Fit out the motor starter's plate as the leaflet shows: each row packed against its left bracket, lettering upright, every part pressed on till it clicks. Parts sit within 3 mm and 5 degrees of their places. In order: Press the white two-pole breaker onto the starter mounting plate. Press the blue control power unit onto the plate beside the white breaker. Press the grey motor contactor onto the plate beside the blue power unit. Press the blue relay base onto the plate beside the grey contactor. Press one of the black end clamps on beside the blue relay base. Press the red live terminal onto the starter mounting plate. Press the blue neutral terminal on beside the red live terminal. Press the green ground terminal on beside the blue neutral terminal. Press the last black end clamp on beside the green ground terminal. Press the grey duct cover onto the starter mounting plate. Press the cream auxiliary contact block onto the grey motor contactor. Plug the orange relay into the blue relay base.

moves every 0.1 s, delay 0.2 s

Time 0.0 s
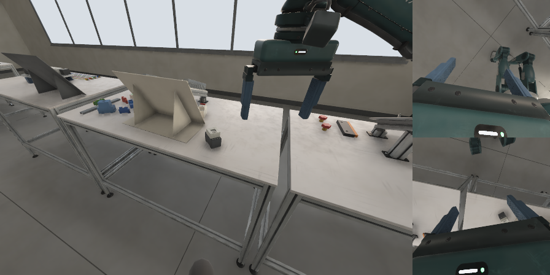C535 R532535319499600501400499497110e595515295 L395555279500600501600500502110e368526214

hold
R500498500 L500498500
R500493500e500493500 L500493500e500493500
R500485500e500485500 L500486500e500484499
R500479500e500479500 L500479500e500479500
R500475500e499477500 L500474500e499479502
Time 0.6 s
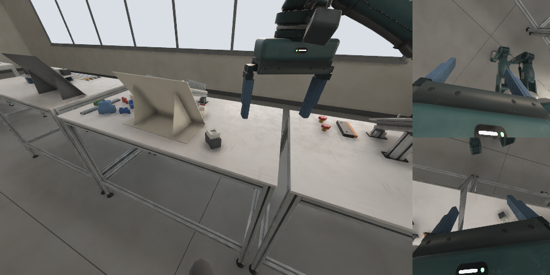C535 R532535319499600501400499497110e595515295 L395554279500600501600500502110e368527214

R500474500e498476500 L500473500e499480503
R500477500e499478500 L500477500e500480502
R500480500e500480500 L500480500e500480500
R500481500e500480500 L500481500e500480500
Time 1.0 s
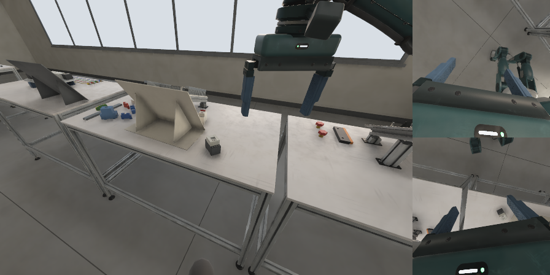C535 R532534319499600501400499497110e595515295 L395552279500600501600500502110e368527215

R500481500e500480500 L500481500e500480499
R500480500e500480500 L500481500e500480500
R500481500e500480500 L500481500e500479500
R500481500e500480500 L500480500e500479500
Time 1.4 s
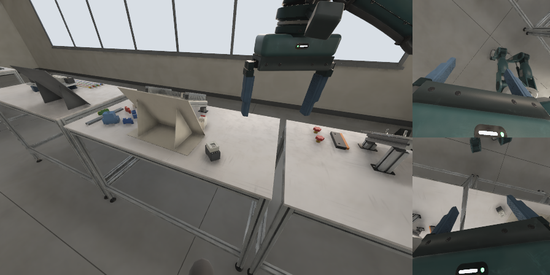C535 R532534319500600501400500497110e595515295 L395553279500600501600500502110e368527215

R500482500e501481500 L500481500e500479499
R500486500e502483500 L500486500e501478497
R500493500e502490500 L500493500e501486497
hold
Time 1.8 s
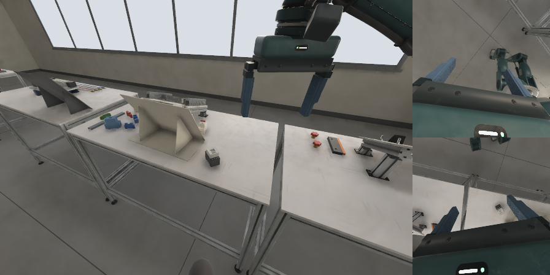C535 R532535319499600501400499497110e595515295 L395553279500600501600500502110e368527214

hold
hold
hold
R500499500
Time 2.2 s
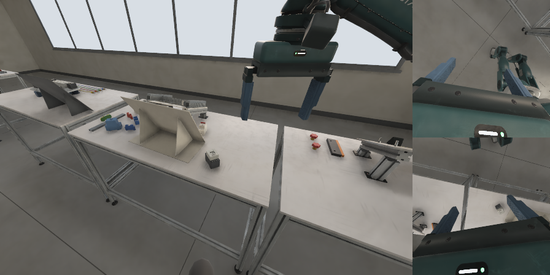C535 R532536319499600501400499498110e596515295 L395555279500600501600500502110e368526214

B501502503
B502506510
B505512520
B507518530
B509523538
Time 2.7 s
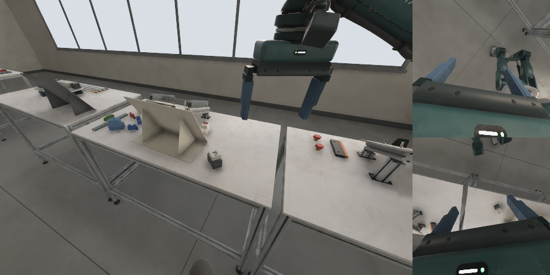C535 R532536319499600501400499497110e596515294 L395554279500600501600500502110e368526214

B510527544
B511531550
B512534555
B512535558
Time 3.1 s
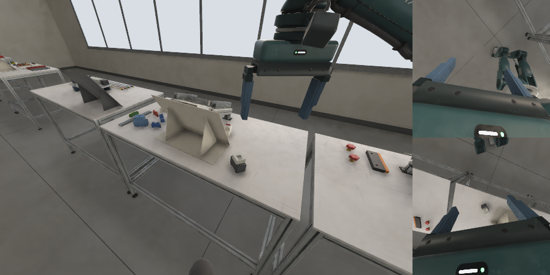C535 R532536319499600501400499497110e595515295 L395554279500600501600500502110e368526214

B512536560
B512536560
B512535558
B512533554
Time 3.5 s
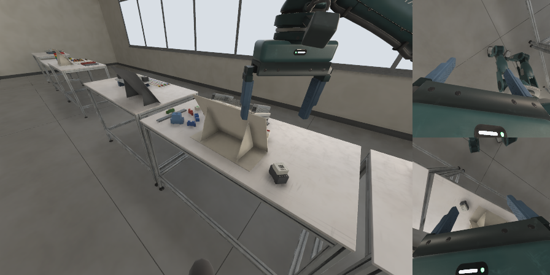C535 R532536319499600501400499497110e599515292 L395555279500600501600500502110e370526216

B511530549
B510527544
B508522537
B506517528
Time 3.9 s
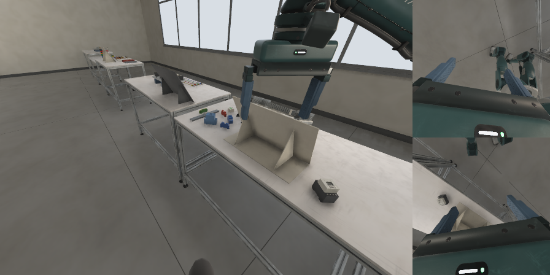C535 R532536319500600501400500497110e598515292 L395555279500600501600499502110e369526215

B504511519
B503506510
B504502506
B510503513
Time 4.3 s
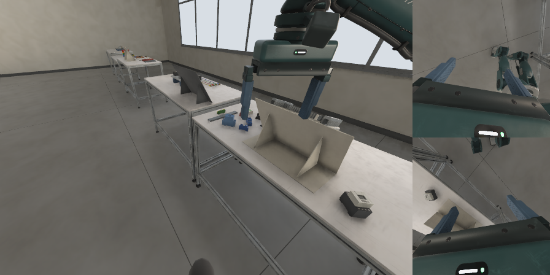C535 R532536319500600501400500498110e596515294 L395555279501600501600499502110e368526214

B519507527
B529512542
B537516553
B543519562
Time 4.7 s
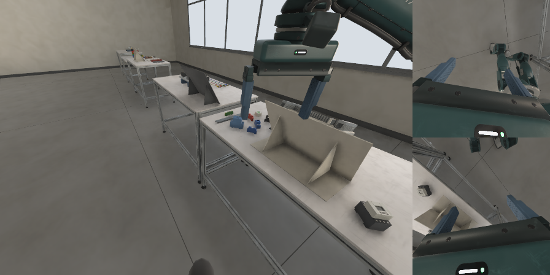C535 R532536319499600501400499497110e597515292 L395554279500600501600500502110e368526215

B548520569
B550521573
B551522574
B550522573
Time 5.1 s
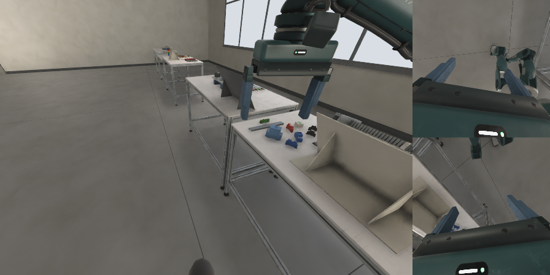C535 R532536319499600501400499497110e595515295 L395555279500600501600500502110e368526213

B547520568
B541518561
B535515551
B527511540
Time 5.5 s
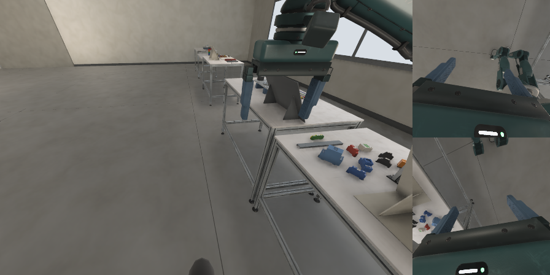C535 R532536319500600500400500497110e596515294 L395555279500600501600500502110e368526213

B518507527
B509503513
B504501503
B505500499
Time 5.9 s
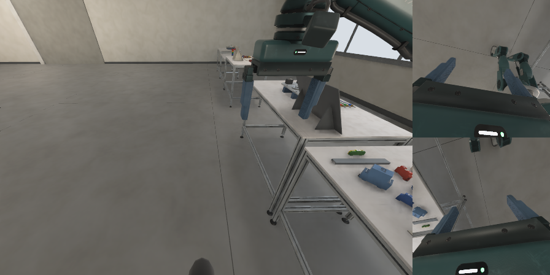C535 R532536319500600500400500498110e596515293 L395555279501600501600499502110e368526213

B511499499
B519499500
B525499501
B530500501
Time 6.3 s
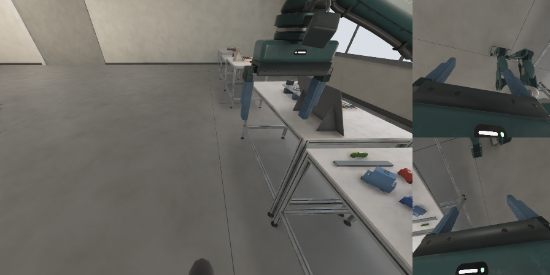C535 R532535319499600501400499497110e596515295 L395555279500600501600500502110e368526214

B534500500
B539499500
B544499500
B549499500
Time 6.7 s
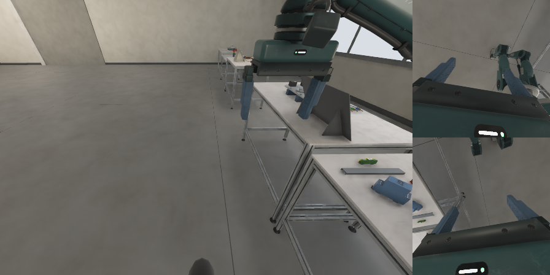C535 R532536319499600501400499497110e596515293 L395555279500600501600500502110e368526212

B553499500
B557498500
B560498500
B563498500
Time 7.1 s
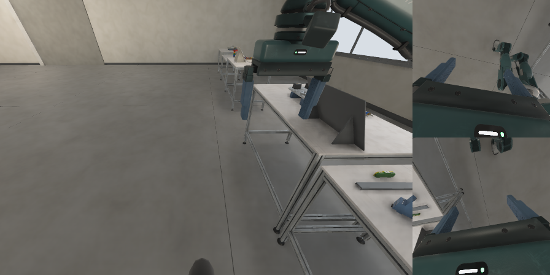C535 R532536319499600501400499497110e596515292 L395555279500600501600500502110e368526211

B566499500
B568499500
B570498500
B572498500
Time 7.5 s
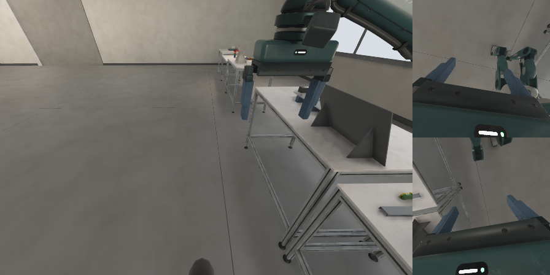C535 R532536319499600501400499497110e596515291 L395555279500600501600500502110e368526210

B573498500
B574498500
B574498501
B573499501
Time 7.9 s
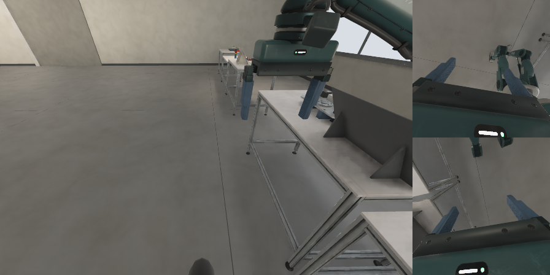C535 R532536319499600501400499497110e595515291 L395555279500600501600500502110e368526210

B572499500
B571498500
B570498500
L501500500 B568498500
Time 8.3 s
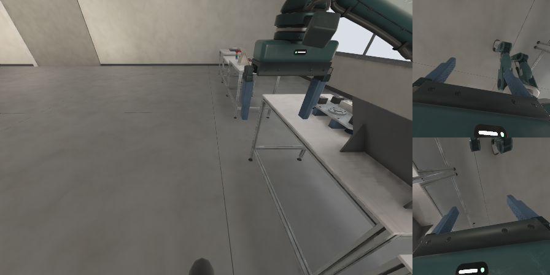C535 R532536319499600501400499497110e596515291 L395555279500600501600500502110e368526210

B565498500
B562498500
B559499500
B556499500
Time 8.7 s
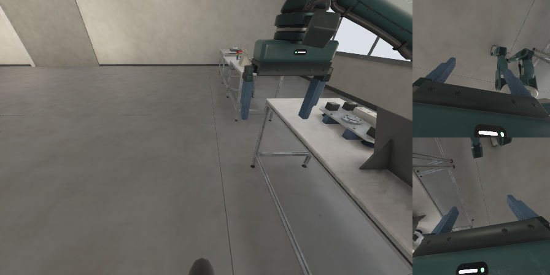C535 R532536319499600501400499497110e596515295 L395555279500600501600500502110e368526214

B552499500
B547499500
B542499500
B537499500
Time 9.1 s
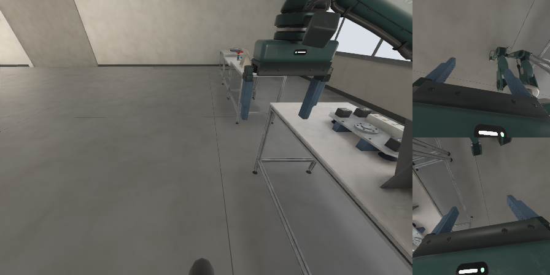C535 R532536319499600501400499497110e596515292 L395555279500600501600500502110e368526211

B532499500
B527499500
B522499500
B516500500
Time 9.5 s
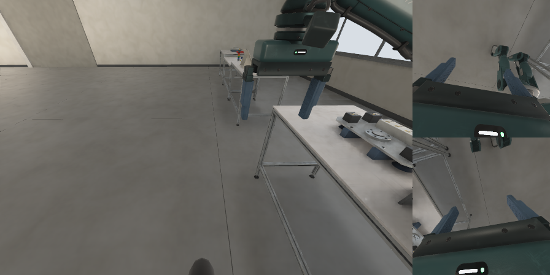C535 R532536319499600501400499497110e595515293 L395555279500600501600500502110e368526212

B510500500
B505500500
B503500500
B507500500
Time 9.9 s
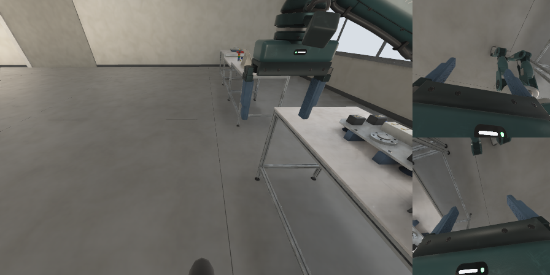C535 R532536319499600501400499497110e596515294 L395555279500600501600500502110e368526213

B513500500
B519500500
B524500500
B530500500
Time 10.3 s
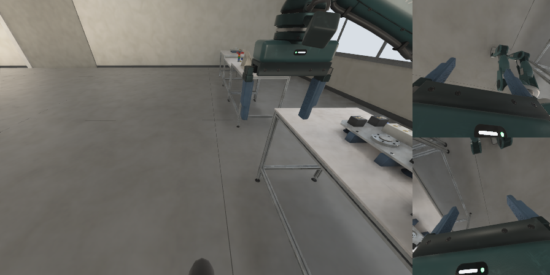C535 R532536319499600501400499497110e596515294 L395555279500600501600500502110e368526213

B535500500
B540500499
B544500499
B549500499
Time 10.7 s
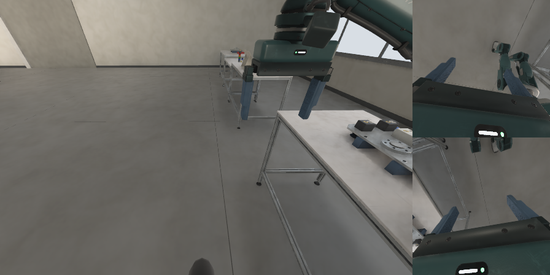C535 R532536319499600501400499497110e596515293 L395555279500600501600500502110e368526212

B553500500
B557500500
B560500499
B564500499
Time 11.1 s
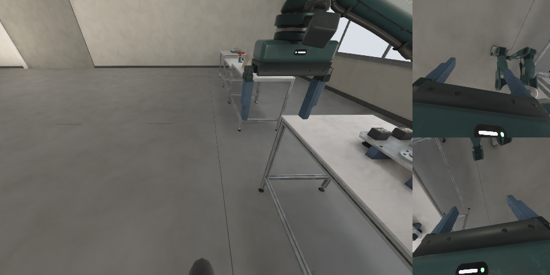C535 R532536319499600501400499497110e596515292 L395555279500600501600500502110e368526211

B566500499
B568500499
B570500499
B572500500
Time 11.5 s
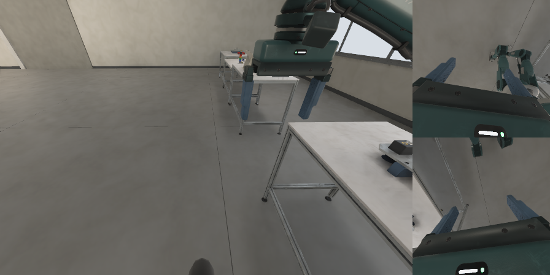C535 R532536319499600501400499497110e596515291 L395555279500600501600500502110e368526210

B573500500
B574500499
B574500499
B573500499
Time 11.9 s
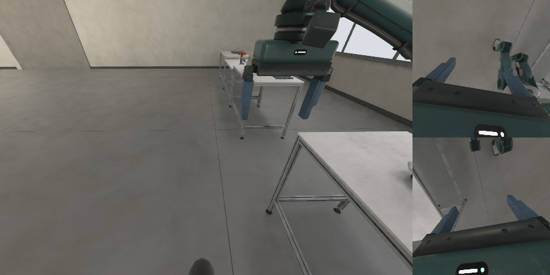C535 R532536319499600501400499497110e596515291 L395555279500600501600500502110e368526210

B572500499
B571500499
B570500499
B568500499
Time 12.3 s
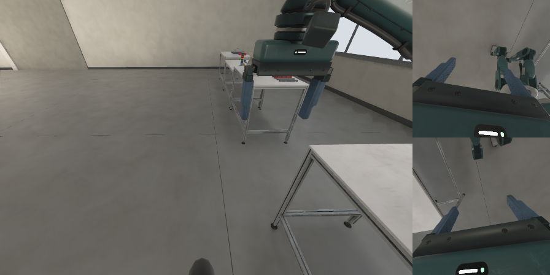C535 R532536319499600501400499497110e596515291 L395555279500600501600500502110e368526210

B565500500
B561500500
B558500499
B555500499
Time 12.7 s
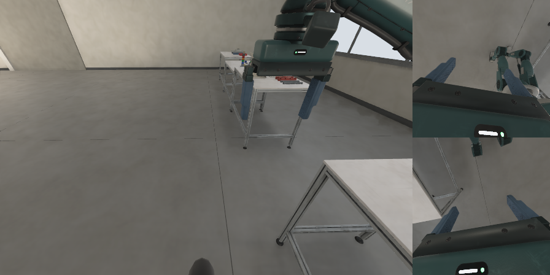C535 R532536319499600501400499497110e596515291 L395555279500600501600500502110e368526210

B551500499
B547500500
B542500500
B537500500
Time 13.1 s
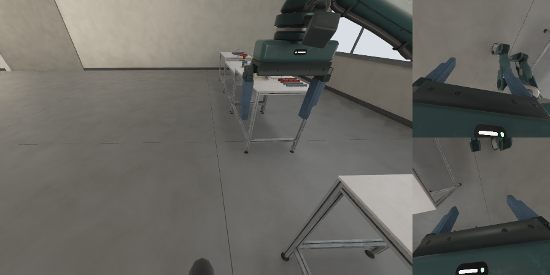C535 R532536319499600501400499497110e596515292 L395555279500600501600500502110e368526211

B532500499
B526500499
B521500500
B516500500
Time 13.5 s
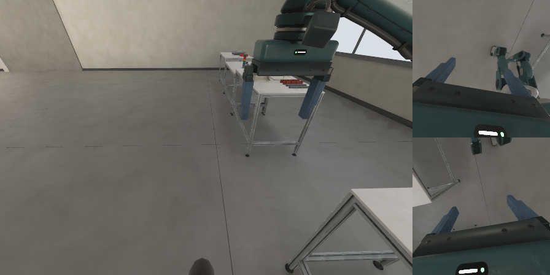C535 R532536319499600501400499497110e595515293 L395555279500600501600500502110e368526212

B510500500
hold
hold
hold
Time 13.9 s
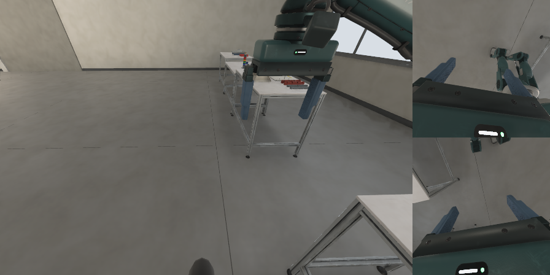C535 R532536319499600501400499497110e595515294 L395555279500600501600500502110e368526213

hold
hold
B502500500
B507499500
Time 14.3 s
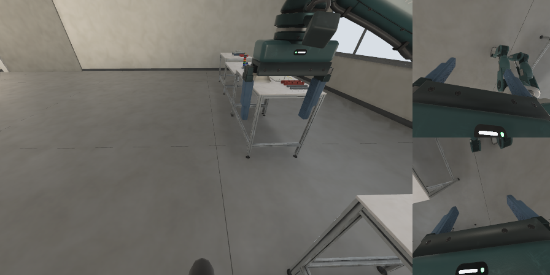C535 R532536319499600501400499497110e595515295 L395555279500600501600500502110e368526214

B514498500
B523498500
B531497500
B539496500
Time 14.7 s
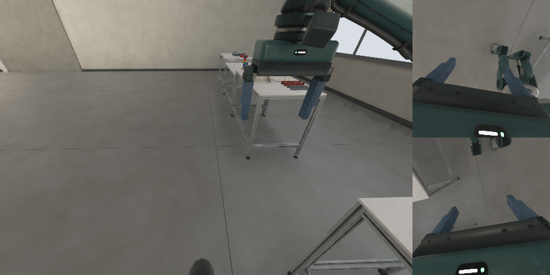C535 R532536319499600501400499497110e595515294 L395555279500600501600500502110e368526213

B545495499
B551495499
B557494500
B561494500
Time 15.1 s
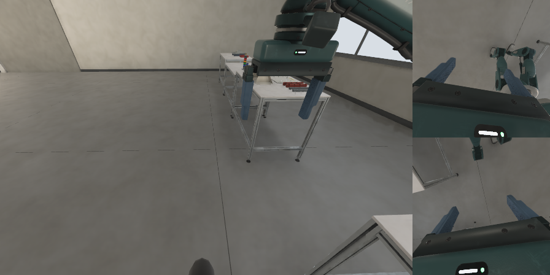C535 R532536319499600501400499497110e595515292 L395555279500600501600500502110e368526211

B564493499
B567493499
B569493500
B570493500
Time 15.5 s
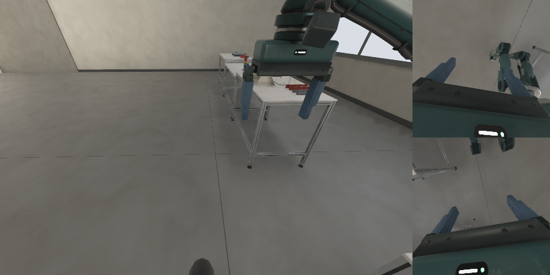C535 R532536319499600501400499498110e595515291 L395555279500600501600500502110e368526210

B570493500
B568493499
B566493499
B563493499
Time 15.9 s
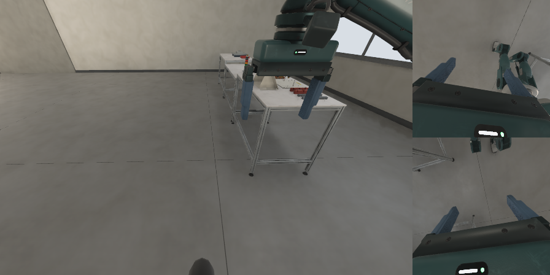C535 R532536319499600501400499497110e595515291 L395555279500600501600500502110e368526210

B559494500
B554494500
B548495500
B542496500
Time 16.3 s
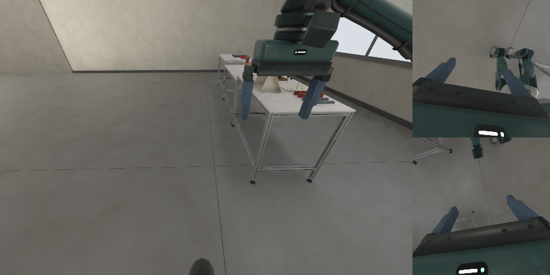C535 R532536319499600501400499497110e595515291 L395555279500600501600500502110e368526210

B535497500
B528497500
B520498499
B512499499
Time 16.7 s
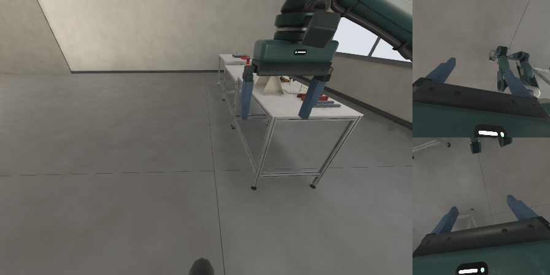C535 R532536319499600501400499497110e595515293 L395555279500600501600500502110e368526212

hold
B504500496
B508500490
B515499483
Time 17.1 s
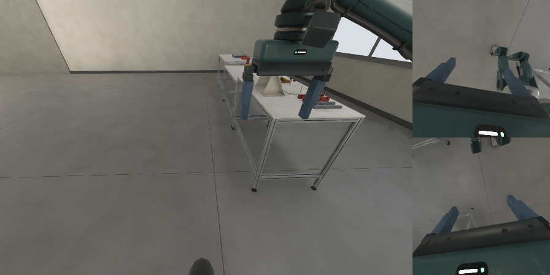C535 R532536319499600501400499497110e595515295 L395555279500600501600500502110e368526214

B522499476
B528499470
B533499464
B538499458
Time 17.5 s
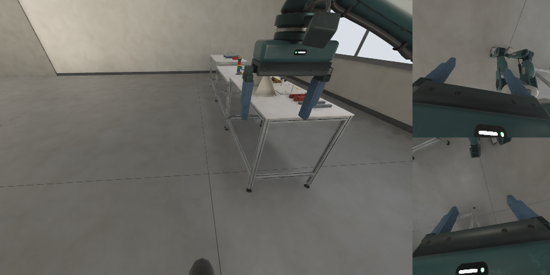C535 R532536319499600501400499497110e595515295 L395555279500600501600500502110e368526211

B543498452
B547498447
B551497442
B555497438
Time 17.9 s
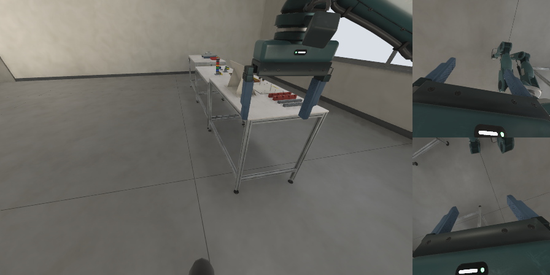C535 R532536319499600501400499497110e596515295 L395555279500600501600500502110e368526214

B559496434
B562496430
B565496426
B568495423
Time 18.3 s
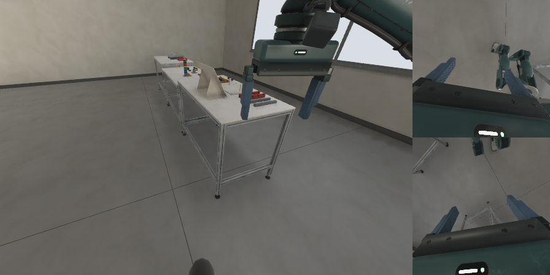C535 R532536319499600501400499497110e594515294 L395555279500600501600500502110e368526207

B570495421
B571495420
B572495419
B573494418
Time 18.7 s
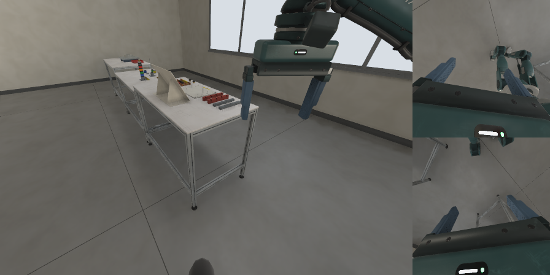C535 R532536319499600501400499498110e594515294 L395555279500600501600500502110e368526206

B573494417
B573494417
B572495418
B571495420
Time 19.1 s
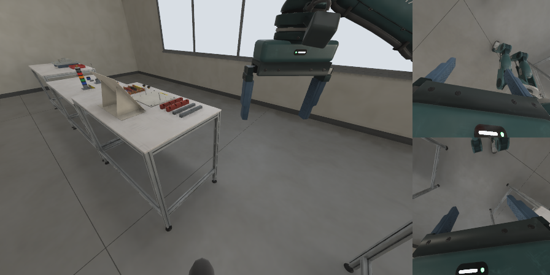C535 R532536319499600501400499498110e593515294 L395555279500600501600500502110e368526205

B569495423
B567495425
B564496427
B561496430
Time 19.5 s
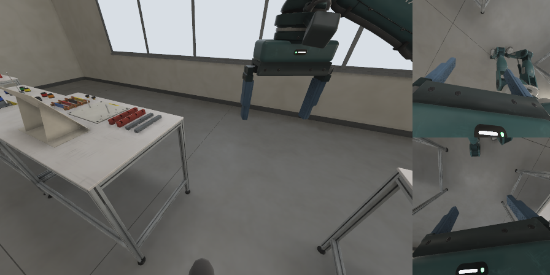C535 R532536319499600501400499497110e594515294 L395555279500600501600500502110e368526206

B558496435
B554497439
B550498444
B545498449
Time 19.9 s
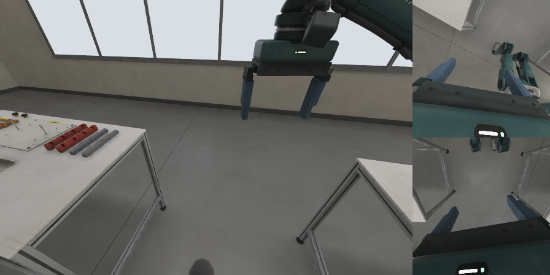C535 R532536319499600501400499497110e596515294 L395555279500600501600500502110e368526214

B541498454
B536499460
B530499466
B525499472
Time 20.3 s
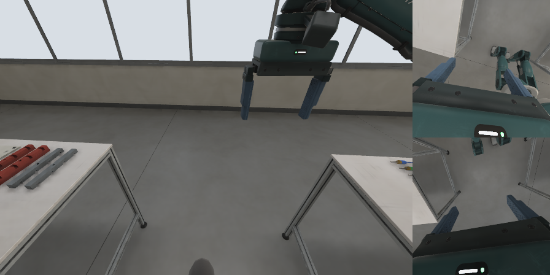C535 R532536319499600501400499497110e594515294 L395555279500600501600500502110e368526210

B519500478
B513500485
B508500491
hold
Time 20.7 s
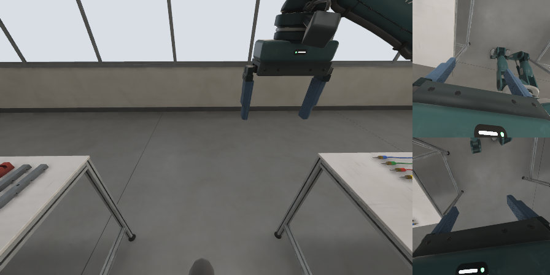C535 R532536319499600501400499497110e595515294 L395555279500600501600500502110e368526212

B505500500
B511500500
B518500500
B525500500
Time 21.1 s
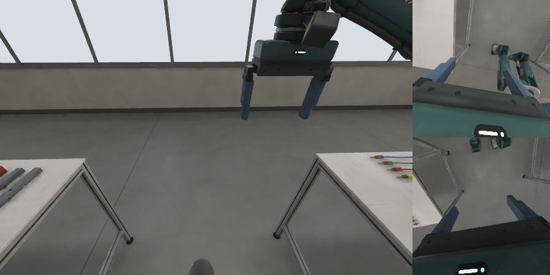C535 R532535319499600501400499497110e596515295 L395555279500600501600500502110e368526214

B531500500
B537500499
B542500499
B547500499
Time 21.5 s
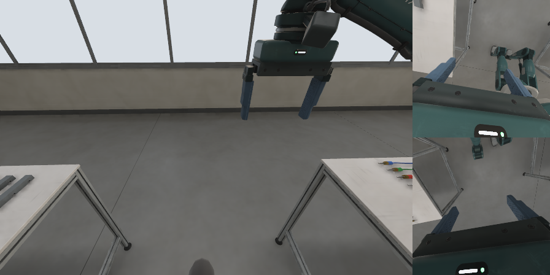C535 R532536319499600501400499497110e596515293 L395555279500600501600500502110e368526212

B552500499
B556500499
B560500499
B564500499
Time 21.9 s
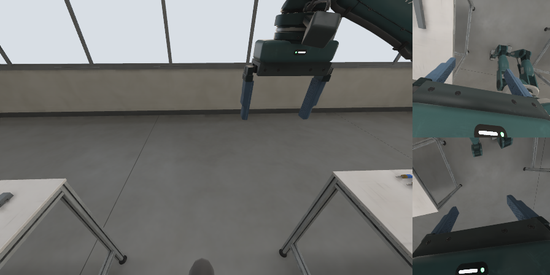C535 R532536319499600501400499497110e596515295 L395555279500600501600500502110e368526214

B567500499
B569500500
B571500500
B572500499
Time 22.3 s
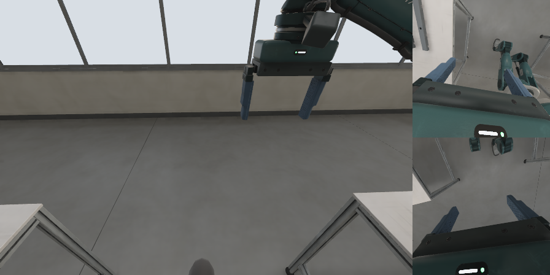C535 R532536319499600501400499497110e596515291 L395555279500600501600500502110e368526210

B572500498
B572500499
B572500499
B571500499
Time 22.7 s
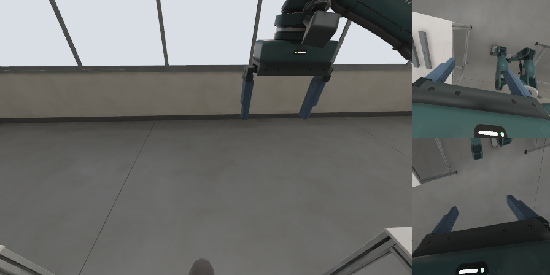C535 R532536319499600501400499497110e596515291 L395555279500600501600500502110e368526210

B569500499
B566500499
B563500499
B560500499
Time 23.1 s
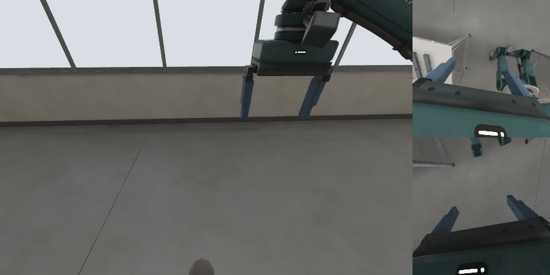C535 R532536319499600501400499497110e596515295 L395555279500600501600500502110e368526214

B556500500
B551500500
B546500499
B541500499
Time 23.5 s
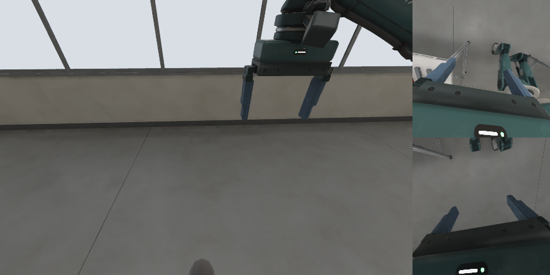C535 R532536319499600501400499497110e596515292 L395555279500600501600500502110e368526211

B536500500
B530500500
B523500500
B517500499
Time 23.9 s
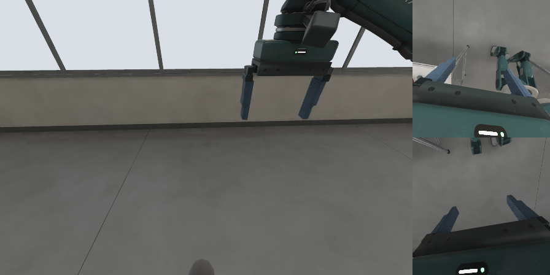C535 R532536319499600501400499497110e596515294 L395555279500600501600500502110e368526213

B510500500
B504500500
B503500497
B508500491
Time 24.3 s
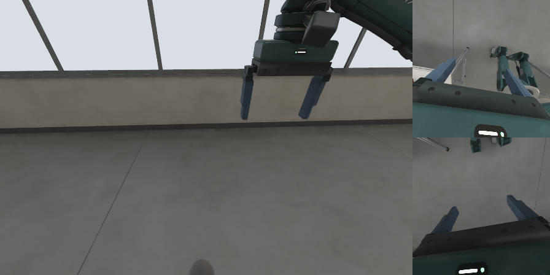C535 R532536319499600501400499497110e596515294 L395555279500600501600500502110e368526213

B514500485
B520500479
B525499473
B531499467
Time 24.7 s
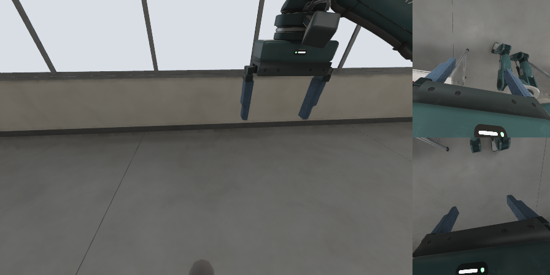C535 R532536319499600501400499497110e595515294 L395555279500600501600500502110e368526212

B536499462
B540498457
B545498452
B549498447
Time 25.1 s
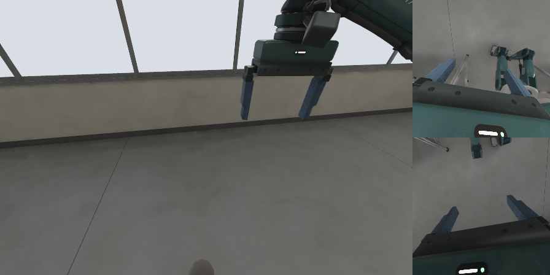C535 R532536319499600501400499498110e594515294 L395555279500600501600500502110e368526209

B553497442
B557496438
B561496434
B564496431
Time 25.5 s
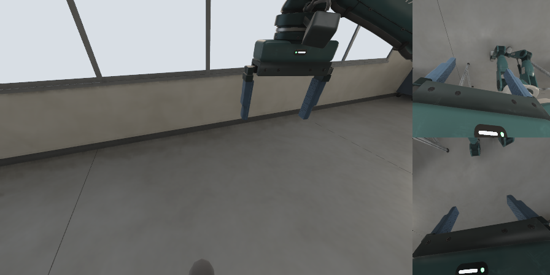C535 R532536319500600501400500497110e594515294 L395555279500600501600500502110e368526208

B566496428
B568496426
B570495424
B572494422
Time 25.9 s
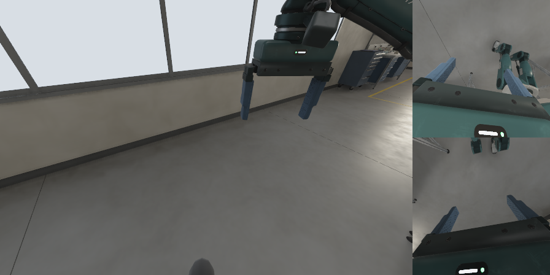C535 R532536319499600501400499497110e594515294 L395555279500600501600500502110e369526206

B573494420
B573495420
B573495420
B573495421
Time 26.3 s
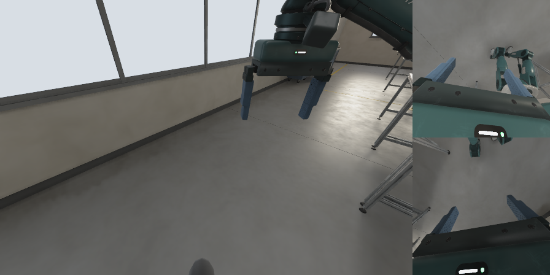C535 R532536319499600501400499498110e594515294 L395555279500600501600500502110e368526206

B573495421
B571495423
B569495424
B567495427
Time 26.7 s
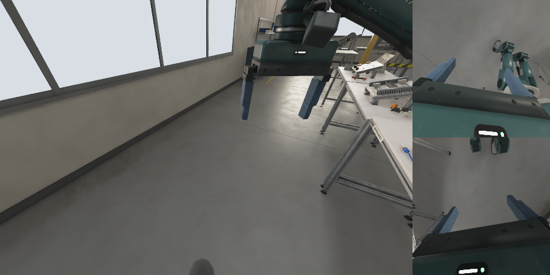C535 R532536319499600501400499498110e594515293 L395555279500600501600500502110e368526206

B565496429
B563496432
B559496436
B555497440
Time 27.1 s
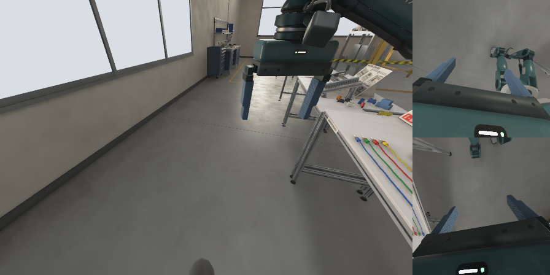C535 R532536319499600501400499498110e594515294 L395555279500600501600500502110e368526207

B551498444
B548498449
B543498454
B538499458
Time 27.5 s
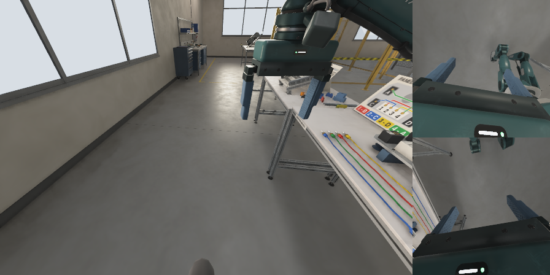C535 R532536319499600501400499497110e594515294 L395555279500600501600500502110e368526209

B533499464
B528499470
B522499476
B517500481
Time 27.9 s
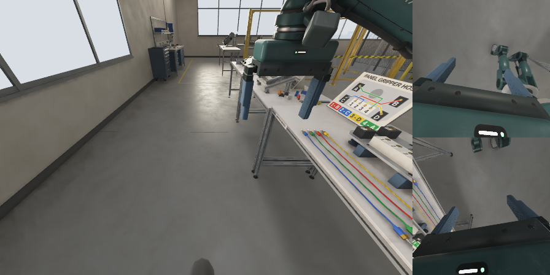C535 R532536319499600501400499497110e595515294 L395555279500600501600500502110e368526211

B511500487
B506500494
B503500499
B505500500
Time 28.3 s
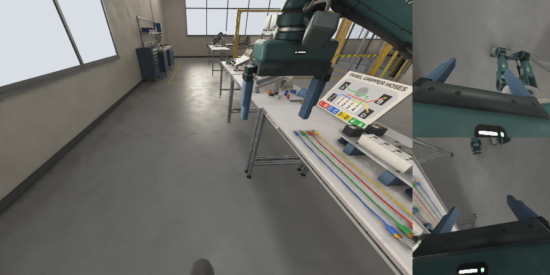C535 R532536319499600501400499497110e595515294 L395555279500600501600500502110e368526213

B511500500
B518500500
B524500500
B529500500
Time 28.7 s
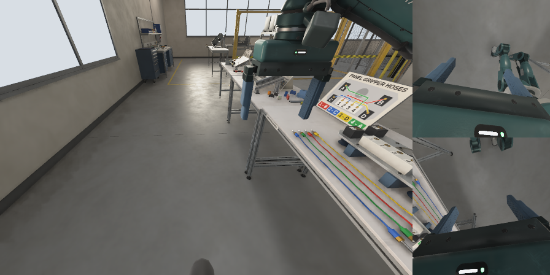C535 R532535319499600501400499497110e596515294 L395555279500600501600500502110e368526213

B533500500
B538499500
B543499500
B548499500
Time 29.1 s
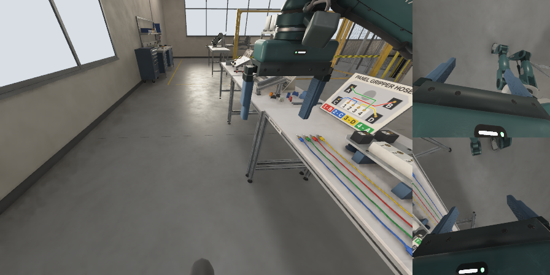C535 R532536319499600501400499497110e596515293 L395555279500600501600500502110e368526212

B552500500
B555500500
B559499500
B562499500
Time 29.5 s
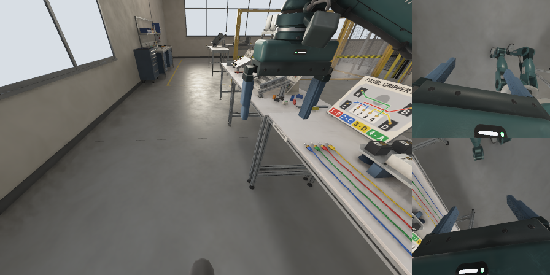C535 R532536319499600501400499497110e596515292 L395555279500600501600500502110e368526211

B565499500
B568499500
B570499500
B571499500
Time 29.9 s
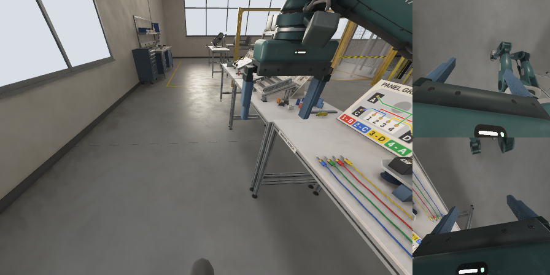C535 R532536319499600501400499497110e596515291 L395555279500600501600500502110e368526210

B572499500
B574499500
B574500500
B573500500
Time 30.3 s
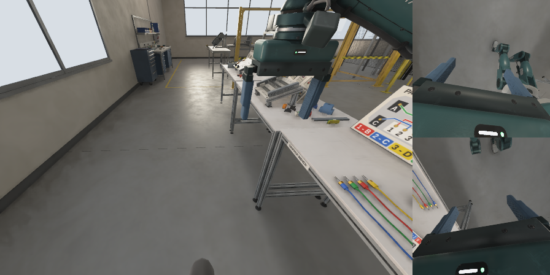C535 R532536319499600501400499497110e596515291 L395555279500600501600500502110e368526210

B573499500
B572499500
B570499500
B568499500
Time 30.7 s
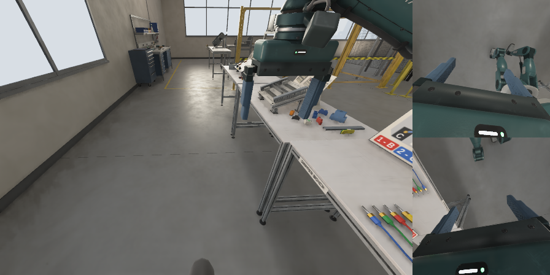C535 R532536319499600501400499497110e595515295 L395555279500600501600500502110e368526214

B566499500
B564499500
B561499500
B557500500
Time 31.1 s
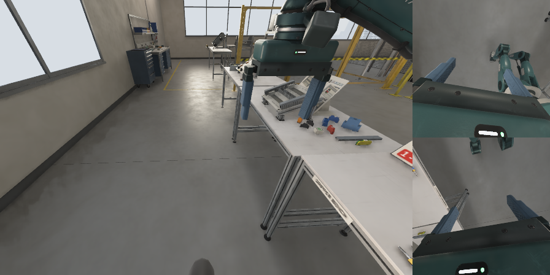C535 R532536319499600501400499497110e596515291 L395555279500600501600500502110e368526210

B553500500
B549500500
B545499501
B540499500
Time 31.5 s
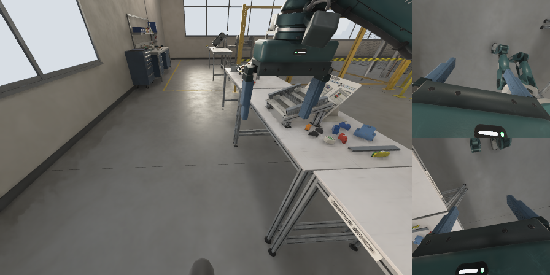C535 R532536319499600501400499497110e596515292 L395555279500600501600500502110e368526211

B535499500
B530500500
B525500500
B519500500
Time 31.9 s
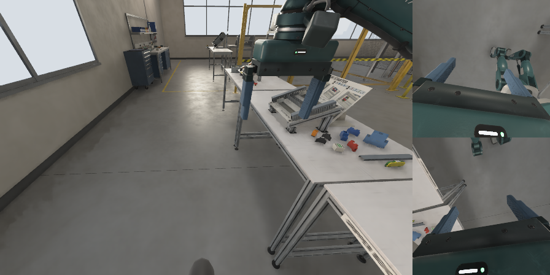C535 R532536319499600501400499497110e595515293 L395555279500600501600500502110e368526212

B513500500
B508500500
hold
B505500499
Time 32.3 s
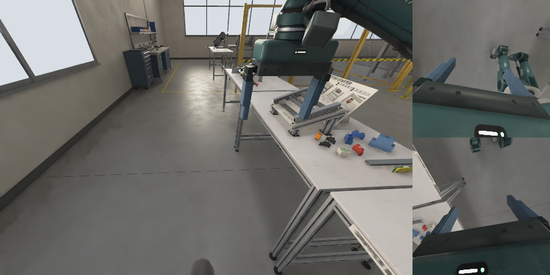C535 R532536319499600501400499497110e595515294 L395555279500600501600500502110e368526213

B511500498
B520500497
B527500495
B534500494
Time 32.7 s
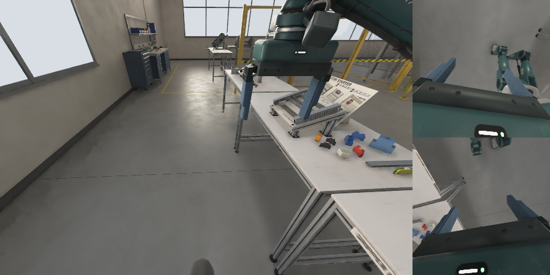C535 R532535319499600501400499497110e595515294 L395555279500600501600500502110e368526213

B540500493
B546500492
B552500490
B556499490
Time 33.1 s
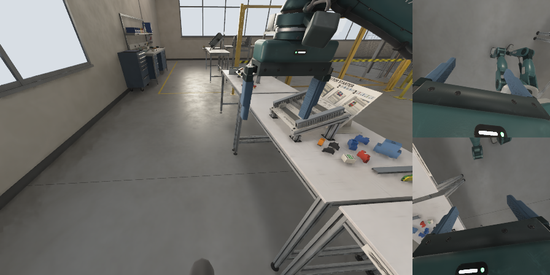C535 R532536319499600501400499497110e595515293 L395555279500600501600500502110e368526211

B560499489
B564500488
B567500488
B569499488
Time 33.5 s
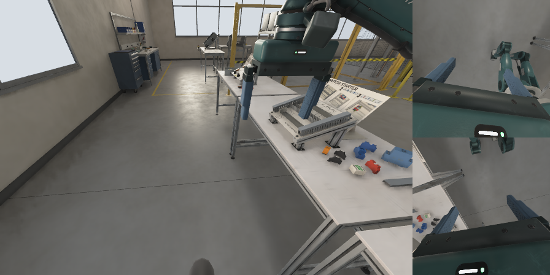C535 R532536319499600501400499497110e595515292 L395555279500600501600500502110e368526210

B571499487
B572500487
B571500487
B570499487
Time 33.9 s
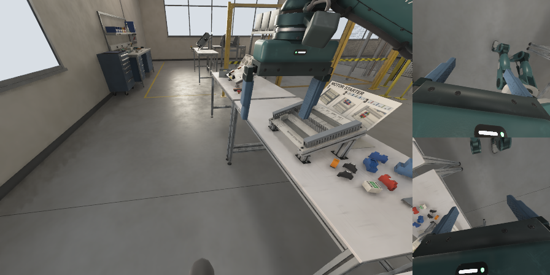C535 R532536319499600501400499497110e595515291 L395555279500600501600500502110e368526209

B569499487
B567500488
B563500489
B559500490
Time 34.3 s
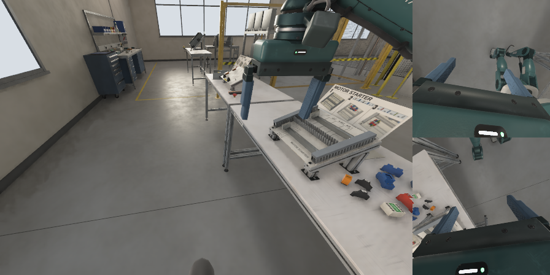C535 R532536319499600501400499497110e595515291 L395555279500600501600500502110e368526209

B555499490
B550499491
B544500492
B538500493
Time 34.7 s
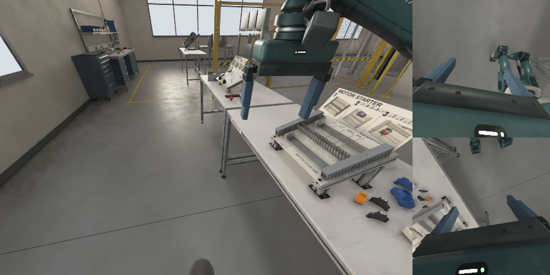C535 R532536319499600501400499497110e595515292 L395555279500600501600500502110e368526210

B532500494
B525500495
B518500497
B510500498
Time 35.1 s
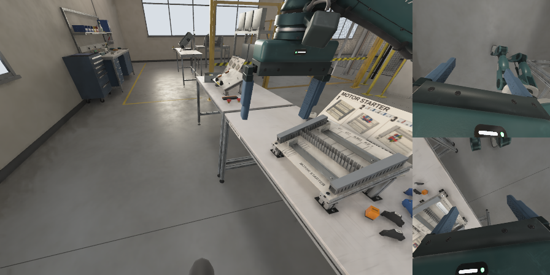C535 R532536319499600501400499497110e595515293 L395555279500600501600500502110e368526212

hold
hold
hold
hold
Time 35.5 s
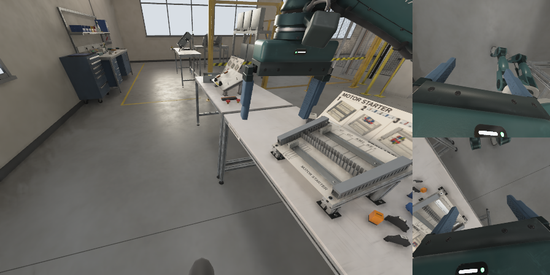C535 R532536319499600501400499497110e595515295 L395555279500600501600500502110e368526214

hold
hold
hold
B501500499
B506501495
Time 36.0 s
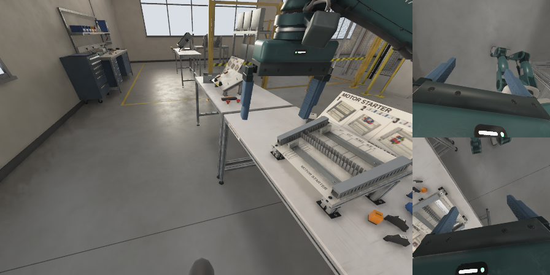C535 R532536319499600501400499497110e595515295 L395555279500600501600500502110e368526214

B514502489
B523502481
B531503474
B539504468
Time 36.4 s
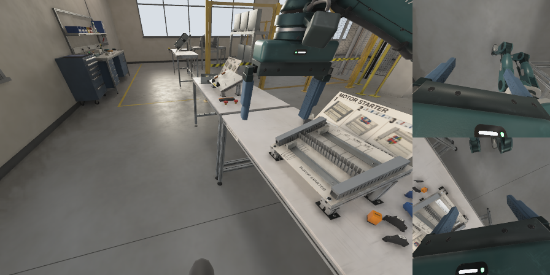C535 R532535319499600501400499497110e595515295 L395555279500600501600500502110e368526212

B546504462
B553504456
B558504452
B562504449
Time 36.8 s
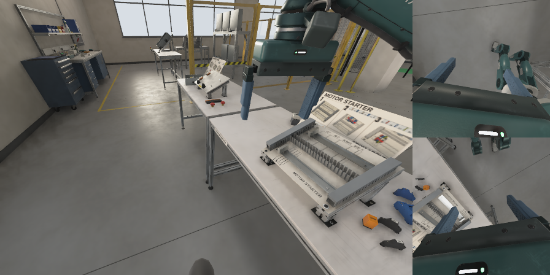C535 R532535319499600501400500497110e595515294 L395555279500600501600500502110e369526209

B565505446
B568505443
B569505442
B569504442
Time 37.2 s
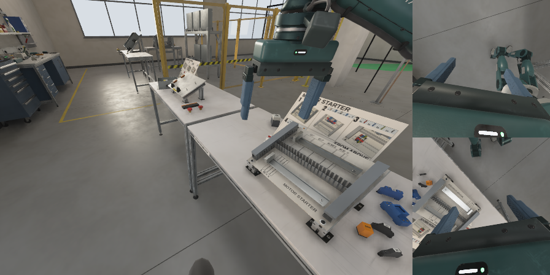C535 R532536319499600501400499497110e595515293 L395555279500600501600500502110e369526207

B568504444
B566505445
B563505448
B559504451
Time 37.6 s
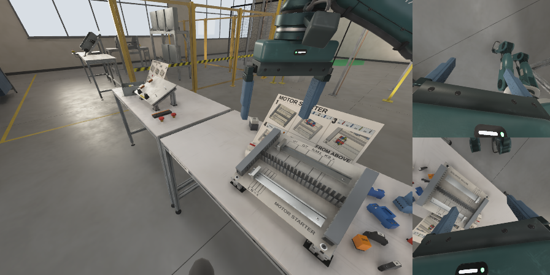C535 R532536319499600501400499497110e595515293 L395555279500600501600500502110e369526207

B553504456
B547504461
B540504467
B532503473
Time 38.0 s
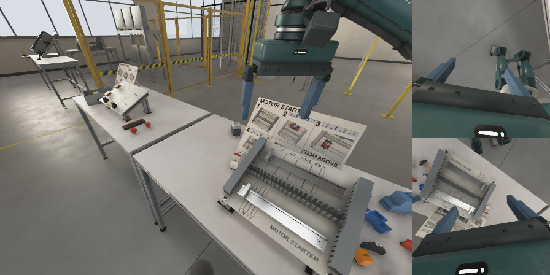C535 R532536319499600501400499497110e595515293 L395555279500600501600500502110e368526209

B524502480
B516502487
B507501494
hold
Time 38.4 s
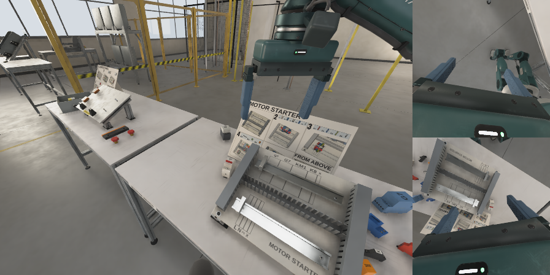C535 R532536319499600501400499497110e595515294 L395555279500600501600500502110e368526212

hold
hold
hold
R498507509500502500496e499498500
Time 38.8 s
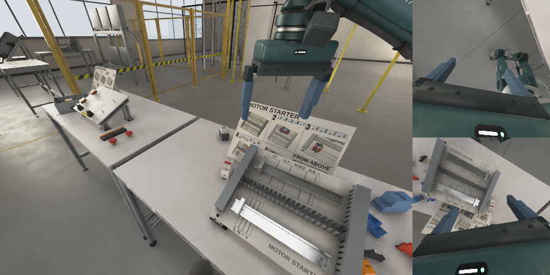C535 R532536319499600501400499497110e595515295 L395555279500600501600500502110e368526214

R496514517500505500500e498496499
R495520524500512500500e496493499
R494523528500519500500e494490499
R494525532500525500500e490492502
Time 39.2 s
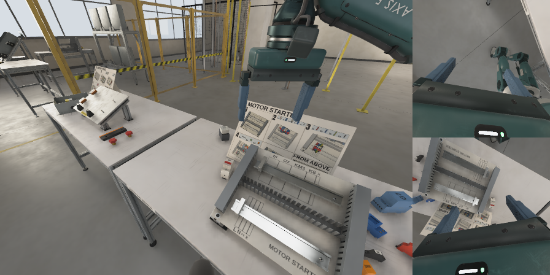C535 R531540324500600501400500503106e595514295 L395555279500600501600500502110e368526214

R493527534500528500500e486500508
R493528535501530500500
R493528535501530500500
R493529535500530500500
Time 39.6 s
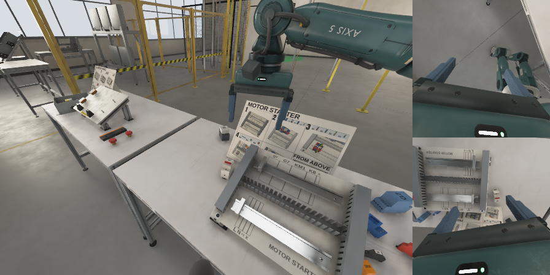C535 R528551338500600500409500540106e590511296 L395555279500600501600500502110e368526214

R493529535500530500500
R493529534501530500500
R493529533501530500500
R493531531500530500500
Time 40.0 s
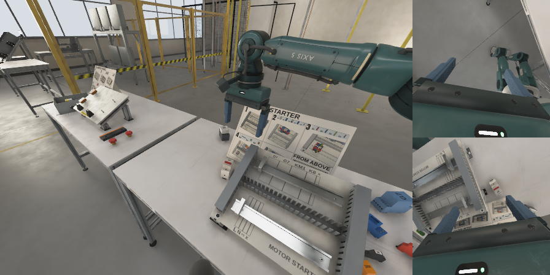C535 R526563354500600500436500576106e582516302 L395555279500600501600500502110e368526214

R494532528500530500500
R495534523501530500500
R496537518501530500500
R497539513500529500500
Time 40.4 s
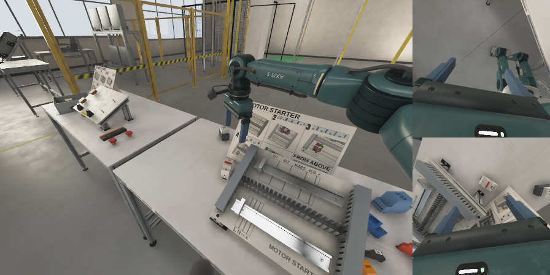C535 R523576367500600500476500597106e572523308 L395555279500600501600500502110e368526214

R497540510500529500500
R498542506500529500500
R499544502500527500500
R500541500500520500500
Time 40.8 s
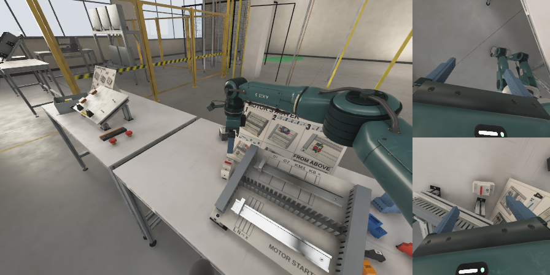C535 R522594372500600500520500598106e566532311 L395555279500600501600500502110e368526214

R500537500501512500500
R500528500501505500500
R500520500
R500511500500500500500
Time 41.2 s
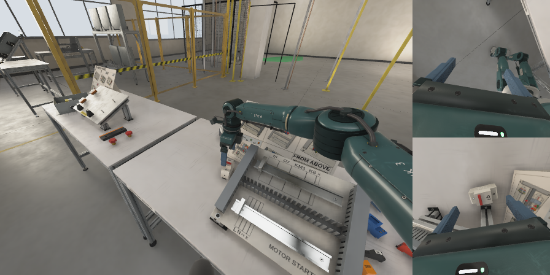C535 R522611372500600500545500589106e564541311 L395555279500600501600500502110e368526214

R500505500
hold
hold
hold
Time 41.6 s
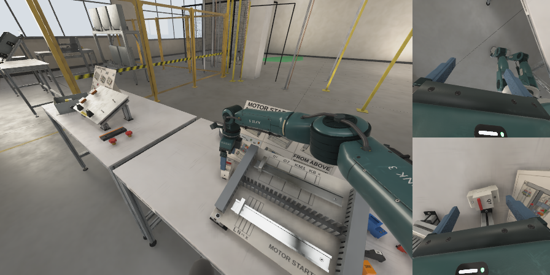C535 R522615372500600500545500589106e564544312 L395555279500600501600500502110e368526214

R502510501500499500500
R504521503
R503528502
R501528501
R500526500
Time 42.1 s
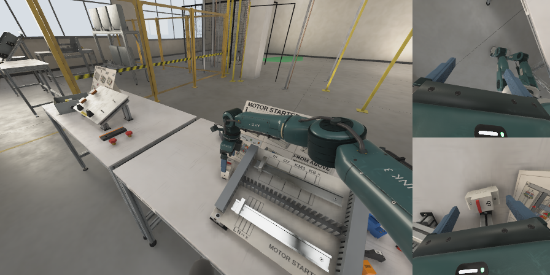C535 R523620373500600500544500590106e563547312 L395555279500600501600500502110e368526214

R500522500
R500513500
hold
hold
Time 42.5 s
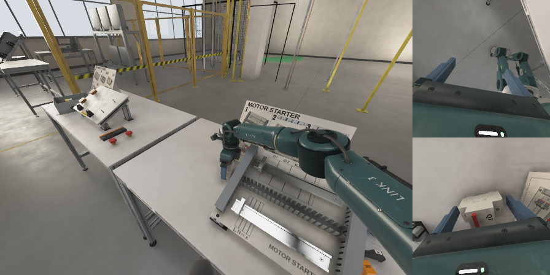C535 R523631373500600500544500590106e560554311 L395555279500600501600500502110e368526214

R500500500500500500460
R500500500500500500460
R500500500500500500460
R500500500500500500460
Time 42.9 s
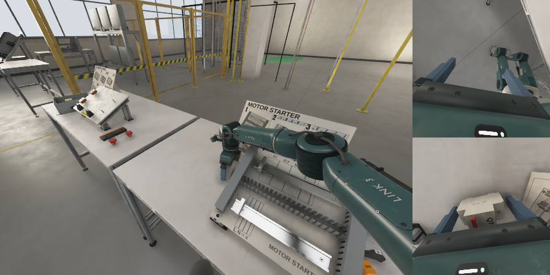C535 R523632373500600500544500590102e559554311 L395555279500600501600500502110e368526214

R501500500500500500460
R500500500500500500490
R500500500500500500490
R500500500500500500490
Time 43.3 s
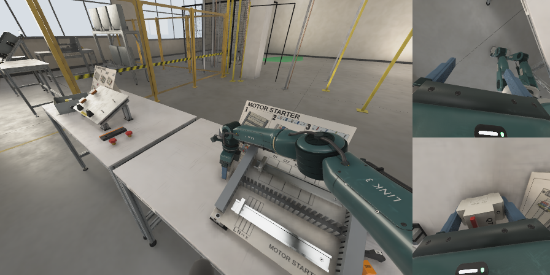C535 R523632373500600500544500590082e560554311 L395555279500600501600500502110e368526214

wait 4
R500489500
R500476500
R500464501501500500500
R500458500501500499500
R500452501502501498500
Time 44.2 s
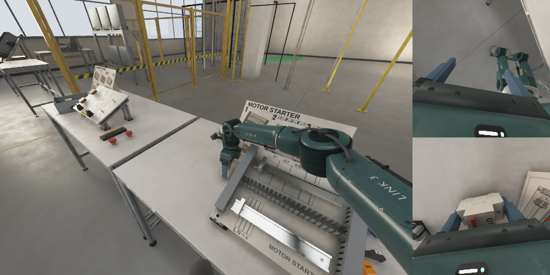C535 R523627373500600500544500590082e561551311 L395555279500600501600500502110e368526214

R501448501503502497500
R501447501504503497500
R501447501504503497500
R503448497504503497500
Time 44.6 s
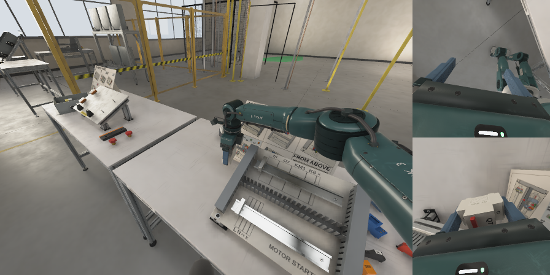C535 R523604374503600505546494589082e566536311 L395555279500600501600500502110e368526214

R507450491505503496500e513466491
R514458481506504496500e525466487
R520468470506504496500e535471483
R526482462505504496500e541478480
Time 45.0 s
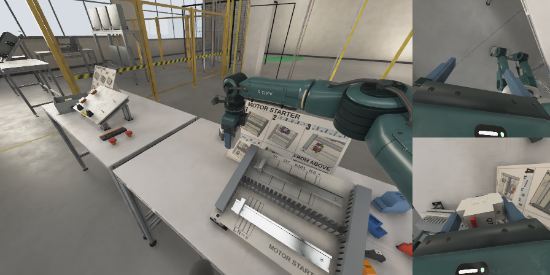C535 R525585372508599511549487586082e570526309 L395555279500600501600500502110e368526214

R528493458504503497500e542485478
R528500457504503497500
R528503456504503497500
R528505457504503497500
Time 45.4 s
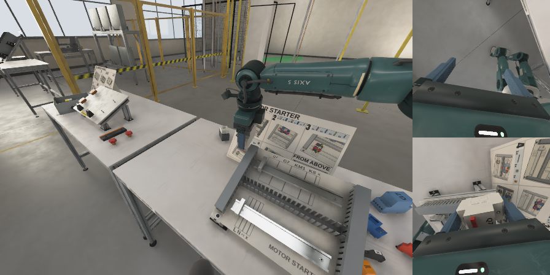C535 R536576354514597520553476581082e591515297 L395555279500600501600500502110e368526214

R527508460504503497500
R521517473504502498500
R514526488503502498500
R507526499e502508502
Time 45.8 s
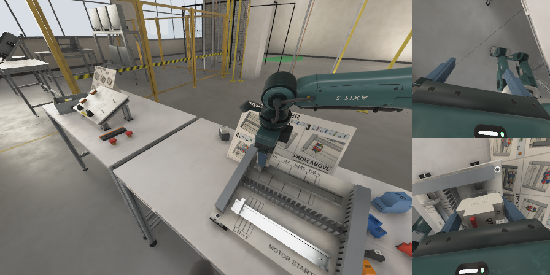C535 R548579337519595526555468577082e605516288 L395555279500600501600500502110e368526214

R502519504e498505504
R500510504
R499504502
hold
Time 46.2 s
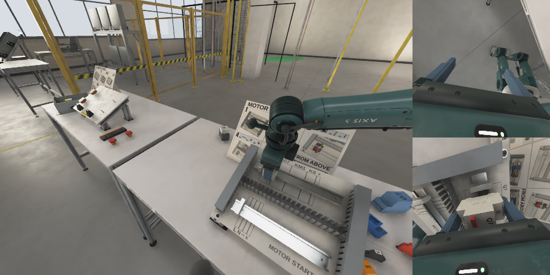C535 R551588336521594527556466575082e605518289 L395555279500600501600500502110e368526214

hold
hold
R502501504500500501500
R504503507501500501500
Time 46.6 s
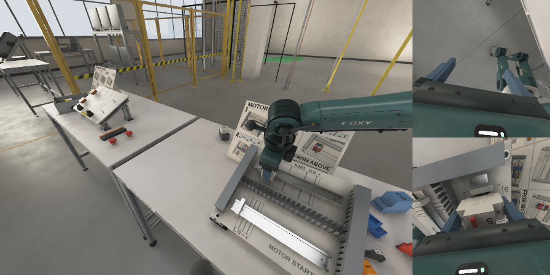C535 R551589337521594527556466575082e605518289 L395555279500600501600500502110e368526214

R503506507
R501508506
R500507505
R501505503
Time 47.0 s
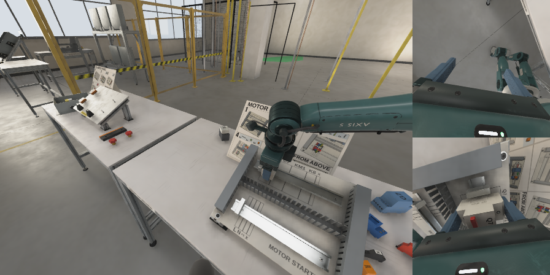C535 R552591340520594528556466575082e605520289 L395555279500600501600500502110e368526214

R501504502
R500504502
R500505502
R499505501
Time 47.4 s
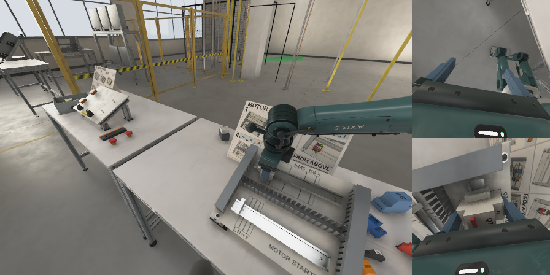C535 R552593341520594528556466575082e605521291 L395555279500600501600500502110e368526214

R498506500
R497506500
hold
R497503499
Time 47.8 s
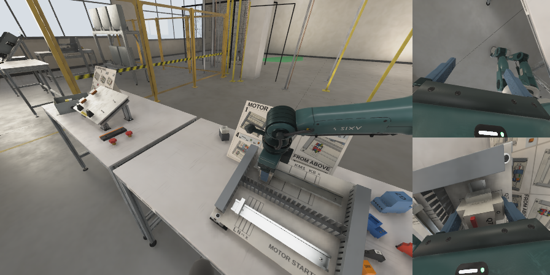C535 R552594341520594528556465575082e604521291 L395555279500600501600500502110e368526214

R497502500
R497502501
R498504502
R499506503
R500509503
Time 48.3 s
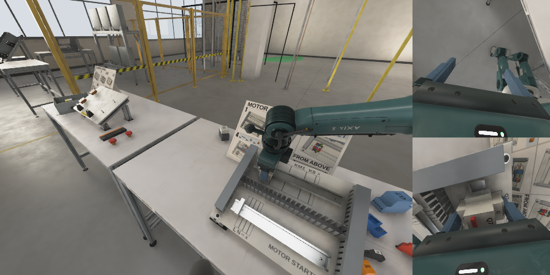C535 R551594341520594528556466575082e604522291 L395555279500600501600500502110e368526214

R500510503
R500511503
hold
hold
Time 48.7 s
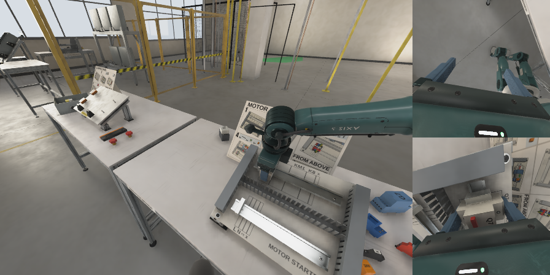C535 R552594342520594528556466575082e604522292 L395555279500600501600500502110e368526214

R500505502
R500500500
R500498499
R499496499
hold
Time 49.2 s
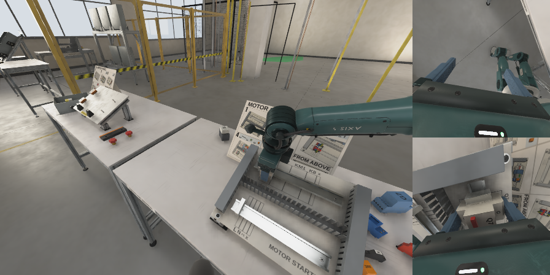C535 R552594341520594528556466575082e604522291 L395555279500600501600500502110e368526213

hold
R499497500
R500499500500500500514
R500500500
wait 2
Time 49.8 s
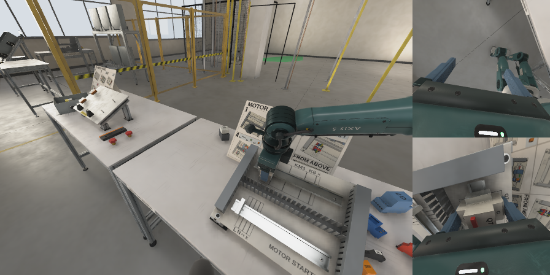C535 R552594341520594528556465575090e604522291 L395555279500600501600500502110e368526214

hold
hold
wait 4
R499489497
R497476495e501487494
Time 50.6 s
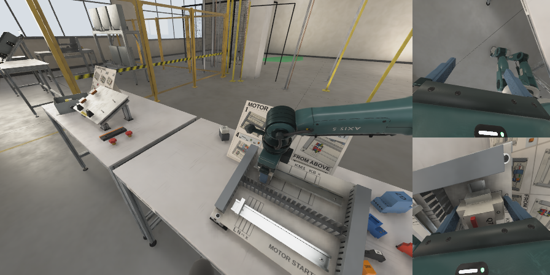C535 R552594341520594528556466575096e604522291 L395555279500600501600500502110e368526214

R496465493e499480492
R496459493500503499514e497480493
R500461493500514498500
R504468493500525498500
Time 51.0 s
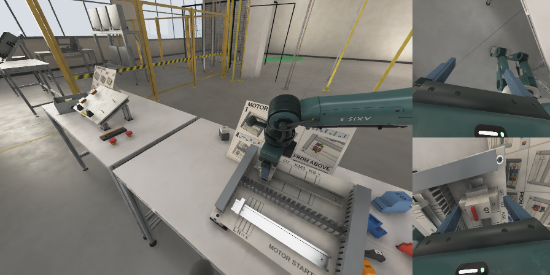C535 R550583339520594528557465575096e604515288 L395555279500600501600500502110e368526214

R507476493500531497500
R509482494501532497500
R512485495501532497500
R515488494501532497500e492490500
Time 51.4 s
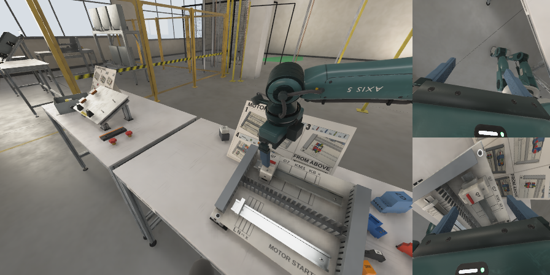C535 R552571336530593520576464553110e601510288 L395555279500600501600500502110e368526214

R517490494502531496500
R518491495502531496500
R521494496502531497500
R524496496503531497500
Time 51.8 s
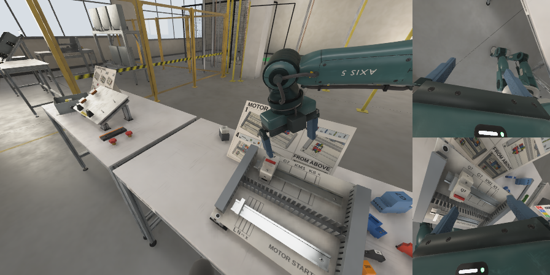C535 R558565334540591505591459511110e598506288 L395555279500600501600500502110e368526214

R526498495504531497500
R527500495503531497500
R528500496503532497500
R528500497504531496500e509501492
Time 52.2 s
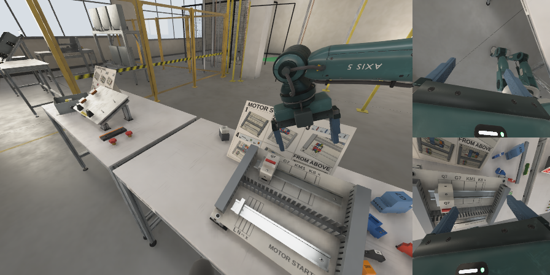C535 R568563332542590489584456467110e600507287 L395555279500600501600500502110e368526214

R528500497505531496500e510501491
R528500496505531497500e512503490
R529500497505531497500
R530500498505531497500
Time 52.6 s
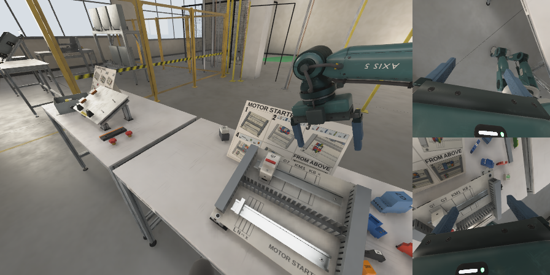C535 R582563330536589474552457426110e606508282 L395555279500600501600500502110e368526214

R530501498506531497500
R531501498506530497500
R533500498506530497500
R534500498507530497500
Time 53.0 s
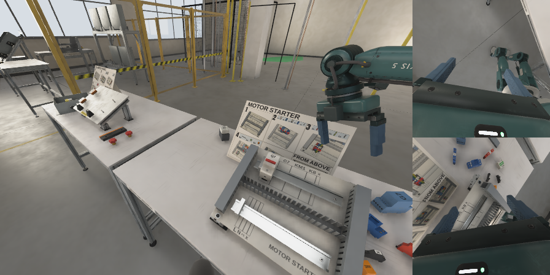C535 R594563329527591467515462409110e611510279 L395555279500600501600500502110e368526214

R536501498507530497500
R538501499507531497500
R540501499508531497500e511505485
R543501499508530497500e511508487
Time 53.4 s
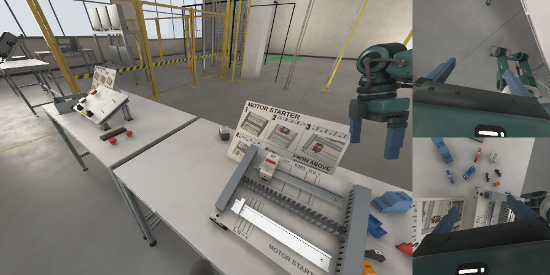C535 R609563328515593467471472409110e617514273 L395555279500600501600500502110e368526214

R547501500508529497500e511513489
R550501500508529497500
R552501500508528497500
R553502499508526497500e504510498
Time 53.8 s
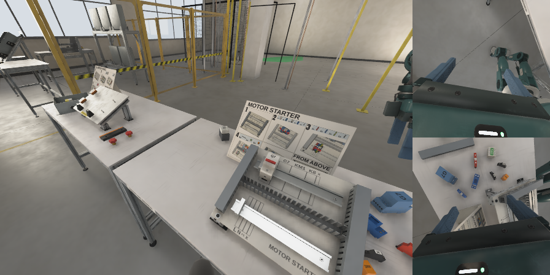C535 R628564328504596474431484429110e622518267 L395555279500600501600500502110e368526214

R553508500508524497500e502511503
R551516500507523497500e500512507
R542528501507521497500e503518505
R531541501507518497500
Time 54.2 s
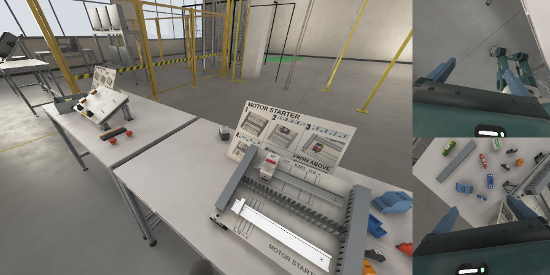C535 R654566327498599487406494465110e623524268 L395555279500600501600500502110e368526214

R518550501505514498500
R508553502504511498500
R502554502504509498500
R500553501503508499500
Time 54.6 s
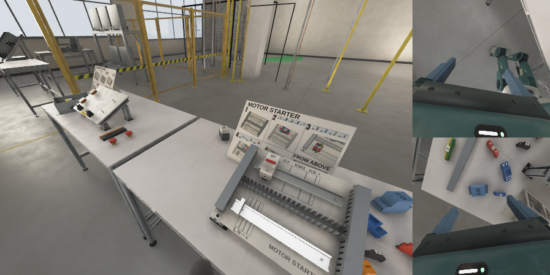C535 R665581327499600495401498488110e625531267 L395555279500600501600500502110e368526214

R500548500502505500500
R500541500502503500500
R500531500
R500522500
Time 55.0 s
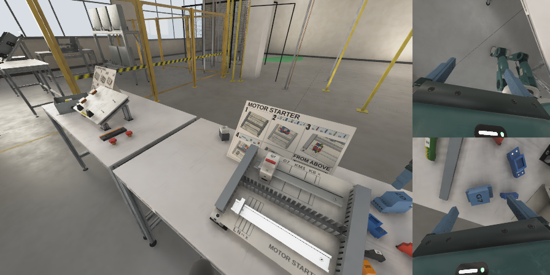C535 R666604328500600499400500499110e627538265 L395555279500600501600500502110e368526214

R499512501
R500504500
R500500500
hold
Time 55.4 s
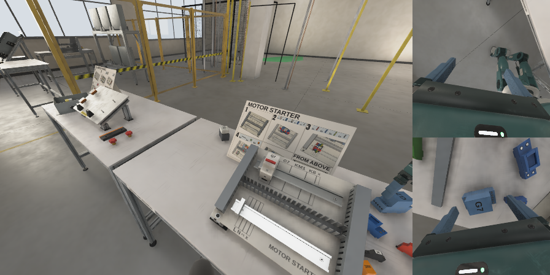C535 R666615328500600500400500501110e627542266 L395555279500600501600500502110e368526214

hold
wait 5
R502507503
R504515506
R504520505500500499500
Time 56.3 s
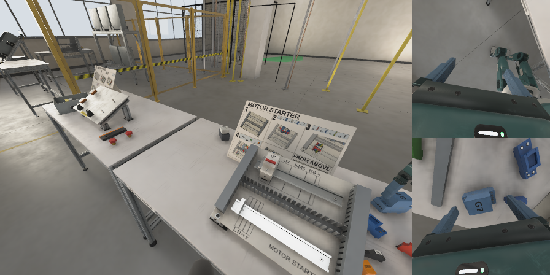C535 R666616328500600500400500501110e626543267 L395555279500600501600500502110e368526214

R503521502
R501521500
R500521501
R501519500
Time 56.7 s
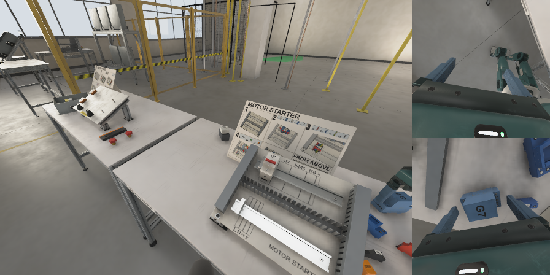C535 R667624330500600500400500500110e624546271 L395555279500600501600500502110e368526214

R501516500
R500509500
hold
hold
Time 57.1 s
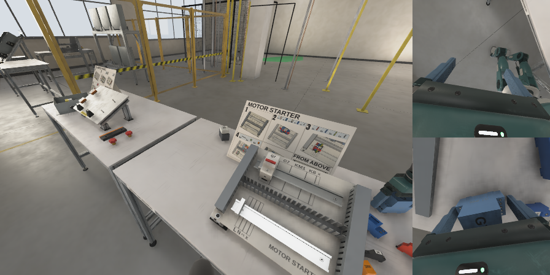C535 R667631330500600500400500500110e622552274 L395555279500600501600500502110e368526214

R501500500500500500460
R501500500500500500460
R500500500500500500460
R500499500500500500460
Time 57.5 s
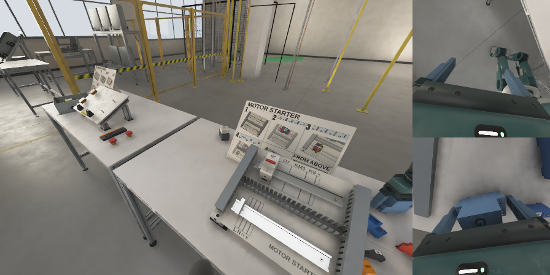C535 R667632330500600500400500500104e621552275 L395555279500600501600500502110e368526214

R500500500500500500460
R500500500500500500490
R499500500500500500490
R499500500500500500490
R500500500
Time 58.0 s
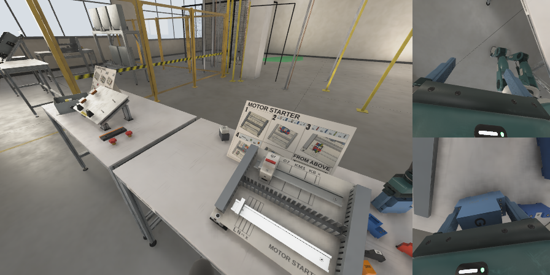C535 R667632330500600500400500500090e621552275 L395555279500600501600500502110e368526214

hold
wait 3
R500488500
R500475500500499500500
R500463500500495500500
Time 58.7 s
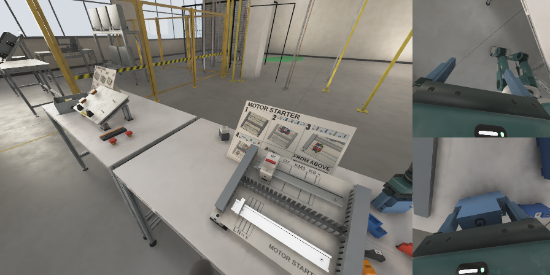C535 R667632330500600500400500500090e621552275 L395555279500600501600500502110e368526214

R499455501501489500500
R500451503501480499500
R500451505501472499500
R499451508502469498500
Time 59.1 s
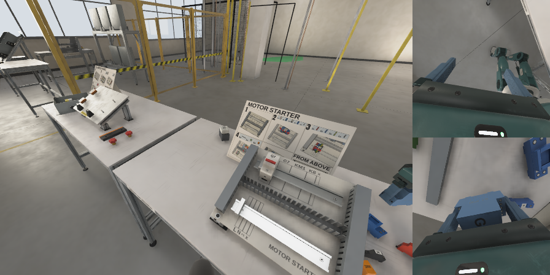C535 R667617330501600501400501492090e625544269 L395555279500600501600500502110e368526214

R499451510502468498500
R499451512502468498500
R499452515501468497500
R498453516501468496500
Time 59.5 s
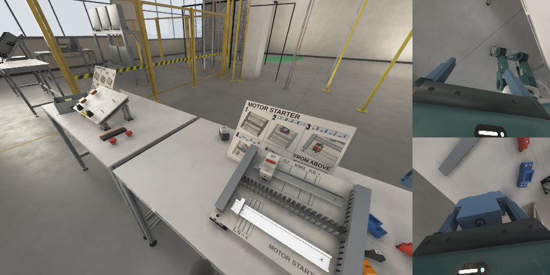C535 R667593334503600504417505444090e625535268 L395555279500600501600500502110e368526214

R496455517501469496500
R491460516501469496500
R485467515501468496500
R478474514501468496500
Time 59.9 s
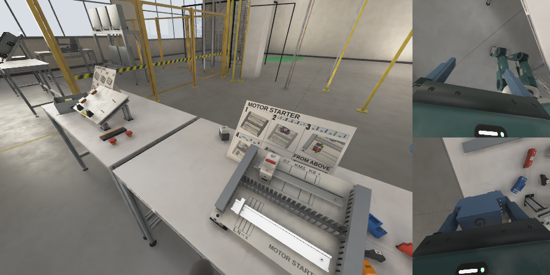C535 R666575340505600507447509416090e621530273 L395555279500600501600500502110e368526214

R473481512500468496500
R466488509500468495500e507493486
R460494506500469495500e509495481
R455500503500469495500
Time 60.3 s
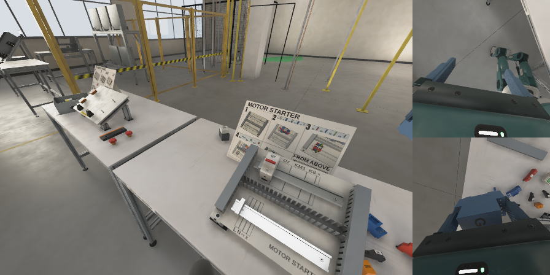C535 R657563346507599511493511401090e620525274 L395555279500600501600500502110e368526214

R453503500499469495500
R452504497499469495500
R452504495499469495500
R452504492499469494500
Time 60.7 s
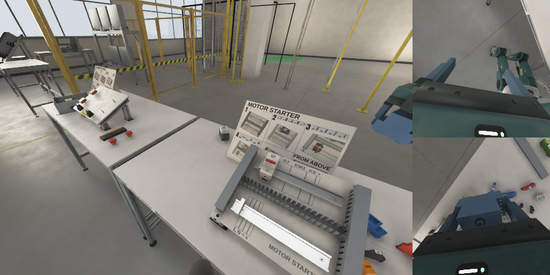C535 R638562347510598514541509409090e624524266 L395555279500600501600500502110e368526214

R452504489498469494500
R452504486498469494500
R453504485498469494500e501498496
R453504483498469493500e500496498
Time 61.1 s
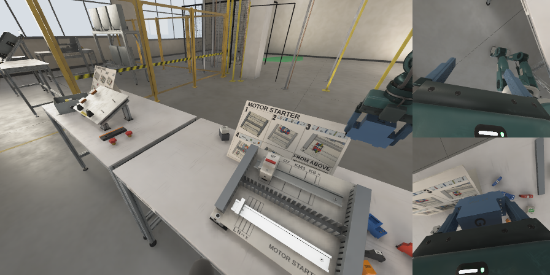C535 R617564344513598518578501438090e626526262 L395555279500600501600500502110e368526214

R452504482497469493500e499496501
R453504482497469493500e496495506
R453504482497470492500e495493508
R453504482497470492500e492490512
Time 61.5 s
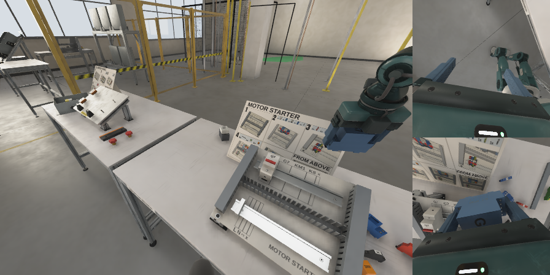C535 R596567337515597521598490480090e627526261 L395555279500600501600500502110e368526214

R454505483497470492500e490489515
R457507487497470492500e487488518
R462511491496470491500e486489520
R470517496496470491500e486493520
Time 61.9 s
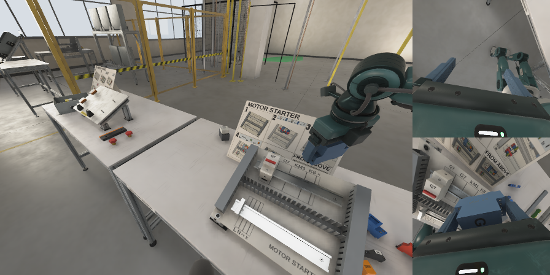C535 R576569329517596524594477526090e623522266 L395555279500600501600500502110e368526214

R476522501497471491500
R484528507497477493500
R490531510498484495500
R496527510499492498500
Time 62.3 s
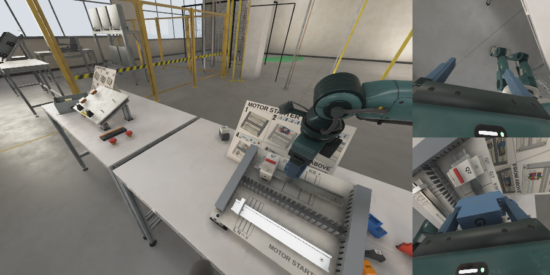C535 R562576327519594528568467565090e617518275 L395555279500600501600500502110e368526214

R499519508
R500510505
hold
R500500500
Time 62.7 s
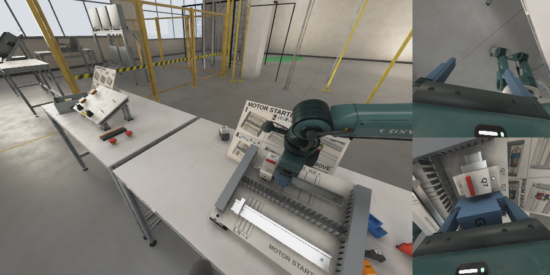C535 R559587331519594528556466575090e614521281 L395555279500600501600500502110e368526214

hold
hold
R501502503
R501504505501500500500
R500506506
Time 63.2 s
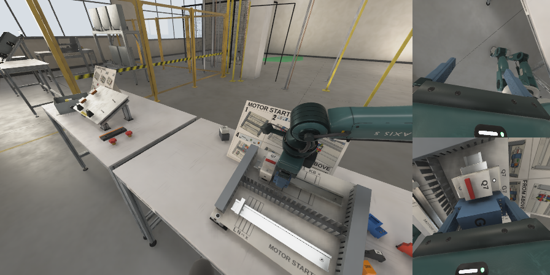C535 R560589332519594528556466575090e614522281 L395555279500600501600500502110e368526214

R500507505
R500506504
R500504503
R500504502e497498502
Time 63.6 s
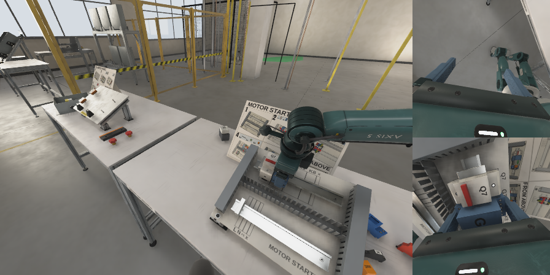C535 R560592334519594529556465575090e613523282 L395555279500600501600500502110e368526214

R500505502
R500503501
R500502499
R499502499
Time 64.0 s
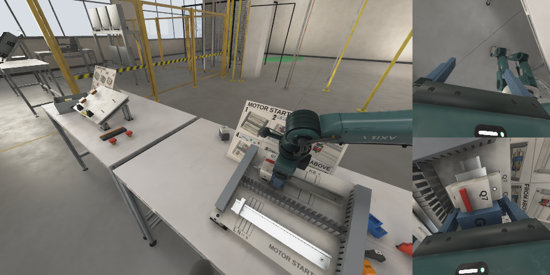C535 R560593335519594529556465575090e613523283 L395555279500600501600500502110e368526214

R498503499
R498503499
R498503498
R498502500
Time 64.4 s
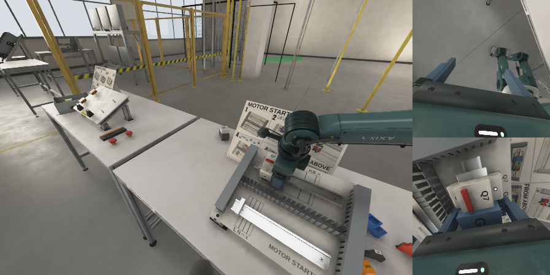C535 R559594335520593530556464575090e612523284 L395555279500600501600500502110e368526214

R498502501
R499504502
R500507503
R500509503
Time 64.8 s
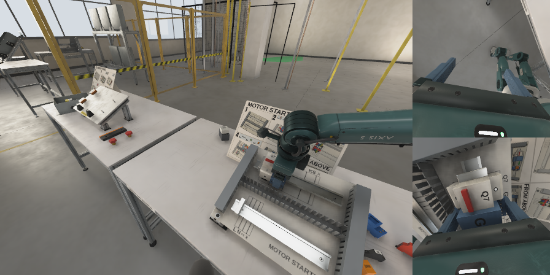C535 R559594335520593529556464575090e612523284 L395555279500600501600500502110e368526214

R501511504
hold
hold
hold
R500505502500500500500
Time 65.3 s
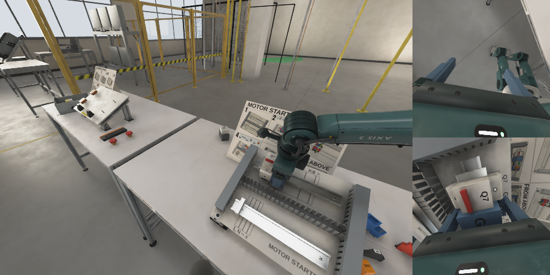C535 R560594336520593529556465575090e612523285 L395555279500600501600500502110e368526214

R500500500
R500498499
R499496499
hold
hold
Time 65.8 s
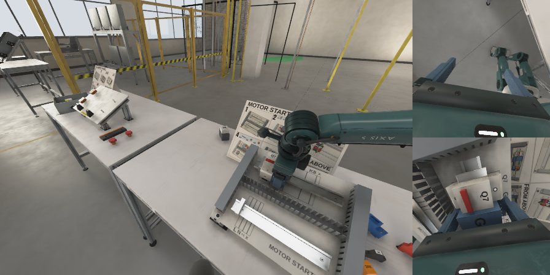C535 R560593335520593529556465575090e612523283 L395554279500600501600500502110e368526214

R500497500
R500499500500500500514
R500500500
hold
hold
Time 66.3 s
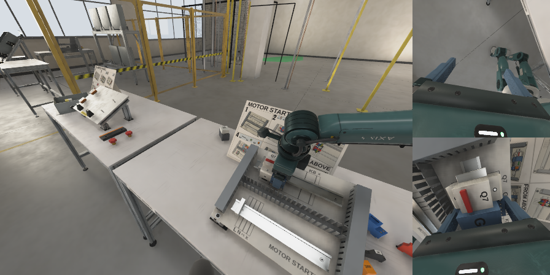C535 R560593335520593530556464575101e612523284 L395555279500600501600500502110e368526214

hold
hold
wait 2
R498490497
R496480494
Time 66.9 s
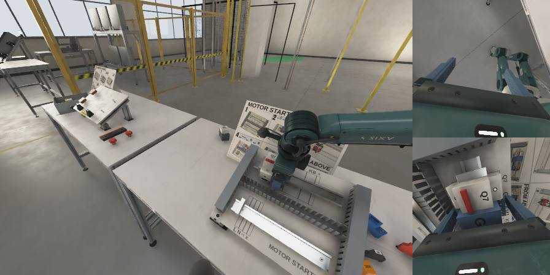C535 R560594335520593529556465575104e612523284 L395555279500600501600500502110e368526214

R494471491
R493467490500500500496e498484494
R493466491e498483494
R494468492e497485495
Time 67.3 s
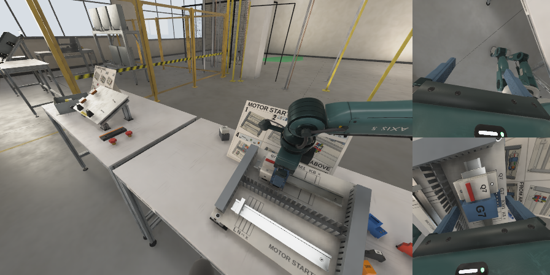C535 R557582332520593530556464575100e613518281 L395555279500600501600500502110e368526214

R497474495
R499480499
R500489500
hold
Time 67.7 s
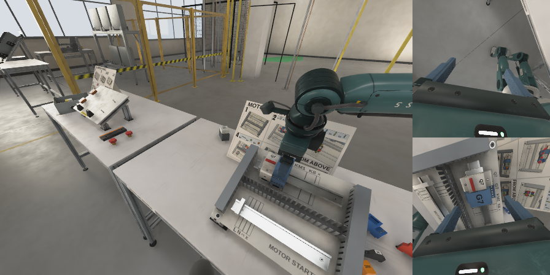C535 R556571329520593530556464575100e612514279 L395555279500600501600500502110e368526214

hold
hold
B501501501
B504506504
B509512509
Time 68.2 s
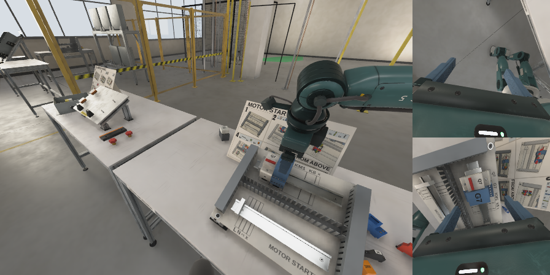C535 R556570329520593529556465575100e612513279 L395555279500600501600500502110e368526214

B514519513
B519524517
B522529520
B525532523
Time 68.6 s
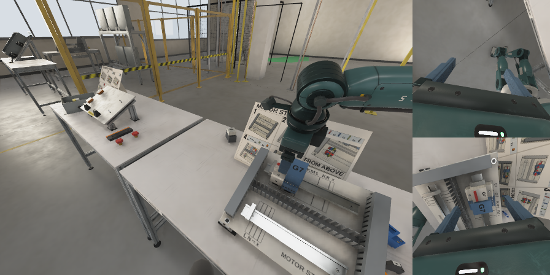C535 R556570329520593530556465575100e613513277 L395555279500600501600500502110e369526214

B526534524
B527535524
B526535524
B525534524
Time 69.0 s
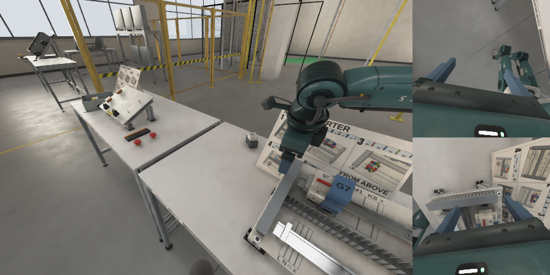C535 R556570329520593529556465575100e614513277 L395555279500600501600500502110e370526213

B523531522
B521526519
R501500500 B517521515
B512516511
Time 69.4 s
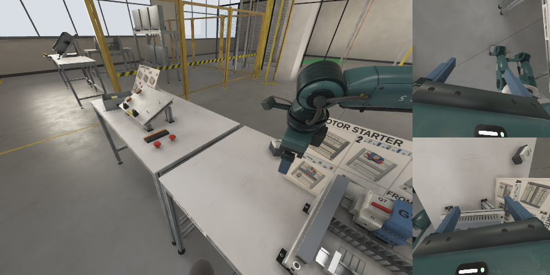C535 R556570329520593529556464575100e614513277 L395555279500600501600499502110e370526213

B507510507
B504504503
B508505505
B518511511
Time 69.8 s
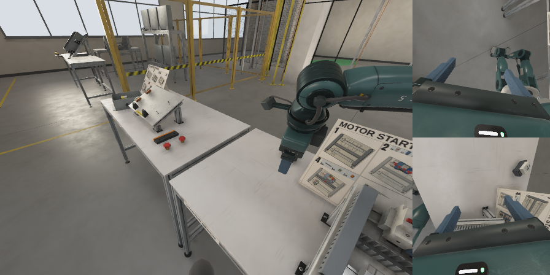C535 R556570329520593529556464575100e613513279 L395555279501600501600499502110e368526214

B530520519
B539527525
B546532530
B549533532
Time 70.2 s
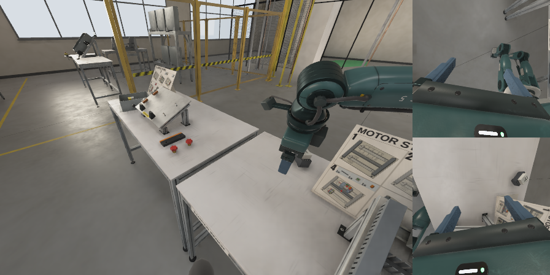C535 R556570330520593530556464575100e614514276 L395555279500600501600500502110e369526213

B548533531
B544530529
B538526525
B528519519
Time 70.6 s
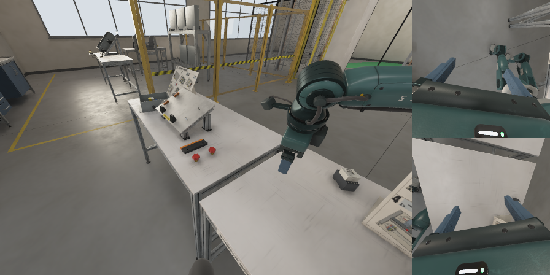C535 R556570329520594529556465575100e612513279 L395555279500600501600500502110e368526213

B517511511
hold
hold
hold
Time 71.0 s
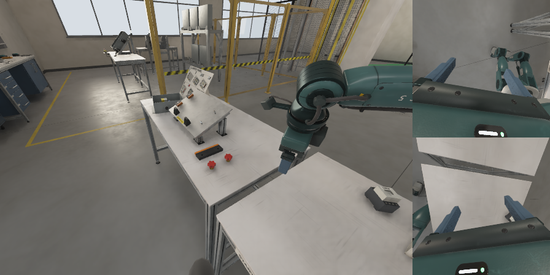C535 R556570329520594529556465575100e612513278 L395555279501600501600499502110e368526213

hold
hold
hold
hold
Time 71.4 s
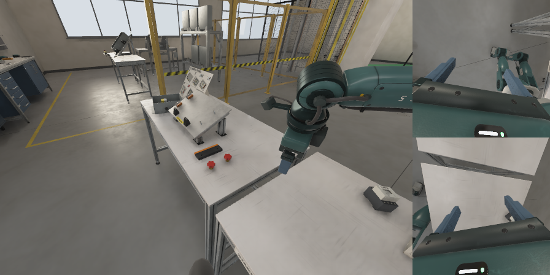C535 R556570329520593529556465575100e612513279 L395555279500600501600500502110e368526214

R511504500500502500500
R523508501501506500500
R532511502502514500500
R536512502503522500500
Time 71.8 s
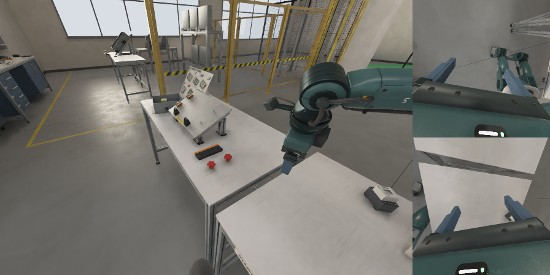C535 R559571330521593529558464573100e613514278 L395555279500600501600500502110e368526214

R539513501503527500500
R541514501504530500500
R542514501504531500500e510509488
R541514501505531501500e509508488
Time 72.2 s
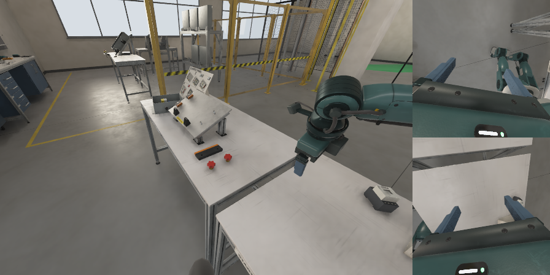C535 R575576330529592525579462548100e619520273 L395555279500600501600500502110e368526214

R540513501505531501500
R540514501504531502500
R540514501504530503500
R539514501505530503500
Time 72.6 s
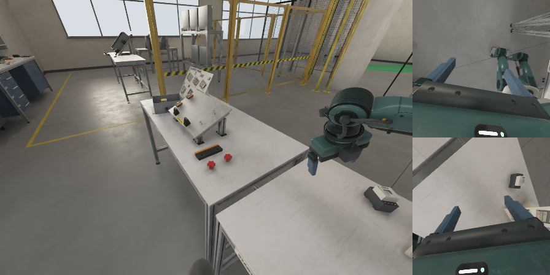C535 R593582331537592515593462504100e623525268 L395555279500600501600500502110e368526214

R539515501505530503500
R539515501505530504500
R538514501505530504500
R538514501505530505500
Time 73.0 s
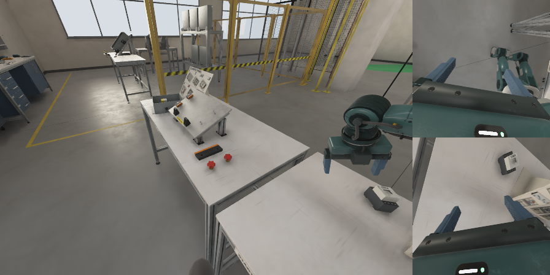C535 R611589331536593505586469459100e627530263 L395555279500600501600500502110e368526214

R538514502505530506500e502504496
R538514502505530506500e502506496
R537514502506530506500e502509498
R537515502505530506500
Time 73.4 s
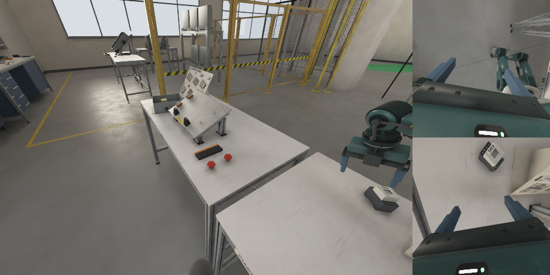C535 R628595332528596497560480423100e628533261 L395555279500600501600500502110e368526214

R537514503505529507500
R537514504506529508500
R536514504506529508500
R535515504505528508500
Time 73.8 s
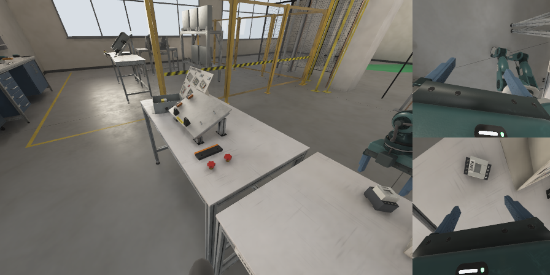C535 R644601333514599494522491403100e628536261 L395555279500600501600500502110e368526214

R532518503505523507500
R527521503504516505500
R517521502502508502500
R508519501
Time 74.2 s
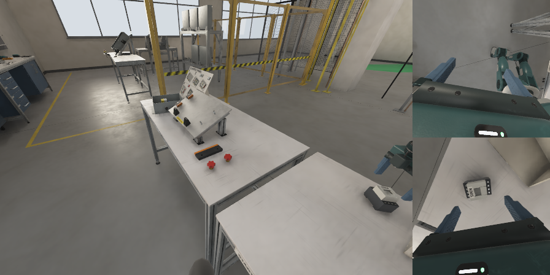C535 R659609334501600499484499401100e626540267 L395555279500600501600500502110e368526214

R503512500
R501505500
hold
hold
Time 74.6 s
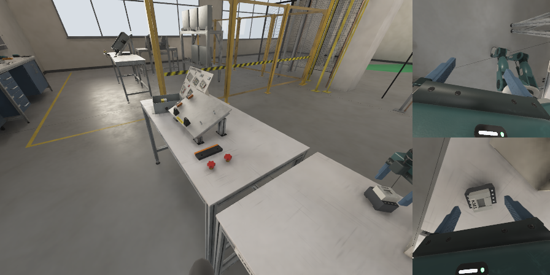C535 R662616335500600500480500402100e624544272 L395555279500600501600500502110e368526214

hold
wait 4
R500510499
R500521499500499500500
R500526499
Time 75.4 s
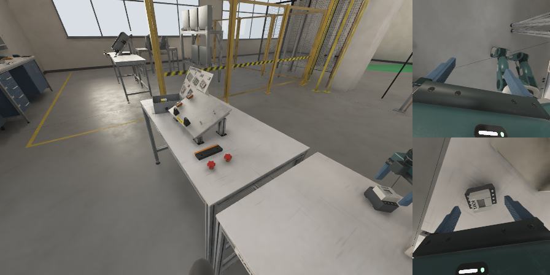C535 R662616335500600500480500402100e624545272 L395555279500600501600500502110e368526214

R500527500
R500524500
R500520500
R500511500
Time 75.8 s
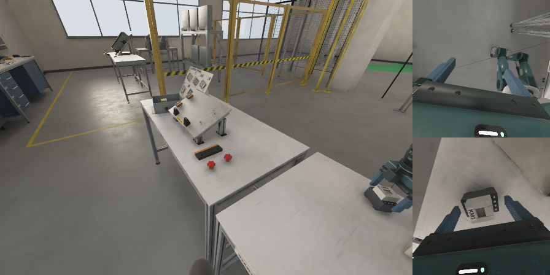C535 R662626335500600500481500402100e622549275 L395555279500600501600500502110e368526214

R500504500
hold
R500500500500500500460
R500500500500500500460
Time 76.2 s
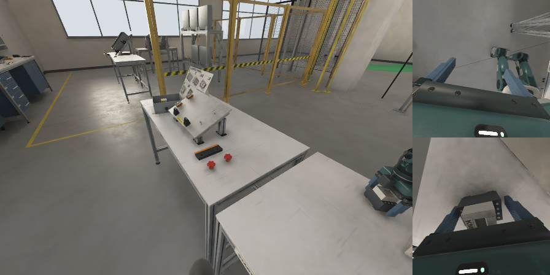C535 R662632335500600500481500402100e620553276 L395555279500600501600500502110e368526214

R500500500500500500460
R500500500500500500460
R500500500500500500460
R500500500500500500490
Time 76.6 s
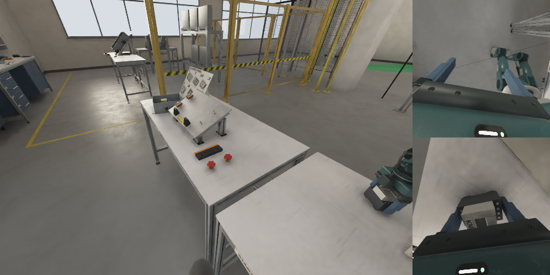C535 R662632335500600500481500402077e620553276 L395555279500600501600500502110e368526214

R500500500500500500490
R500500500500500500490
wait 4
R500489500
R500477500
R500466500
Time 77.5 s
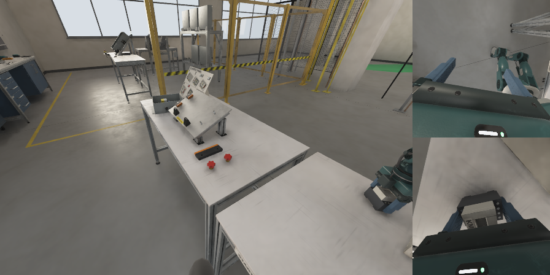C535 R662631335500600500481500402076e620553276 L395555279500600501600500502110e368526214

R500458500
R500452500
R500449500
R499449500e503480495
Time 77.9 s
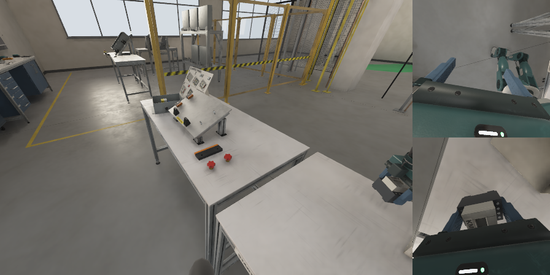C535 R662616335500600500481500402076e624545272 L395555279500600501600500502110e368526214

R499448501e500480498
R500448501e498481501
R500448500e497482503
R500449500e494481505
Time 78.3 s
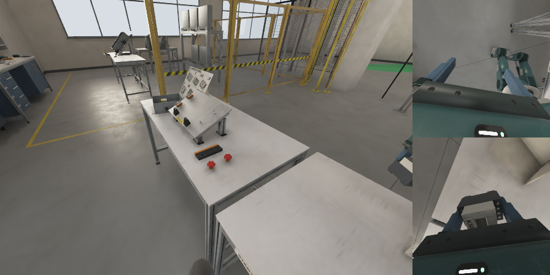C535 R662593335500600500481500402076e625537269 L395555279500600501600500502110e368526214

R500451500
R499455501
R499462501
R499471500
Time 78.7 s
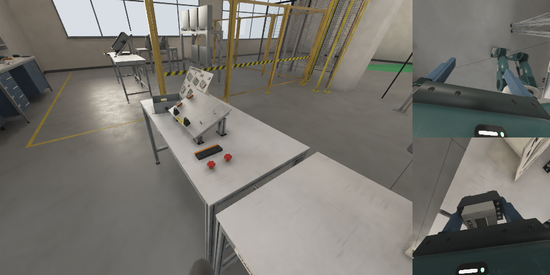C535 R662571334500600500481500402076e623529271 L395555279500600501600500502110e368526214

R500478500
R500488500
hold
R500499500
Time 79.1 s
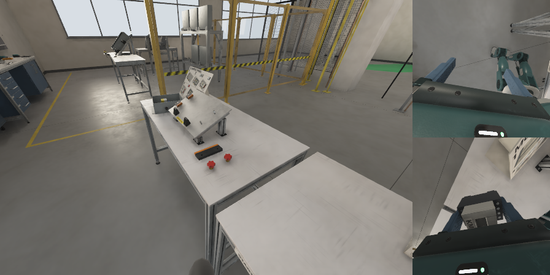C535 R662560334500600500481500402076e619523275 L395555279500600501600500502110e368526214

hold
hold
B499499499
B495496496
B489491490
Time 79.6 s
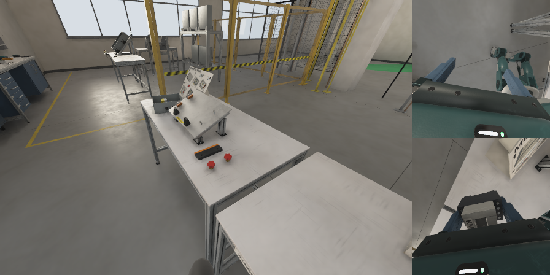C535 R662560335500600500481500402076e618523276 L395555279500600501600500502110e368526214

B480485482
B472480474
B466475468
B461471463
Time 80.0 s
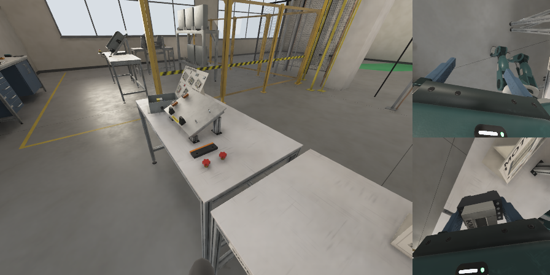C535 R662560334501600500481500402076e620523272 L395555279500600501600500502110e369526213

B457468460
B455467459
B455467459
B456469459
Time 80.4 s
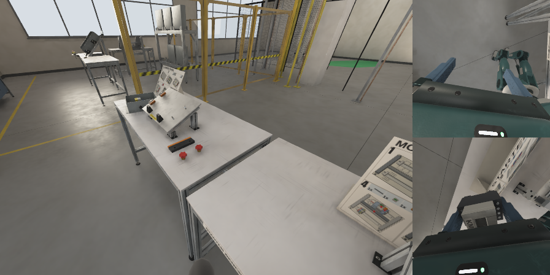C535 R662560334500600500481500402076e618523276 L395555279500600501600500502110e368526214

B459471462
B464473466
B470477471
B477483478
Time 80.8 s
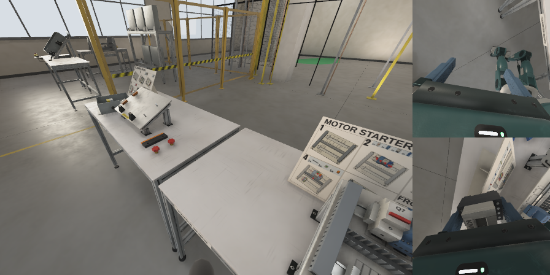C535 R662560335500600500481500402076e618523276 L395554279500600501600500502110e367526214

B485489485
B493494493
B498497497
B498495496
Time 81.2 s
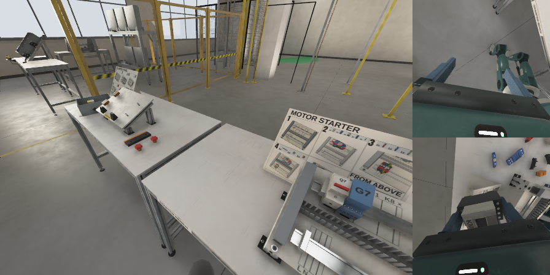C535 R662560335500600500481500402076e618523276 L395554279500600501600500502110e367526214

B495490492
B492484488
B489479484
B487476481
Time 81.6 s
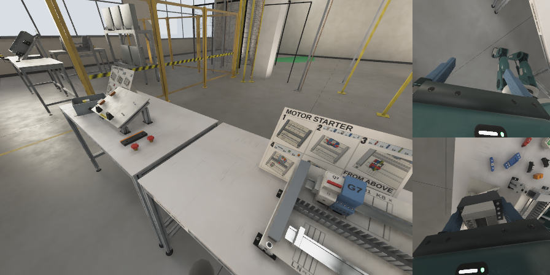C535 R662559335501600500481500402076e619523276 L395555279501600501600499502110e368526213

B486473478
B484469476
B483467474
B482465472
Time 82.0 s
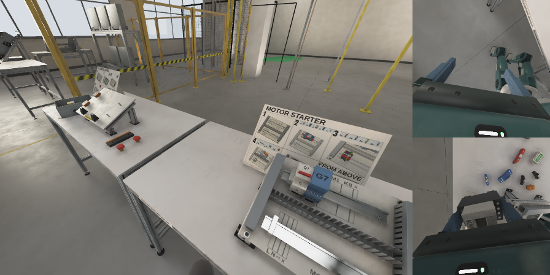C535 R662560335500600500481500402076e618523276 L395555279500600501600500502110e368526214

B481464471
B481464471
B481464471
B482465471
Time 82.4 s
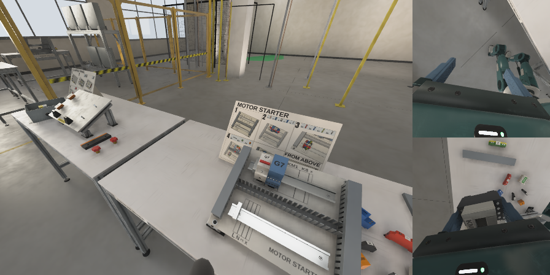C535 R662560335500600500481500402076e618523276 L395555279500600501600500502110e368526214

B482467473
B484469475
B485471477
B487474479
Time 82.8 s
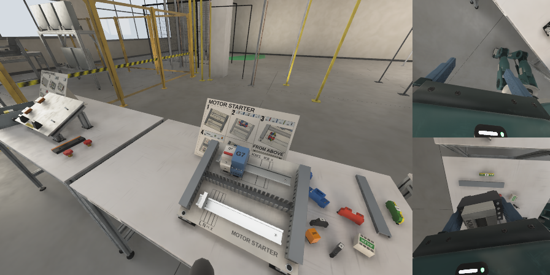C535 R662560335500600500481500402076e620523274 L395554279500600501600500502110e369526214

B489478482
B491483486
B494488490
B496492494
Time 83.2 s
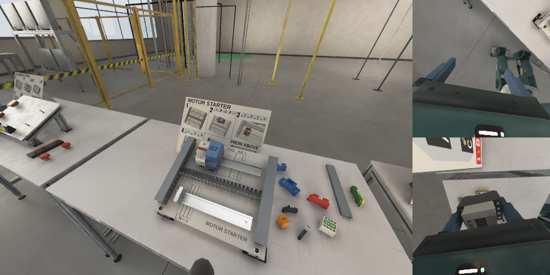C535 R662560335500600500481500402076e618523276 L395554279500600501600500502110e367526214

hold
hold
hold
hold
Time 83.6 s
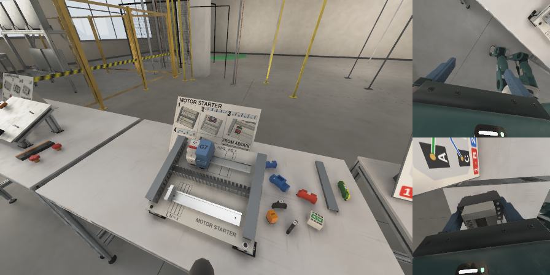C535 R662560335500600500481500402076e618523276 L395554279500600501600500502110e367526214

hold
hold
hold
hold
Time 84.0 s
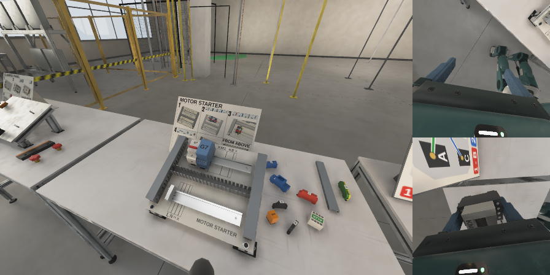C535 R662560335500600500481500402076e618523276 L395555279500600501600500502110e368526214

R489500500500498500500
R476501500500495500500
R465501500501489499500
R457501501502482499500
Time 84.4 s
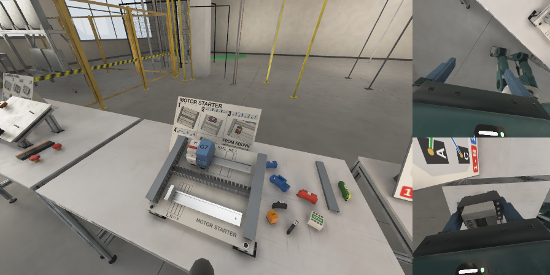C535 R659560335500600500483500401076e619523274 L395555279500600501600500502110e368526214

R451501502503475499500
R447502502503471499500
R446502502503470499500
R446502501503471498500
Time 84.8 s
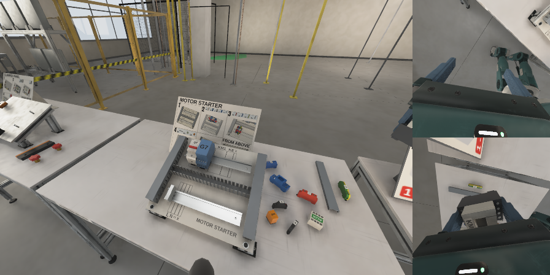C535 R640561336502600504513503401076e626526262 L395555279500600501600500502110e368526214

R445502501502471497500e500498498
R445502502502470497500e498495503
R445502502502470497500e497496506
R446503502502470497500e495494510
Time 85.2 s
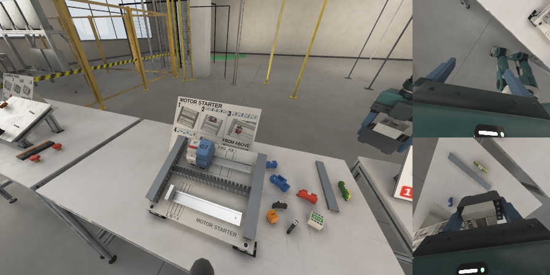C535 R613563336504599509558505419076e627527260 L395555279500600501600500502110e368526214

R446503502502470496500e492490513
R445502502502470495500
R446502502502471495500
R446502502501471495500
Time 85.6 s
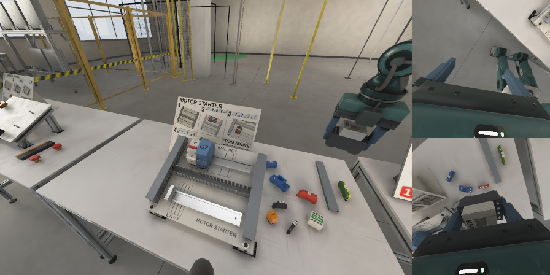C535 R593564337506599514585503448076e625524263 L395555279500600501600500502110e368526214

R446502502501471495500
R446503503501471494500
R447502503502472494500e476485526
R447502502501472494500e472484526
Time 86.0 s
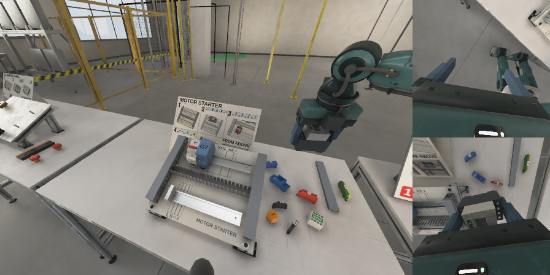C535 R569566338507598518599495489076e619519273 L395554279500600501600500502110e368526214

R447502502501471493500
R447502502501471493500
R447502502501472492500
R447503502500472492500
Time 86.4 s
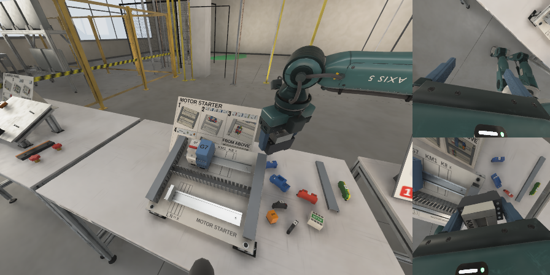C535 R546567339509597523593484532076e607513285 L395554279500600501600500502110e368526214

R449505504500472492500e458494523
R453509506501472491500e459496520
R460517508501471491500e463503518
R468524511500472491500
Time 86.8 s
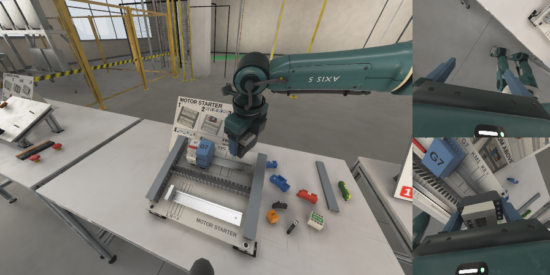C535 R520570341511595529565471571076e585510298 L395555279500600501600500502110e368526214

R479529513500479493500
R487530514500487495500
R494525512500494498500
R498519508
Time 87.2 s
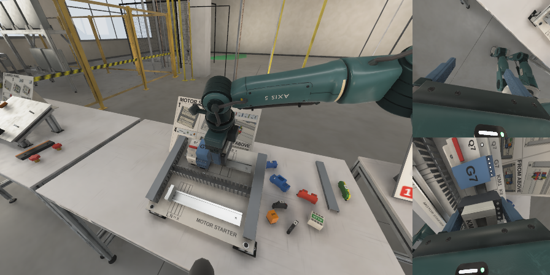C535 R510581345512594532537466587076e575514304 L395554279500600501600500502110e368526214

R500510504
R500503502
hold
hold
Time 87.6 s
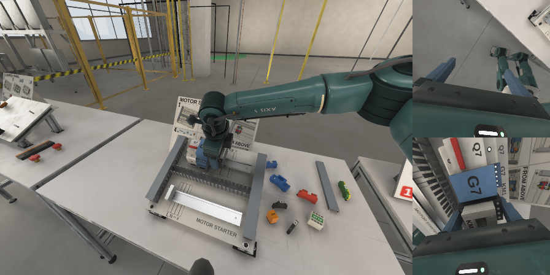C535 R509588349512594532534466588076e572519306 L395554279500600501600500502110e368526214

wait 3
R500499500
hold
hold
R499501502
R499504504500500499500
R499506505
R499507504
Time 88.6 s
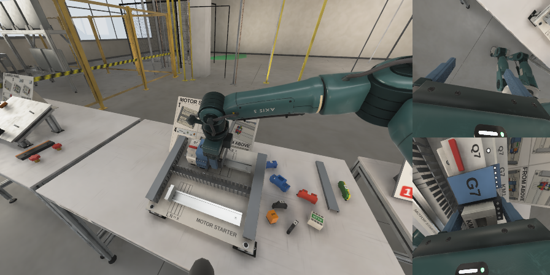C535 R509588349512594532534466588076e571519307 L395554279500600501600500502110e368526214

R499505503
R500503503
R500503503
R500504502
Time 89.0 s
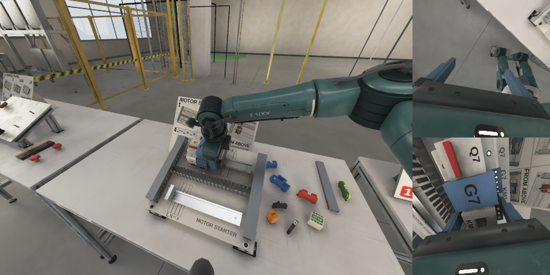C535 R508592351513594532533465588076e570521307 L395554279500600501600500502110e368526214

R499503500
R499502499
R498503498
R498503498
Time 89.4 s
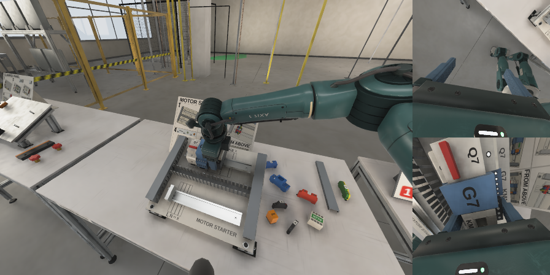C535 R508593352513594533533465588076e570522308 L395554279500600501600500502110e368526214

R498501498
R497500497
R497500499
R497500500
R497502501
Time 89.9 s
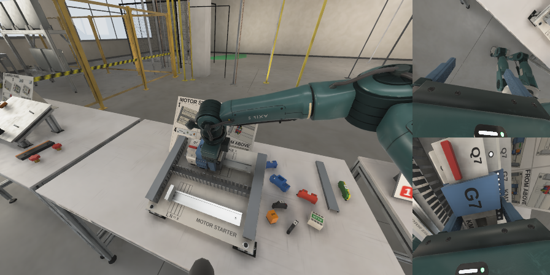C535 R508593351513593533533465587076e569522308 L395554279500600501600500502110e368526214

R498504502
R499507503
R499508503
R499508503
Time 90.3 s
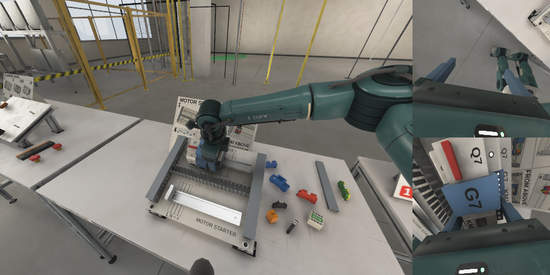C535 R508593352513594533533465588076e569523308 L395554279500600501600500502110e368526214

R499508503
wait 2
R499504501500500500500
R500500500
R499498500
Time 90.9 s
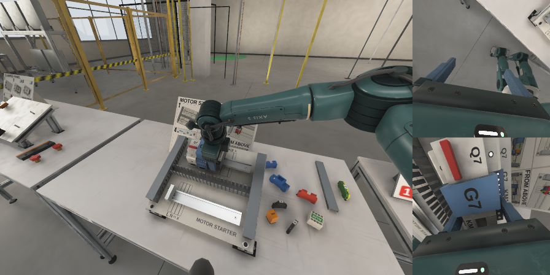C535 R508594352513593533533464587076e569523309 L395554279500600501600500502110e368526214

R499496499
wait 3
R499497500
R500499500500500500514
R500500500500500500513
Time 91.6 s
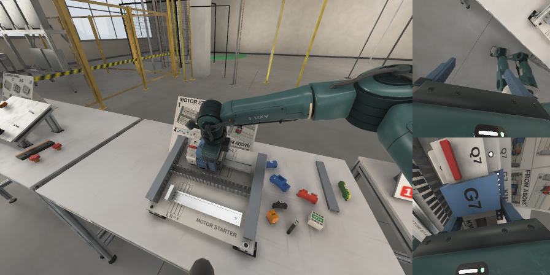C535 R508593352513593533533464587076e569522308 L395554279500600501600500502110e368526214

hold
hold
hold
hold
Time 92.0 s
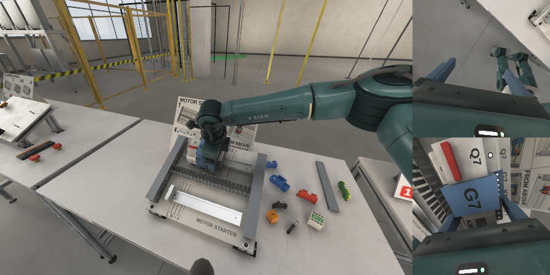C535 R508593352513593533533464587089e569522308 L395554279500600501600500502110e368526214

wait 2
R499489497
R498477494
R497467491e501480493
R498462490500502500513
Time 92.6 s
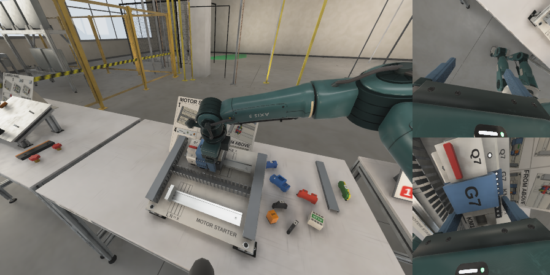C535 R508589350513593533533464587089e570520307 L395554279500600501600500502110e368526214

R507460491501510501500
R519464493503520502500
R533476499503526502500
R545489504503529503500
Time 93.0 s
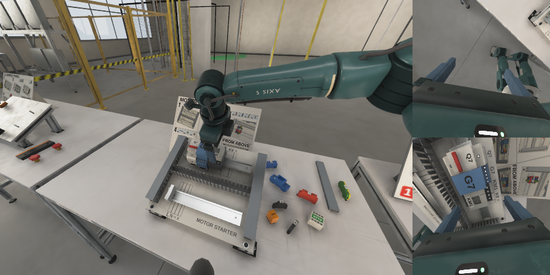C535 R510574347515593533542464583102e571513304 L395554279500600501600500502110e368526214

R552498507503529504500
R553500508503528504500
R553500508502528504500e528501488
R553500508502528504500
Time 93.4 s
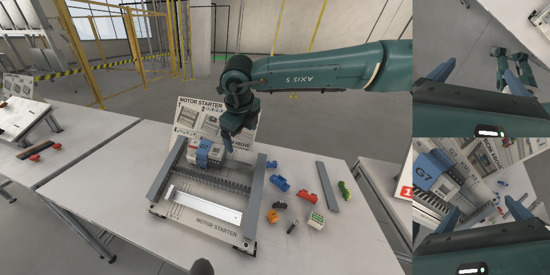C535 R529569349523593530575464556102e582510299 L395554279500600501600500502110e368526214

R553501508502528505500
R552501507501528506500
R550504507501528506500
R546508506501529506500
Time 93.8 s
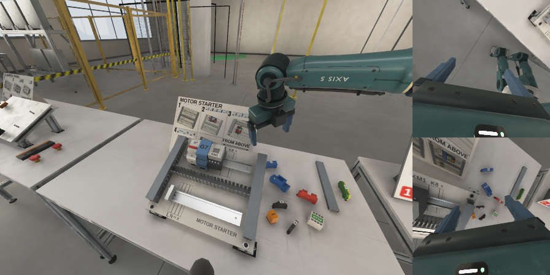C535 R553570352526594521594470518102e595512294 L395555279500600501600500502110e368526214

R539516505501529507500
R531524504500529508500e512512495
R522533503500529508500
R514541501500529508500
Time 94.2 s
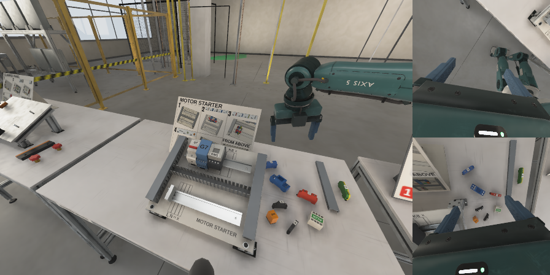C535 R573576355522597510594482470102e605518289 L395554279500600501600500502110e368526214

R506548499500528509500
R501551499500528509500
R498552499499527509500
R497551499499524509500
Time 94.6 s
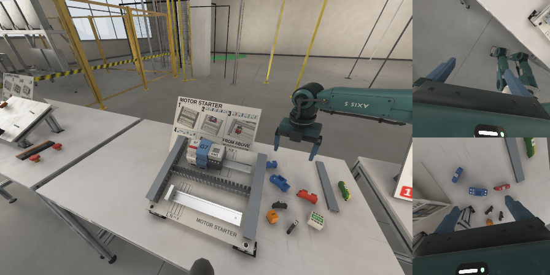C535 R577593355512599503578492437102e608525289 L395554279500600501600500502110e368526214

R498546500500517507500
R499539500500510504500e498515504
R499530500500505502500
R499521500
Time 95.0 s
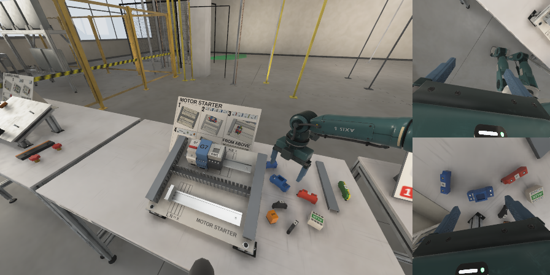C535 R576617355501600500554499416102e608537292 L395555279500600501600500502110e368526214

R500511500
R500504500
hold
hold
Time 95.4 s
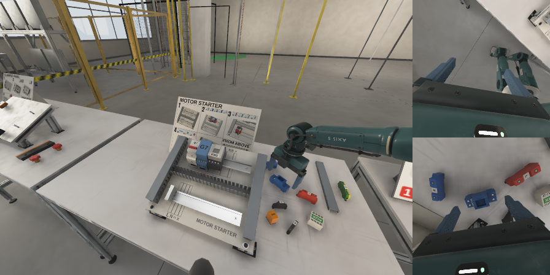C535 R576623355500600500553500415102e607540293 L395555279500600501600500502110e368526214

hold
R500511500500497500500
R500522500500495500500
R500526500
R500521501501499500500
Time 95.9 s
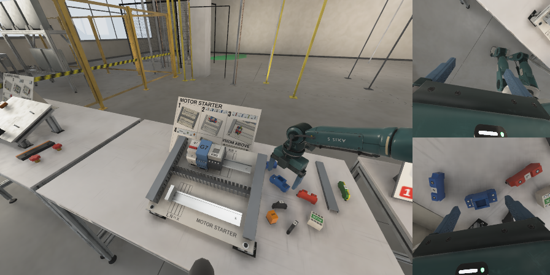C535 R576625355500600500554500416102e607541293 L395555279500600501600500502110e368526214

R500512500
hold
hold
R500500500500500500460
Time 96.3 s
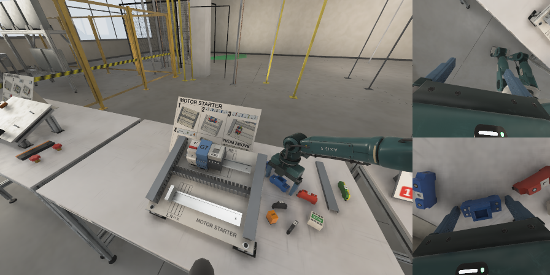C535 R575634355500600500557500418102e605545294 L395555279500600501600500502110e368526214

R500500500500500500460
R500500500500500500460
R500500500500500500460
R500500500500500500460
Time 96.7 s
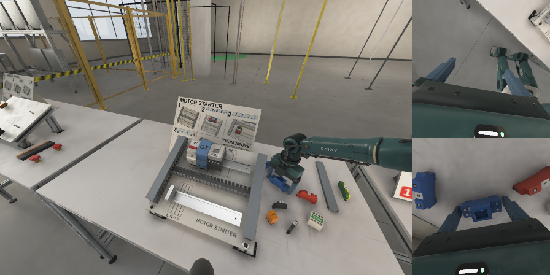C535 R576634355500600500557500418087e605545294 L395555279500600501600500502110e368526214

R500500500500500500490
R500500500500500500490
R500500500500500500490
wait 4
R500489500
R500475500500499500500
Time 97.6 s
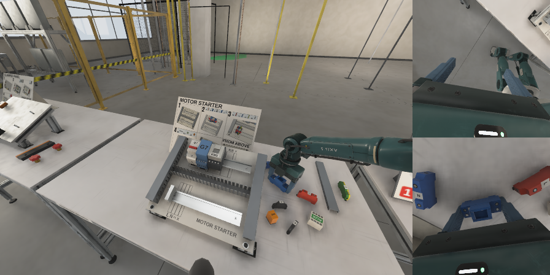C535 R576634355500600500557500418077e605545294 L395555279500600501600500502110e368526214

R500463501500496500500
R500456500501492499500
R500450501502484499500e507476491
R500446501503476498500e507474489
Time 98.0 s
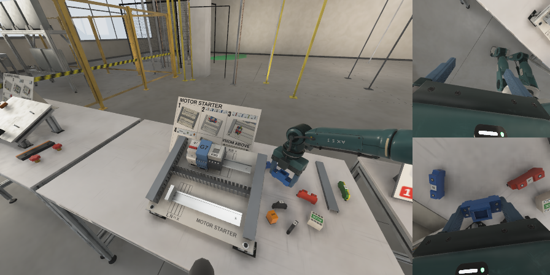C535 R576622355500600501560501420077e607541293 L395555279500600501600500502110e368526214

R500445501504472498500
R500445502504472497500
R500446501503472496500
R497447500503471496500
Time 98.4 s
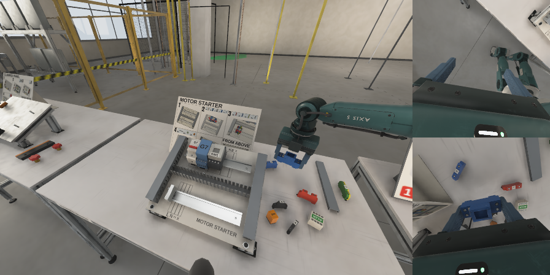C535 R576598356502600507584502446077e611530288 L395554279500600501600500502110e368526214

R489453498503470496500
R481461495503469495500
R472471492503469494500e494485500
R463481489503470493500e490485504
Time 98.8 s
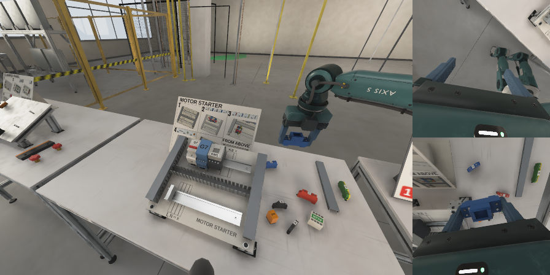C535 R571574355505599514600496494077e611521284 L395554279500600501600500502110e368526214

R456491486503471493500e487488508
R451498485502472493500e483490511
R449502484502472493500e479491514
R448503484502472493500e476491516
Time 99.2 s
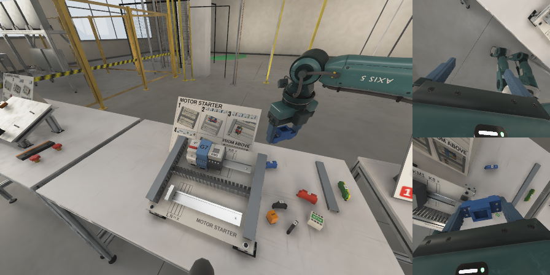C535 R556569350508598521594486532077e607517286 L395555279500600501600500502110e368526214

R449505485502472492500e472492518
R451509487501472491500e469494518
R458516493501472491500e469499518
R466523499501473491500e472504517
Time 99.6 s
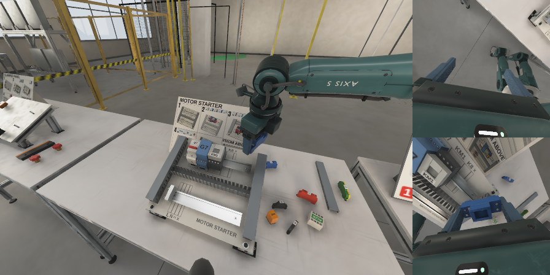C535 R533571343510596527569474567077e597513293 L395555279500600501600500502110e368526214

R476530505501478492500
R485533509501485495500
R492528510500493498500
R497520508
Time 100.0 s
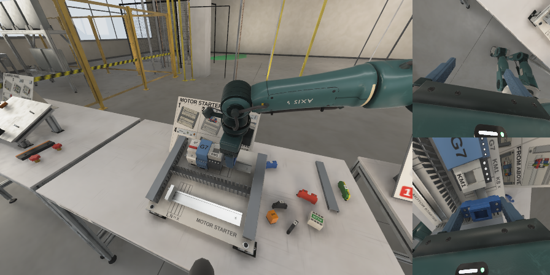C535 R520582343512594532537466586077e584514301 L395555279500600501600500502110e368526214

R499511505
hold
R500500500
R500500500
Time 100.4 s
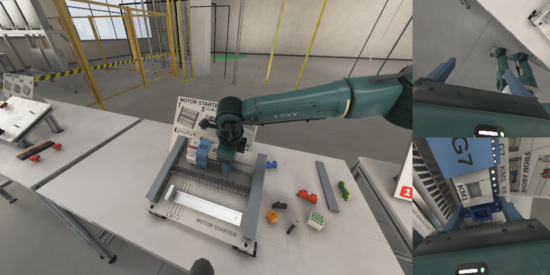C535 R518590346512594533533465588077e581519304 L395555279500600501600500502110e368526214

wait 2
R500502502
R499505503
R498507504
R499507505
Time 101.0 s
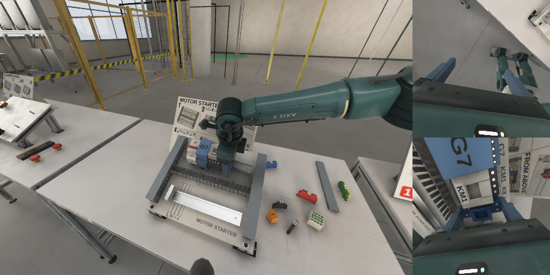C535 R518591347512594533534465588077e581520304 L395555279500600501600500502110e368526214

R499506504
R500505503
R500504503
R500505502
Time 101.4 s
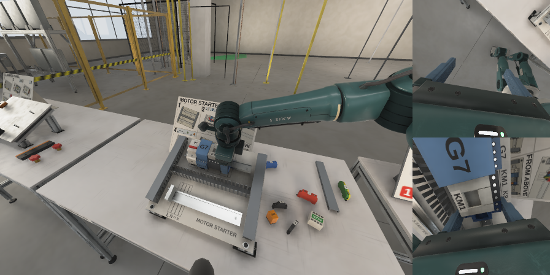C535 R517594348512594533533465588077e579521305 L395555279500600501600500502110e368526214

R499504500
R499504499
R499504499
R498504498
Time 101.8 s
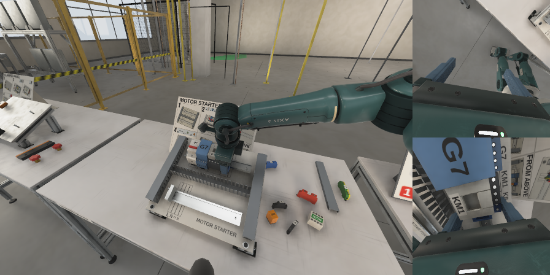C535 R517595349512594533534465588077e579522306 L395555279500600501600500502110e368526214

R498504498
R498502497500500500500
R498501499
R497501500
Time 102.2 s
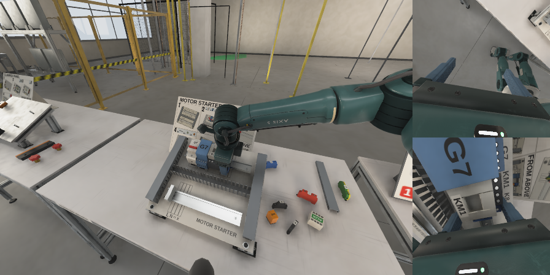C535 R517595349512594533534465587077e578522306 L395555279500600501600500502110e368526214

R498503502
R499506502
R499508503
R500510503
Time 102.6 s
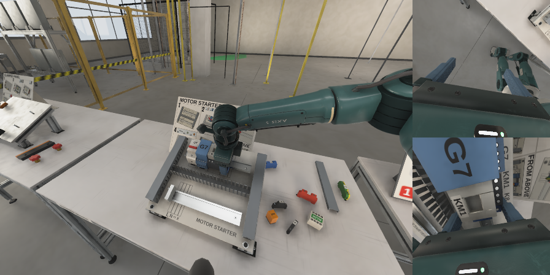C535 R517595349512594533533465588077e578523306 L395555279500600501600500502110e368526214

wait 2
R500505502
R500501500500500500500
R500498500
R500497499
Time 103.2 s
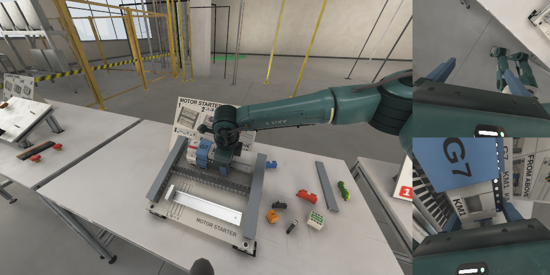C535 R517595350512594533533465587077e578523306 L395555279500600501600500502110e368526214

hold
hold
R500498500
R500500500500500500514
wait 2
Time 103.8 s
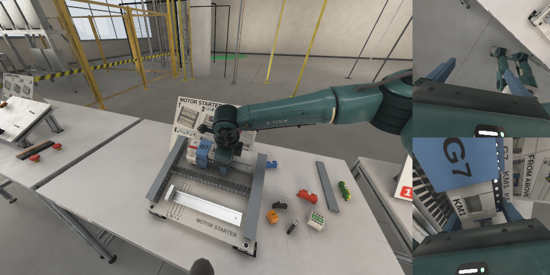C535 R517595349512594533533465587077e578523306 L395554279500600501600500502110e368526214

hold
hold
hold
R499490497
R498479493
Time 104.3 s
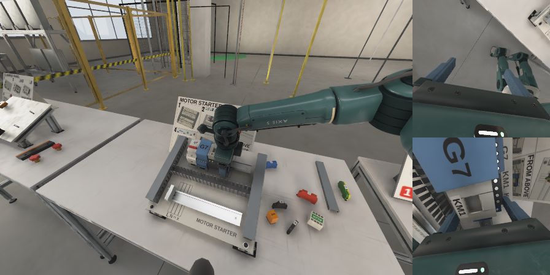C535 R517595349512593533533465587091e578523306 L395555279500600501600500502110e368526214

R496469489e501480493
R498464487500499500511
R509465486500491498500
R524470487500483497500
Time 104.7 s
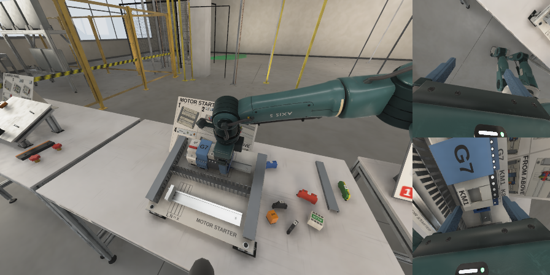C535 R516587346512593533533464587091e579518304 L395555279500600501600500502110e368526214

R537480489499478496500
R546490491498475495500
R549495492497473495500
R549495492497473495500
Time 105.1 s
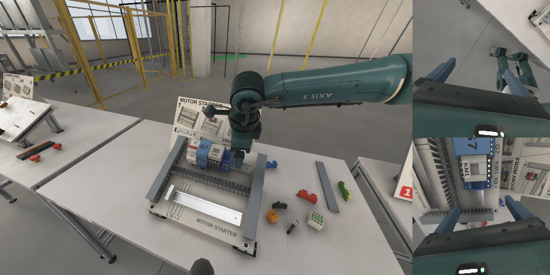C535 R525574341509593536512463592102e591513296 L395555279500600501600500502110e368526214

R549495492496473495500e543513463
R549496492496472495500e536514463
R546501492495472495500e531517466
R541508492495471494500e524517471
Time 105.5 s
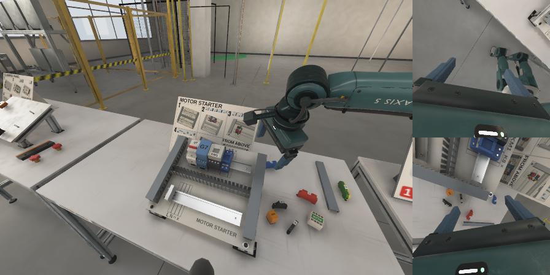C535 R547572337501594534472468590102e612518282 L395555279500600501600500502110e368526214

R534516493494471494500
R527524494493471495500
R519535495493471495500
R511543496493472495500
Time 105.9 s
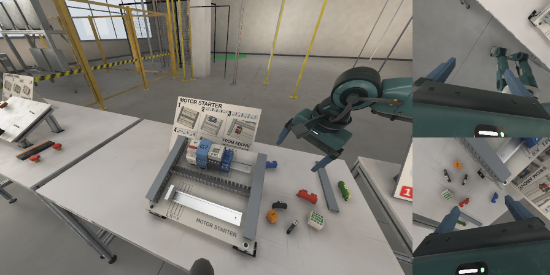C535 R565575334496596526434478571102e623525269 L395554279500600501600500502110e368526214

R505548496492473495500
R502550497492474495500
R500550498492475495500e491507519
R501549498492477496500e489507521
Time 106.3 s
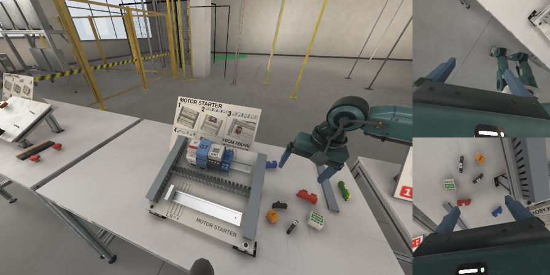C535 R571593332495599513409490539102e624532269 L395554279500600501600500502110e368526214

R501544498495483497500
R501538498497491498500
R500528499499496499500
R500520500500499500500
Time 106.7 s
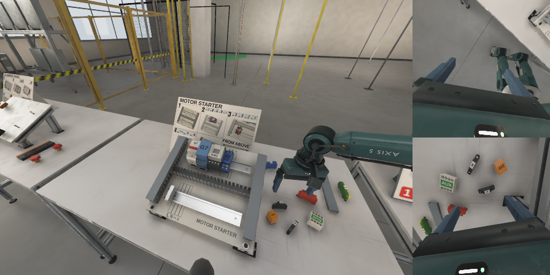C535 R571615331499600501400499508102e620537277 L395555279500600501600500502110e368526213

R500511500
R500504500
hold
hold
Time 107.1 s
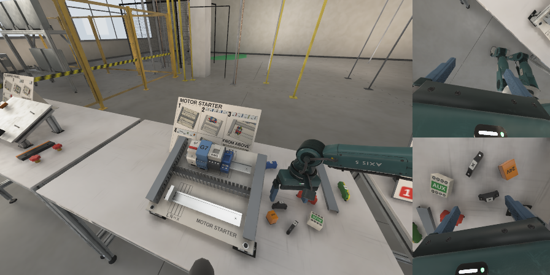C535 R571624331500600500400500504102e619540280 L395555279500600501600500502110e368526213

hold
R500511501
R500522502
R500525501
R500521501
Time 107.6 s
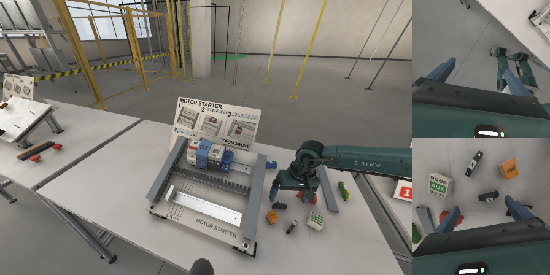C535 R571626331500600500400500505102e618541280 L395555279500600501600500502110e368526214

R500512500
hold
hold
R500500500500500500460
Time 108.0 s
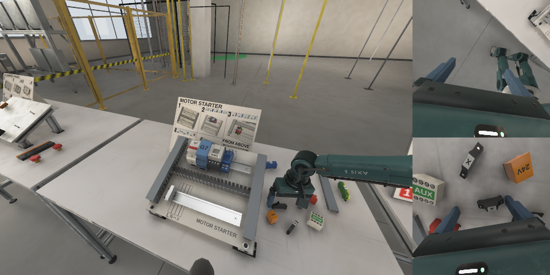C535 R571635331500600500400500504102e617544283 L395555279500600501600500502110e368526213

R500500500500500499460
R500500500500500500460
R500500500500500500460
R500500500500500500460
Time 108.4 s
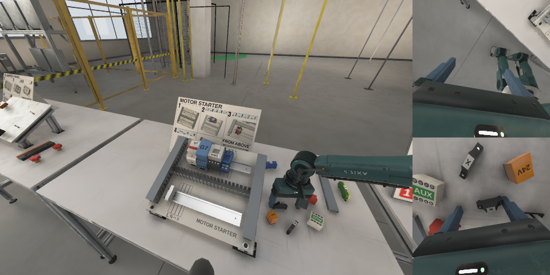C535 R571635331500600500400500505083e617544283 L395555279500600501600500502110e368526213

R500500500500500500460
R500500500500500500460
R500500500500500500460
R500500500500500500490
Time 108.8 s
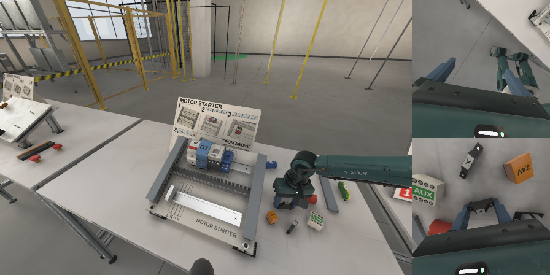C535 R571635331500600500400500505050e617544283 L395555279500600501600500502110e368526213

R500500500500500500490
R500500500500500500490
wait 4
R500489500e501492499 Le501500500
R500477500
R500466500500503500500
R500460500501507500500
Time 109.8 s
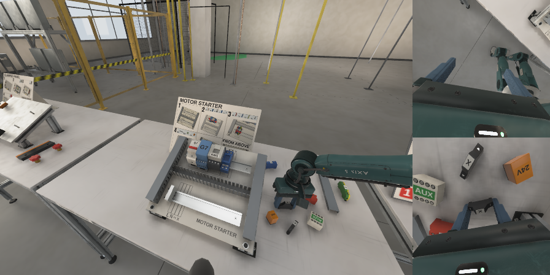C535 R571633331500600500400500504049e617542282 L395555279500600501600500502110e368525213

R500454501503515499500
R500451502504524498500
R497450502505528499500
R494452502505529500500e501482494
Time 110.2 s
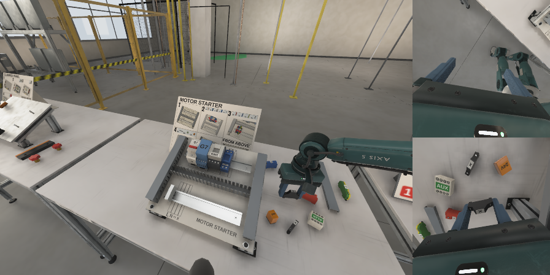C535 R571615332500600503401500517049e620536278 L395554279500600501600500502110e368525213

R488456502505529500500e497481499 Le498503501
R481460502506529501500e493483505
R473465503506529501500e488482511
R467469503506529502500e483480516
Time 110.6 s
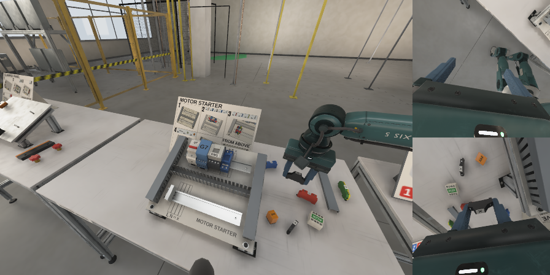C535 R567592332504599511421496561049e620528276 L395555279500600501600500502110e368526214

R461474504507529503500
R456478504507529503500
R454481504507529504500
R455484506508528505500
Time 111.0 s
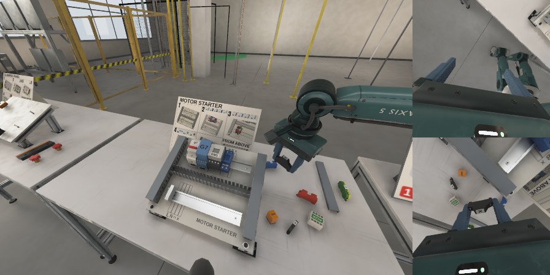C535 R554580334506598518449488585049e613521281 L395555279500600501600500502110e368526214

R459492507508528505500e467483519
R465501508508529506500
R472511510508528506500
R479519512508526506500
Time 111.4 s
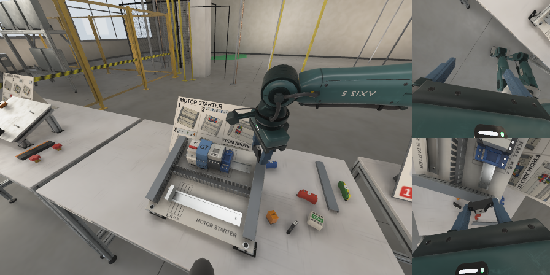C535 R535574336509596525490476597049e599513292 L395555279500600501600500502110e368526214

R486527513506520505500
R492530513504512504500
R496526510502506502500
R499520507
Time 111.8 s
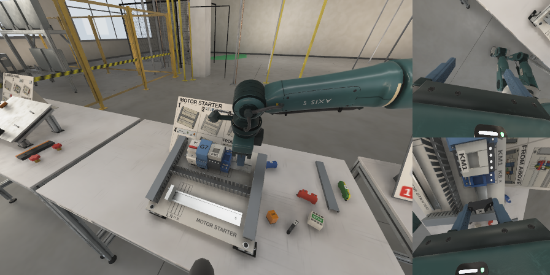C535 R525582341511594531528467590049e589514298 L395555279500600501600500502110e368526214

R500511504
R500504501
hold
hold
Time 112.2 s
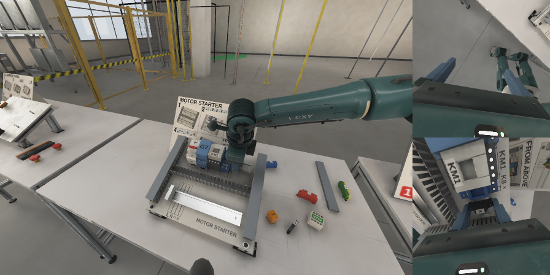C535 R524590344511594532534466588049e586519301 L395555279500600501600500502110e368526214

R500500500
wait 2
R499502502501500500500
R498505504
R499507505
R499508505
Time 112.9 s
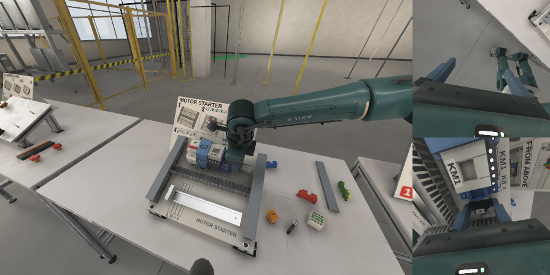C535 R524591344511594533533465588049e586519302 L395555279500600501600500502110e368526214

R499506504
R499505503
R500505502
R500505502
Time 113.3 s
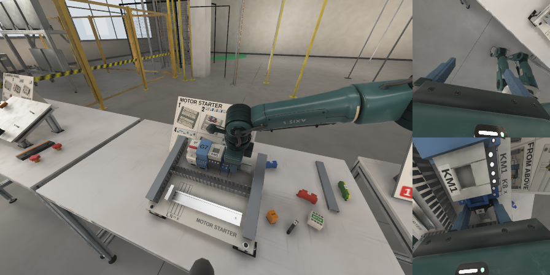C535 R524594346511594533533465588049e585521303 L395555279500600501600500502110e368526214

R500503501
R499502499
R500502499
R499502498
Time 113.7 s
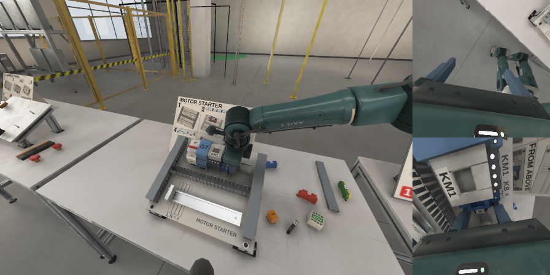C535 R523596347511594533533465588049e584522303 L395555279500600501600500502110e368526214

R498502498
R498502498
R498502499
R498502500
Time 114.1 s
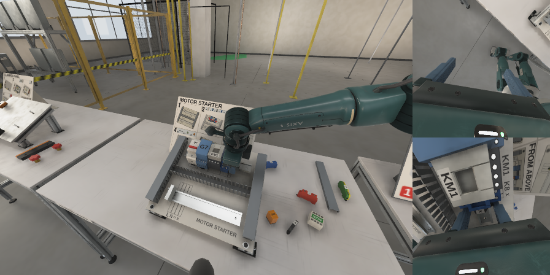C535 R523596347511593534534464587049e584522303 L395555279500600501600500502110e368526214

R499504502
R499506503e497500501
R500509503
R500510503
R500510503
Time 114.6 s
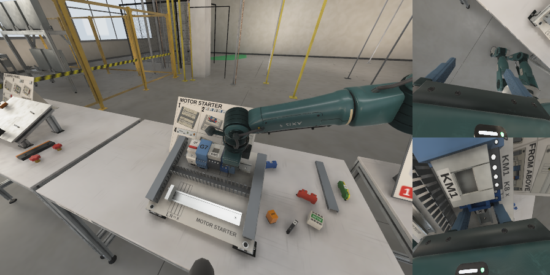C535 R523596347511594534534465587049e584521304 L395554279500600501600500502110e368526214

hold
hold
R500505501
R500501500500500500500
R500499500
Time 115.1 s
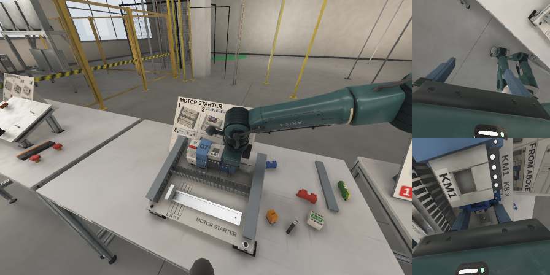C535 R523596348511594533534465587049e584521304 L395554279500600501600500502110e368526214

R499497499
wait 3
R500498500
R500500500501500500514
hold
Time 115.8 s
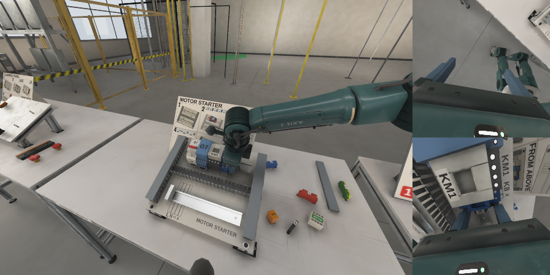C535 R523596347511594533534465587049e584521303 L395554279500600501600500502110e368526214

R500500500500500500500
hold
hold
hold
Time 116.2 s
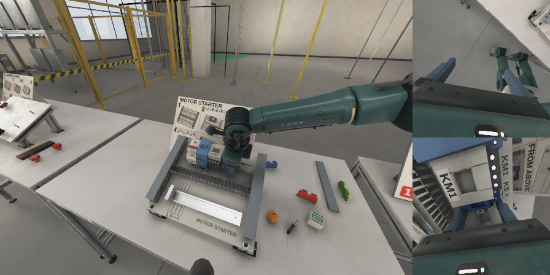C535 R523596347511593534534464587063e584521303 L395554279500600501600500502110e368526214

hold
hold
R500501500
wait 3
R498490496
R498478492500501500523
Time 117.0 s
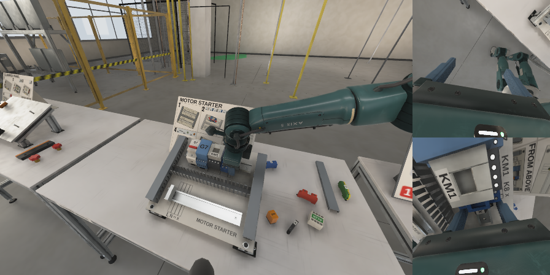C535 R523596347511593534534465587063e584521303 L395554279500600501600500502110e368526214

R503468489500504500500
R512465489501508501500
R529473492501515503500
R546484496501521504500e534494478
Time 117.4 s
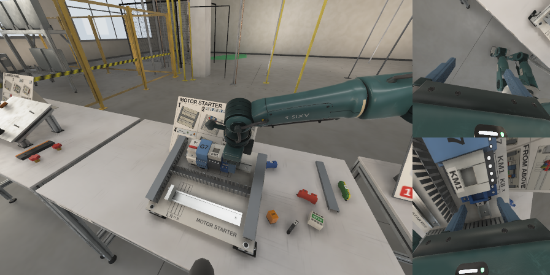C535 R524586344512593534538464586077e587515300 L395554279500600501600500502110e368526214

R554490498501524504500e536498476
R554491498501524504500e535502475
R554492498501524504500e534505473
R554492498501523504500e532507472
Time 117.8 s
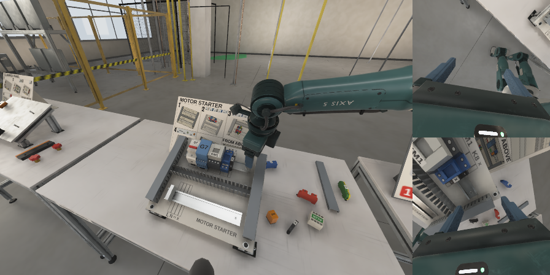C535 R540579342515594532561466572086e599514292 L395555279500600501600500502110e368526214

R553491498500523505500e529508472
R553491498500524505500e526509473
R553492497499524505500e523510474
R552495498499524506500e519511476
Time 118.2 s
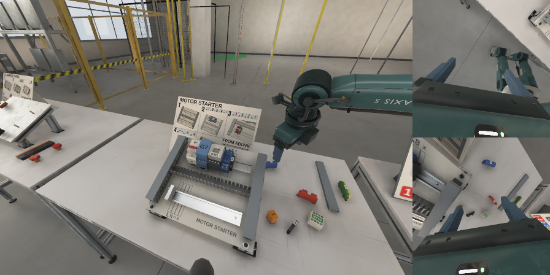C535 R564575341518595527584471545086e613517280 L395554279500600501600500502110e368526214

R549504497498527507500
R543515497498529507500
R531530498497529508500
R520541498497528508500
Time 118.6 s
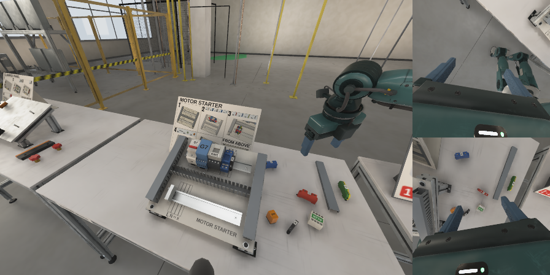C535 R587573340517597518598481510086e622522269 L395554279500600501600500502110e368526214

R510549498497526507500
R502553498497524507500e499512507
R498554498496523508500e497510510
R498551499497521507500
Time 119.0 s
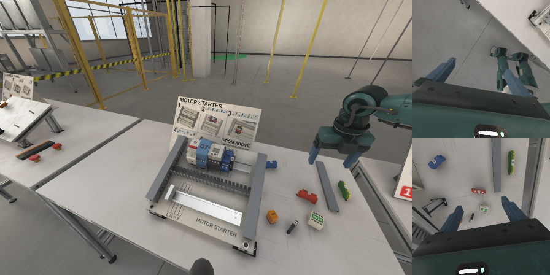C535 R597590339511599507595492469086e625529268 L395554279500600501600500502110e368526214

R499546499498515505500
R499540499499508503500e498520508
R499531500500504502500
R500522500500501501500
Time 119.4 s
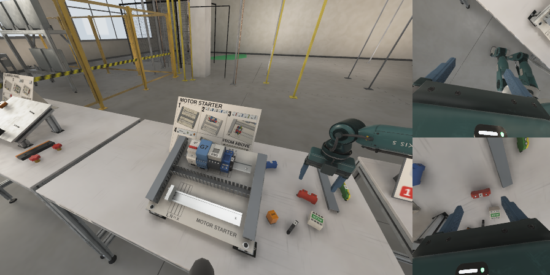C535 R596613338501600500582499443086e623535272 L395555279500600501600500502110e368526214

R500511500
R500504500
hold
hold
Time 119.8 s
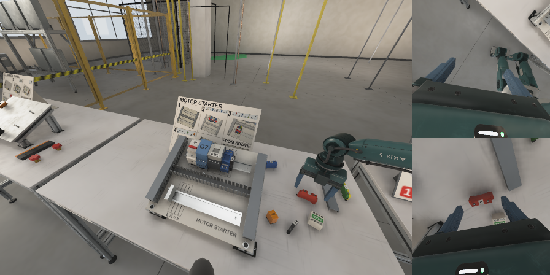C535 R596623338500600500580500440086e623539274 L395554279500600501600500502110e368526214

hold
R500511500500499500500
R501522500500498499500
R501525500
R500520501501499500500
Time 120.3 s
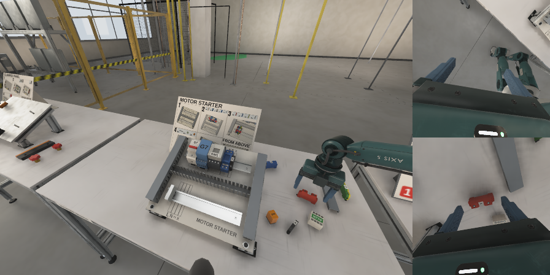C535 R596626338500600500581500441086e622540274 L395554279500600501600500502110e368526214

R500512500
hold
hold
R500500500500500500460
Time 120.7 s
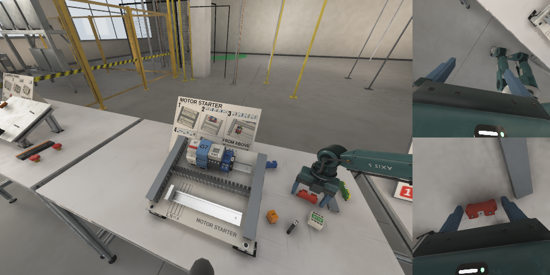C535 R596634339500600500582500442086e621543277 L395554279500600501600500502110e368526214

R500500500500500500460
R500500500500500500460
R500500500500500500460
R500500500500500500460
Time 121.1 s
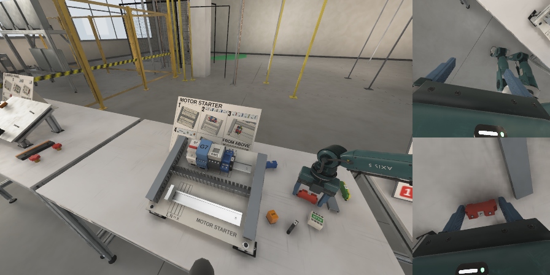C535 R596634339500600500582500442066e621543277 L395554279500600501600500502110e368526214

R500500500500500500490
R500500500500500500490
R500500500500500500490
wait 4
R500488500
R500476500
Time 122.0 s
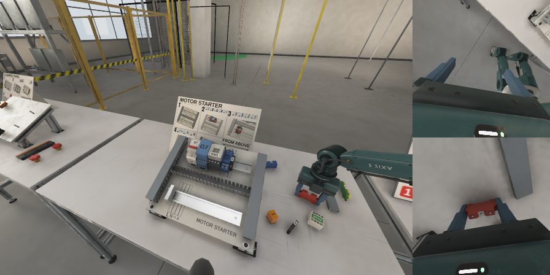C535 R596634339500600500582500442061e621543277 L395554279500600501600500502110e368526214

R500465500500498500500
R500458500500496500500
R500451501501491499500e505484489
R500447501502487499500e505484488
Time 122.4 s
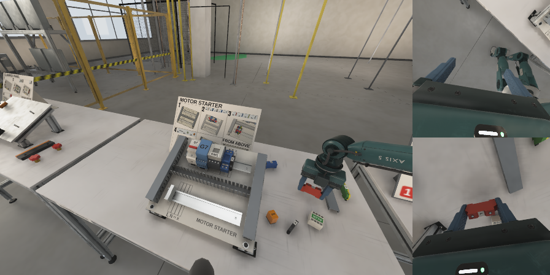C535 R596622339500600501583500444061e623540274 L395554279500600501600500502110e368526214

R500446501502485499500e504486489
R500447501502485499500e503486490
R499447501502485498500
R497447500502484498500
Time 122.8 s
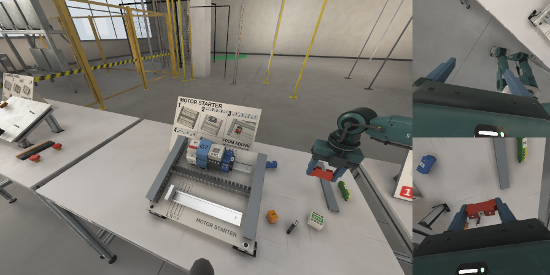C535 R596599339501600504592500461061e625534268 L395554279500600501600500502110e368526214

R488450499503481498500
R477456497503479497500
R463471494503479496500
R453486492502481496500
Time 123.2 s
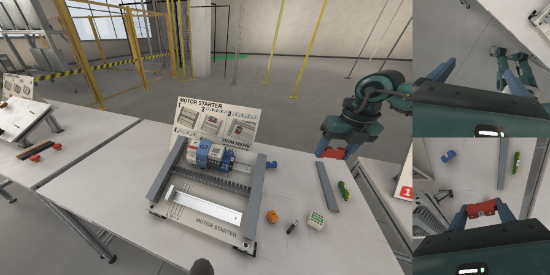C535 R593577338503600509599498486061e625529266 L395555279500600501600500502110e368526214

R449499491502483497500e488486515
R448506490502484498500
R448508490502485498500
R448508490502485497500
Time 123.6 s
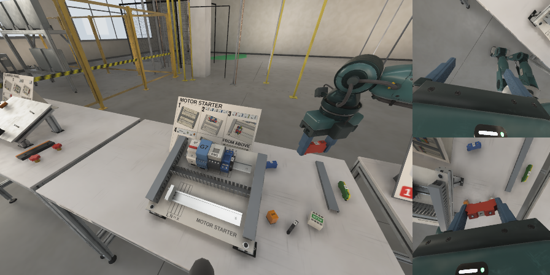C535 R572571335506599514599492514061e621523271 L395555279500600501600500502110e368526214

R448508490502485497500
R448508490502485497500
R448508491501485497500e467487528
R448508491501485496500
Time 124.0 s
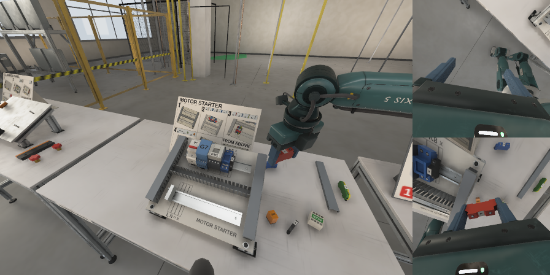C535 R549575330507598519592487536061e613519281 L395555279500600501600500502110e368526214

R448508490502485496500
R448508490502485496500
R448508491501486496500
R448508491501485496500
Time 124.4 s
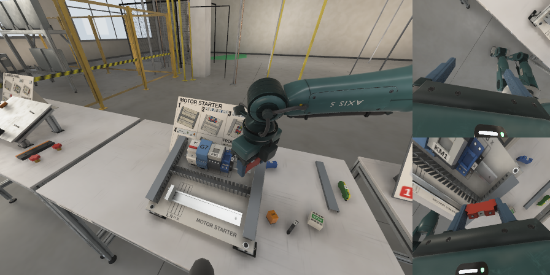C535 R526579326509597523581480556061e596514294 L395555279500600501600500502110e368526214

R448507491502485496500e449495516
R448508490501485496500e447497512
R448509490501485495500
R449511492501485495500
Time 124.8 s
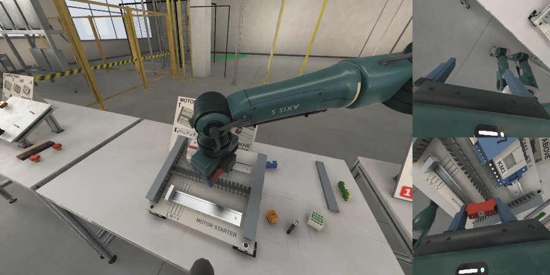C535 R503582322510596527565473571061e574512303 L395555279500600501600500502110e368526214

R453518496502484495500
R459526499501484495500
R470531504501487496500
R481533507501492498500
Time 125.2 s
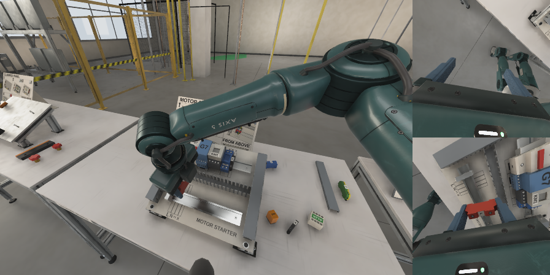C535 R480590319512594531541467585061e546517307 L395554279500600501600500502110e368526214

R491528508
R497520506500499500500
R499511504
hold
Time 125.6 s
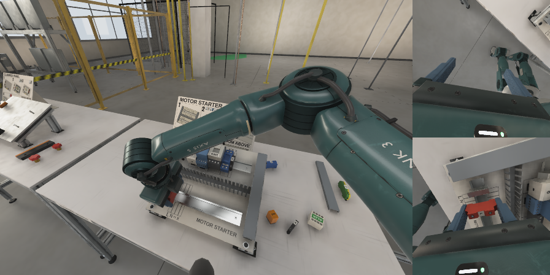C535 R474601321512594533534465587061e539523307 L395554279500600501600500502110e368526214

R500501501
hold
hold
hold
R499503502
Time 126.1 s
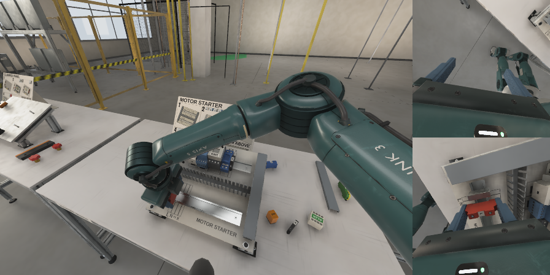C535 R474604322512594532534466588061e538525308 L395554279500600501600500502110e368526214

R498506503500500499500
R498508504
R499508504
R500507504
R500505503
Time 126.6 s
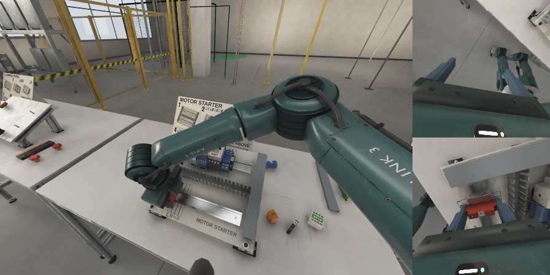C535 R474606323513594532534465588061e537526308 L395554279500600501600500502110e368526214

R500505502
R500505502
R499504501
R499504500
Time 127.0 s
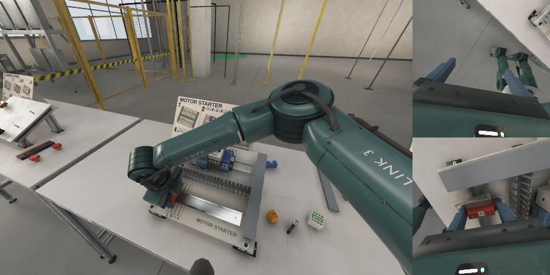C535 R474609325512594532533465588061e536528308 L395554279500600501600500502110e368526214

R498504500
R499502498
R499502498
R498502498499500500500
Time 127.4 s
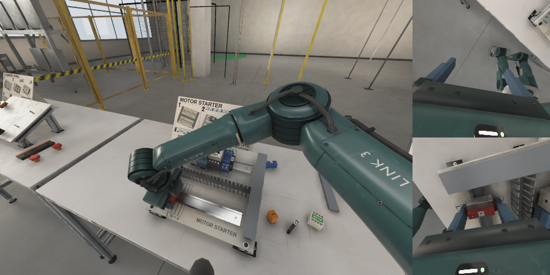C535 R473609325512594533533465588061e536529308 L395554279500600501600500502110e368526214

R498502499
R498501501
R498504502
R499506503
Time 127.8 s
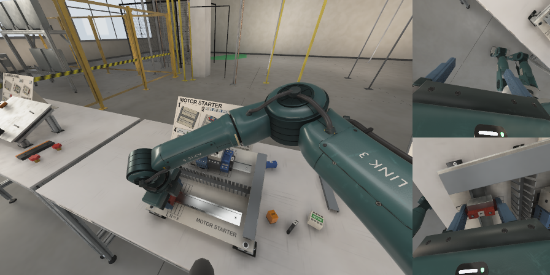C535 R473609325513594533534465587061e535529308 L395554279500600501600500502110e368526214

R500508503
R500510504
R500510503
hold
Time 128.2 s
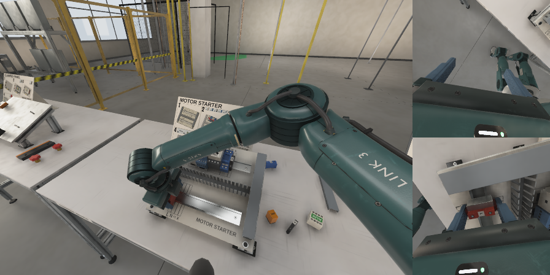C535 R473610325513594533533465587061e535529309 L395554279500600501600500502110e367526215

hold
R500505502
R500501500500500500500
R500498500
R500497499
R500496499
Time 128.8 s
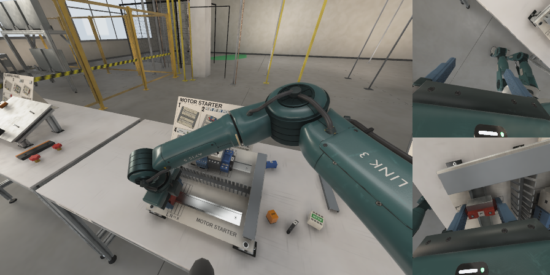C535 R473609325513594533533465587061e536529308 L395554279500600501600500502110e368526214

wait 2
R500498500
R500499500500500500514
R500500500
hold
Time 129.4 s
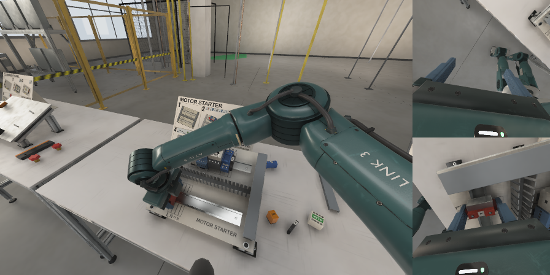C535 R473609325512594533533465587061e536529308 L395554279500600501600500502110e368526214

hold
hold
hold
R500489499
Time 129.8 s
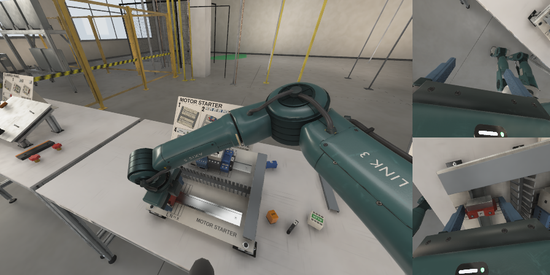C535 R473609325512594533533465587075e536529308 L395554279500600501600500502110e368526214

R499475497500500500511
R499464496500501500500
R498457495500503501500e504474494
R499450495500506502500
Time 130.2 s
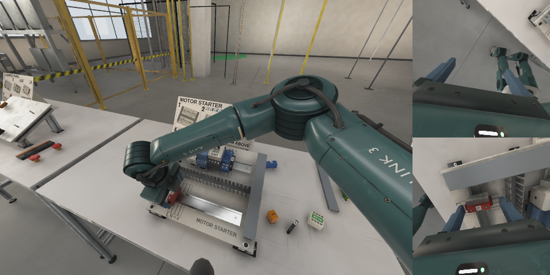C535 R473600324513594533534465587086e537524307 L395554279500600501600500502110e368526214

R503447496499509502500
R513450502499511503500
R524457510499512504500
R536471518499512504500
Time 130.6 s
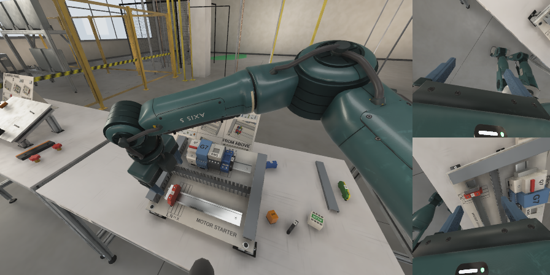C535 R474581322513594531543466584086e540515305 L395555279500600501600500502110e368526214

R543484523498512503500
R547494526498511502500
R547499527499509502500
R548501527499509503500
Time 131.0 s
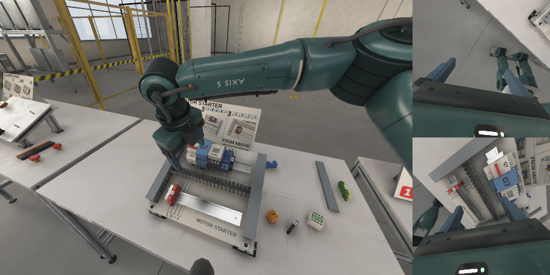C535 R490569330513595527560471575086e555509304 L395555279500600501600500502110e368526214

R548501527499509503500
R548501527498509502500
R547500527498509502500
R547500527499509503500e528505492
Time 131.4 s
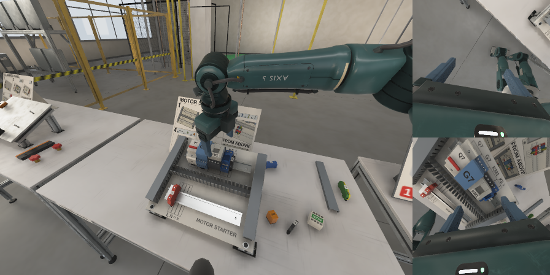C535 R513570344512597523572476565086e577513303 L395555279500600501600500502110e368526214

R547500528499509503500
R547500527498509502500
R547501527498510502500
R547501527498510503500
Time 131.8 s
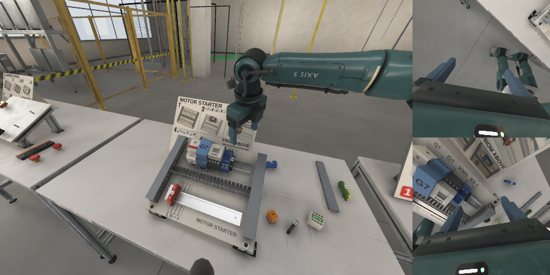C535 R531569355510598520580480557086e586515300 L395554279500600501600500502110e368526214

R547501527498509503500
R547500527498509502500
R547502527498509502500
R545510526497510503500
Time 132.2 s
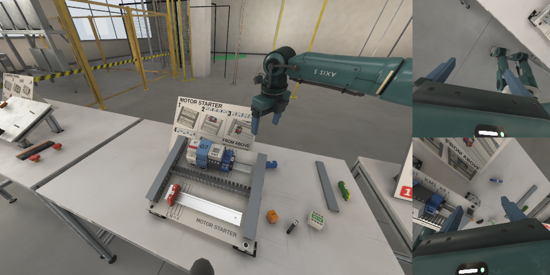C535 R552570367509599515588486545086e593519298 L395554279500600501600500502110e368526214

R541520524497511503500
R531534519497511503500
R521545512497511503500
R510553506497511503500
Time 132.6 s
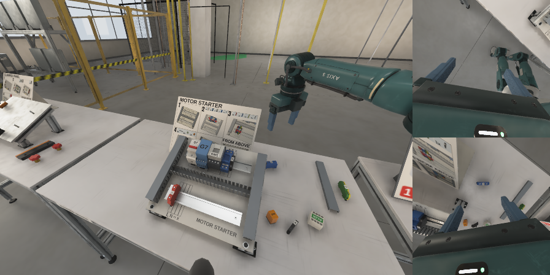C535 R571576377506599508595492531086e592525301 L395554279500600501600500502110e368526214

R503555502497510502500
R499555500497509502500
R498553499498508502500
R499548499499506502500
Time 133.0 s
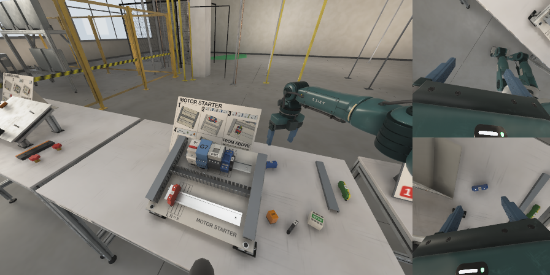C535 R576599379502600502599497517086e589536304 L395554279500600501600500502110e368526214

R500542499499503501500
R500532500
R500522500
R500511500
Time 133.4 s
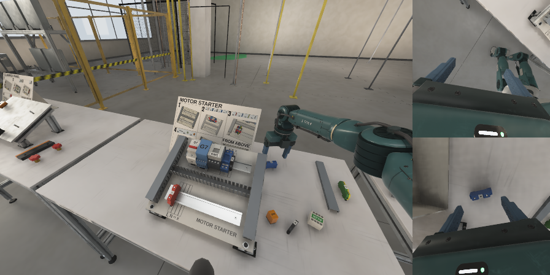C535 R575620379500600500600500509086e585550306 L395554279500600501600500502110e368526214

R500504500
R500501500500501500500
hold
hold
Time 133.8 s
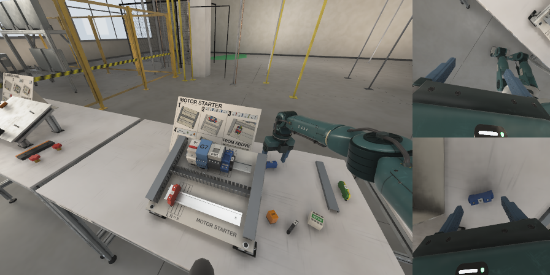C535 R575623379500600500600500509086e584551306 L395554279500600501600500502110e368526214

R500511500500499500500
R500521500
R500525500
R500521500
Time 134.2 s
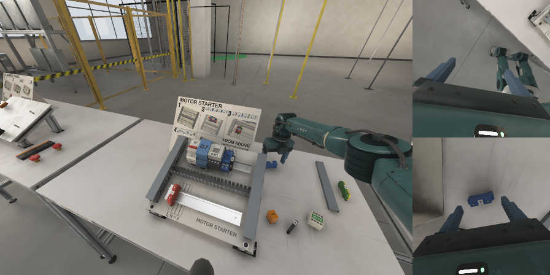C535 R575626379500600500600500509086e583552307 L395554279500600501600500502110e368526214

R500512500
hold
hold
R500500500500500500460
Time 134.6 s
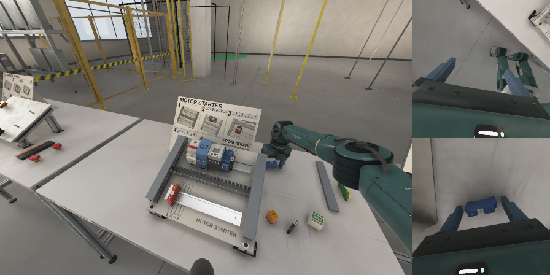C535 R575633379500600500600500510086e579558307 L395554279500600501600500502110e368526214

R501500500500500500460
R500500500500500500460
R500500500500500500460
R500500500500500500460
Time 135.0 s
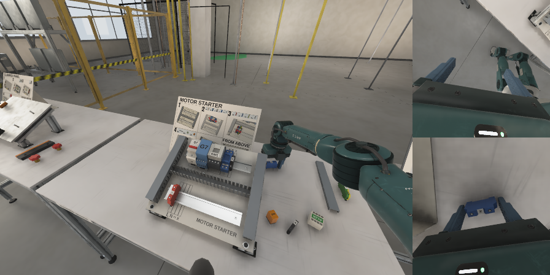C535 R575633379500600500600500510069e579558307 L395554279500600501600500502110e368526214

R500500500500500500490
R500500500500500500490
R500500500500500500490
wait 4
R500489500
R500477500
R500465500501499500500e516475499
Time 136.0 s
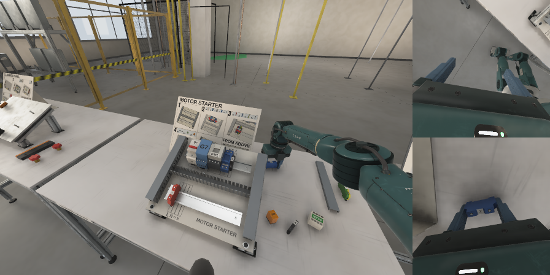C535 R575633379500600500600500510061e579558307 L395554279500600501600500502110e368526214

R500458500501498500500
R500452500501495500500
R500449501502492499500
R501447501502491499500
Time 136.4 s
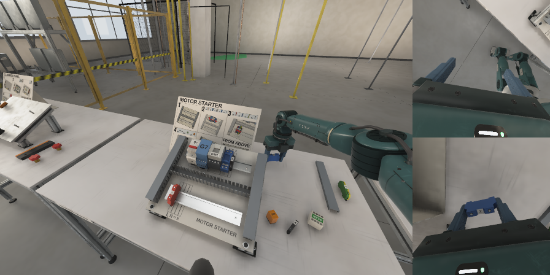C535 R575619379500600501599500511061e586548306 L395554279500600501600500502110e368526214

R500446500502492499500
R499446500502491499500
R498447499502491499500
R492450495502490498500
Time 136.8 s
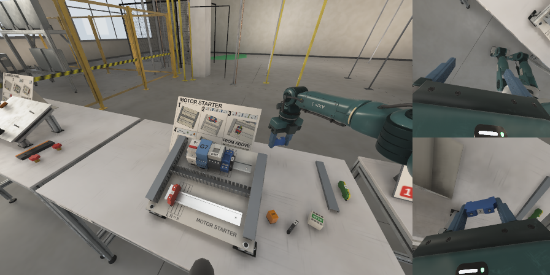C535 R575593379502600505597497525061e591533303 L395554279500600501600500502110e368526214

R484454490503489498500
R473464482503489498500
R465475476502489498500
R459487472502490498500e506485492
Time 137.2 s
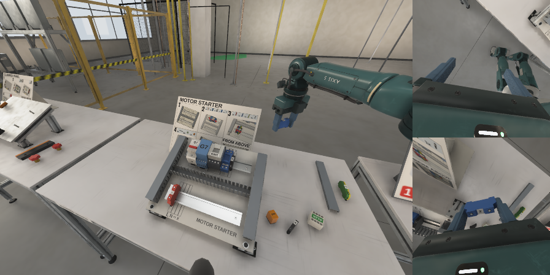C535 R570572376503599510592493539061e594524299 L395554279500600501600500502110e368526214

R457496471502491498500
R457500470502491498500
R456500470502491498500
R456500470502492498500
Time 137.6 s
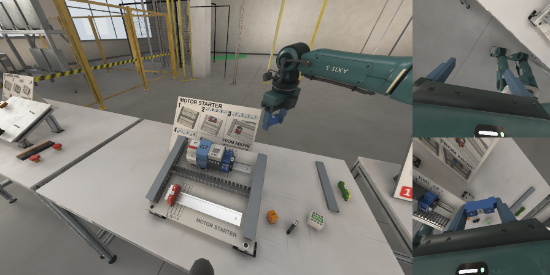C535 R555568366505599514585489551061e596519297 L395555279500600501600500502110e368526214

R456500470501492498500
R456500471501492498500
R457500471502491498500e481489505
R457500470502491498500
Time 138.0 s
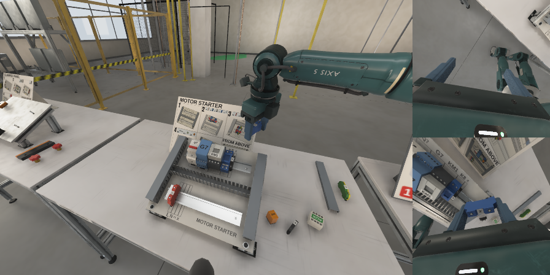C535 R535568352507598518578484561061e592517298 L395555279500600501600500502110e368526214

R457499470501492497500
R456499471501492497500
R456500471502492498500
R457500470502491498500
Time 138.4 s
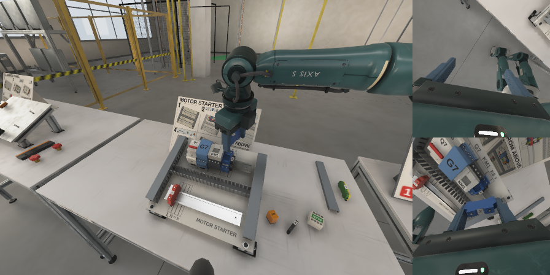C535 R516568339508597521568479570061e582512300 L395554279500600501600500502110e368526214

R457500470502491497500
R457506472502491497500
R458514475502490497500
R465526481502489496500e460504503
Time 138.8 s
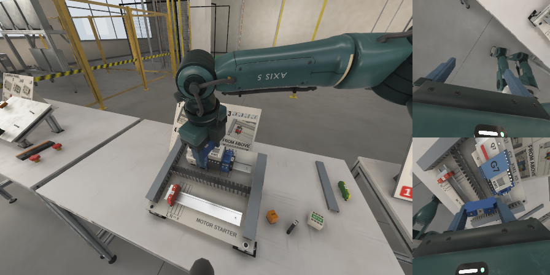C535 R497568326509596525558474577061e567508303 L395554279500600501600500502110e368526214

R473538488502489496500
R482546497502490496500
R490549504501492497500
R496545506501494498500
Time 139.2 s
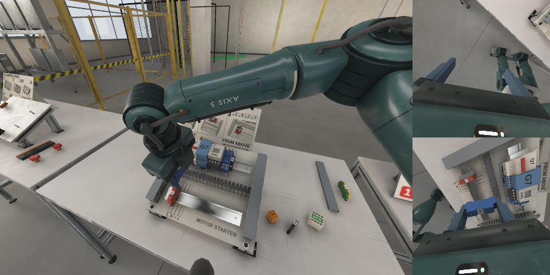C535 R481581317511595530541468585061e547513305 L395555279500600501600500502110e368526214

R498538505
R499529504
R499520503500499500500
R499511502
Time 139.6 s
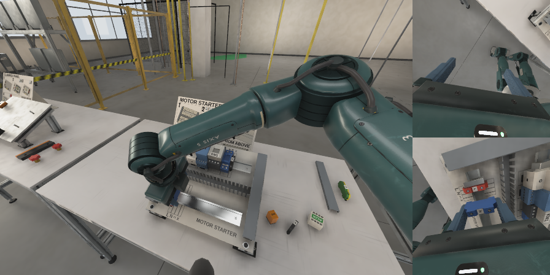C535 R479600319512594532534466587061e542522308 L395555279500600501600500502110e368526214

R500505501500500500500
R500501500
hold
hold
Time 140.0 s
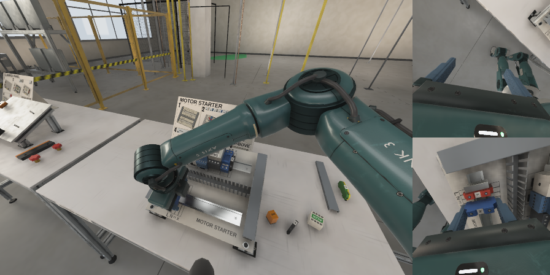C535 R479604320512594532533466588061e542524308 L395555279500600501600500502110e368526214

hold
R499502501
R498505503500500499500
R498508504
R498508504
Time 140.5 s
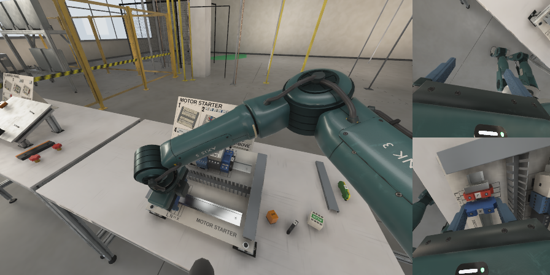C535 R478605321512594532534466588061e541524308 L395555279500600501600500502110e368526214

R499506504
R500505503
R500505502
R500505502
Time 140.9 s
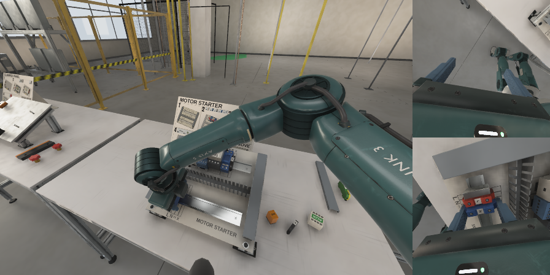C535 R478608322513594532533465588061e540526308 L395555279500600501600500502110e368526214

R499503501
R498502499
hold
R499501498
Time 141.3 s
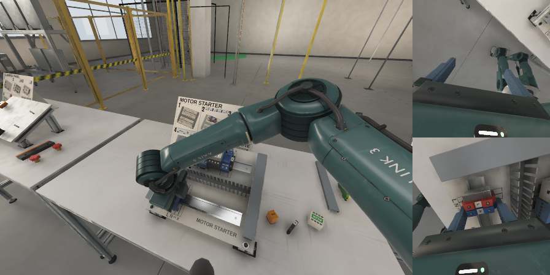C535 R477609323512594532533465588061e540527309 L395555279500600501600500502110e368526214

R499501497
R498502497499500500500
R498501499
R498501500499500500500
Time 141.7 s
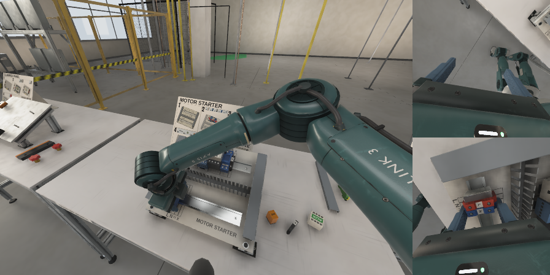C535 R477610323513594533534465587061e539528308 L395555279500600501600500502110e368526214

R498503501
R499506502
R500508503
R500509503
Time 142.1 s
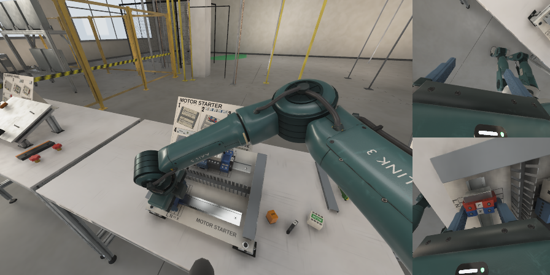C535 R477610323513594532534465587061e538528309 L395555279500600501600500502110e367526214

R500510503
hold
hold
R500505501
R500500500
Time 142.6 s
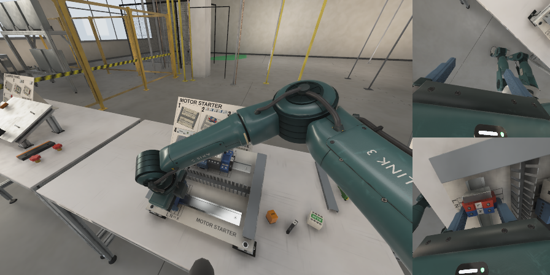C535 R477610324513594532534465587061e539528309 L395555279500600501600500502110e367526214

R500498499500500500500
R499496499
hold
hold
R500498499
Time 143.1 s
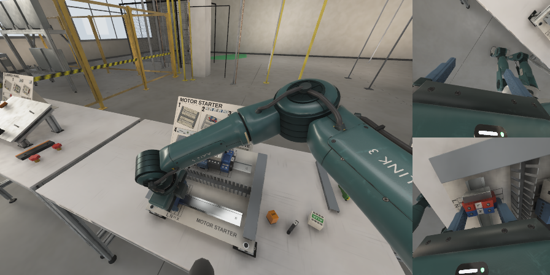C535 R477610323513594532534466588061e539528308 L395554279500600501600500502110e368526214

R500499500500500500514
hold
R500500500
hold
hold
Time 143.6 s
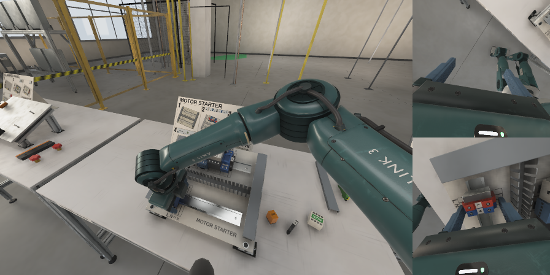C535 R477609323513594532534466588075e539528309 L395555279500600501600500502110e368526214

hold
R500489498
R499477497500500500529
R499466497
R499459495499500500500
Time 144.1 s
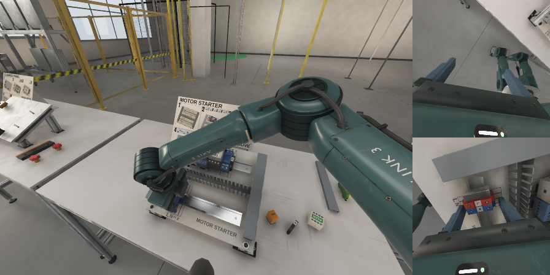C535 R477606323513594532534466588075e539527308 L395555279500600501600500502110e368526214

R499452494e507474493
R502450495498500501500e510473492
R512452496497500501500
R524458499496500501500
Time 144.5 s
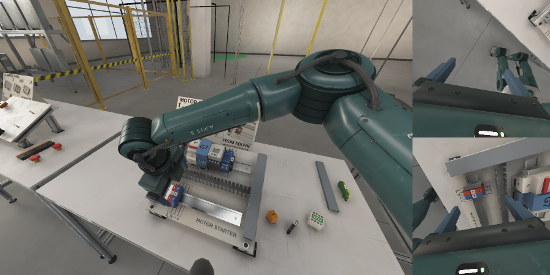C535 R476588320512594531534467588104e542517306 L395555279500600501600500502110e368526214

R538472503496500501500
R548487506497500501500
R552498508497500501500
R552504509
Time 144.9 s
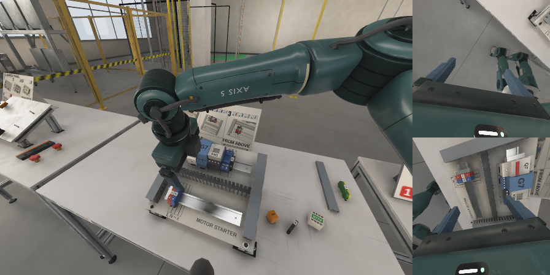C535 R489572321510596526535472589104e555509304 L395555279500600501600500502110e368526214

R552507509498501500500
R552507509497501501500
R552507509497500501500e548509483
R552507508498500500500
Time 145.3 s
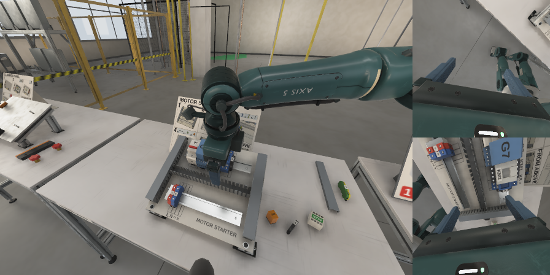C535 R515574325509597522536476590104e584513300 L395555279500600501600499502110e368526214

R552507508498500500500
R552507509497500501500
R552507509497501501500
R552506509498501500500
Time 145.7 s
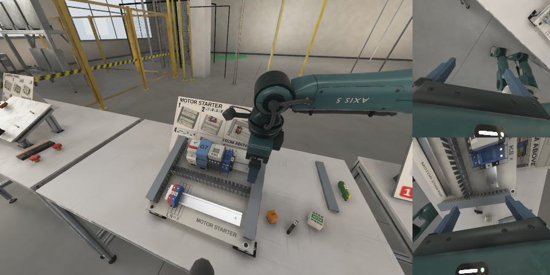C535 R535577329507598520535479591104e599517293 L395555279500600501600500502110e368526214

R552506509498500500500e530513472
R552506509498500501500e525512473
R551506509498500501500e522512474
R552506509497500501500e518513477
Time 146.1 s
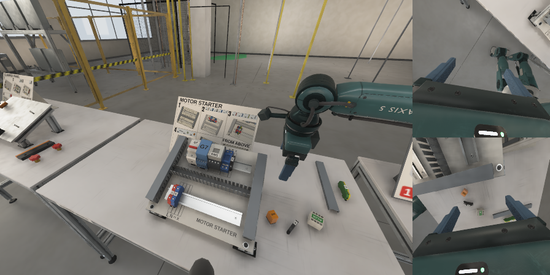C535 R558579333506599516536483592104e615524281 L395555279500600501600500502110e368526214

R552506509e515510478
R552506509498501500500
R551506509498501500500
R551507509498500501500
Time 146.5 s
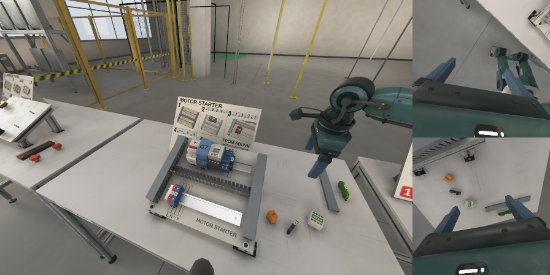C535 R581582337505599513536486592104e623529270 L395555279500600501600500502110e368526214

R552506509498500501500
R552506509498500501500
R552506509498500501500
R552507509498500500500
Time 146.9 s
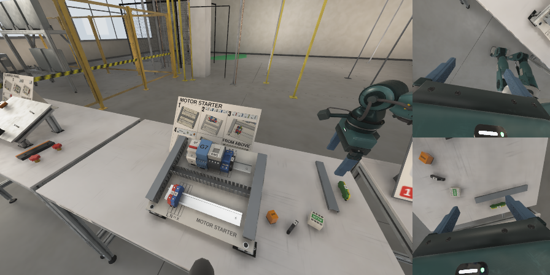C535 R604585341503600509537490592104e627533265 L395555279500600501600500502110e368526214

R550512509498500500500
R547519509497500501500e495502511
R539530508497500501500e493503515
R530540506498500500500
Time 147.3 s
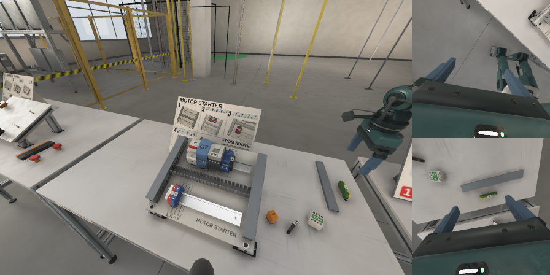C535 R626589344502600505537494593104e627535265 L395555279500600501600500502110e368526214

R518547503498500500500
R508550502498500500500
R502546501499500500500
R500539500
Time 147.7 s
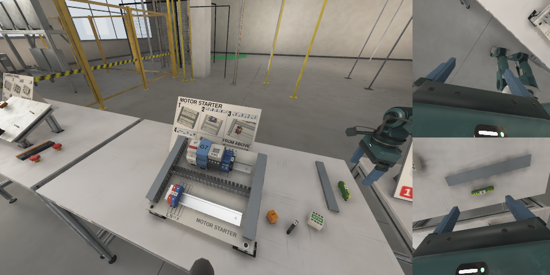C535 R638607346500600501537499593104e624539272 L395555279500600501600500502110e368526214

R499529500500501500500
R499521500
R499512500
R500504500
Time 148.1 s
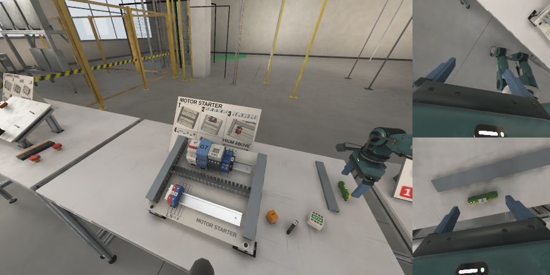C535 R638623346500600500538500593104e621545276 L395555279500600501600500502110e368526214

hold
R500500500
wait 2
R501509501500498500500
R502518501
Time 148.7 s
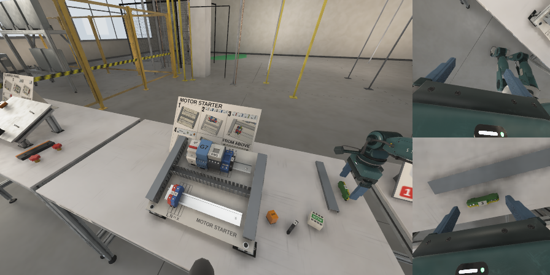C535 R638625346500600500538500593104e621546277 L395555279500600501600500502110e368526214

R501521501500498501500
R500518500
R500510500
hold
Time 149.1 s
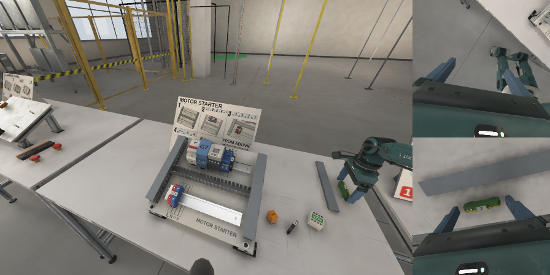C535 R638632346499600500535501594104e619550279 L395555279500600501600500502110e368526214

hold
R500500500500500500460
R500500500500500500460
R500500500500500500460
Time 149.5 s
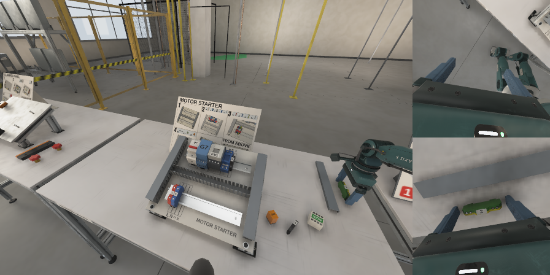C535 R638634347499600500535500594098e619551279 L395555279500600501600500502110e368526214

R500500500500500500460
R500500500500500500460
R500500500500500500490
R500500500500500500490
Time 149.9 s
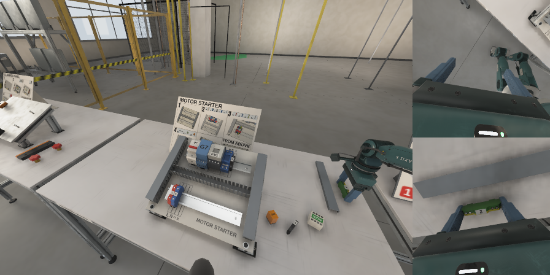C535 R638634347499600500535500594079e619551279 L395555279500600501600500502110e368526214

R500500500500500500490
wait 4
R500489500
R500476500
R500464501
R500457501501500499500
R500451500502500499500e508478487
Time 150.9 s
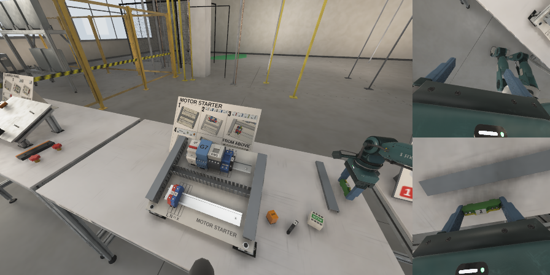C535 R638629347500600500535500594079e620549278 L395555279500600501600500502110e368526214

R500448500e506479488
R500446500502500500500e505481490
R500446501502500499500
R499446500502500499500
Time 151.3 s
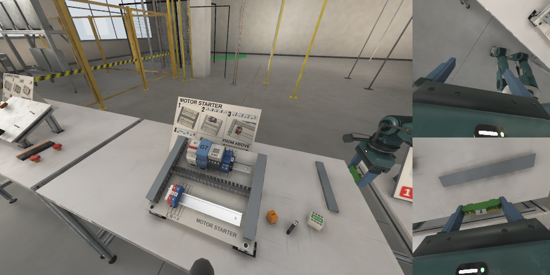C535 R638608347501600502535498594079e623540273 L395555279500600501600500502110e368526214

R496447501502500499500
R487451498502500499500
R475456496503500499500
R463470492503500499500
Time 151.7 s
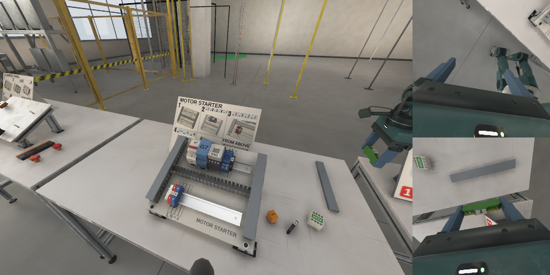C535 R637581347502600507535493593079e625532268 L395555279500600501600500502110e368526214

R453486490502500499500
R449498490502500499500
R447504489502500499500e502498494
R447507488502500500500
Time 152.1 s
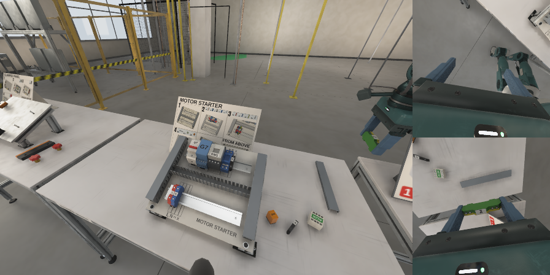C535 R620570343504599511535488593079e627531263 L395555279500600501600500502110e368526214

R447507489502500500500
R447508489502500500500
R447508489502500500500
R447507489502500500500
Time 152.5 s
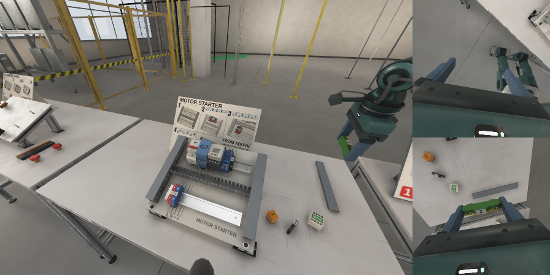C535 R597573338506599515535484592079e626530264 L395555279500600501600500502110e368526214

R447506489502500500500e489490518
R447507489502500499500e486487521
R447506489502500499500e483487524
R447506489502500500500e479488527
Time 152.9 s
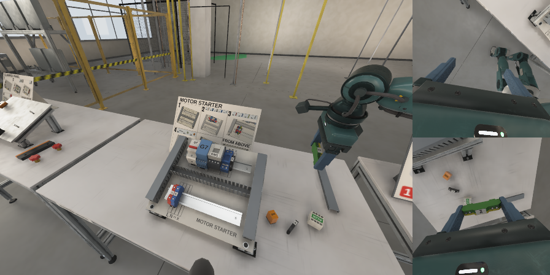C535 R573576334507598518535481592079e622526271 L395555279500600501600500502110e368526214

R448506489502500500500e475488529
R448506490502500500500e471488530
R448506490503500499500
R447506489
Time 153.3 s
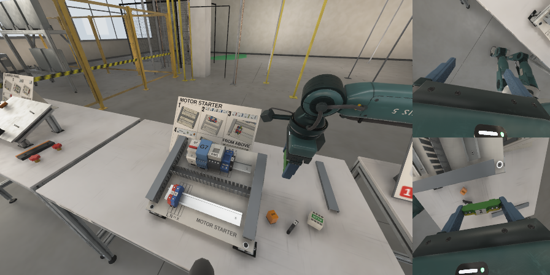C535 R550579329508597521535477591079e611520284 L395555279500600501600500502110e368526214

R447506489502500500500
R448506489503500500500
R448506489503500499500e449491525
R448506490502500499500e447491521
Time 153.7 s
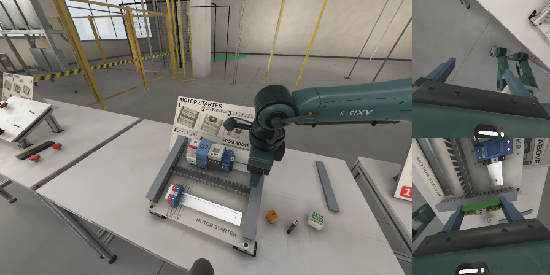C535 R530581324509597524535474590079e598517294 L395554279500600501600500502110e368526214

R448506490502500500500
R447506490503500500500
R448508490503500500500
R452516494503500499500
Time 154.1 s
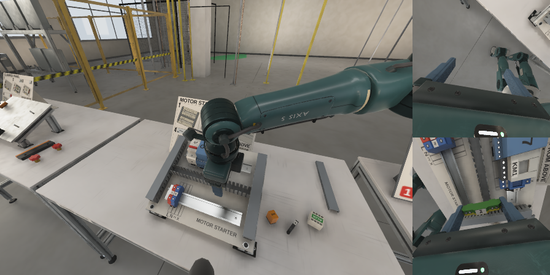C535 R507584320511596528534470589079e575514304 L395555279500600501600500502110e368526214

R458525498503500499500
R469531503
R481532507
R491528508501499501500
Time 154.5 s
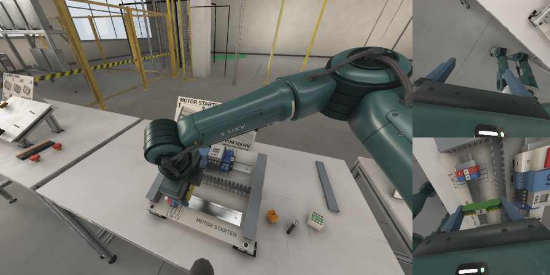C535 R484592317513594532534466588079e548520308 L395555279500600501600500502110e368526214

R496520506
R499511503
R500505501
hold
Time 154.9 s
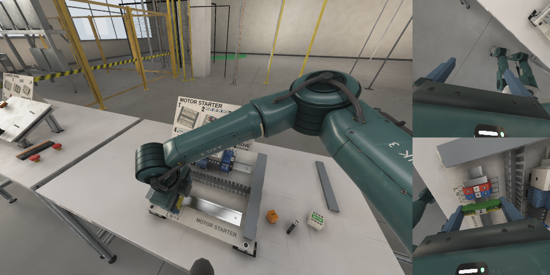C535 R480603319512594533534465587079e544525309 L395555279500600501600500502110e368526214

hold
hold
R499503502499500499500
R497506503
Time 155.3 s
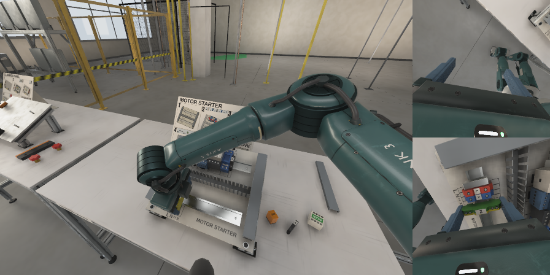C535 R480604320512594533534465587079e544526309 L395555279500600501600500502110e368526214

R497509504
R499509505
R500507504
R500506503
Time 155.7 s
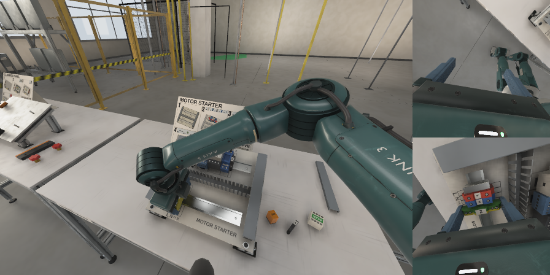C535 R479607321512594532533466588079e543527309 L395555279500600501600500502110e368526214

R500506503
R500505502
R499503501
R499504500
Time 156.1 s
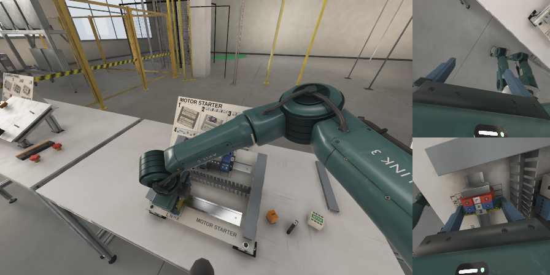C535 R479609322512594532533466588079e542529310 L395555279500600501600500502110e368526214

R500504499
R499504498
R499505498
R498505498
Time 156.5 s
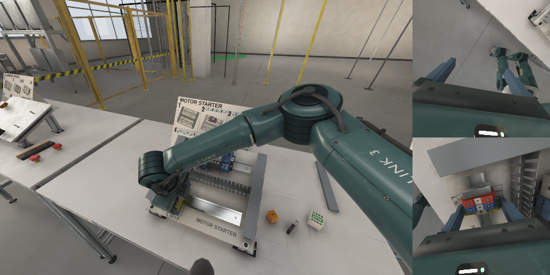C535 R479609322512594533533465588079e542530310 L395555279500600501600500502110e368526214

R498504499
R498504501
R498506502
R499509503
R500511503
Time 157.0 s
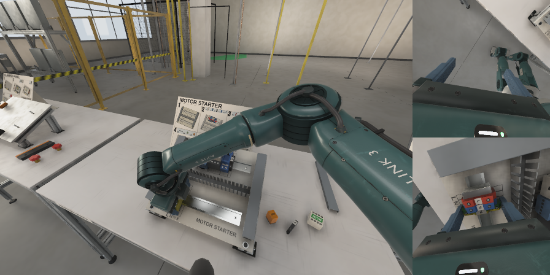C535 R478609322513594533533465587079e541530310 L395554279500600501600500502110e367526214

R500512503
R500512503
hold
hold
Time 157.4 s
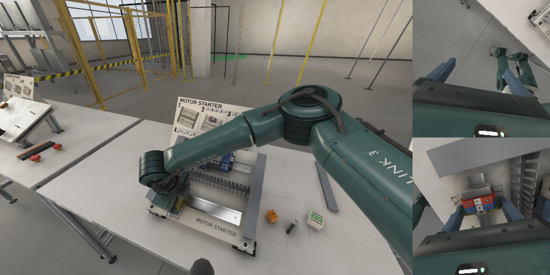C535 R478610323512594532534466588079e542530310 L395554279500600501600500502110e367526215

R500506502
R500501501
R500498500
R500497499
R499496499
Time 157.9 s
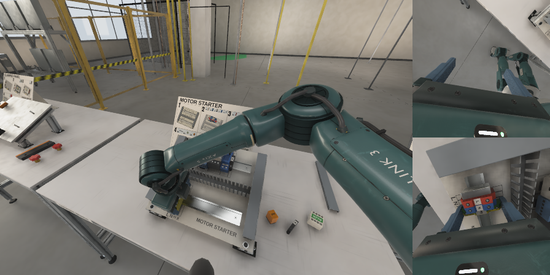C535 R479610323512594532534466588079e542530310 L395554279500600501600500502110e368526214

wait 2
R500498500
R500499500500500499514
R500500501
R500500500
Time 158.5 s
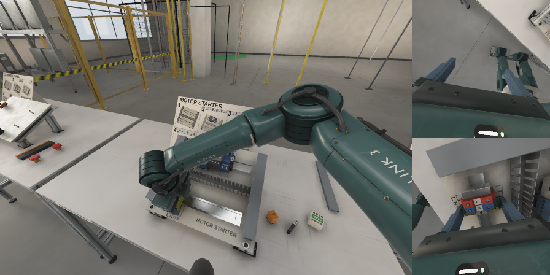C535 R479610322512594532534466588079e542530310 L395554279500600501600500502110e368526214

hold
hold
hold
R500489498
R499476495500500500481
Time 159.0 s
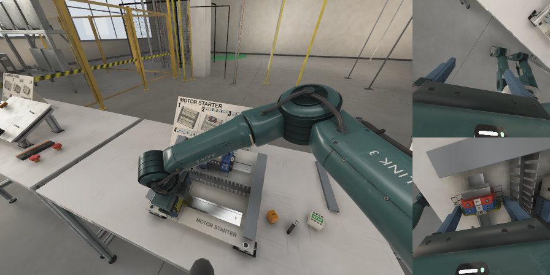C535 R479609323513594532533465588093e542530310 L395555279500600501600500502110e368526214

R500465492500501501500e506477496
R505461490499503502500
R522464490497506502500
R538474491496508503500
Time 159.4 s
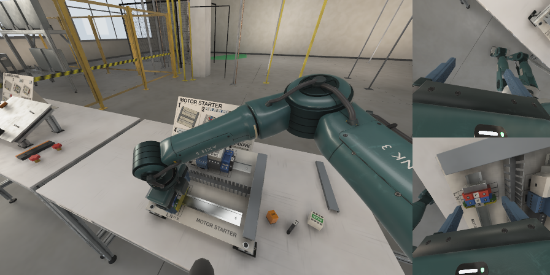C535 R478600320512594532534466588084e543524309 L395555279500600501600500502110e368526214

R549486493497508504500
R554496494497507504500
R555501495496507503500
R555501496496507502500
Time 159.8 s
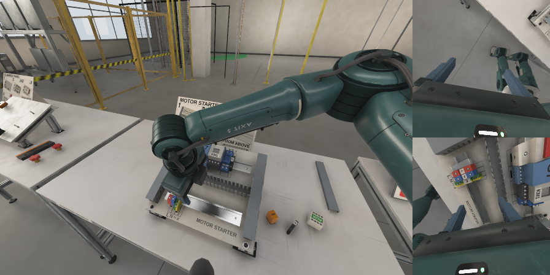C535 R493589317510596527544471585074e560517307 L395555279500600501600500502110e368526214

R556501496496507502500e557502480
R556501495496507502500
R555501495496507502500
R555501495496507502500
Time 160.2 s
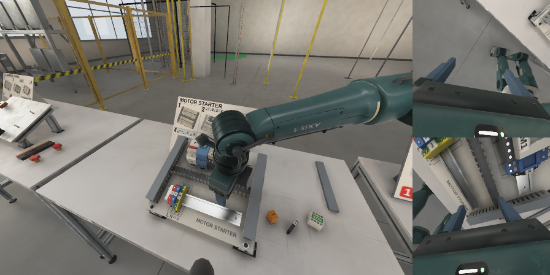C535 R517588315508597521554478581074e586518301 L395555279500600501600500502110e368526214

R555501495496507502500
R554502495496507502500e546514457
R554504496496507502500e541516454
R552508496495508503500e535520454
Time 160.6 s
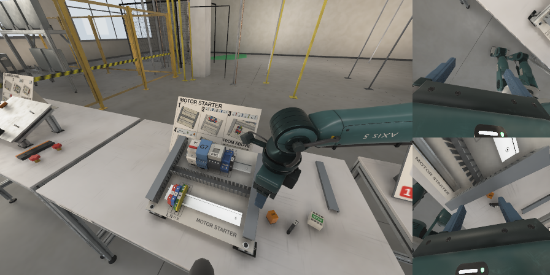C535 R544589313506599514564486576074e615525281 L395555279500600501600500502110e368526214

R546520495495508503500e526521460
R539533496495509502500
R525543497495508502500
R513549498495507502500
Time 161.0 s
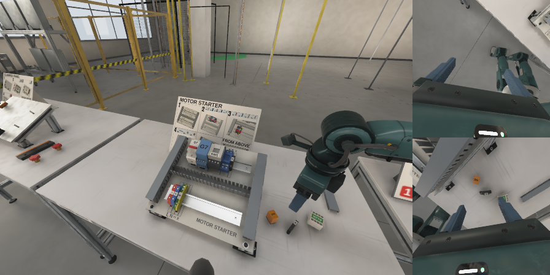C535 R563593311502600508572493569074e625531267 L395554279500600501600500502110e368526214

R505547499496505501500
R501541499498503500500
R499531500
R500522500
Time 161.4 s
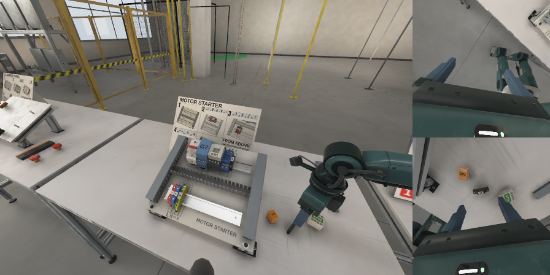C535 R571613310500600500579500562074e627539264 L395554279500600501600500502110e368526214

R500512500
R500505500
hold
hold
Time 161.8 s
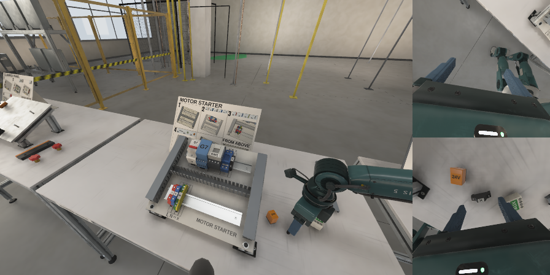C535 R571623310500600500579500561074e626541267 L395554279500600501600500502110e368526214

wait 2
R500510500500501500500
R500521500500502500500e497503507
R500524500e496503509
R500520500
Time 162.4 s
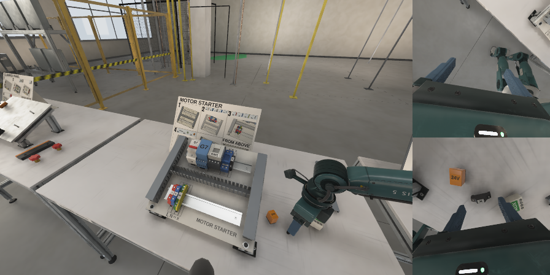C535 R571627310500600500580500560074e626542269 L395554279500600501600500502110e368526214

R500512499
hold
hold
R500500500500500501460
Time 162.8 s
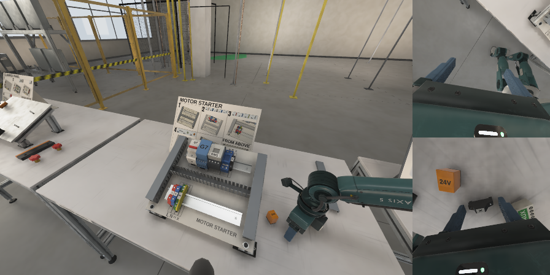C535 R571634310500600500580500560074e624544271 L395555279500600501600500502110e368526214

R500500501500500501460
R500500500500500500460
R500500500500500500460
R500500500500500500460
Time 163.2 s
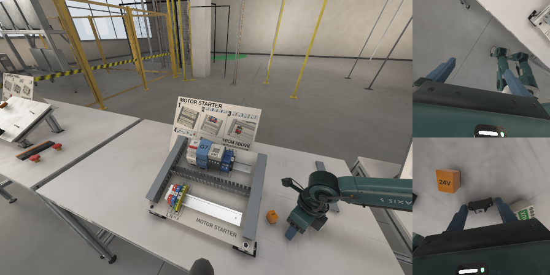C535 R571634310499600500580501560059e625544270 L395555279500600501600500502110e368526214

R500500500500500500490
R500500500500500500490
R500500500500500500490
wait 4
R500489500
R500476500
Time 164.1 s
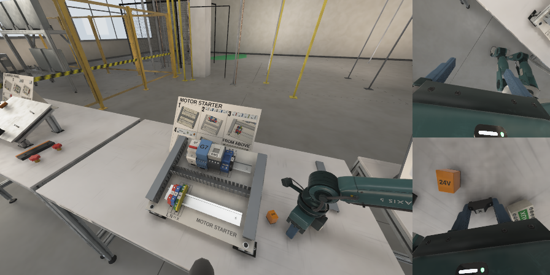C535 R571634310499600500580501560049e625544270 L395555279500600501600500502110e368526214

R500465500
R500459500501498499500
R500453501502496499500
R499449501502495499500
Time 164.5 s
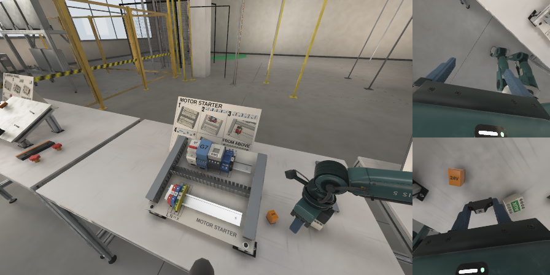C535 R571620310500600501580500561049e627540265 L395555279500600501600500502110e368526214

R496448501503494498500e501485494
R490450501503493498500e498483501
R480454501503493498500e493482512
R470460502504493497500e487478523
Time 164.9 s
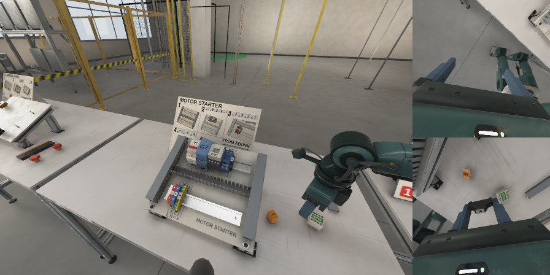C535 R569597311501600506574495567049e628535262 L395554279500600501600500502110e368526214

R460469502504493497500e479474533
R453478502503493498500e472474538
R450484502503494498500e466475540
R449487501503494498500e461477539
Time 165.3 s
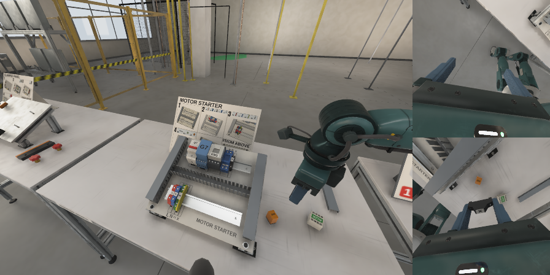C535 R555584311505599511567489573049e622527271 L395555279500600501600500502110e368526214

R449488501503494499500e457478535
R449488502503495499500e454479531
R449488502504494498500e451481528
R448489501503494498500e449483524
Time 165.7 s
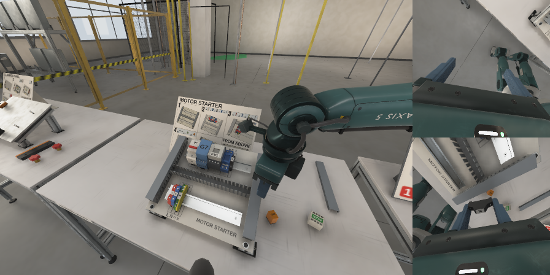C535 R533578311506599516560483578049e605516288 L395555279500600501600500502110e368526214

R448489501503494498500
R449489502503494498500
R449493503503494498500
R450500503504493498500
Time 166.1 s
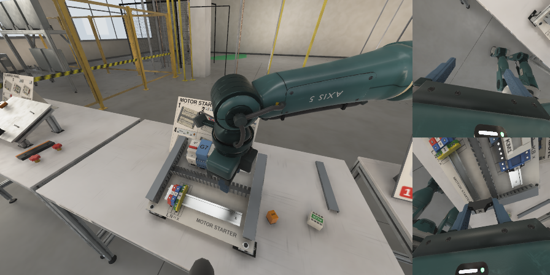C535 R510574312509597521552477582049e583509299 L395555279500600501600500502110e368526214

R456516505504492497500
R465532507504492496500
R478543509504493497500e467516507
R489548509504494498500
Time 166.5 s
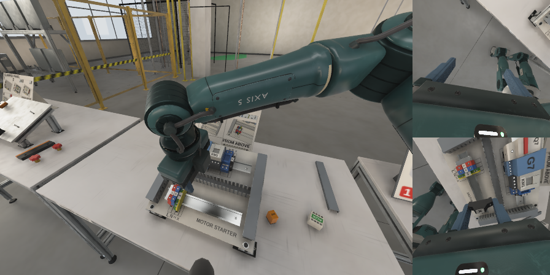C535 R489577313511596527542471586049e560508303 L395555279500600501600500502110e368526214

R496545508502496498500
R499539506501497499500
R500530504
R500522503
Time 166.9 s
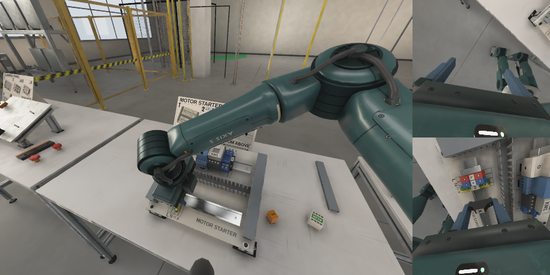C535 R484596317513594532534466588049e548516307 L395554279500600501600500502110e368526214

R500512502
R500504501
R500501500
hold
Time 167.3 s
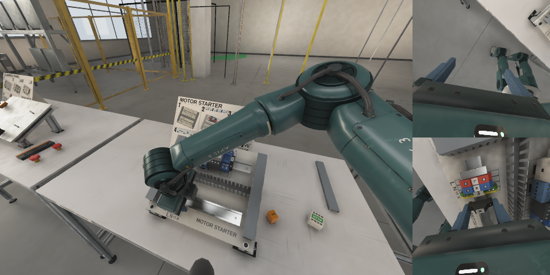C535 R484604318512594532533465588049e546521308 L395555279500600501600500502110e368526214

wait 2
R499503502
R498505504
R498507505
R499508505
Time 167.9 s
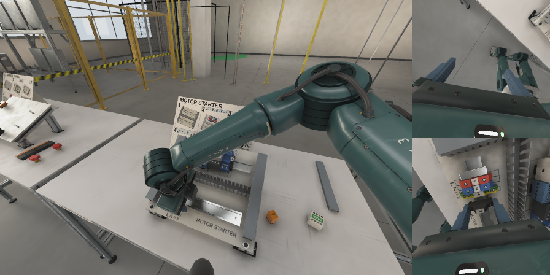C535 R484605318512594532533465588049e546522308 L395554279500600501600500502110e368526214

R499507504
R500505503
R500505502
R500505502
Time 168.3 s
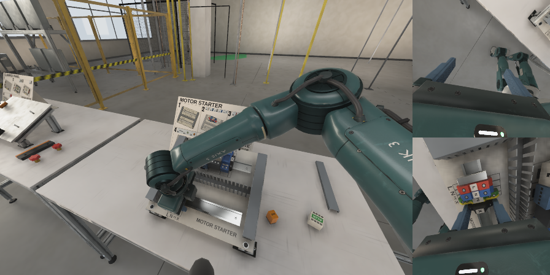C535 R483608320512594532533466588049e545524309 L395554279500600501600500502110e368526214

R499504501
R499505500
R498505499
R498505499
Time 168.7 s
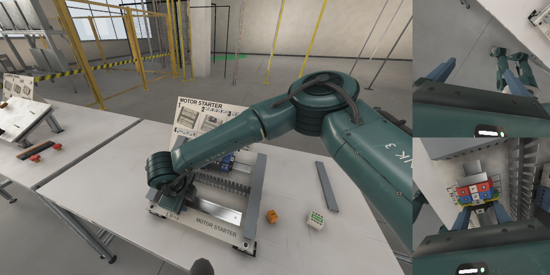C535 R483609321512594532533465588049e545525309 L395554279500600501600500502110e368526214

R498502498
R497503498
R497502499
R497502500
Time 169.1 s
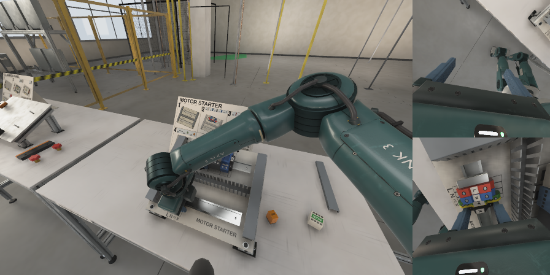C535 R483610321512594532534466588049e544525309 L395554279500600501600500502110e368526214

R498504501
R499506501
R500509502
R500510503
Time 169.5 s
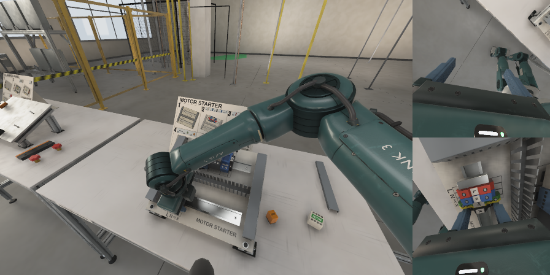C535 R483610321512594532533466588049e544526309 L395554279500600501600500502110e367526214

R500511503
hold
hold
R500506501
R500501500
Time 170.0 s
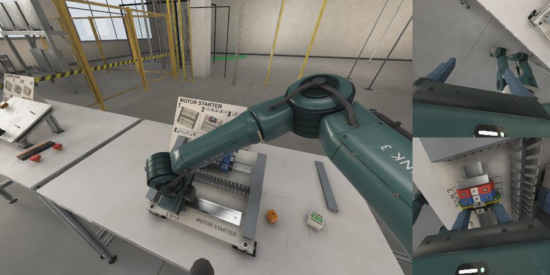C535 R483610322512594532533466588049e544526310 L395555279500600501600500502110e367526215

R500498500
R500497499
hold
hold
R500498500
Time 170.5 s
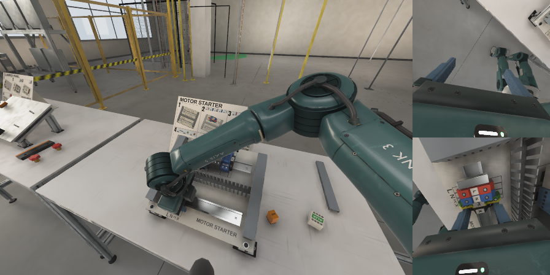C535 R483610321512594532533466588049e544525309 L395554279500600501600500502110e368526214

R500500500500500500514
hold
hold
hold
hold
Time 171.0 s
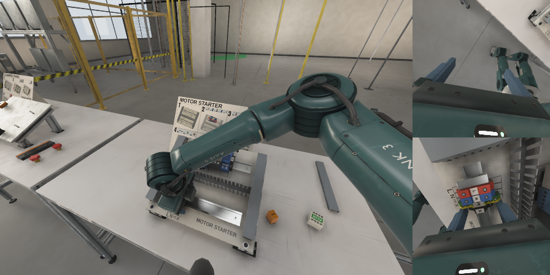C535 R483610321512594532533466588063e544526309 L395555279500600501600500502110e368526214

hold
R499489499
R499476497500500500488
R499464496500499499500
R499456496501497499500
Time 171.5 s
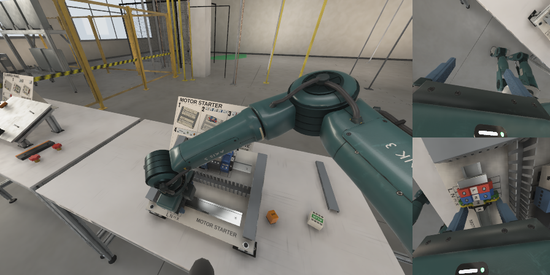C535 R483606321512594532533466588063e544525309 L395554279500600501600500502110e368526214

R500450496501493498500
R503447496501489496500e510470489
R515451500501486495500e520471488
R530460504502484494500
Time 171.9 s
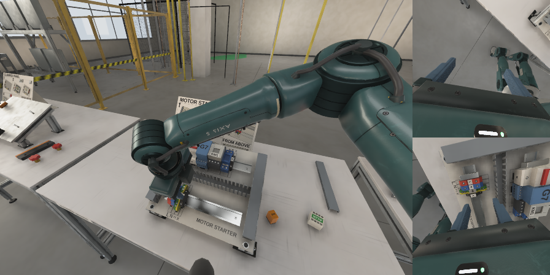C535 R483586319512593534526464590051e548515306 L395555279500600501600500502110e368526214

R543476509501485494500
R550491513501486495500
R553502515500488495500
R553506515500489495500
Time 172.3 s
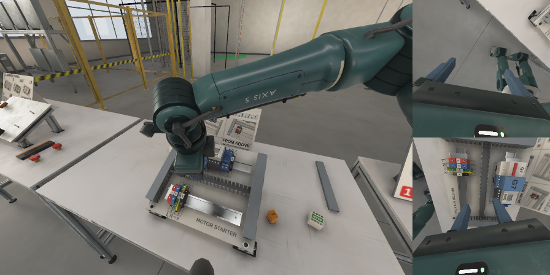C535 R497572321511591539502461592051e561505302 L395554279500600501600500502110e368526214

R553508514500489495500
R553508514500489495500e550510482
R553507514500489495500e548510478
R553507514500489495500e547514475
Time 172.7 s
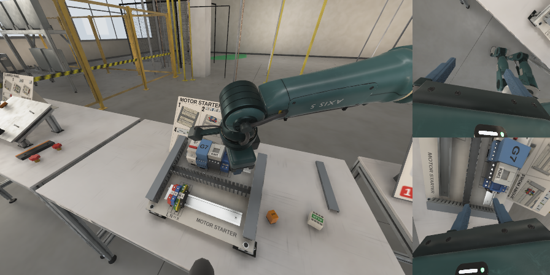C535 R520574328510591541483461590051e585509297 L395554279500600501600500502110e368526214

R553508514499489495500e544517473
R553507514499489495500e540517470
R552507514499488495500
R552507514499488494500
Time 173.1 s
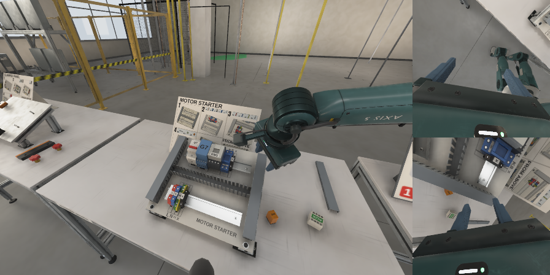C535 R544578334510590542465463586051e606515286 L395555279500600501600500502110e368526214

R553507515499489494500
R553507515499489495500
R553507514499489495500
R553507514499489494500e514513476
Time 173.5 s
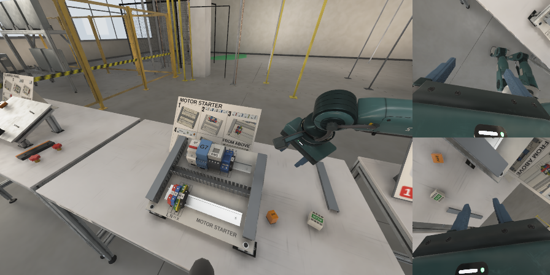C535 R567580340509590543448468579051e620523273 L395555279500600501600500502110e368526214

R553507514498489494500e511510479
R552507514498489494500e508510484
R553507514498489494500e506509488
R553508514498489494500e504508492
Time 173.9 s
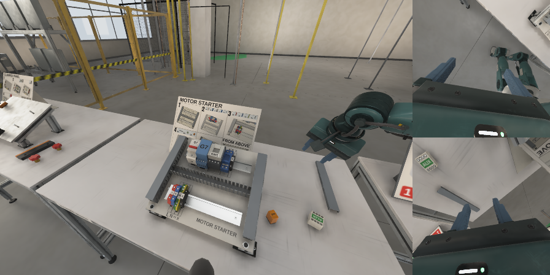C535 R593584348510590542431475568051e628531260 L395554279500600501600500502110e368526214

R552511514498489494500e502505496
R550517513498488493500
R542528511497487493500
R533540508497487492500
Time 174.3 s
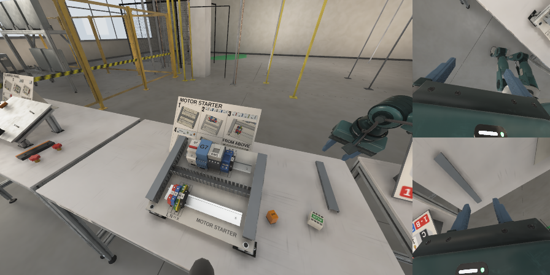C535 R613588353511591541420483558051e629533258 L395555279500600501600500502110e368526214

R521548505497488492500
R510551503497489493500
R503548501498492495500
R500542500499496497500
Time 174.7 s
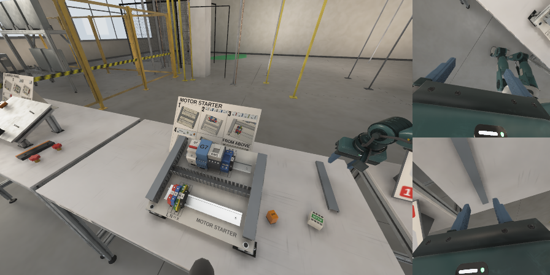C535 R626609356514591538409497541051e628537263 L395554279500600501600500502110e368526214

R499532499e498512507
R499522499e499512504
R500511500e500507502
R499504501
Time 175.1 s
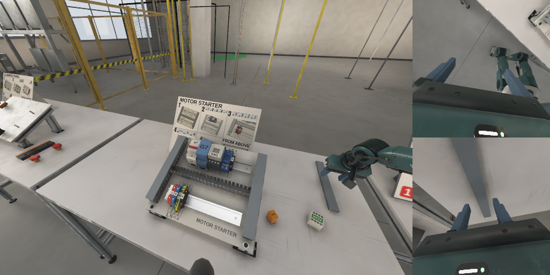C535 R627622356515591538407500538051e626541266 L395555279500600501600500502110e368526214

hold
hold
hold
R501510502500499500500
R502519504
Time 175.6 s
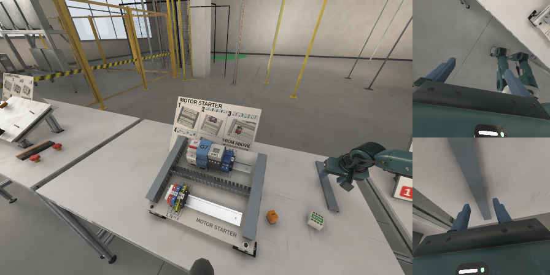C535 R626624356515591538407500538051e626543267 L395555279500600501600500502110e368526214

R502522504
R501518502500500499500
R500510500
R500503500
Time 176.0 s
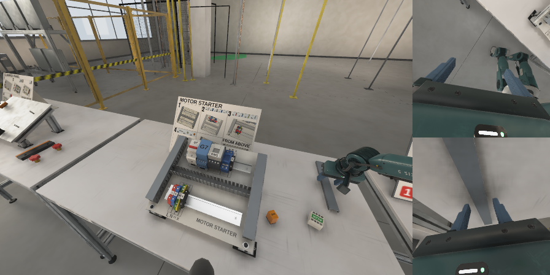C535 R627632358515591538407500537051e624546271 L395555279500600501600500502110e368526214

hold
R500501500500500500460
R500501500500500500460
R500501500499500500460
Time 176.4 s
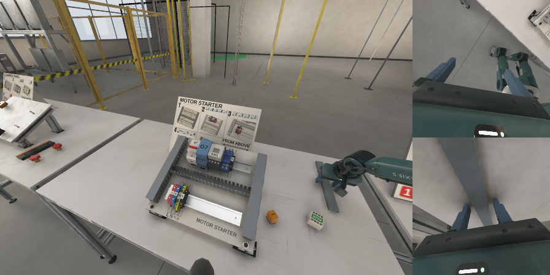C535 R627633358515591538407500537051e624546271 L395555279500600501600500502110e368526214

R501501500499500500461
hold
hold
R501501499500500500500
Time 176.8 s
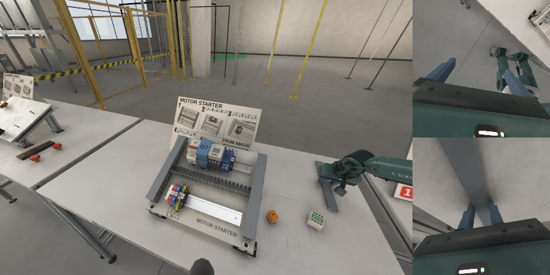C535 R627633358515591538407500537030e624546272 L395555279500600501600500502110e368526214

hold
hold
hold
R500490500
R500477500
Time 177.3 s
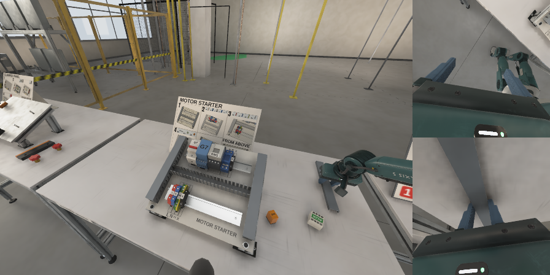C535 R627633358515591538407500537030e624546271 L395555279500600501600500502110e368526214

R499463501
R499455501500499500500
R499449502501497500500
R498447500501497500500
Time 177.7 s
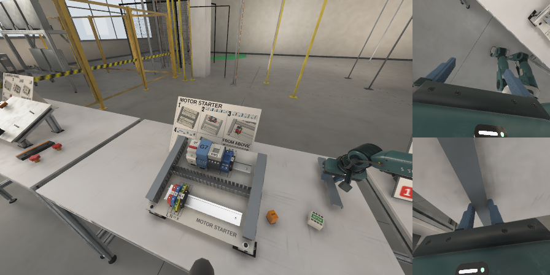C535 R627622357515591538407500537030e626542267 L395555279500600501600500502110e368526214

R493446499500496500500
R485448497500495500500e503489490
R473456494501494499500e502489492
R463465491501494499500
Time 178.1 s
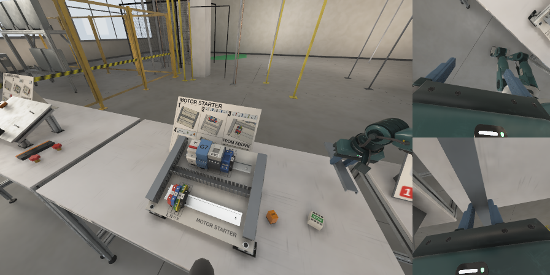C535 R626601357514591539405500532030e628539262 L395555279500600501600500502110e368526214

R455476489501493499500
R449484488502492500500
R447490487502491500500
R446491486501491499500
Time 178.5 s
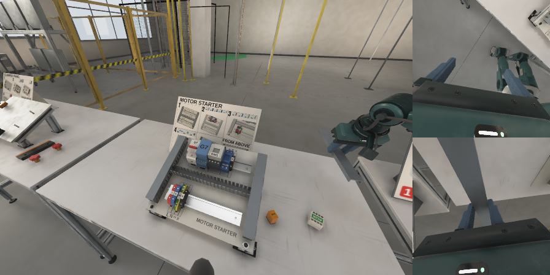C535 R608585353511590543402501522030e629535259 L395555279500600501600500502110e368526214

R446492487501490499500e496491509
R446492487502488499500e494488511
R446492487502487498500e493489514
R446492486502486498500
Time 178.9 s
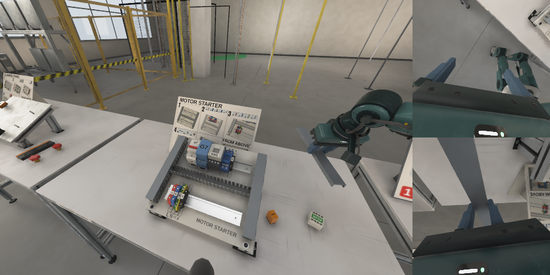C535 R584581347505588546400502507030e627532262 L395555279500600501600500502110e368526214

R446492487502485498500
R446492487503484498500
R446491487503482497500
R446491487503481496500e480483525
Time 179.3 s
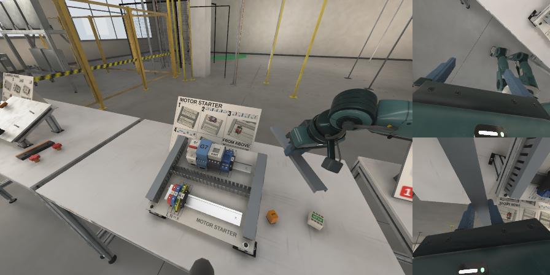C535 R563577342499587549401506489030e624528269 L395554279500600501600500502110e368526214

R446492486503481496500e476481526
R446492486503480496500e473483526
R446491486502478495500e470484526
R446492486502477494500e467483525
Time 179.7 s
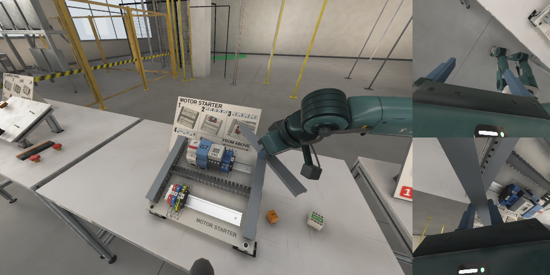C535 R540574336491585552408513463030e615522280 L395555279500600501600500502110e368526214

R447496487503476493500
R449503488503474492500
R458516492503472491500
R469527497503472491500
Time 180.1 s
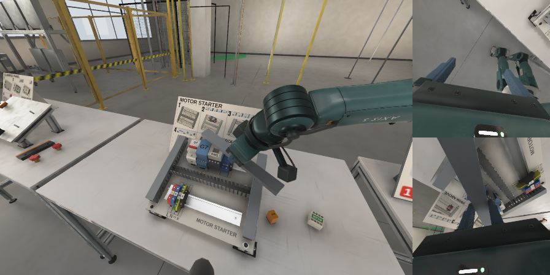C535 R516571329481584550428523435030e600515291 L395555279500600501600500502110e368526214

R483534501502478493500
R493536504501487496500e492515510
R499531505500494498500
R501522503500498499500
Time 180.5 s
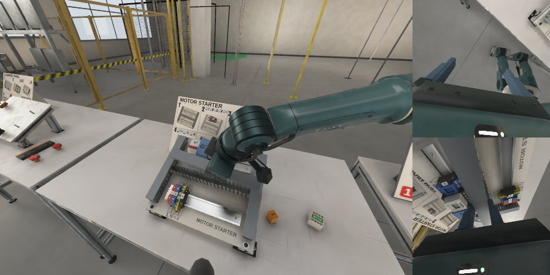C535 R502581327474586545461533414030e590518299 L395555279500600501600500502110e368526214

R501512502
R501505501
hold
hold
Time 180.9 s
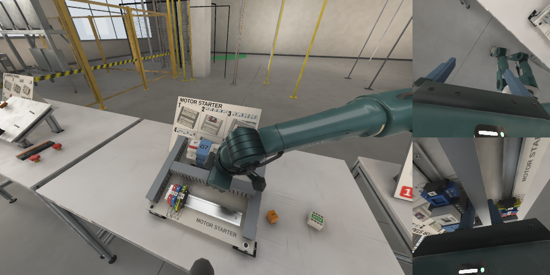C535 R501592329473586543467534412030e588522302 L395555279500600501600500502110e368526214

hold
R499501502500501499500
R498502504499501497500
R499504504499501497500
R500504503499501498500
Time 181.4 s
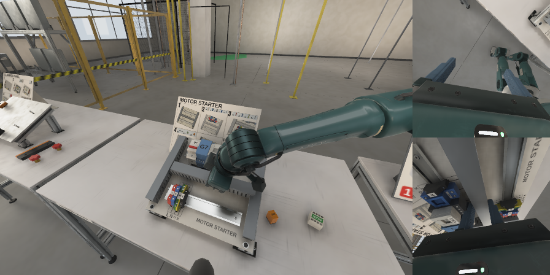C535 R501592329474586544466534412030e588523302 L395555279500600501600500502110e368526214

R499503503
R497502502
R495502502501500501500
R496502503
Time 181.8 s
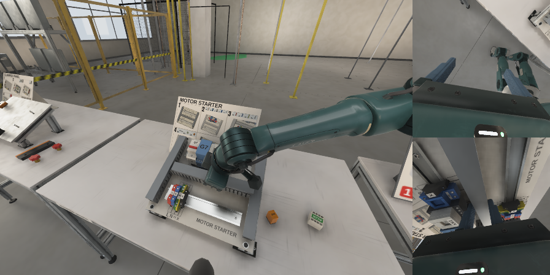C535 R501594331477588543466534412030e585523303 L395555279500600501600500502110e368526214

R499504502501499502500
R501506502
R501507501500499502500
R502508501
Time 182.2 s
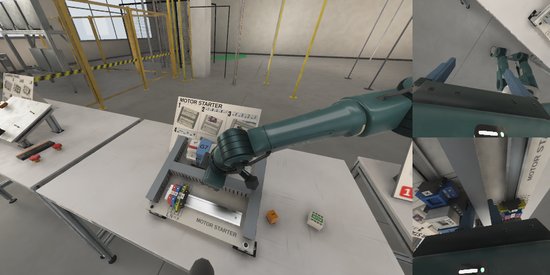C535 R499594332476587544466535413030e584524304 L395555279500600501600500502110e368526214

R502509500
R502510499
R502510500
R503512501
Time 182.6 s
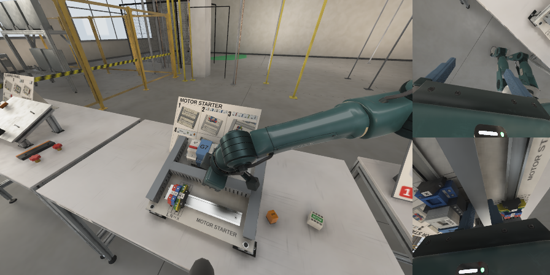C535 R500594332474586544466535413030e586524304 L395555279500600501600500502110e368526214

R503515503
R504518504
R504521505
R505523505
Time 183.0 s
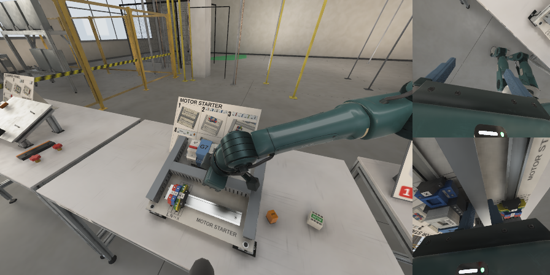C535 R499594332473585545466535413030e586525304 L395555279500600501600500502110e368526215

hold
hold
R504513502
R503505499
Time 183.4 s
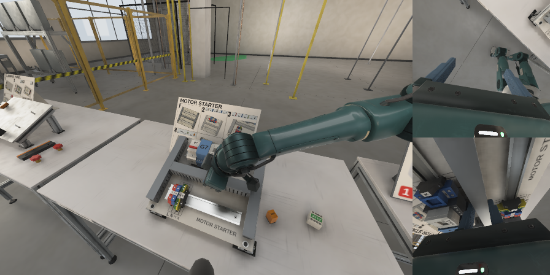C535 R499595333472584546467536413030e587526305 L395555279500600501600500502110e368526215

R505503499
R506502500
R502502502
R496503503
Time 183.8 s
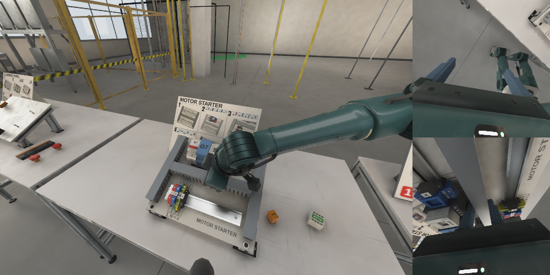C535 R500594331472585544466534412030e587525303 L395554279500600501600500502110e368526214

R496504499
R501505495
R503504497
R503502500
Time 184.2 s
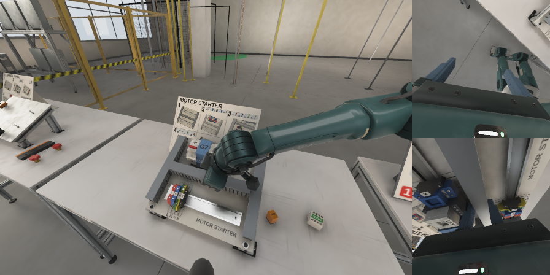C535 R499595331473585544466534412030e586525304 L395554279500600501600500502110e368526214

R503503501
R504506501
R504507502
R504507501
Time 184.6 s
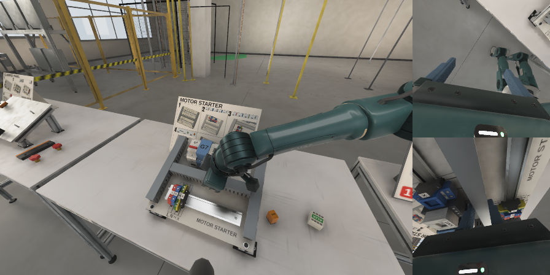C535 R499595332474586544466534412030e586525304 L395555279500600501600500502110e368526214

hold
hold
hold
R503503500
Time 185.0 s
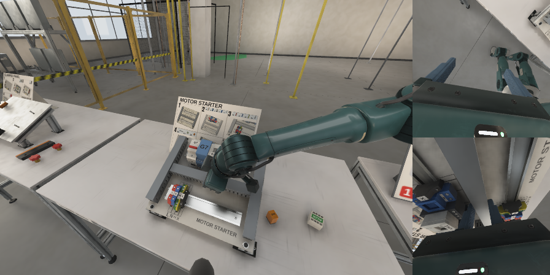C535 R500597332472585544467535412030e586526304 L395555279500600501600500502110e368526214

R503502499
R503501499
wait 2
R502502500500500500500
R501503500500500502500
R501505501500500502500
R502506501
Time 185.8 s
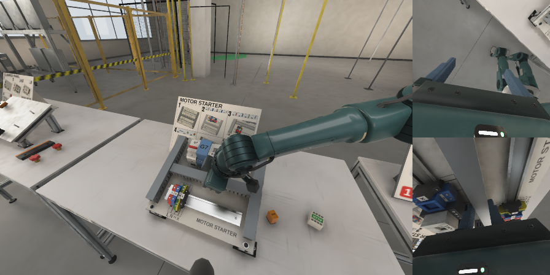C535 R500597332472585544467534412030e587526304 L395555279500600501600500502110e368526214

R502507501
R502509502
hold
hold
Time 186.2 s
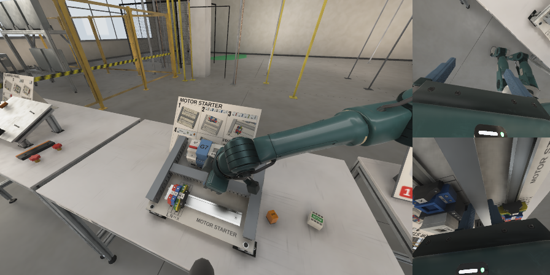C535 R500598333470584545467535413030e588528304 L395555279500600501600500502110e368526214

hold
R501504501499500500500
R501500500500500500500
R500498499
R500497499
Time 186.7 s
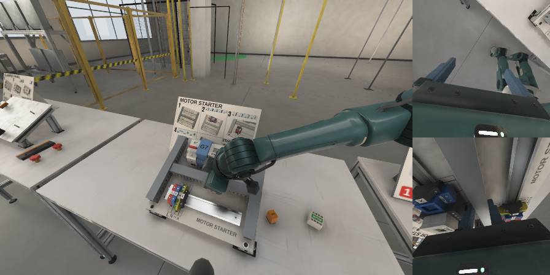C535 R500598333470584546467536413030e588528304 L395555279500600501600500502110e368526214

R500496499
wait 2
R500498499
R500499500500500500514
R500500500500500500510
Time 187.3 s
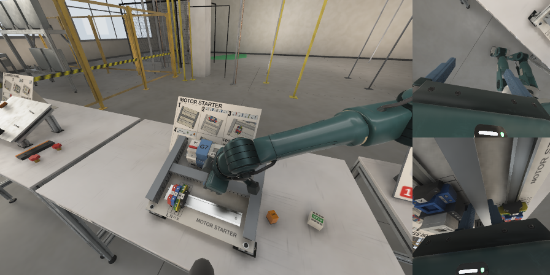C535 R499598332470584546467536413030e587528303 L395554279500600501600500502110e368526214

hold
hold
hold
hold
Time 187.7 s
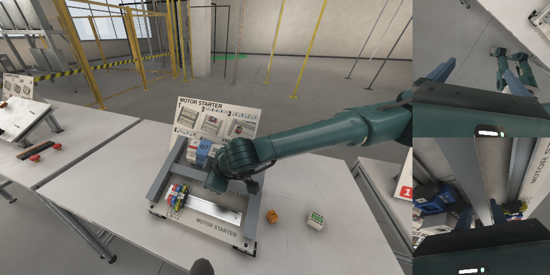C535 R499598333470584546467536413040e587528304 L395555279500600501600500502110e368526214

R500489498
R499476495500501500522
R499465493500504501500e501477493
R500460493499508502500e502473491
R505463494498517505500
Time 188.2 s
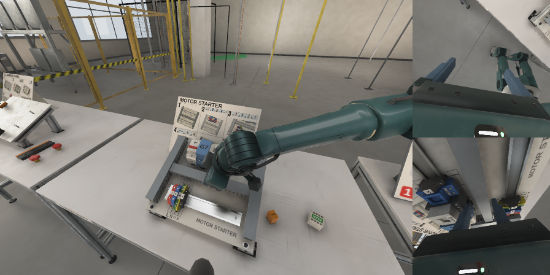C535 R499591331470584546466536413050e588525303 L395555279500600501600500502110e368526214

R510470495497525507500
R516478495496529507500
R521484496495530507500
R526490496494530508500
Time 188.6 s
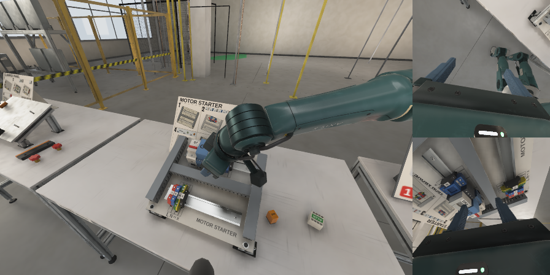C535 R502576328477583551439529426062e588515299 L395554279500600501600500502110e368526214

R531496495493530507500
R538502494492530507500
R543507494491529507500
R548511493490529506500e531509481
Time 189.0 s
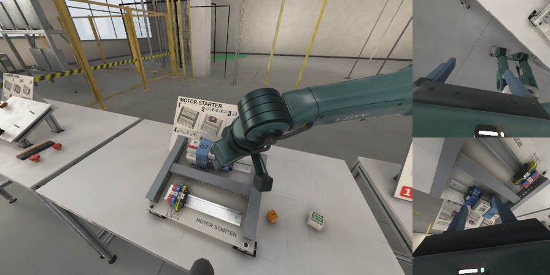C535 R517572326492587549408512464062e596514294 L395555279500600501600500502110e368526214

R551512493489528506500e533510476
R552512493489527506500
R553512492488526505500
R554512492488523505500
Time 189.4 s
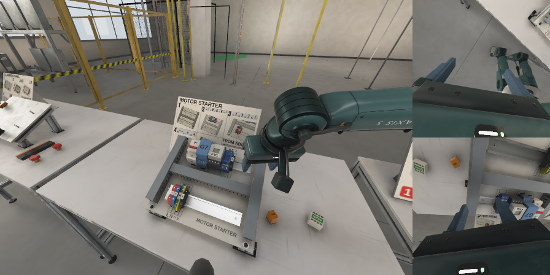C535 R536577324500593537400501500062e607518287 L395555279500600501600500502110e368526214

R553512492489520504500
R553512492490518503500
R552512493491516503500
R551515493492513503500
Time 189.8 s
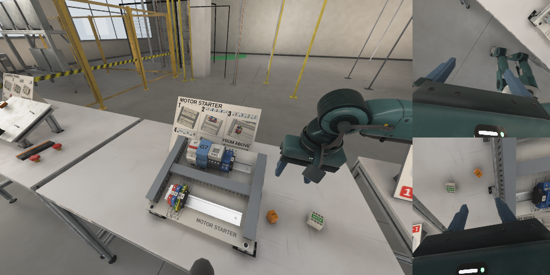C535 R559582320503598520406496533062e621527273 L395555279500600501600500502110e368526214

R549519493492512502500
R543528494493511501500
R535538496494509501500
R523546497495507501500
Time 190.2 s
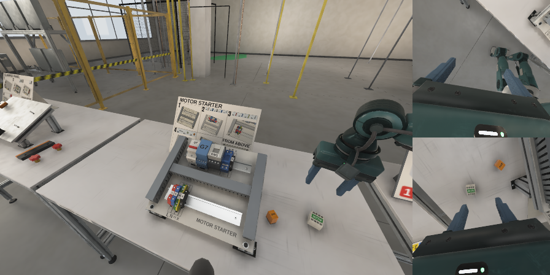C535 R581590317501600507415497552062e630536258 L395555279500600501600500502110e368526214

R513549498497505501500e499504500
R505546499498503500500
R501539500499502500500
R500531500
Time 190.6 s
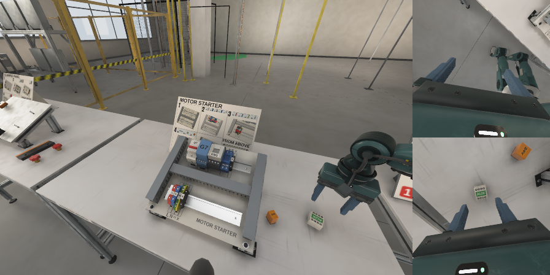C535 R591610316500600500420500560062e631540253 L395555279500600501600500502110e368526214

R500522500
R500512500
R499504500
R499501500
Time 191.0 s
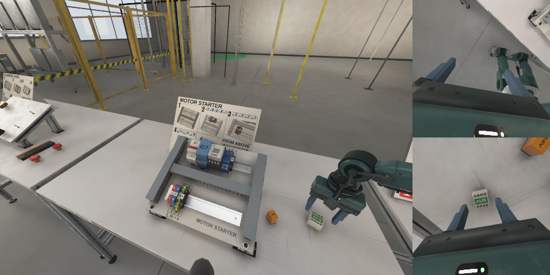C535 R591623316500600500421500561062e630542257 L395555279500600501600500502110e368526214

hold
R500500500
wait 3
R501509500500501500500
R501518500500502500500
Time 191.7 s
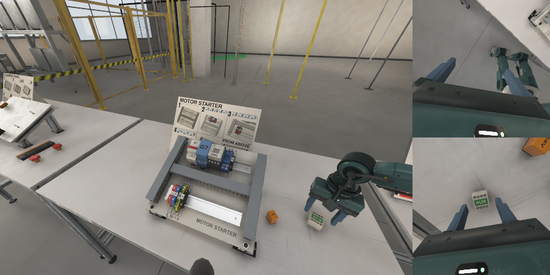C535 R590623316500600500421500561062e630542257 L395555279500600501600500502110e368526214

R501521500
R501518500
R500510500
R500503500
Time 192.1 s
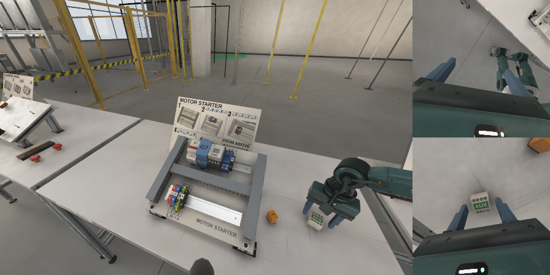C535 R591629316500600500422500562062e629543259 L395555279500600501600500502110e368526214

hold
R500500500500501500460
R500500500500500500460
R500500500500500500460
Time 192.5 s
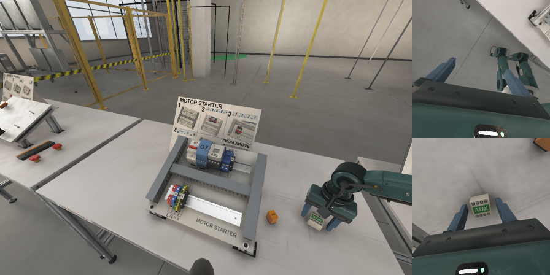C535 R591632316500600500422500563058e629544260 L395555279500600501600500502110e368526214

R500500500500500500460
R500500500500500500460
hold
hold
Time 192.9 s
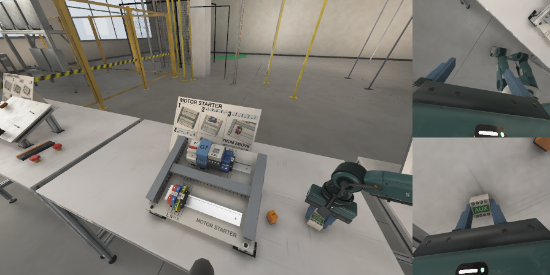C535 R591632316500600500422500563037e629544260 L395555279500600501600500502110e368526214

hold
R500488500
R500475500501501500500
R500464501501505500500
R500458501501510499500
R501454504502519499500
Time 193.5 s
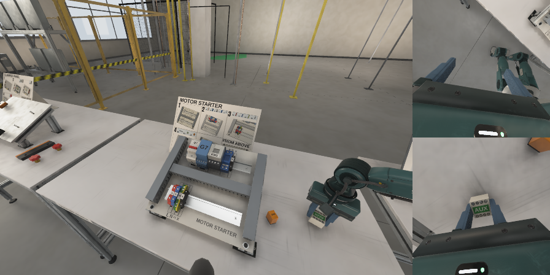C535 R591625316500600501423499564037e630542256 L395555279500600501600500502110e368526214

R502454508503528499500
R501456512503531500500
R499459516504531500500e497488506
R495463519504531500500
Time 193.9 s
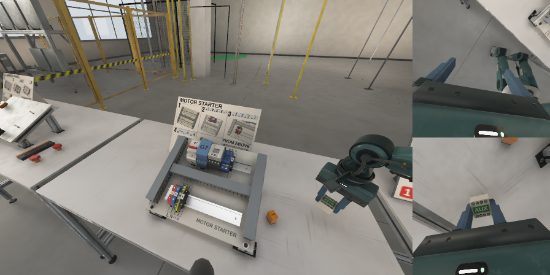C535 R591607318501600504443498582037e631541253 L395555279500600501600500502110e368526214

R490466522504531500500
R484472523504531501500
R478476523505531502500
R472481522505531502500
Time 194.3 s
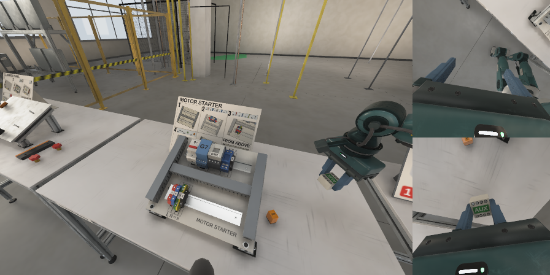C535 R589590326503600509486492599037e629535258 L395554279500600501600500502110e368526214

R466485521505531502500
R462488518506531503500e481482528
R459489515506531503500
R456489510506531504500
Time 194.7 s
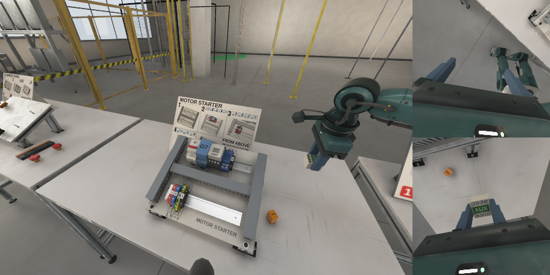C535 R575580336506599514538485591037e621527273 L395554279500600501600500502110e368526214

R455490506506531504500
R454490503506531505500
R454490500506531505500
R453490498507531506500
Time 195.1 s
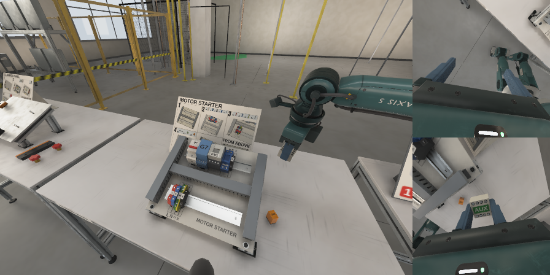C535 R558577340508598519572481567037e613522282 L395555279500600501600500502110e368526214

R453489497507531506500e468482519
R453489497507531507500e464481518
R453490498507530507500
R454490501507530507500
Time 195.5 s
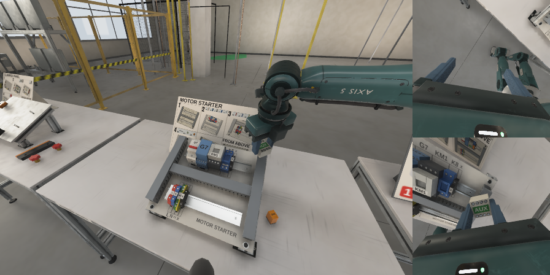C535 R535572339510596526597485520037e596513294 L395555279500600501600500502110e368526214

R456491504507529507500
R461498508506524507500
R468506511504518506500
R480512510502510503500
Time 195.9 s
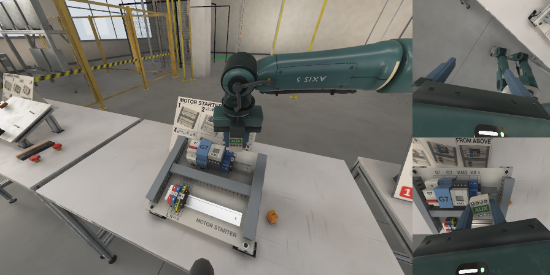C535 R517568340512595530598494481037e582509299 L395555279500600501600500502110e368526214

R490514508
R496511505
hold
hold
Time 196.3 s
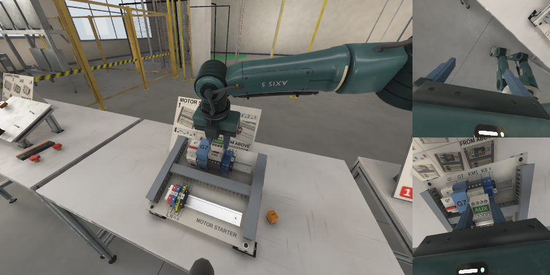C535 R508572344512594532593500464037e572511303 L395555279500600501600500502110e368526214

hold
R500500500
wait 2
R499503501501499501500
R498506502502499501500
R499508503502500500500
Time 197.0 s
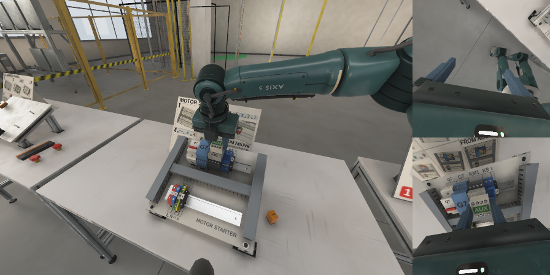C535 R507574344512594532593500464037e572512304 L395555279500600501600500502110e368526214

R500508503
R500506503
R500505503
R499504502
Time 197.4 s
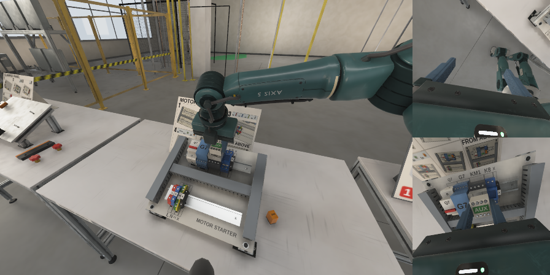C535 R507577346511593534594502465037e572513304 L395555279500600501600500502110e368526214

R498504503
R496504503
R496505503
R498502501
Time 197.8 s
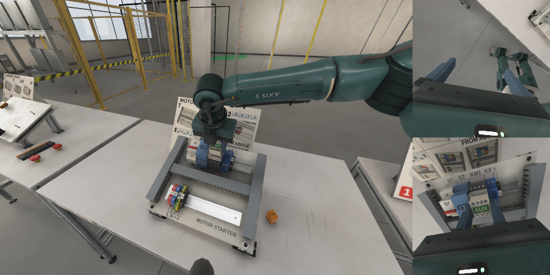C535 R506577346512593534594501465037e571514305 L395555279500600501600500502110e368526214

R498501499
R500501498
R501502498
R501503500
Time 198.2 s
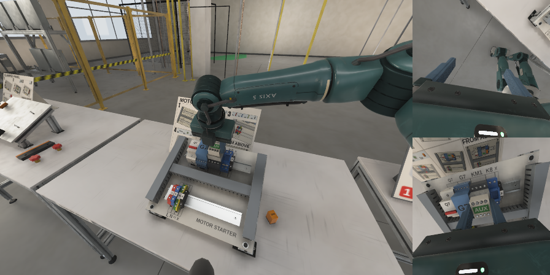C535 R506578346512593534593501464037e570514305 L395555279500600501600500502110e368526214

R501505501
R501507502
R501509503
hold
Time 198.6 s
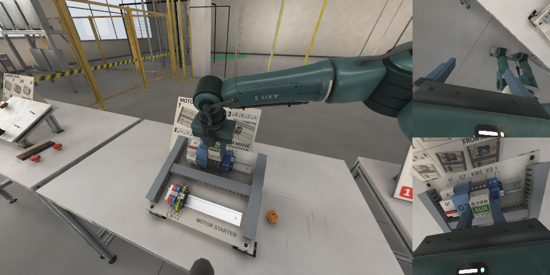C535 R506578347511593535594502465037e571514305 L395555279500600501600500502110e368526214

hold
hold
R500505501e500498499
R500501500500500500500
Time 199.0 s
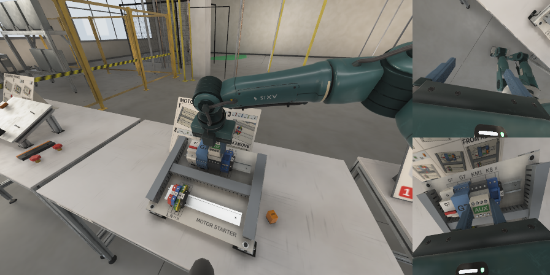C535 R506578347511593535594502465037e570515306 L395555279500600501600500502110e368526214

R500499499
R500497499
hold
hold
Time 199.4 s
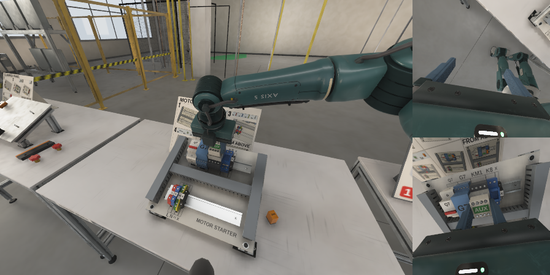C535 R506578346511593534594502465037e570513304 L395555279500600501600500502110e368526214

R500499499
R500500500500500500514
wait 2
R500501500
hold
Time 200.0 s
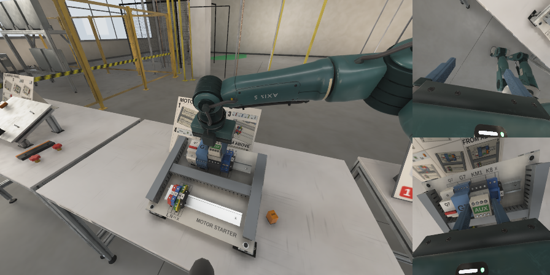C535 R506578346511593535594502465051e570513305 L395555279500600501600500502110e368526214

hold
hold
R499489497500499500500
R500477493500497500500
R507472488500489501500
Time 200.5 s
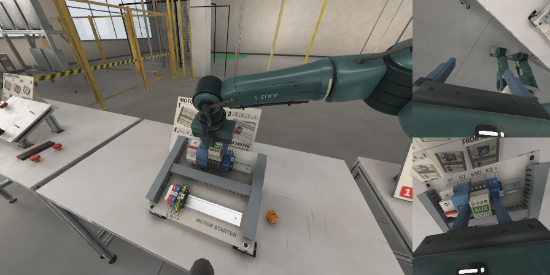C535 R506578346511593534594502465051e570513304 L395555279500600501600500502110e368526214

R516476485500480502500
R529485483500474502500
R539494481500470502500
R544499479500468503500
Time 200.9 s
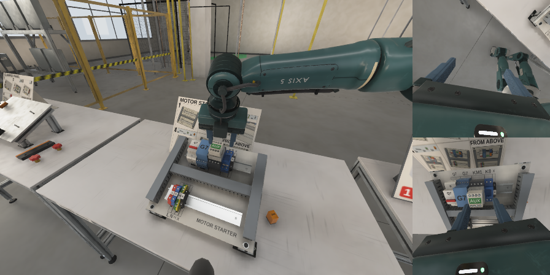C535 R511567341502593536599503486051e579509300 L395555279500600501600500502110e368526214

R546501478500468503500
R546501478501468503500
R544501479501468502500
R541506480501468502500
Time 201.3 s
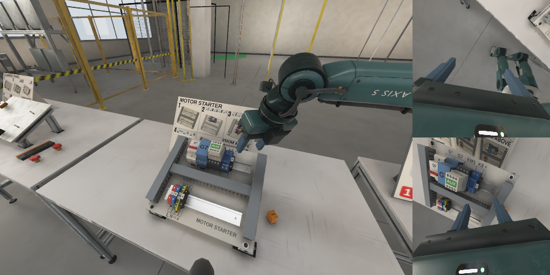C535 R530566332482592534594507533051e607517287 L395555279500600501600500502110e368526214

R536511482501468503500
R529518484501468503500
R523524487502468502500
R516533490503467502500
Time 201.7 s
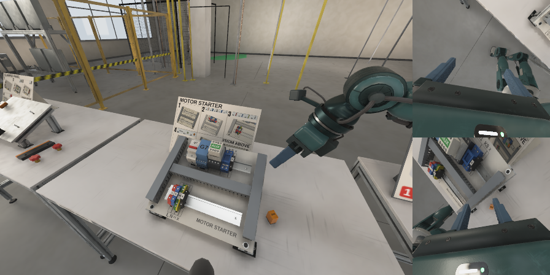C535 R547570323464591523568509573051e625531267 L395555279500600501600500502110e368526214

R510540492503467503500e504510491
R505546494503468503500
R501549497504469503500
R499552497504468503500
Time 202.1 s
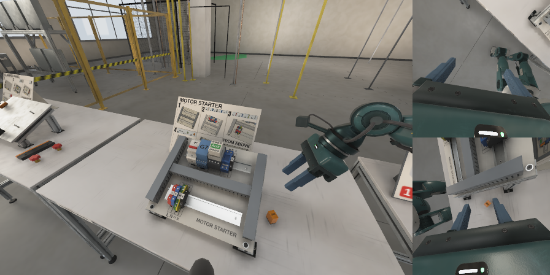C535 R553585319454588506526507596051e629538259 L395555279500600501600500502110e368526214

R500551497504470503500
R500547497503477502500
R500542498502486501500
R500532499501493500500
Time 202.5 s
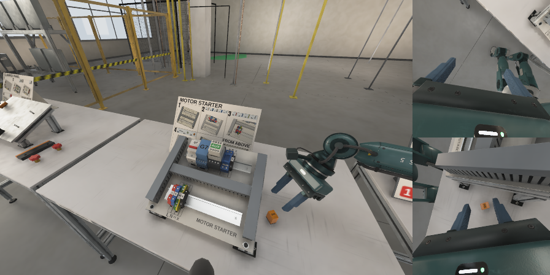C535 R553610318451587488478501598051e626544267 L395555279500600501600500502110e368526214

R501522500501498500500
R500512500
R500505501
hold
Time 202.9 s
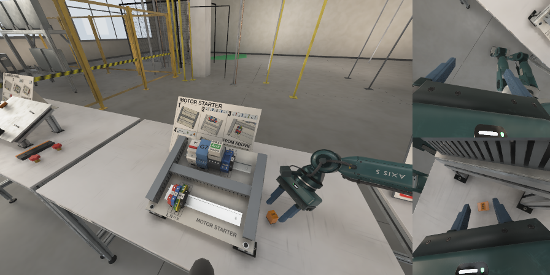C535 R553620317452586486472500596051e625547270 L395555279500600501600500502110e368526214

hold
hold
R501508500500503500500
R501516501500505500500e499500502
R501519501500504500500e497502505
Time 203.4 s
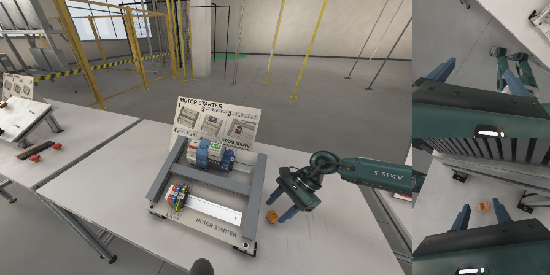C535 R553621318452587486472500596051e625548270 L395555279500600501600500502110e368526214

R500516501e498505503
R500510500
hold
R500500500
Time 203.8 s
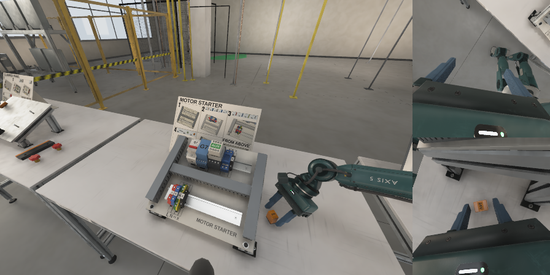C535 R554628318451587488477500597051e624549271 L395554279500600501600500502110e368526214

R500500499500500500460
R500500500500500500460
R500500500500500500460
R500500500500500500460
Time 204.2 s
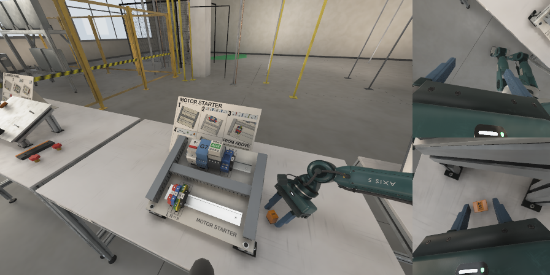C535 R554628318451587489477500597050e624549271 L395554279500600501600500502110e368526214

hold
hold
hold
hold
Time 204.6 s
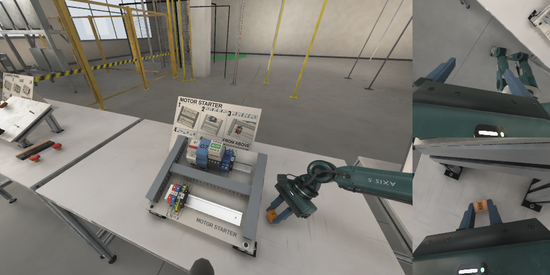C535 R554628318451587489477500597027e624549271 L395554279500600501600500502110e368526214

R500489500
R500476500
R500465501501501499500
R500459501501503499500
R500454501503506499500
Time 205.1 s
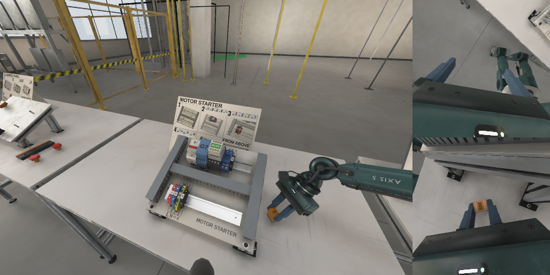C535 R554624318451587489477500597027e625548270 L395554279500600501600500502110e368526214

R499450502505509499500
R496448504506510499500
R492449506506511499500e502485492
R484452509506511499500
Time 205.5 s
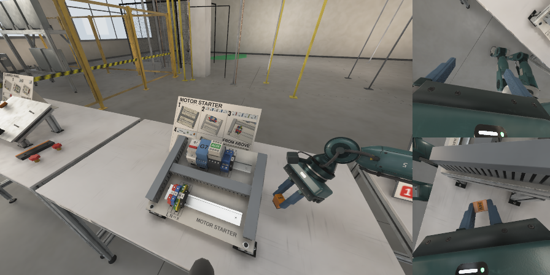C535 R554604319452588497486495599027e628543263 L395554279500600501600500502110e368526214

R476456512507512499500
R468462515507512499500
R462467517507511500500
R458472517507510500500
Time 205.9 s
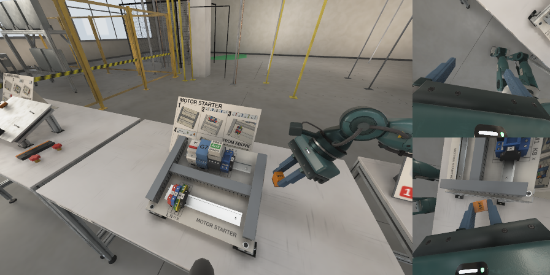C535 R545580323455588517505484599027e626535266 L395555279500600501600500502110e368526214

R457475518507511500500
R457482522508512501500e471478534
R460492525509513501500e469480532
R471509523508511501500
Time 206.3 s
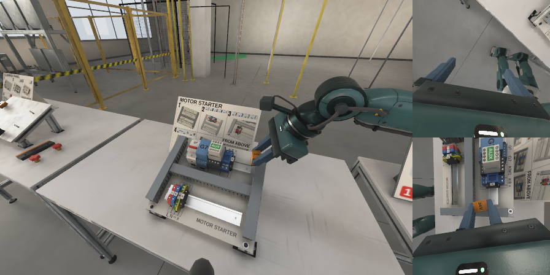C535 R529570330459586530519476595027e619529278 L395555279500600501600500502110e368526214

R482522520505507501500
R493524515502503501500
R499520510501501501500
R500512505
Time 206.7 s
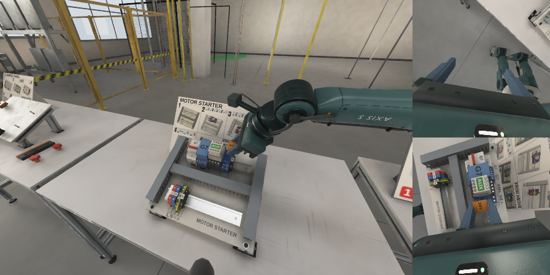C535 R516572339463581545533466588027e607525289 L395555279500600501600500502110e368526214

hold
hold
hold
R501500500
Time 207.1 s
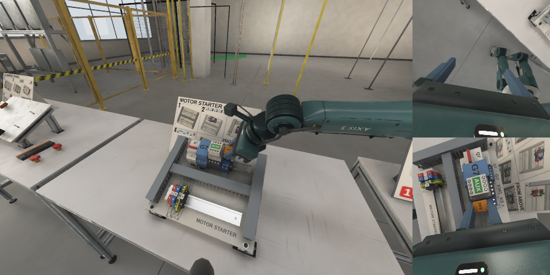C535 R515578342463581546534466588027e606527291 L395555279500600501600500502110e368526214

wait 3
R500503502
R500506504
R499508504
R499508503
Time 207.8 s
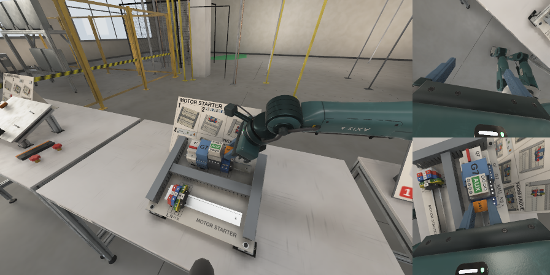C535 R515578343463581546534466588027e606528291 L395555279500600501600500502110e368526214

R500507503
R500505503
R500504503500500499500
R498505503
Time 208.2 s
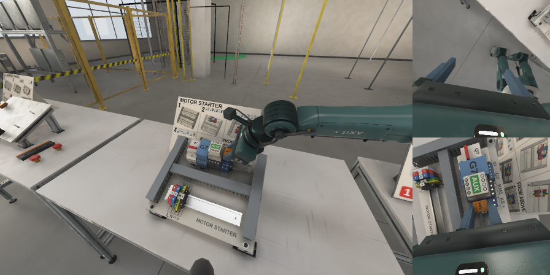C535 R515581344463581546534466588027e606529292 L395555279500600501600500502110e368526214

R497505504
R497505503
R498504501
R498504500
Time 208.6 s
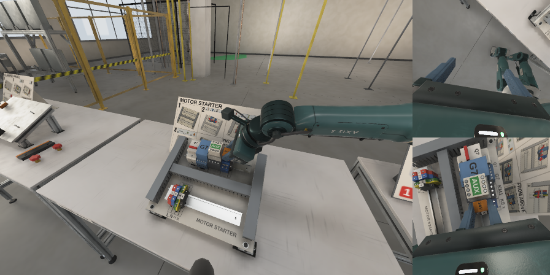C535 R514581345464581546533465588027e605529293 L395555279500600501600500502110e368526214

R500505500
R501505499
R501507501
R501508502499500500500
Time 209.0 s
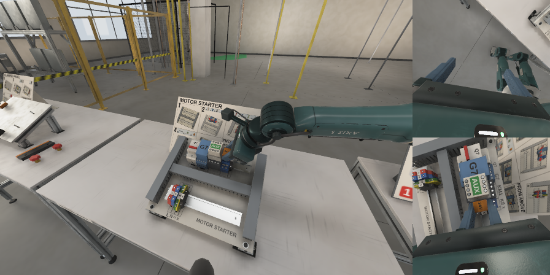C535 R514581344463581547533465587027e605529293 L395555279500600501600500502110e368526214

R501510503
R501511503
R500510503
hold
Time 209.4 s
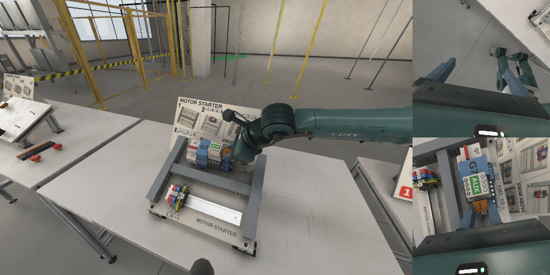C535 R515582345463580547533465587027e605530293 L395555279500600501600500502110e368526214

hold
R500505501e499497500
R500501500500500500500
R500499499
R500497499
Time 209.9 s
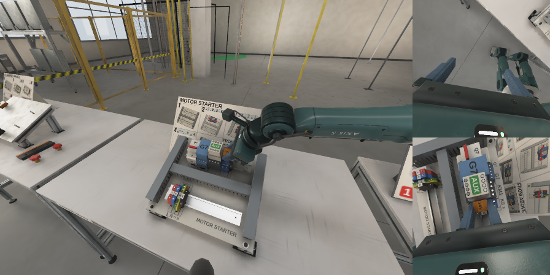C535 R515582345463580547534465587027e605529293 L395554279500600501600500502110e368526214

hold
hold
R500499500
R500500500500500500514
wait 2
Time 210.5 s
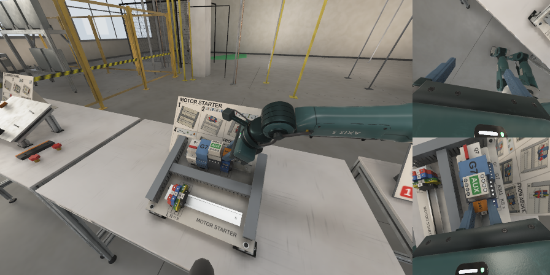C535 R515582345463580547533465587027e605529293 L395554279500600501600500502110e368526214

hold
R500499500
R499491497
R498481493
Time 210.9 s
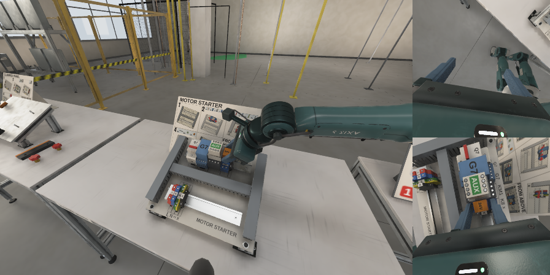C535 R515582345463580546533465587041e605529293 L395554279500600501600500502110e368526214

R497472490
R498467487500500499540
R506466480500500499540
R516467475500500500540e518486478
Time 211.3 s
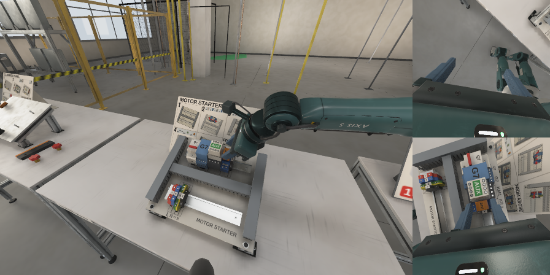C535 R514574342463580547534465587041e605526291 L395554279500600501600500502110e368526214

R522470472500500500540
R524474472500500500540
R521477475499500500540
R518481478
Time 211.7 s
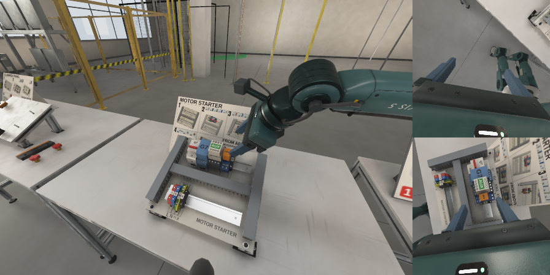C535 R521558330463580547534464587075e614520280 L395555279500600501600500502110e368526214

R515485483
R511489488
R506494494
hold
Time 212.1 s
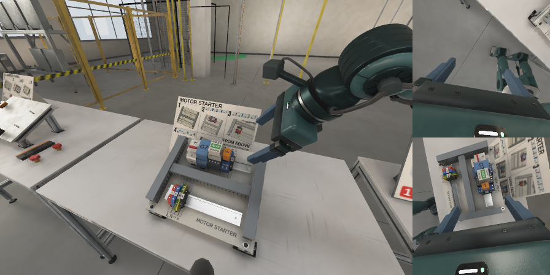C535 R528551322463581547534465587110e619520273 L395555279500600501600500502110e368526214

hold
hold
hold
hold
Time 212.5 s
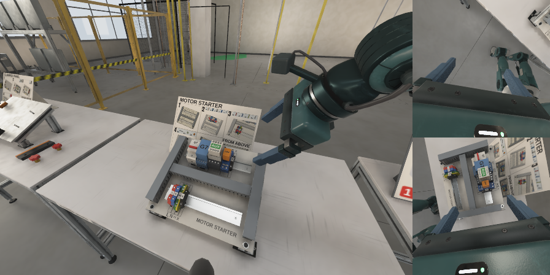C535 R529549320464581546534465587110e620520272 L395555279500600501600500502110e368526214

hold
hold
hold
hold
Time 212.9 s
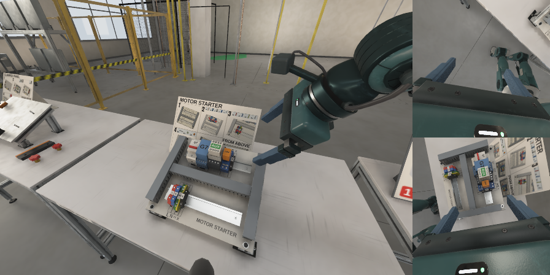C535 R529550321464581546534465587110e620520272 L395555279500600501600500502110e368526214

hold
hold
hold
hold
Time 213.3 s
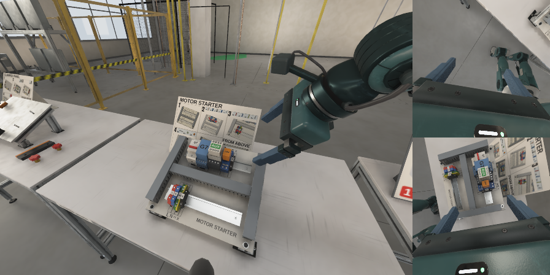C535 R529550321464581546534465587110e620520272 L395555279500600501600500502110e368526214

done
